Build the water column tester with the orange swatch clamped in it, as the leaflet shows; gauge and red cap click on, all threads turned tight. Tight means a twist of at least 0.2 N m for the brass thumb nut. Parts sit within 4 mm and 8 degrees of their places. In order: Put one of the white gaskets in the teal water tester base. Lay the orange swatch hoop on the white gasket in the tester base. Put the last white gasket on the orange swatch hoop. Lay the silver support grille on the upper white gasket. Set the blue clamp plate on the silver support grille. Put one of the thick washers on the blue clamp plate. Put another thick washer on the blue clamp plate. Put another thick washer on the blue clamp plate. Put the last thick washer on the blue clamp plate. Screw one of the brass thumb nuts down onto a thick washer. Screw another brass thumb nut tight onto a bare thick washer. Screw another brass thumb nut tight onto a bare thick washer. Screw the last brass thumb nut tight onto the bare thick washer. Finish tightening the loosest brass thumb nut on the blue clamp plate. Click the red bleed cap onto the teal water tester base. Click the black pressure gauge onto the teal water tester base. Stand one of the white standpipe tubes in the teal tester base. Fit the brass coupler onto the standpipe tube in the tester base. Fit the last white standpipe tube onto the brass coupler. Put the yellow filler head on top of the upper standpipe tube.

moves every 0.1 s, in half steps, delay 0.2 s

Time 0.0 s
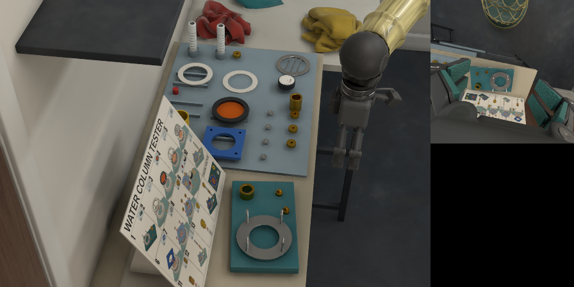C545 R565746488500600500474501403112e642678580

hold
B505500499
B516500495
B531500490
B544499485
B552499482
B555499483
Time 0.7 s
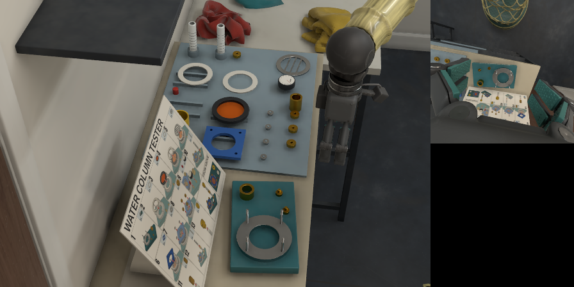C545 R557746493500600501472501404112e637678583

B554499484
B546499486
B534500490
B520500495
hold
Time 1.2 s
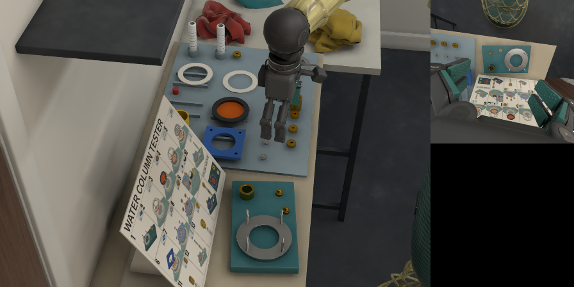C545 R531746510501600500466501406112e617678595

hold
hold
hold
hold
hold
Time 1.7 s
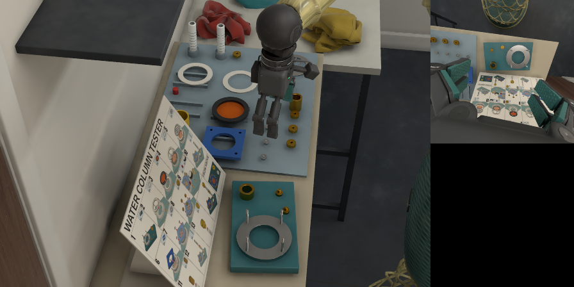C545 R529746512500600500466501406112e613678597

hold
R500504507
R498510519
R497516533500498500500
R496522548500496500500
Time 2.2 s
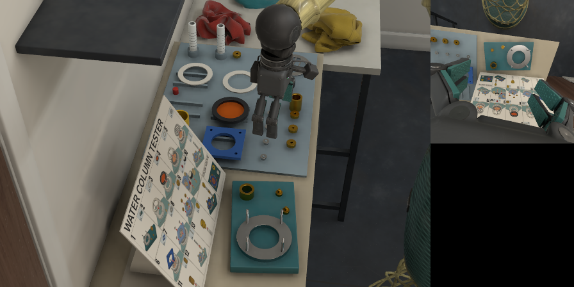C545 R529747513500600501465501406112e613678597

R494532566500496500500e507522553
R493540585500496500500e509528567
R490546601500494500500e513534575
R491550610500492500500e517536576
R492554612500494500500e519540577
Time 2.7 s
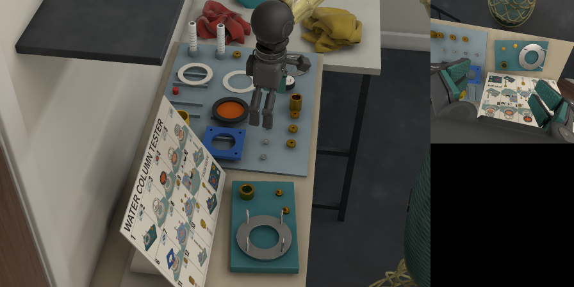C545 R527755530500600500469500405112e615683609

R491552614502494501500e521542574
R491554614502494501500e521546571
R489552613500494500500e520546569
R492552612501492498500e521546564
R492554612503492500500e522546560
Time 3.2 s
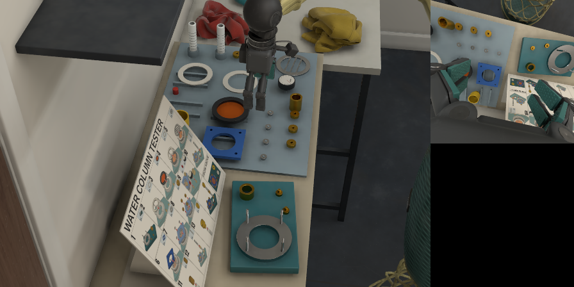C545 R525770561500600500475500403112e620694630

R490554611502494501500e523548558
R489552613502494501500e523550555
R491552614502494501500e524550551
R492554612502494501500e523548548
R490554611502494501500e520550546
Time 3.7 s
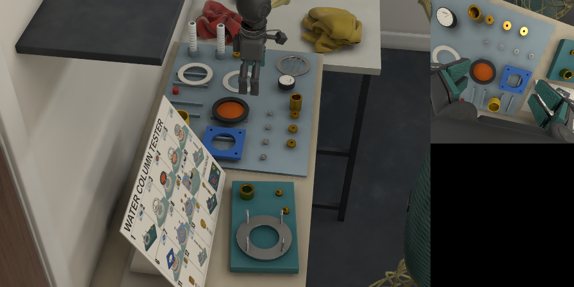C545 R522784592500600499482500402112e626708647

R490554611503494500500e517548541
R490558608503494500500e518546536
R491558604502494501500e514544531
R492556592502494501500e511542529
R492552580502494501500e507538523
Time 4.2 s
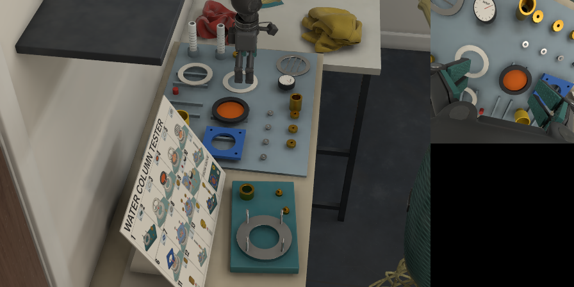C545 R520800622500600500488500401112e632722659

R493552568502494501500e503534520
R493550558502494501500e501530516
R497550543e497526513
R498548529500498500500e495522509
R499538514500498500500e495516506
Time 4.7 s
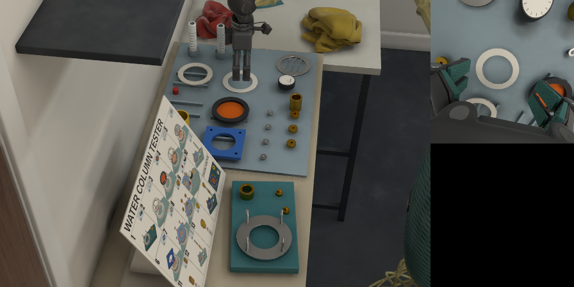C545 R518815642500600500494499400112e634732666

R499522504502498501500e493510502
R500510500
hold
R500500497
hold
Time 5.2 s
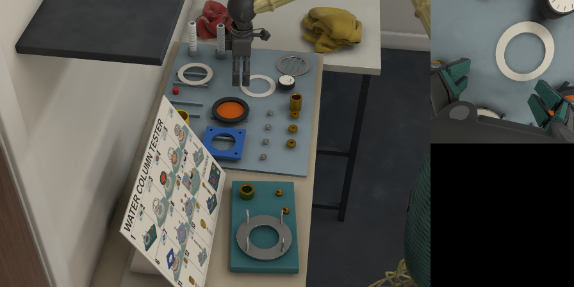C545 R518822645500600500495500400112e633736667

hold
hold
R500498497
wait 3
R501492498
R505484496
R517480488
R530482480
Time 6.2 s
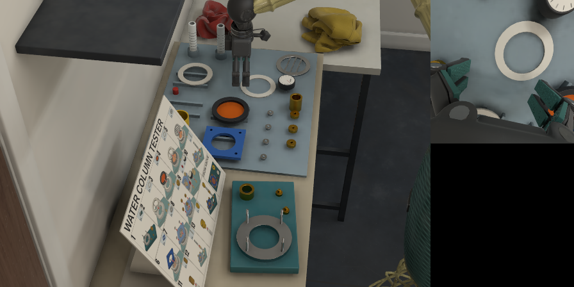C545 R518821645500600500495500400112e633736667

R544490476e535500510
R549502472e539506512
R541514476e528508509
R528522484e517510508
R513522490e505508504
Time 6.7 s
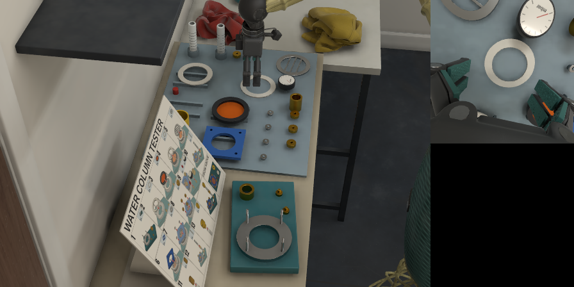C545 R527819640499600500495500400112e641735669

R505518496e499506502
R501510498e497504500
Re497502500
hold
hold
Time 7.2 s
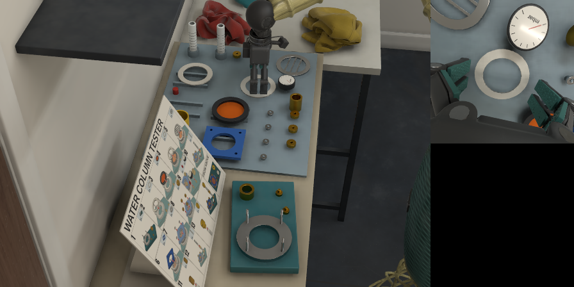C545 R531824637500600500495500400112e643737670

R501504498
R501512498
R500520500
R500524500
R500520500
R498514499
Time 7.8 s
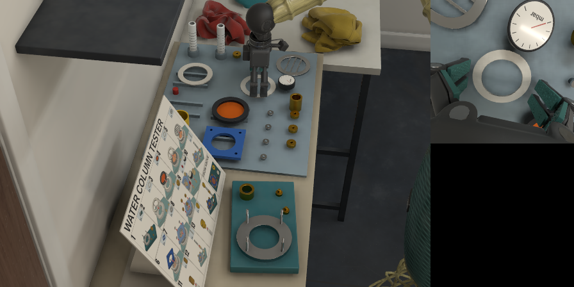C545 R531827637500600500495500400112e643737670

R498506499
hold
hold
R501498498501500498483
hold
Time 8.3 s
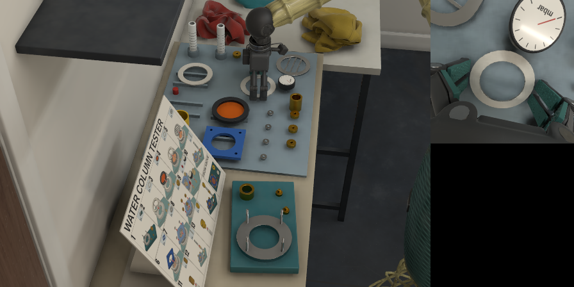C545 R531830638500600500495500400112e642738670

R500500497
hold
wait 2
R500496500
R500484500
R500464497e510494500
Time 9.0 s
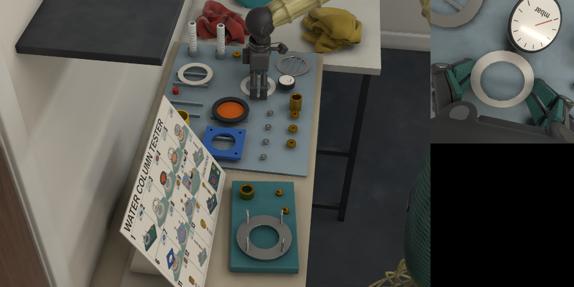C545 R531829637500600500495500400105e641738670

R499446492e510490497
R500434480
R498428466
R497428442
R497436422e484462478
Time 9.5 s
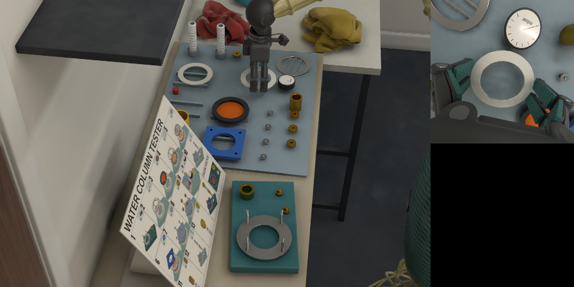C545 R531819636500600500495500400105e643735669

R498450405e476464476
R496460391e466458469
R494470380e458456463
R495480375e452456458
R495488375e447458454
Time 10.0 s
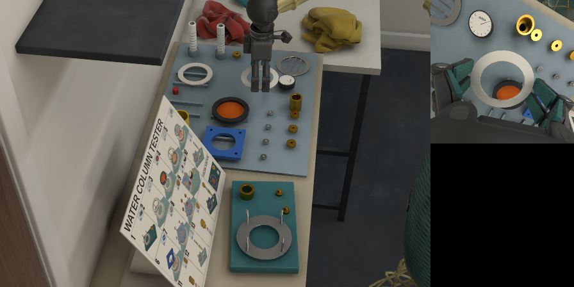C545 R530803614500600501495501400105e638723662

R495496375497500500500e444462452
R494498374e441464449
R495500375e439464445
R496500374e436464438
R495500372e436466433
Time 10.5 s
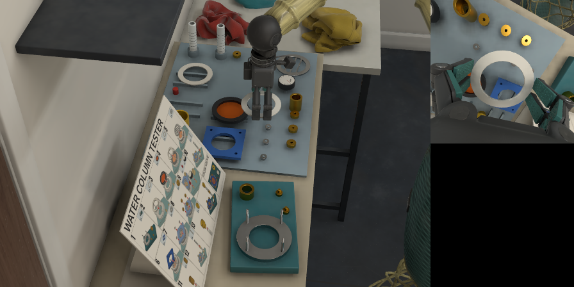C545 R529800581500600501495501400105e623712649

R495500375e436470428
R495500375e439472425
R495500375e438474420
R494500374e439478418
R495502375e442482415
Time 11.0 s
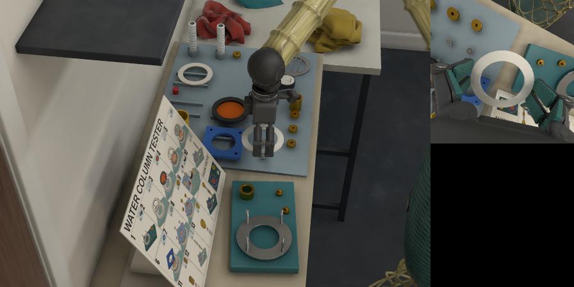C545 R528800547500600501495501400105e605702629

R495502375e444484412
R496502378e447486411
R495502385e452490415
R495504398e460494424
R496504411e467498432
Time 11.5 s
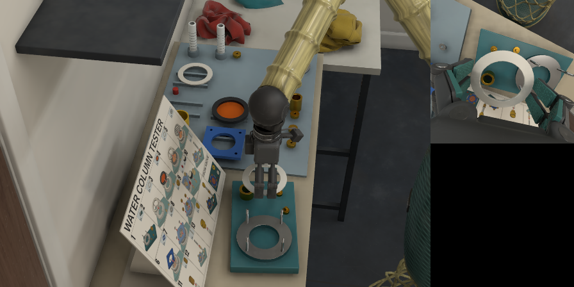C545 R527800514500600501495501400105e590696605

R496506426e473500444
R497506442e479502456
R498510463
R497510480
R499506492
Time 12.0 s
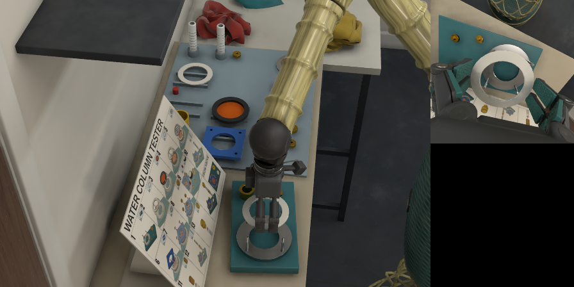C545 R526802491500600501495501400105e581696587

hold
hold
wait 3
R500500503
hold
hold
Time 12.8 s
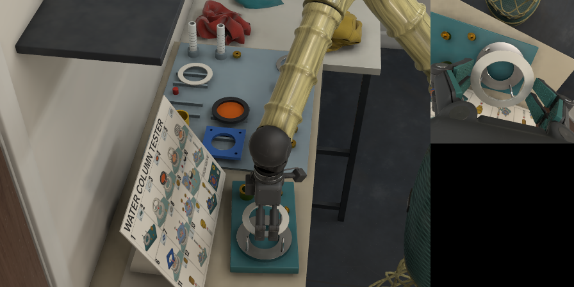C545 R526803489500600500495500400105e580696584

hold
R500506500
R500512503
R499518504
R499522504498498499500
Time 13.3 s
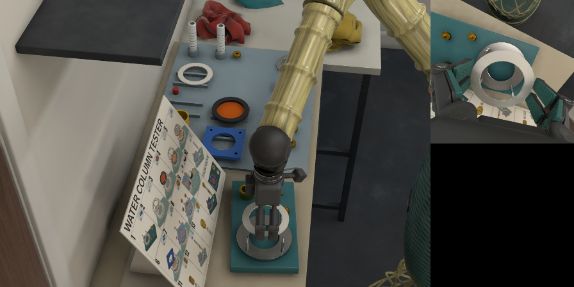C545 R526804489500600500495500400105e580696585

R502524501
R500524500
R500524500e487510497
R500524500e487510497
R500528500e489510494
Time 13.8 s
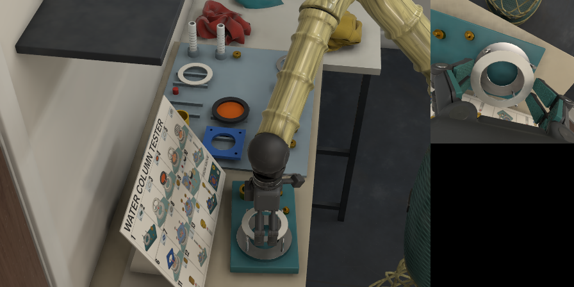C545 R525810490501600499495499400105e578698584

R500532500e488510493
R500532500e488510493
R500528500e489510494
R500522500e492508494
R502514501e495504496
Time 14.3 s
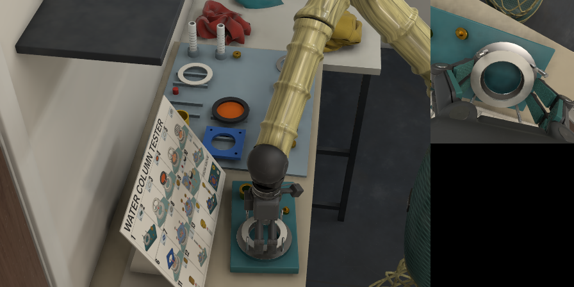C545 R525819490501600499496499400105e574701583

Re497502498
R500502500
hold
hold
R500500500500500500510
hold
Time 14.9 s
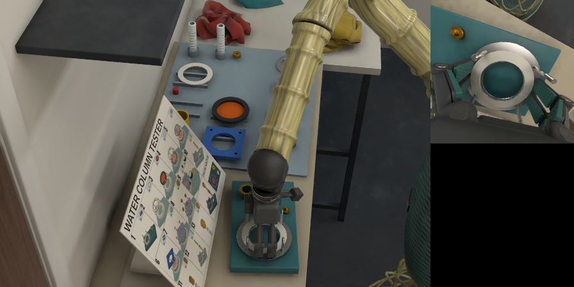C545 R525821490501600500495500400105e573702582

R501500498
hold
hold
R500500500
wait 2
R500492500
R500482500
R500466500
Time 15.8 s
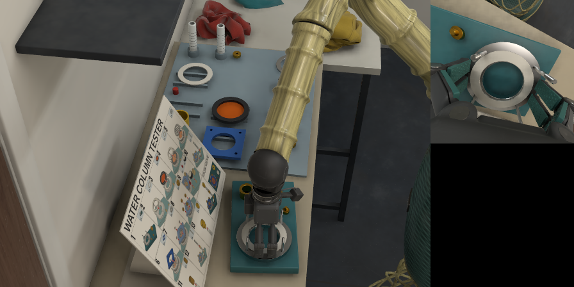C545 R526821490501600500495500400112e573702582

R500454500e516490512
R500448500
R499450502
R498452509
R499456522e519492527
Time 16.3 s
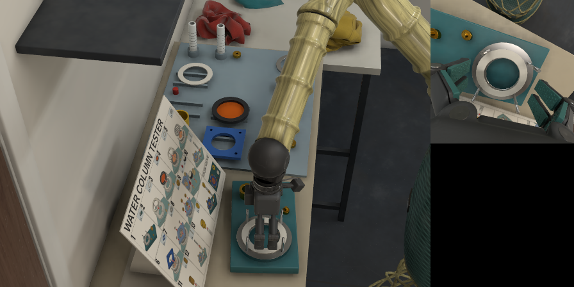C545 R526812490501600500495500400112e577699584

R496462545e521496544
R490468568e528498559
R486474590e534504574
R485480607e539510583
R483486621e541514587
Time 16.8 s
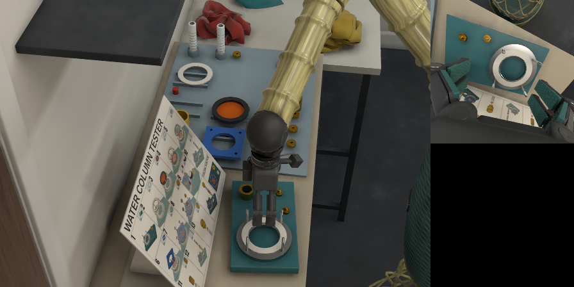C545 R524801500500600500495500400112e583696594

R482490622e541516585
R483494621e542520580
R483498621e543522576
R482500622e542524573
R482500622e542526570
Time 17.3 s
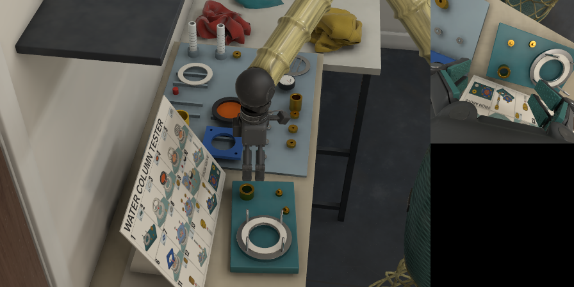C545 R520797531501600499495499400112e595701617

R480500624e543528566
R480502624e542530560
R482506622e539530555
R483510621e535532552
R482516615e532532547
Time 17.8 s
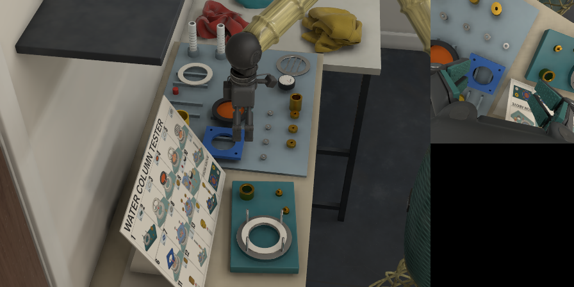C545 R515797564501600499495499400112e606709637

R483522608e527532541
R485528592e519530535
R489532577503502502500e514528528
R490542563e507526523
R491550551e500528520
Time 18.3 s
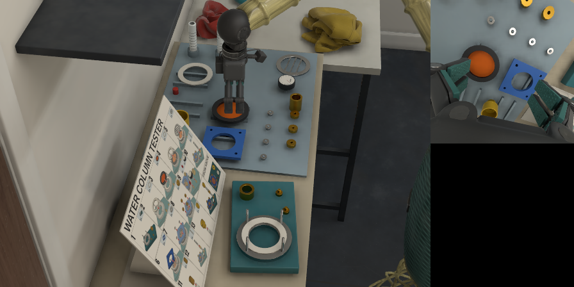C545 R511802594501600499495499400112e614718649

R494556534e495526514
R497554518e491520508
R499538504e492514504
R500522500
R500510500
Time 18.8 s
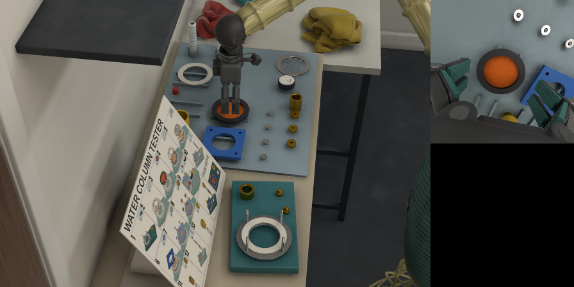C545 R509816606500600500495500400112e614725654

hold
hold
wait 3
R500498497
hold
hold
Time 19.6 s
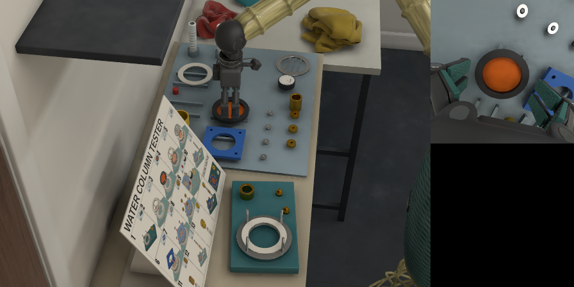C545 R509819606500600500495500400112e614726655

hold
R500508500
R502516501
R502526501
R500530500
R501526498
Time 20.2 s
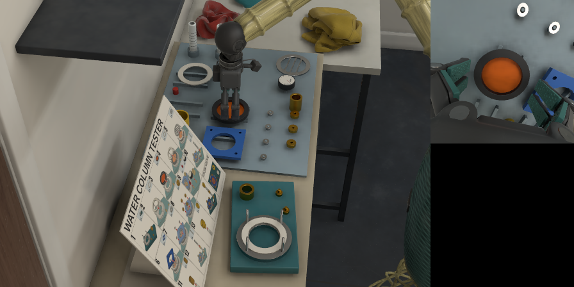C545 R509820606500600500495500400112e613727655

R501518498
R500508500
Re498506503
hold
R500500500500500500483
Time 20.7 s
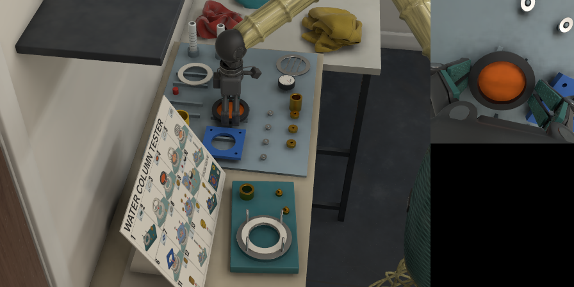C545 R509826607500600500495500400112e612728655

hold
R500498497
hold
hold
hold
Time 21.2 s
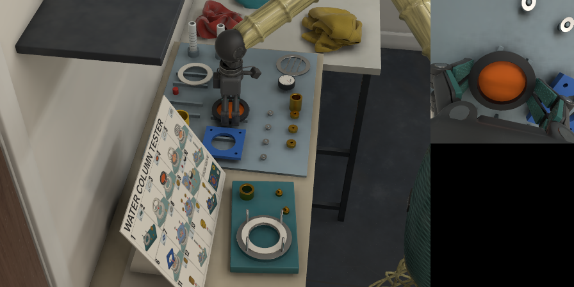C545 R509826607500600500495500400106e612729655

R500490500
R501480498
R501462496
R500446490e509482495
R504436472e506478489
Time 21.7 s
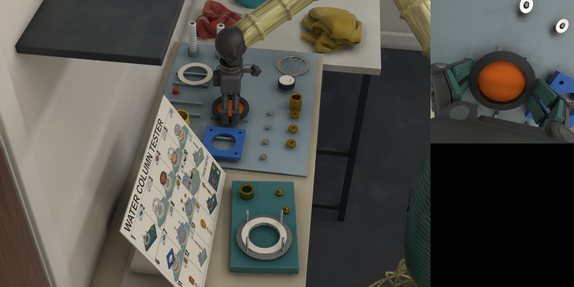C545 R509823606500600500495500400105e613728655

R508438453e502470481
R512444426e493464470
R514452403e484460462
R514464387e474460455
R516474378e467462452
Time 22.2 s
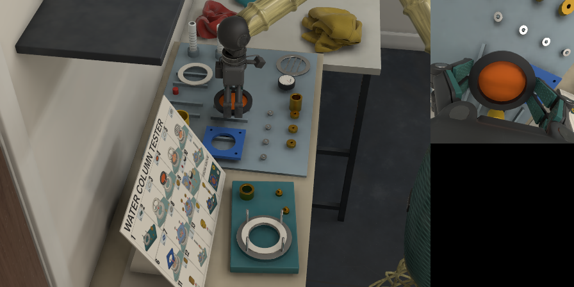C545 R511808594499600500495500400105e614720651

R518484375e462466448
R519490373e458468443
R518496372e455470437
R517498369e454472432
R518500372e454474429
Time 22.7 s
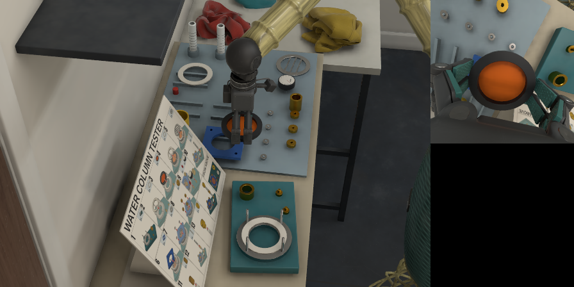C545 R516802561500600501495501400105e605710637

R519500373e455474425
R518500372e454476422
R518500372e455480417
R517500377e458482417
R516502381e459484415
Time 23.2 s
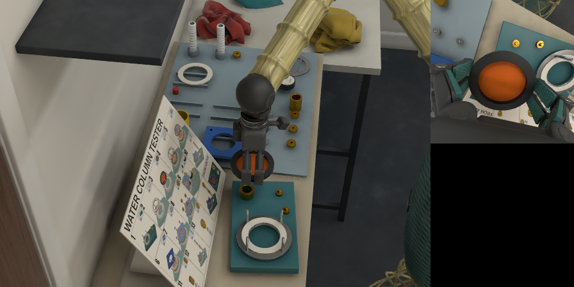C545 R521802526500600501494501400105e592702616

R516504391e464490422
R514504407
R510504425
R506506439
R505510458
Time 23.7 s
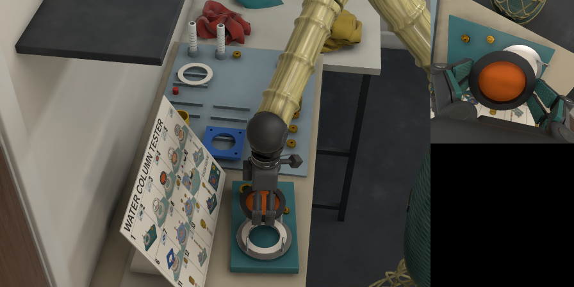C545 R525803498500600501495501400105e582697593

R503510477e487508487
R500506493e492508501
R500502500e496504502
hold
hold
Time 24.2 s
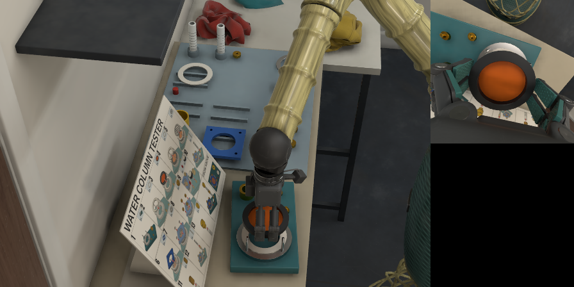C545 R526805490500600500495500400105e579698586

hold
hold
hold
R499500502
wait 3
R503506500
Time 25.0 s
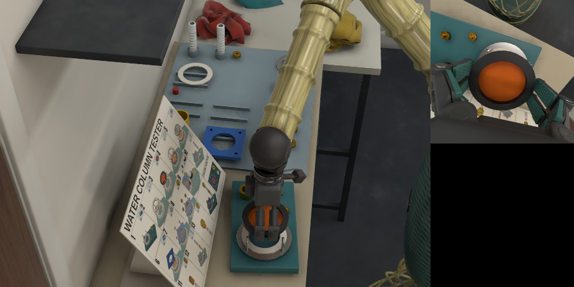C545 R525805490500600500495500400105e578698586

R502514501497498500500
R500520500
R500522500
R501524498
R501524498
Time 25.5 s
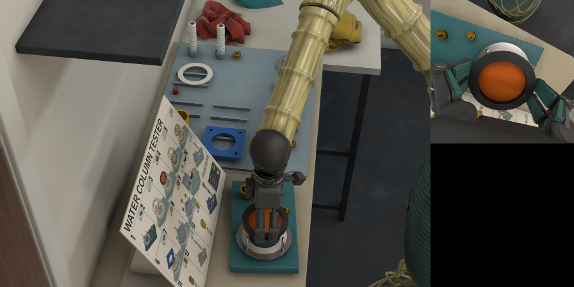C545 R526809490500600499495499400105e578699586

R500526500
R500528500
R500530500e487512497
R500528500e487514497
R500522500e491510495
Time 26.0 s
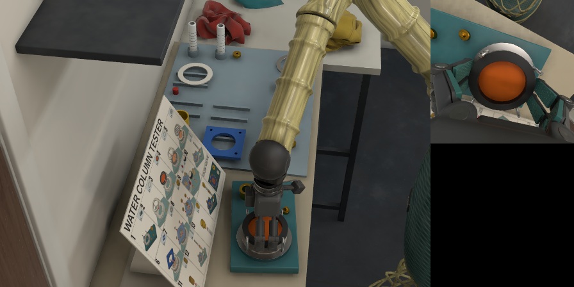C545 R526816490500600499495499400105e575700584

R500516500
hold
hold
hold
R500500500500500500510
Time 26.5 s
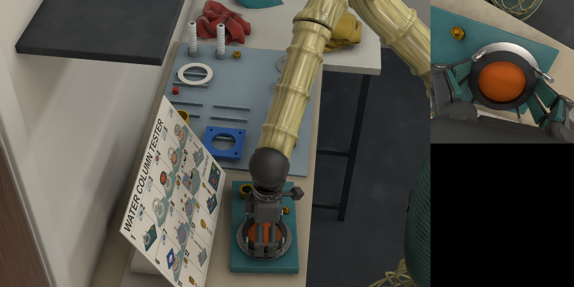C545 R526820490500600499495499400105e573702584

hold
hold
hold
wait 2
R500492500
R500482500
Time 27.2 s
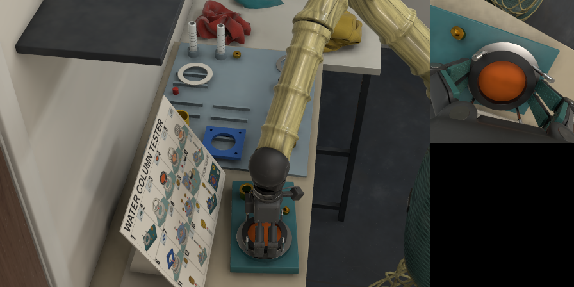C545 R526821490500600499495499400112e573702584

R501466498
R501454498e516486512
R500448500e516488515
R499452504
R499460514500502500500
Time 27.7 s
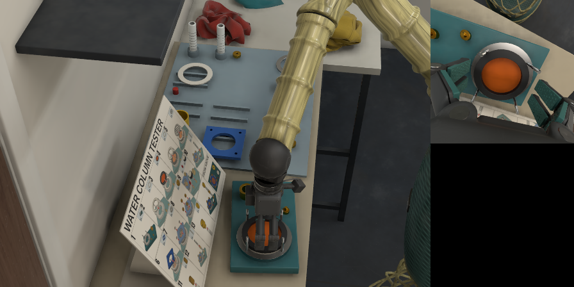C545 R526812490500600499495499400112e576700585

R498466532
R494472556e525498552
R492478580500502500500e529504568
R492486600e536506581
R492488615501502498500e543510589
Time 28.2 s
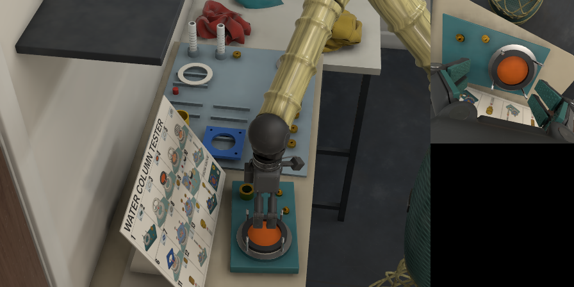C545 R525803499499600499494499400112e582697593

R490494624501504498500e546514588
R488496627e548518588
R486500626e548522582
R485500625503502500500e547524577
R480500624503504500500e545526573
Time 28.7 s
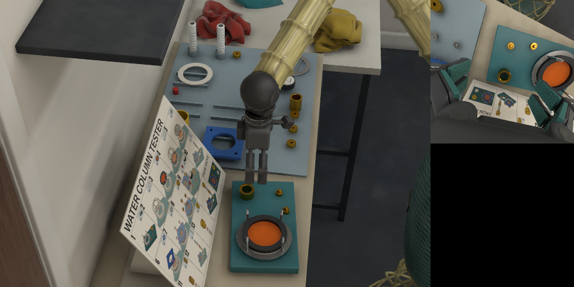C545 R522800532500600498492498400112e594701617

R478500624e544528567
R474500626e539530561
R470500624503504500500e534530554
R466500623
R462500622
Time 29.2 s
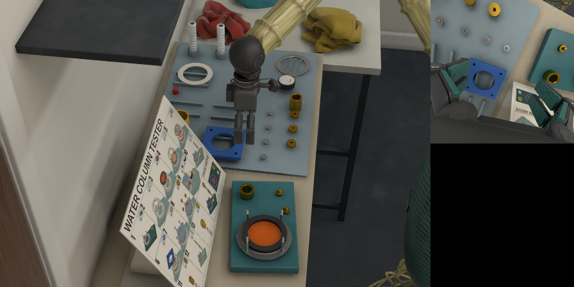C545 R516800566500600499490499400112e606709637

R458500619502502501500e518530536
R457500618502504501500e513534533
R454500619e505530524
R450498618503502500500e498528519
R448500617503504500500e491528515
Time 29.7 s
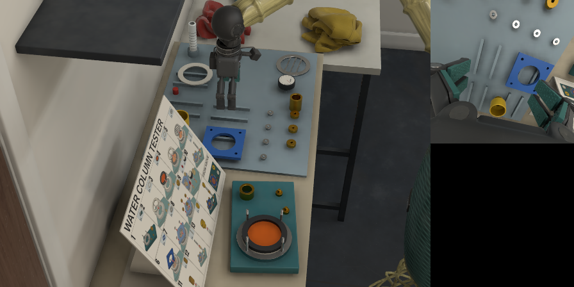C545 R506801598500600499487499401112e613718648

R448506617e484528511
R448512614502502501500e480530510
R450516608502502501500e475532506
R456522593e475530503
R462528579503502502500e473530502
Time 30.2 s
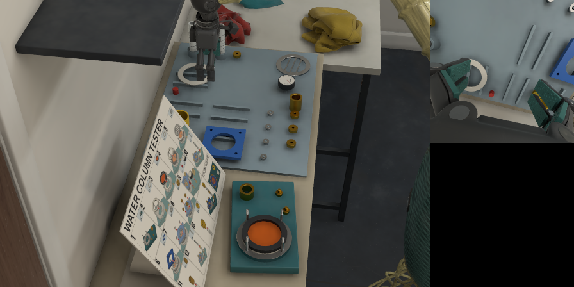C545 R493802630501600499485499401112e610726653

R467538566503504502500e473530502
R473548555e475532503
R480554535e480526503
R489552517502502501500e485524503
R496540505e490516503
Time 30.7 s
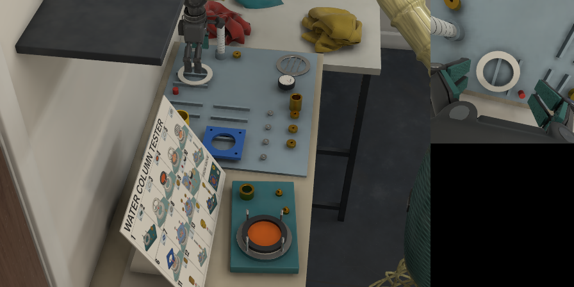C545 R484813649500600499483499401112e603735654

R497524500e496508502
Re497502500
R500502497
hold
hold
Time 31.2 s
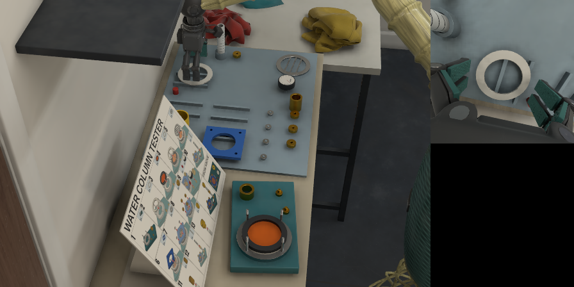C545 R483821651500600500482500402112e601739655

hold
hold
R500498497
hold
R500498497
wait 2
R501504498
R501510498
R500518497
R500522497
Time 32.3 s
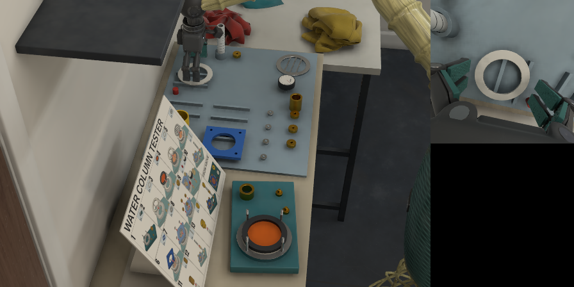C545 R483821651500600500482500402112e601739655

R500520497
R500514500
R500506500
hold
R501498498501500498483
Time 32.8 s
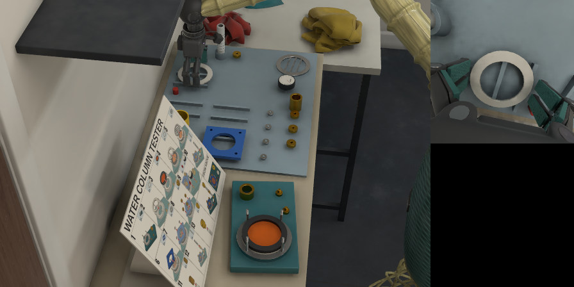C545 R483826650500600500482500402112e600740655

Re500506503
hold
R500500500
hold
hold
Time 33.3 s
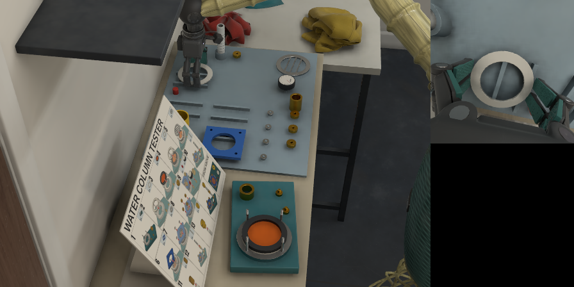C545 R483826650501600500482500402105e600741655

R498492499
R500480497
R501460496
R503444492
R506432479500498500500
R509428462e516468492
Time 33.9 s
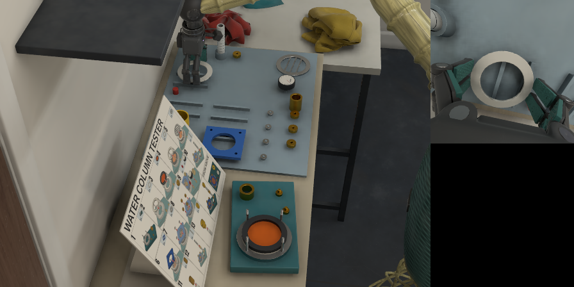C545 R483822650501600500482500402105e601739654

R516432437500498500500e519466492
R522440416500498500500e519462489
R527454397500496500500
R529464386
R531476378498496499500e506464479
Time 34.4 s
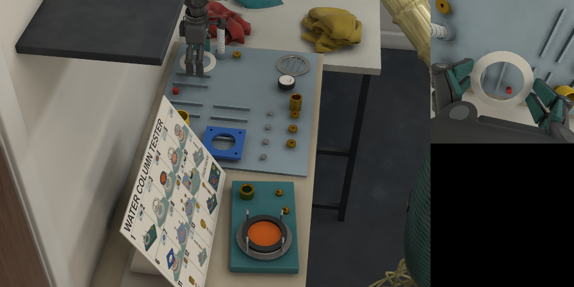C545 R486804637500600500484500401105e605730652

R532484376e500472480
R532494376498498499500e495472476
R531496378498498499500e491472473
R531498375498498499500e486472469
R532500373498498499500e483472467
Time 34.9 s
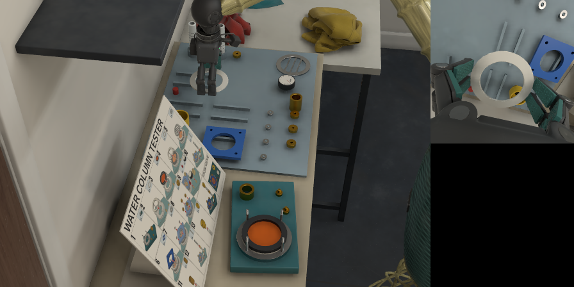C545 R495799605500600501486501401105e606719646

R532500376498496499500e479472461
R532500376e477472457
R532502376498498499500e475472453
R532500373e472472448
R532498373499496502500e470472444
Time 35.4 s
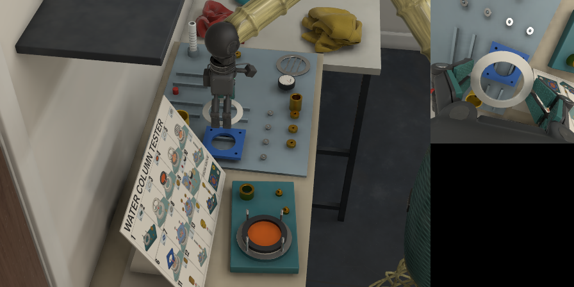C545 R504798572500600501489501401105e601711636

R532500373e470472441
R534500374498498499500e466474436
R532500376498498499500e467476432
R532502376498496499500e468478427
R532502376e467480424
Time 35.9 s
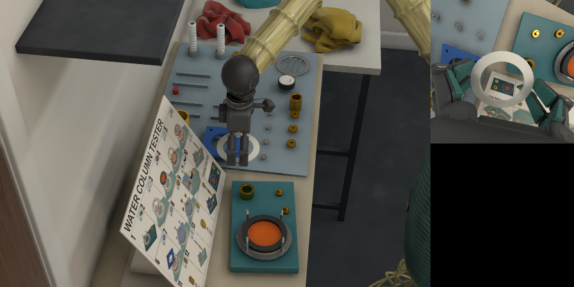C545 R513798538500600501491501400105e593703619

R530504382497498500500e467482424
R527508390497498500500e469486426
R524510403e471492432
R522512416498498499500e475496440
R517516432e478500450
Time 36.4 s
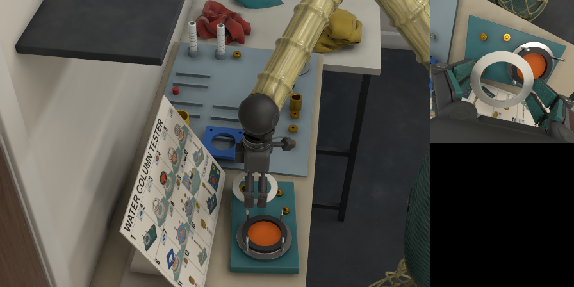C545 R521799507500600501493501400105e585697598

R512518449499498502500e482502461
R506520469
R503516487
R500510497
hold
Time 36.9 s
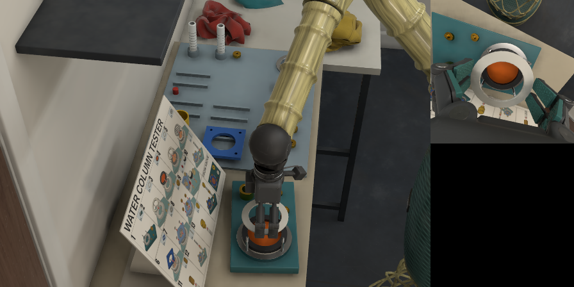C545 R526804490500600501495501400105e579697586

hold
hold
R502506501501500498500
R502514501501500496500
R500520500
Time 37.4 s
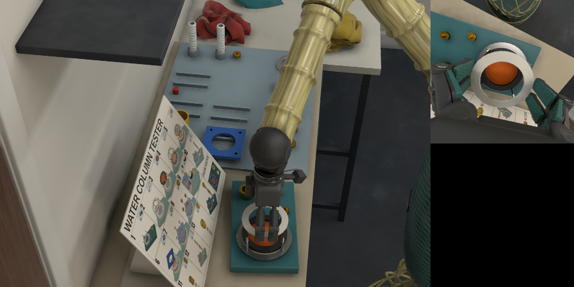C545 R526805490500600500495500400105e579697585

R500524500
R501524498
R501526498e490510497
R500528500e488512499
R500528503e488510499
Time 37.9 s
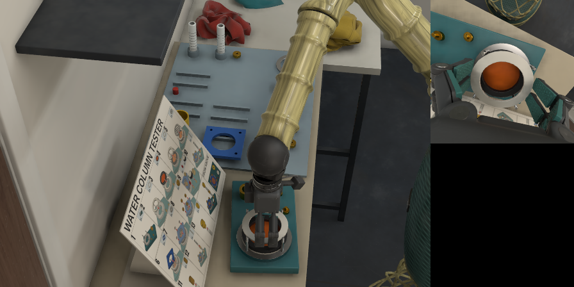C545 R526811490502600500495500400105e577699584

R500520500e492506497
R500514500e495504496
R500508500e497502498
Re498500499
hold
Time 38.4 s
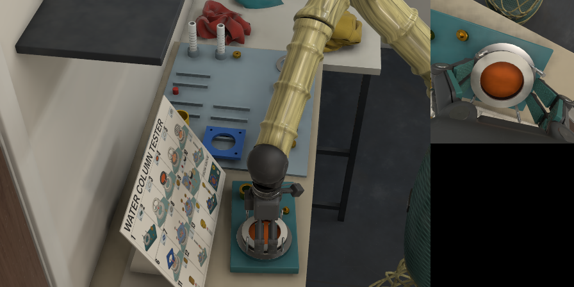C545 R526817490502600500495501400105e574701583

hold
R500500500500500500510
hold
hold
hold
hold
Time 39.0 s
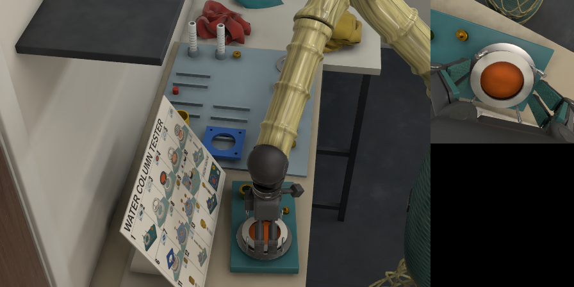C545 R526818490502600500495501400112e574701583

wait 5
R500492500
R500482500
R502464501
R503448500e519486512
R501440498e519486515
R500442500e520486513
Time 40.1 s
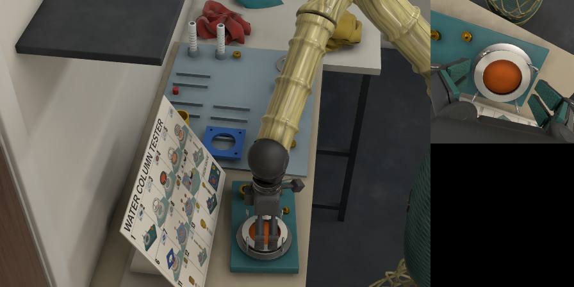C545 R526812490502600500495500400112e576699584

R502454504
R501468511
R505478529500502500500
R509486550e525494542
R515490572500504500500e534496561
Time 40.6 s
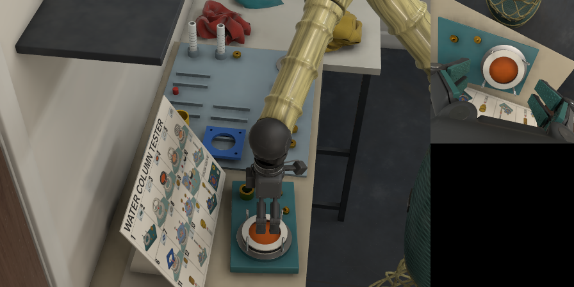C545 R526800492501600500495500400112e581696587

R517492589500506500500e544498574
R519494606500506500500e554500587
R522494615500506500500e560504592
R526496621501506498500e565508593
R526498621503506500500e569514591
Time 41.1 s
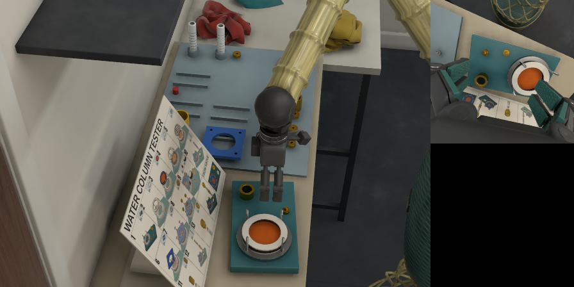C545 R531797515501600500490500400112e592695605

R524500622503508500500e573518589
R524500622501508498500e575520586
R523500624501506498500e579524584
R524500622503506500500e580530579
R523500621503506500500e581534575
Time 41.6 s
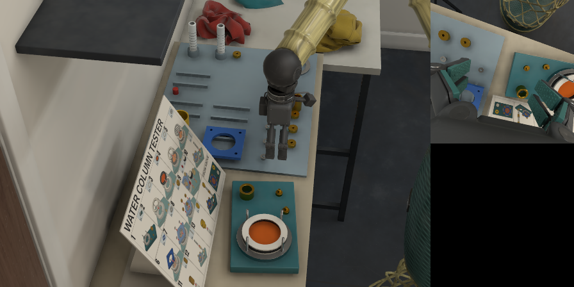C545 R538797548501600499484500401112e611699630

R524500622503508500500e582536571
R523498624503508500500e584540567
R524498622503506500500e584544562
R523500624503506500500e583548556
R523500621501506498500e579548551
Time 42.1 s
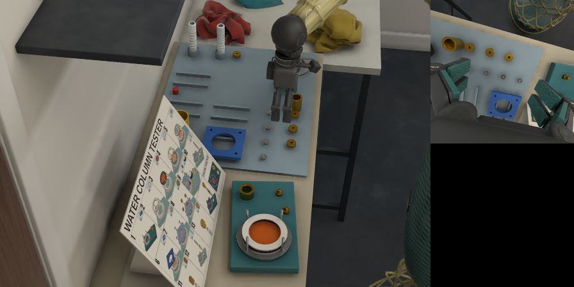C545 R544797581501600500477500403112e634710651

R524500622501508498500e577550547
R523500624503508500500e577552541
R523502624503506500500e572556538
R524504622503506500500e566556533
R523508621503508500500e561556529
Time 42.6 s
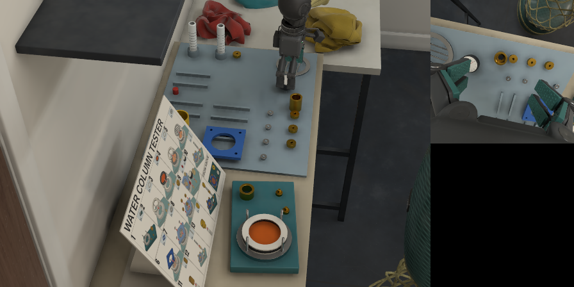C545 R551797614501600499472499404112e657724666

R523514621503508500500e556558526
R520524611503508500500e547554521
R518530597503506500500e535548517
R515536582503506500500e529544515
R513542568503506500500e521540511
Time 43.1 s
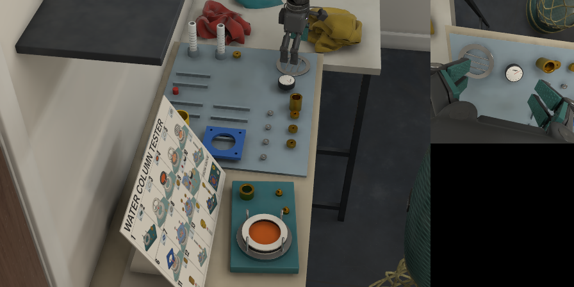C545 R557802645500600499466499406112e673741674

R510552556503506500500e515534509
R507560543503506500500e511532509
R505562526503506500500e504528508
R503556512
R500540503500502500500
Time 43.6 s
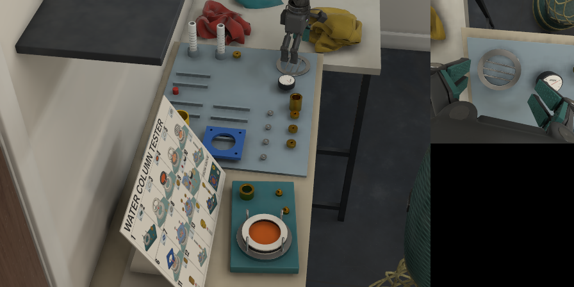C545 R560815661500600500461500408112e679752677

R498524499500502500500
R498508499
hold
R501498498
hold
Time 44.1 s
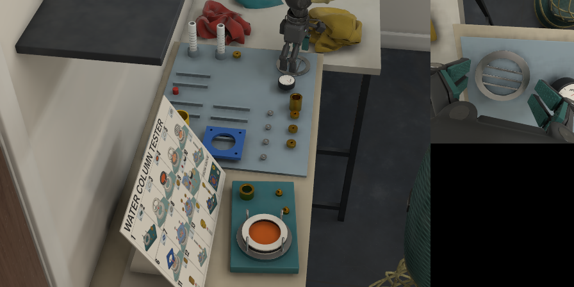C545 R560823662501600500459500409112e679755678

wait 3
R500498497
hold
R498498499
hold
hold
R498504499500496500500
R498512499500492500500
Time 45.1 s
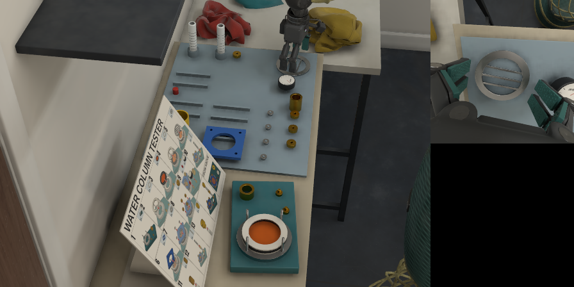C545 R560823662501600500459500409112e679754678

R498520499500490500500
R498524499500492500500
R498522499502494501500
R500514500
R500506500500500500500
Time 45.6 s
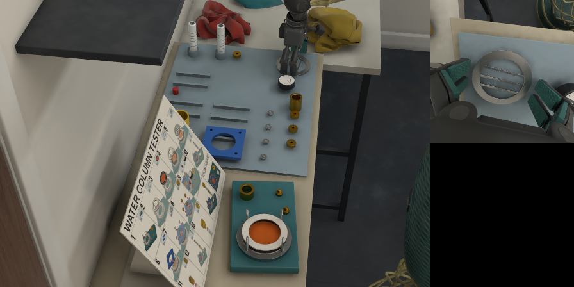C545 R560827662501600500465500406112e678755678

hold
hold
R500498497500500500483
hold
hold
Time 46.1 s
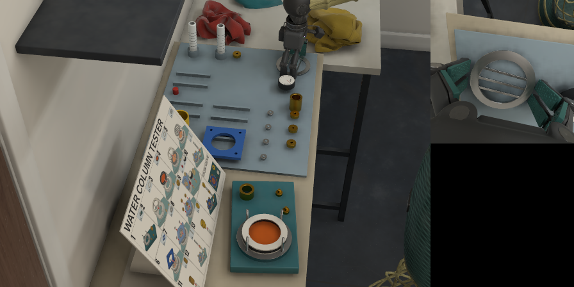C545 R560829662500600500466500406112e678755678

hold
R500504500
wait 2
R500496500
R500484500
R500462497
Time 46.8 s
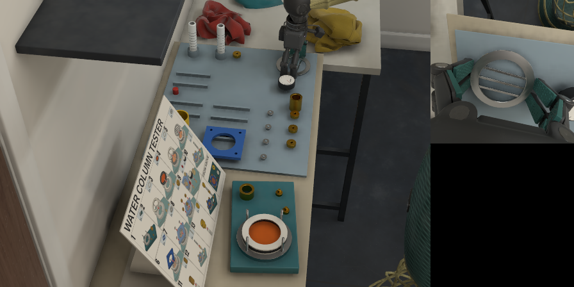C545 R560829662500600500466500406105e678755678

R499442492e504492498
R497428480500496500500e499482494
R493420467500494500500e495466491
R487422445500494500500e484454488
R484430422500494500500e474448485
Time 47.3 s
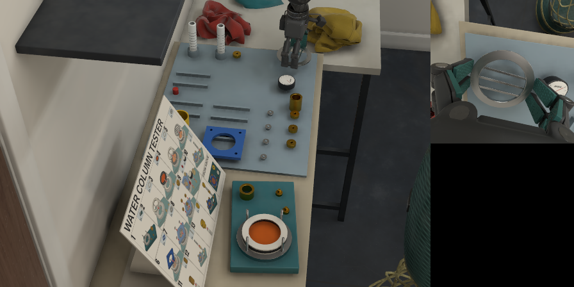C545 R559816660500600500468500405105e678753677

R482444403500494500500e462442481
R479456390500494500500e454438477
R476470380498494499500e446438476
R475478375498494499500e441438472
R475488375499494502500e436440468
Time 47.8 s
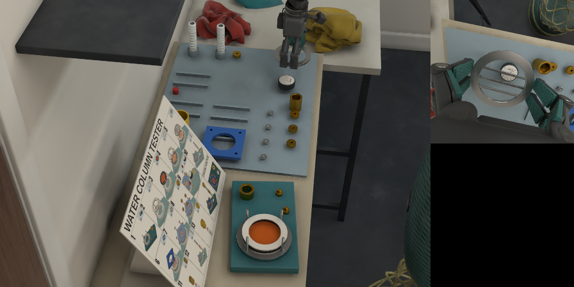C545 R554800636500600501473501404105e670738673

R475494375499494502500e433442466
R474498374497494500500e426444461
R474500374497494500500e423446456
R476500373497496500500e419448451
R476498373497496500500e417450447
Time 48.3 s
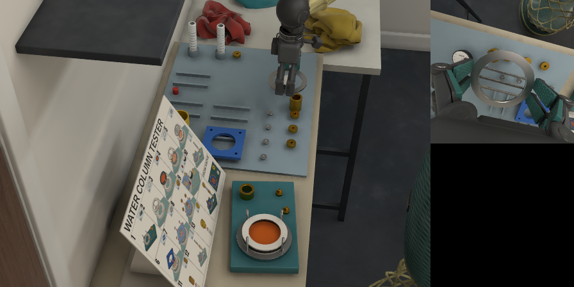C545 R548798602500600501478501403105e652721663

R475498375499494502500e417454441
R475500375499494502500e416456435
R475500375497494500500e414460431
R474500374497494500500e415464427
R474500374e417468421
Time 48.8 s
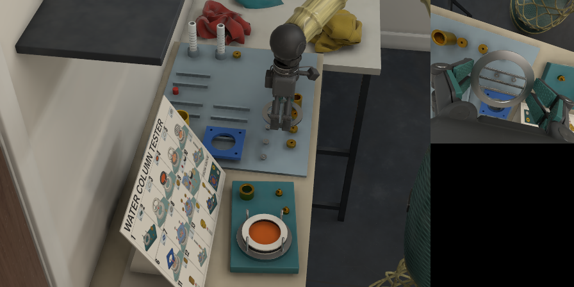C545 R541798569500600501482501402105e629707647

R474498374497496500500e418472417
R474498374497494500500e420476413
R474500374499494502500e423480410
R475502375499494502500e427486408
R475502375497494500500e430490408
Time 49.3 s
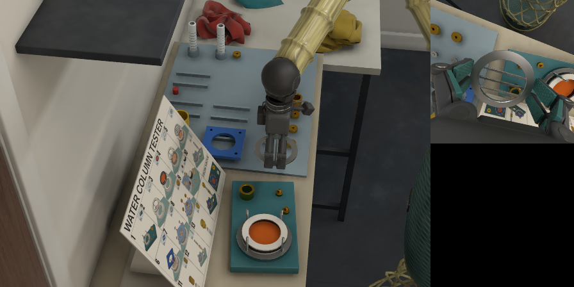C545 R534798535501600501487501401105e607698625

R475504382497494500500e436496410
R477506389499496502500e442500412
R480510401499496502500e449504423
R483512417497496500500e457506434
R486514433497496500500e464508445
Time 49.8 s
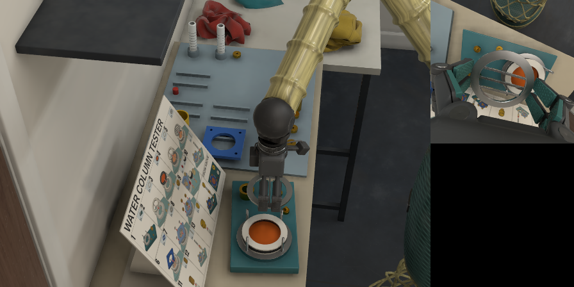C545 R528800504500600501492501400105e588695599

R488518450e472510458
R492518471499498502500e481510475
R497516488
R500508497
hold
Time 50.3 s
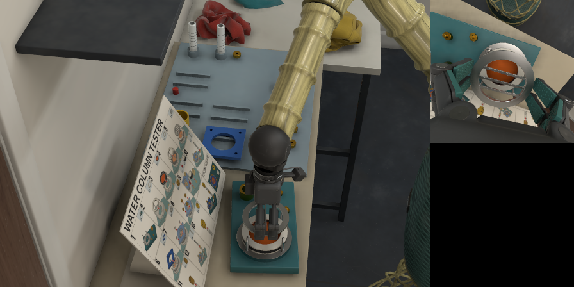C545 R525804490500600500495500400105e579697586

hold
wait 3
R500500503
hold
hold
hold
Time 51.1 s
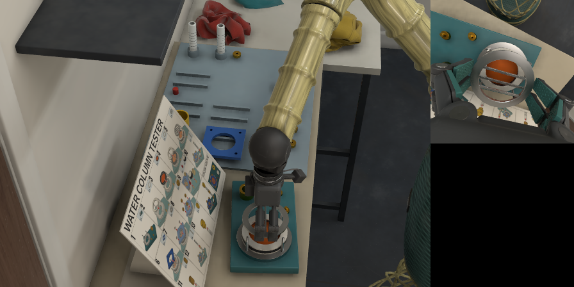C545 R525805490500600500495500400105e579697585

R500506497
R498512499498500499500
R498518499
R500522500
R501524498
R501524498e487510497
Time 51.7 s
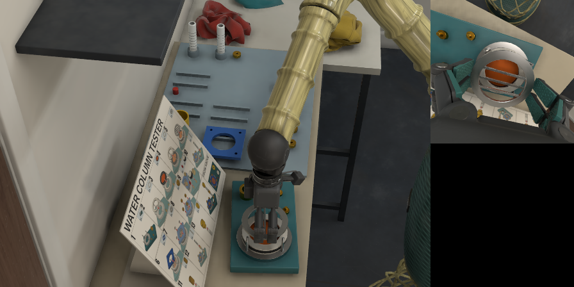C545 R525808490501600499495499400105e578698585

R500524500
R500522503
R502518501
R500514500
hold
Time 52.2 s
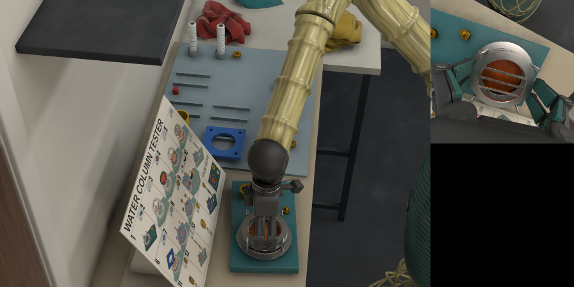C545 R525815490501600499495499400105e575700584

hold
hold
R500502500500500500510
hold
hold
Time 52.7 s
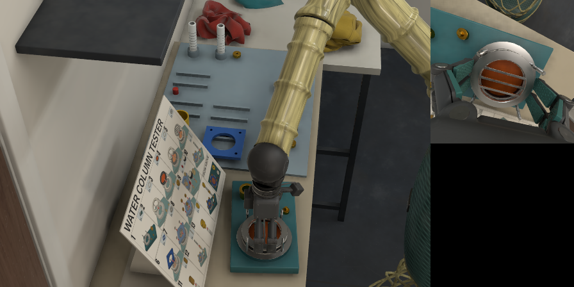C545 R525817490501600499495500400105e574701584

hold
hold
hold
R501490498
R501478498
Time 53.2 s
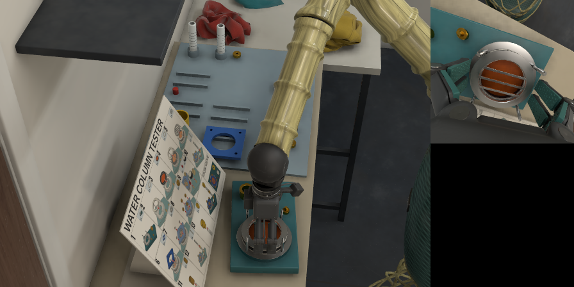C545 R525817490501600500495500400112e574701583

R500458500e513494513
R500444500
R500440500
R502442501
R500456507500494500500e513494520
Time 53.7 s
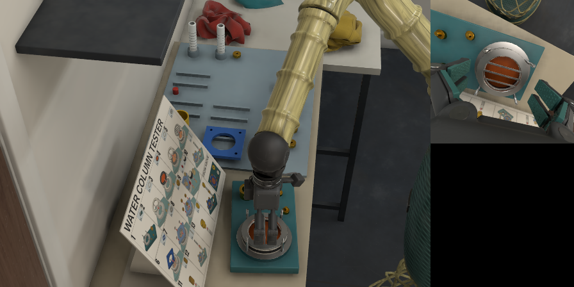C545 R525807490501600499495499400112e577699585

R497472520498486499492
R493484542498478499500
R490488563500472500483
R490490585502462501500e513528581
R485494605502456501491e517538599
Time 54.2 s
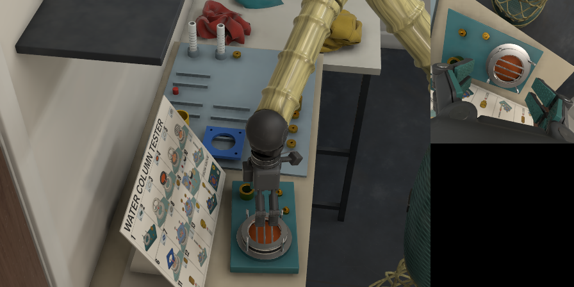C545 R524798496501600499507499400101e581698593

R483498618500452500500e524546607
R482498625500450500490e531548607
R482500628503450500500e535552602
R482502628503448500490e538552595
R481508627502446501500e540554589
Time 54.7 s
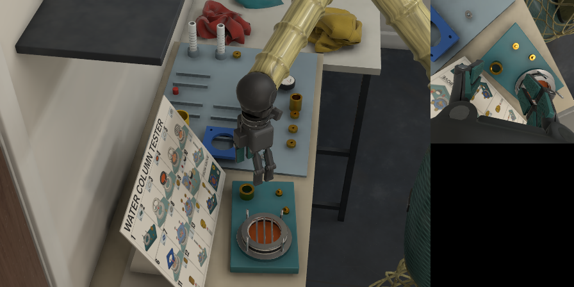C545 R520796527500600499549499413075e587708619

R482514622502446501492e539556583
R484522609502448501500e532554570
R485530595502450501492e526552558
R489540577503454500500e519548545
R492550560503456500494e510546536
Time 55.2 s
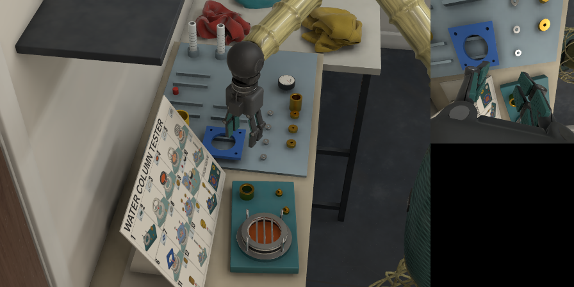C545 R515800559500600499585499447054e598724643

R494554538502462501500e502542527
R496554522502470501500e497534518
R498542509502480501500
R499526502502488501500
R501510498
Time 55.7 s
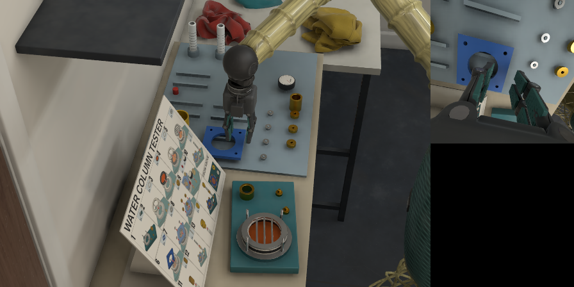C545 R514814571500600500598500479042e600736653

hold
hold
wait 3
R500498497
hold
hold
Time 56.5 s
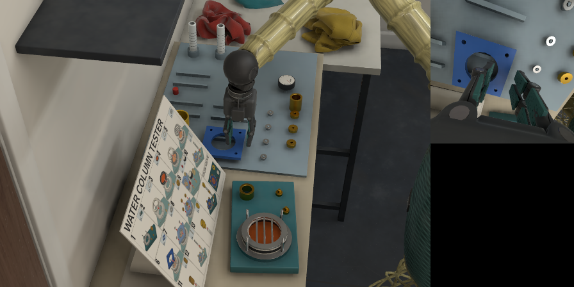C545 R514816571500600500598500483042e600737653

hold
R502506501
R500512503
R500520503
R502524501
R503520500
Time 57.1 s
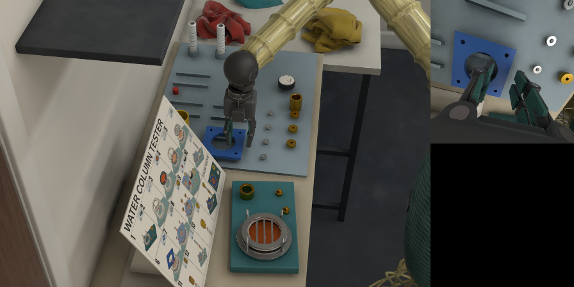C545 R514817571500600500598500483042e600738653

R500514500e496516505
R500508500e498512503
Re499504502
hold
hold
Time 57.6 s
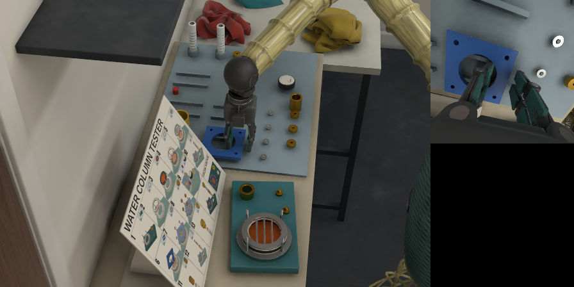C545 R514822572500600500598500483042e599740654

R500500500500500500467
hold
hold
hold
hold
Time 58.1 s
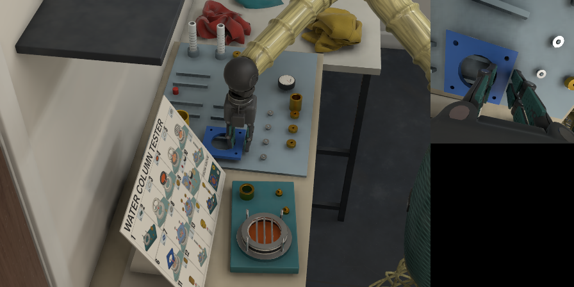C545 R514822572500600500598500483021e599740654

hold
R498490499
R498480499
R501462498
R504444498500498500500
R509424502e523474500
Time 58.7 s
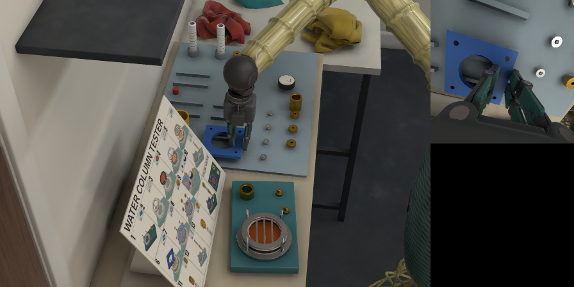C545 R514820572500600500598500483022e599739654

R516418505500498500500e529476505
R527432508500498500500
R537446508500498500500
R541470509500498500500
R544486506500498500500
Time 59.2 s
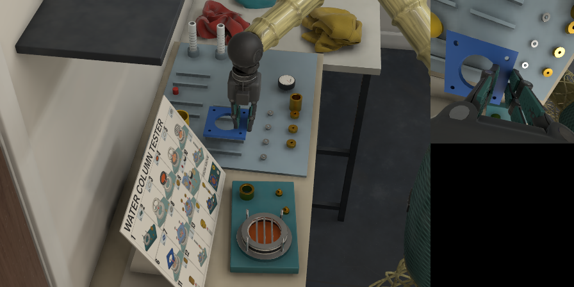C545 R517803573500600500599500484022e606733654

R540496488500498500500e520500510
R536498467500498500500e503496500
R530500438500496500500e483486482
R526498417500496500500e467476467
R522498396500496500500e451470452
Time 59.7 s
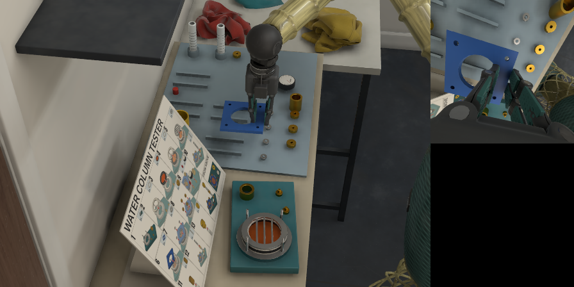C545 R528799571500600500599500486022e612731657

R517498382e438466440
R514500374500496500500e432466430
R510498372e430466421
R508498372499496502500e431470416
R505498372e432472412
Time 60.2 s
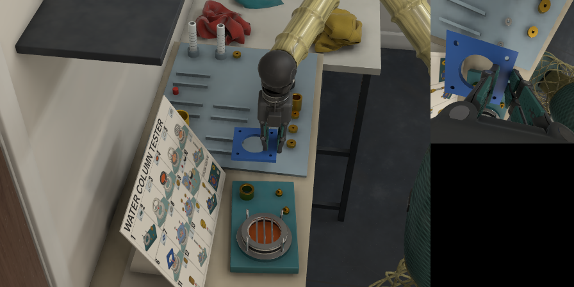C545 R534799543500600501599500490022e598722643

R504500374497498500500e435474407
R504500380497496500500e441478406
R504502390e449484413
R505502405499498502500e459488423
R504504422499498502500e466492433
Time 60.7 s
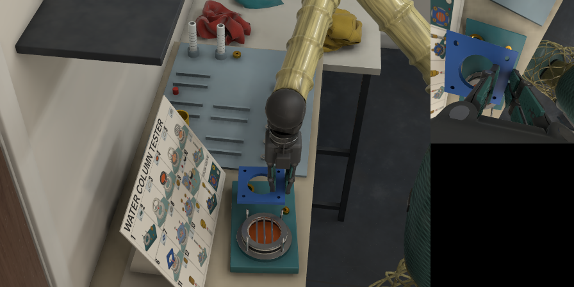C545 R536799510501600501600500493022e580715618

R502504438e475496448
R501508460e481500465
R500508477e489502481
R499504492500498500500e496500492
R501500498500498500500
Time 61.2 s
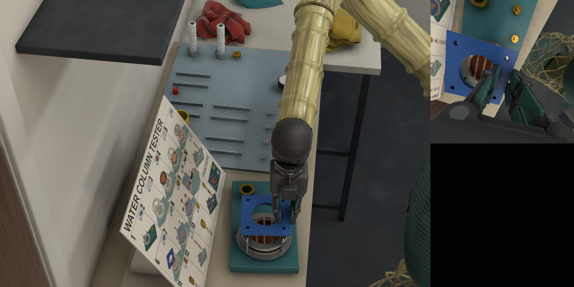C545 R537801490500600501600500494022e571713602

R500498500
hold
hold
hold
R500504500500500503500
R500510500
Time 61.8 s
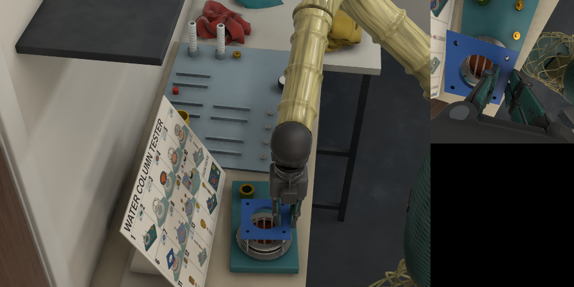C545 R537802489500600500600500495022e571713601

R500518500
R500522500
R500522500
R501520498
R501518498e492510501
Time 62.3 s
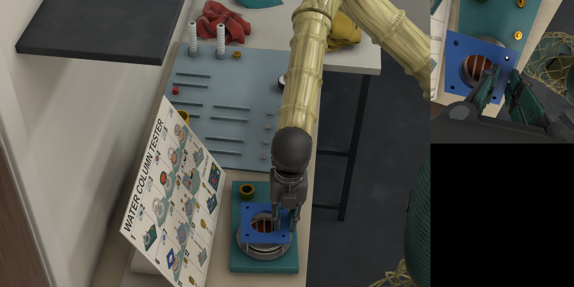C545 R536806489500600500600500495022e570714600

R500514500
R500508500
hold
R500498500500500503500
hold
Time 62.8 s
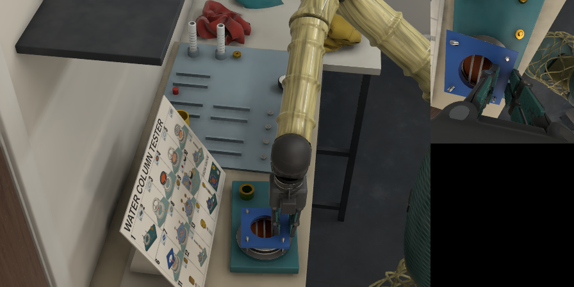C545 R537810489500600500600500495022e568716600

hold
R500500500
R500504500
R500508500
R500508500
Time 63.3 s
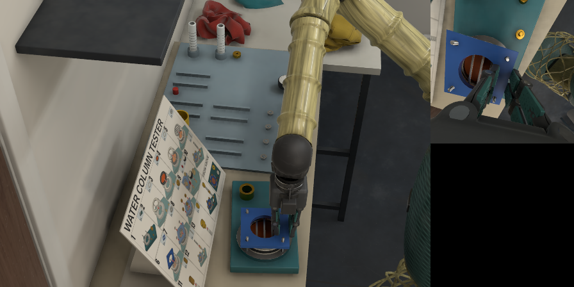C545 R537810489499600500600501495022e568715599

hold
hold
R501504498500500500514
hold
R500502500
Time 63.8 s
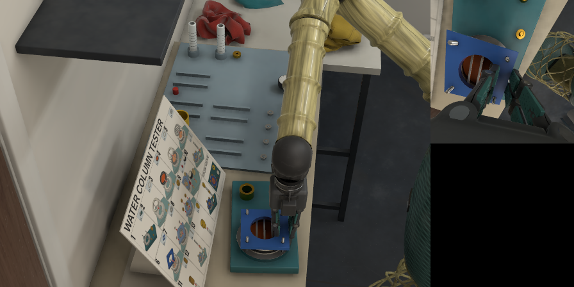C545 R537811489499600500600501495022e568716599

hold
hold
hold
R500490500
R500480500
R501466498e509492505
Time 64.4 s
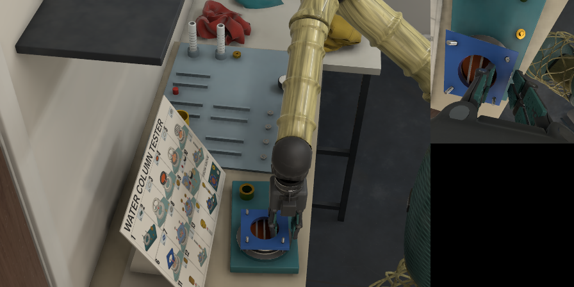C545 R537812489499600500600501495036e568716599

R500456500e512490507
R500452507e517486513
R500454520500500500496e521486521
R497458543e528492539
R494462566e536498558
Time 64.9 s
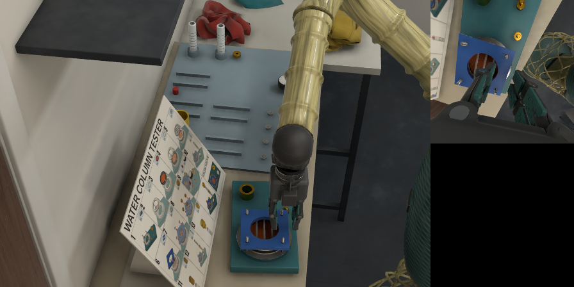C545 R537802490499600500600501495036e571713601

R493470588e543508576
R491480607e550516589
R490488618500500497500e555522596
R488494624e558526592
R489502623e558532588
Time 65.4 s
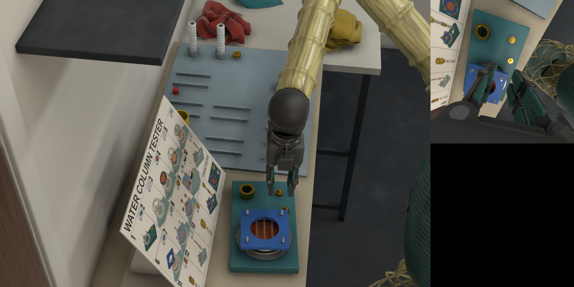C545 R535793509498600500600502495032e582714619

R489510623e559536584
R488520617e554538574
R489530605e547540564
R490542585e535538550
R493550568e524536538
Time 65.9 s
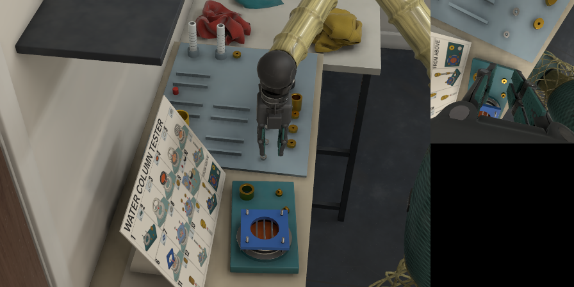C545 R532795542500600499600500495032e598723643

R495560549e512534530
R498568536e503536522
R497564520e494530511
R498558509e491524505
R500542503e490516500
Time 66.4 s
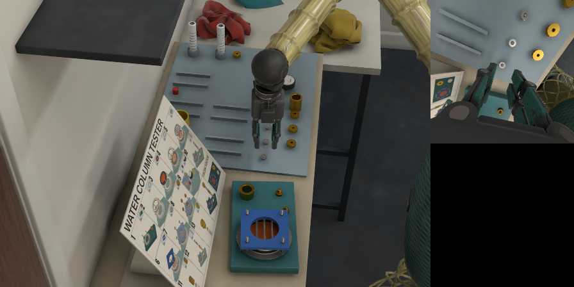C545 R530809560500600500600500495032e604733654

R500524500e494510501
R501510498
hold
hold
hold
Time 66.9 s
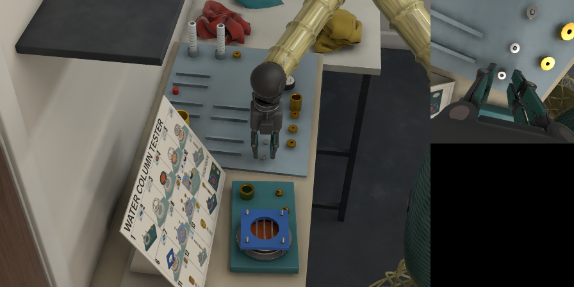C545 R530819561500600500600500495032e603738655

R497504500
R497510500
R498516499
R498520499
R498518499
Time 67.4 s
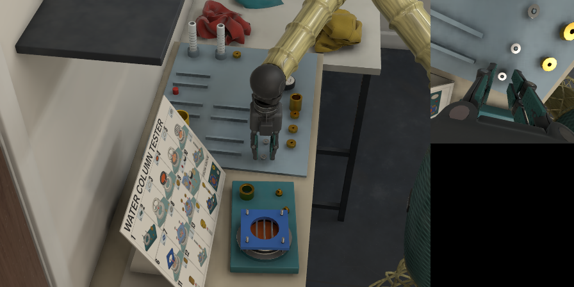C545 R530821561500600500600500495032e602738655

R500512500
hold
hold
R501500498501500498468
hold
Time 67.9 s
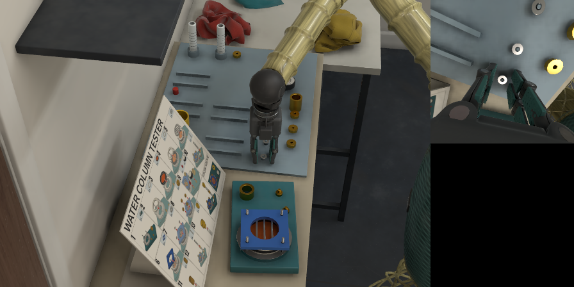C545 R530824561500600500600500495032e601739655

R498500499500500500500
hold
hold
hold
R501490498
R501480498e503498502
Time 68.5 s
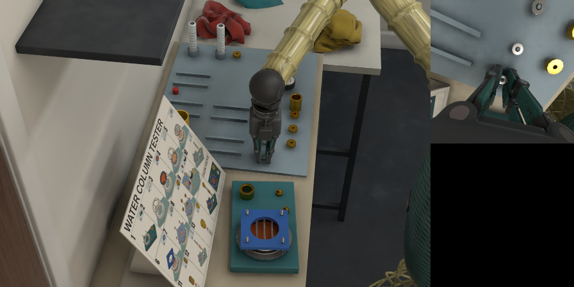C545 R530824561500600500600500495013e601739654

R500466497
R499452494
R502440481
R502434464e496468479
R505440441e478466466
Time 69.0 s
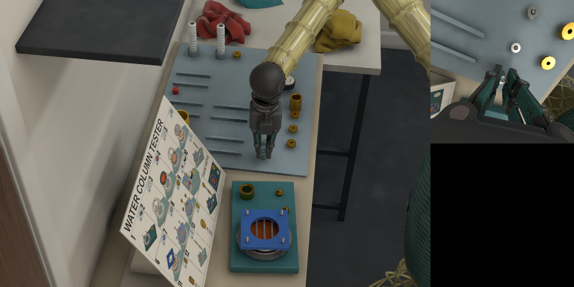C545 R530817561500600500600500495013e602736654

R505448421e465462453
R506460401e454458439
R507470386e445460427
R507482379e438466420
R507490376e439468415
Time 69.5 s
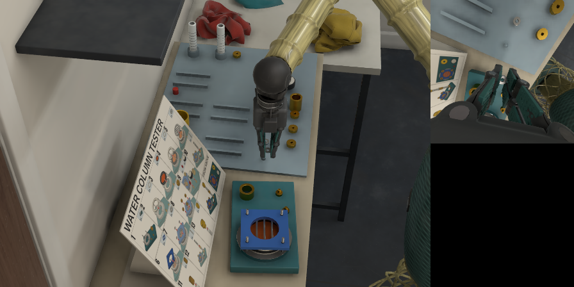C545 R531802543500600500600500495013e596726643

R507496379e442474412
R507498379e443478410
R509502381e445480407
R508502385e451484407
R508504395e457488414
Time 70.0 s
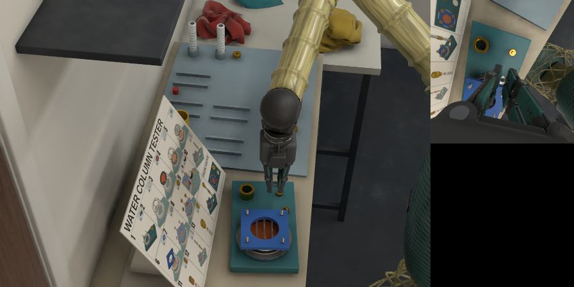C545 R533800511500600501600500495012e579717619

R506506411e466492426
R505506428e474496439
R503508444e479500451
R501510463
R502510481
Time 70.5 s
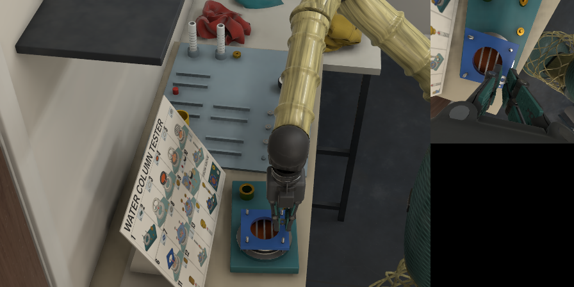C545 R535801484500600501600500495012e568714596

R500506493
hold
hold
hold
hold
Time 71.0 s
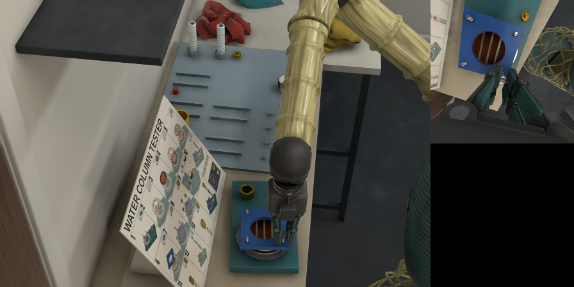C545 R535803479500600500600500495012e566714591

R502500501
R500500503
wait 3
R500508497
R500516497
R500522497
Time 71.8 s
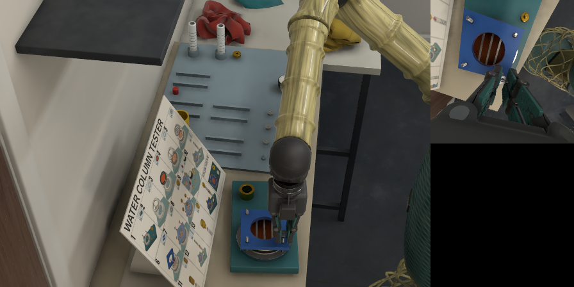C545 R535803479500600500600500495012e566714592

R500522500
R500522500e492512501
R500522500
hold
hold
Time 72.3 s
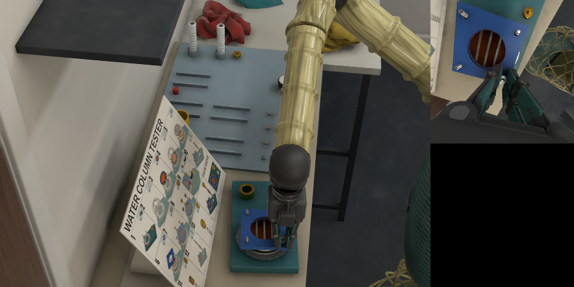C545 R535809479500600500600500495013e564716591

hold
hold
R500500500500500500513
hold
hold
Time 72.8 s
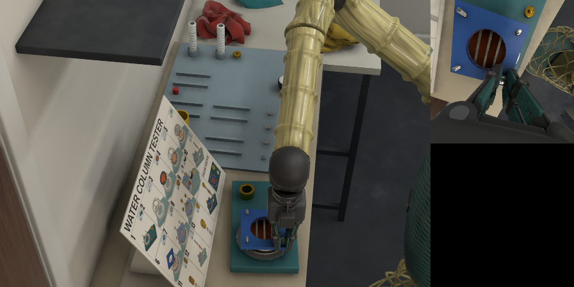C545 R535809479500600500600500495013e564716591

hold
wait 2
R500492500
R500482500
R500472500500502500500
R501464506500506500500
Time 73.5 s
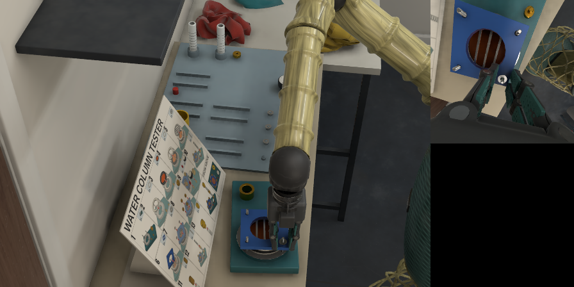C545 R535809479500600500600500495026e564716591

R499464522500514500500e520484523
R499470540500522500500e526486538
R498478564500530500500e537484554
R498482584500536500500e549482568
R498484604500542500500e559482581
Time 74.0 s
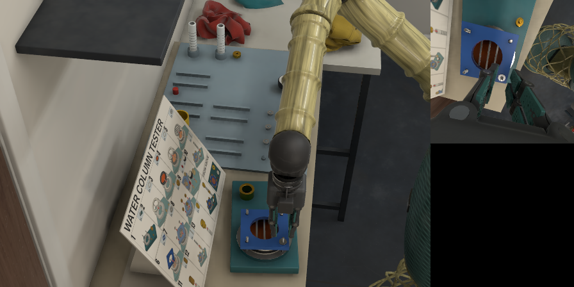C545 R535801484500600500599500485026e569712595

R497488619500546500500e568486588
R496492626500546500500e571492588
R496496626501546498506e573498586
R498498624501546498500e573500579
R496500626501546498500e575504576
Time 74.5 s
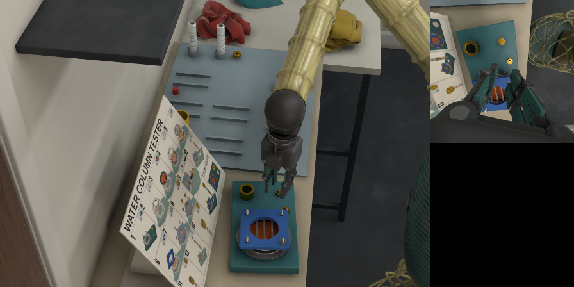C545 R534797512499600499585500448026e586708617

R496504626503548500500e573508572
R496510623503548500500e571510565
R495516618501548498500e566512558
R496520610500546500500e559514551
R497528596503544500500e547516541
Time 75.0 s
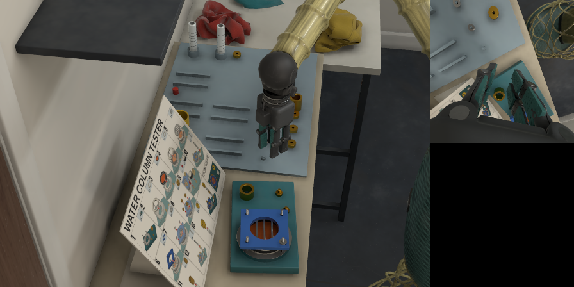C545 R533798546500600499555500416032e606711638

R496536580503542500500e534516531
R496546565503540500500e523514523
R497554553502538501500e515512517
R500556533502532501500e501512508
R499554517502526501500e492510504
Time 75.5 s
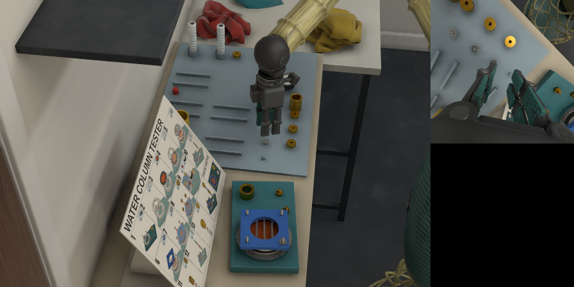C545 R533807571500600499516499401032e618715649

R501540506501516498500
R499524502501510498500
R498510499
hold
hold
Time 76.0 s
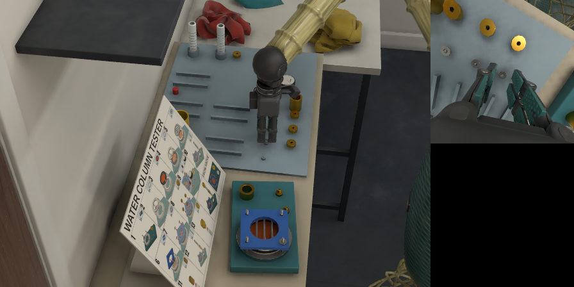C545 R533819576501600500495500400032e617718651

hold
R501504498
R501510498
R500518500
R500520500
R500518500
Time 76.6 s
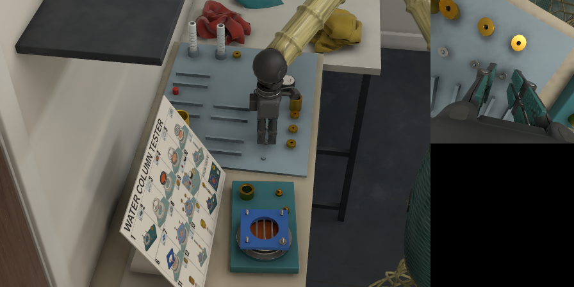C545 R533820576500600500495500400032e616718650

R498512499
hold
hold
R501498498499500502468
hold
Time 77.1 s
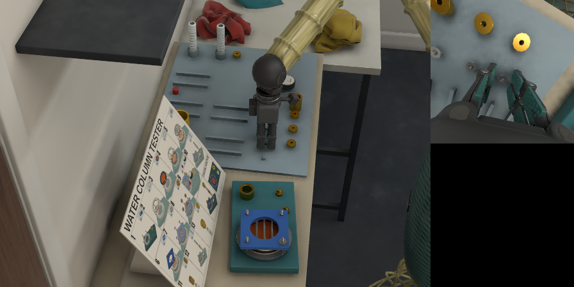C545 R532824576501600500495500400032e614719650

hold
hold
hold
R500500500
hold
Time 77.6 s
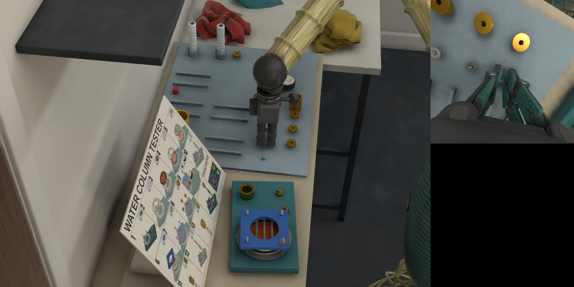C545 R533824576500600500495500400013e615719650

hold
R500492500e502502501
R501482498e506498502
R501464496e511490499
R499448492e513482493
R496440479e507476485
R492438461e495470474
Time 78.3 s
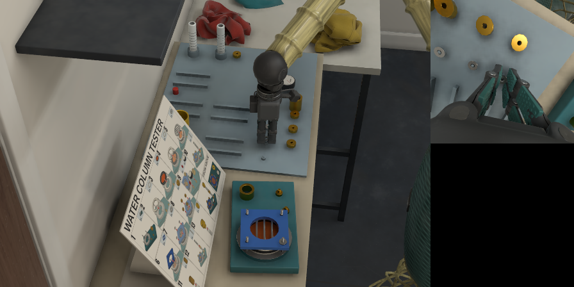C545 R533820576500600499495499400013e616718651

R488442437e477464457
R485450415e460464447
R479460396e446464433
R479472386e439466425
R479482380e434470419
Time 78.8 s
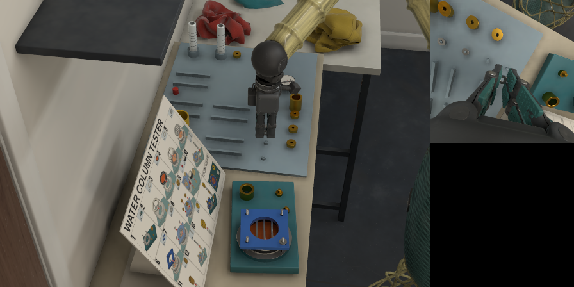C545 R530805563500600500495500400013e613709642

R477488379e433474416
R476494378e433482413
R477498379e436486410
R478500377e438490407
R477500379e442494408
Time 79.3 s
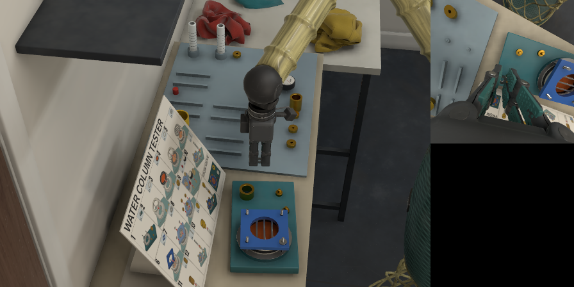C545 R524800531500600500495500400013e595701619

R477502382e445498407
R479504390e450502411
R481504400e458504420
R483504414e465506430
R485506431e472508441
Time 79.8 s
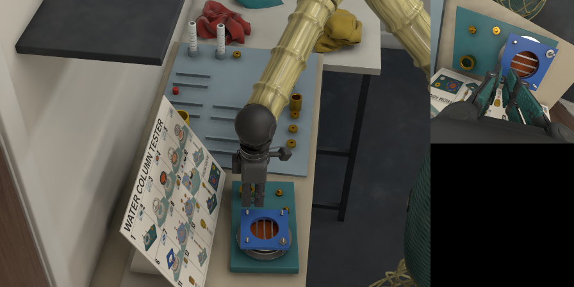C545 R518800499500600501495501400013e579700593

R488508443e478508453
R492508464
R495508481
hold
R501502498
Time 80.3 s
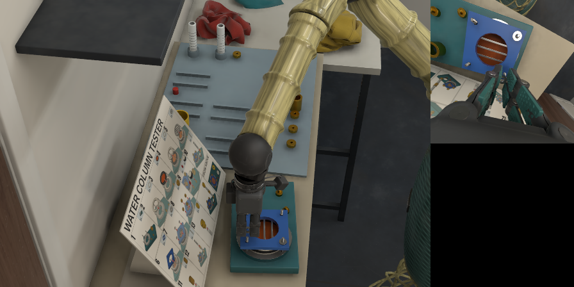C545 R515802481500600500495500400013e572701578

hold
hold
R500506500
R500512500
R500516500
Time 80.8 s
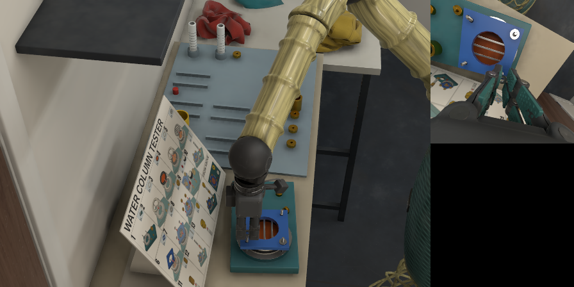C545 R515802480500600500495500400013e572701577

R500518500
R500520500
R500518500
R500514500e492508501
R500512500e493508502
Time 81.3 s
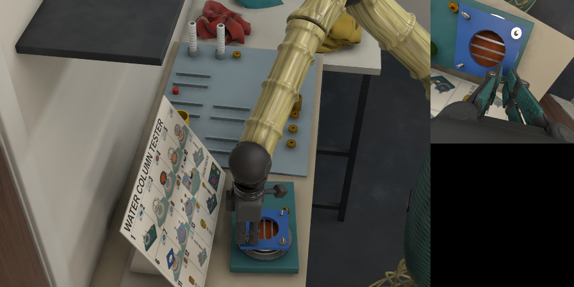C545 R515807480500600500495500400012e570703576

hold
hold
hold
R500500500500500500513
hold
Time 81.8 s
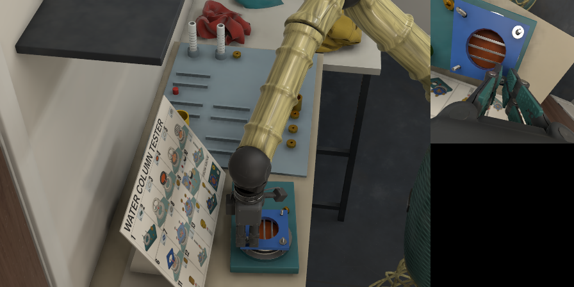C545 R515809480500600500495500400012e570704576

hold
hold
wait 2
R500492500
R500482500
R500464500
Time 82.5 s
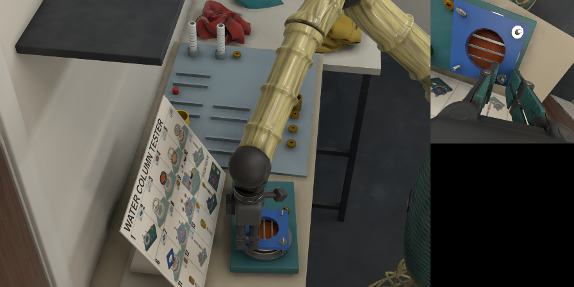C545 R515809480500600500495500400026e570704576

R502452501e515486507
R503450500e514488508
R502456501e512488507
R503468512e513490513
R505478526e515492524
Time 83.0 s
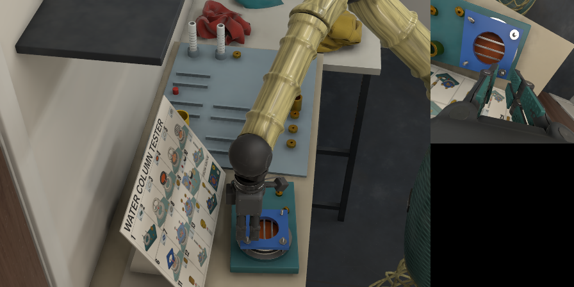C545 R515800480500600500495500400026e573701578

R508486549e520494543
R512490570e526494558
R517494589e535496575
R519494603e543498586
R521494614e549500593
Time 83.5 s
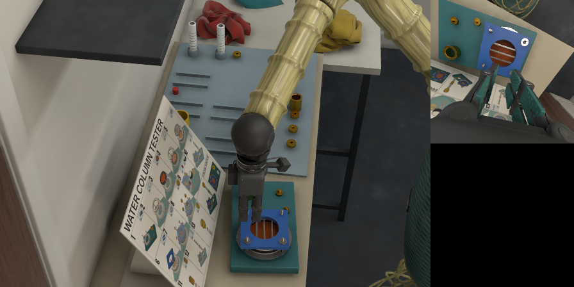C545 R516794490500600500495500400026e578698587

R521494620e554504597
R523498621e558510595
R523500621501500498506e562514593
R523500621e563518589
R523500621e566520588
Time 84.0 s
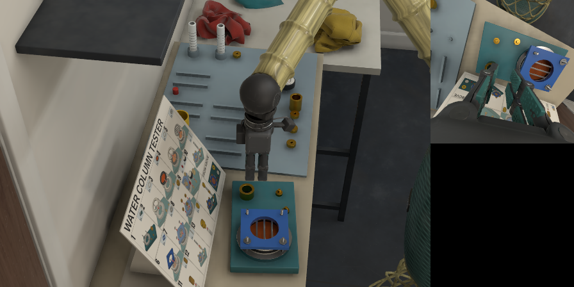C545 R522793521499600499495499400026e592699613

R521502620e567524584
R521504620e569528578
R521510620e568532575
R521516617e566536571
R519524606e558536562
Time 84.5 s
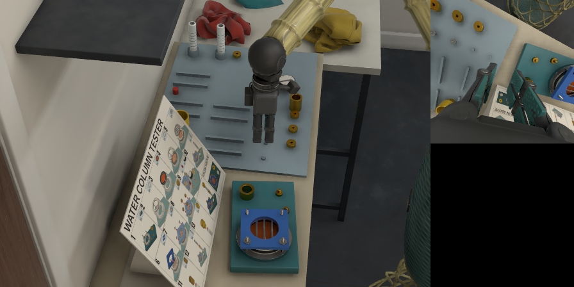C545 R528794554500600499495499400032e611706637

R516530593e548536552
R513536578e538534542
R512544567e529534535
R510554553e518534529
R507562540e509532525
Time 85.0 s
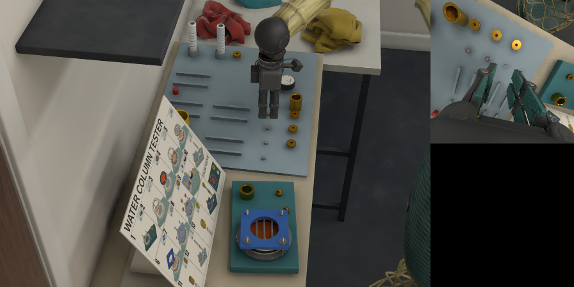C545 R533800581500600499495499400032e626716654

R503560525e498526516
R501554511e491520508
R500540503e489512504
R500524500e492506501
R501510498e497502500
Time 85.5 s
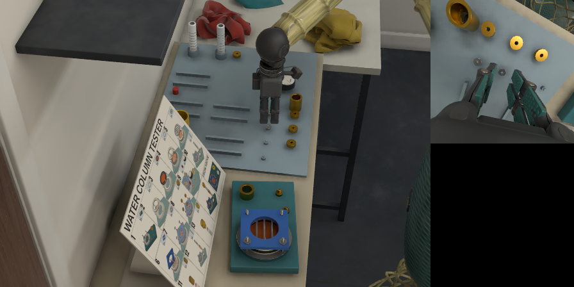C545 R535816591500600499495499400032e628724659

Re498502499
hold
hold
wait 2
R498504499
R498510499
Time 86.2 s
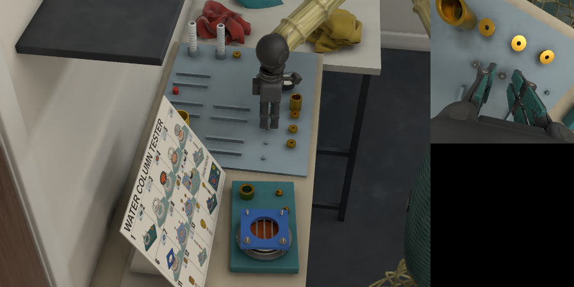C545 R535819591500600500495500400032e627725660

R498516499
R498520499
R500518500
R500512500
R500506500502502501500
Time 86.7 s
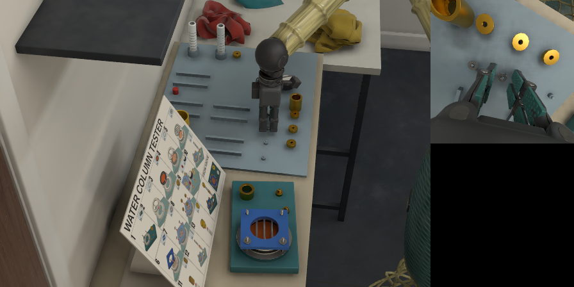C545 R535823591500600500495500400032e626726660

hold
R500500497500500500500
hold
R500498500500500500468
hold
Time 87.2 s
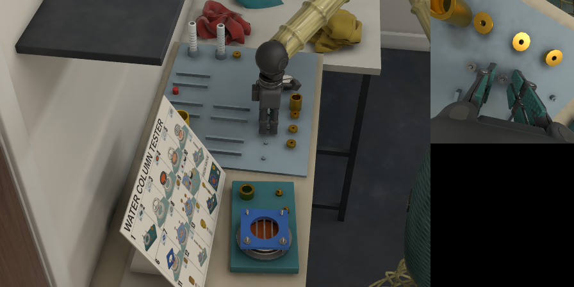C545 R535824591500600500495500400032e625726659

hold
hold
hold
hold
hold
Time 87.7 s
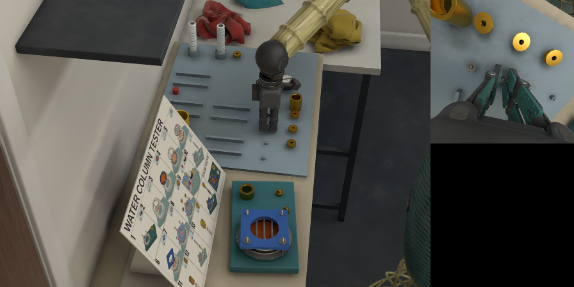C545 R535824591500600500495500400013e625726659

hold
R500492500
R500480497e506498502
R499460494e510492500
R499444492e510482493
R495434474e503472482
R491434453e488464470
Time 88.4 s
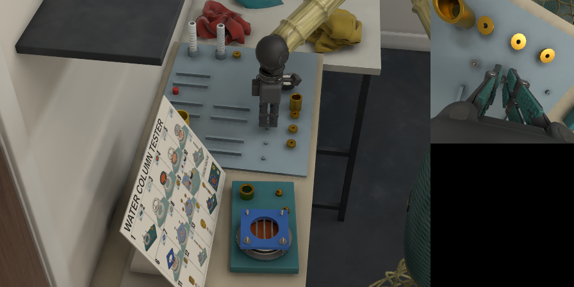C545 R535818590500600500495500400013e626725659

R483440427e467456457
R479450406e449454445
R477462386e434454434
R474474376e428458427
R472484372e424464421
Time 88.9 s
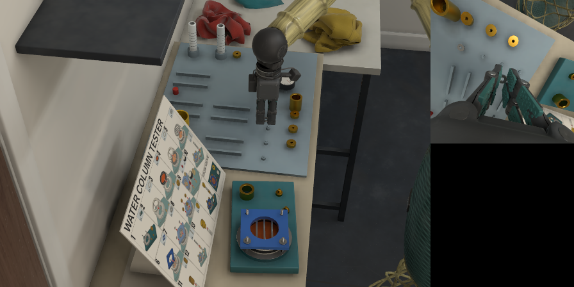C545 R531802572500600501495501400013e621715650

R472492372e424470419
R474498374e423476416
R472500372e424480411
R474502374e430484408
R474504376e434490409
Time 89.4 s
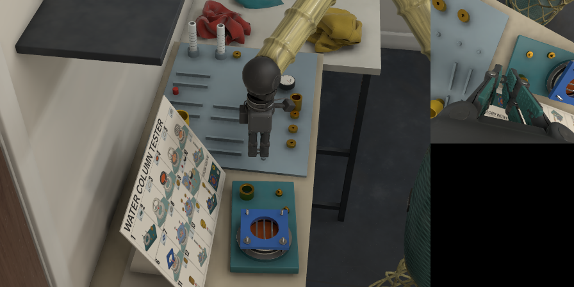C545 R524799538500600501495501400013e600705627

R477506389e443496416
R479506403e452498425
R483506421e461500439
R486508436e469502451
R491510460
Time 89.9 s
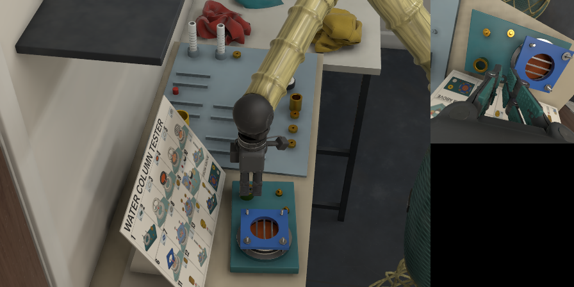C545 R517800508500600501495501400013e583702603

R494510478
hold
R498502499
R500500500
hold
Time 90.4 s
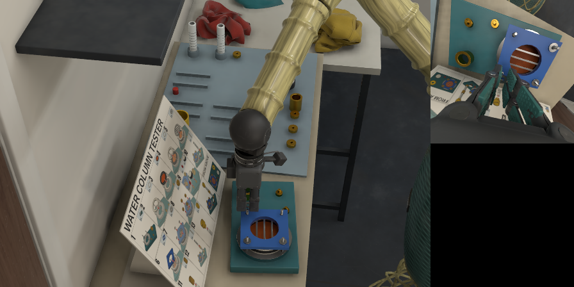C545 R516802501500600500495500400013e578702595

hold
R500506500
R500512500
R500516500
R500518500
R500520500
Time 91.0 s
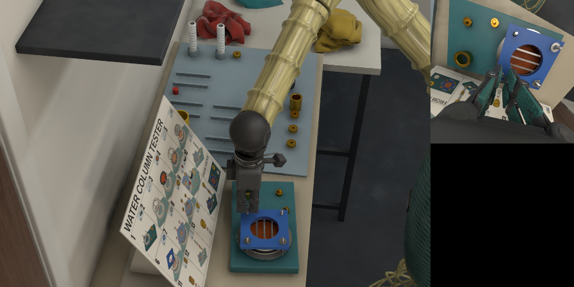C545 R516804501500600500495500400013e577703595

R501520498e490510503
R501516498
R500512500
R500506500
hold
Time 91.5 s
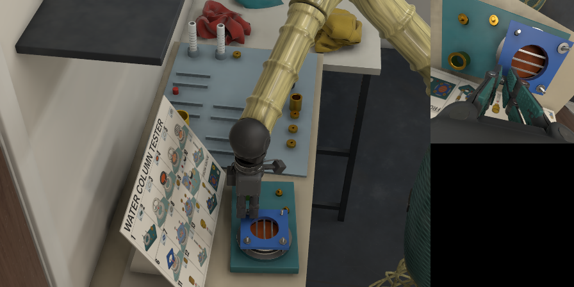C545 R516809501500600500495500400013e575704594

hold
R500500500500500500513
hold
hold
hold
hold
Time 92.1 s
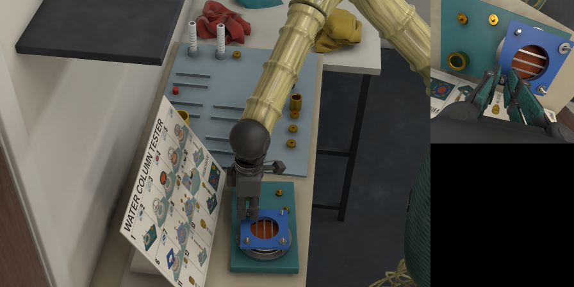C545 R516809501500600500495500400026e575705594

hold
R500492500
R500480500
R500462500
R501450498e518486506
R501448498e517488508
R502458504e514490508
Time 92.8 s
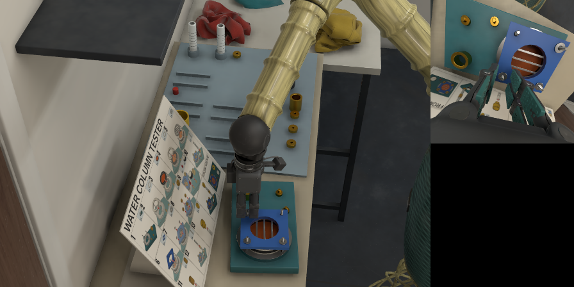C545 R516805501500600500495500400026e577703594

R504470518
R507480533
R512488557
R516490578e537502566
R521492597e547510584
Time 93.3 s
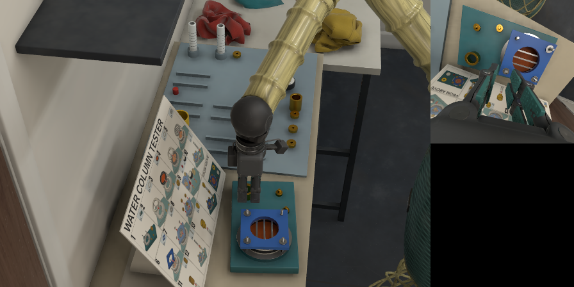C545 R517795504500600500495500400026e582700599

R525494612e559510591
R524496622e566514594
R526496624500500500506e569518591
R526500624e573522589
R526500626e574526585
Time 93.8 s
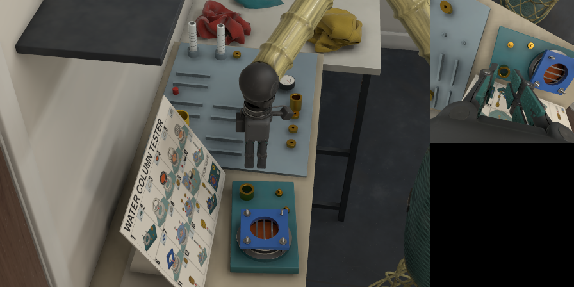C545 R522793531500600500495500400026e596702621

R526500626e575530580
R525502625e577534577
R526508624e575538573
R526514621e573542566
R525522615e568544560
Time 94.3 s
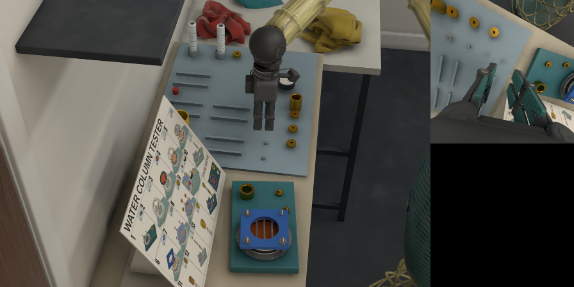C545 R529793565499600499495499400032e617710645

R521530604e558544550
R517536589e547540541
R514542571e536536532
R512552557503500500500e524536528
R509560545e515536524
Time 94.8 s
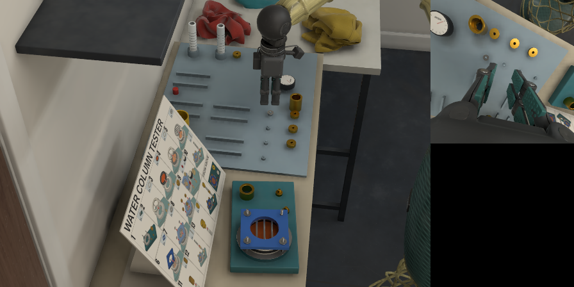C545 R536800595500600499495499400032e635722661

R505562529
R503558515
R502542504
R500524500
R498512499
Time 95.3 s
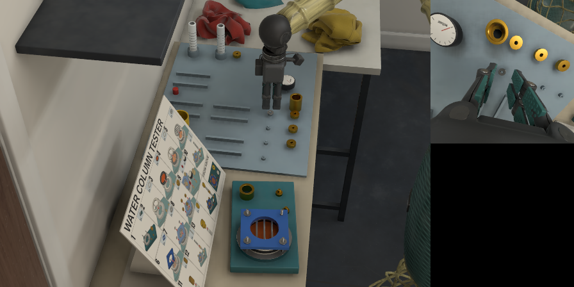C545 R538816605500600500495500400032e638731666

hold
hold
R501498498
hold
hold
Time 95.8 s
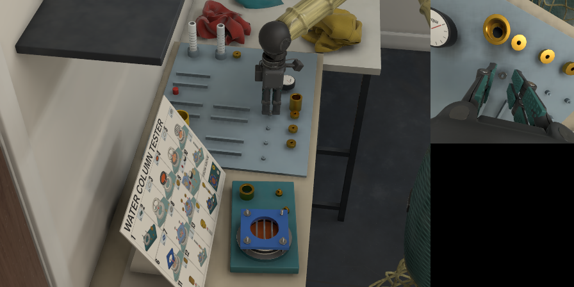C545 R538819605500600500495500400032e637731666

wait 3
R498504499
R498510499
R500516497e493508502
R500518497e492512504
R498516499
R500512500
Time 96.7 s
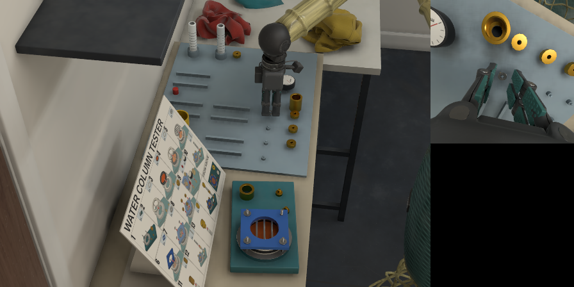C545 R538821605500600500495500400032e637732666

hold
hold
R498500499500500500468
hold
hold
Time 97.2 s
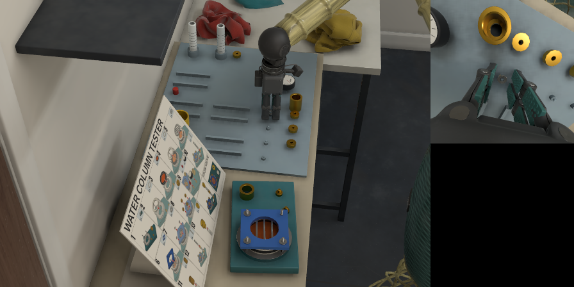C545 R538824605500600500495500400032e636733667

hold
hold
hold
R501490498
R501478498
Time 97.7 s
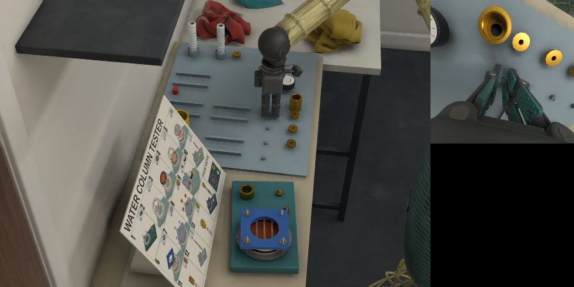C545 R538824605500600500495500400012e636733667

R501460496
R499444489
R499436472e500474487
R499436452e489470481
R499444423e473458469
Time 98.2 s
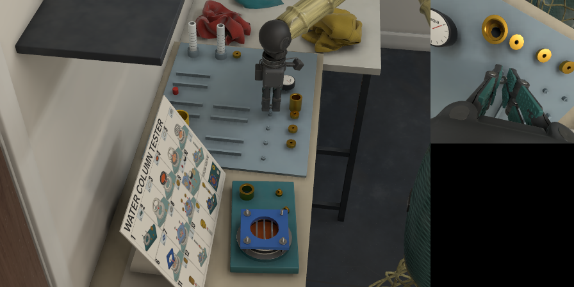C545 R538816604500600500495500400012e637730666

R498450400e457452457
R498462385e446448449
R498474375e440448441
R499486370e433452436
R497492369e431456432
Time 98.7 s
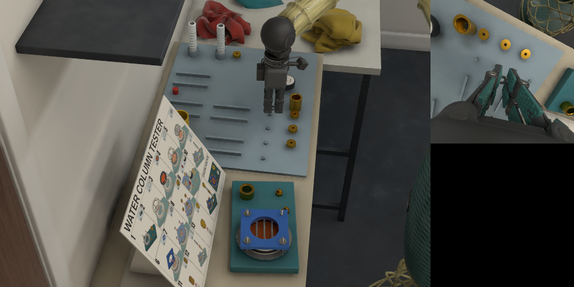C545 R537802583500600501495501400012e629718656

R496494368e428458427
R497498369e429464422
R499502370e429466418
R497502369e430470414
R498502372e434474412
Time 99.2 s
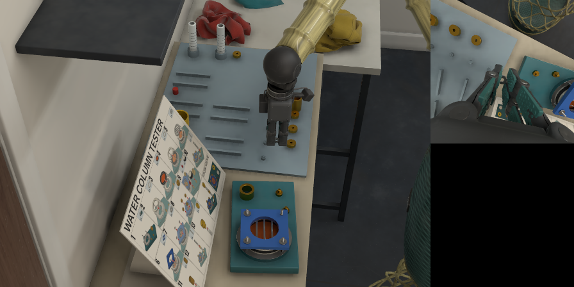C545 R537799548500600501495501400012e610705636

R498504375e438478410
R499504390e448482417
R498504405e458488427
R498506420e465492438
R499508436e471496450
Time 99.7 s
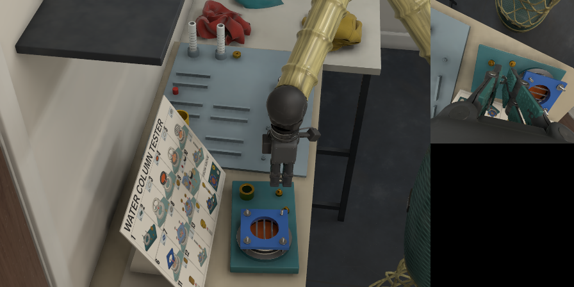C545 R536800515500600501495501400012e592698611

R499510456
R500510477
R500506493
hold
hold
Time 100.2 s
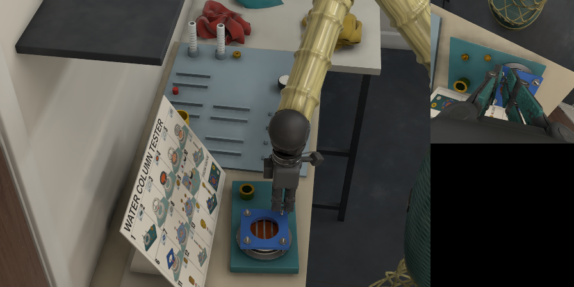C545 R536802499500600501495501400012e585697598

R499508502
R499516502
R500522500
R501522498
R501520498e490510500
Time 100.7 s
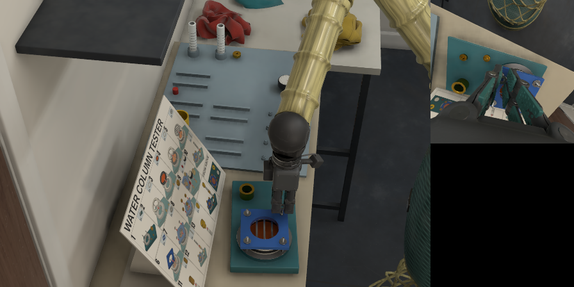C545 R536804500500600500495500400012e585697598

R500518500
hold
R500502500
hold
hold
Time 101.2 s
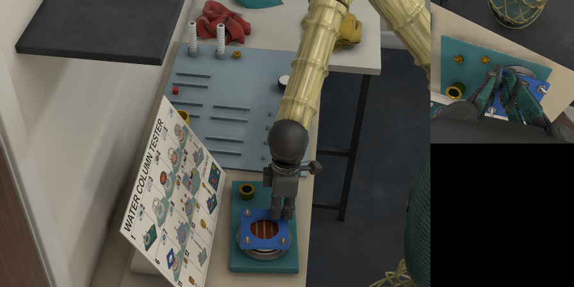C545 R536809500500600500495500400012e583699597

R500500500500500500513
hold
hold
hold
hold
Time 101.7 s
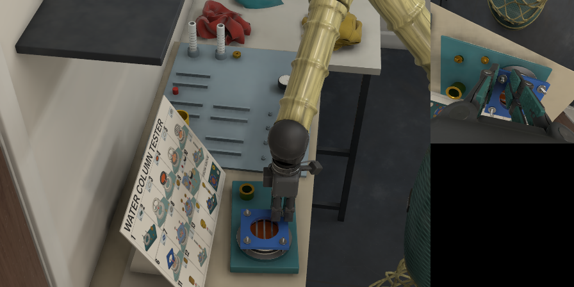C545 R536809500500600500495500400026e583699597

hold
R500492500
R500482500
R500464500
R501452498e517490511
R501448498500498500500
R500456503
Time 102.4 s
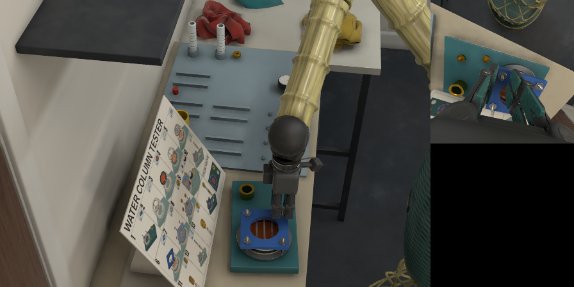C545 R536805500500600500495500400025e585697598

R502468514500492500500
R505478529500482500500
R510486553500474500500e516520561
R514490571500470500507e523528578
R518494592501464498500e534534594
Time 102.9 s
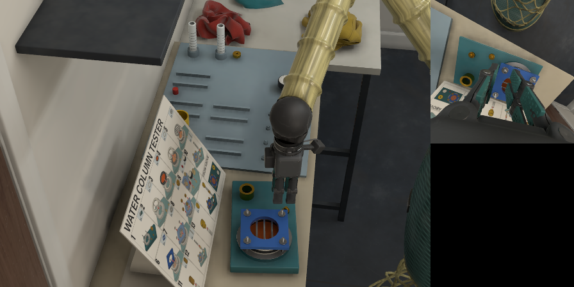C545 R537795503499600500502500400026e589696603

R521496604501456498500e543542604
R522496615500452500500e554550610
R523498621500452500504e563556612
R523504624503452500500e567562607
R523510621503450500500e568564598
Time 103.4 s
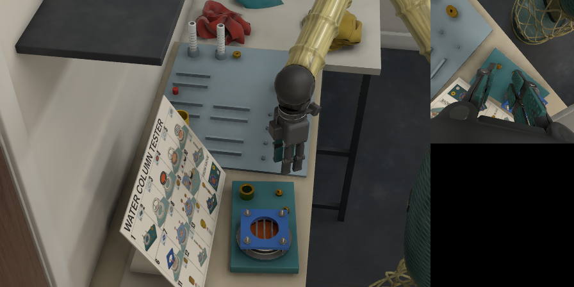C545 R541793528500600499537499407033e600706629

R520520611501450498500e564566587
R519528603503448500505e559568578
R515538585503452500500e548562562
R513546568503456500500e536558548
R509558550503458500500
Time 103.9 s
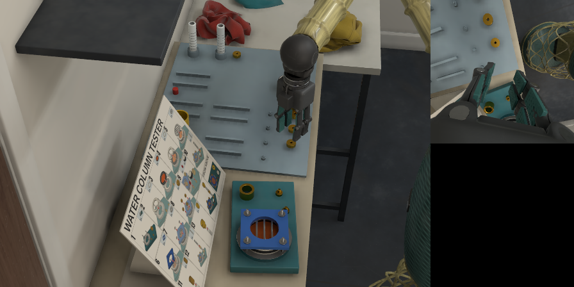C545 R547797559500600499575500434042e618724656

R506566538500460500500
R503562522500466500500
R501556511502474501500e493532512
R502540501503484500500e490522507
R501524498500492500500
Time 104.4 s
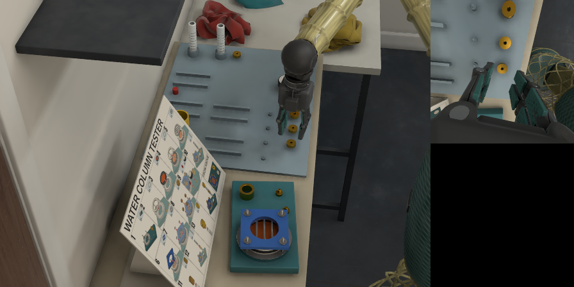C545 R550812572500600499594500467042e625738666

R498510499500496500500
hold
hold
R501498498
hold
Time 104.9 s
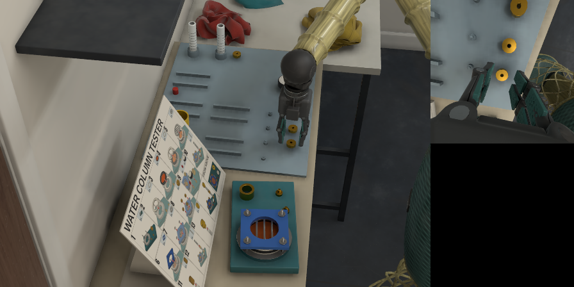C545 R550818573500600500597500476042e623742667

hold
R500508500
R499518502
R499522502
R500524500
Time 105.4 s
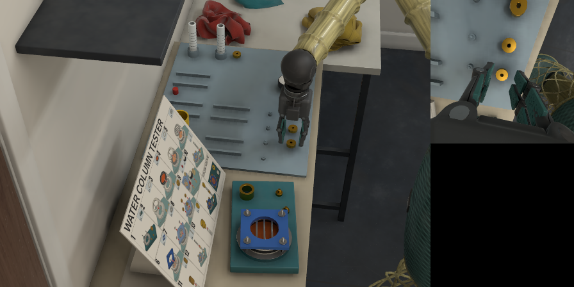C545 R550819573500600500597500475042e623742667

R501522498
R500518497
hold
hold
R500498500500500500467
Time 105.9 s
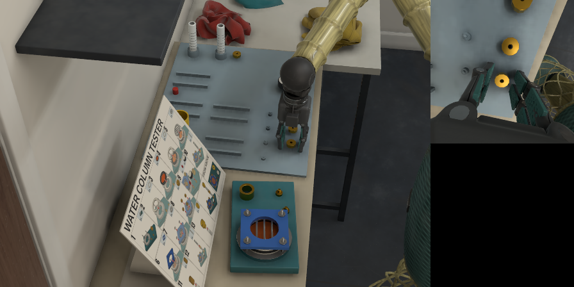C545 R550825573500600500597500475042e621744667

R500500500
hold
hold
hold
hold
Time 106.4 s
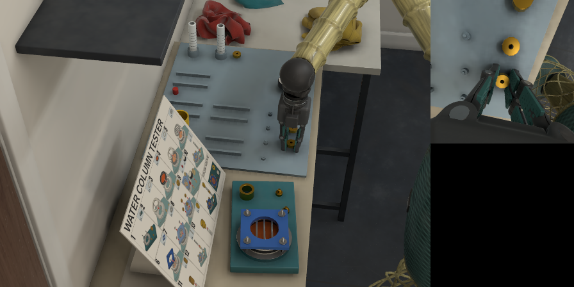C545 R550825573500600500597500475022e621744667

R501492498e500504503
R501480498500498500500
R500464497500488500500
R499448494500472500500
R497438480500450500500e496484492
R494434465500432500500e479482484
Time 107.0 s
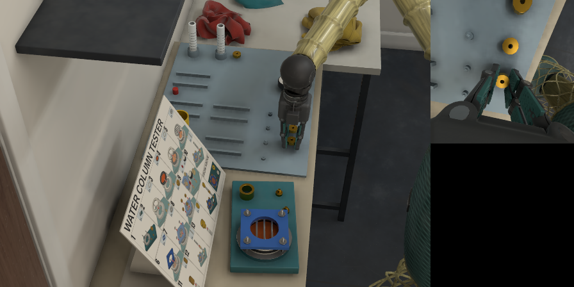C545 R550821573500600500598500479021e622743667

R491440445500420500500e461480475
R489446426500410500500e443480466
R485456408500404500500e421480452
R482466393500400500500e407484441
R482476383500400500500e397492433
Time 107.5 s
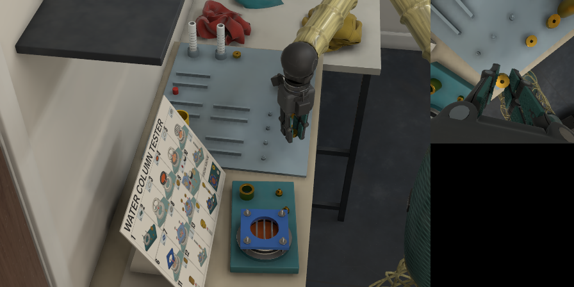C545 R548804561500600500590500543021e615737661

R481484377500402500500e393498425
R481492374499404502500e394504418
R481498377497408500500e399510415
R481500377497410500500e401516409
R480502376499410502500e403522403
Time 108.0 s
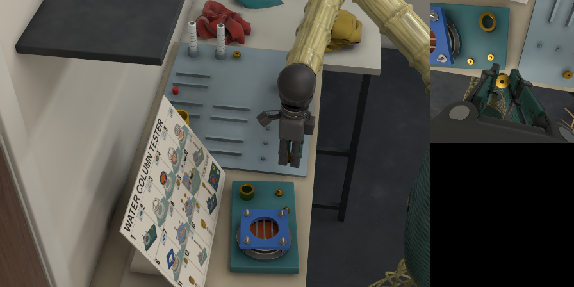C545 R543798530500600501520499598021e587735642

R480504379499412502500e411524399
R482504385500416500500e422526402
R484506399500426500500e434526412
R486506413499434502500e447526424
R488508430497444500500e461524439
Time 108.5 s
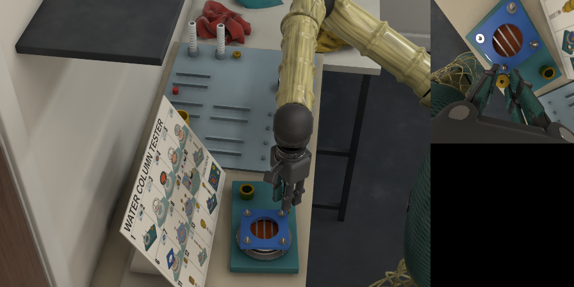C545 R538799497501600501441500581021e562740615

R491508445499454502500e471520452
R496510466499468502500
R499510482500480500500
hold
R498502499
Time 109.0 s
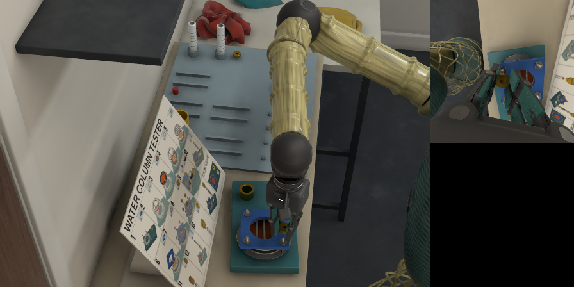C545 R535801480500600500410500544021e551746599

R498500499499500502500
hold
hold
R500506500
R498514499
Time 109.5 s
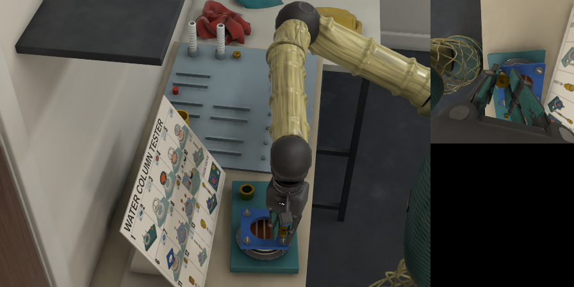C545 R535802479500600500409500541021e551746599

R497520500
R500520500
R500518500e494516501
R500518500
hold
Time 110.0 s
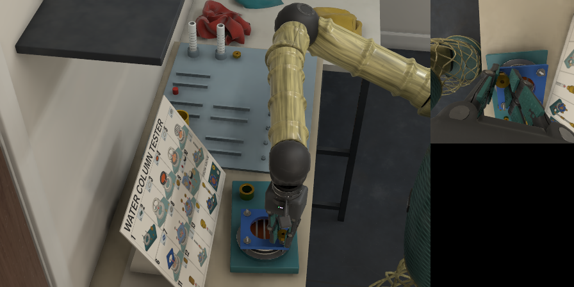C545 R535805479500600500409500541021e550748599

hold
R499502502500534500500
R499502502500568500500e510472497
R499502502500590500500e512466497
R497502500500604500500e515458497
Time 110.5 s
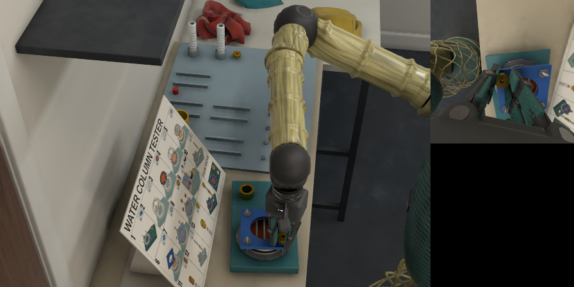C545 R535807479500600500413500549021e550748599

R497502500500610500500
R497502500500610500500e520448493
R497502500500610500500e520452490
R497502500500612500500
R498502499500610500500e525444487
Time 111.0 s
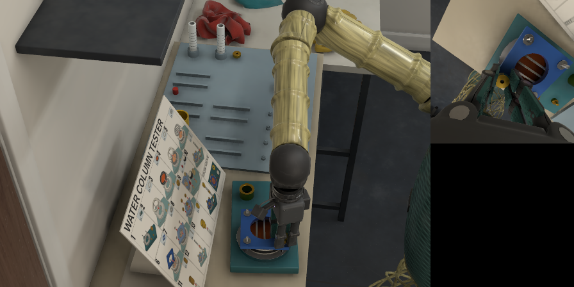C545 R535807479500600500488500599021e555736597

R498502499500610500500
R498502499500608500500e527444481
R498500499500610500500
R498500499500612500500e532438474
R498500499500614500500
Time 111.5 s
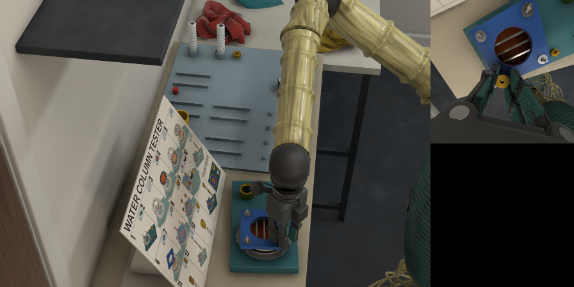C545 R535807479500600500578500562021e562721593

R498500499500614500500e540436465
R498500499500616500500
R498500499500616500500e547432453
R498500499500614500500e547434448
R498500499500616500500e552436442
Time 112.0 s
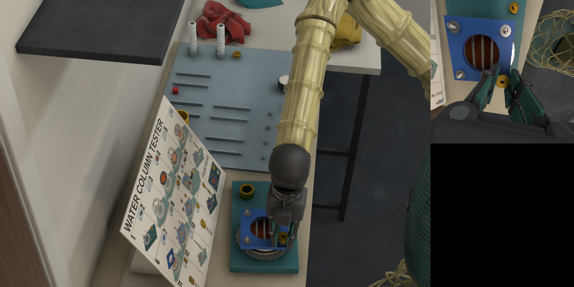C545 R535807479500600500593500462021e572704584

R498500499500616500500
R498498499500614500500e558440428
R497498498500614500500
R497498498500614500500e559448420
R497498498500614500500
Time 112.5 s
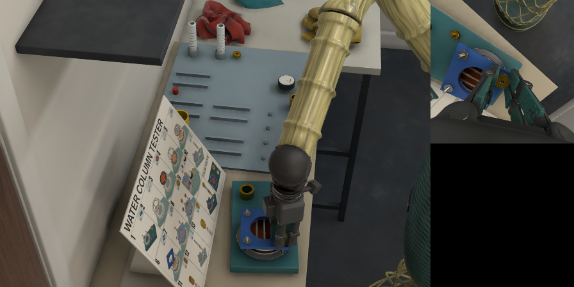C545 R535808479500600500511500401021e586687569

R497498498500616500500e563460412
R497498498500616500500
R497498498500614500500e563472405
R498498496502614501500
R497498498502610501500e546488424
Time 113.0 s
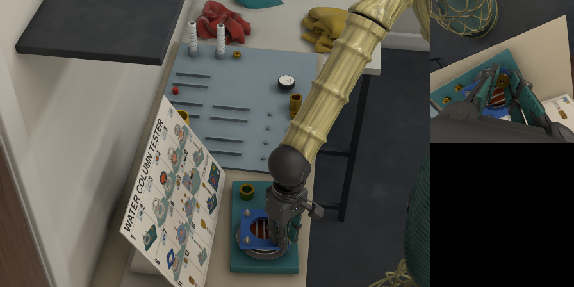C545 R535808479501600499418500443021e602675546

R497498498500600500500e521496466
R497498498500592500500e509498489
R497498498500586500500e498500503
R497496498499578502500e498500506
R497496498499548502500
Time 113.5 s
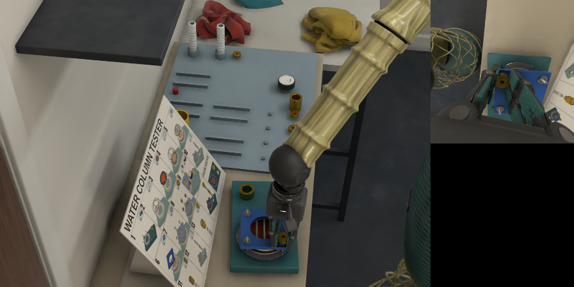C545 R535808479500600500407500536021e611673531

R497496498500518500500
Re498500503
hold
hold
R497498498499498502515
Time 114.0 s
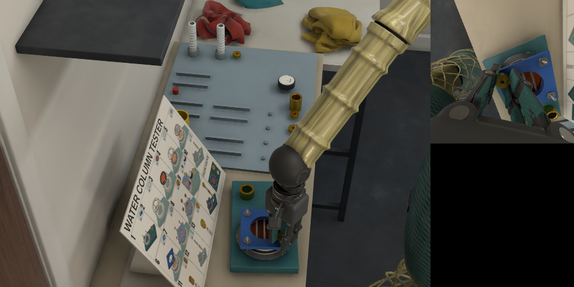C545 R535808479500600500427500568021e611673531

hold
hold
R501498498
R503498500500494500500
R502500501500468500500
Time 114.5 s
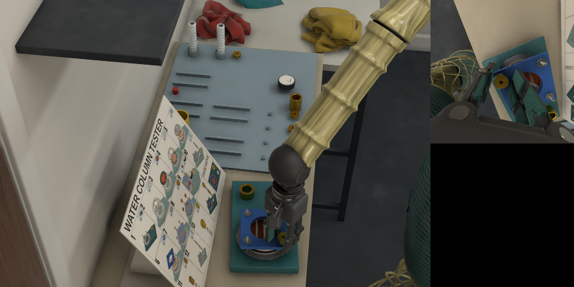C545 R534808479500600500426500567036e611673532

R500502500500436500500e463508555
R499500502500408500500
R500500500501392498500e442524589
R500500500502388501500e438534591
R500500500502388501500
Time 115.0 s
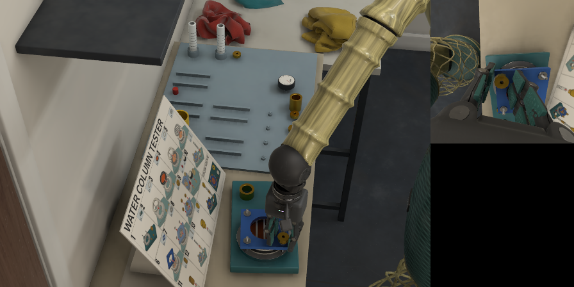C545 R535807479500600500404500530036e604674542

R502500501500388500500e439544586
R502500501500386500500
R499502502500386500500e436558580
R500502500500388500500
R501500498501388498500e443564564
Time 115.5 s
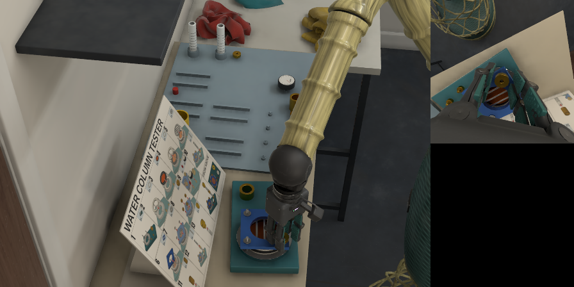C545 R535807479500600500428500430036e588685566

R500500500502386501500e445566559
R500502500502386501500e449566554
R500502500500388500500
R501500498500386500500e455568541
R500500500500386500500e458568538
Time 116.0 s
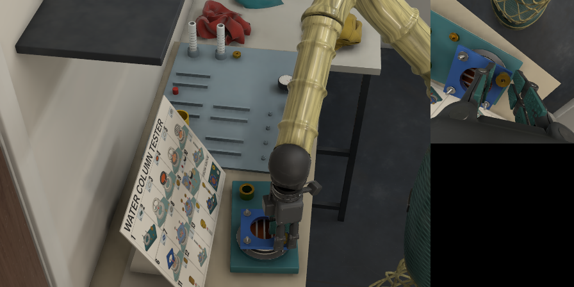C545 R535807479500600500526500403036e573702583

R502502501500386500500e460568532
R500502500502388501500e465564526
R500500500502390501500e469560521
R500500500500392500500e471558518
R500500500500392500500e472558516
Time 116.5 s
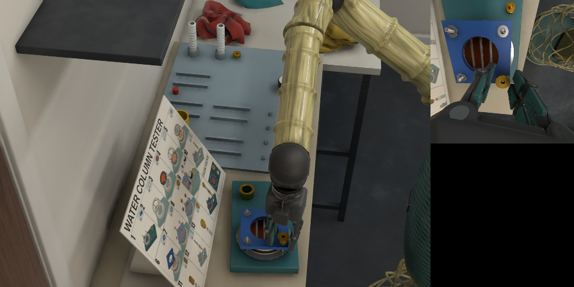C545 R535807479500600500597500477036e562720593

R503502500502392501500e473558512
R503502500502392501500
R500502500500390500500e480550507
R500500500500392500500e480554507
R500500500500392500500e481552505
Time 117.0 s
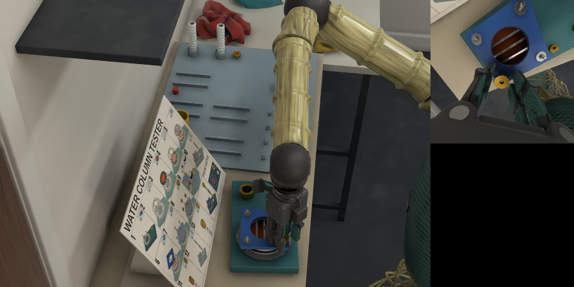C545 R535807479500600500570500571036e555735597

R500500500500394500500e484546505
R501500498502394501500e483544502
R500502500502396501500e484544501
R500502500500398500500e487542500
R500500500500400500500e488538499
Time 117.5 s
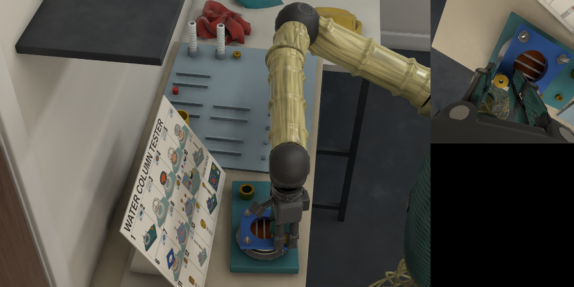C545 R535807479500600500477500597036e550749599

R500500500500408500500e490534497
R501500498500426500473
R501500498500460500500
hold
R499500502
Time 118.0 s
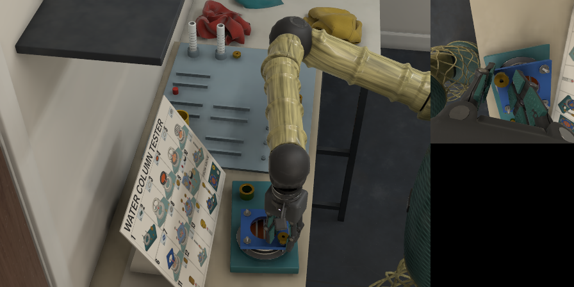C545 R535808479500600500411500546036e547758599

hold
hold
R500500503502510501500e499504502
R500500503502540501500
R500500503500572500500e507474500
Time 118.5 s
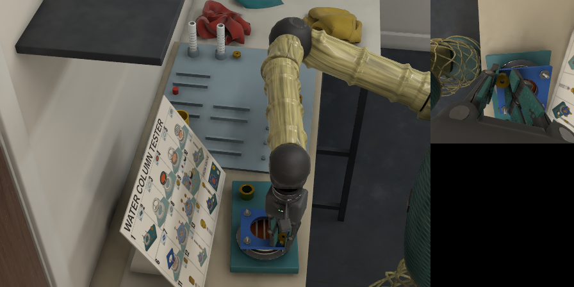C545 R535807479500600499409500542022e547758599

R500500503500592500500e510468503
R498500503501602498500
R498500503501606498500e514456498
R499500504500606500500e514460498
R499500504500608500500e517454498
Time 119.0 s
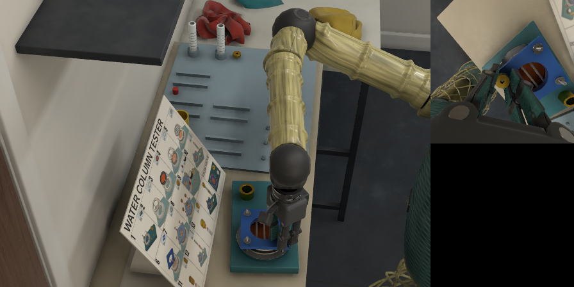C545 R535808479500600500460500592022e549752599

R499500504500610500500e518452496
R498500503500612500500e519450495
R498500503500610500500e520448493
R498500503500610500500e522446491
R498500503500610500500e524444488
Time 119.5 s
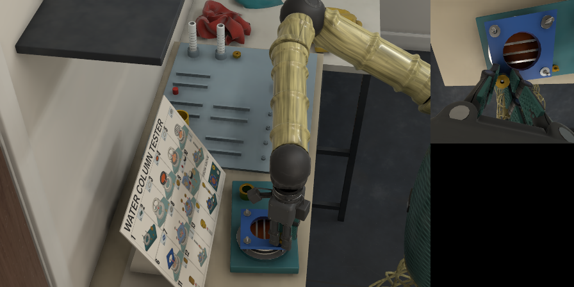C545 R535808479500600500556500583022e553740598

R498498503500612500500e527442488
R498498503500612500500e528442484
R498498503500612500500
R498498503501612498500e533438477
R499498502501612498500e532440474
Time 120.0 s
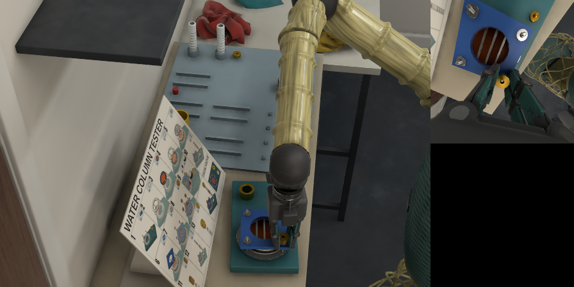C545 R535808479500600499600500495022e560725595

R499498502500612500500e536436470
R499498502500616500500e540432465
R499498502501616498500
R499498502501616498500e547432455
R499498502500616500500
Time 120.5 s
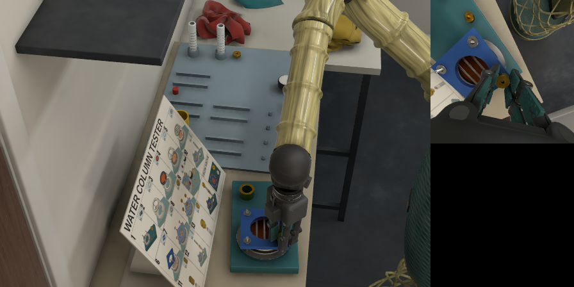C545 R535808479500600500546500411022e569708587

R499498502500616500500e553434445
R499498502500618500500e554436440
R499498502500616500500
R499498502500616500500e562442426
R499498502500616500500
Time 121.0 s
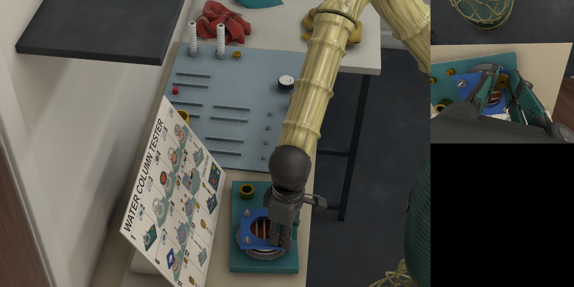C545 R535808479500600500444500417021e582691573

R499498502500616500500e563452415
R499498502502614501500
R499496502503614500500e563464405
R500496500503610500500
R497496500500596500500e552480419
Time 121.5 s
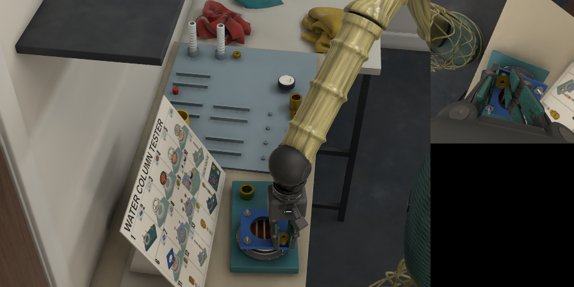C545 R535808479500600499400500510021e598677552

R497496500500572500500
R497496500502536501500
hold
hold
R497496500500500500514
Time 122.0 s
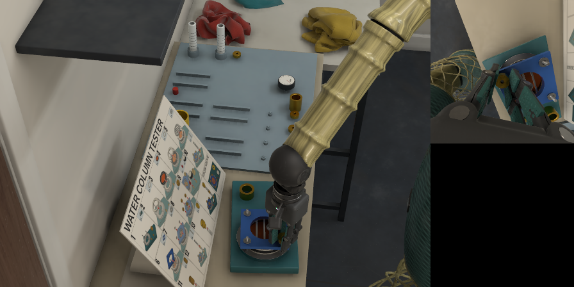C545 R535808479500600500426500568021e610673534

hold
hold
hold
R503500500502496501500
R502500501502472501500e485504523
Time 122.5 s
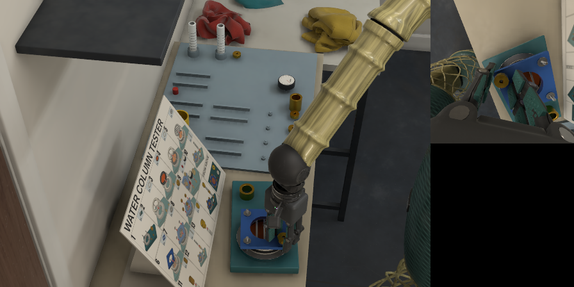C545 R535808479500600499427500568036e610673534

R500500500500440500500
R499502502500414500500e450518575
R500502500501396498500
R501500498501386498500e438534591
R500500500500386500500e438540591
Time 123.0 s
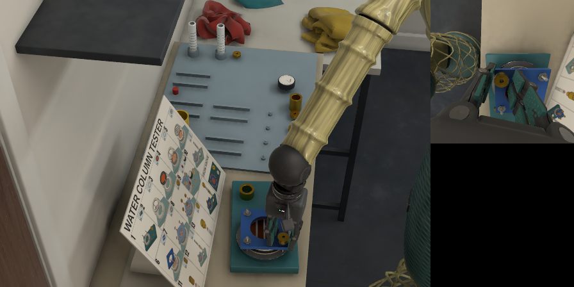C545 R535808480500600500403500524036e604674544

R499500502500386500500e437546588
R500500500500388500500e439550582
R501500498500386500500e441556576
R500500500500386500500e444560570
R500500500500388500500e444562563
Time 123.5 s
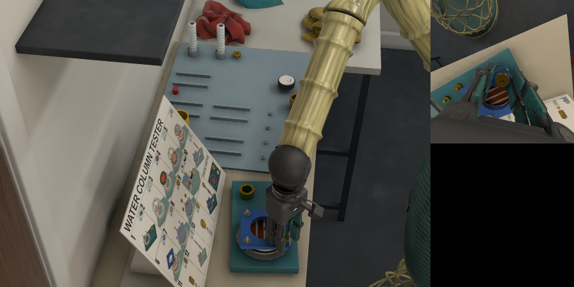C545 R535808479500600500432500426036e587686567

R500500500500386500500e446566557
R500502500502386501500e450566552
R500502500502386501500
R501500498500388500500e457566540
R501500498500386500500e458570538
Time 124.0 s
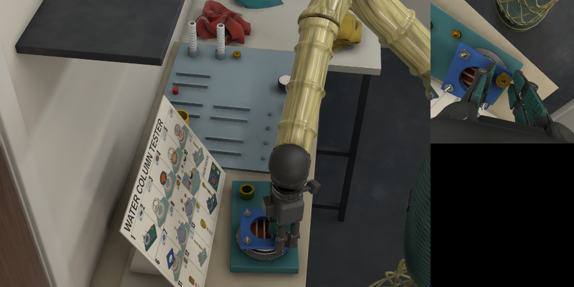C545 R535808480500600500532500405036e573703584

R502502501500390500500e463566532
R502500501500392500500e466562524
R500500500502390501500e469560521
R500502500502392501500
R501502498501392498500e473556515
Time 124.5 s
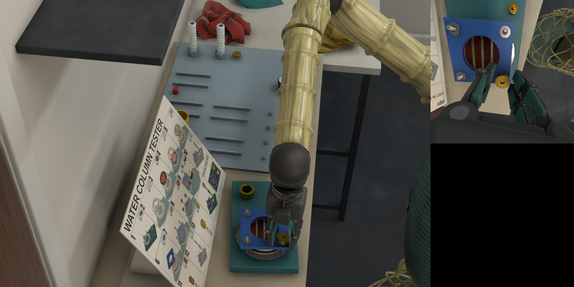C545 R535807480500600500598500481036e562721594

R501500498500392500500e473560515
R500500500500392500500e476556512
R500500500500392500500e478552509
R501500498500392500500e480552507
R500502500502392501500e482548504
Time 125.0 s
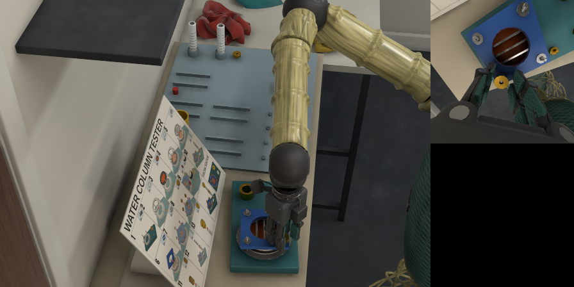C545 R535807480500600500568500574036e555736598

R500502500502392501500e483546502
R501500498500392500500e485544503
R501500498500396500500e486542502
R500500500500398500500e487540500
R500500500500398500500e487542500
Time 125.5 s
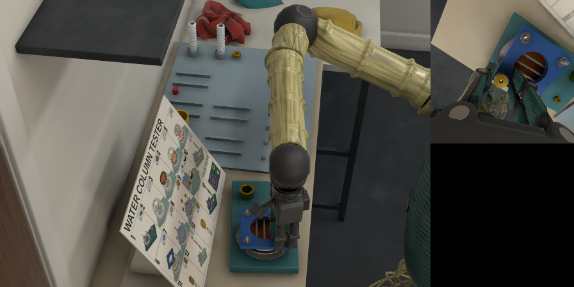C545 R535807479500600500474500596036e550749599

R500500500500406500500
R501500498500418500473e491528498
R501500498500448500500
hold
hold
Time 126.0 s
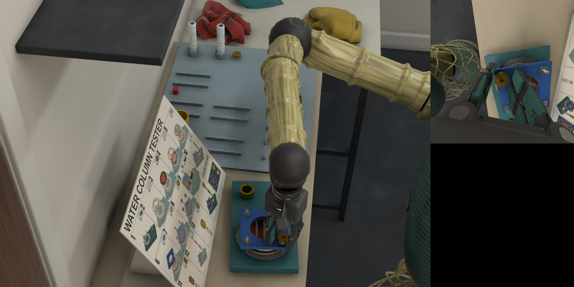C545 R535807479500600500410500544028e547759599

R499500502502504501500
R499500502502530501500e503490500
R499500502500564500500
R499500502500588500500e510466500
R499500502500600500500e512464501
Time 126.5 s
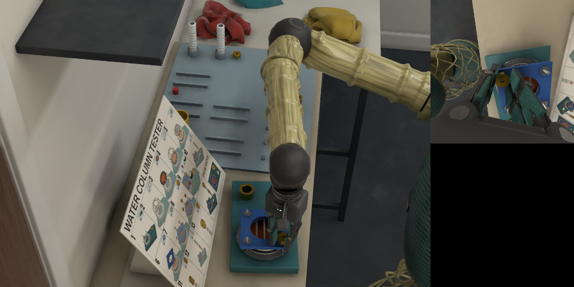C545 R535807479500600500416500554023e547759599

R499500502500604500500e513462500
R499500502500606500500e514458498
R498500503500608500500e515454497
R498500503500608500500e516452495
R498500503503610500500e518450493
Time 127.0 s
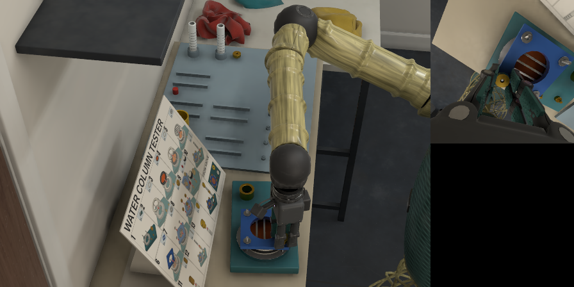C545 R535807479500600499493501600023e550749599

R498500503503612500500e520446490
R498500503503612500500e521444489
R498500503503612500500e521442489
R498500503501612498500
R498500503501610498500e527440485
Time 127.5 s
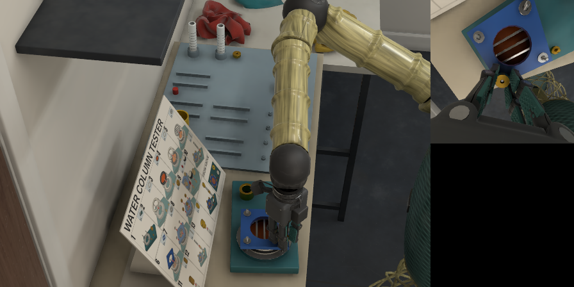C545 R535808479500600499581501559022e555736598

R498498503503610500500e526444482
R498498503501610498500
R499498502501612498500e534436476
R499498502501614498500e534438473
R499498502500616500500e539434469
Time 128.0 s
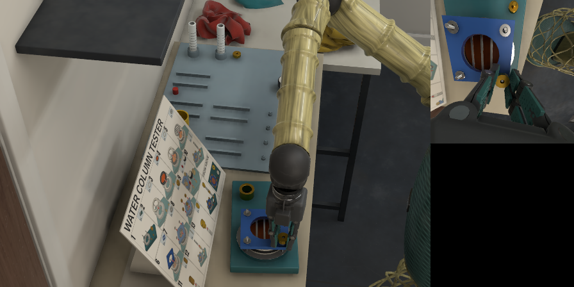C545 R535808479500600499593500462022e562721593

R499498502500614500500e542432465
R499498502500616500500e545432459
R499498502501616498500
R499498502501616498500e551432446
R499498502500616500500e554434443
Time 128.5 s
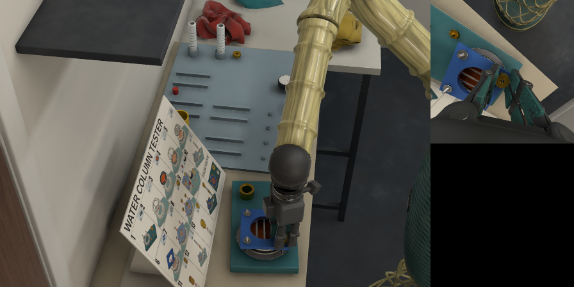C545 R535808479500600499511499401022e572704584

R499498502502616501500e557434436
R499498502502614501500
R499498502500614500500e563442422
R499498502500616500500e563448418
R499496502503614500500e564454413
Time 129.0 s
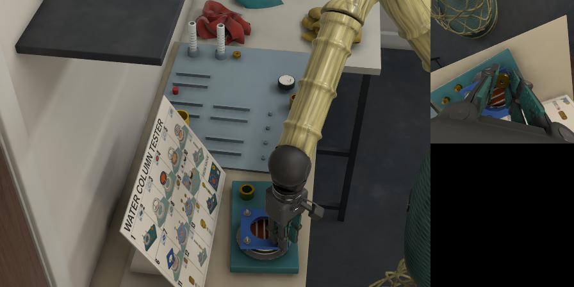C545 R535808479500600499418500443022e586687568

R500496500503616500500
R500496500502612501500e563464405
R500496500502600501500
R497496500500582500500
R497496500500548500500
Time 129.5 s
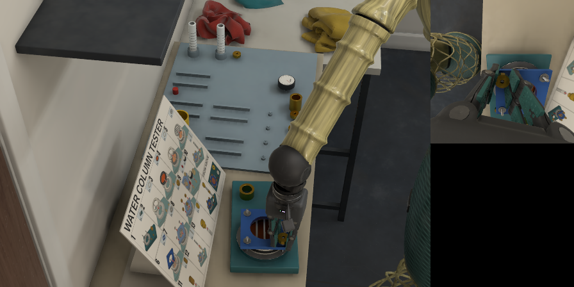C545 R535808479500600499410500543022e602675546

R497496500502518501500
hold
hold
R497496500502498501514
hold
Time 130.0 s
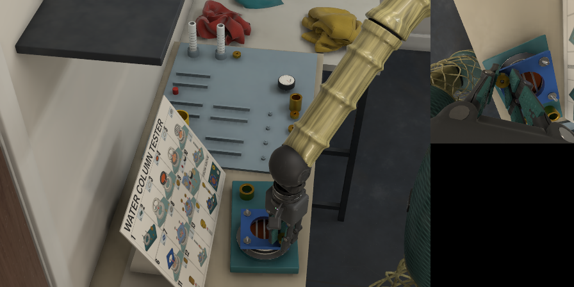C545 R535808479500600500427500568022e609673535

hold
hold
R503500500500494500500e493504512
R502500501500468500500e479508534
R500500500500438500500
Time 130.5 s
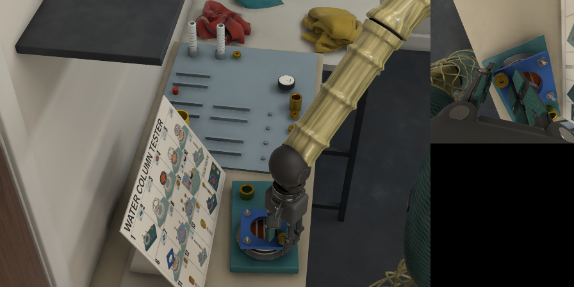C545 R535808479500600500426500567036e609673535

R500500500500414500500e452518572
R500502500501400498500
R499500502500394500500e440534588
R499500502500394500500
R502500501500394500500e442546579
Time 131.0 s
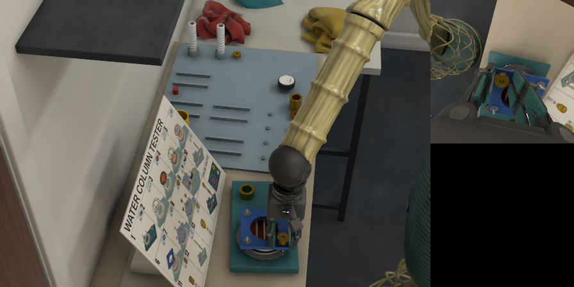C545 R535808479500600500400500503036e599677550

R501502498500392500500e440552578
R500502500500392500500e442556572
R500500500502394501500e446556564
R500500500502394501500
R500500500500392500500e450562555
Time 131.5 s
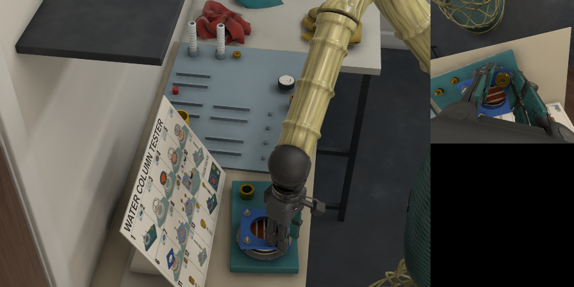C545 R535808480500600500445500417036e584689572

R500502500500394500500e451566551
R500502500500394500500e454564543
R501500498500392500500e458564538
R500500500500394500500e462564534
R500502500502394501500e464562528
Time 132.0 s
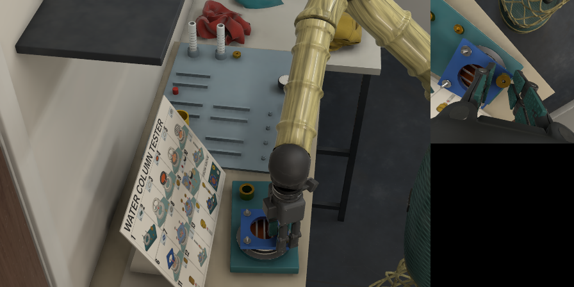C545 R535808479500600500542500409036e570706586

R500502500502392501500
R501500498500394500500e469558521
R501500498500394500500e469562521
R500502500500394500500e472558516
R500502500502394501500e476554515
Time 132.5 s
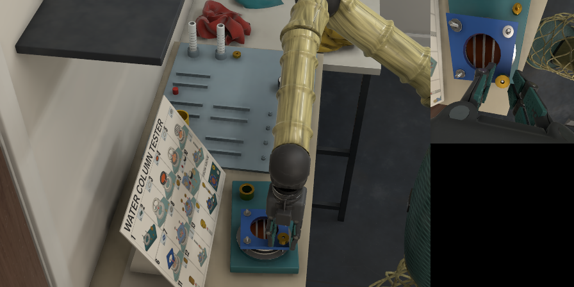C545 R535808479500600499599500487036e561722594

R501500498502392501500e477554510
R500500500500392500500e478552509
R500500500500394500500e480550507
R500500500500394500500e481548505
R503502500500406500500e485542503
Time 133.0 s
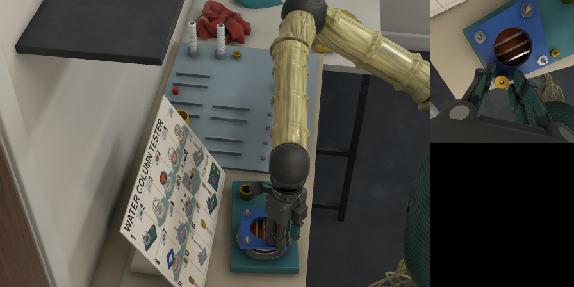C545 R535808479500600500564500577036e554738598

R500502500500424500473
R500502500502456501500e493520500
R501498498502484501500
R500498503
R500498503500506500500
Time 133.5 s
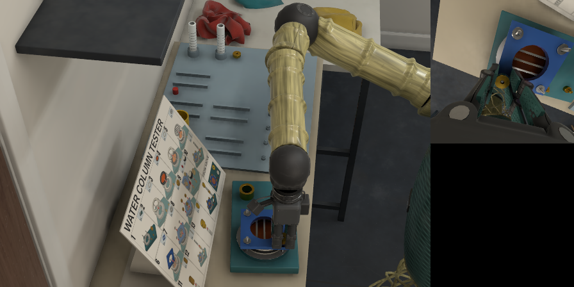C545 R535808479500600500503500600024e551747599

R500498503500534500500
R500498503500564500500e510472497
R500498503500588500500
R499498504500604500500e518454496
R500498503500610500500
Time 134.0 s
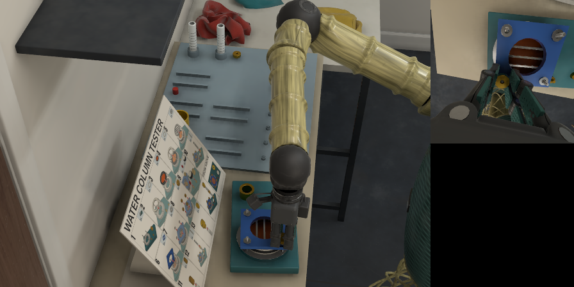C545 R535808479500600500533500594022e551745599

R500498503501610498500e523444490
R499498502501612498500e523446487
R499498502501612498500e524444485
R499498502502610501500e528440484
R499498502502610501500
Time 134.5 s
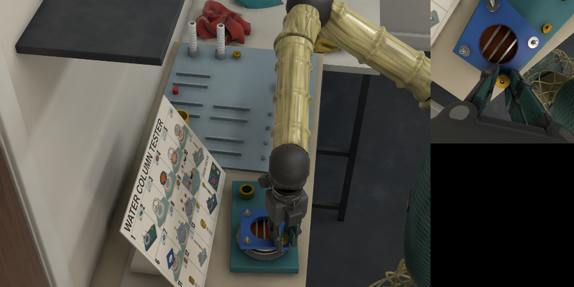C545 R535808479500600499598500522022e557732597

R499498502500612500500e531438479
R499498502500610500500
R499498502501612498500e535436471
R499498502501612498500e537438468
R499496502500610500500e541436463
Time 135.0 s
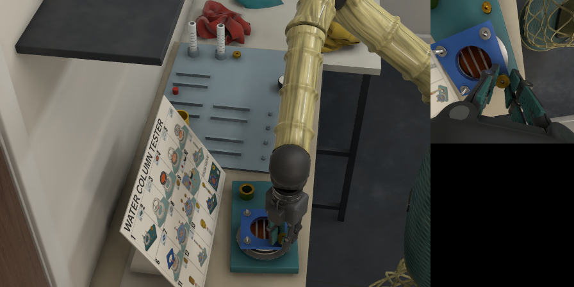C545 R535808479500600499571500429022e564716591

R499496502502610501500e545434459
R499496502500612500500
R499496502500610500500e550434448
R499496502502610501500
R499496502502610501500e556438437
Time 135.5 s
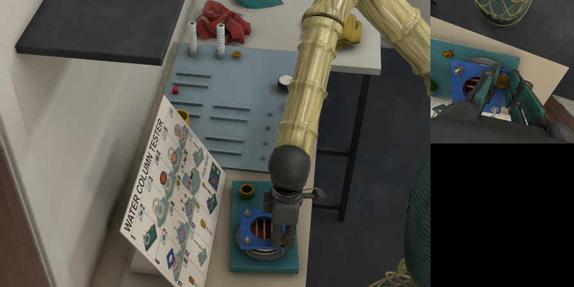C545 R535808479500600499476499403022e575699581

R499496502500610500500
R499496502500608500500e558448428
R499496502503596500500
R499496502503578500500e544466440
R499496502502544501500
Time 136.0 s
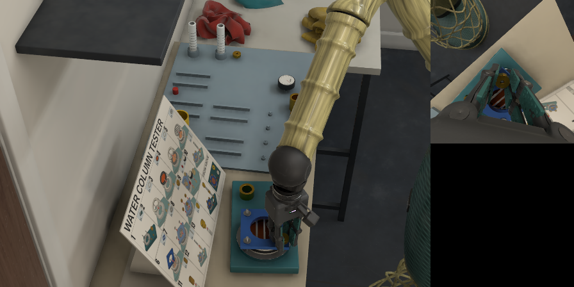C545 R535809479500600499405500468022e589684564

hold
R499496502500502500500
hold
R499496502500500500514
hold
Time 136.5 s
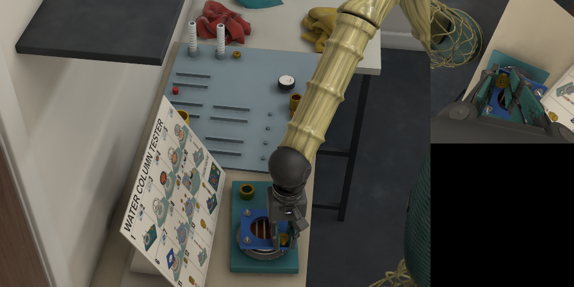C545 R535809479500600500400500495022e595680556

hold
hold
hold
hold
R500492500
R500480500
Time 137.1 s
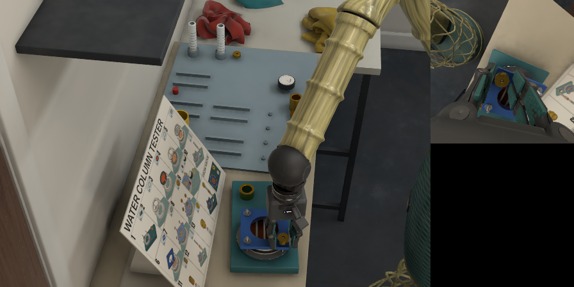C545 R535808480500600500400500495036e595680557

R500466500502496501500
R502456504502488501500
R504456521500474500500e509498555
R506460545500460500500e504506584
R511466571500448500500e504512606
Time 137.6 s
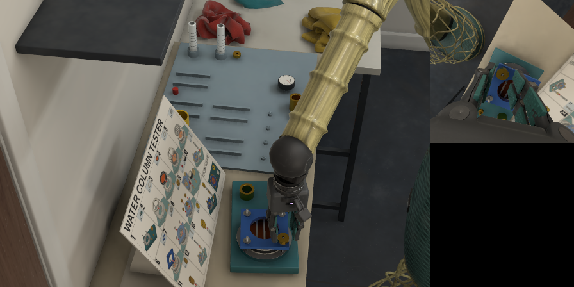C545 R535800480500600501401500489036e598678559

R514470589500438500500e509520626
R517478609500432500500e513530641
R520486621501430498500e519540649
R521492627501430498500e527550649
R521494627503430500506e533556644
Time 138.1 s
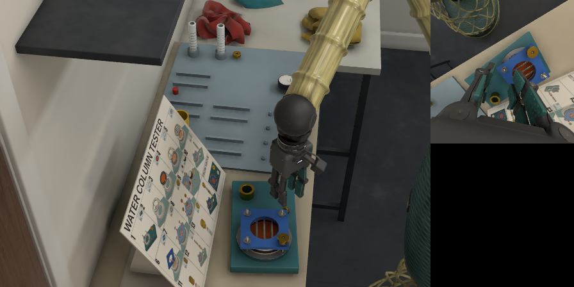C545 R539792503499600499421499438036e600682589

R519498626503432500500e541562637
R521500627501432498500e548568631
R521502627501432498500e554572623
R521504627503430500500e559576616
R521510627503430500500e563580609
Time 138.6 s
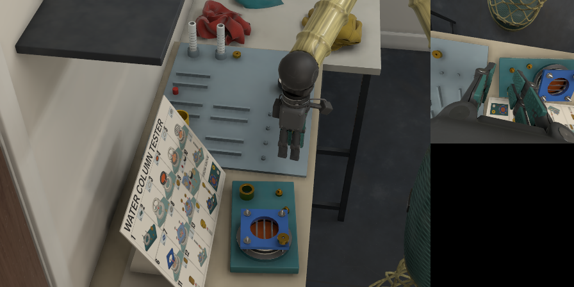C545 R544791538500600499475499403036e611698628

R519518626503428500500e566586601
R518524615503428500500e561582585
R516530601503430500500e555578570
R514538584503434500500e546572558
R511546571503438500500e537564546
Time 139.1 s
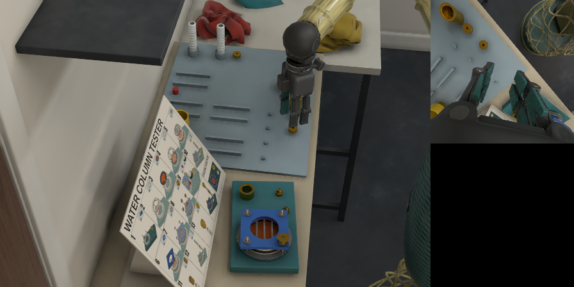C545 R549795570500600499540499408042e628721657

R509554557503442500500e526558535
R507564543501444498500e517554531
R505564526500452500500e507544520
R501556511502464501500e497532513
R500540503502476501500
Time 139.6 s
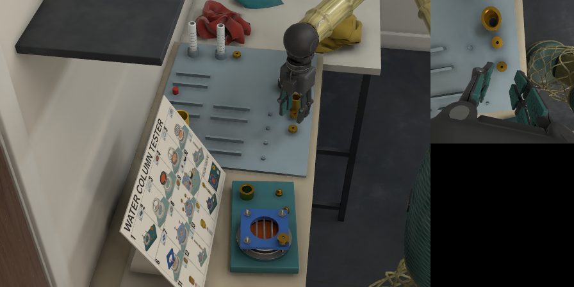C545 R552810587500600499583499444042e638739670

R500524500500486500500
R501510498
hold
hold
R500508497
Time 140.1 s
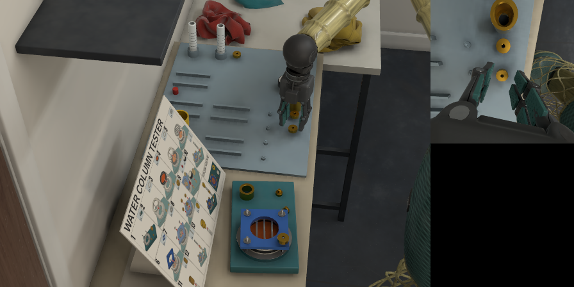C545 R552818588500600499591500458042e637744672

R500518497
R500524497
R500526497
R498524499
R500518500
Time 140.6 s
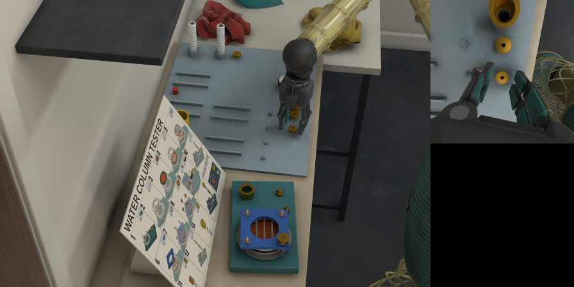C545 R552822587500600500591500458042e636744672

R500508500
R501502498502500501500
hold
hold
R498498499500500500467
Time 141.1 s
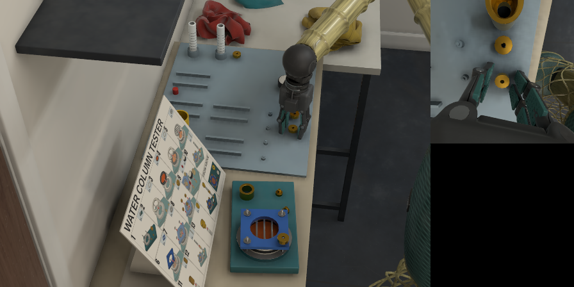C545 R552825587500600500591500458042e635745672

hold
hold
R500500500
hold
hold
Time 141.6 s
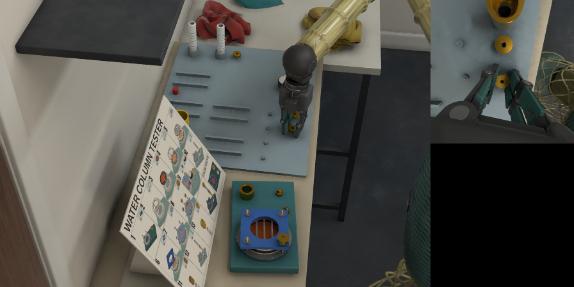C545 R552825587500600500591500458022e635745672

hold
R500492500
R501480498500498500500e503500500
R500464497500488500500e504494498
R498450493500474500500e504486495
R492436481500452500500e493478490
R487432467501432498500e475476483
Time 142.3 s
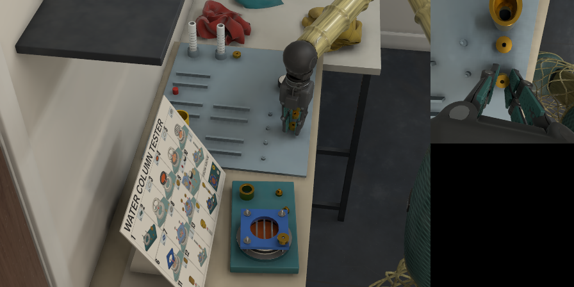C545 R552821587500600500592500461022e636745672

R479436449501418498500e454474477
R471446432500410500500e436474468
R463456414500406500500e418472459
R457466401500402500500e404478451
R453476391500400500500e393484443
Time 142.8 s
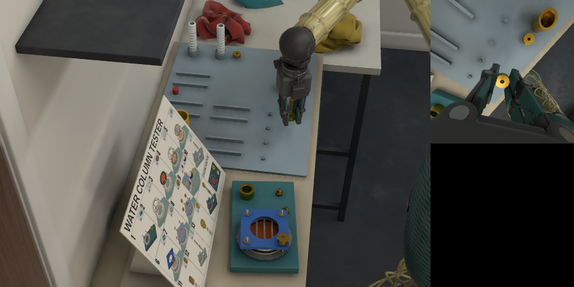C545 R548804577500600500597500525022e627738667

R452484385499402502500e389494437
R451492384499406502500e388500432
R451498384499410502500e392506427
R451500384497410500500e393514423
R452502385500412500500e398518419
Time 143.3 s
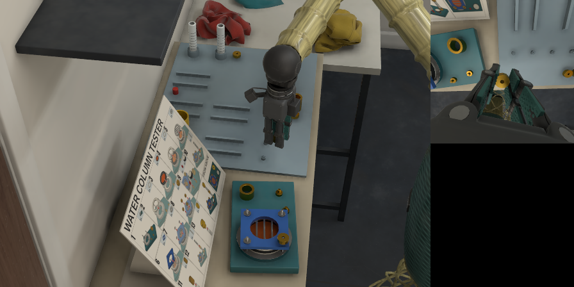C545 R535798548500600501540499592022e598734650

R453504388499414502500e405522417
R455504395499418502500e417524418
R460504408499426502500e429524425
R465506420499436502500e440524434
R472508435499448502500e455522447
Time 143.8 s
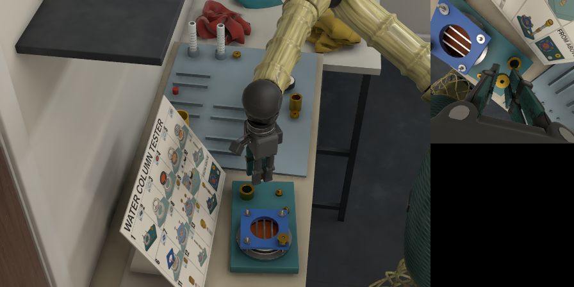C545 R522798517500600500460500592022e571738627

R478508450499456502500e466518459
R486510469500468500500e478516473
R492508484500480500500
R496504495
hold
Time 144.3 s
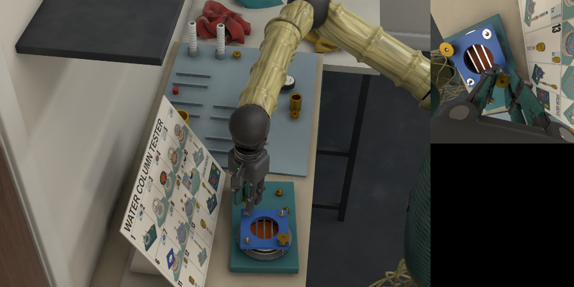C545 R515800501501600500423500563022e559744613

hold
hold
hold
R503508500
R503516500
R502520501
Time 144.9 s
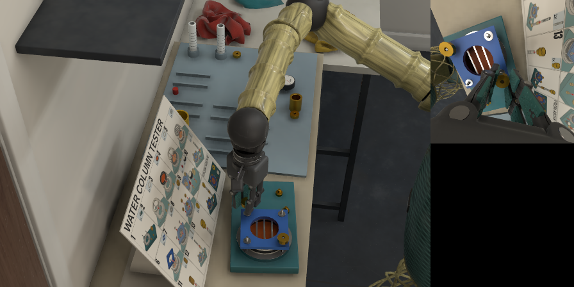C545 R515801500500600500420500560022e558744613

R500522500
R501520498
R500518500
R500512500
Re498508503
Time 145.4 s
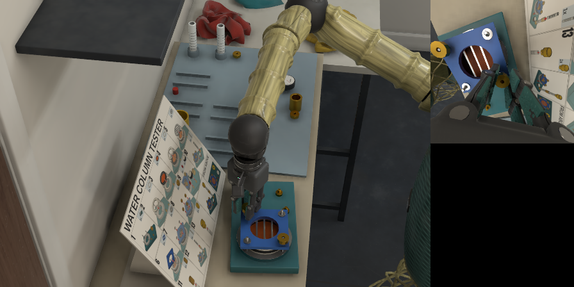C545 R515807500500600500420500561022e558746613

hold
hold
R500502500499532502500
R500502500499568502500e510476500
R500502500500592500500e511470496
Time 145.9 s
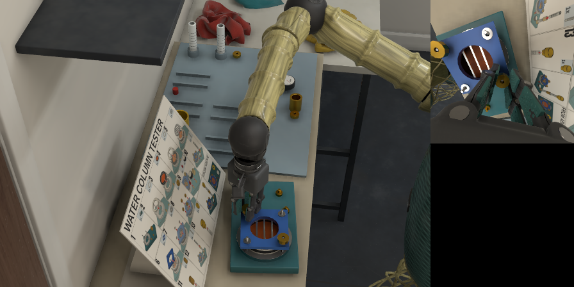C545 R516807500500600500422500562022e557747613

R497502500500604500500e512464491
R498502499500608500500
R497502500500610500500e516456489
R497502500500610500500
R497502500500608500500e517454485
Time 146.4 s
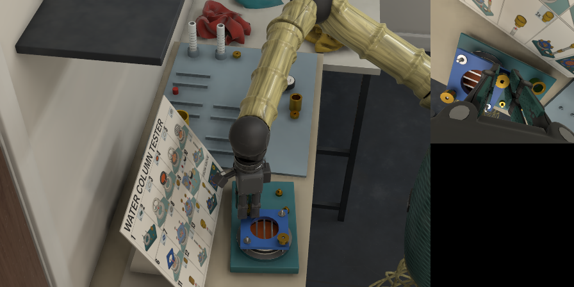C545 R516807500500600500500500600022e561738612

R498502499500610500500e517454485
R498500499500610500500
R498500499500608500500e521450479
R498500499500610500500
R498500499500610500500e524448473
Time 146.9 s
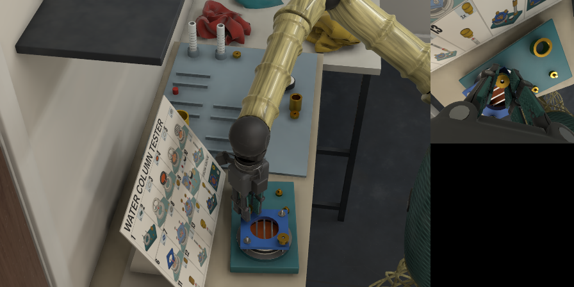C545 R516807500500600500585500552022e565725607

R498500499500612500500
R498500499500612500500e528442464
R498500499500614500500
R498500499500614500500e531442456
R498500499500614500500
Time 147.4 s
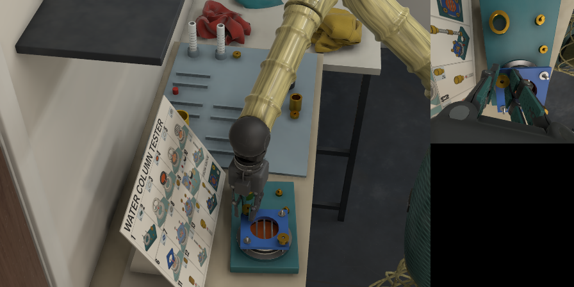C545 R516807501500600500588500452022e572711599

R498500499500614500500e536440444
R498498499500612500500
R498498499500614500500e540444432
R498498499500614500500
R498498499499612502500e541448423
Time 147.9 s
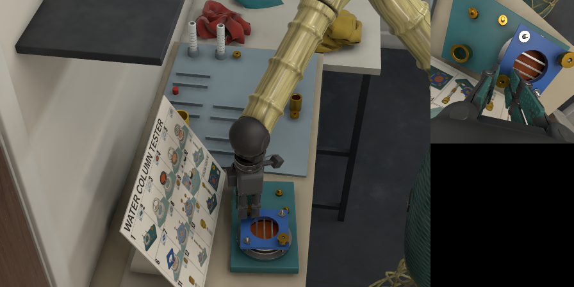C545 R516808501500600500501500400022e581695585

R498498499500612500500
R497498498500612500500e543458412
R497498498500614500500
R497498498500614500500e544468403
R498498496502612501500
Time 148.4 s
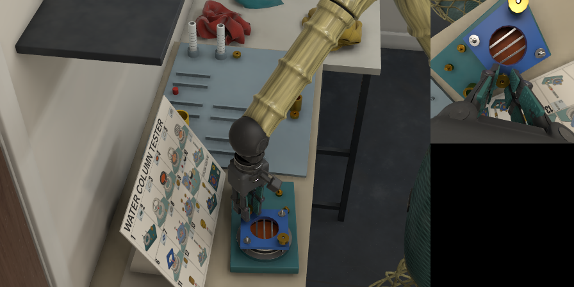C545 R516808501501600500413501451022e592682564

R498498496502606501500e539480404
R498496496500598500500
R497496498500592500500e526494434
R497496498500586500500e515498464
R497496498500576500500e508500483
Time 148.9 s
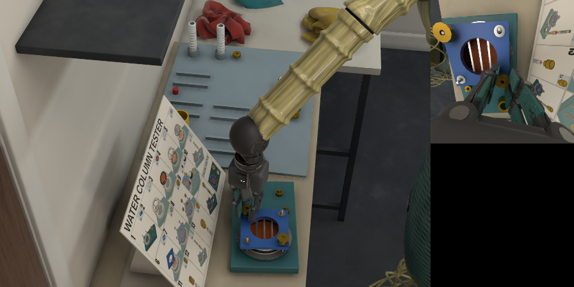C545 R516808501500600500412501547022e602676539

R497496498500546500500
hold
hold
R497496498500500500514
hold
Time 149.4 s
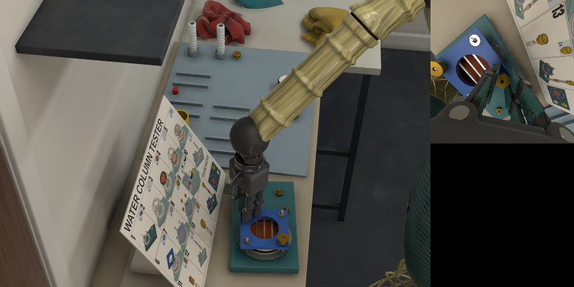C545 R516808501500600500441500581022e605676533

hold
R501500498
R503500500500494500500
R501500498500466500500e488500536
R500500500500434500500
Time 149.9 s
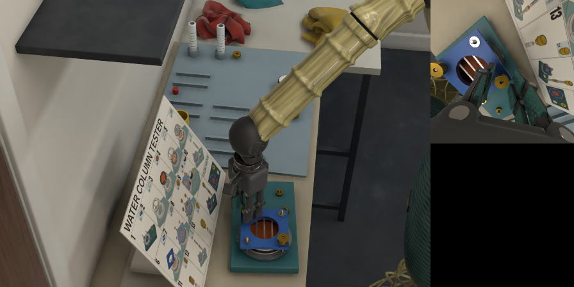C545 R515807501500600500441500581036e605676533

R500500503500408500500e467508586
R502500501500394500500
R500500500500390500500e460522598
R498500499500388500500e457530598
R500500500500388500500e456536597
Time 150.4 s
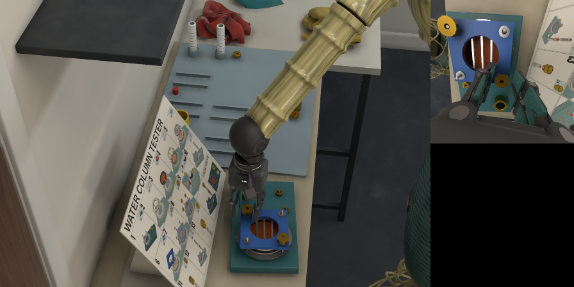C545 R516807501500600500402500519036e599677549

R500500500502388501500
R500500500502388501500e457546585
R501502498500388500500
R499502502500388500500e457556578
R500500500500388500500
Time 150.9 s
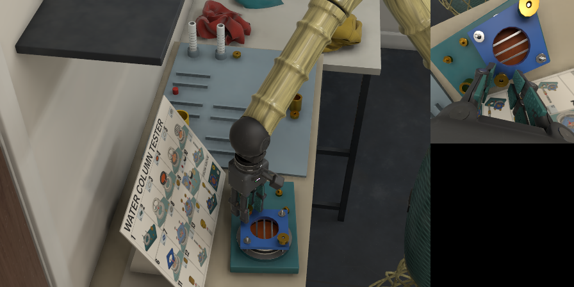C545 R515807500500600500435500424036e587687574

R501500498500388500500e461558564
R501500498501386498500e462562559
R500502500501388498500e464562553
R500500500500388500500
R500500500500388500500e470558542
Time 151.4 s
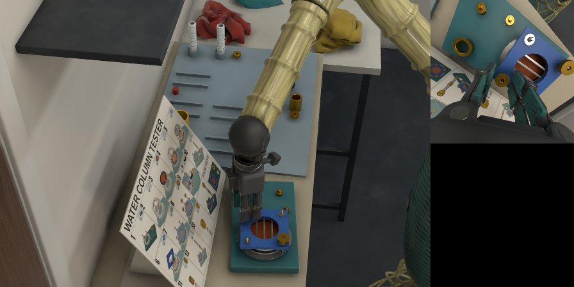C545 R515807500500600500535500406036e577702593

R501500498502386501500e469562540
R500502500500388500500
R500502500500390500500e474556530
R501500498500390500500
R501500498500390500500e479552521
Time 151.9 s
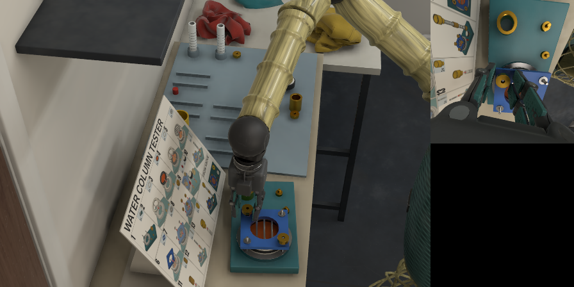C545 R515807501500600500599500484036e569718604

R500500500500394500500e480552520
R500500500500394500500e481550518
R500500500500394500500e482546514
R501502498500392500500e483546512
R501500498500392500500e484544511
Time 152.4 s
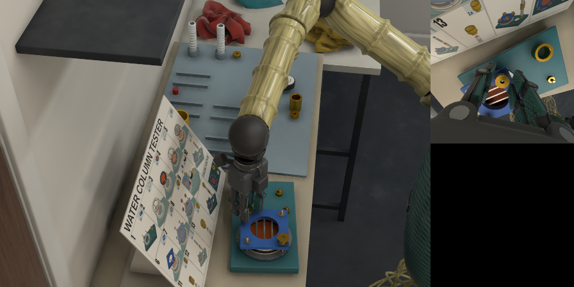C545 R515807501500600500565500576036e563732610

R500500500502394501500e484544508
R500500500500394500500
R500502500500392500500e487540507
R500500500500400500500
R501502498500410500500e489534504
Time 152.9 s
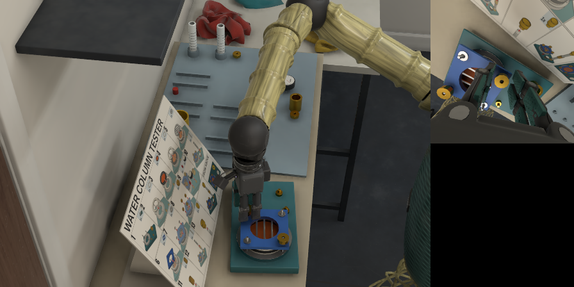C545 R515807501500600500470500595036e559744613

R501500498500434500473
R501500498500470500500
R500498500
hold
hold
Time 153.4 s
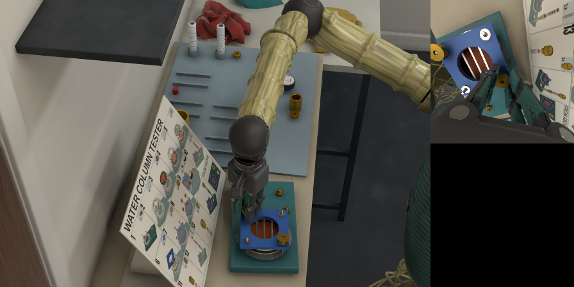C545 R516807500500600500423500564022e556751614

hold
R500498500500518500500
R500498500500550500500e504486498
R500498500500578500500
R500498500500596500500e511466496
R500498500500606500500e512464494
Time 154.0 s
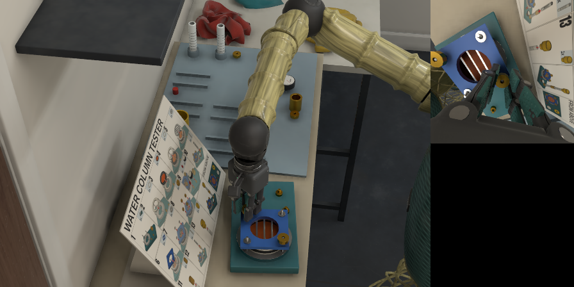C545 R516807500500600500435500576021e557750614

R500498500500608500500
R500498500500606500500e515456491
R500498500500608500500e513460490
R498498499500608500500
R498498499500608500500e518452486
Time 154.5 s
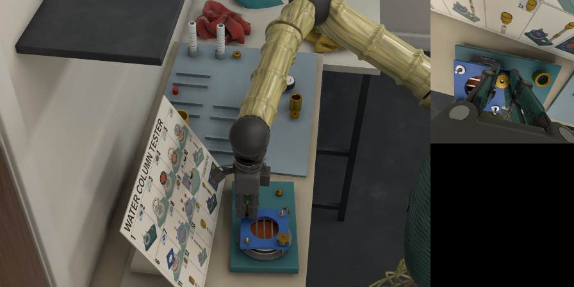C545 R516807500500600500524500597021e560739612

R498498499500608500500
R498498499500608500500e519452482
R498498499500608500500
R498498499500610500500e523448477
R498498499500612500500
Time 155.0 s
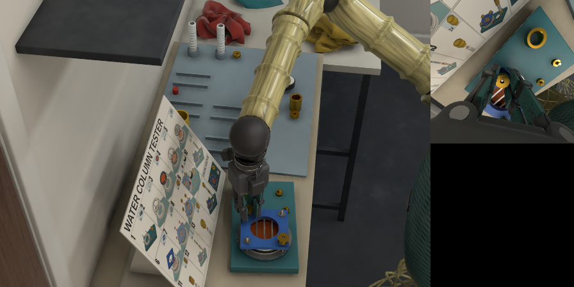C545 R516807500500600500595500531021e565727608

R498498499500612500500e526444470
R498498499500614500500
R498498499500614500500e529442462
R498496499500614500500
R498496499500612500500e532442452
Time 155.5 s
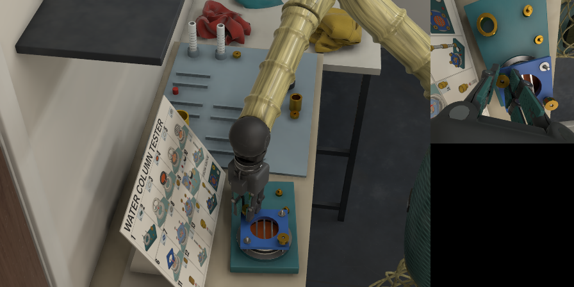C545 R516808501500600500575500433021e572712600

R498496499500612500500
R498496499500614500500e536440440
R498496499500612500500
R498496499500614500500e539444429
R498496499500612500500
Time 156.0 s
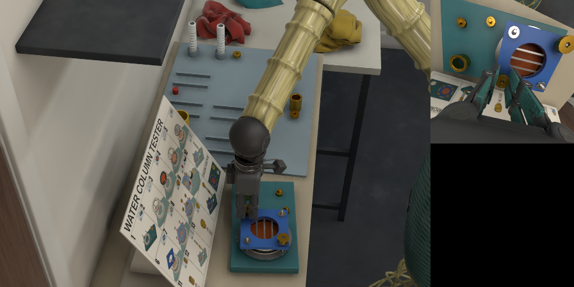C545 R516808501500600500478500402021e580696587

R498496499500612500500e543450417
R497496498500612500500
R497496498500614500500e544460407
R497496498502614501500
R497496498502612501500e543472402
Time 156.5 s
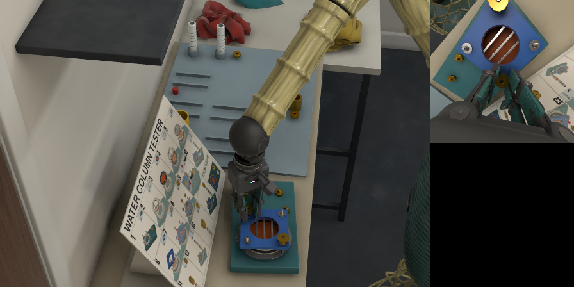C545 R516808501501600499404500471021e591683566

R497496498500608500500
R497496498500598500500
R497496498500580500500e530492422
R497496498500548500500
hold
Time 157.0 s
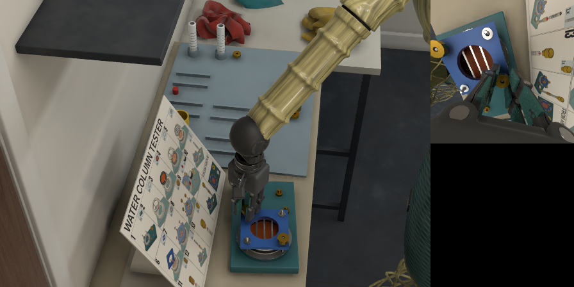C545 R516808501500600499425501566021e602676541

hold
R497496498502498501515
hold
hold
R501498498
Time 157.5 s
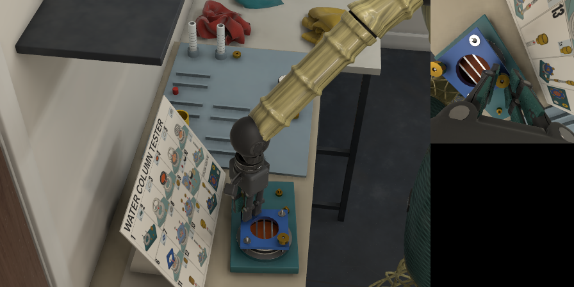C545 R516808501500600500441500581021e604676535

R503500500500494500500
R500500500501468498500e485502536
R500500500501436498500
R499502502500410500500
R502502501500394500500e463518598
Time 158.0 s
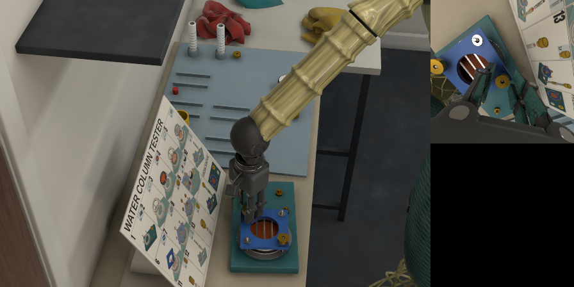C545 R515807500500600500433499574036e603676538

R503500500500388500500
R499500502500388500500e457532598
R500500500500388500500
R500500500500388500500e456542590
R500500500500388500500e455548584
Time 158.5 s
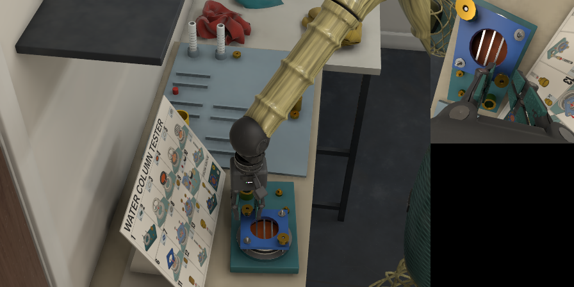C545 R515808501500600500401500487036e593681562

R500500500500388500500e457552578
R500500500502390501500e459556572
R500500500502390501500
R500502500501388498500e461560561
R501502498501388498500
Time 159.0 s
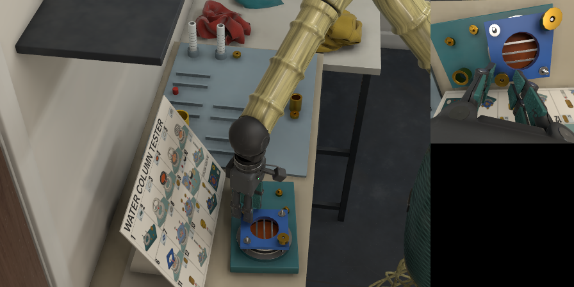C545 R515807500500600500462500407036e582694584

R501502498500388500500e465562552
R503500500500388500500
R502500501500388500500e468560541
R500500500500388500500e469560540
R500502500500386500500e472560534
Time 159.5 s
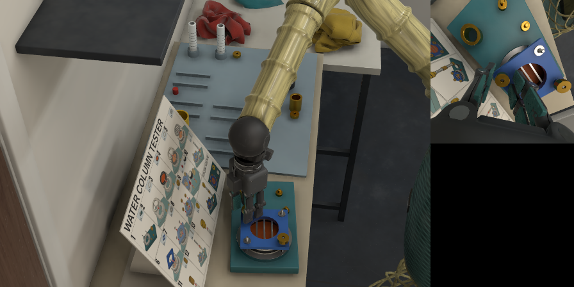C545 R515807500500600500562500422036e573710599

R500502500502388501500e475556526
R501502498502390501500
R501500498500392500500e479552521
R500500500500394500500
R499502502500392500500e481550518
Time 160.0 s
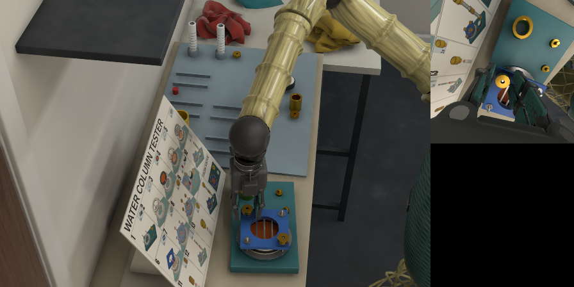C545 R515807501500600500599500516036e566725607

R501500498500394500500e482550514
R501500498500394500500e483548512
R500500500500392500500e484544511
R500500500502392501500e484542508
R501502498502392501500
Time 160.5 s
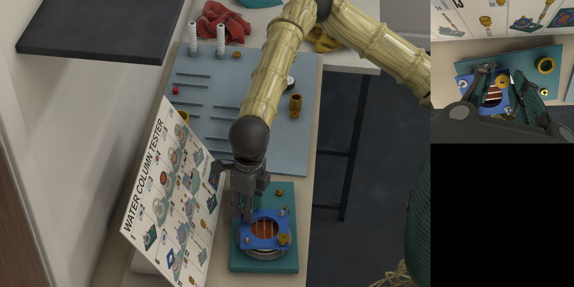C545 R515807500500600500540500592036e561738612

R501502498500392500500e488540506
R500500500500398500500e488540506
R500500500500410500500
R500500500500438500473e493522502
R501500498500470500500
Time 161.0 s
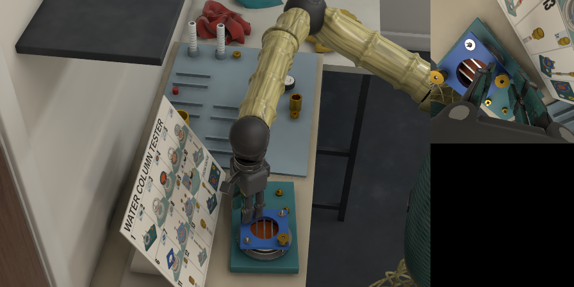C545 R515807501500600500444500583036e557749614

hold
hold
R500500500500520500500
R500500500500550500500e505482496
R500500500500578500500e508474496
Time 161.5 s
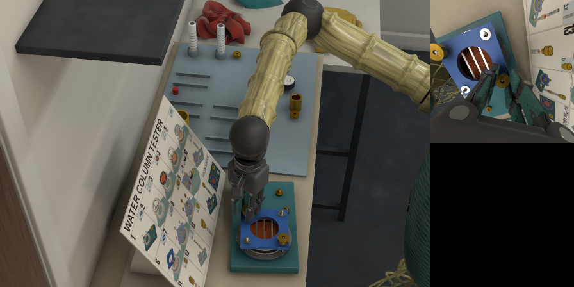C545 R516807500500600499423500563022e556752614

R498500499500598500500e509466495
R498500499501606498500e510462493
R497500500501606498500e512460491
R497500500500608500500e515456491
R499500502502608501500e516454489
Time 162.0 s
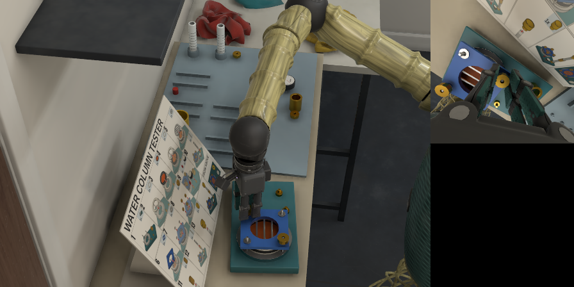C545 R516807500500600500484500599022e558745613

R498500499502608501500
R498500499500608500500e518452486
R498500499500606500500e517456485
R497500500500608500500e518452483
R498498499500608500500e520450480
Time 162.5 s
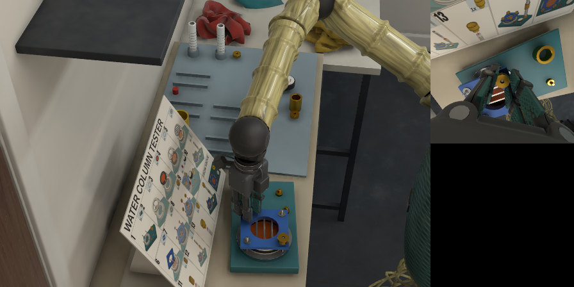C545 R516808500500600500575500566022e563733610

R498498499500606500500e521448476
R498498499500608500500e522446474
R498498499500610500500
R498498499501612498500e525442464
R498498499501612498500e526444462
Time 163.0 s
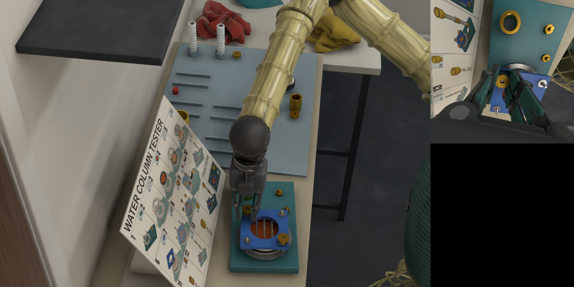C545 R516808501500600499596500471022e568720605

R498498499500614500500e530442458
R498498499500614500500
R498498499500612500500e534440446
R498498499500612500500
R498498499500612500500e536442437
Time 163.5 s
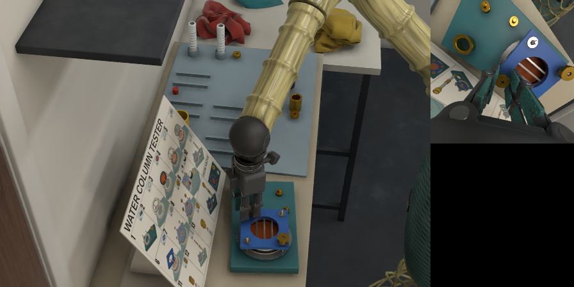C545 R516808501500600500521500402022e576704594

R498498499500614500500
R498498499500614500500e540446425
R498498499500612500500
R497498498500614500500e541452413
R497496498500614500500
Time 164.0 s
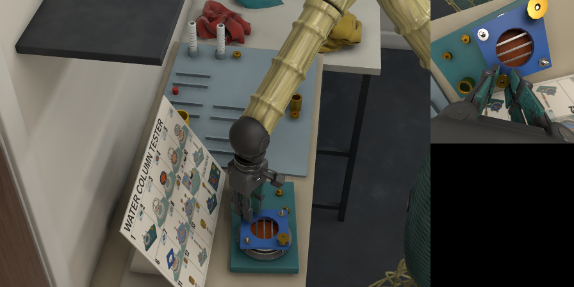C545 R516808501500600499426500433022e586689577

R497496498502612501500e544462403
R497496498503614500500
R497496498500610500500e542476399
R497496498500600500500e537482410
R497496498502584501500
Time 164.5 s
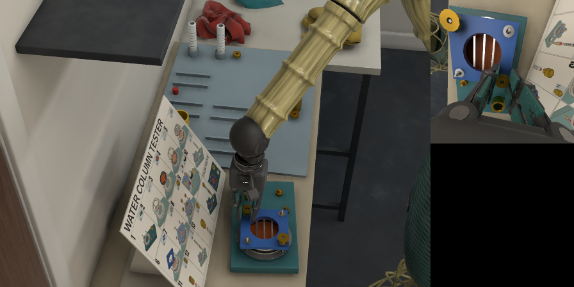C545 R516808501500600499405501532022e597678553

R497496498502550501500
hold
R497496498500502500500
hold
R497496498500500500514
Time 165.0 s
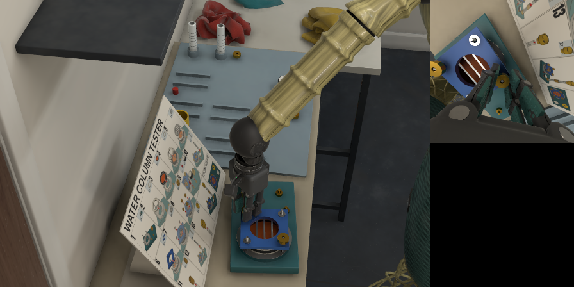C545 R516808501500600500441500581022e603676537

Re499500504
hold
R501500498500498500500
R501500498500494500500
R501500498500470500500
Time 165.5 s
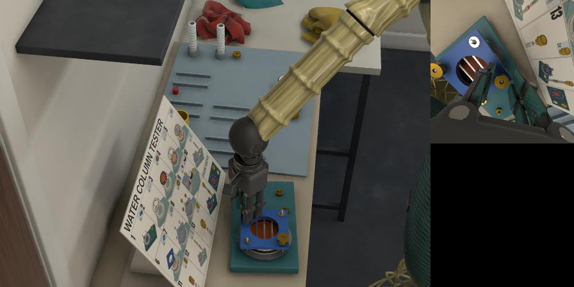C545 R515808501500600500441500581036e603676537

R502500501500438500500e479506557
R500500503500412500500e469512582
R502502501500396500500e461520594
R500500500502388501500e458526597
R500500500502390501500
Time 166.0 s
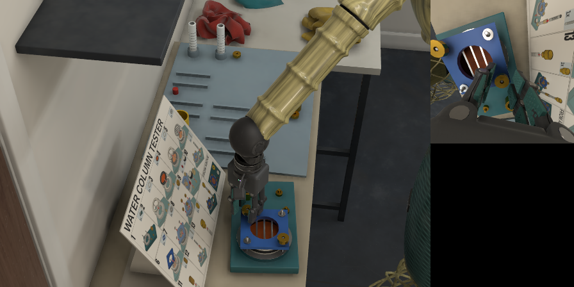C545 R515808501500600500414500550036e599677548

R500500500500388500500e456540593
R500500500500388500500
R499502502500388500500e455550584
R501500498501388498500
R500500500500390500500e459558572
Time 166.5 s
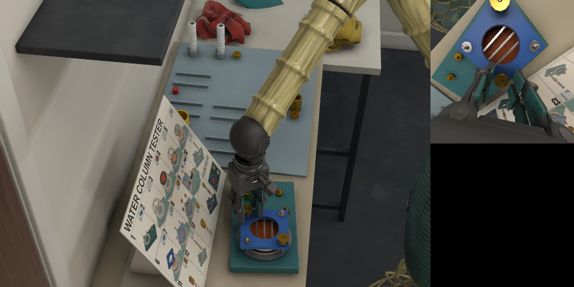C545 R515808501500600500414500449036e588686572

R500502500500388500500e459562569
R502502501500388500500
R500500500500388500500e464560553
R501500498502388501500e464564550
R500502500502386501500
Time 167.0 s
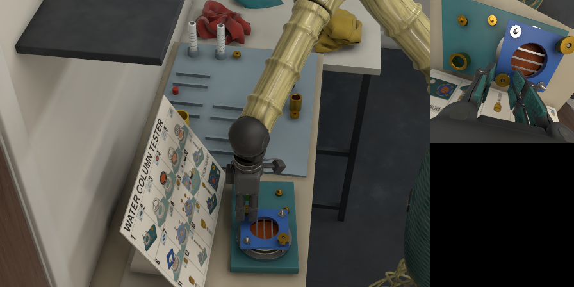C545 R515808501500600500502500400036e577701592

R500502500500388500500e471558538
R501500498500388500500e470560535
R500500500500390500500e474558530
R500500500502392501500e476554524
R501502498502392501500
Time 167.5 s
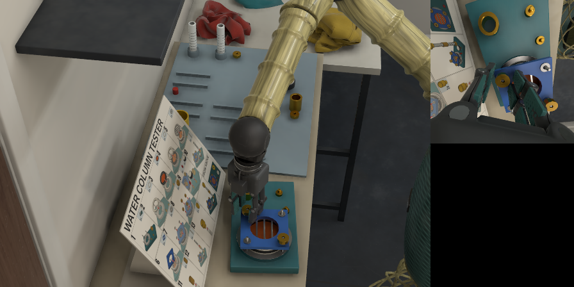C545 R515808500500600500588500453036e569717604

R501502498501394498500e478548519
R500502500501392498500e478552519
R499500502500392500500e482550517
R500500500500394500500
R501500498500394500500e484544511
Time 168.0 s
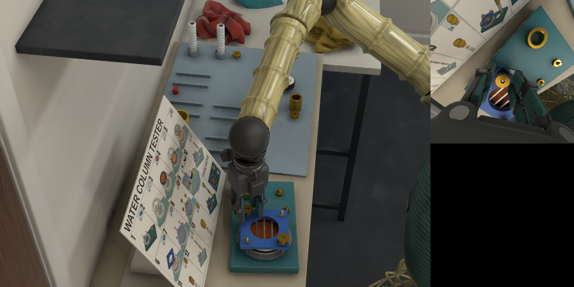C545 R515808500500600500587500550036e563731609

R501500498500394500500e483548512
R500502500500392500500
R500500500500392500500e487540507
R501500498500394500500e487544507
R500500500500398500500
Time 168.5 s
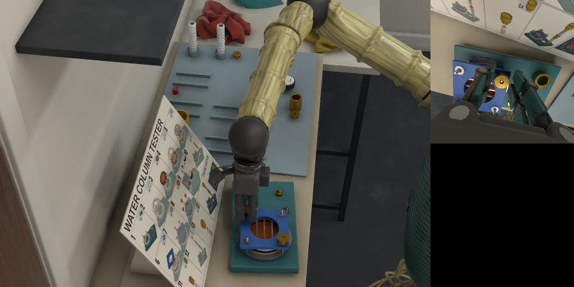C545 R515808501500600500504500600036e559743613

R500500500500408500500e490530503
R501500498500428500473
R501502498500464500500
R500500500500490500500
hold
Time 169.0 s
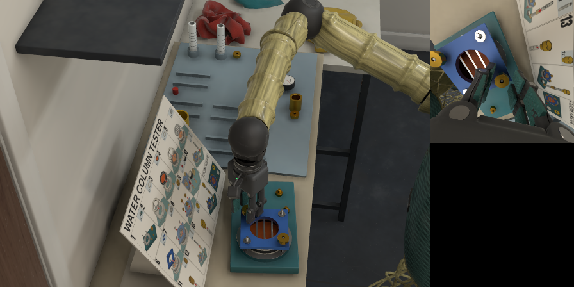C545 R515808501500600500426500567035e556752614

R499500502500512500500e500500500
R500500500500544500500e503492500
R500500500502574501500
R500500500502594501500e511464496
R500500500500606500500e511466496
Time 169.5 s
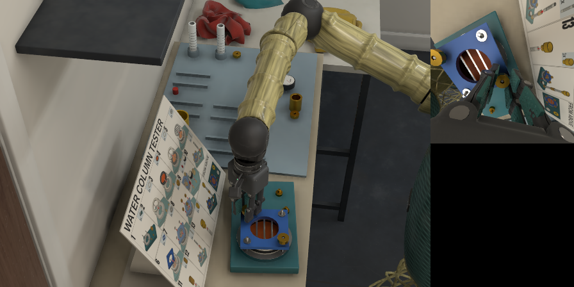C545 R516808500500600500432501574023e556752614

R499500502500608500500e512462494
R499500502500608500500e513458493
R497500500500608500500e515456491
R498500499500606500500e514456488
R498500499500608500500e515454487
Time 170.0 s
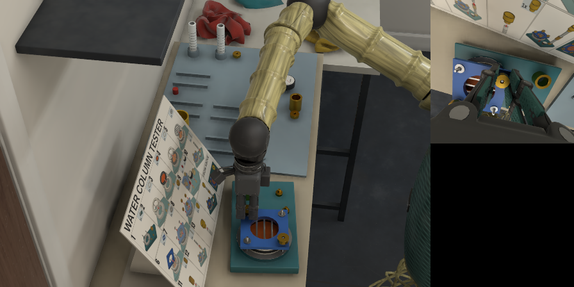C545 R516808500500600500521500598022e559742613

R498500499500610500500e517452485
R497498500500608500500e519452482
R497498500500608500500e520450480
R497498500500608500500e520448477
R498498499500608500500e521446476
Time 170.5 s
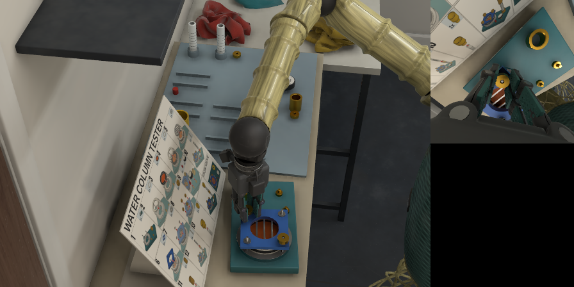C545 R516808500500600500594500535022e564730609

R498498499500610500500e523444470
R498498499501610498500e526444467
R498498499501612498500e528442464
R498498499500614500500e531440460
R498498499500614500500e531438456
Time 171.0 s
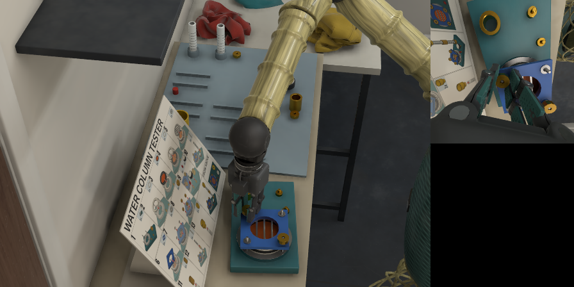C545 R516808500500600500579500438022e570716602

R498498499500614500500e533438450
R498498499500614500500e536438444
R498498499500612500500e536440440
R498498499502612501500e538440434
R498498499502612501500
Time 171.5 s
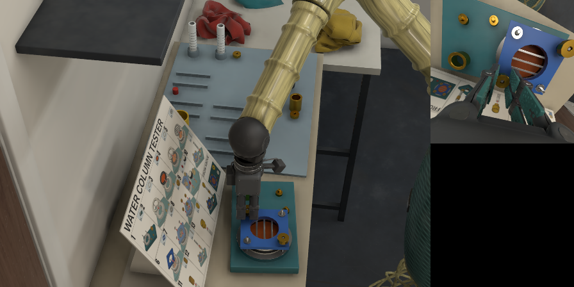C545 R516808501501600499484499401022e578700590

R498498499500612500500e541446421
R498498499500614500500e542450416
R497498498500614500500e544454410
R497496498500614500500e543460405
R497496498503612500500e543466402
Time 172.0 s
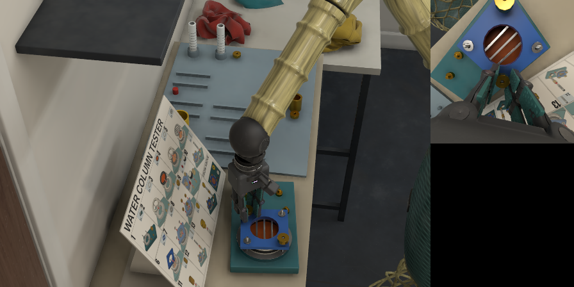C545 R516809501500600499406500465022e588685571

R497496498503612500500
R497496498500606500500e540478405
R497496498502590501500
R497496498502560501500
R497496498502528501500
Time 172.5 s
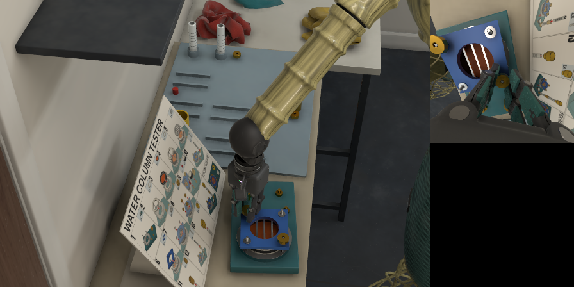C545 R516809501501600500421501562022e599677547

Re504498495
hold
R497496498499504502500
R497496498499504502514
hold
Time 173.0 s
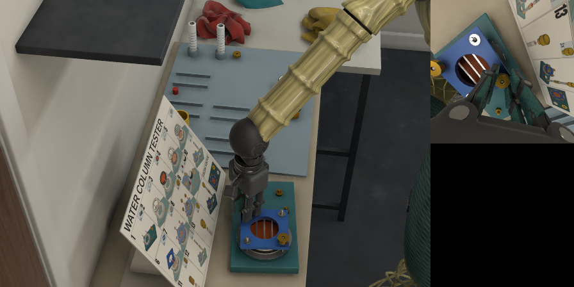C545 R516809501501600500440500580022e601676540

hold
hold
hold
hold
hold
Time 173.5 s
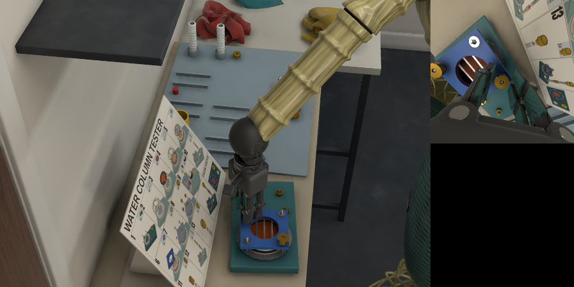C545 R515808501500600500441500581036e602676540

R501492498
R501484498
R502470501500496500500
R502462504500490500500
R505458514500472500500
R512460527500452500500e509490570
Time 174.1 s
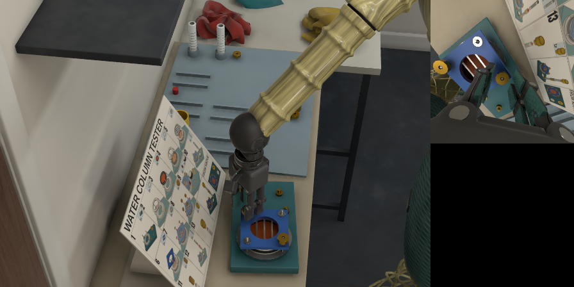C545 R515804501500600500439500580036e604675540

R519466547500434500500e509492600
R525472570500422500500e510498624
R533478586500412500500e516506643
R538482598503406500500e520516657
R542486606503402500500e526528664
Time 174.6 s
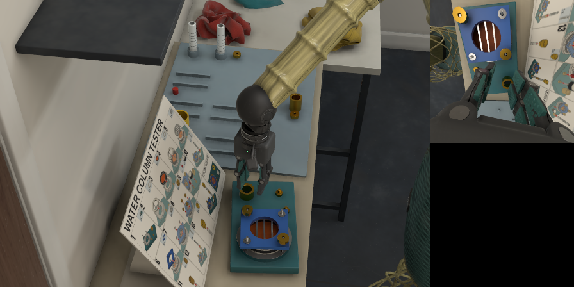C545 R520794513500600499406500535036e608673562

R543492611501400498506e530538667
R543496611501402498500e537550662
R543498614501402498500e542560659
R545498615503404500500e551568650
R543500614503404500500e555574641
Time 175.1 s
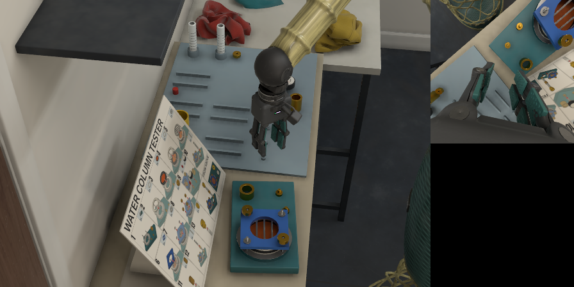C545 R532792542500600499416499446042e616681606

R544504610501404498500e558580628
R543508609501404498500e561584618
R539514603503404500500e559588604
R538518595503406500500e556588591
R536524588503408500500e553586579
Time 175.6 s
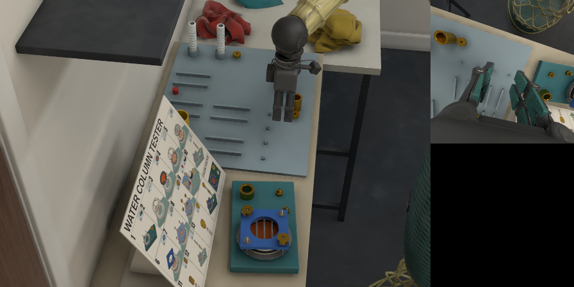C545 R543792573499600499492499400042e632702644

R533530581501410498500e550580566
R528538572501410498500e543578556
R524544561503412500500e536574545
R519554547503416500500e525564537
R515560537503420500500e517558531
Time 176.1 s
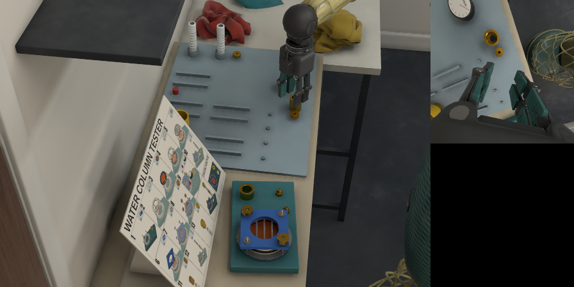C545 R552801595500600499570500429042e647726665

R509560522503432500500e506546522
R504554511501446498500
R500540503500464500500
R500524500500480500500
R501512498500490500500
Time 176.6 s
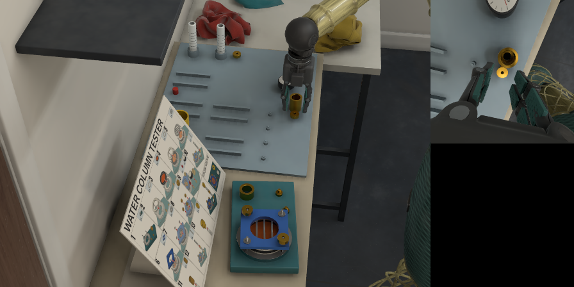C545 R555816602500600500599500484042e651740673

hold
hold
hold
R501508498
R501516498
R500522500
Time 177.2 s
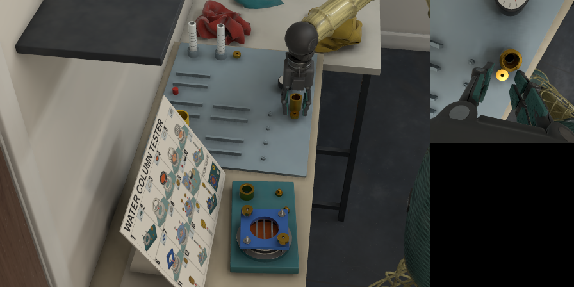C545 R555818602500600500600500490042e650742673

R498524499
R500522497
R501516498
R500508500
hold
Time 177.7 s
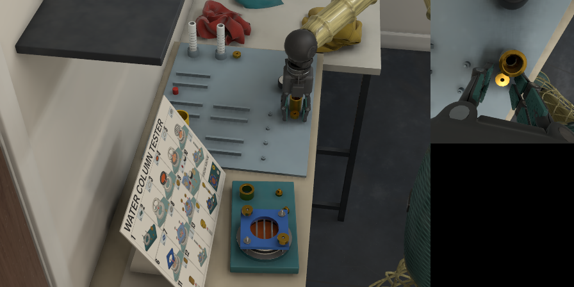C545 R555824602500600500600500490042e649743674

hold
R501500498500500500467
hold
hold
hold
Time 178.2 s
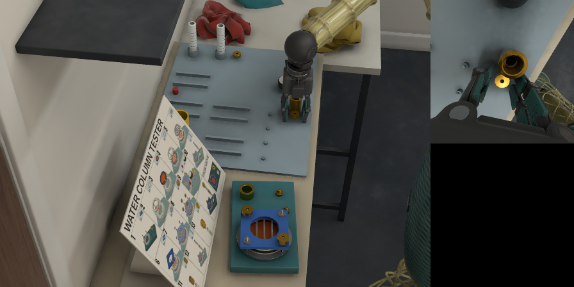C545 R555825602500600500600500490036e649743674

hold
hold
R498490499
R498480499502498501500
R500462497502490501500e504494498
R499446492500480500500e501492496
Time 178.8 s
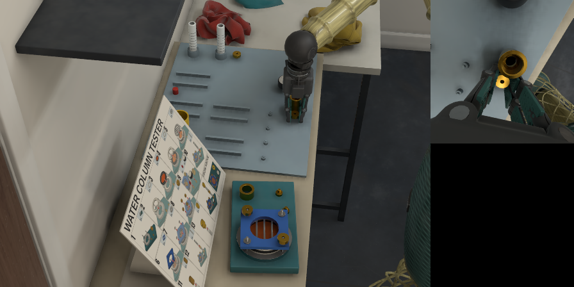C545 R555824602500600500600500490021e649743674

R493434480500464500500
R486430462500448500500
R479434436501438498500
R473444414501432498500e430456466
R465456395500426500500e412460460
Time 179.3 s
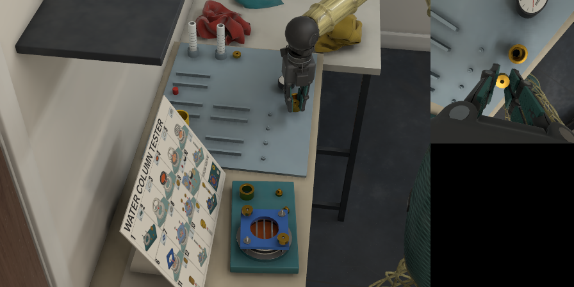C545 R553810598499600500599501517021e648738672

R462468385497426500500e401462452
R460480381499430502500e396466445
R460488378499432502500e394474441
R458494377497434500500e390482436
R459498380498438499500e391488431
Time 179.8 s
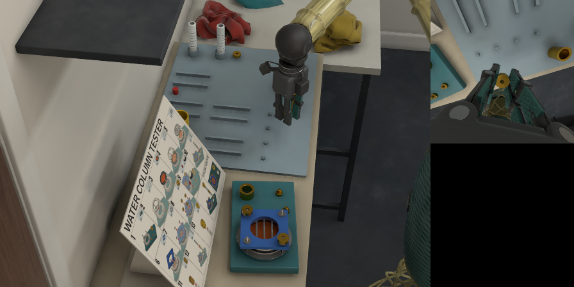C545 R544799570500600501567499574021e624726659

R460500378499438502500e393494425
R458500377499438502500e396498422
R460500378499438502500e401504419
R458502377499438502500e402510414
R458502377499438502500e407514411
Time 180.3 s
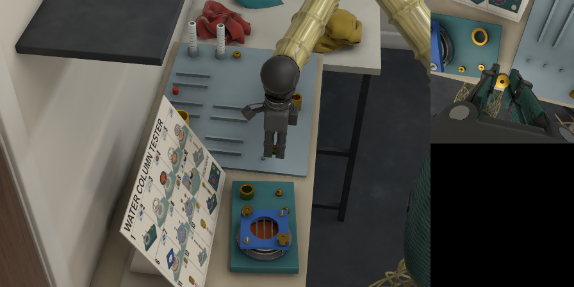C545 R533798537500600501513499599021e594723639

R458502377497438500500e411518406
R460504381499440502500e418524407
R461504390499442502500e427524411
R466504403499448502500e439524418
R472506415499456502500e451524429
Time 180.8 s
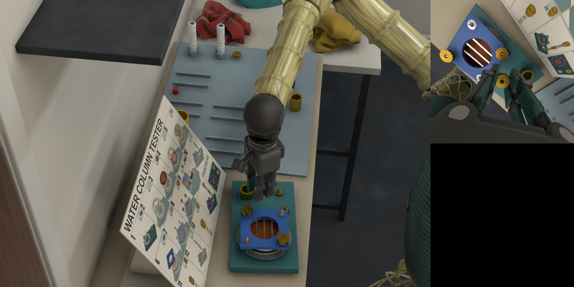C545 R523798504500600500455500590021e569726614

R475508430499462502500e461524439
R480508444499468502500e469520451
R487510465500476500500
R493510482500486500500
R498506493499494502500
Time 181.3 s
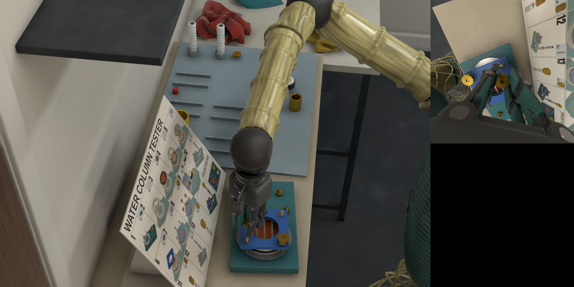C545 R515800482500600500423500564021e556732595

hold
hold
R502506501
R500514503
R500520503
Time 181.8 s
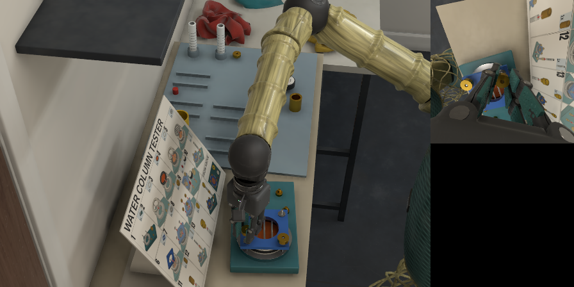C545 R514801480500600500419500559021e555734593

R500522500
R501520498
R500516500
R500510500
hold
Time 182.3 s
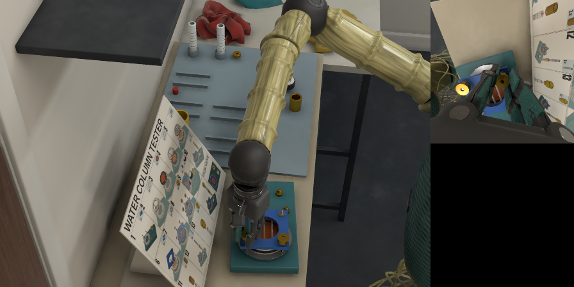C545 R514806480500600500419500559021e554735594

hold
R499502502500532500500e502492497
R499502502500566500500
R500502500500590500500e516462489
R500500500500602500500
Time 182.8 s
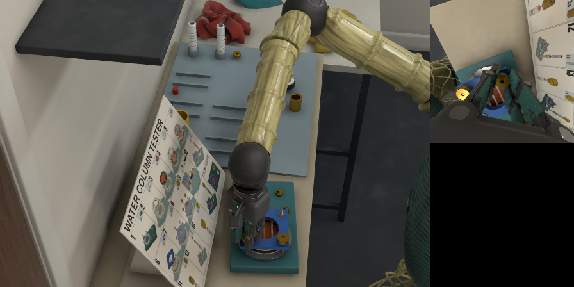C545 R515807480500600500430500571021e554735593

R499500502500608500500e522450481
R499500502500612500500
R499500502500612500500e525446477
R500500500500612500500
R500500500500612500500e530444470
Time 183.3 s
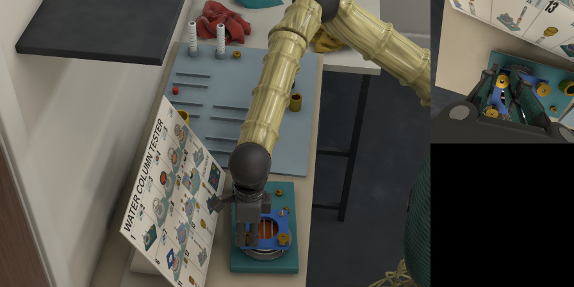C545 R515807480500600500518500598021e559722589

R500500500500610500500
R500500500500610500500
R500500500500610500500e537442458
R500498500500610500500
R500498500500608500500
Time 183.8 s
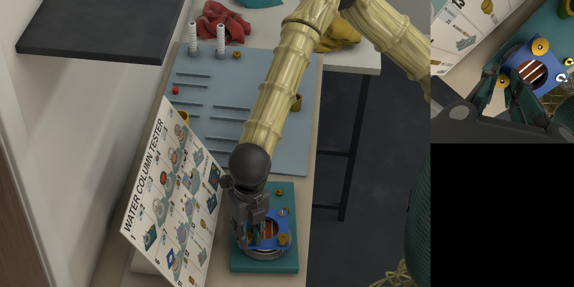C545 R515807480500600500594500533021e568707579

R500498500500608500500e544446443
R500498500500608500500
R500498500500610500500
R500498500500610500500e546456430
R500498500500610500500
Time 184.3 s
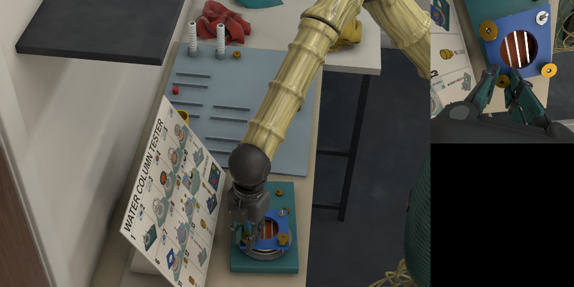C545 R515808480500600500577500437021e579692565

R500498500500608500500
R498498499500600500500
R498496499500594500500e536480437
R498496499500592500500e521488463
R498496499500592500500e509494485
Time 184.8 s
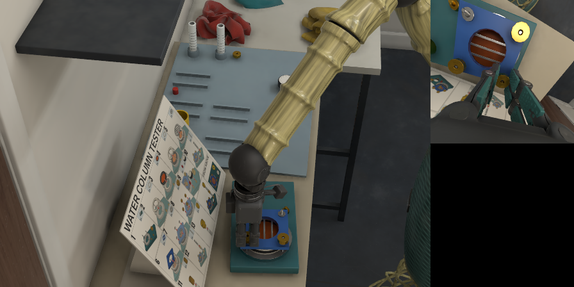C545 R515808480500600500489500401021e591682544

R498496499500592500500e503498500
R498496499497590500500e500500507
R498496499497590500500e500500507
R498496499500590500500e500500503
R498496499499592502500e503498500
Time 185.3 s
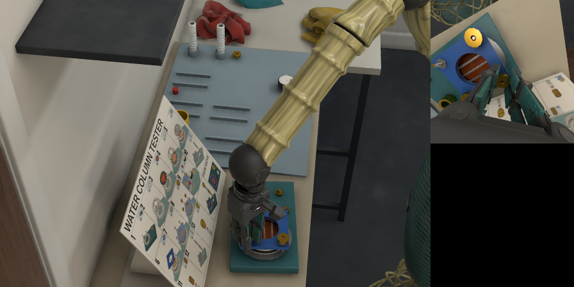C545 R515808480500600500417500444021e594681539

R498496499497592500500e500500507
R498496499497592500500e499500504
R498496499499590502500e503498500
R498496499499584502500e500498503
R498496499497574500500e504498498
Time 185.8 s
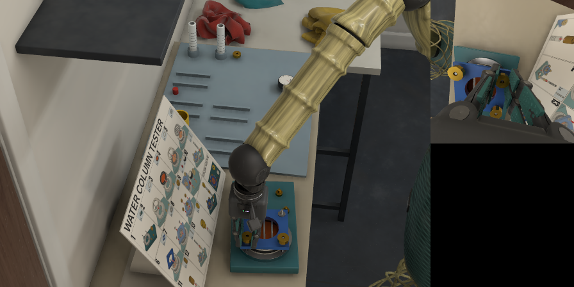C545 R515808480500600500403500526021e594681538

R498496499499544502500e506498495
R498496499499516502500
hold
hold
R498496499500498500515
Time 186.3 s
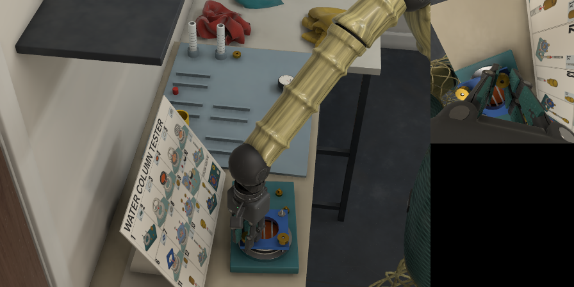C545 R515808480500600500424500565021e595681538

hold
hold
hold
R503500500500482500500
R501500498500452500500
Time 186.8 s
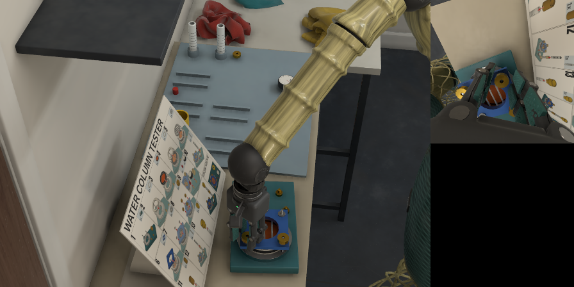C545 R514807480500600500424500565036e595681538

R500502500500424500500e465516562
R499500502500404500500
R500500503500394500500e452532582
R502500501502392501500e451540581
R500502500500390500500
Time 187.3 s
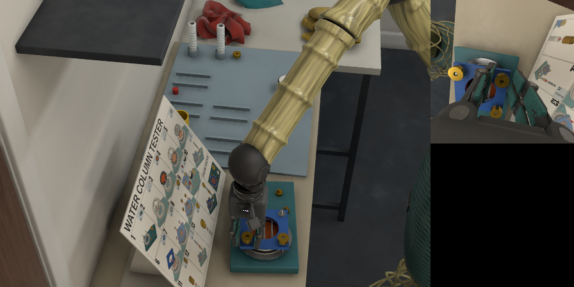C545 R514807480500600500400500508036e588684549

R500502500500392500500e454548570
R500500500500392500500
R500500500500394500500e456552560
R500500500500394500500e456556557
R500502500500392500500e457558553
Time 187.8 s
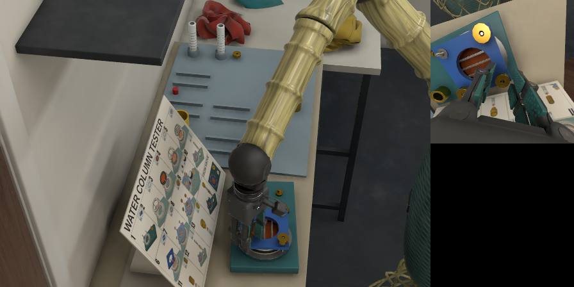C545 R515807480500600500441500419036e576696569

R500500500502392501500e462558546
R501500498502390501500
R501502498500390500500e468558536
R500500500500390500500e468560536
R499500502500392500500e470558530
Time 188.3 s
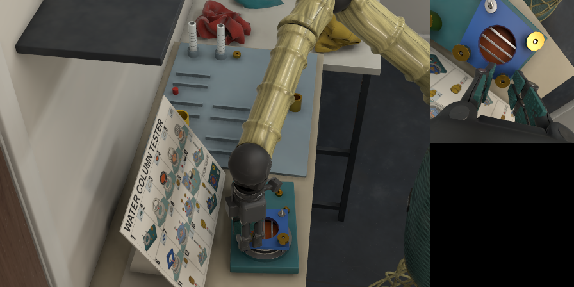C545 R515807480500600500539500408036e565711582

R500500500500392500500e472554524
R501500498502392501500e474554520
R500500500502392501500
R500502500500392500500e478550516
R501500498500392500500e478552516
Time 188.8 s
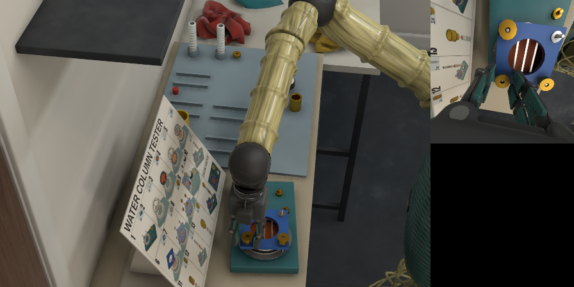C545 R514807480500600500599500486036e557726591

R501502498500392500500e480550513
R500502500502392501500e483546509
R500500500502396501500e484544508
R500500500500396500500
R500500500500396500500e488538506
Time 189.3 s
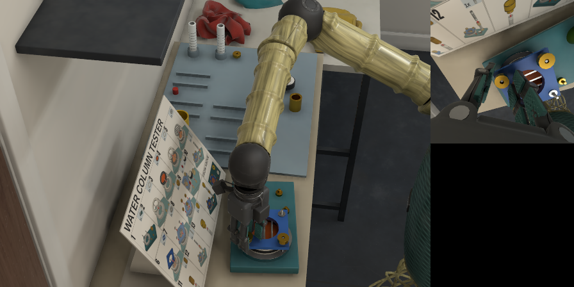C545 R514807480499600500565500576036e552740594

R501500498500396500500e486542505
R501502498500398500500e488540503
R500500500500396500500e489536501
R500500500502398501500e489536501
R500500500502408501500
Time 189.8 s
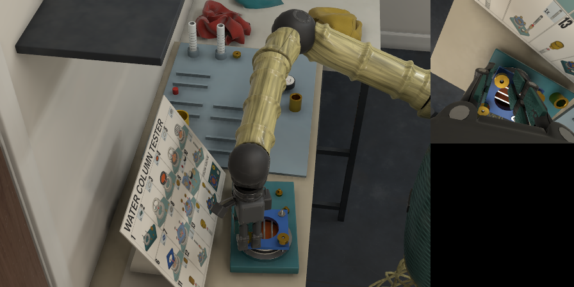C545 R514807480500600499474501597036e549750596

R501502498500426500473e494520501
R501500498500458500500
R500500500500486500500
hold
R500498500500508500500
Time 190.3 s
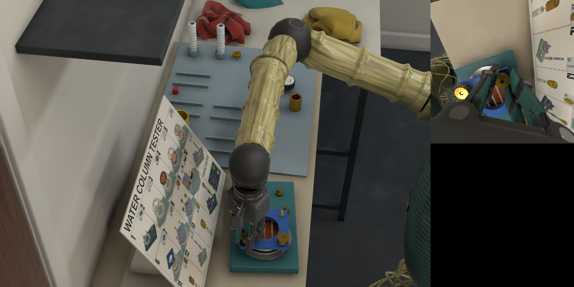C545 R515808480500600500421500562022e547757596

R500498500500536500500e501494498
R500498500500566500500
R499498502500586500500e508472499
R499498502500598500500e510468500
R499498502500604500500e511464499
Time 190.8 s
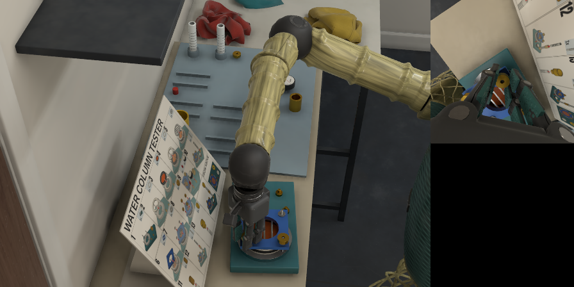C545 R515808480500600500446500584021e547755596

R499498502500604500500e511462496
R499498502500606500500e512460494
R499498502500606500500e514458495
R499498502500606500500e515458494
R499498502500606500500
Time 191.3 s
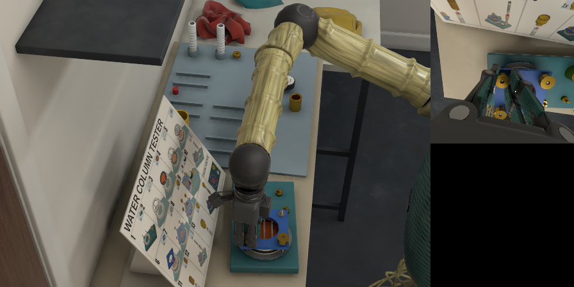C545 R515808480500600500539500592021e550746595

R499498502500606500500e517454491
R499498502500608500500e517456491
R499498502500610500500e520452487
R499498502500610500500
R499498502500610500500e523446480
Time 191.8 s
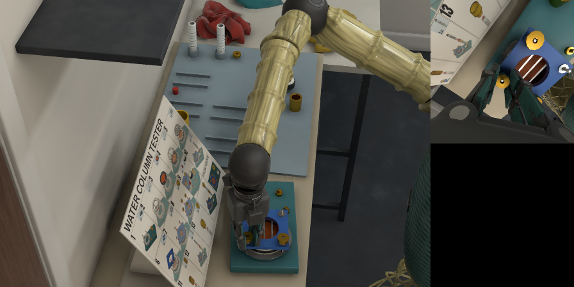C545 R515808480500600500598500518021e554734593

R499498502501610498500
R499498502501610498500e527446475
R499498502500610500500e528446474
R500498500500610500500e529444469
R500498500500610500500
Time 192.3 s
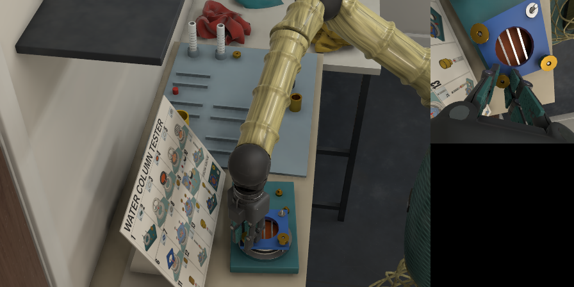C545 R515808480500600500566500425021e560720588

R500498500500608500500e535442461
R500498500500608500500
R500496500500610500500e539444452
R500496500500608500500
R500496500500608500500e541446443
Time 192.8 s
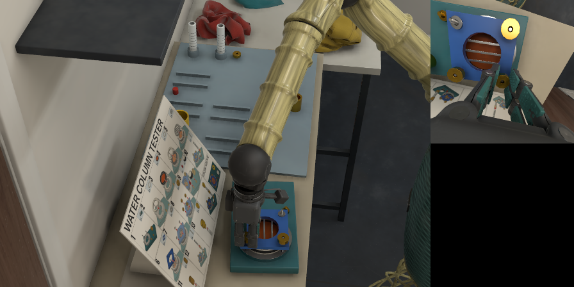C545 R515808480500600500469500405021e569704577

R500496500500608500500
R500496500500610500500e547450433
R500496500500610500500
R500496500500610500500e550458422
R498496499500608500500
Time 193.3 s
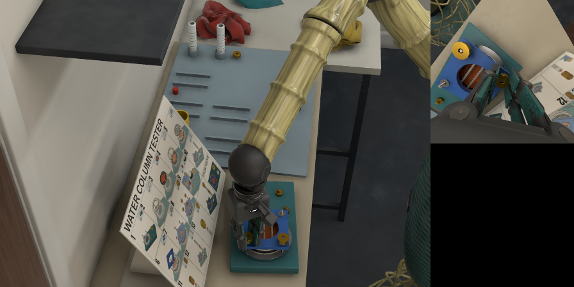C545 R515808480500600500403500477021e580691562

R498496499500598500500e544470423
R500496497500586500500
R498496499500556500500
R498496499500522500500e508496483
hold
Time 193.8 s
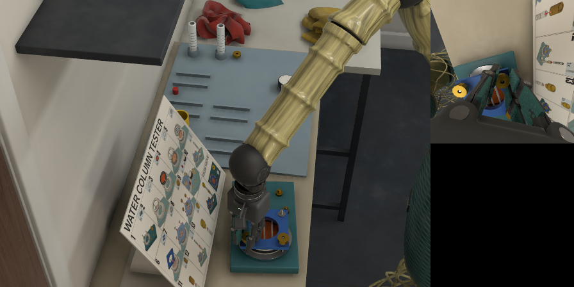C545 R515808480500600499421500561021e593682542

hold
R498496499500498500515
hold
hold
hold
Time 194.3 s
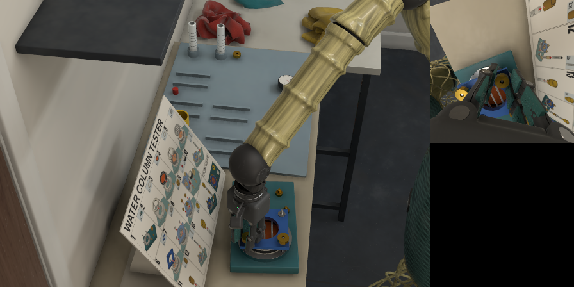C545 R514808480500600499424500565036e594681540

hold
R500500500500476500500
R502500501502446501500e474512543
R502500501502420501500
R500500500501402498500e454532576
R501500498501392498500
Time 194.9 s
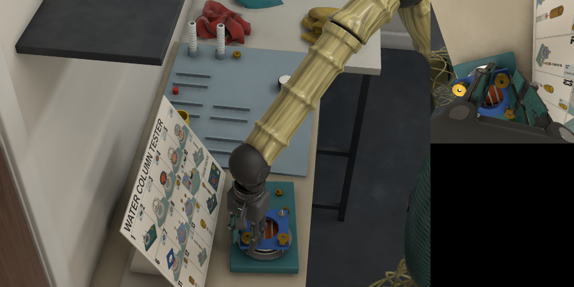C545 R514808480500600500413500549036e591682544

R499500502500390500500e450544578
R500500500500390500500e451548576
R500500500500392500500e452550569
R500502500500392500500e454552563
R500500500500392500500e458554558
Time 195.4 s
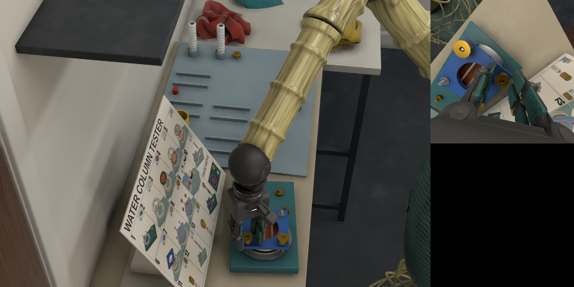C545 R514808480500600500411500454036e579692564

R502500501502392501500e460558552
R500500500502392501500
R501502498500392500500e463558542
R501502498501392498500e462560539
R500502500501392498500e466558534
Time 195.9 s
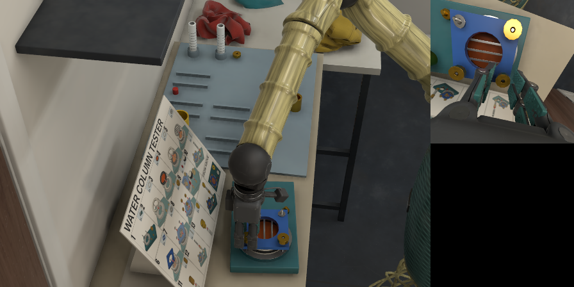C545 R514807480500600500493500400036e568707580

R500500500500392500500e471556531
R501500498500392500500e474554528
R502500501502390501500e475554523
R500500500502392501500
R500502500500390500500e478552519
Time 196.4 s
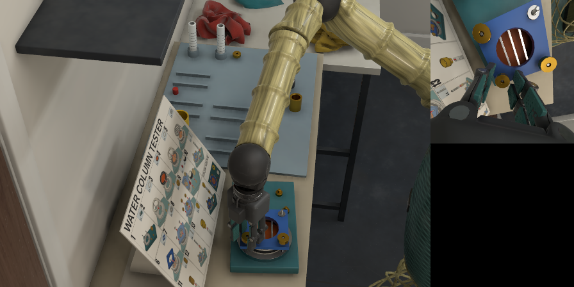C545 R515807480500600500582500442036e559723589

R501500498500392500500e478554519
R500502500500392500500
R500500500500394500500e481546511
R501500498500394500500e483548509
R500500500500396500500e485542506
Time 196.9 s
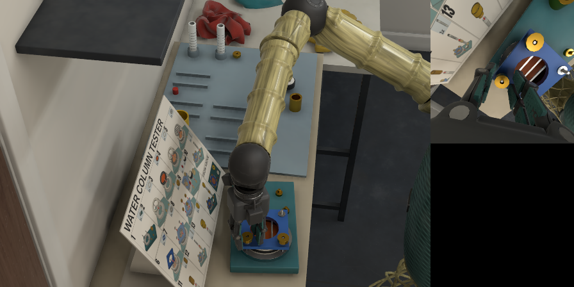C545 R514808480500600500592500539036e553736594

R500500500500396500500e486540505
R500500500502396501500e486538505
R500502500502396501500e488538503
R500500500500398500500e489536501
R501500498500396500500e490534503
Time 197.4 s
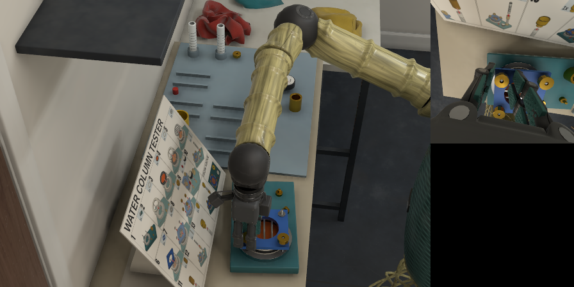C545 R514807480500600500518500598036e549748596

R500500500500400500500e490532500
R501500498500410500500
R500500500500432500473e494522501
R501500498500466500500
R500500500500490500500
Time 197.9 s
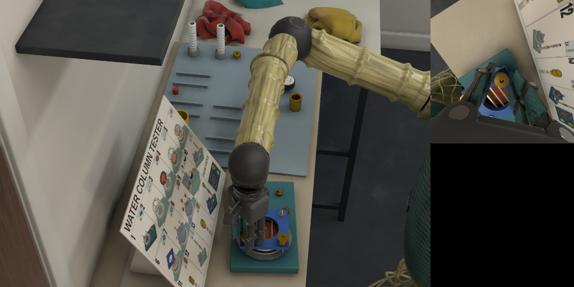C545 R514807480500600500432500573036e547756596

hold
hold
hold
R500500500500514500500
R500500500500542500500e503488500
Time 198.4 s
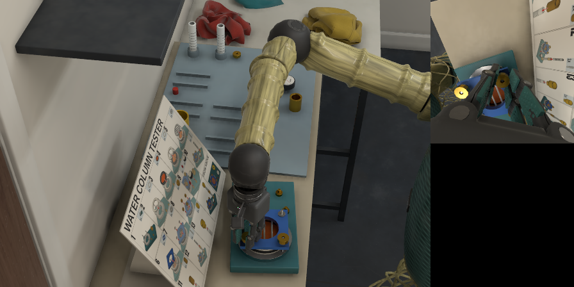C545 R515807480500600500421500561021e546758596

R500500500500570500500
R499500502500590500500e508472499
R499500502500600500500e508472499
R499500502500604500500e510466497
R499500502500606500500e511462496
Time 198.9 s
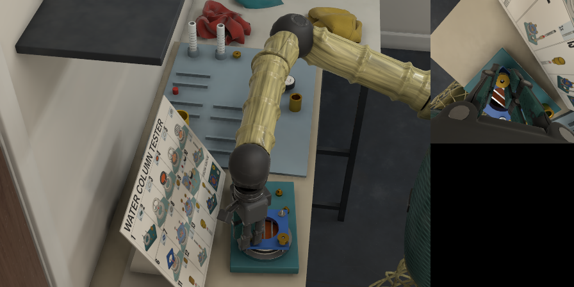C545 R515808480500600500466500594021e547754596

R499498502500606500500e512462497
R499498502500604500500
R499498502500606500500e515458494
R499498502500606500500
R499498502500606500500e516456492
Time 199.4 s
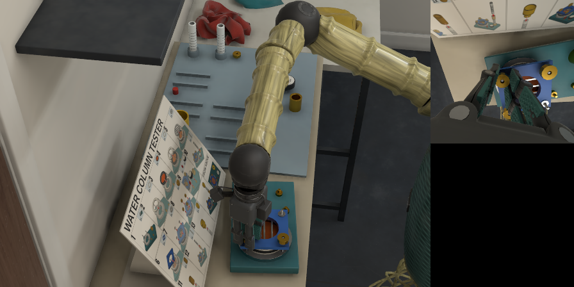C545 R515808480500600500559500581021e551744595

R499498502500608500500e517456491
R499498502500608500500e520452487
R500498503500610500500e522448484
R500498503500610500500e523446483
R500498503501610498500e524446478
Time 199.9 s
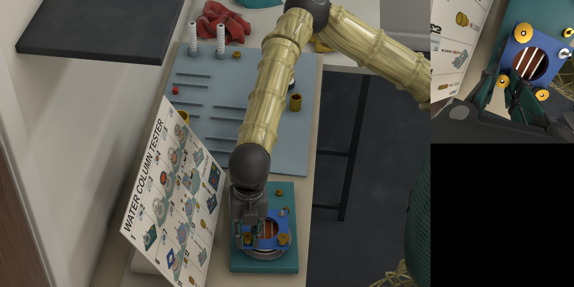C545 R515808480500600500600500493021e555732592

R499498502501608498500e525446474
R500498500501610498500e528444471
R500498500500612500500e530442468
R500498500500610500500
R500498500500608500500e534442463
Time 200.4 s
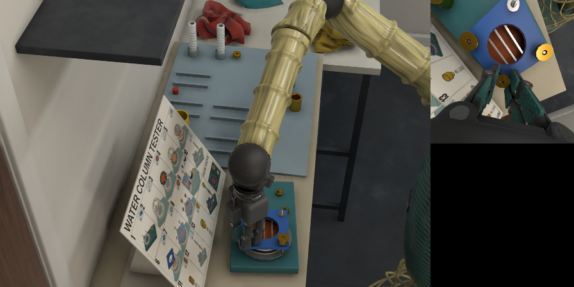C545 R514808480500600500545500411021e561718586

R500498500501608498500
R500498500501608498500e537442452
R500496500500610500500e539444449
R500496500500608500500
R500496500500608500500e546446437
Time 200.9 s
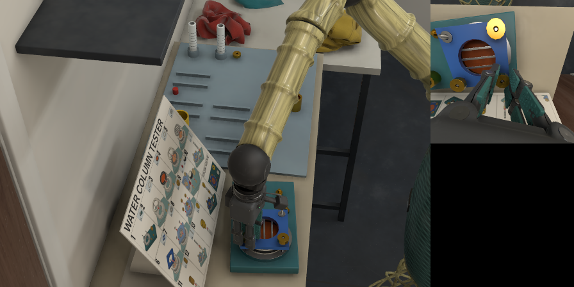C545 R515808480500600500447500415021e570702576

R500496500500608500500e546452434
R500496500500610500500e548452428
R500496500501610498500e547456423
R500496497501608498500e548462421
R500496497500596500500
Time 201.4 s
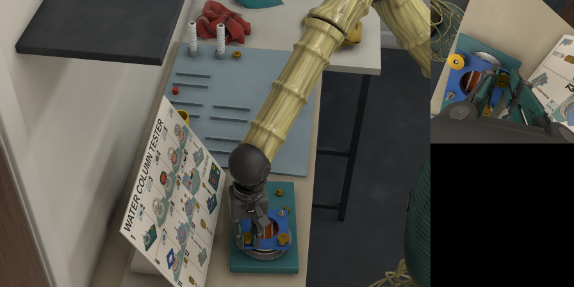C545 R515808480500600499400500501021e582689559

R498496499502578501500e536478437
R498496499502548501500
R498496499500518500500
hold
hold
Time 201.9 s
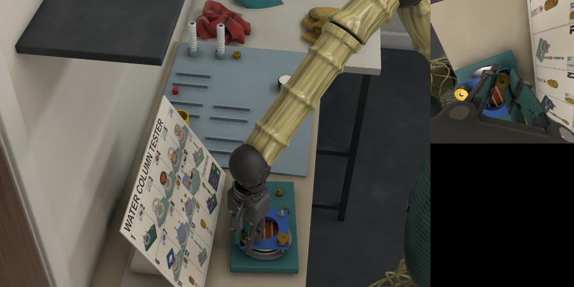C545 R515808480500600500424500565021e592682543

R498496499500498500515
hold
hold
hold
R503500500500484500500
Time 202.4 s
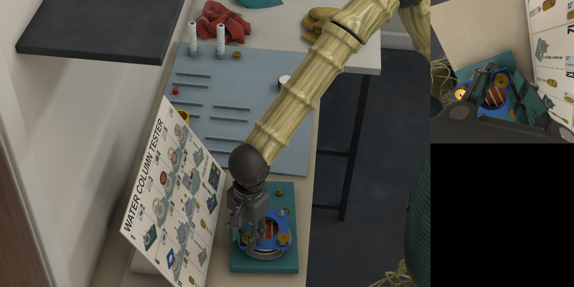C545 R514808480500600500424500565036e592682542

R503500500500456500500
R500500500500426500500e467520556
R499500502502404501500e455530571
R499502502502394501500
R500500500500392500500e451544576
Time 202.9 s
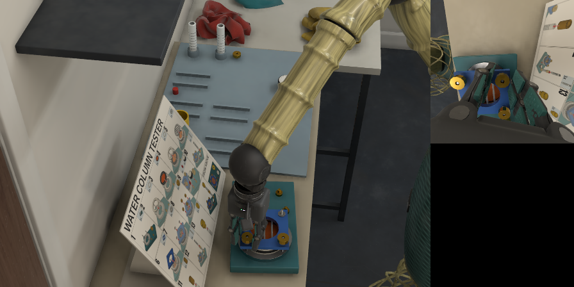C545 R515808480500600500405500530036e589684549

R500500500500392500500e450550575
R499502502500392500500e452552569
R500502500502390501500e454554563
R501500498502392501500
R502500501501392498500e460558552
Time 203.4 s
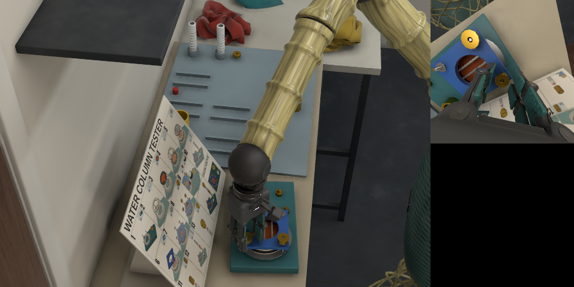C545 R514808480500600500425500434036e576695569

R502500501501392498500e459560549
R500502500500390500500e461560544
R501502498500390500500e466558537
R500500500502392501500e469558534
R500500500502392501500
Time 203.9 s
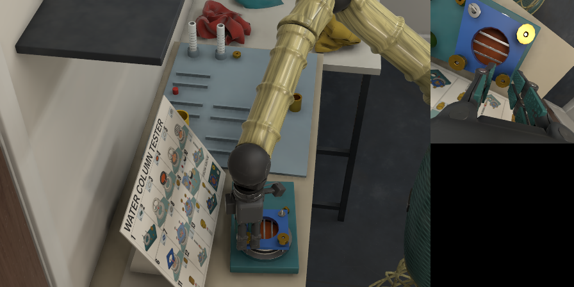C545 R515808480500600500518500402036e565711582

R500500500500392500500e473554525
R501500498500390500500e473558525
R500502500500390500500e474554520
R500502500500392500500e478550516
R501502498500392500500e479550514
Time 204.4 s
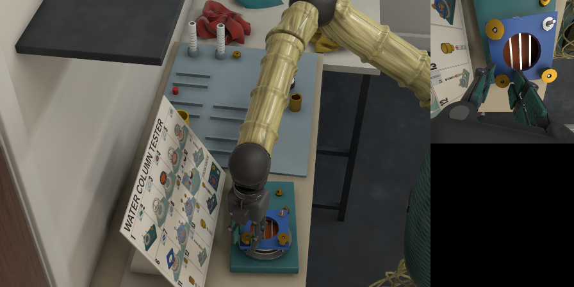C545 R514808480500600500593500464036e558726590

R500500500502392501500e480550513
R500500500502392501500
R501502498500394500500e484542508
R501500498500394500500e484546508
R499500502500396500500e485544506
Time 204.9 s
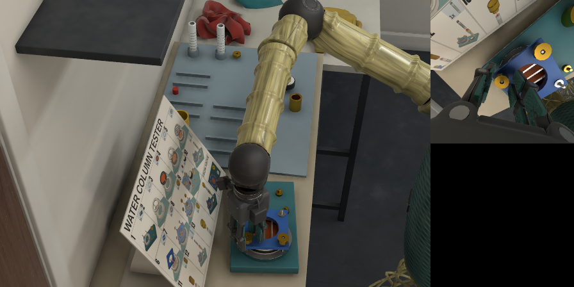C545 R514808480500600500580500560036e552739594

R500500500500396500500e488538506
R501500498500396500500e489534501
R501502498502396501500e489536501
R500500500500396500500e490534503
R500500500500398500500e490534503
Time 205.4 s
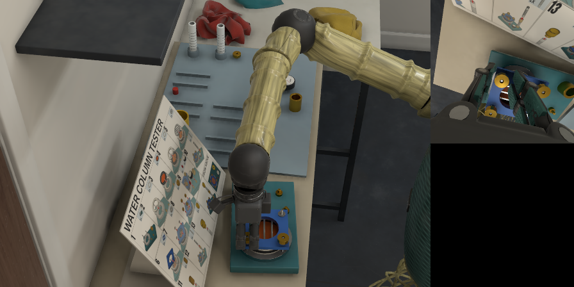C545 R515808480500600500495500600036e549750596

R500500500500406500500
R500502500500424500473e494522501
R501500498500454500500
hold
hold
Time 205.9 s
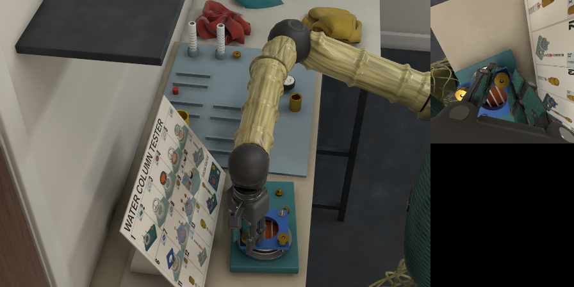C545 R514808480500600499423501564025e546758596

R500500500500506500500
R500500500500532500500e502494501
R500500500500562500500e504486501
R499500502500586500500e507476500
R499500502500598500500e508470499
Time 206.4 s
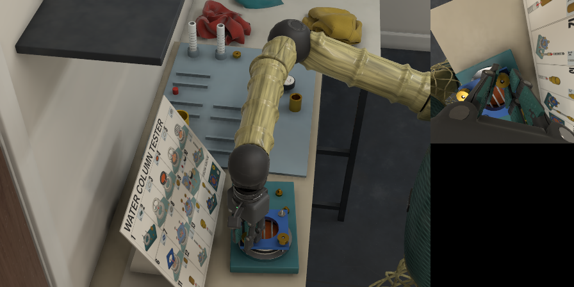C545 R515808480500600500432501574021e546758596

R499500502500602500500e510466497
R499498502500606500500e511462496
R499498502500606500500e511462496
R499498502500606500500e512462494
R499498502500604500500
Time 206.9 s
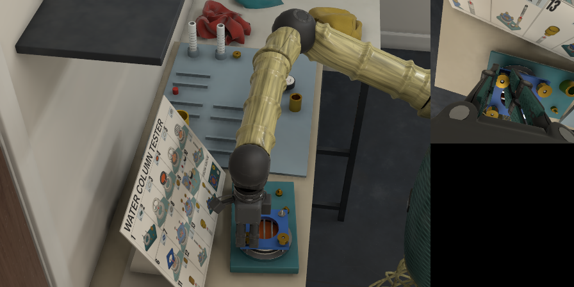C545 R515808480500600500518500598021e549750596

R499498502500604500500e515458494
R499498502500606500500e513460493
R499498502500608500500e516456489
R499498502500610500500e519452489
R499498502500610500500
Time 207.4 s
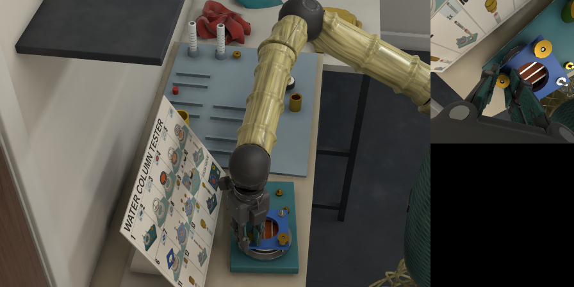C545 R515808480500600500592500539021e552739594

R500498503501610498500e521448483
R499498502501608498500
R499498502500610500500e524448478
R500498500500612500500
R500498500500610500500e528444474
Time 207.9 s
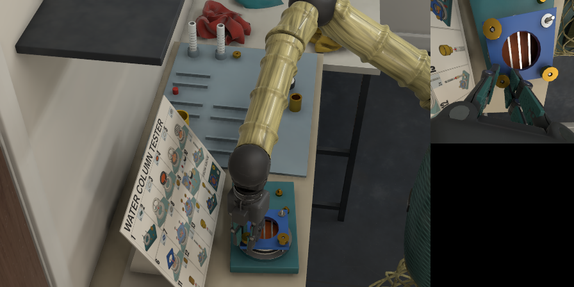C545 R514808480500600500582500442021e557726590

R500498500500610500500
R500498500500610500500e531444466
R500498500500608500500
R500498500500610500500e536444457
R500498500500610500500
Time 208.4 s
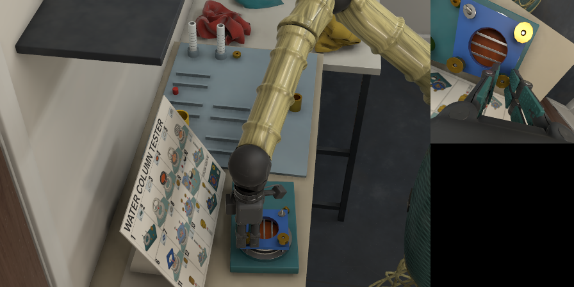C545 R515808480500600500492500400021e565711582

R500496500500608500500e540444448
R500496500500608500500
R500496500500610500500e545446439
R500496500500608500500
R500496500500608500500e548454428
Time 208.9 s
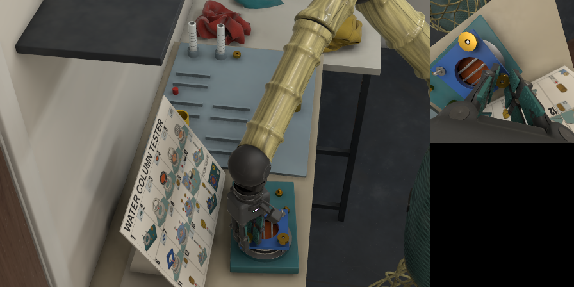C545 R515809480500600500410500455021e575696569

R500496500500610500500
R498496499500600500500e546464424
R498496499500586500500
R498496499500560500500e527484455
hold
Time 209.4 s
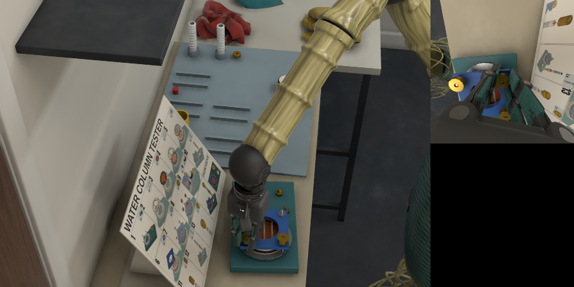C545 R515809480500600499413500549021e588685550

R498496499500506500500
hold
R498496499500500500515
hold
hold
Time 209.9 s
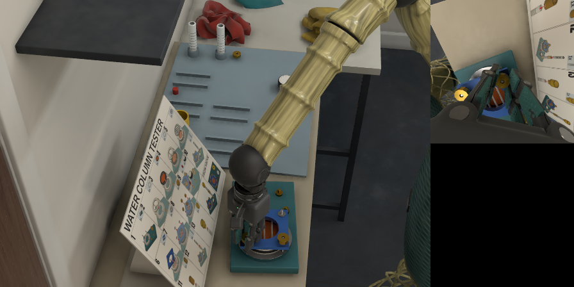C545 R515809480500600499424500565023e591682544

hold
hold
R502500501502478501500
R502500501502448501500e478514539
R500500500500420500500
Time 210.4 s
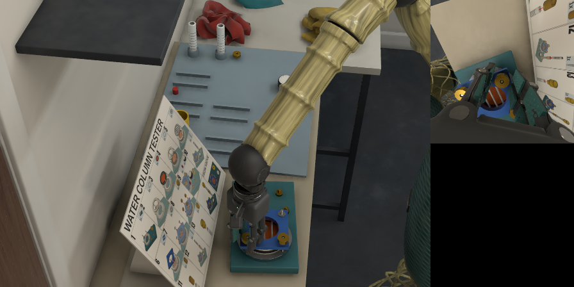C545 R514808480500600500423500564036e591682544

R500500500501402498500e453534575
R500500500500392500500
R500500500500392500500e451546573
R500502500500392500500e452552569
R500500500500392500500e454554563
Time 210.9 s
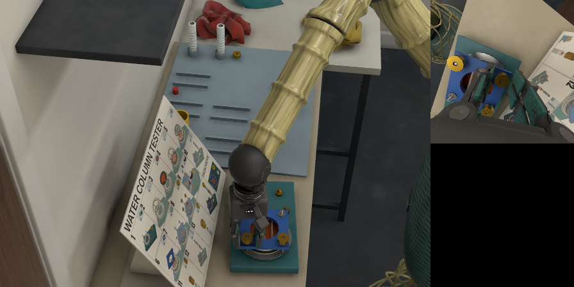C545 R515808480500600500401500485036e582689560

R500500500500392500500e458554558
R500500500502392501500e460556552
R500502500502390501500
R500502500500392500500e463558542
R503500500501392498500e463560542
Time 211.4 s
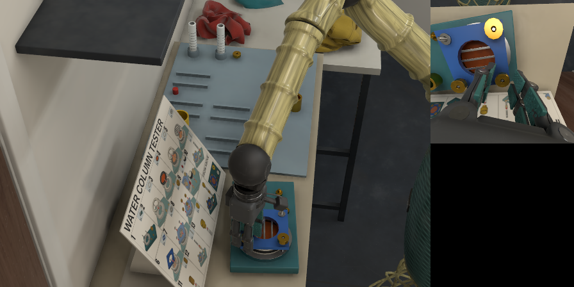C545 R514808480500600500462500408036e570704577

R502500501500392500500e465560536
R500500500500398500500
R501502498502412501473e477544520
R501500498502442501500
R500500500500474500500
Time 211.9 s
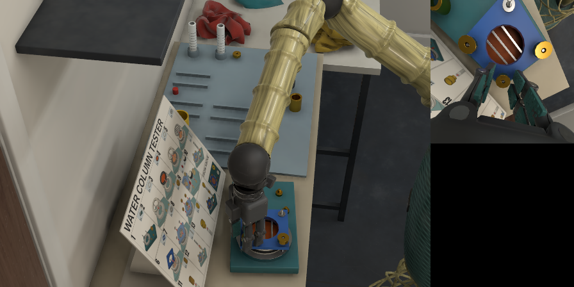C545 R514808480500600500555500417036e561719587

hold
hold
R500498500500522500500
R500498500500554500500e513474487
R500498500500582500500
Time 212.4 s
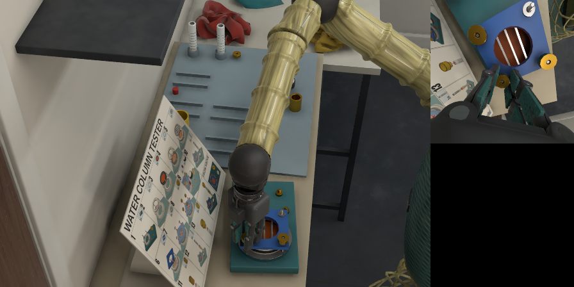C545 R515808480500600500569500428021e559723589

R500498500500602500500e528448471
R500498500500612500500
R500498500500614500500e535442461
R500498500500616500500
R500496500500616500500e541440451
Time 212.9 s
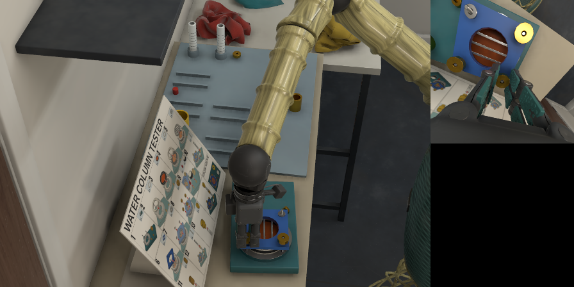C545 R515808480500600500493500400022e565712583

R500496500500616500500
R500496500500618500500e546440440
R500496500500610500500
R500496500500592500500e540456445
R500496500500564500500
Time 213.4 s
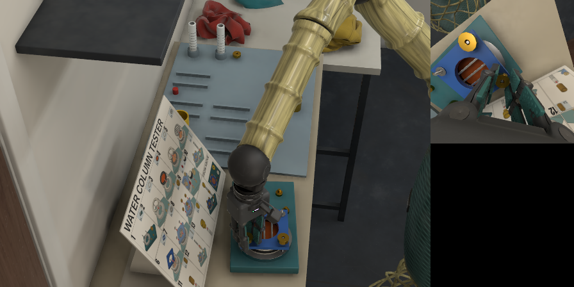C545 R515808480501600500410500456022e575697570

hold
R500496500502512501500
hold
R500496500500506500513
hold
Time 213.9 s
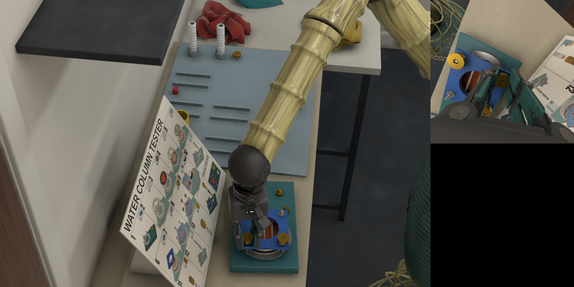C545 R515808480500600500401500489023e580691561

hold
hold
hold
hold
hold
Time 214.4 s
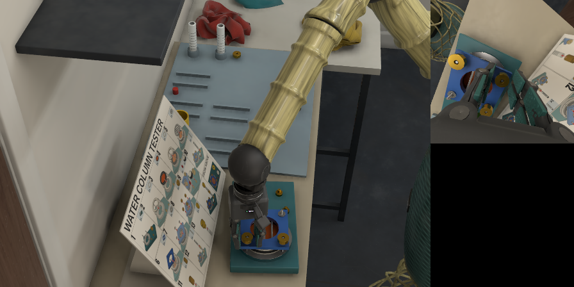C545 R515808480500600500400500492036e581690561

hold
R500492500500500500503
R500480500
R502466501500498500500e510492513
R501458506500496503500e513490520
R500456523500492503500
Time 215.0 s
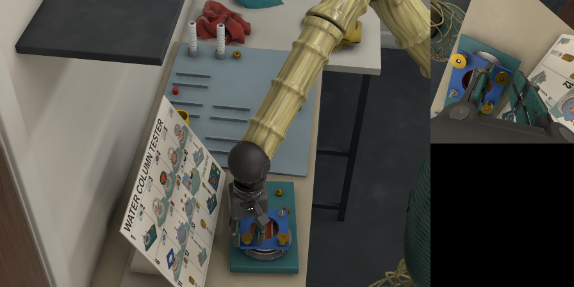C545 R515805480501600500400501492039e582690561

R501460544502486501500
R501466571500482503500
R500472596500480503500e529498590
R501478614500476503500e529506606
R500484624502476501500e534508610
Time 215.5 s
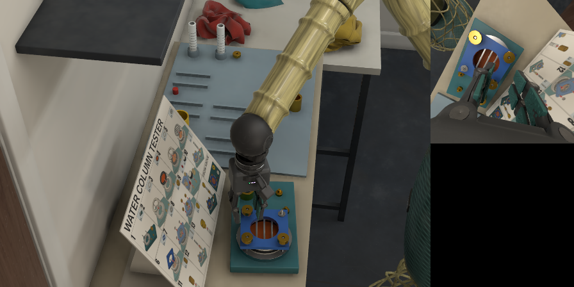C545 R515795492498600500402498480039e587686572

R501490627503476502500e537510606
R502494625503478502500e541516605
R502498628503478502500e545520603
R501498630503478502500e547524599
R501498627503478502500e548526595
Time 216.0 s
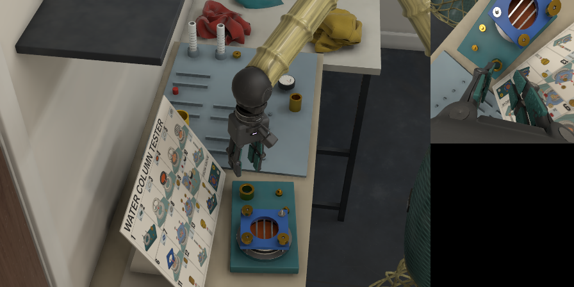C545 R515791526495600500409496459039e597689601

R502500628503478502500e549532593
R502500628503478502500e551534587
R501500627503480502500e552536583
R501500627505480504500e553540579
R501500627505478504500e554542574
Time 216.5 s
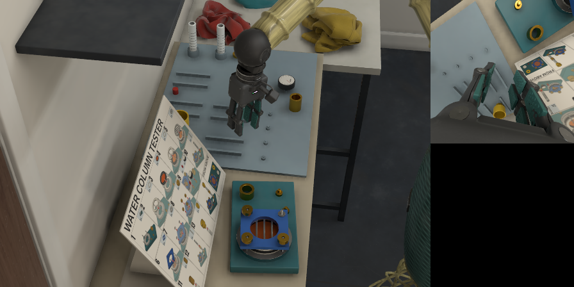C545 R516791561492600500420494441039e611698628

R501500627503478502500e553542569
R500500628503478502500e552544563
R500500628505478504500e553544559
R501498627505480504500e550544553
R501498627506480502500e546544548
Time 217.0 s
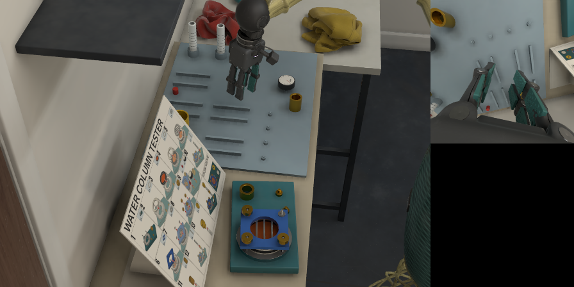C545 R516792595489599500434493425039e626710648

R501498627506478502500e544546544
R501500627505478504500e542544540
R500500628505478504500e540542536
R502506625505478504500e534542531
R500514624506478505500e528542529
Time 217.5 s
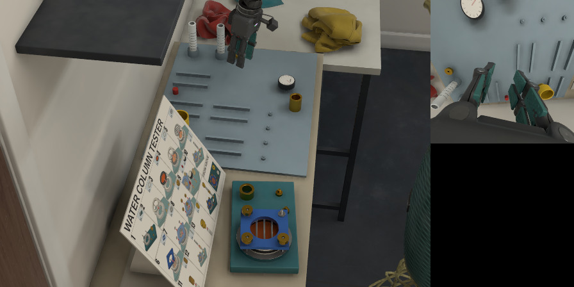C545 R516792630486599500451493413039e639722662

R500520618508478503500e523542525
R499524606506478502500e517538521
R500532588506478502500e513538520
R498538574505480504500e512532517
R499550560505482504500e506530515
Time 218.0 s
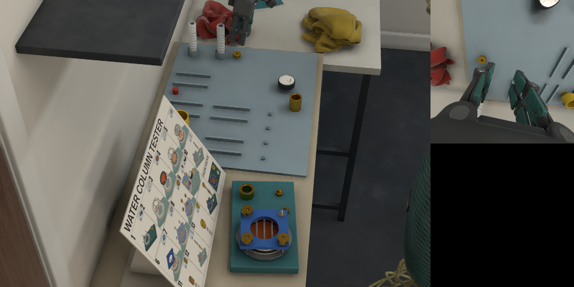C545 R517797662483599501470496405039e646734669

R499558547505482504500e506534515
R500560530506484502500
R499556514506488502500
R500540503503492502500
R500526500
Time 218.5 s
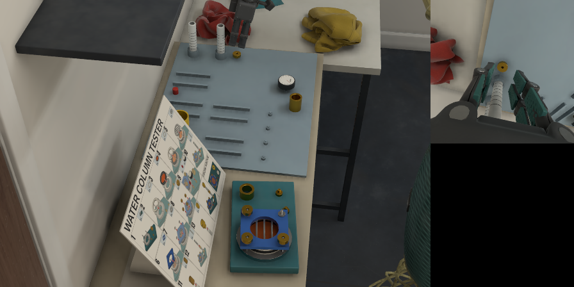C545 R517812675481598501487499401039e648743674

R500510500
hold
hold
hold
R500498497500498500500
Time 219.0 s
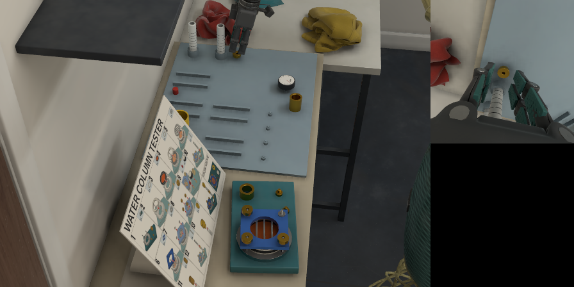C545 R517817675480598502489500401039e648745674

R500504497
R500512497
R500518497
R500524497
R501524498
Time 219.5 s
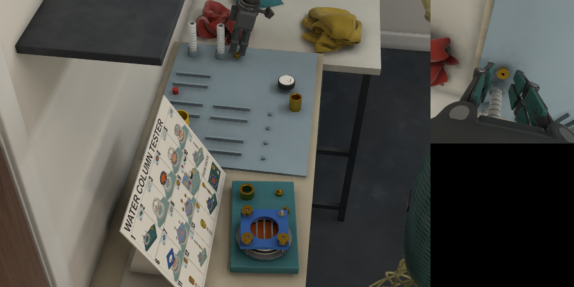C545 R517819675480598501490500400039e648746674

R501520498e499512504
R501512498
hold
R500500497
R500498497500500500470
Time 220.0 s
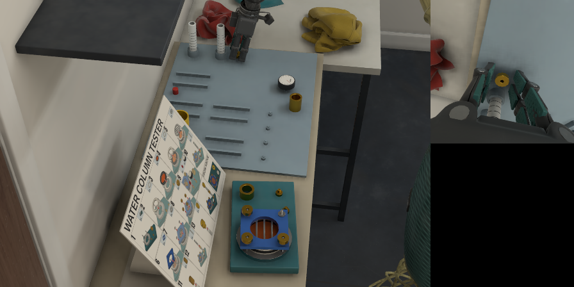C545 R517824675480598501490499400039e647748675

hold
hold
hold
hold
hold
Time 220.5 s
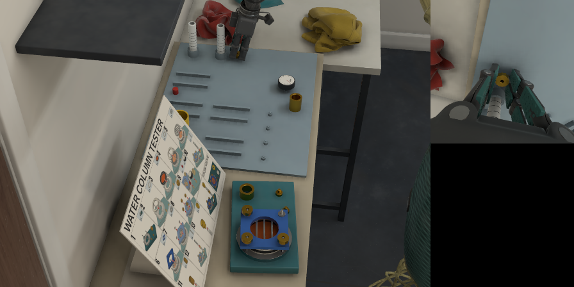C545 R517824675480598501490499400024e647748675

R500490497
R500480497503498500500
R500462497504490498500
R500448493506478499500
R503436480510458497500e504486495
R505432464513442493500e500482493
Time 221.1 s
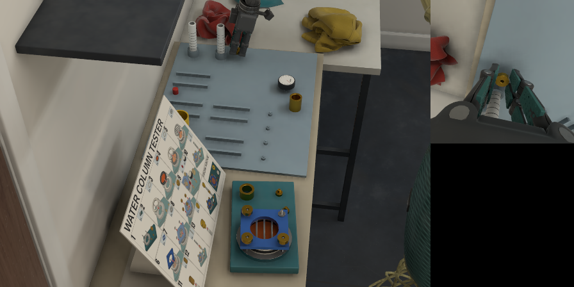C545 R517818675480598502496501400024e647746675

R506436439516428492500e495478491
R508444418517418491500e491474488
R510454399517414491500e485472486
R511464385517412488500e481472485
R511476377514412488500e477474485
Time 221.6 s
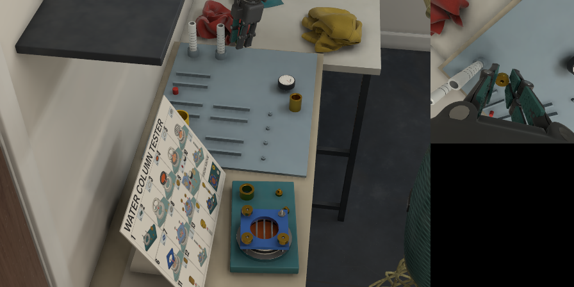C545 R519802660484599505556513418024e647740672

R514486377513416490500e472476484
R512492376511420489500e466476482
R512496373510422487500e459474478
R512498373510424487500e453476476
R514500374509424489500e450476474
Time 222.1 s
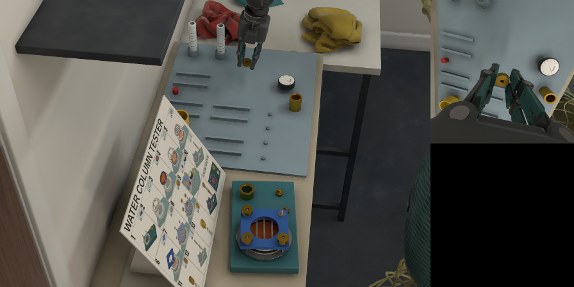C545 R522797627490599508598512485024e641733668

R514502374507424488500e443476469
R512500373505424486500e436478466
R511500375505426486500e434478462
R512500373505424486500e427478457
R513500371504424485500e425482453
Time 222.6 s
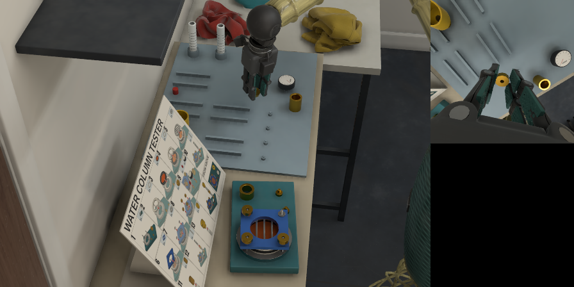C545 R526797593495599511585499553024e626726660

R512500373504424485500e423484449
R512502376502426484500e419488445
R512500373502424484500e417490441
R512502373499426484500e416496435
R512502373499426484500e415500430
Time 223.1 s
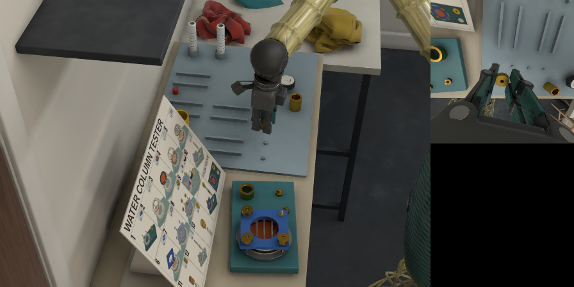C545 R529797560500599514528487595024e606720646

R512500373499424484500e413504426
R512502376499424484500e416510423
R510504382498428483500e420516421
R511504387498432483500e424520421
R511504400497438485500e434520429
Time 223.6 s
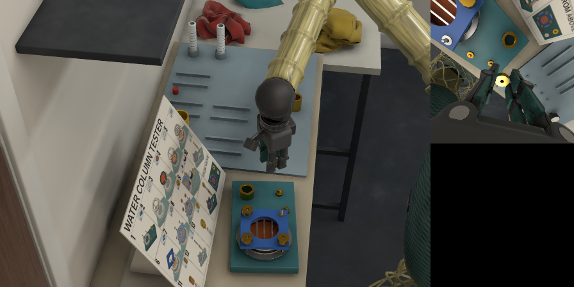C545 R533797526504599516457487589024e583720627

R509504413497446488500e443520436
R507506432499454489500e453522446
R506508444497462490500
R504510465498474493500
R502508481498484496500
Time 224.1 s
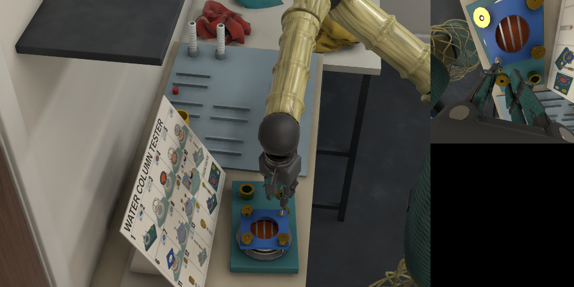C545 R535798502508598518417497556024e566725608

R500504493498492499500
hold
hold
hold
R500508503
R500516503
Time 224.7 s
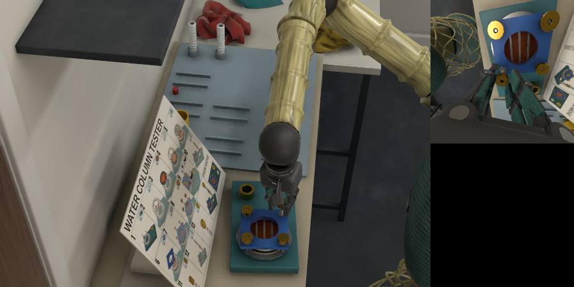C545 R536800498509598518411500546024e562728604

R500522500
R500522500
R500520500
R500518500
hold
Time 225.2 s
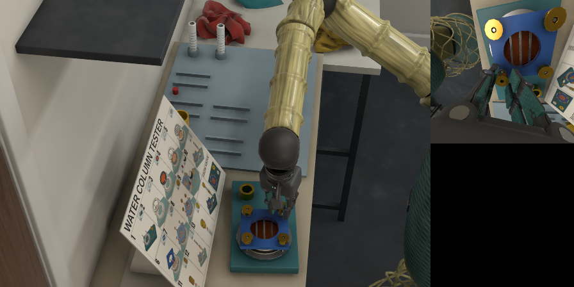C545 R536804499509598518411500547024e561729604

R500506503
hold
hold
R500506503501500498512
hold
hold
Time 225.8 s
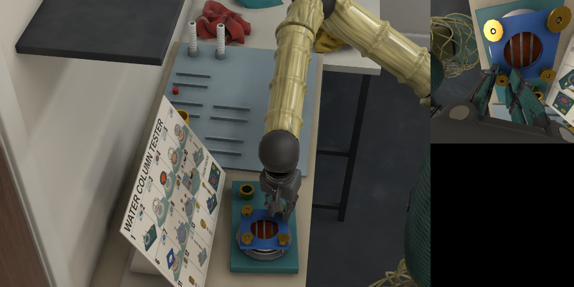C545 R536806498509598517411500547024e561730604

hold
R500500500495502504500e502508514
R502502501485506509500e510514536
R501504506479508514500
R502504507476510515500
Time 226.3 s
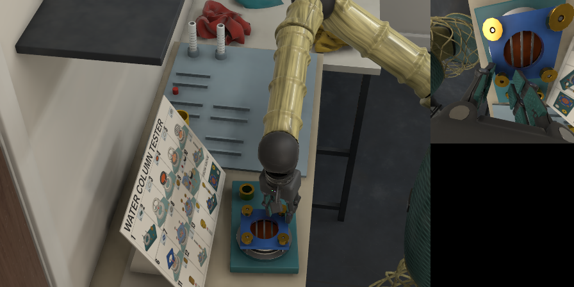C545 R536807499509598516412500547036e561731605

R502502504481508508500
hold
R500500497497500500473
hold
hold
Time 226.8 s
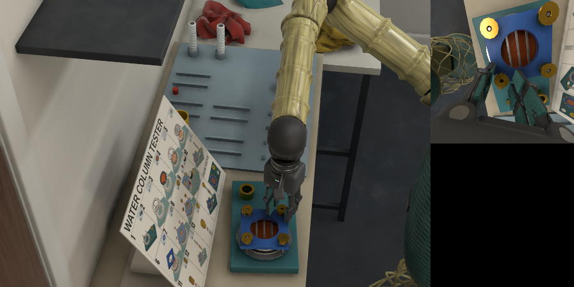C545 R536807500501600500415500553036e565734616

hold
R499500502500518500500
R499500502500550500500e511478496
R499500502502580501500e515466491
R499500502502600501500
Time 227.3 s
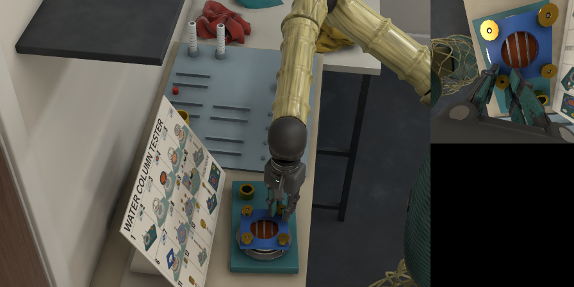C545 R536808499501600499418501557023e565734615

R499500502500608500500e525444484
R499500502500612500500
R499500502500610500500e528440474
R499500502500610500500e529442472
R499500502501612498500
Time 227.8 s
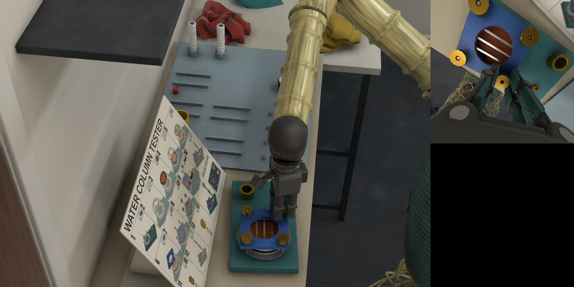C545 R536808500500600499493501600022e571721612

R499500502501614498500e534436463
R499500502502614501500
R499500502502614501500e539434452
R499498502501616498500
R499498502500616500500
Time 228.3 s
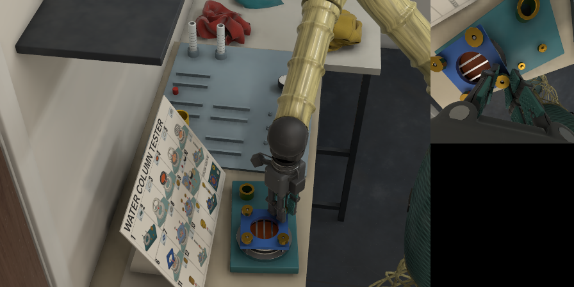C545 R536808500500600499583500556022e580704603

R499498502502616501500e548432431
R500498500503616500500
R498498499501614498500
R498498499500614500500e553442412
R498498499502616501500
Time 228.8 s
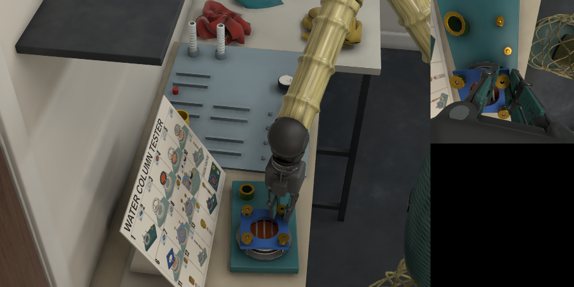C545 R536808500500600499588500453022e591687586

R498498499501614498500e553454405
R498498499500614500500
R498498499500614500500e552466399
R498498499502614501500
R498498499500614500500e551480395
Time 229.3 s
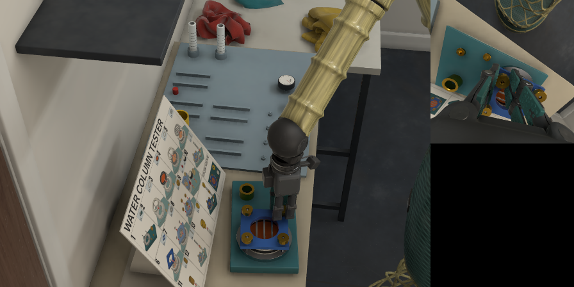C545 R536808500501600499500499400022e606674562

R498498499500612500500
R498498499500604500500e534494423
R498498499502598501500e515498464
R498498499500592500500e502498494
R498498499500592500500e501500498
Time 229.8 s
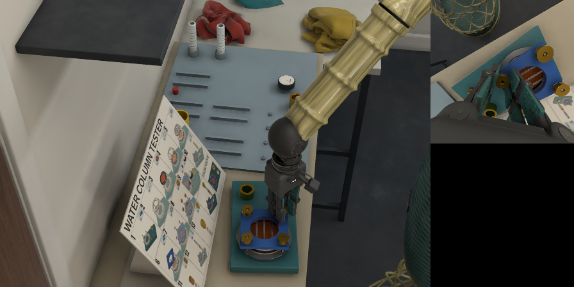C545 R536808500500600499413500450022e617669537

R498498499500590500500e501500498
R498498499498592499500e499500504
R498498499498592499500e500500500
R498498499498588499500e499500504
R498498499500582500500e495500509
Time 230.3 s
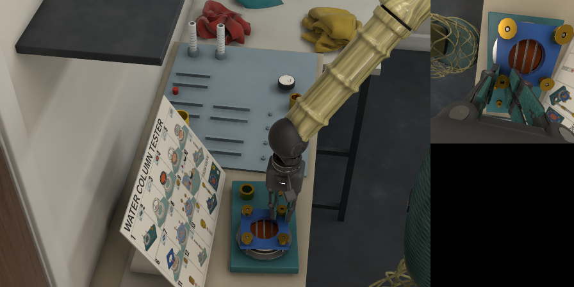C545 R536808500500600500406500534022e618669535

R498498499500558500500
R498498499497524500500
hold
hold
R498498499500498500514
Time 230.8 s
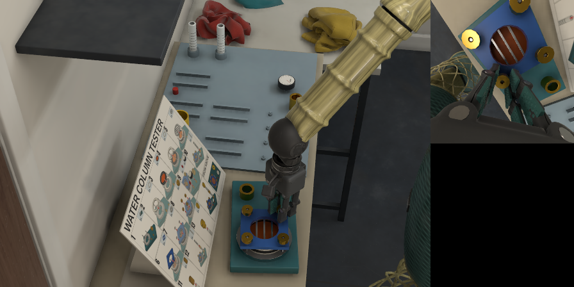C545 R536808500500600500441500581022e618669534

hold
hold
hold
R500500500500490500500e493500520
R500500500500460500500
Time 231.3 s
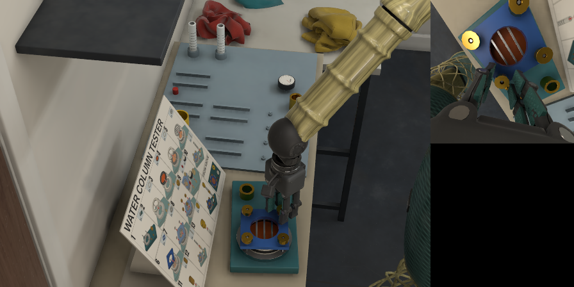C545 R536808500500600500441500581036e618669534

R500500500500428500500
R502500501500404500500e460510591
R502500501500390500500
R499500502500386500500e448526607
R500500500500386500500
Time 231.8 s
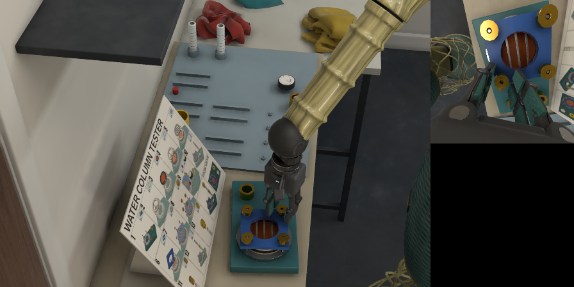C545 R536808500500600500410500544036e612670548

R500500500500386500500e446540600
R500500500500386500500e444546596
R500500500502384501500e445552591
R500500500502386501500
R501500498501388498500e449562577
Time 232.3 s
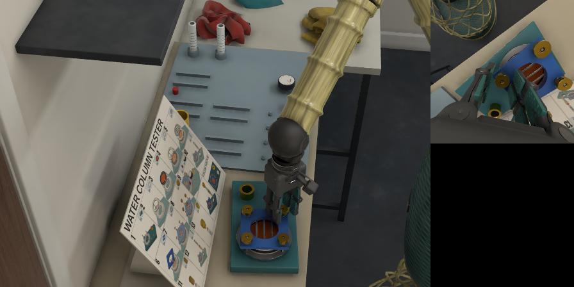C545 R536808500500600500419500441036e598679575

R500500500501386498500
R499502502500386500500e452566566
R501500498500386500500e452568562
R501502498500386500500
R500502500500386500500e461566548
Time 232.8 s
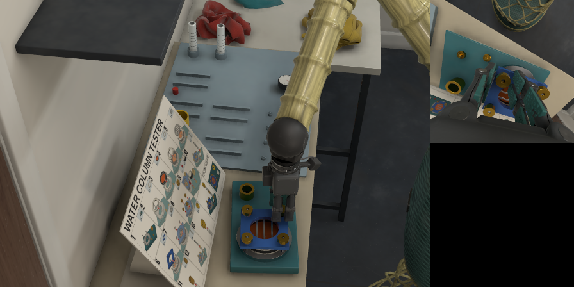C545 R536808500500600500514500401036e585696596

R500500500500386500500e461568544
R500500500500386500500e464566538
R501500498502388501500e468562531
R501500498502390501500
R500502500500390500500e473558522
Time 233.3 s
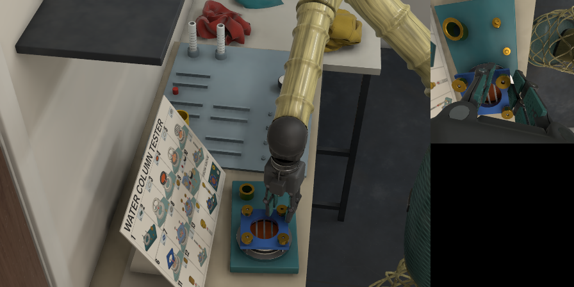C545 R536808500500600500594500465036e574714608

R500500500500390500500e473560522
R500502500500390500500e474558518
R501500498500390500500e476554515
R501500498500392500500e477554513
R500502500502396501500
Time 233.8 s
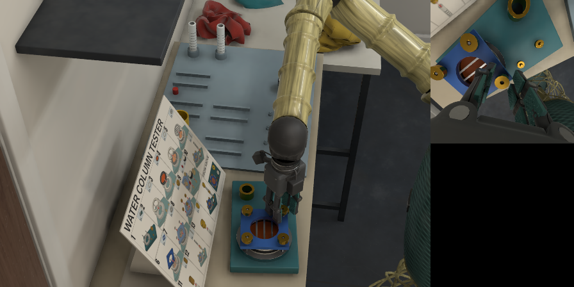C545 R536808500500600500578500563036e567730615

R500502500502396501500e481546508
R501498498500396500500
R500500500500396500500e484548508
R500500500500396500500e484548505
R500500500500398500500e486542502
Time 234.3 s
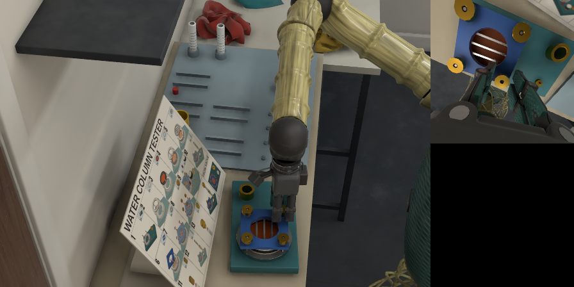C545 R536807500500600500489500599036e562742617

R500500500500408500500e489536501
R501502498500428500473
R500500500500464500500
hold
R499500502502500501500
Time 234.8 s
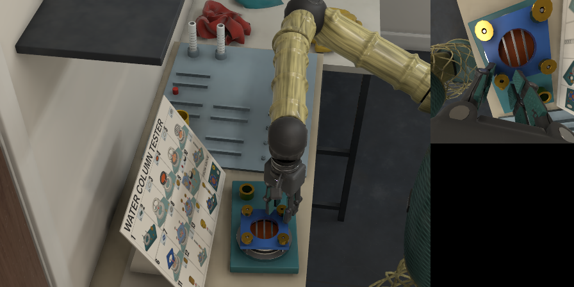C545 R536808500500600499417500556035e558753618

hold
hold
R499500502500514500500e500500500
R499500502500544500500
R499500502500574500500e508474499
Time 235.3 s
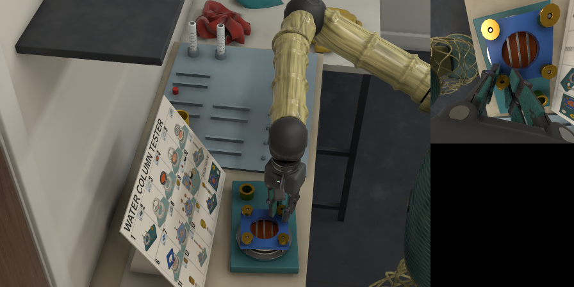C545 R536808500500600500415500552021e558753618

R499500502500594500500
R499500502500604500500e515456497
R499500502501606498500e515458497
R499500502501606498500e516456495
R499500502500608500500e518454493
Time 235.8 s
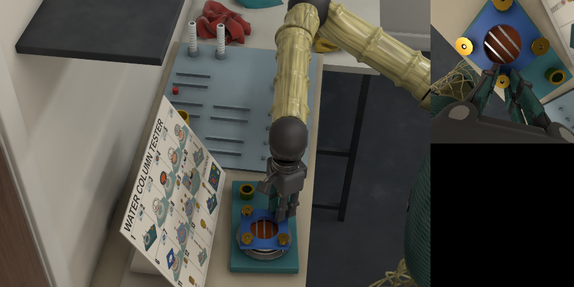C545 R536808499500600500466500594021e561746618

R499500502500608500500
R499498502500610500500e521446489
R499498502500610500500e521450489
R499498502500612500500e524446485
R499498502500612500500e526442482
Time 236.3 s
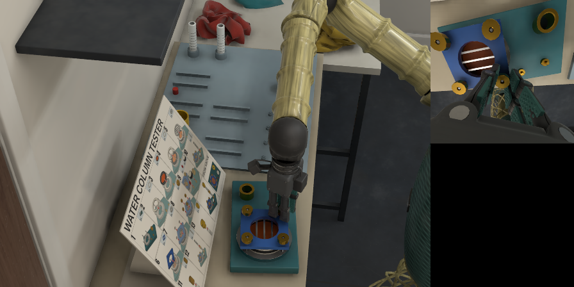C545 R536808499500600500559500580021e565733615

R499498502500614500500e527440478
R499498502501612498500
R499498502501614498500e530436470
R499498502501612498500e532440469
R499498502500612500500e534438463
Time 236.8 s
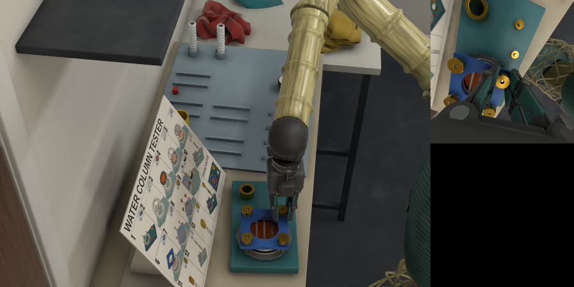C545 R536808499500600499599500490021e572718610

R499498502500614500500e537434458
R499498502501616498500e539432452
R499498502501618498500e543432447
R499498502500616500500e545434441
R499498502500618500500
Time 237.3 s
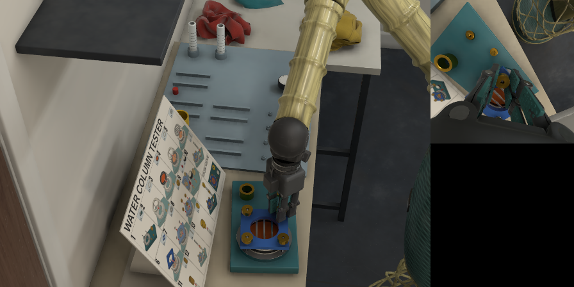C545 R536808500500600500540500409021e581701600

R500498500500616500500e549434427
R500498500500618500500
R500498500500618500500e553442415
R498498499501616498500
R498498499501616498500e553454405
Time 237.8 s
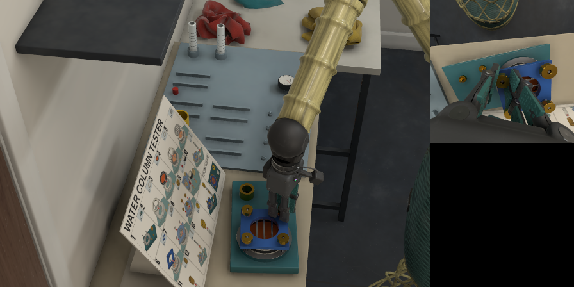C545 R536808500500600499438500422021e594684582

R498496499502614501500
R498496499502614501500e554464397
R498496499501614498500
R498496499500610500500e549478397
R498496499502598501500
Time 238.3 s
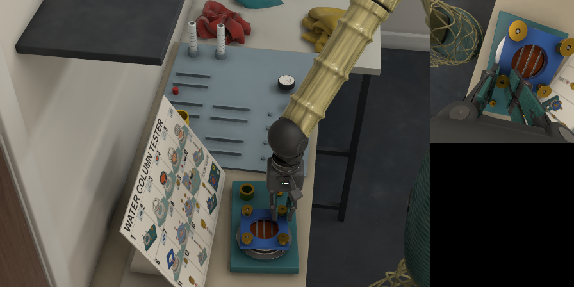C545 R536808500500600499402500518021e608672558

R498496499503574500500e533492427
R498496499503536500500
R498496499500510500500
hold
hold
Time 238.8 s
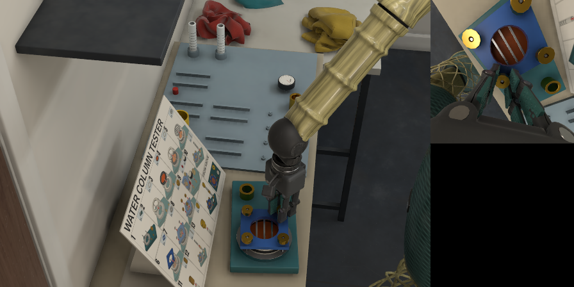C545 R536808500500600500441500581021e616669538

R498496499500498500515
hold
hold
hold
R500502500500486500500
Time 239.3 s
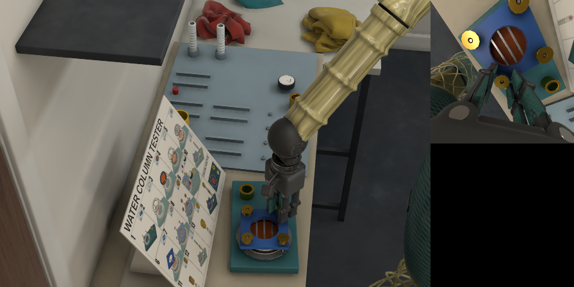C545 R536808500500600500441500581037e617669538

R500500500500456500500
R500500500500426500500
R500500503500402500500e460512591
R502500501500390500500e449522605
R500500500500386500500
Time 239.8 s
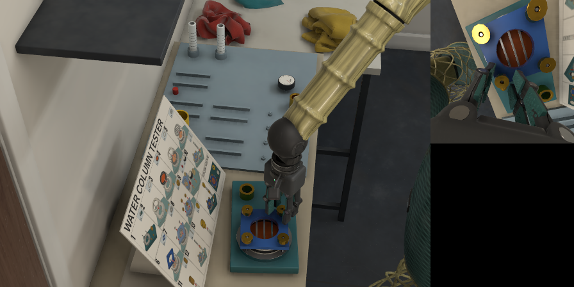C545 R536808500500600500420500560036e614670545

R500500500500384500500e448536601
R500500500502386501500e446544600
R500500500500386500500
R500500500500386500500e447554588
R500500500500386500500
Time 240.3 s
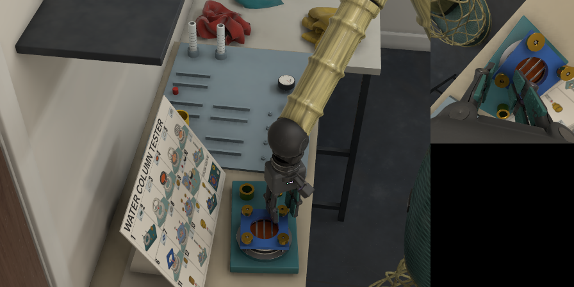C545 R536808500500600500409500458036e600678572

R500502500500388500500e450560575
R501502498500386500500e449566569
R500502500500384500500e451568563
R500500500502386501500e456566557
R500500500502384501500
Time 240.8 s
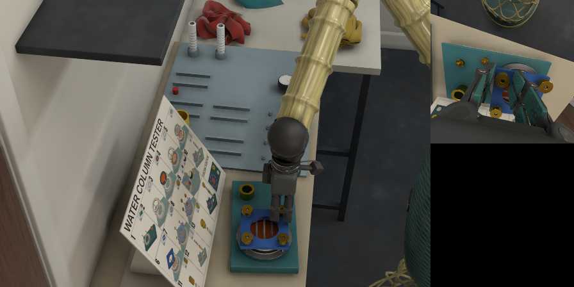C545 R536808500500600500494500400036e586694594

R500500500500386500500e461566544
R501500498500388500500e462568539
R500502500500392500500e467564533
R501502498502390501500e468562528
R501500498502390501500
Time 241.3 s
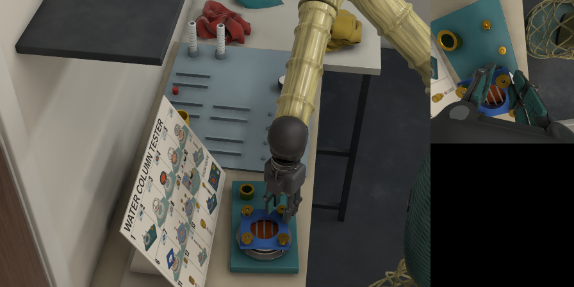C545 R536808500500600500585500447036e575712607

R500500500500390500500e475556523
R500500500501390498500e473560522
R500502500501392498500
R501500498500392500500e477552513
R501500498500392500500e479554514
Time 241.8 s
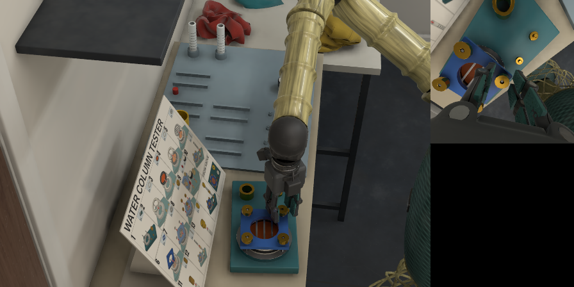C545 R536808500500600500589500546036e568728614

R500502500500392500500e480552513
R500502500500396500500e483548509
R501500498500396500500e484544508
R500500500500396500500e484544505
R500500500500396500500e485542503
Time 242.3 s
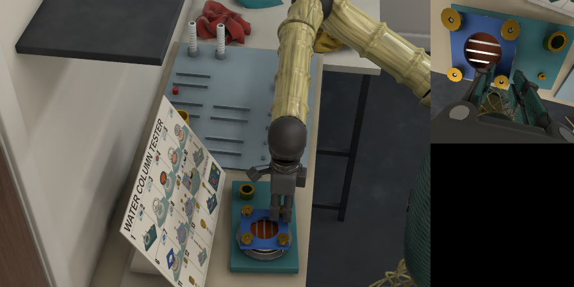C545 R536808500500600500509500600036e562742617

R500500500500398500500e486542502
R500500500500408500500
R500500500500428500473e492526501
R501500498500462500500
hold
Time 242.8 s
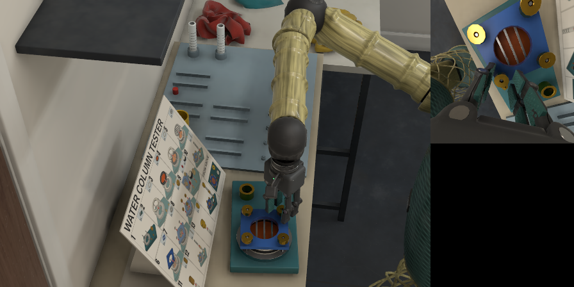C545 R536808500501600500425501566036e559752618

hold
hold
hold
R499500502500514500500
R499500502500544500500e506484502
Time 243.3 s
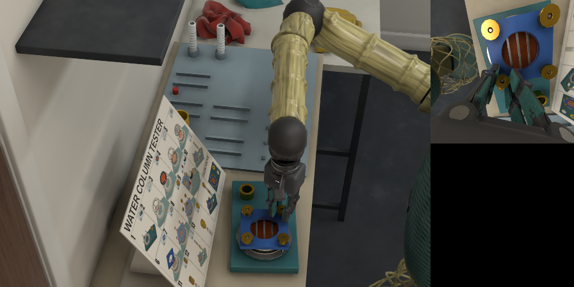C545 R536808499501600500415501552022e558754618

R499500502500574500500e510472500
R499500502500594500500e513464500
R499500502500604500500e514460498
R499500502500608500500e515458497
R499500502500606500500e518454496
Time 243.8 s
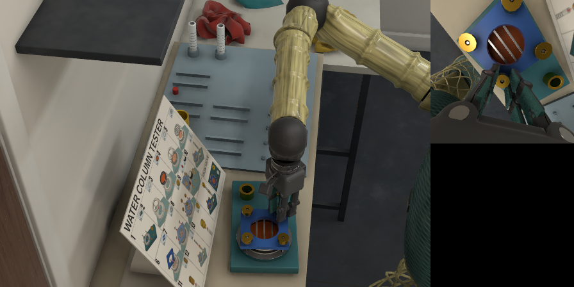C545 R536808499500600499457501590022e560749618

R499500502500608500500e519452495
R499500502500608500500e519450492
R499500502500608500500e520450490
R499500502501610498500e521448489
R499500502501612498500e522446484
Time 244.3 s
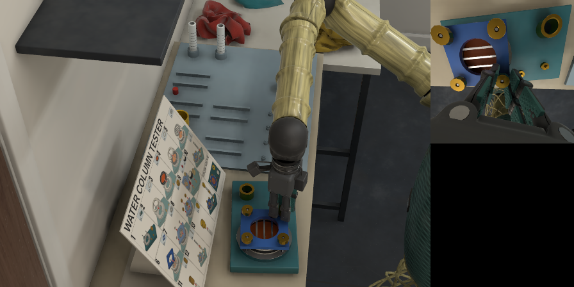C545 R536808499500600499551501586022e564737616

R499498502500612500500e525442481
R499498502500612500500e527440481
R499498502501612498500e528440476
R499498502501612498500e528440474
R499498502501612498500
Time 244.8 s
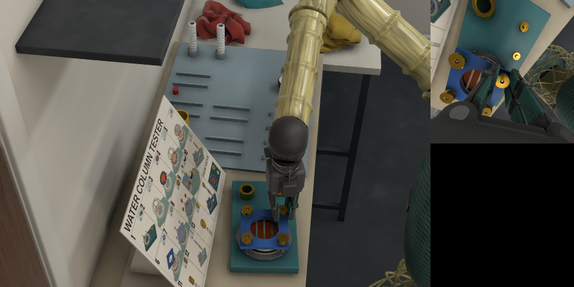C545 R536808499500600500600500500022e570723612

R499498502500612500500e534436466
R499498502500614500500
R499498502500616500500e539434456
R499498502500616500500
R499498502500616500500e543434445
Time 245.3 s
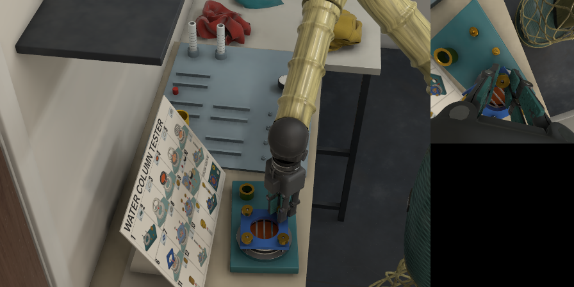C545 R536808500500600500550500413022e579706603

R499498502500616500500
R499498502500616500500e550436432
R500498500500616500500
R500498500500616500500e553440417
R500498500500616500500e551446413
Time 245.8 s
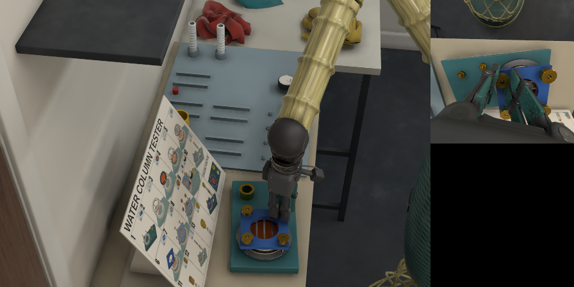C545 R536808500500600500447500415022e590689588

R498498499500616500500
R498498499501614498500e553456402
R498498499501616498500e552464399
R498496499503614500500e552470396
R498496499502610501500
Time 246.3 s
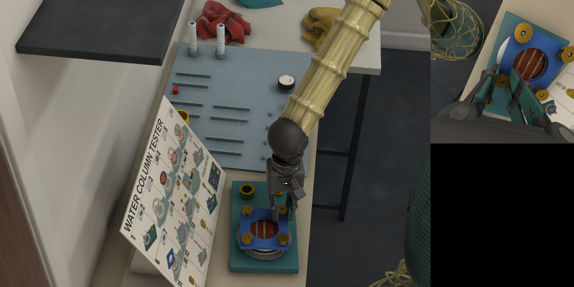C545 R536808500501600499400501508022e604675565

R498496499502596501500
R498496499500572500500e532490429
R498496499500536500500
hold
hold
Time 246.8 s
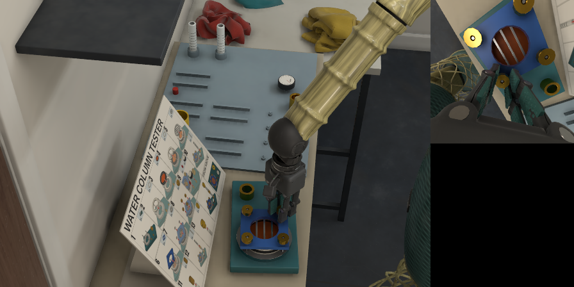C545 R536808500500600499440501580022e615669541

R498496499500498500514
hold
hold
hold
R500502500500498500500
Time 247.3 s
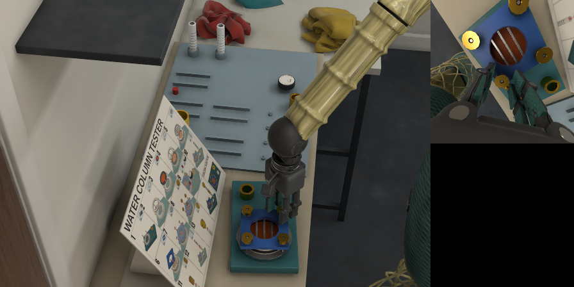C545 R536808500500600499441501581036e616669539

R500500500502474501500e488504526
R500500500502440501500
R500500503500412500500
R502500501500394500500e452520599
R500500500500386500500
R500502500500386500500e445536601
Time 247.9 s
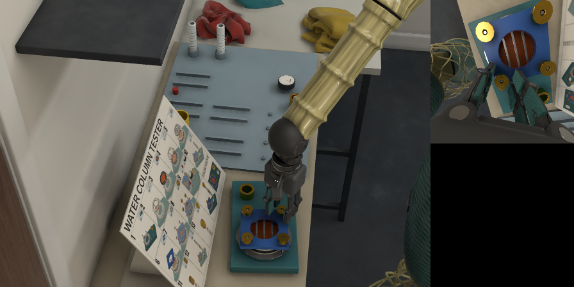C545 R536808500500600500414500552036e612670549

R500500500503386500500e446544597
R500500500502386501500
R500500500500386500500e446554590
R501500498500386500500
R500502500500386500500e447562578
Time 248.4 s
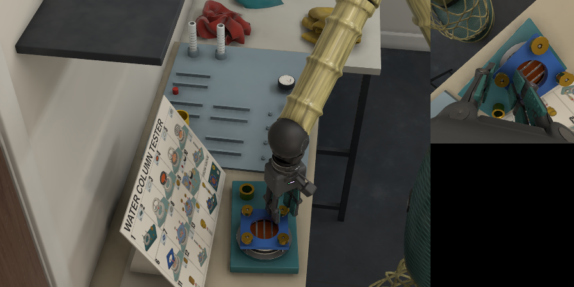C545 R536808500500600500414500448036e598680576

R500502500501386498500
R500500500501386498500e451568563
R501500498500384500500e454570560
R500502500500386500500e457568553
R500502500500386500500e461566544
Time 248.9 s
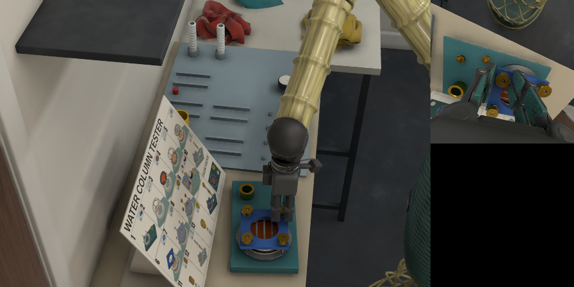C545 R536808500500600500505500400036e584697596

R501502498500388500500e465564539
R500500500500388500500e468564536
R500500500500390500500e470562530
R501502498500392500500e470558525
R501500498502390501500e473556522
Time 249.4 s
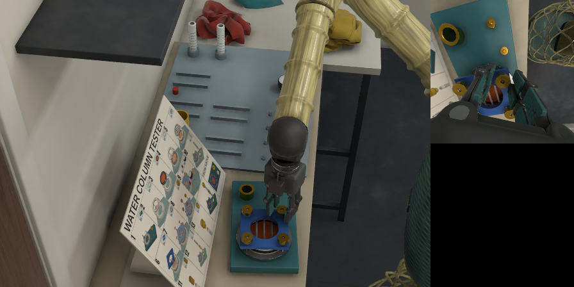C545 R536808500500600500590500457036e574715609

R500500500502390501500
R500502500500390500500e477556517
R500500500500392500500e477558517
R500502500500392500500
R501500498500394500500e480548510
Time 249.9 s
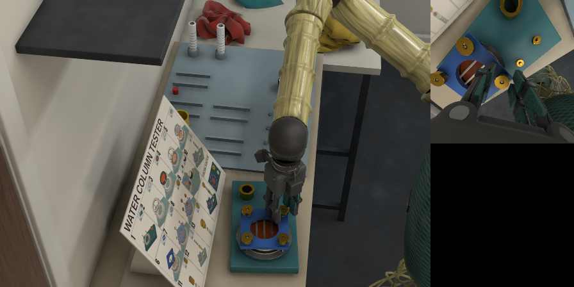C545 R536808500500600500584500555036e567730615

R501500498500394500500e480550510
R500502500500394500500e482548507
R500502500500396500500e484546505
R500500500500396500500e485544503
R500500500500396500500e486542502
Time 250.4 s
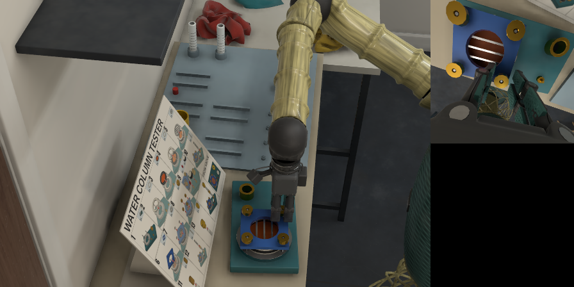C545 R536808500500600500499500600036e561744618

R500500500502402501500e487538500
R501500498500416500473
R501500498500446500500
R500500500500478500500
Re497508500
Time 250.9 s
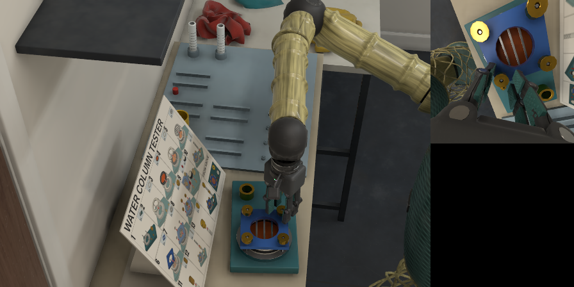C545 R536808500500600500420500561036e558754618

R499500502500502500500
R499500502500528500500
R499500502500562500500e508476499
R499500502500586500500e511468499
R499500502500600500500e512462497
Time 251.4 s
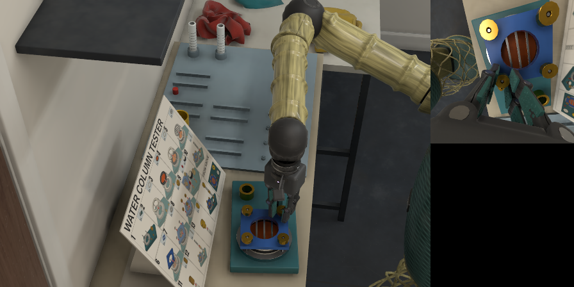C545 R536808500500600500419500559021e558755618

R499500502500608500500
R499500502500610500500e516454495
R499500502500608500500
R499500502500606500500e518454493
R499500502500608500500e516456492
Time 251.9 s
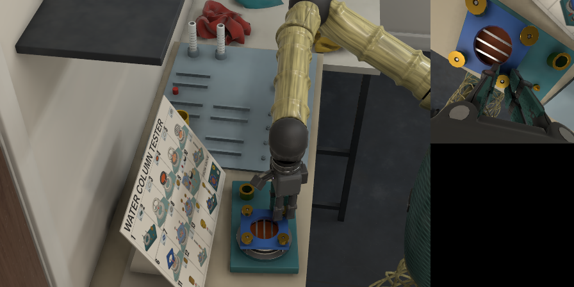C545 R536808499500600500495500600021e561744617

R499500502500610500500
R499500502500610500500e521446489
R499500502500612500500
R499500502500612500500e525446484
R499500502500610500500
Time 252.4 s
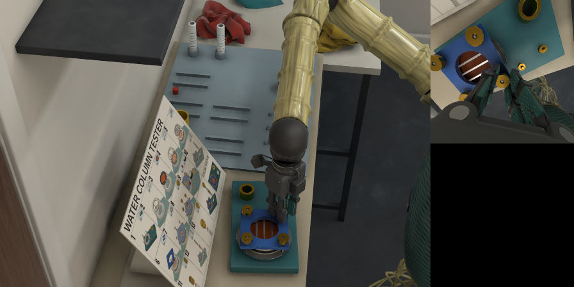C545 R536808499500600500582500558021e566731615

R499500502500610500500e527444478
R499498502500610500500
R499498502500612500500e530438470
R499498502501612498500
R499498502500614500500e536436460
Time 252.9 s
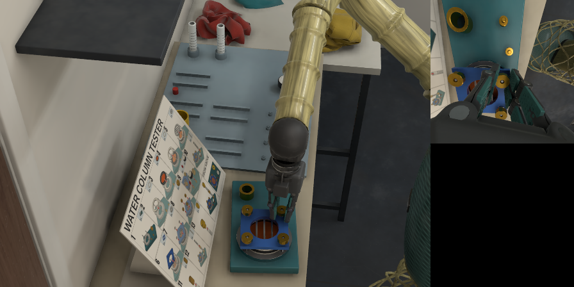C545 R536808499500600500591500460021e573716609

R499498502500616500500
R499498502500616500500e542432449
R499498502500616500500
R499498502500616500500e546434437
R500498500500614500500
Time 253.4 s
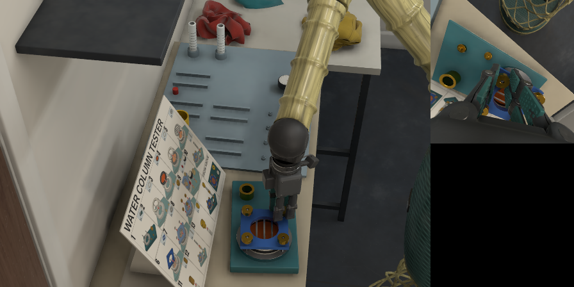C545 R536808500500600500509500400021e583699598

R500498500500616500500e550438425
R500498500500616500500
R498498499500614500500e553446412
R498498499500616500500
R498498499500618500500e555456399
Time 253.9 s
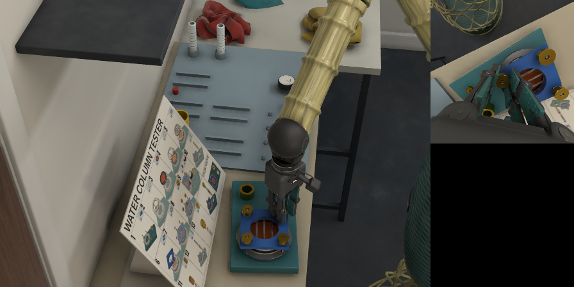C545 R536809500500600499416500445021e596682579

R498498499502618501500
R498498499502618501500e555468393
R498498499500608500500
R498498499500592500500
R498498499500562500500
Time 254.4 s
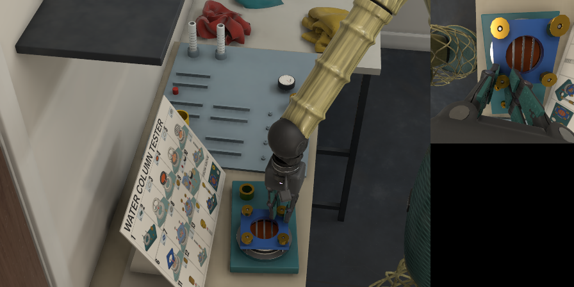C545 R536809500500600500412500547022e609672554

R498498499502528501500
hold
hold
R498498499500498500513
hold
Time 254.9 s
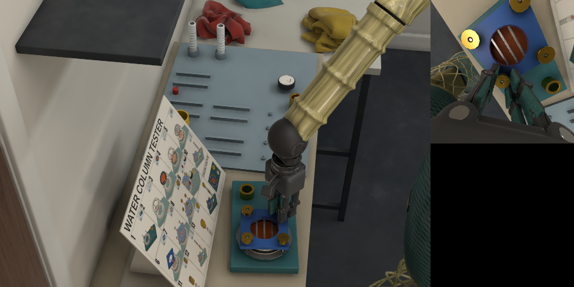C545 R536809500500600500442500581023e615670541

hold
hold
R500500500500488500500e495500516
R500500500502460501500
R502500501502434501500e474508563
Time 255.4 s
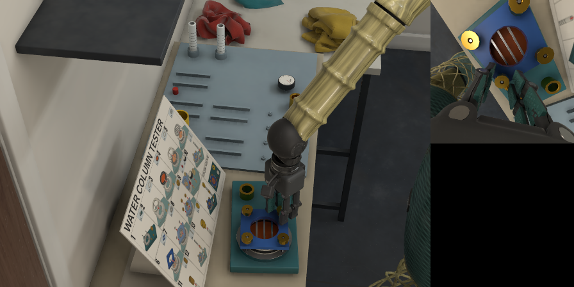C545 R536808500500600500441500581036e615670541

R502500501500412500500
R499500502500400500500
R500500500500396500500e452528592
R501500498500398500500
R500500500500398500500e452540589
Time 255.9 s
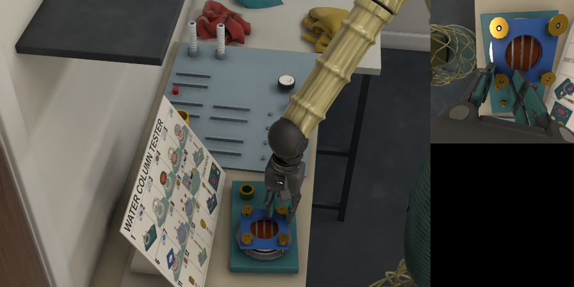C545 R536808500500600500404500528036e607673558

R500500500500398500500e450546585
R500500500500398500500e451550581
R500500500500404500500e456550570
R500500500500416500500e462546556
R500500500502436501473
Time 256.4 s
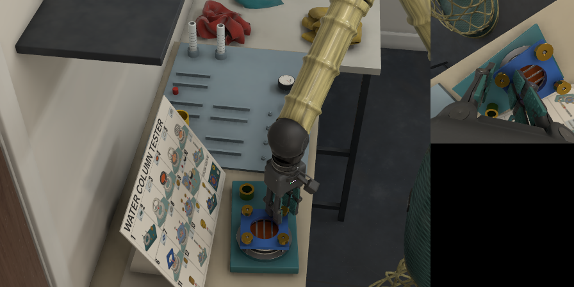C545 R536808500500600500422500437036e594683581

R500500500502468501500
R501500498500492500500e492510507
hold
hold
hold
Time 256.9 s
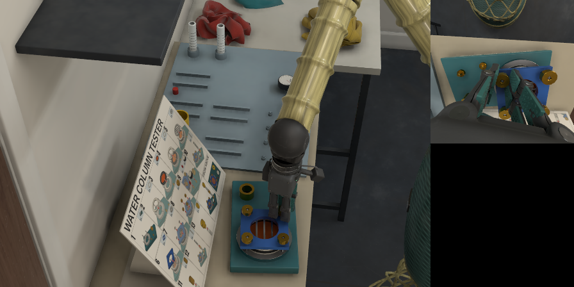C545 R536808500500600500460500408022e588691590

R500498500500512500500
R500498500500538500500
R500498500500568500500e529464456
R498498499500590500500
R497498500500596500500e544452430
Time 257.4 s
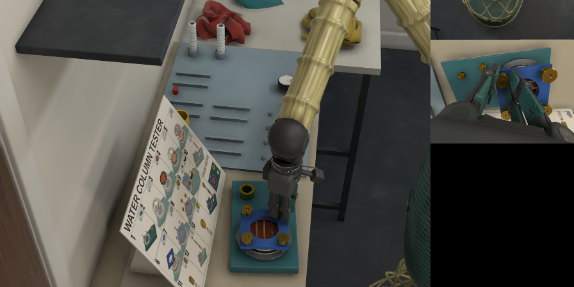C545 R536808500500600500450500413022e590689588

R498498499500592500500
R498498499500572500500e536468444
R497498500502538501500
hold
hold
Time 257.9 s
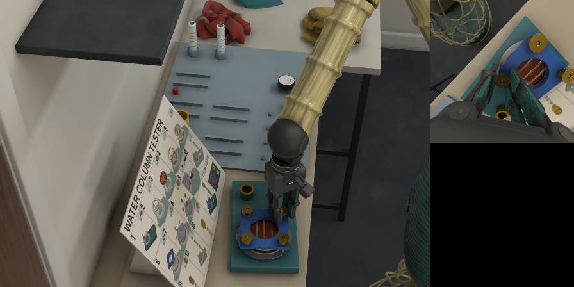C545 R536808500501600500405500470022e599679573

R497498500500502500515
hold
hold
hold
hold
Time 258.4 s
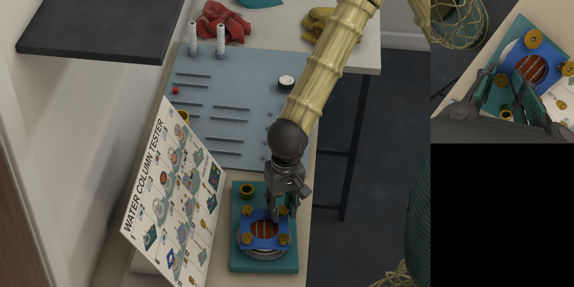C545 R536808500500600500403500475037e600678572

hold
hold
R501490498
R503482500
R502474501
R500470500500496500500
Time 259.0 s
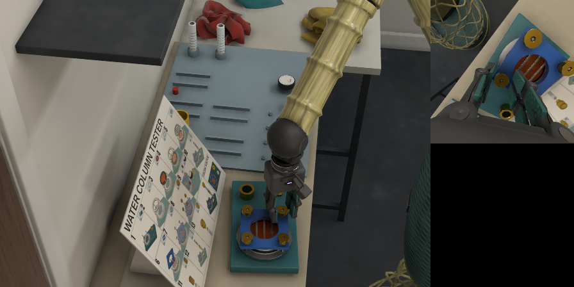C545 R536808500500600500403500475036e600678572

R500474497500474500500e497506530
R499482494500450500500e479520547
R498486493500430500500e466532554
R498488486500416500500e459540554
R500490480500404500500e451548553
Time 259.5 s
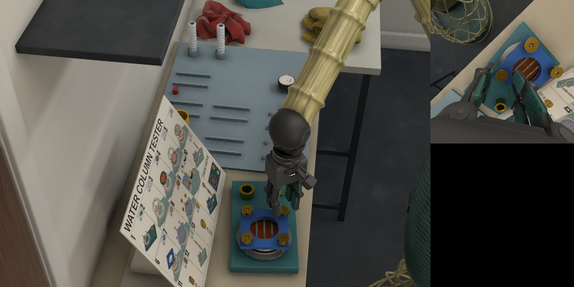C545 R536801499500600500410500457036e600679578

R500492477500400500500e447552545
R498494473500396500500e444556537
R499496469500392500500e440562532
R497500468500392500500e439564524
R498500466500390500500e439564516
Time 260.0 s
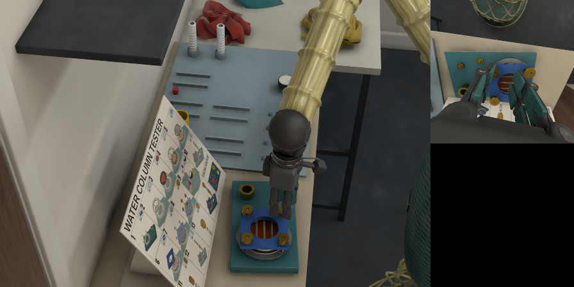C545 R536798494500600500477500403036e587692591

R498502466500390500500e441564510
R498502466500390500500e445564506
R499504469500392500500e448564503
R499506472500392500500e452562501
R500510474499398502500e456560499
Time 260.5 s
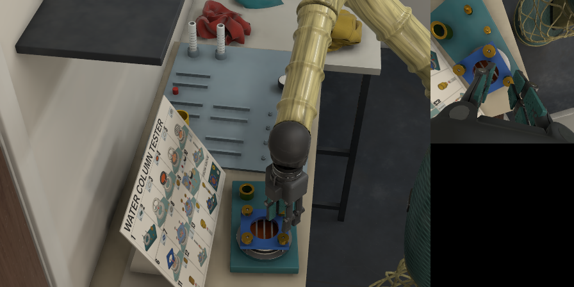C545 R535798485500600500572500430036e572709595

R500512480499408502500e463554499
R500510490500432500500e474540500
R498508496500460500500e484526501
R501506498500480500500e492514501
hold
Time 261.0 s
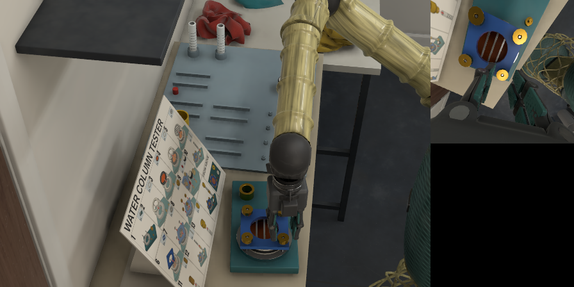C545 R535800479500600500600500510036e561724595

hold
hold
R500508500
R500516500
R501524498
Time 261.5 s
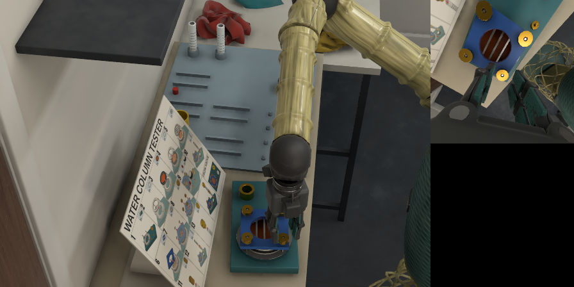C545 R535801479500600500598500518036e560725596

R503526500
R503522500
R500516500e494512501
R500510500e494510501
hold
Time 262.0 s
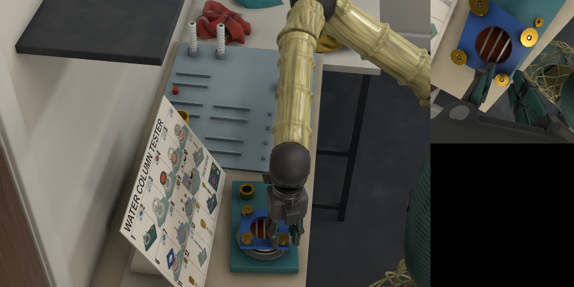C545 R535807479500600500598500518036e559727595

hold
R501500498500500500473
hold
hold
hold
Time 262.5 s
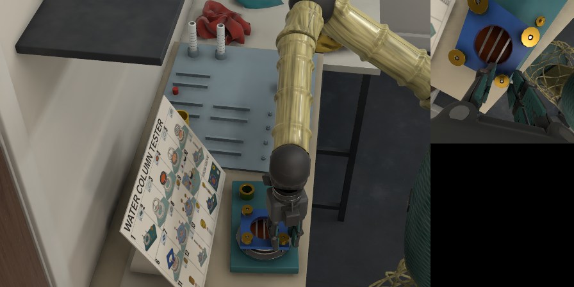C545 R535808479500600500598500518025e558728595

hold
hold
R500498500500534500500
R500498500500570500500e519464489
R500498500500592500500e523454483
R500498500500606500500e530442478
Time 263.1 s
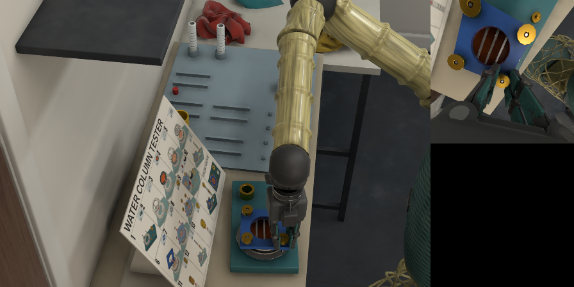C545 R535808479500600500600500501021e559726595

R500498500500612500500e534436473
R500498500500614500500e537434468
R500498500500614500500e541434463
R500498500500614500500e545434459
R500498500500614500500e547434453
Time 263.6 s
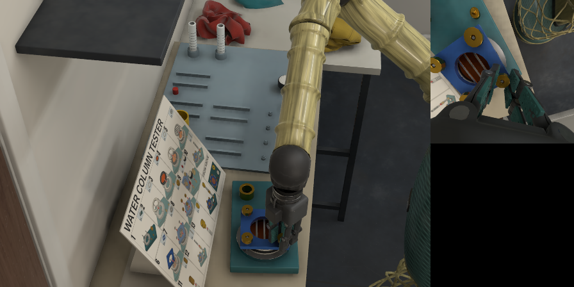C545 R535808479500600500555500417021e567711589

R501496498500616500500e550432448
R501496498500618500500
R501496498500620500500e557432436
R501496498500618500500
R501496498500616500500e560442425
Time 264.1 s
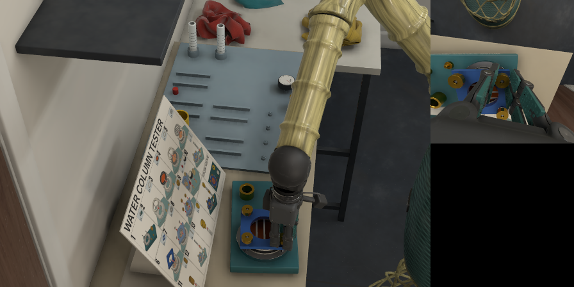C545 R535808479500600500456500410023e579694576

R501496498500602500500
R501496498500584500500e547464443
R501496498500554500500
hold
hold
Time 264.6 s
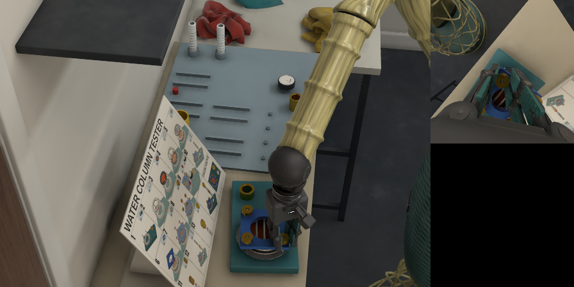C545 R535808479501600500403501477023e593681559

R501496498500502500514
hold
hold
hold
hold
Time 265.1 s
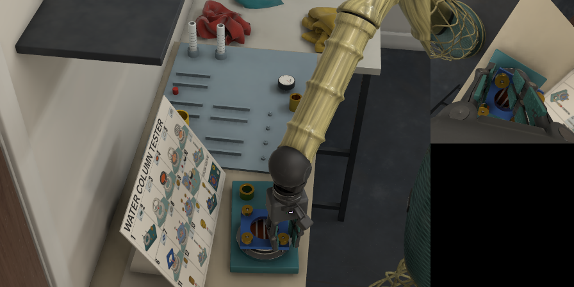C545 R535808479500600500402500482036e594680557

hold
R500500500
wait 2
R500492500
R500480500
R499466502500496500500
R498458506500490500500e510494526
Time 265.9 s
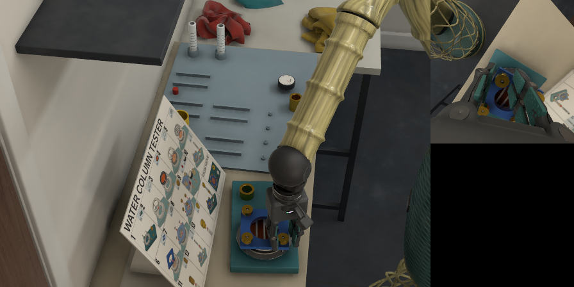C545 R535807479500600500402500482036e595680557

R490456523500480500500e505500546
R481458541500472500496e497508566
R470466565500462500500e491518587
R461472586500454500500e488526601
R456480603500452500500e487534609
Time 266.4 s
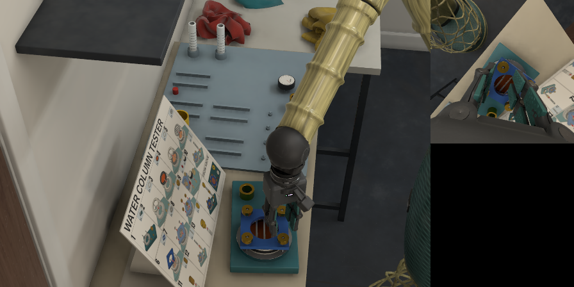C545 R533797484500600500405500469036e597679567

R452486612502450501500e487542611
R448492617502450501500e490548608
R448496617503450500500e494550599
R447498618503450500500e497552596
R448500617502452501500e499552590
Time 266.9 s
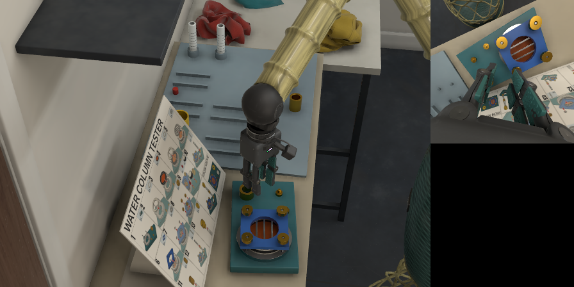C545 R521792511500600499428499430032e594689597

R448500617502454501500e502552582
R449500615502452501500e504552576
R448500617502452501500e505554569
R448500617502454501500e505552562
R448500617502452501500e504550556
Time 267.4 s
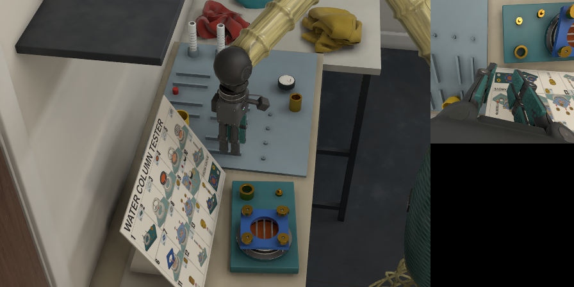C545 R507791543500600499467499406032e594704621

R448498614502452501500e502548550
R448498614503454500500e500548543
R449500615503452500500e499546537
R448502617502452501500e499544534
R447502615502450501500e495544529
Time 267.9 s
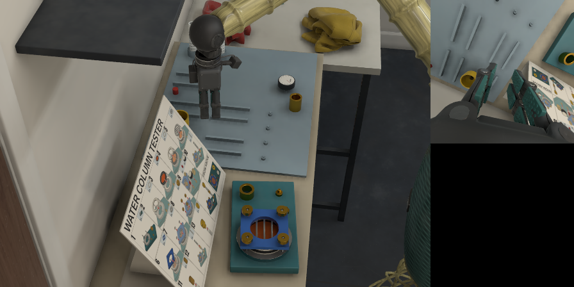C545 R493791575501600499511499401032e595719637

R448506614502450501500e490544523
R447512611502448501500e488546519
R451522606503448502500e485546516
R455528594503450502500
R463532578502454501500
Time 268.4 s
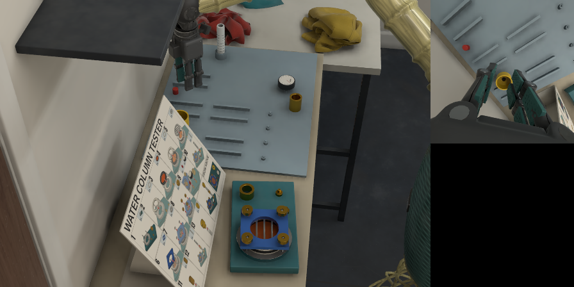C545 R479793607501600499555499417032e593731645

R468538564502456501500
R473550552500458503500
R478560541500460503500e487542510
R486562525502466501500e490540510
R493556510502472501500e493534510
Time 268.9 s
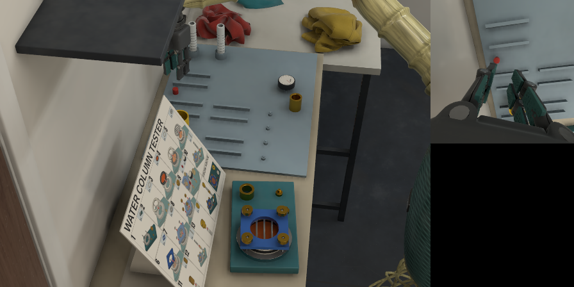C545 R470804628501600499585499448032e588742647

R497540500502482501500
R498524499502490501500
R498510499
R501504498
R501500498
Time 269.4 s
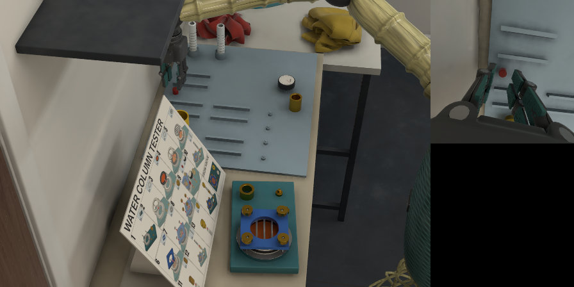C545 R467817632500600500595500468032e586750649

hold
R501500498
R502508501
R502516504
R502524501
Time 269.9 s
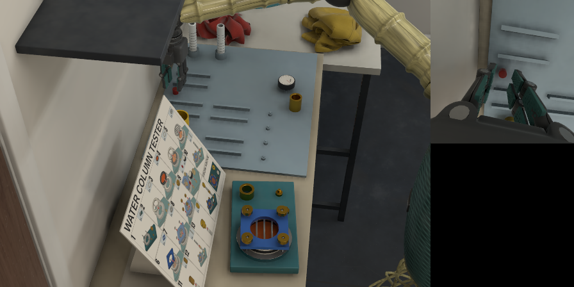C545 R468817632500600500595500468032e587750649

R500526500
R500522500
R500516500
R501508498
hold
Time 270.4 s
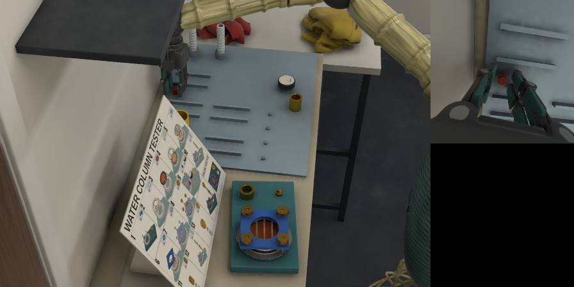C545 R468824633500600500595500468032e586752650

hold
R500500500500500500468
hold
hold
hold
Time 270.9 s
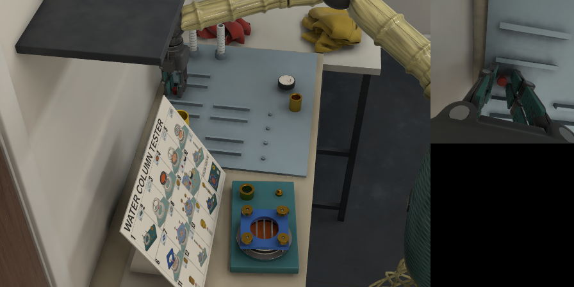C545 R468825632500600500595500468018e586753650

hold
hold
R498490499
R500480497e503496500
R502468494e504494501
R507460490
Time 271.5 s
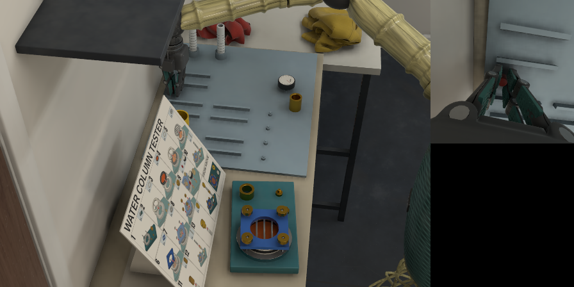C545 R468823633500600500595500468013e586752650

R514456475
R527460455
R538468434
R549472417e527474508
R557480403498498499500e524478508
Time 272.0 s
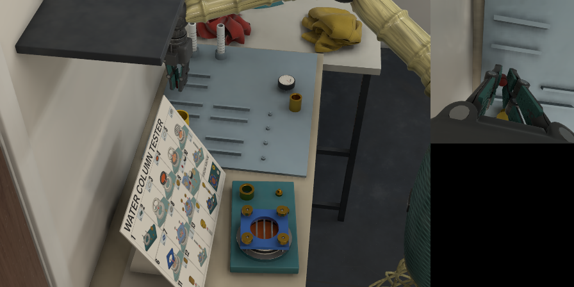C545 R472813625499600501595501468013e589747650

R562486394e522476504
R563490392e516476499
R563494392e511478496
R562496394e506476492
R563498392e500478490
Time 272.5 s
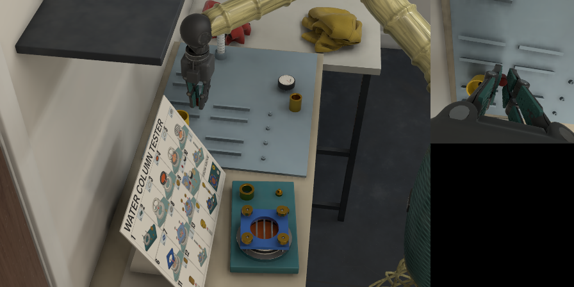C545 R488809599499600501595501469013e596740651

R563500389e497476485
R563500389e492476481
R564500390e487478477
R564500390e484476472
R564500390e480474467
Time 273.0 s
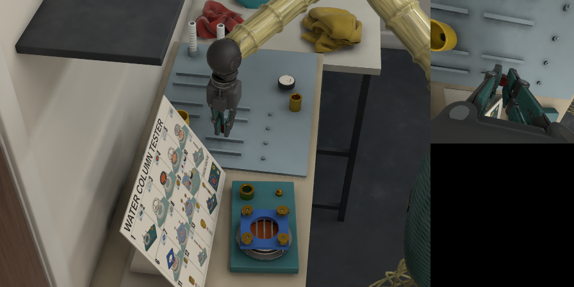C545 R505809570499600501595501469013e596733648

R563500389e476472462
R563502389e473472456
R563502392e471472452
R562500394e469472448
R558502398e467474447
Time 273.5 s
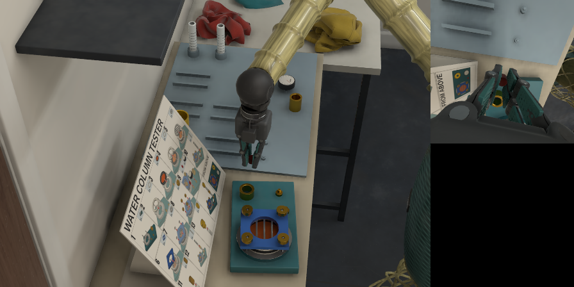C545 R522809541499600501595501469013e590725638

R551504411e469478448
R544506423e473482454
R537506435e476486459
R531508446e480490464
R520508465
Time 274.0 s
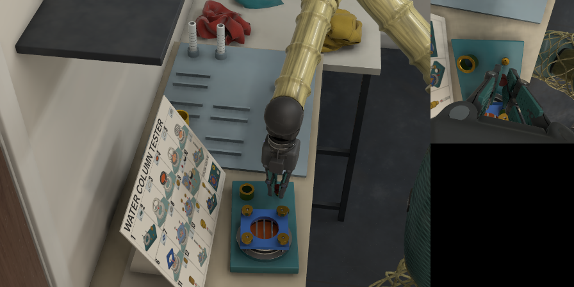C545 R536810517500600500595500469013e583718624

R509510482
R503506492
hold
hold
hold
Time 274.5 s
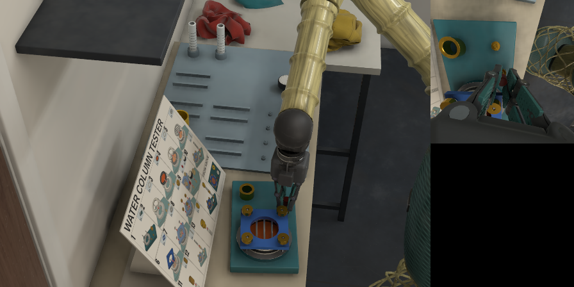C545 R540812511500600500595500469013e579716618

R500508500
R500514500
R500520500
R500520500
R501518498
R501514498
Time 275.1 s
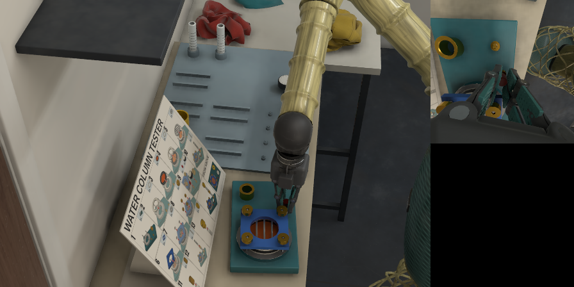C545 R540815511500600500595500469013e578717618

R500508500
hold
hold
R500508500e495510504
R500512500
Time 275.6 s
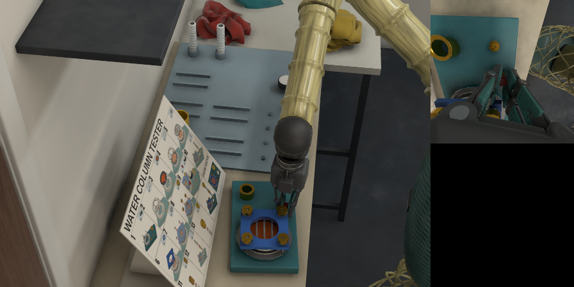C545 R540818511500600500595500469013e577718618

R500518500
R500522500
R500526500
R500528500
R500530500
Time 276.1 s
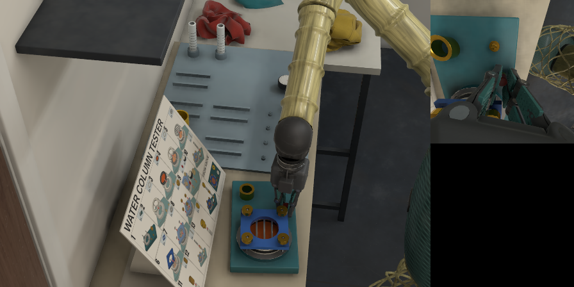C545 R540818511499600500595501469013e577719618

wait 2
R500522500
R500514500
R500506500
R500498500
hold
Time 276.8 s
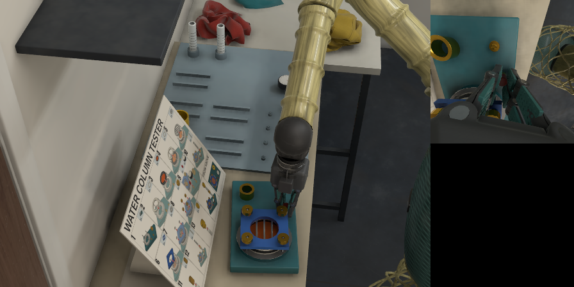C545 R540818511500600500595500469013e577718618

R500496500
hold
hold
R500496500500498500512
hold
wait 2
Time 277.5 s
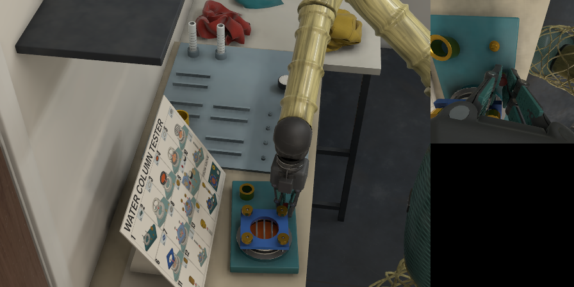C545 R540818511500600500595500470018e577718618

R501502498
hold
hold
hold
R500492500e500502503
R500482500e505498504
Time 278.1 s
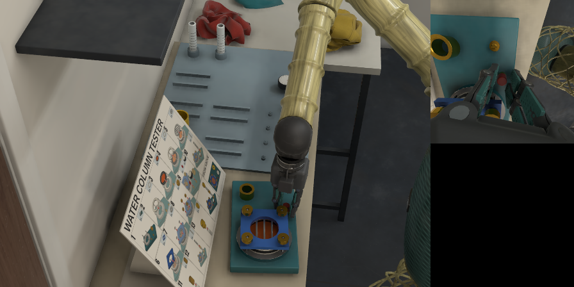C545 R540818511500600500595500470025e577718618

R500472503500502500500e510492503
R501466506e515488507
R503466522500502500500e524490521
R504474544500504500507e535496537
R508478569500506500500e549504558
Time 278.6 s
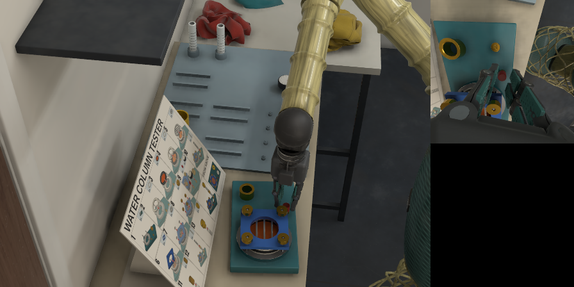C545 R540811512500600500595500469025e580716619

R509482590500508500509e562510573
R510486609501508498500e574516585
R513490618501508498505e583522589
R512494625500510500500e591528588
R512496625500510500503e592534584
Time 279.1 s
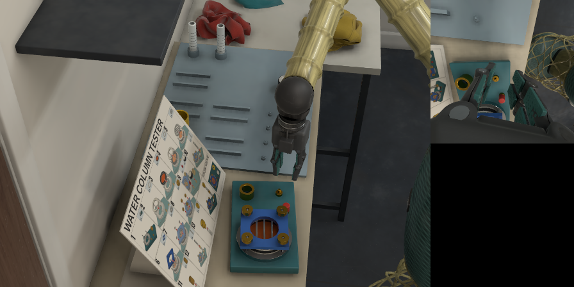C545 R543806535500600500593500463039e594718636

R511498627503508500500e593538579
R511500627503508500505e592540571
R512500625503508500500e594542565
R511500627503508500503e593546559
R511500627501508498500e591548552
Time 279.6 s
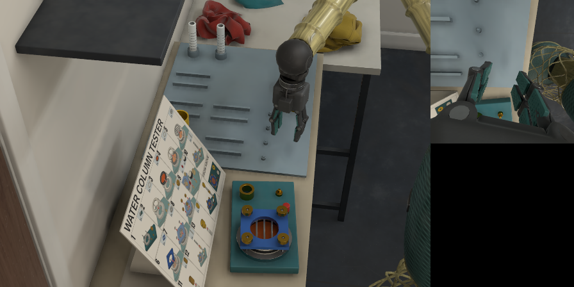C545 R546805569500600499589500455049e620728659

R511500627501508498505e589548546
R511502627503510500500e586546539
R510504624503510500503e578548533
R511508617503508500500e570546526
R509510610503508500507e561544522
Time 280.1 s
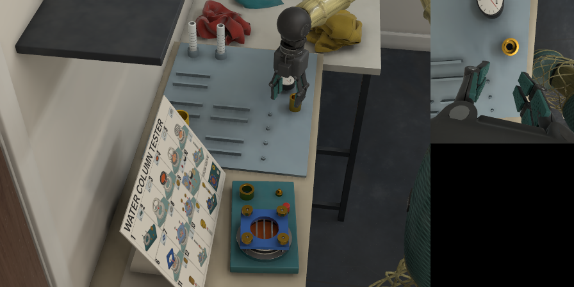C545 R549806603500600499585500448061e645741672

R508512597503508500500
R507516583503506500500
R504522564503506500500
R503524548
R502522527502504501500
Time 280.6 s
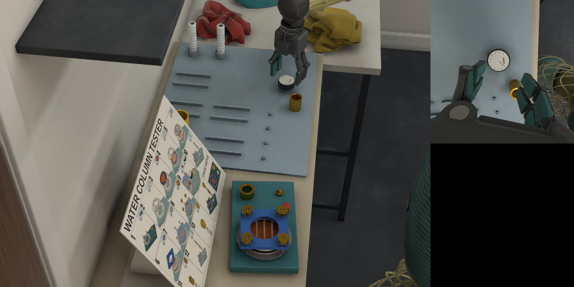C545 R552809629500600499582500443068e661753678

R500518510
R500510500
hold
R498500499
hold
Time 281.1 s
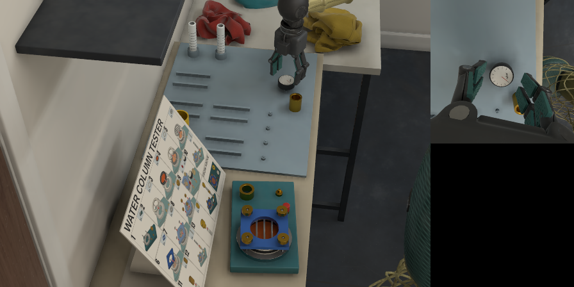C545 R552814635500600500580500441068e664756679

hold
hold
R500504497
R500510497
R500518497
R500522497
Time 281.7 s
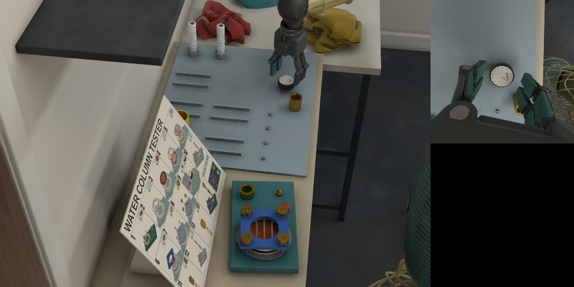C545 R552815634500600500580500441068e664756679

R500522497
R498518499e496510502
R498514499e496510502
R500512500e497506500
R501508498e500502500
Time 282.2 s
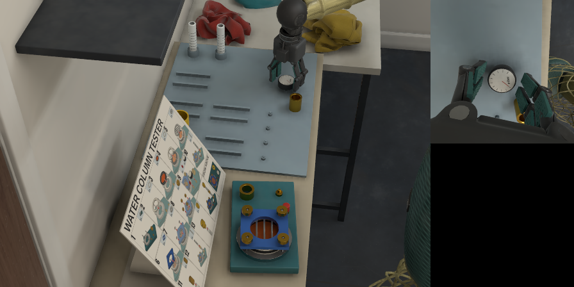C545 R552820634500600500580500441068e663758679

Re497502500
hold
hold
R500498500500500500467
hold
hold
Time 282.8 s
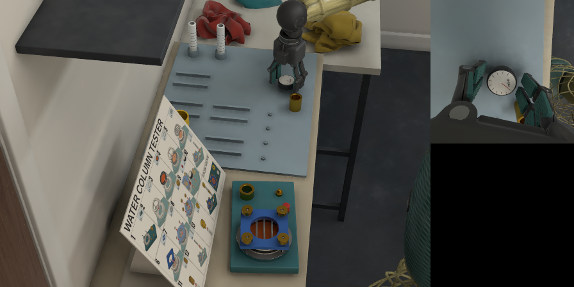C545 R552822634500600500581500441068e663759680

hold
hold
hold
R500490497
R500480497
R498462499
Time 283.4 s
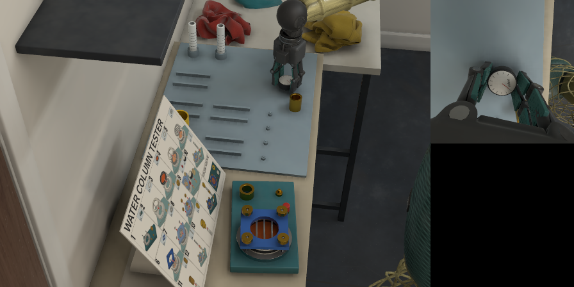C545 R552822634500600500580500441049e663759680

R498450499
R500448497
R500456493
R499466479e488488496
R495472464501498498500
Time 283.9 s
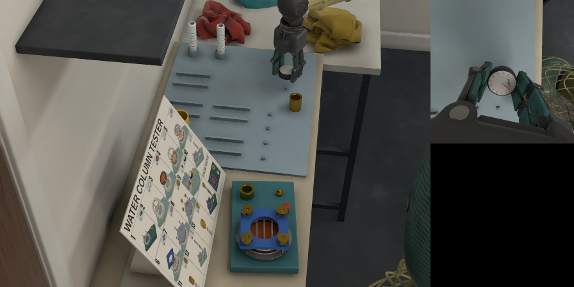C545 R552811634499600500581500441049e664755679

R492478438
R489482416500496500500
R487486396e443460482
R483488384498496499500e431456478
R482492375e424452471
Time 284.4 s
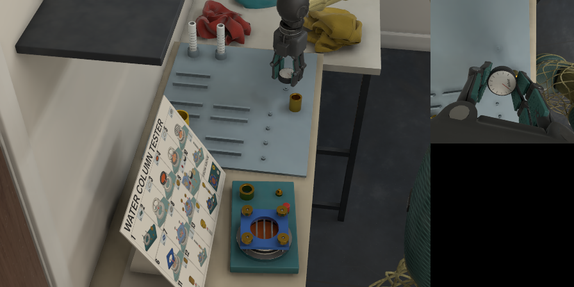C545 R550804619500600501582501442049e657748676

R484494374497498500500e421450465
R484498374499496502500e418450459
R484498374e413452453
R483500371497496500500e407454446
R483500371497496500500e408456442
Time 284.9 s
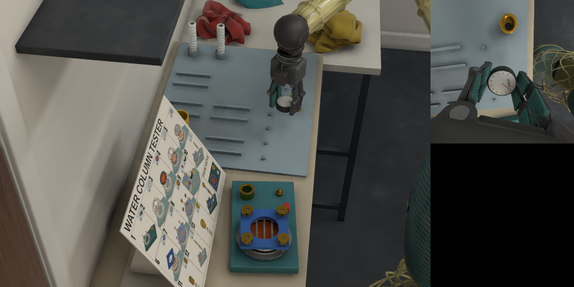C545 R545803586500600501583501445049e636735667

R482500373e407456434
R482502373497496500500e408460426
R483504378e412466424
R485508388500498500500e418474427
R488510400499498502500e428480432
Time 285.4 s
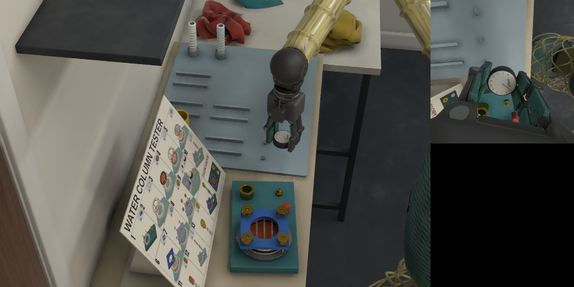C545 R541803551500600501585500448049e610722650

R487512415497496500500e441486442
R490514431e451492449
R492518448e461498459
R494518468e474504478
R498516486499498502500e485506491
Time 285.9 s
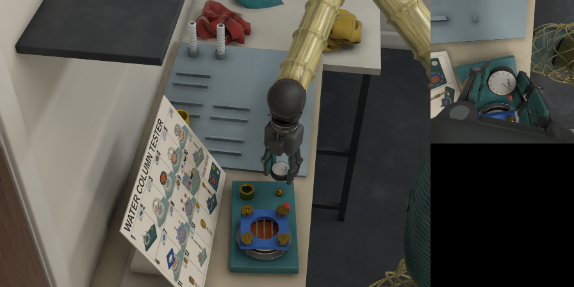C545 R538807528501600500586500449049e592716632

Re496504499
R500502500500500500500
hold
hold
R500506500
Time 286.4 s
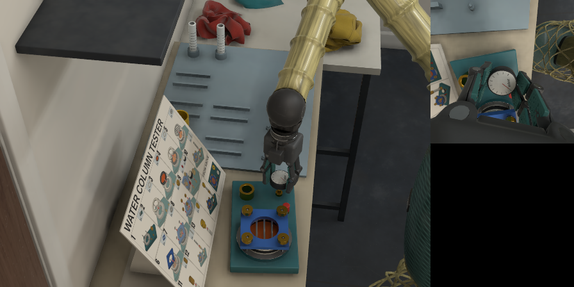C545 R537810525500600500587500450049e588717629

R500514500
R500518500
R500520500
R500518500
R500514500
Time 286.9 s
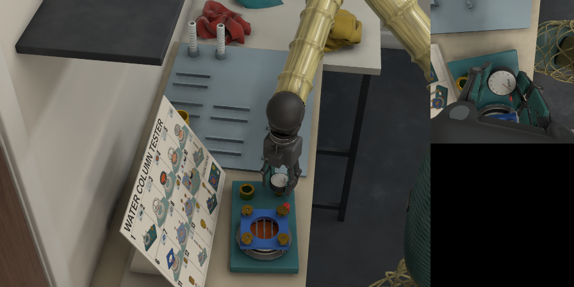C545 R537813525500600500587500450049e587717629

R500508500e495508504
hold
hold
hold
R500506500
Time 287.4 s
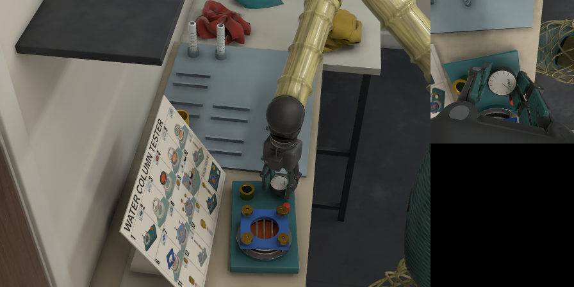C545 R537815526500600500587500450049e586719629

R500510500
R500516500
R500522500
R500526500
R500530500
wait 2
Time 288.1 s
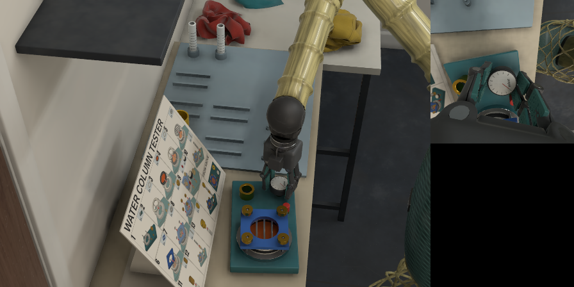C545 R537816525500600500587500450049e586719629

R500520500
R500512500
R500504500
R500498500e500504503
R500496500
hold
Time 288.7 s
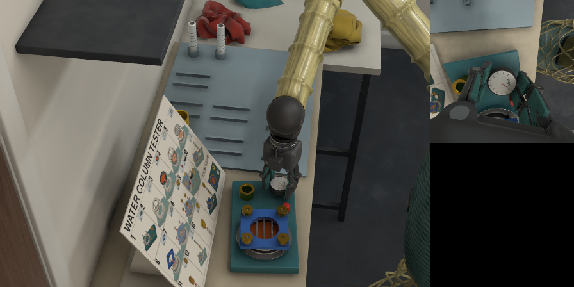C545 R537816525500600500587500450049e586718628

hold
R500496500500500500512
hold
hold
hold
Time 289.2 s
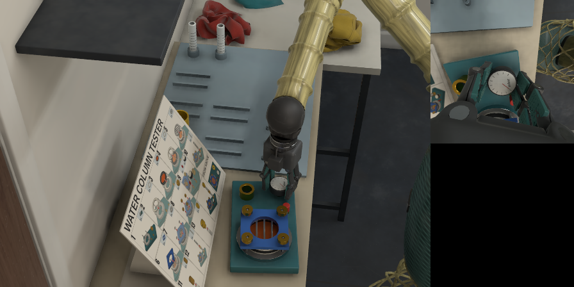C545 R537815526500600500586500450054e586719629

hold
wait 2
R500492500
R500480500
R501464498500506500500
R500454493500516500494e515476494
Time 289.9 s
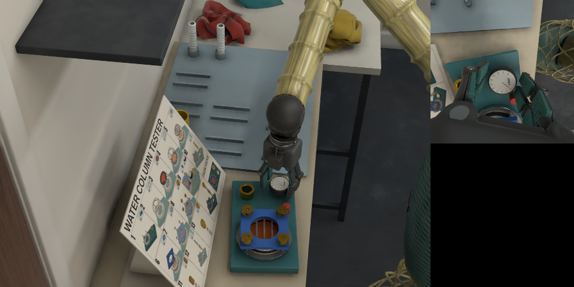C545 R537814526500600500587500450062e586719629

R499450479500532500500e511466479
R499452462500546500494e506454456
R497458435501560498500e495444431
R497468412500568500495e486440406
R495482392500570500500e481438384
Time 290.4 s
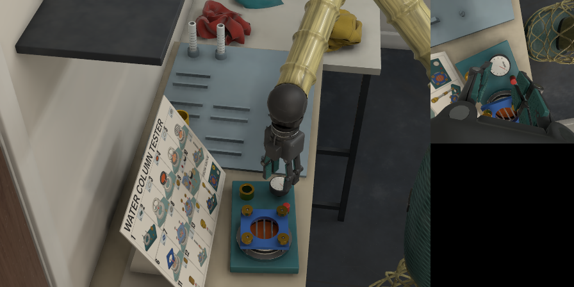C545 R537802520500600500569500428050e590710624

R496492381498572499496e480442371
R495500385498568499500e484452374
R495504398499560502496e489462386
R495508421499550502500e494472410
R498510440497540500500e496480429
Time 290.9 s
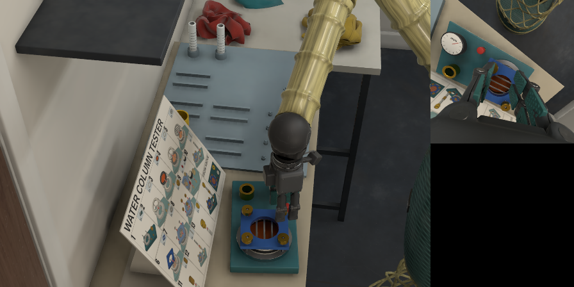C545 R536799491501600501511501401037e585695593

R498510463497528500500e500488454
R501512483499518502500e500494477
Re499498492
R500502500500502500500
hold
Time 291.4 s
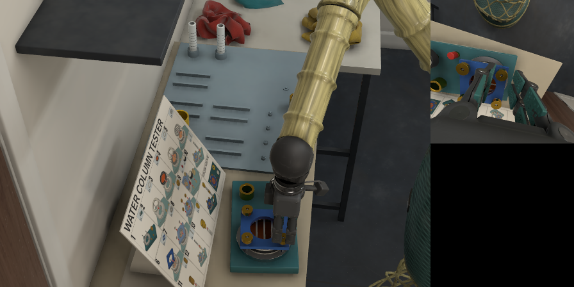C545 R535801479500600500482500402036e584690575

hold
R499508502
R499516502
R497524500
R498526499
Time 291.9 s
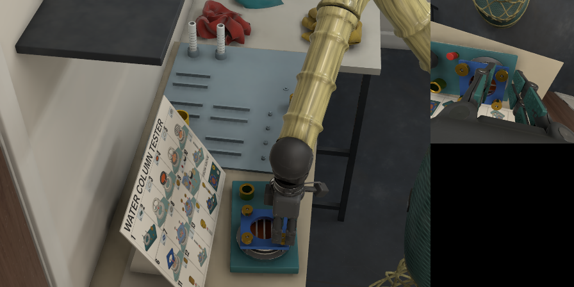C545 R535803479500600500482500402036e584690575

R500522500
R502518501
hold
hold
hold
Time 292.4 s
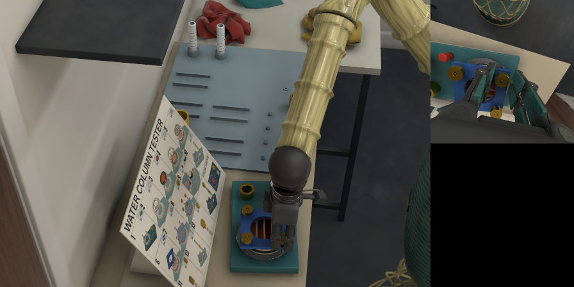C545 R535808479500600500482500402036e582691573

R501500498500500500473
hold
R500500500
hold
hold
hold
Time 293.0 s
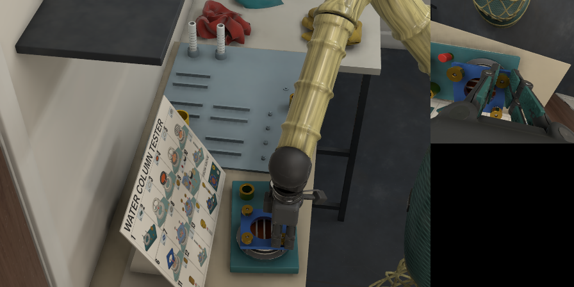C545 R535808479500600500482500402022e582691573

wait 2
R498500499498532499500e513488487
R498500499498564499500
R501500498499588502500e546458447
R501498498502602501500
R500498497500608500500e558452421
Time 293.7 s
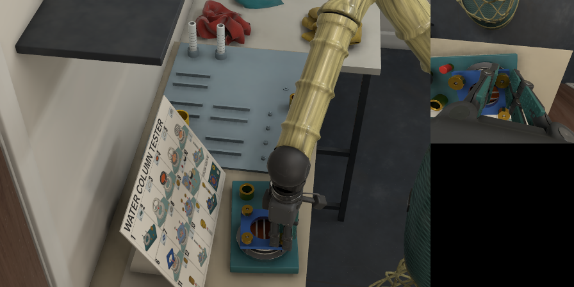C545 R535808479501600500456500410024e584688570

R500498497500606500500
R500498497499594502500e552466429
R500498497500576503500
R500498497500548500500
R498498499500520500500
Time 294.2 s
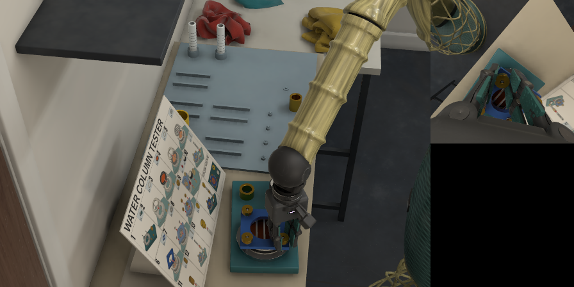C545 R535809479500600500402500478024e598678552

hold
hold
R500498497499514502500
R500498497499528502500
R500498497500534500500e518492473
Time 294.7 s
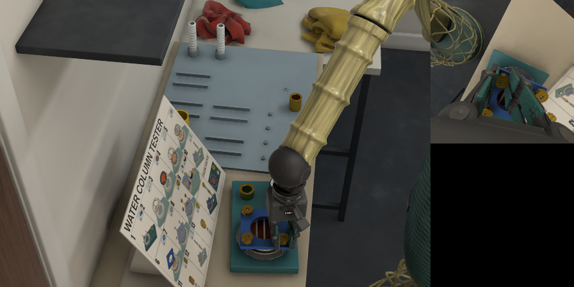C545 R535809479500600500400500494022e601676546

R500498497500532500500
R500498497500522500500
hold
hold
R500498497499502502515
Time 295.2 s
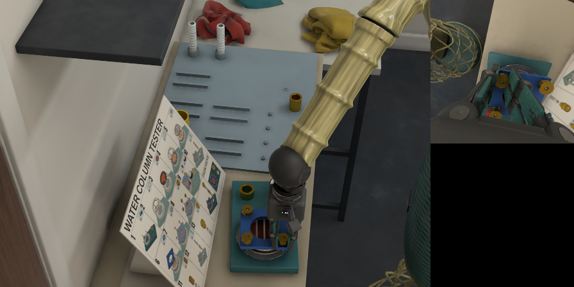C545 R535809479500600500402500518021e605674541

hold
hold
hold
hold
hold
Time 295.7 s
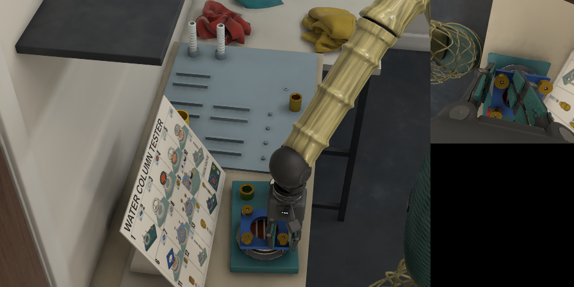C545 R535808479500600500402500519036e606674540

R500492500
R502480501
R500464503500498500500e511492519
R501454506500494500500e514490528
R496450522500486500500e514490544
R494450541500480500500e512492560
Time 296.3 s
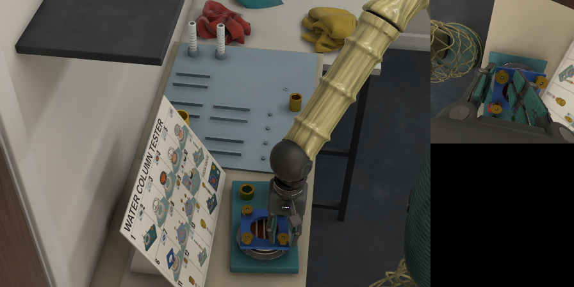C545 R535803479500600500402500518036e607673542

R488456569501476498500e509496580
R485464592501472498500e507500596
R481474609500470500500e505504608
R480480621500470500500e509510613
R481488627502470501500e509516613
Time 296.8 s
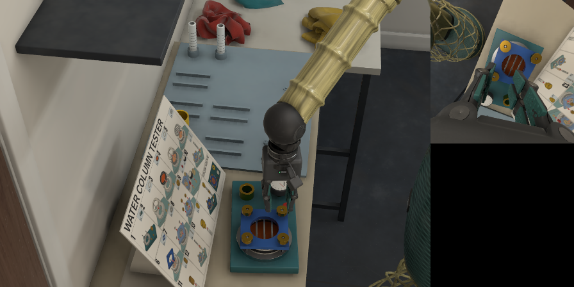C545 R532791496500600499400500496036e611671561

R479494625503470500500e510522609
R479496625503470500500e511526604
R479500625503472500500e512530603
R480500628502472501500
R480500628500472500506
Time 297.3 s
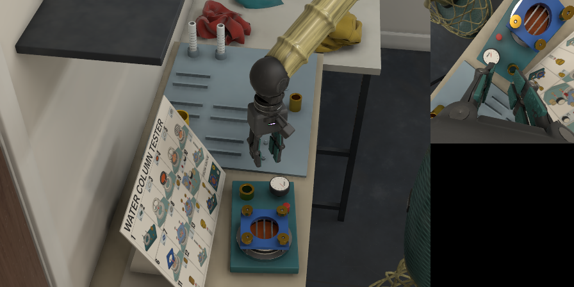C545 R527789530500600499405500468036e613676591

R480500628503472500500e519540593
R478500624503472500500e518542587
R478500624503472500500e519544583
R479500625502472501500e523544578
R480500628502472501500e522546573
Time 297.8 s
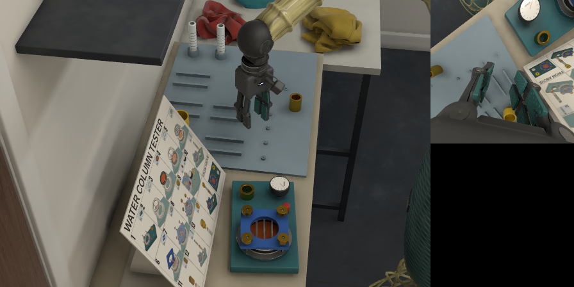C545 R521789564500600499417500444042e618687618

R479500625503472500500e520546566
R479500625503472500500e518546562
R478500624502472501500e517544556
R478498624502472501500e515544549
R478500627503472500500e510544546
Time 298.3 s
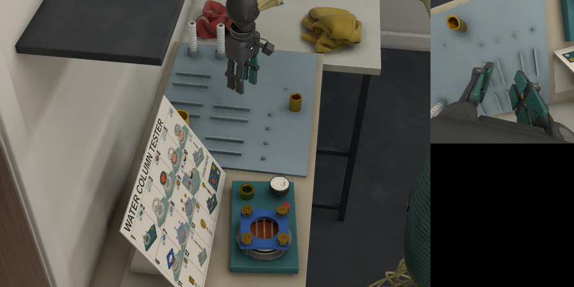C545 R516789599500600499434500424042e625700638

R478500624503472500500e508542539
R479498623502472501500e505542536
R479498623502472501500e503540532
R479500625502470501500e496538528
R477502621502472501500e492538524
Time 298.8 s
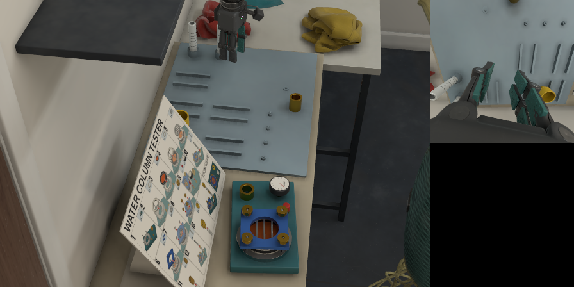C545 R510789633500600499457499410042e628712651

R478500617503474500500e487538520
R482500602503476500500
R484502586502478501500
R485504572502482501500
R488506559502484501500
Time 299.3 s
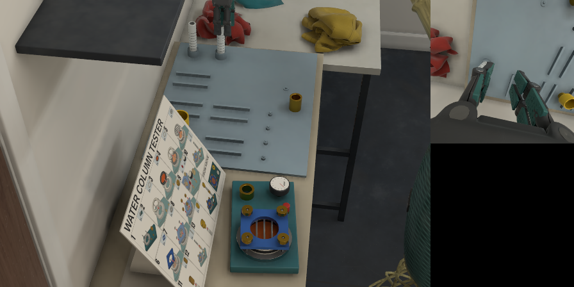C545 R505790664501600499481499402042e625723658

R492508537503488502500
R495506519
R499502504503498500500
R498500499
hold
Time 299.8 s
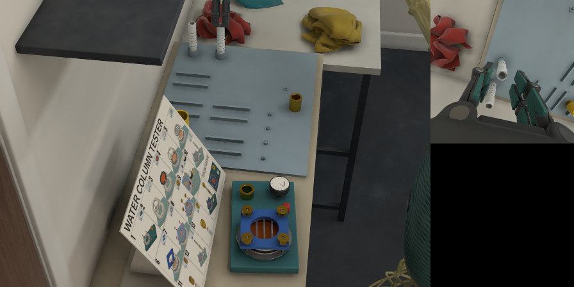C545 R503792676500600500491500400042e623727659

hold
R500506497
R500516497e501512508
R500526500
R500534500
R500536497
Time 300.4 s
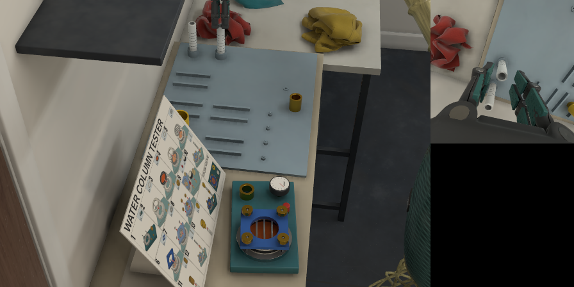C545 R503794676500600500491500400042e622728659

R500534497
R500528500
R500520500
R501508498
hold
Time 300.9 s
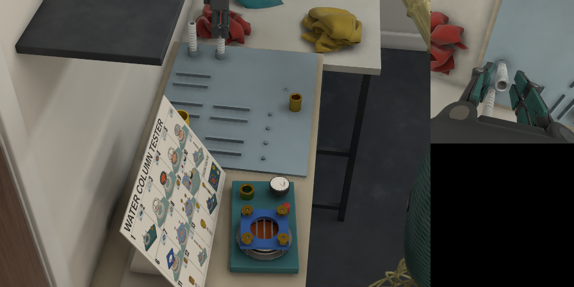C545 R503803676500600500491500400042e622731661

hold
R498500499500500500465
R498500499
hold
hold
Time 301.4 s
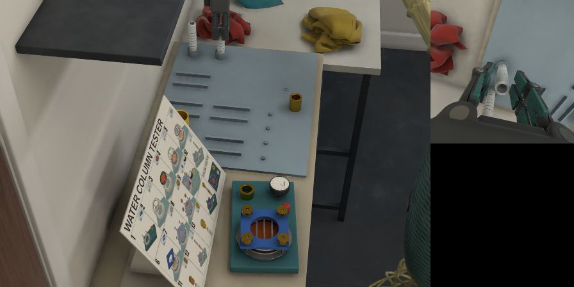C545 R503804676500600500491500400038e622731661

hold
hold
R501490498
R501478498
R500462497
R501452496e504490495
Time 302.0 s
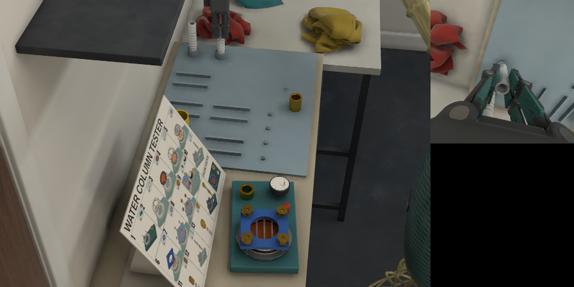C545 R503804676500600500491500400020e622731661

R500448487
R502452474
R505458448
R507462422500498500500
R508470400e513472487
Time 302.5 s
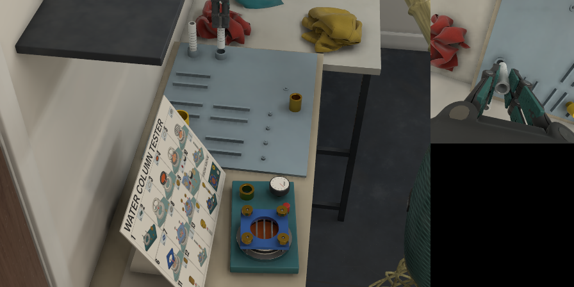C545 R503792673500600500491500400020e623727659

R511476385e510474487
R511484375e506472482
R512488370e501470478
R510494369e495470476
R512496370498498499500e490470474
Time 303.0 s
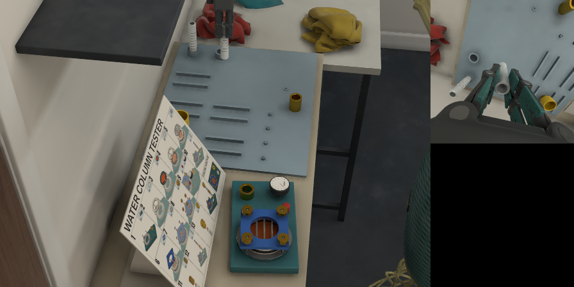C545 R506785646500600501492501400020e626718655

R512498370e485470471
R510498369e483470467
R510500369e478470463
R510500369e475468460
R512500370497498500500e472468458
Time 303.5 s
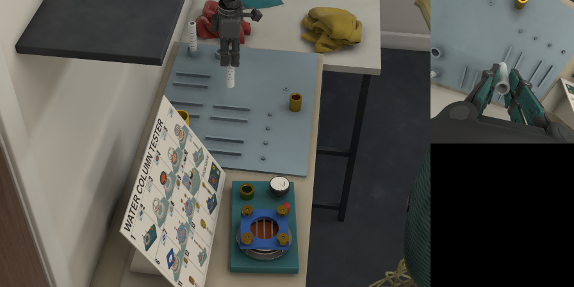C545 R509784612500600501493501400020e623709647

R510498369e468468453
R510498369e465470448
R510500369e463470444
R512502370e461472439
R510502372e460474437
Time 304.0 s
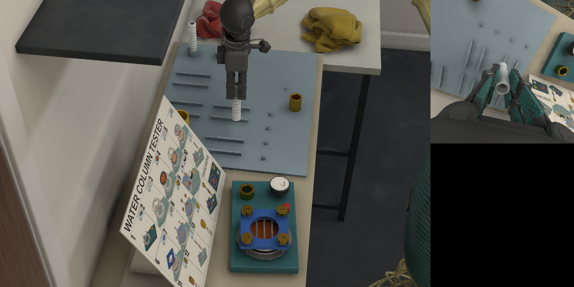C545 R512784577500600501494501400020e615700634

R509504373e460476434
R509506381e462480435
R509510396498498499500e464484442
R507512412e468488450
R505514428e473494459
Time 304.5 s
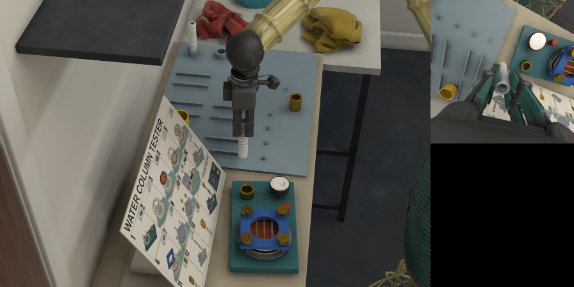C545 R515785543500600501494501400020e604693616

R504518442
R503518467
R500516487
R500510497
hold
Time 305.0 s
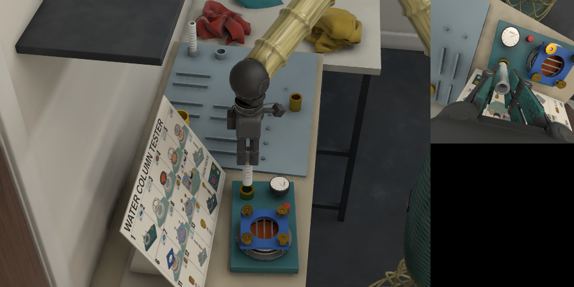C545 R517790526501600501495501400020e597691605

hold
hold
R500508500502500501500
R500516500
R501522498
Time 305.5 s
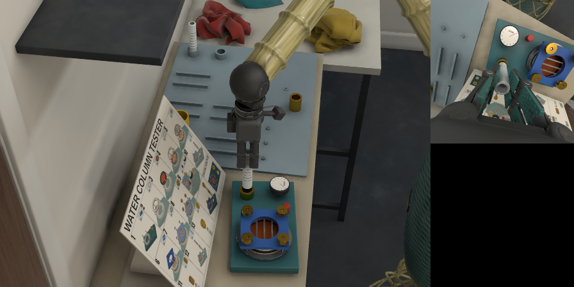C545 R517791525500600500495500400020e597691605

R501524498
R500524500
R500522500e490508503
R500518500e490508503
R500516500e493506500
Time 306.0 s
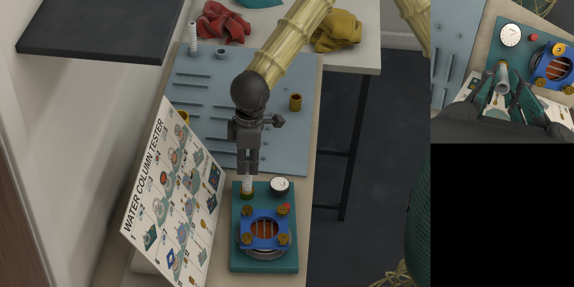C545 R517797525500600501495501400020e595692604

Re496502499
hold
R500502500
hold
R500502500502500501518
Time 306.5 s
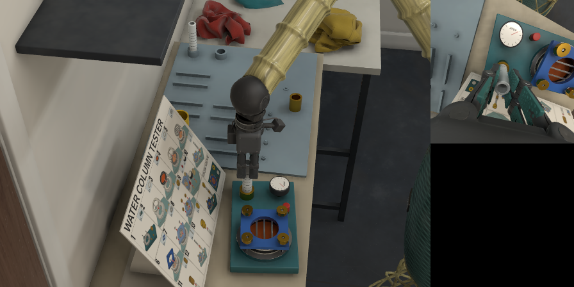C545 R517800525500600501495501400020e593693604

hold
hold
hold
hold
hold
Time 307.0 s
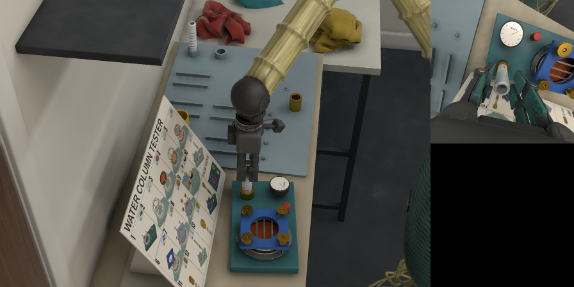C545 R517800525500600501495501400038e593693603

hold
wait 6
R500490500
R500478500
R501460498
R501444498e520492507
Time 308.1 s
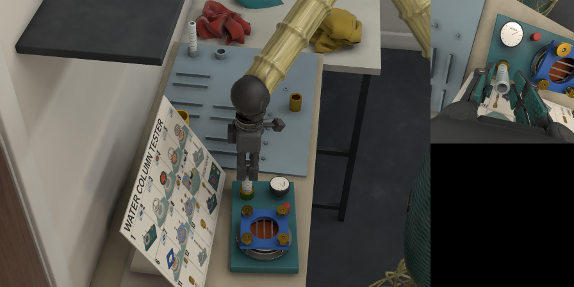C545 R517799525500600501495501400038e594692603

R500436500
R500438500
R502452504
R506466512
R514480531e522500530
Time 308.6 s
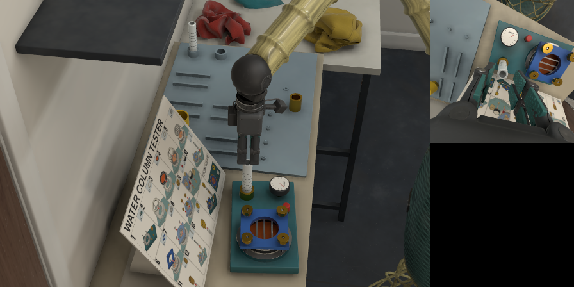C545 R517784526499600501495501400038e599689604

R524486551498500499505
R534490574
R543492591500502500500e565508570
R548494605e575514580
R552496613500502500500e581520585
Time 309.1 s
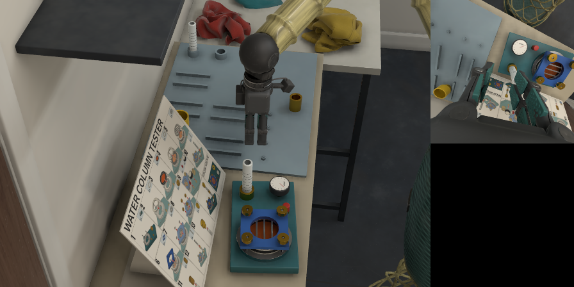C545 R523779539500600501494501400043e608689613

R555498618501502498500e587526584
R555500618501502498505e589532581
R554502620501502498500e589538578
R553508619501502498500e588544576
R554516617501502498500e586550571
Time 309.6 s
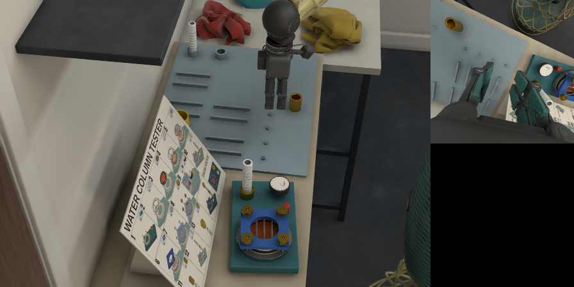C545 R537779570499600500492500400046e631695636

R551524610501502498500e581554565
R544534597e570554556
R537542584501502498504e556554548
R530552569e544548539
R526558555503502500500e533544533
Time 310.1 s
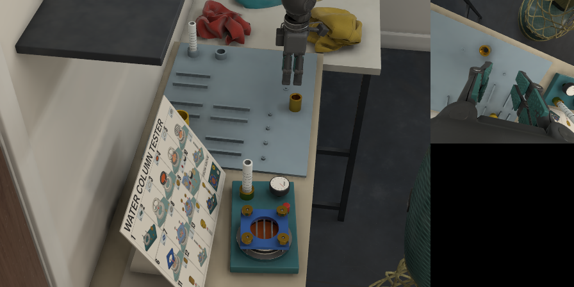C545 R551785599499600499491499400051e654709655

R518566542503502500500e519540527
R514572531e510536523
R507570518501502498500e499528517
R502562507
R502546501
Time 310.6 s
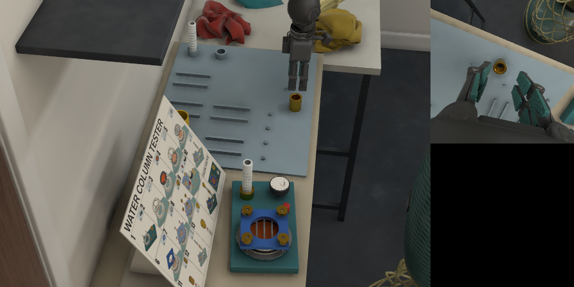C545 R556802611500600500490500401052e662722664

R501526498
R501512498
hold
hold
hold
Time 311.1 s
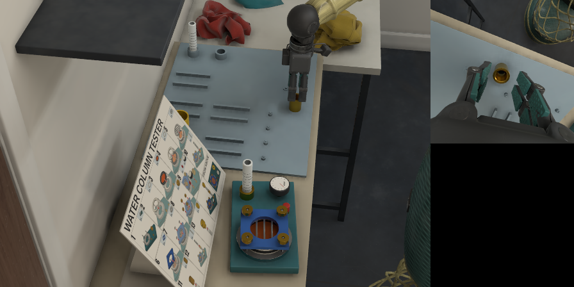C545 R557811612500600500489500401052e660725666

R500504500
R499512502
R499522502
R498530499
R498532499e491514508
R500528500
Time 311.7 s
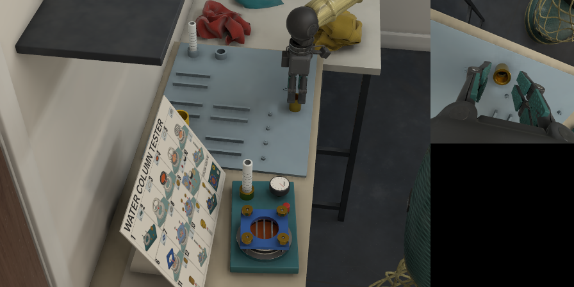C545 R556814612500600500489500401052e659725666

R500524500
R498516499
R500508497
R501502498
hold
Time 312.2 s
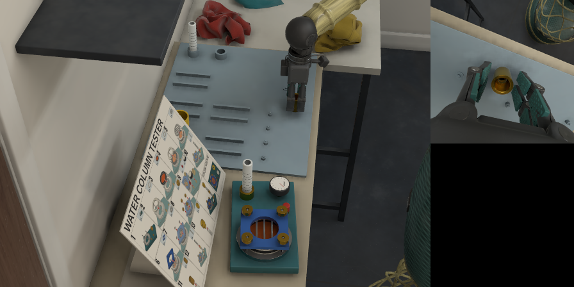C545 R556821612500600500489500401052e657728667

R500498500500502500466
hold
hold
hold
hold
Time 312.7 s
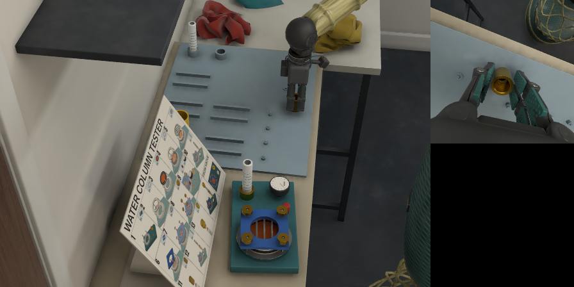C545 R556821612500600500488500401033e657728667

hold
R500492500
R500480497
R500458497
R498440496e516486495
R494418488500498500500e513478490
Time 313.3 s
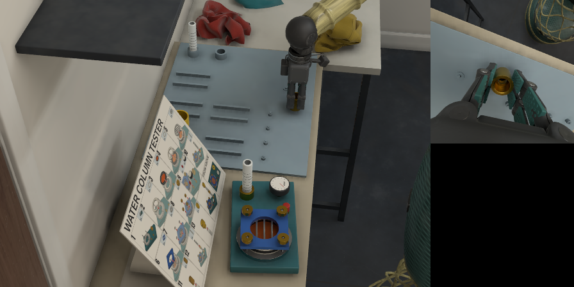C545 R556820612500600500488500401033e657727667

R491406478e506464479
R483400459500498500500e490450470
R474404442500498500500e474442462
R464418422500498500500e454436452
R458432407500498500500e440434444
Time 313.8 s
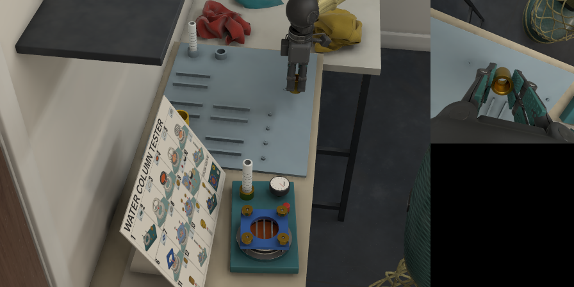C545 R554798607500600500489500401033e659719663

R453448393500496500500e428436437
R448464387e420442433
R446480383e415450430
R446490383499498502500e412458427
R446496383e412464424
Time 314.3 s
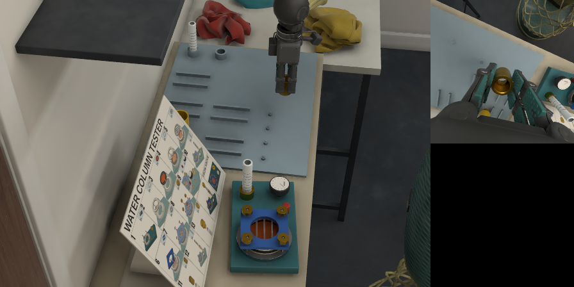C545 R543782582500600501492501400033e642701646

R446500383497498500500e411470422
R446502383e414476419
R448504387499498502500e418482419
R454504399e428488427
R460504411e439492435
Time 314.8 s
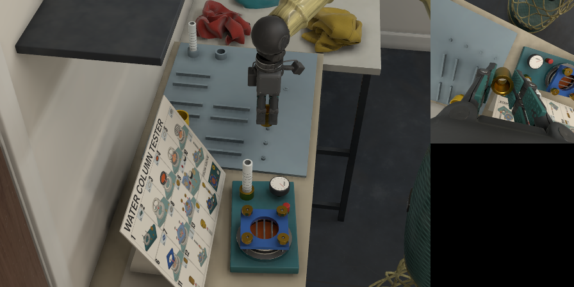C545 R528780550501600500493500400033e617691625

R466504426e450498447
R473506444499498502500
R482510464
R490510480
hold
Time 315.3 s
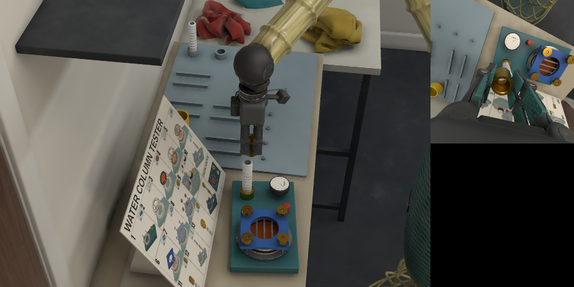C545 R518782528500600501495501400033e602689607

R498500499
hold
hold
R500506500
R500514500
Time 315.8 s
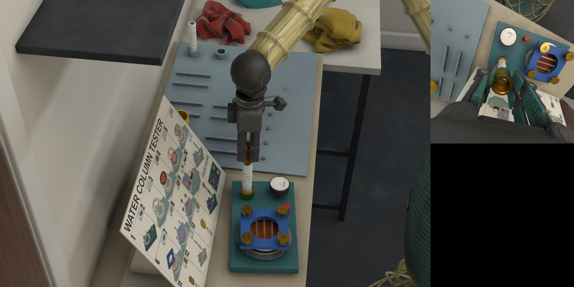C545 R517783525500600500495500400032e599690605

R499518502
R500520500
R500522500
R500522500
R500518500
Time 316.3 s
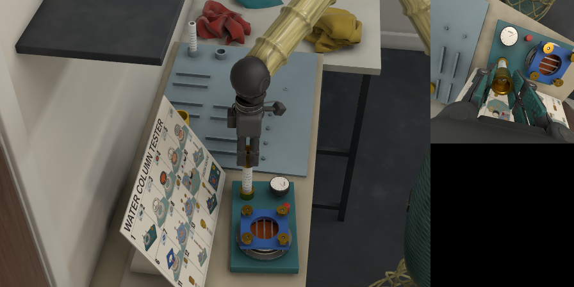C545 R517788525500600500495500400032e598690605

R500514500e492508504
R501508498
hold
hold
R500502500500500500517
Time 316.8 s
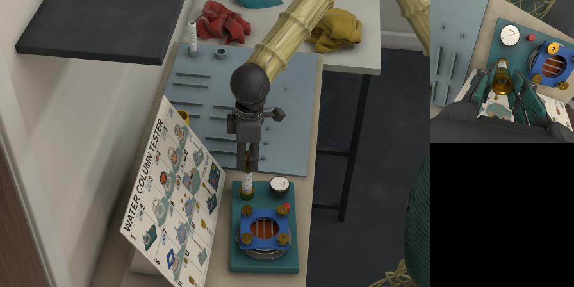C545 R517792525500600500495500400033e596692605

hold
hold
hold
hold
hold
R500490500
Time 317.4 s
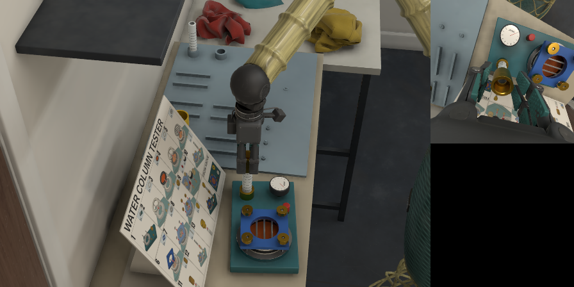C545 R517792525500600500495500400050e596692605

R501480498
R501468498
R502458501
R500458507e515494509
R499462517
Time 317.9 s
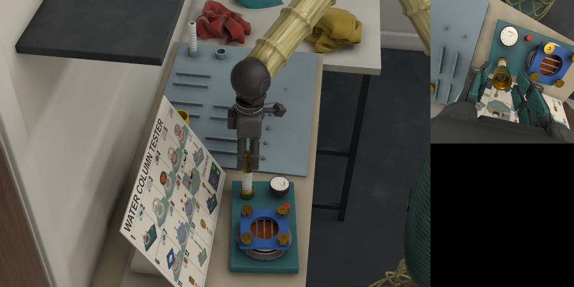C545 R517787525500600500495500400050e598690605

R499470537
R498474559500502500496
R497480583e530514553
R495486602e534520567
R495494615e537522566
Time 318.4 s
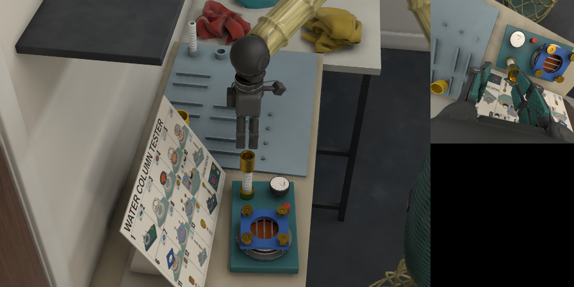C545 R516778535499600500494500400047e604689610

R496494620501502498500e540524566
R496496620e540528563
R493500621e536528558
R487502621e533530553
R484500622e528530549
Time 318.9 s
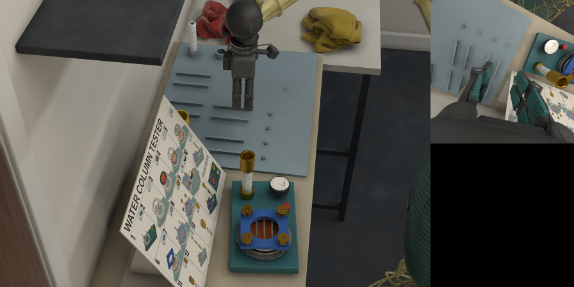C545 R515776567500600499493499400046e614696629

R480500621502502501500e524530544
R477498621e518528539
R473500620e510530533
R468500620503502500496e504530528
R467500616e496528522
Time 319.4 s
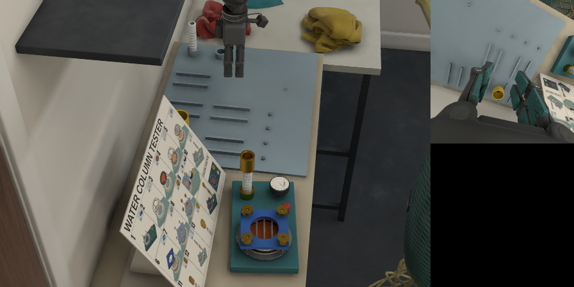C545 R510776600500600499492499400046e622705642

R463498618e491526518
R459498615e483528515
R457500615502502501500
R453502613
R453502610
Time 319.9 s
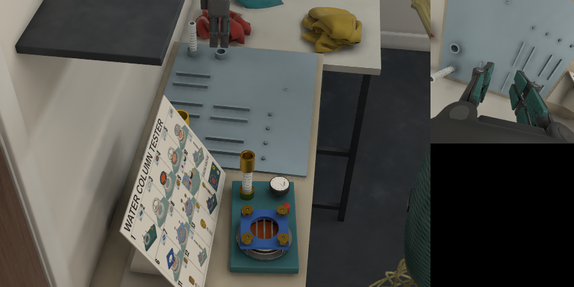C545 R501776632500600499491499400042e620713649

R453504610e454534500
R451508609502502501500e450538499
R457516598e450536497
R463520585e451534495
R468526568504500501500e456536494
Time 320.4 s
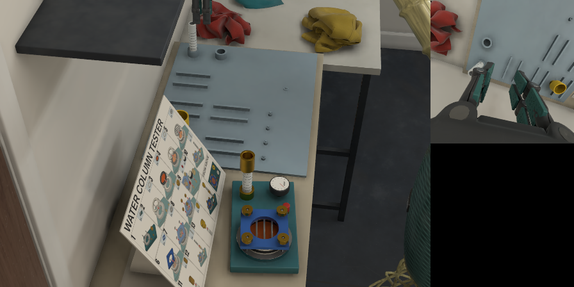C545 R488778663500600498490498401042e610722650

R472534559
R478542541
R487542523502502501500
R494532508
R497520500
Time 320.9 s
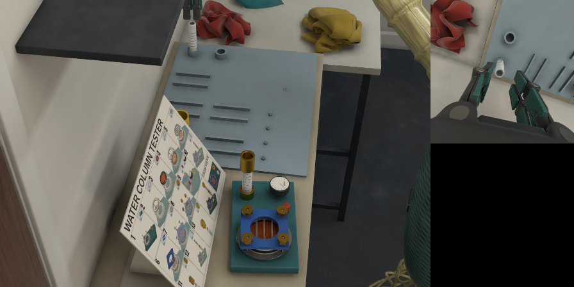C545 R482788679500600499489499401042e599732649

R500510497
R500502497
hold
hold
hold
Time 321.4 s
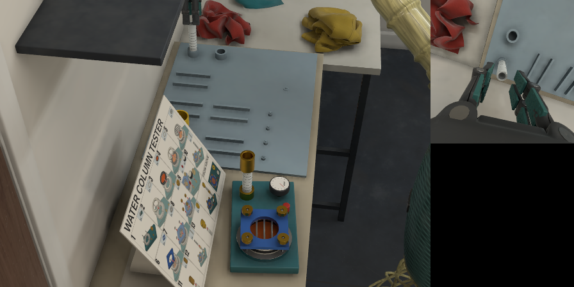C545 R481792680500600500489500401042e598734650

hold
R498508499
R498518499
R498528499
R500534500
R501536498e503516512
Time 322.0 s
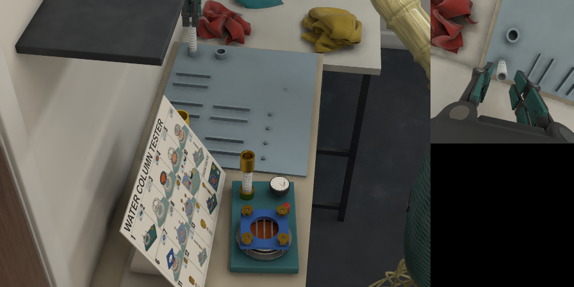C545 R481795680500600500489500401042e598734650

R500534497
R500530500
R500520500
R501510498
hold
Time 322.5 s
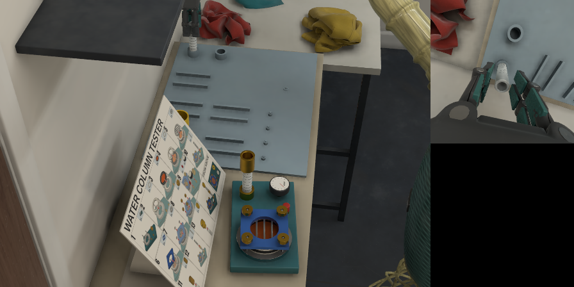C545 R481804680500600500489500401042e598737652

hold
R501498498500500500466
hold
hold
hold
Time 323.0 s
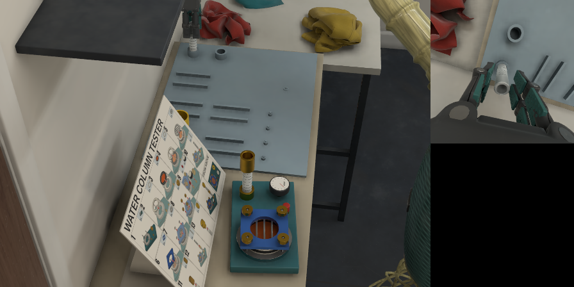C545 R481805680500600500489500401034e598738652

hold
hold
R498490499
R498480499
R500464497
R501452498
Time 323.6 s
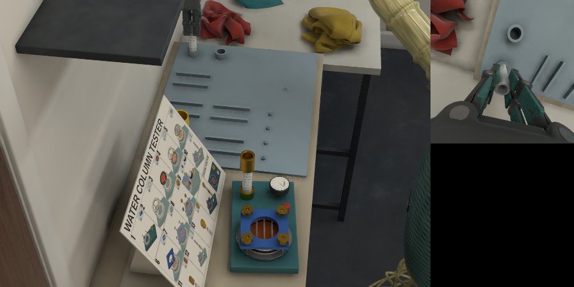C545 R481803680500600500489500401020e598738652

R502438497
R500430493e501482488
R503416482
R506406472500498500500
R510402455
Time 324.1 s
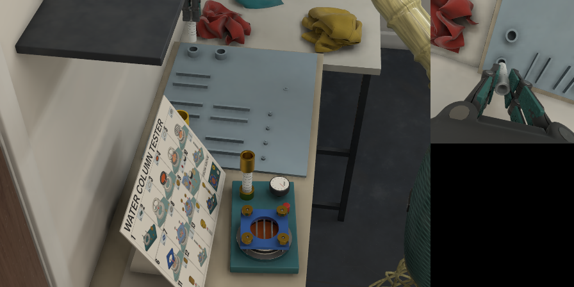C545 R481788679500600500489500401020e598733649

R515408438e519454482
R518422421501498498500e527454485
R521436407e531454486
R525450393498498499500e535454487
R526462384e534458488
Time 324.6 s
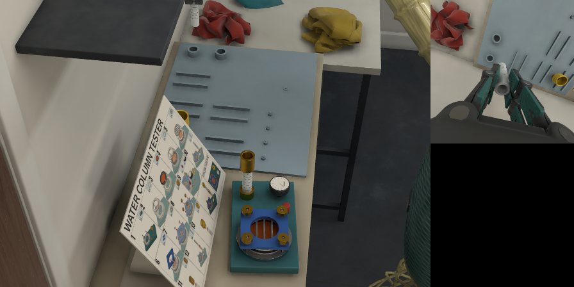C545 R485765663500600501490501400020e603721645

R527476380e531464489
R527486377e528466486
R527494377498498499500e524470485
R528498375e518470483
R528500375e515472481
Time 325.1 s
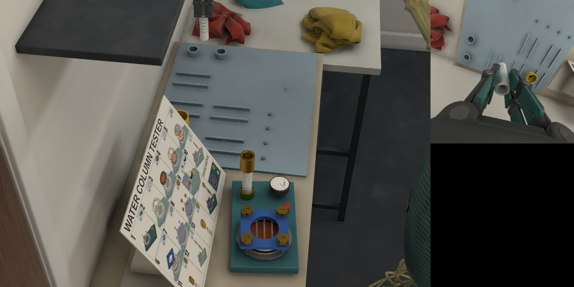C545 R492757632500600501491501400020e611710641

R527500377e510472477
R527500377e505472474
R528500378497498500500e502472471
R528502375e500472467
R527500377e495474464
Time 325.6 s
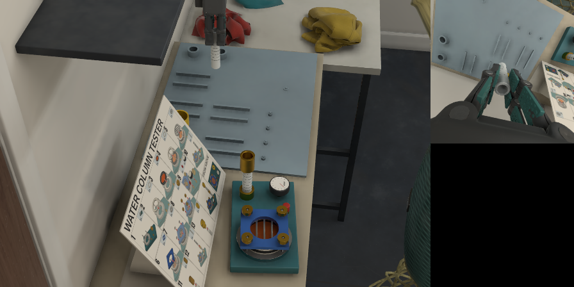C545 R500757599500600501492501400020e615701635

R527500377498498499500e491472460
R528502375e487472457
R528502375e487472452
R527502377e486474449
R527502380e483474449
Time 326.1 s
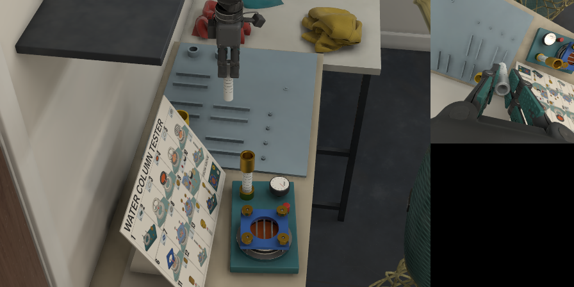C545 R507757566500600501493501400020e614693624

R525502386e483476449
R524504397498498499500e484480452
R519506413e486486456
R515506428e487488465
R512508441
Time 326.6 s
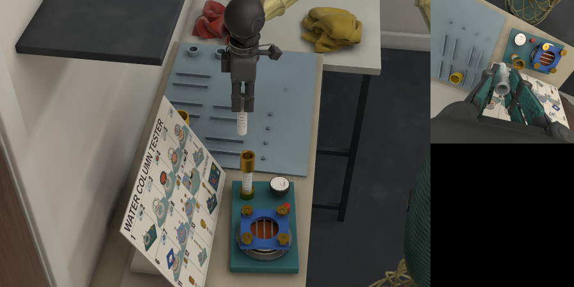C545 R514758537500600501494501400020e610686610

R509510462
R504510478
R502504491
hold
R500500500
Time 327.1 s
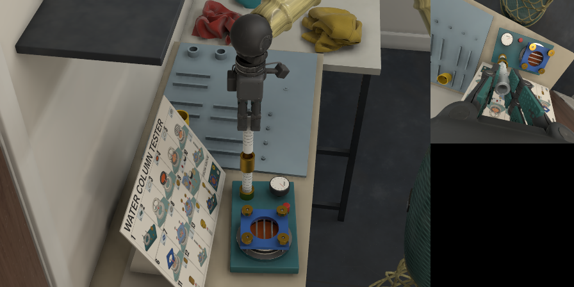C545 R517760525500600500494500400020e607683602

hold
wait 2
R500506500499500502500
R500514500
R500520500
R500522500
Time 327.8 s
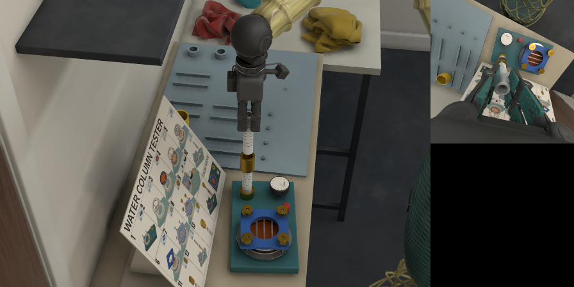C545 R517761525500600500494500400020e607684603

R501522498
R500522500e492508504
R500520500e492508504
R500516500e495504504
R501508498
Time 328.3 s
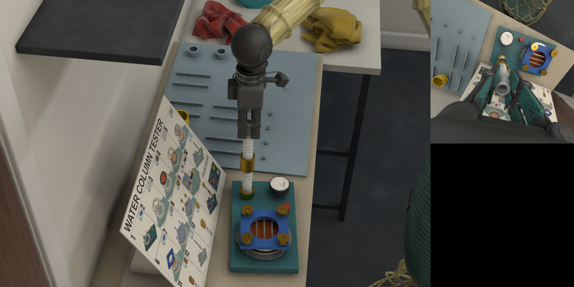C545 R517767525500600500494500400020e606685603

hold
R500502500
R500502500500498500500
R500502500
hold
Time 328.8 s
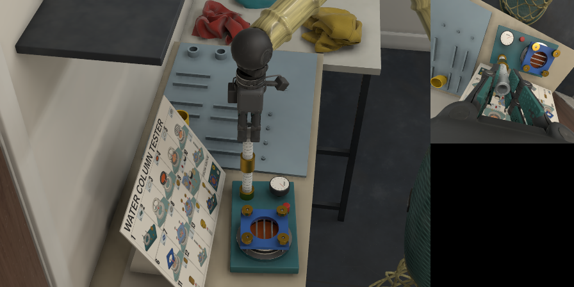C545 R517769525500600500494500400020e605685604

R500502500500500500518
hold
hold
hold
hold
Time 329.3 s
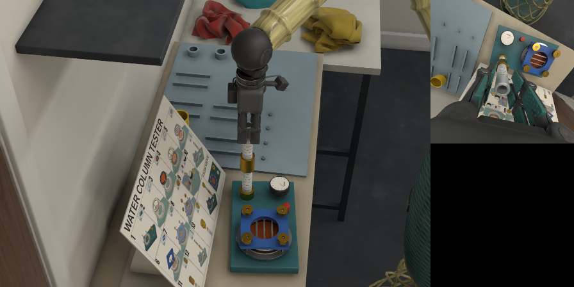C545 R517769525499600500495500400039e605685604

hold
R500492500
R501480498
R501460498
R500446500e514492495
R500436500e514492495
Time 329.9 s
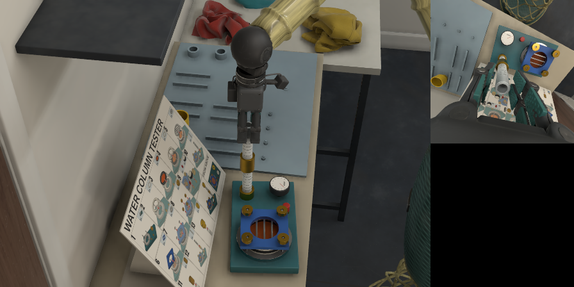C545 R517767525499600500495499400038e606685604

R500438500e512492494
R496450502e508492496
R493466510500500500505e503496500
R482480527500502500500e500504507
R470488545e493512515
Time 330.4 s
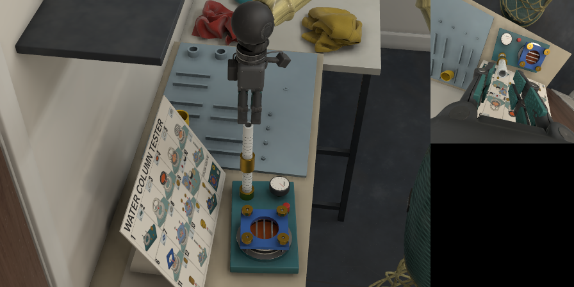C545 R517752526499600499495499400038e609682603

R457490565e489518521
R445492581500502500506e485522526
R438496594e480526530
R431498603502502501500e475530529
R429500605503502500500e472532526
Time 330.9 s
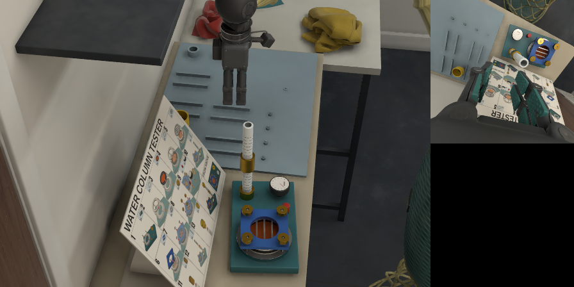C545 R507748540499600499494499400050e608686607

R429504605503502500504e470532522
R429518605502502501500e467536523
R433534600502502501503e467540523
R441550586502504501500e467540523
R449560572502504501505
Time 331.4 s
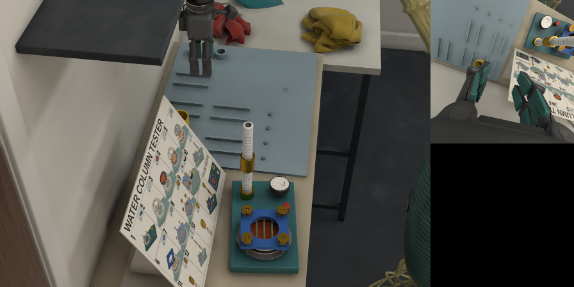C545 R488749568500600500492500400053e600695615

R462566556
R473570542
R478574529502502501500
R483574522502502501504e483530519
R487576517500502500500e484532521
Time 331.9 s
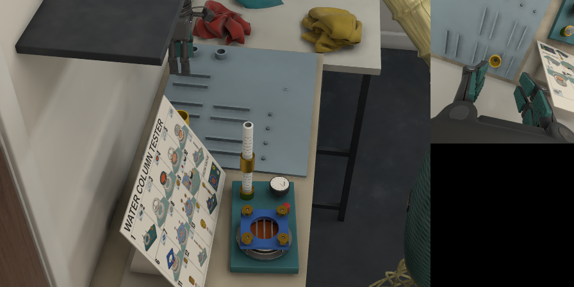C545 R476765587500600500490500401062e592705620

R491580515e487530517
R493580510e488528516
R495580506502502501504e486526515
R498582503e487526513
R499580502
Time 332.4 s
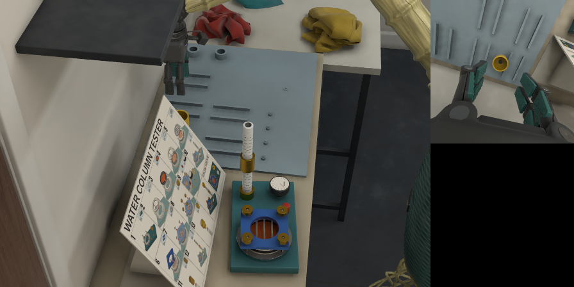C545 R473787591500600500488500401066e587713625

R500572500
R498560499500502500500
R501544498
R501526498
hold
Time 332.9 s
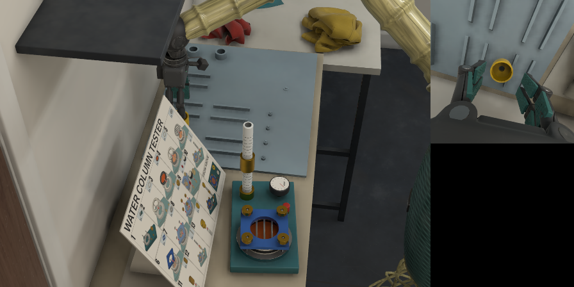C545 R472807592500600500487500401070e584719627

R500502500
R500500500
hold
hold
R500504500e500508507
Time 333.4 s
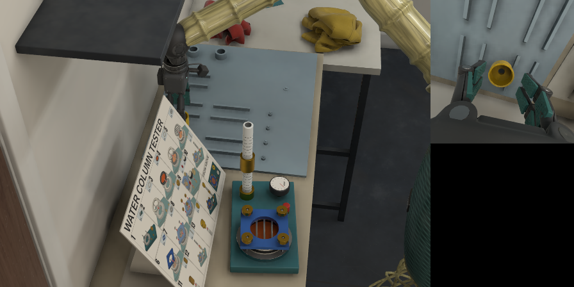C545 R472811592500600500487500401070e583720627

R499512502
R500522503
R502528501
R500530500
R500530500
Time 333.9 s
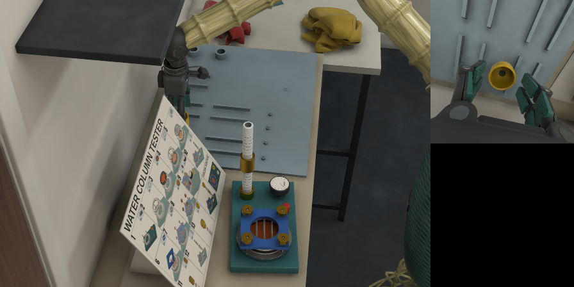C545 R472814592500600500486500401070e583722628

R500524500
R501516498
hold
hold
R498500499499500502468
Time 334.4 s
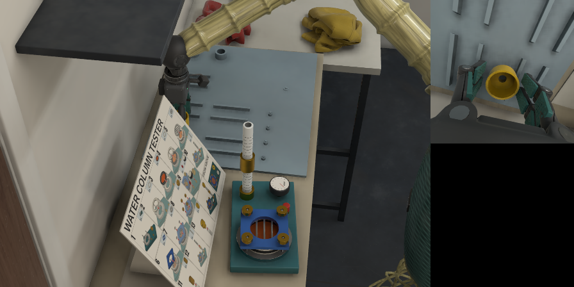C545 R473820593500600500487500401070e581724628

hold
hold
hold
hold
hold
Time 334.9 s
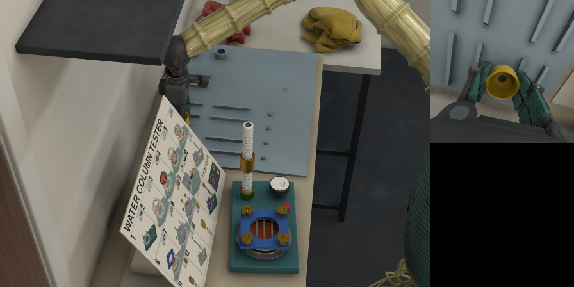C545 R472820592499600500487500401050e581724628

R500492500
R500480500
R501462498e508490499
R501446498e511486499
R502428501e514476495
R500412500500498500500e516470492
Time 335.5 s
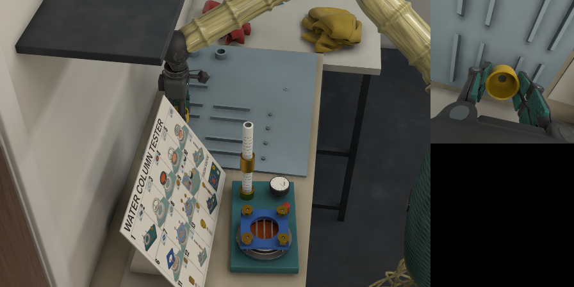C545 R472815592499600500487500401050e582723628

R501398498e517466488
R504390495501498498500e518466483
R506392492e516466482
R508390486500498500500e519462479
R513392477500498500500e520460477
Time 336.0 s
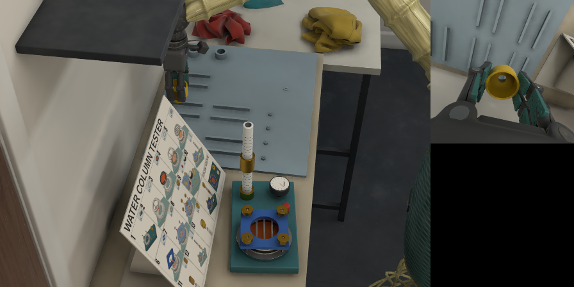C545 R473789592500600500488500401050e587715626

R520398467e520462477
R527404458500498500500e523460477
R535410448500496500500e527460475
R544424433e527460475
R551438421500498497500e530460475
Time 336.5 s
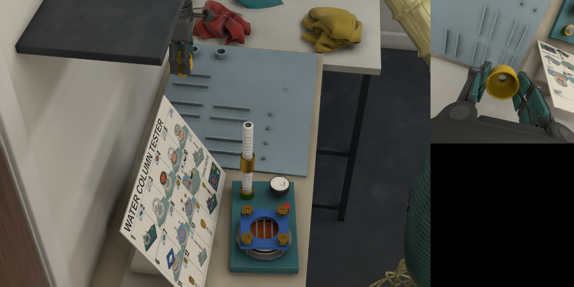C545 R478761584499600500490500401050e593704620

R560456410500498497500e531460476
R563472402500498500500e531464479
R567486397500498500500
R568496396498498499500
R568502396498498499500e522472474
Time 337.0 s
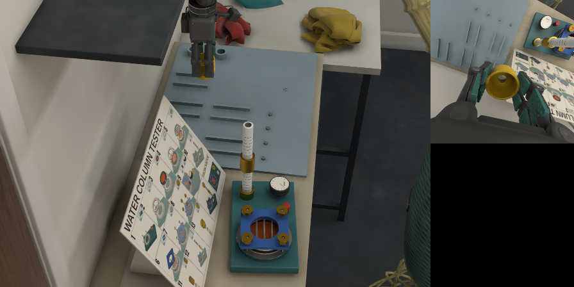C545 R493748561499600501492501400050e601693614

R565504399498498499500e518476476
R557504410498498499500e515478474
R550504422498498499500e511480476
R540506438
R533510450
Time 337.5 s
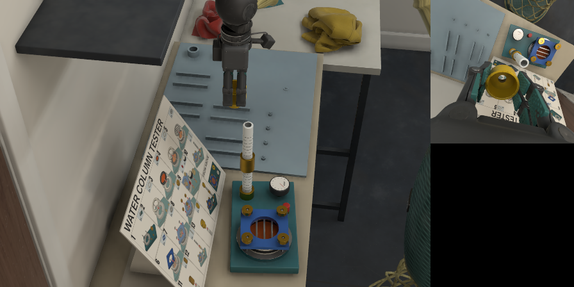C545 R510749535499600501494501400050e608685606

R520510467498498499500
R509510482
hold
hold
hold
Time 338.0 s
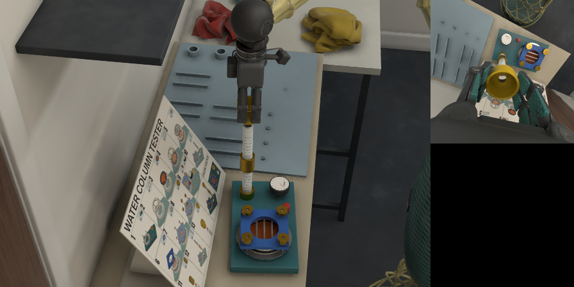C545 R517751525500600500495500400050e609682601

hold
R500508500
R502516501
R502520501
R500522500
R498522499e494508505
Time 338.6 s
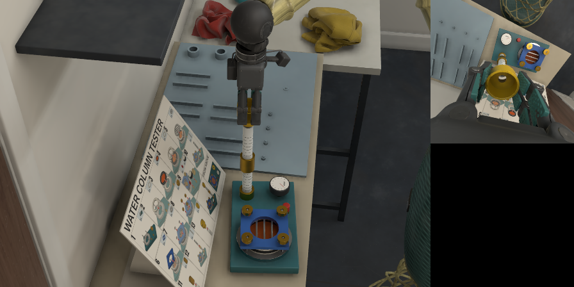C545 R517753525500600500495500400050e609682602

R498522499e492508507
R500520500
R502516501
R500508500
R498502499
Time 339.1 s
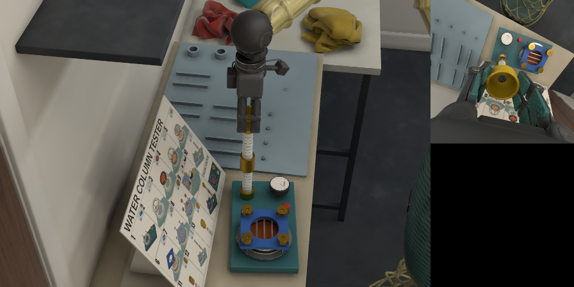C545 R517759525500600500495500400050e607683603

hold
hold
R501502498500500500518
hold
R500502500
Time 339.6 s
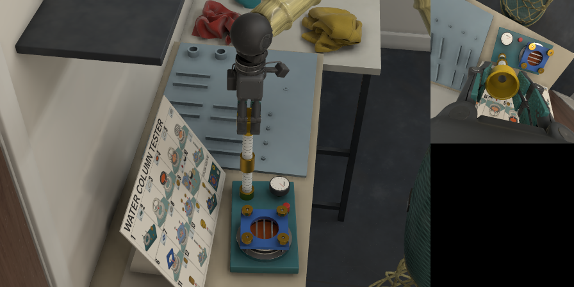C545 R517760525500600500495500400050e607683603

hold
hold
hold
R500492500
R500482500
R501468498
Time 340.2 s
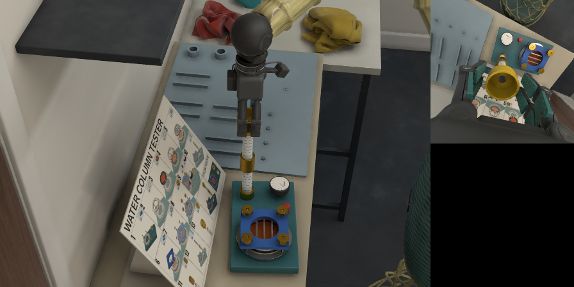C545 R517760525500600500495500400068e607684603

R501458498
R507452498e512494497
R512454497e514494501
R526466495
R542478492
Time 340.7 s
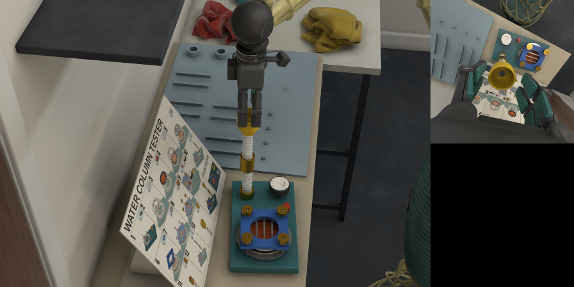C545 R517751525500600500495500400068e610682602

R560490488
R574496486e546486515
R582500485e551488519
R584500486e552488517
R574500486e542492515
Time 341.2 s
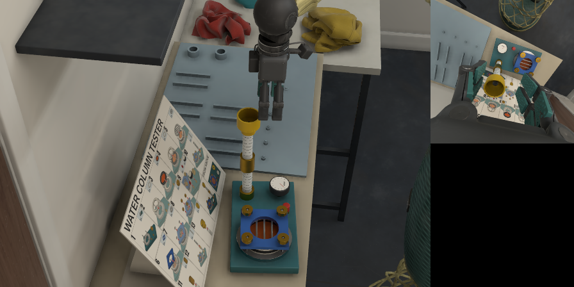C545 R530746523499600500495500400068e619678604

R557500488e521502521
R536500492e503512525
R521500496e493514522
R510500497e493508512
hold
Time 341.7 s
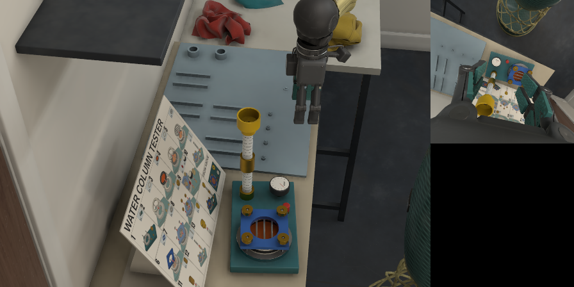C545 R547746520499600500495500400068e628678609

hold
hold
hold
hold
hold
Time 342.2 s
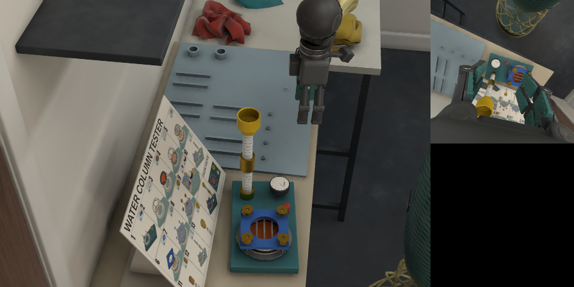C545 R549746520500600500495500400068e627679611

R500500500
hold
hold
hold
hold
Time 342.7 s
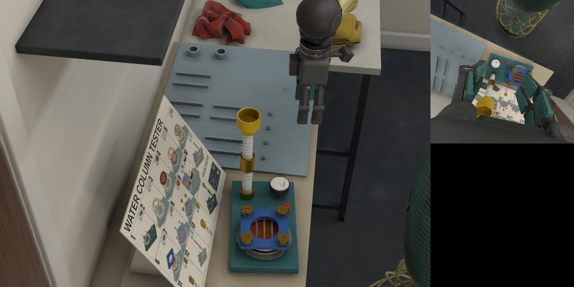C545 R549746520500600500495500400068e627679611

hold
hold
hold
hold
hold
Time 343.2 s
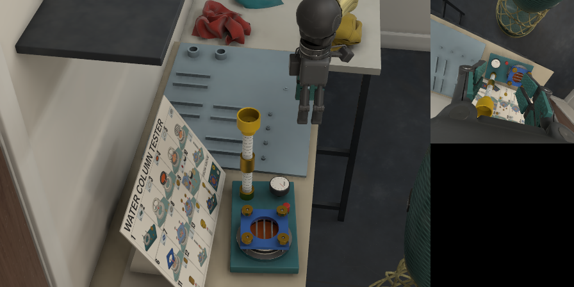C545 R549746520500600500495500400068e627679611

done
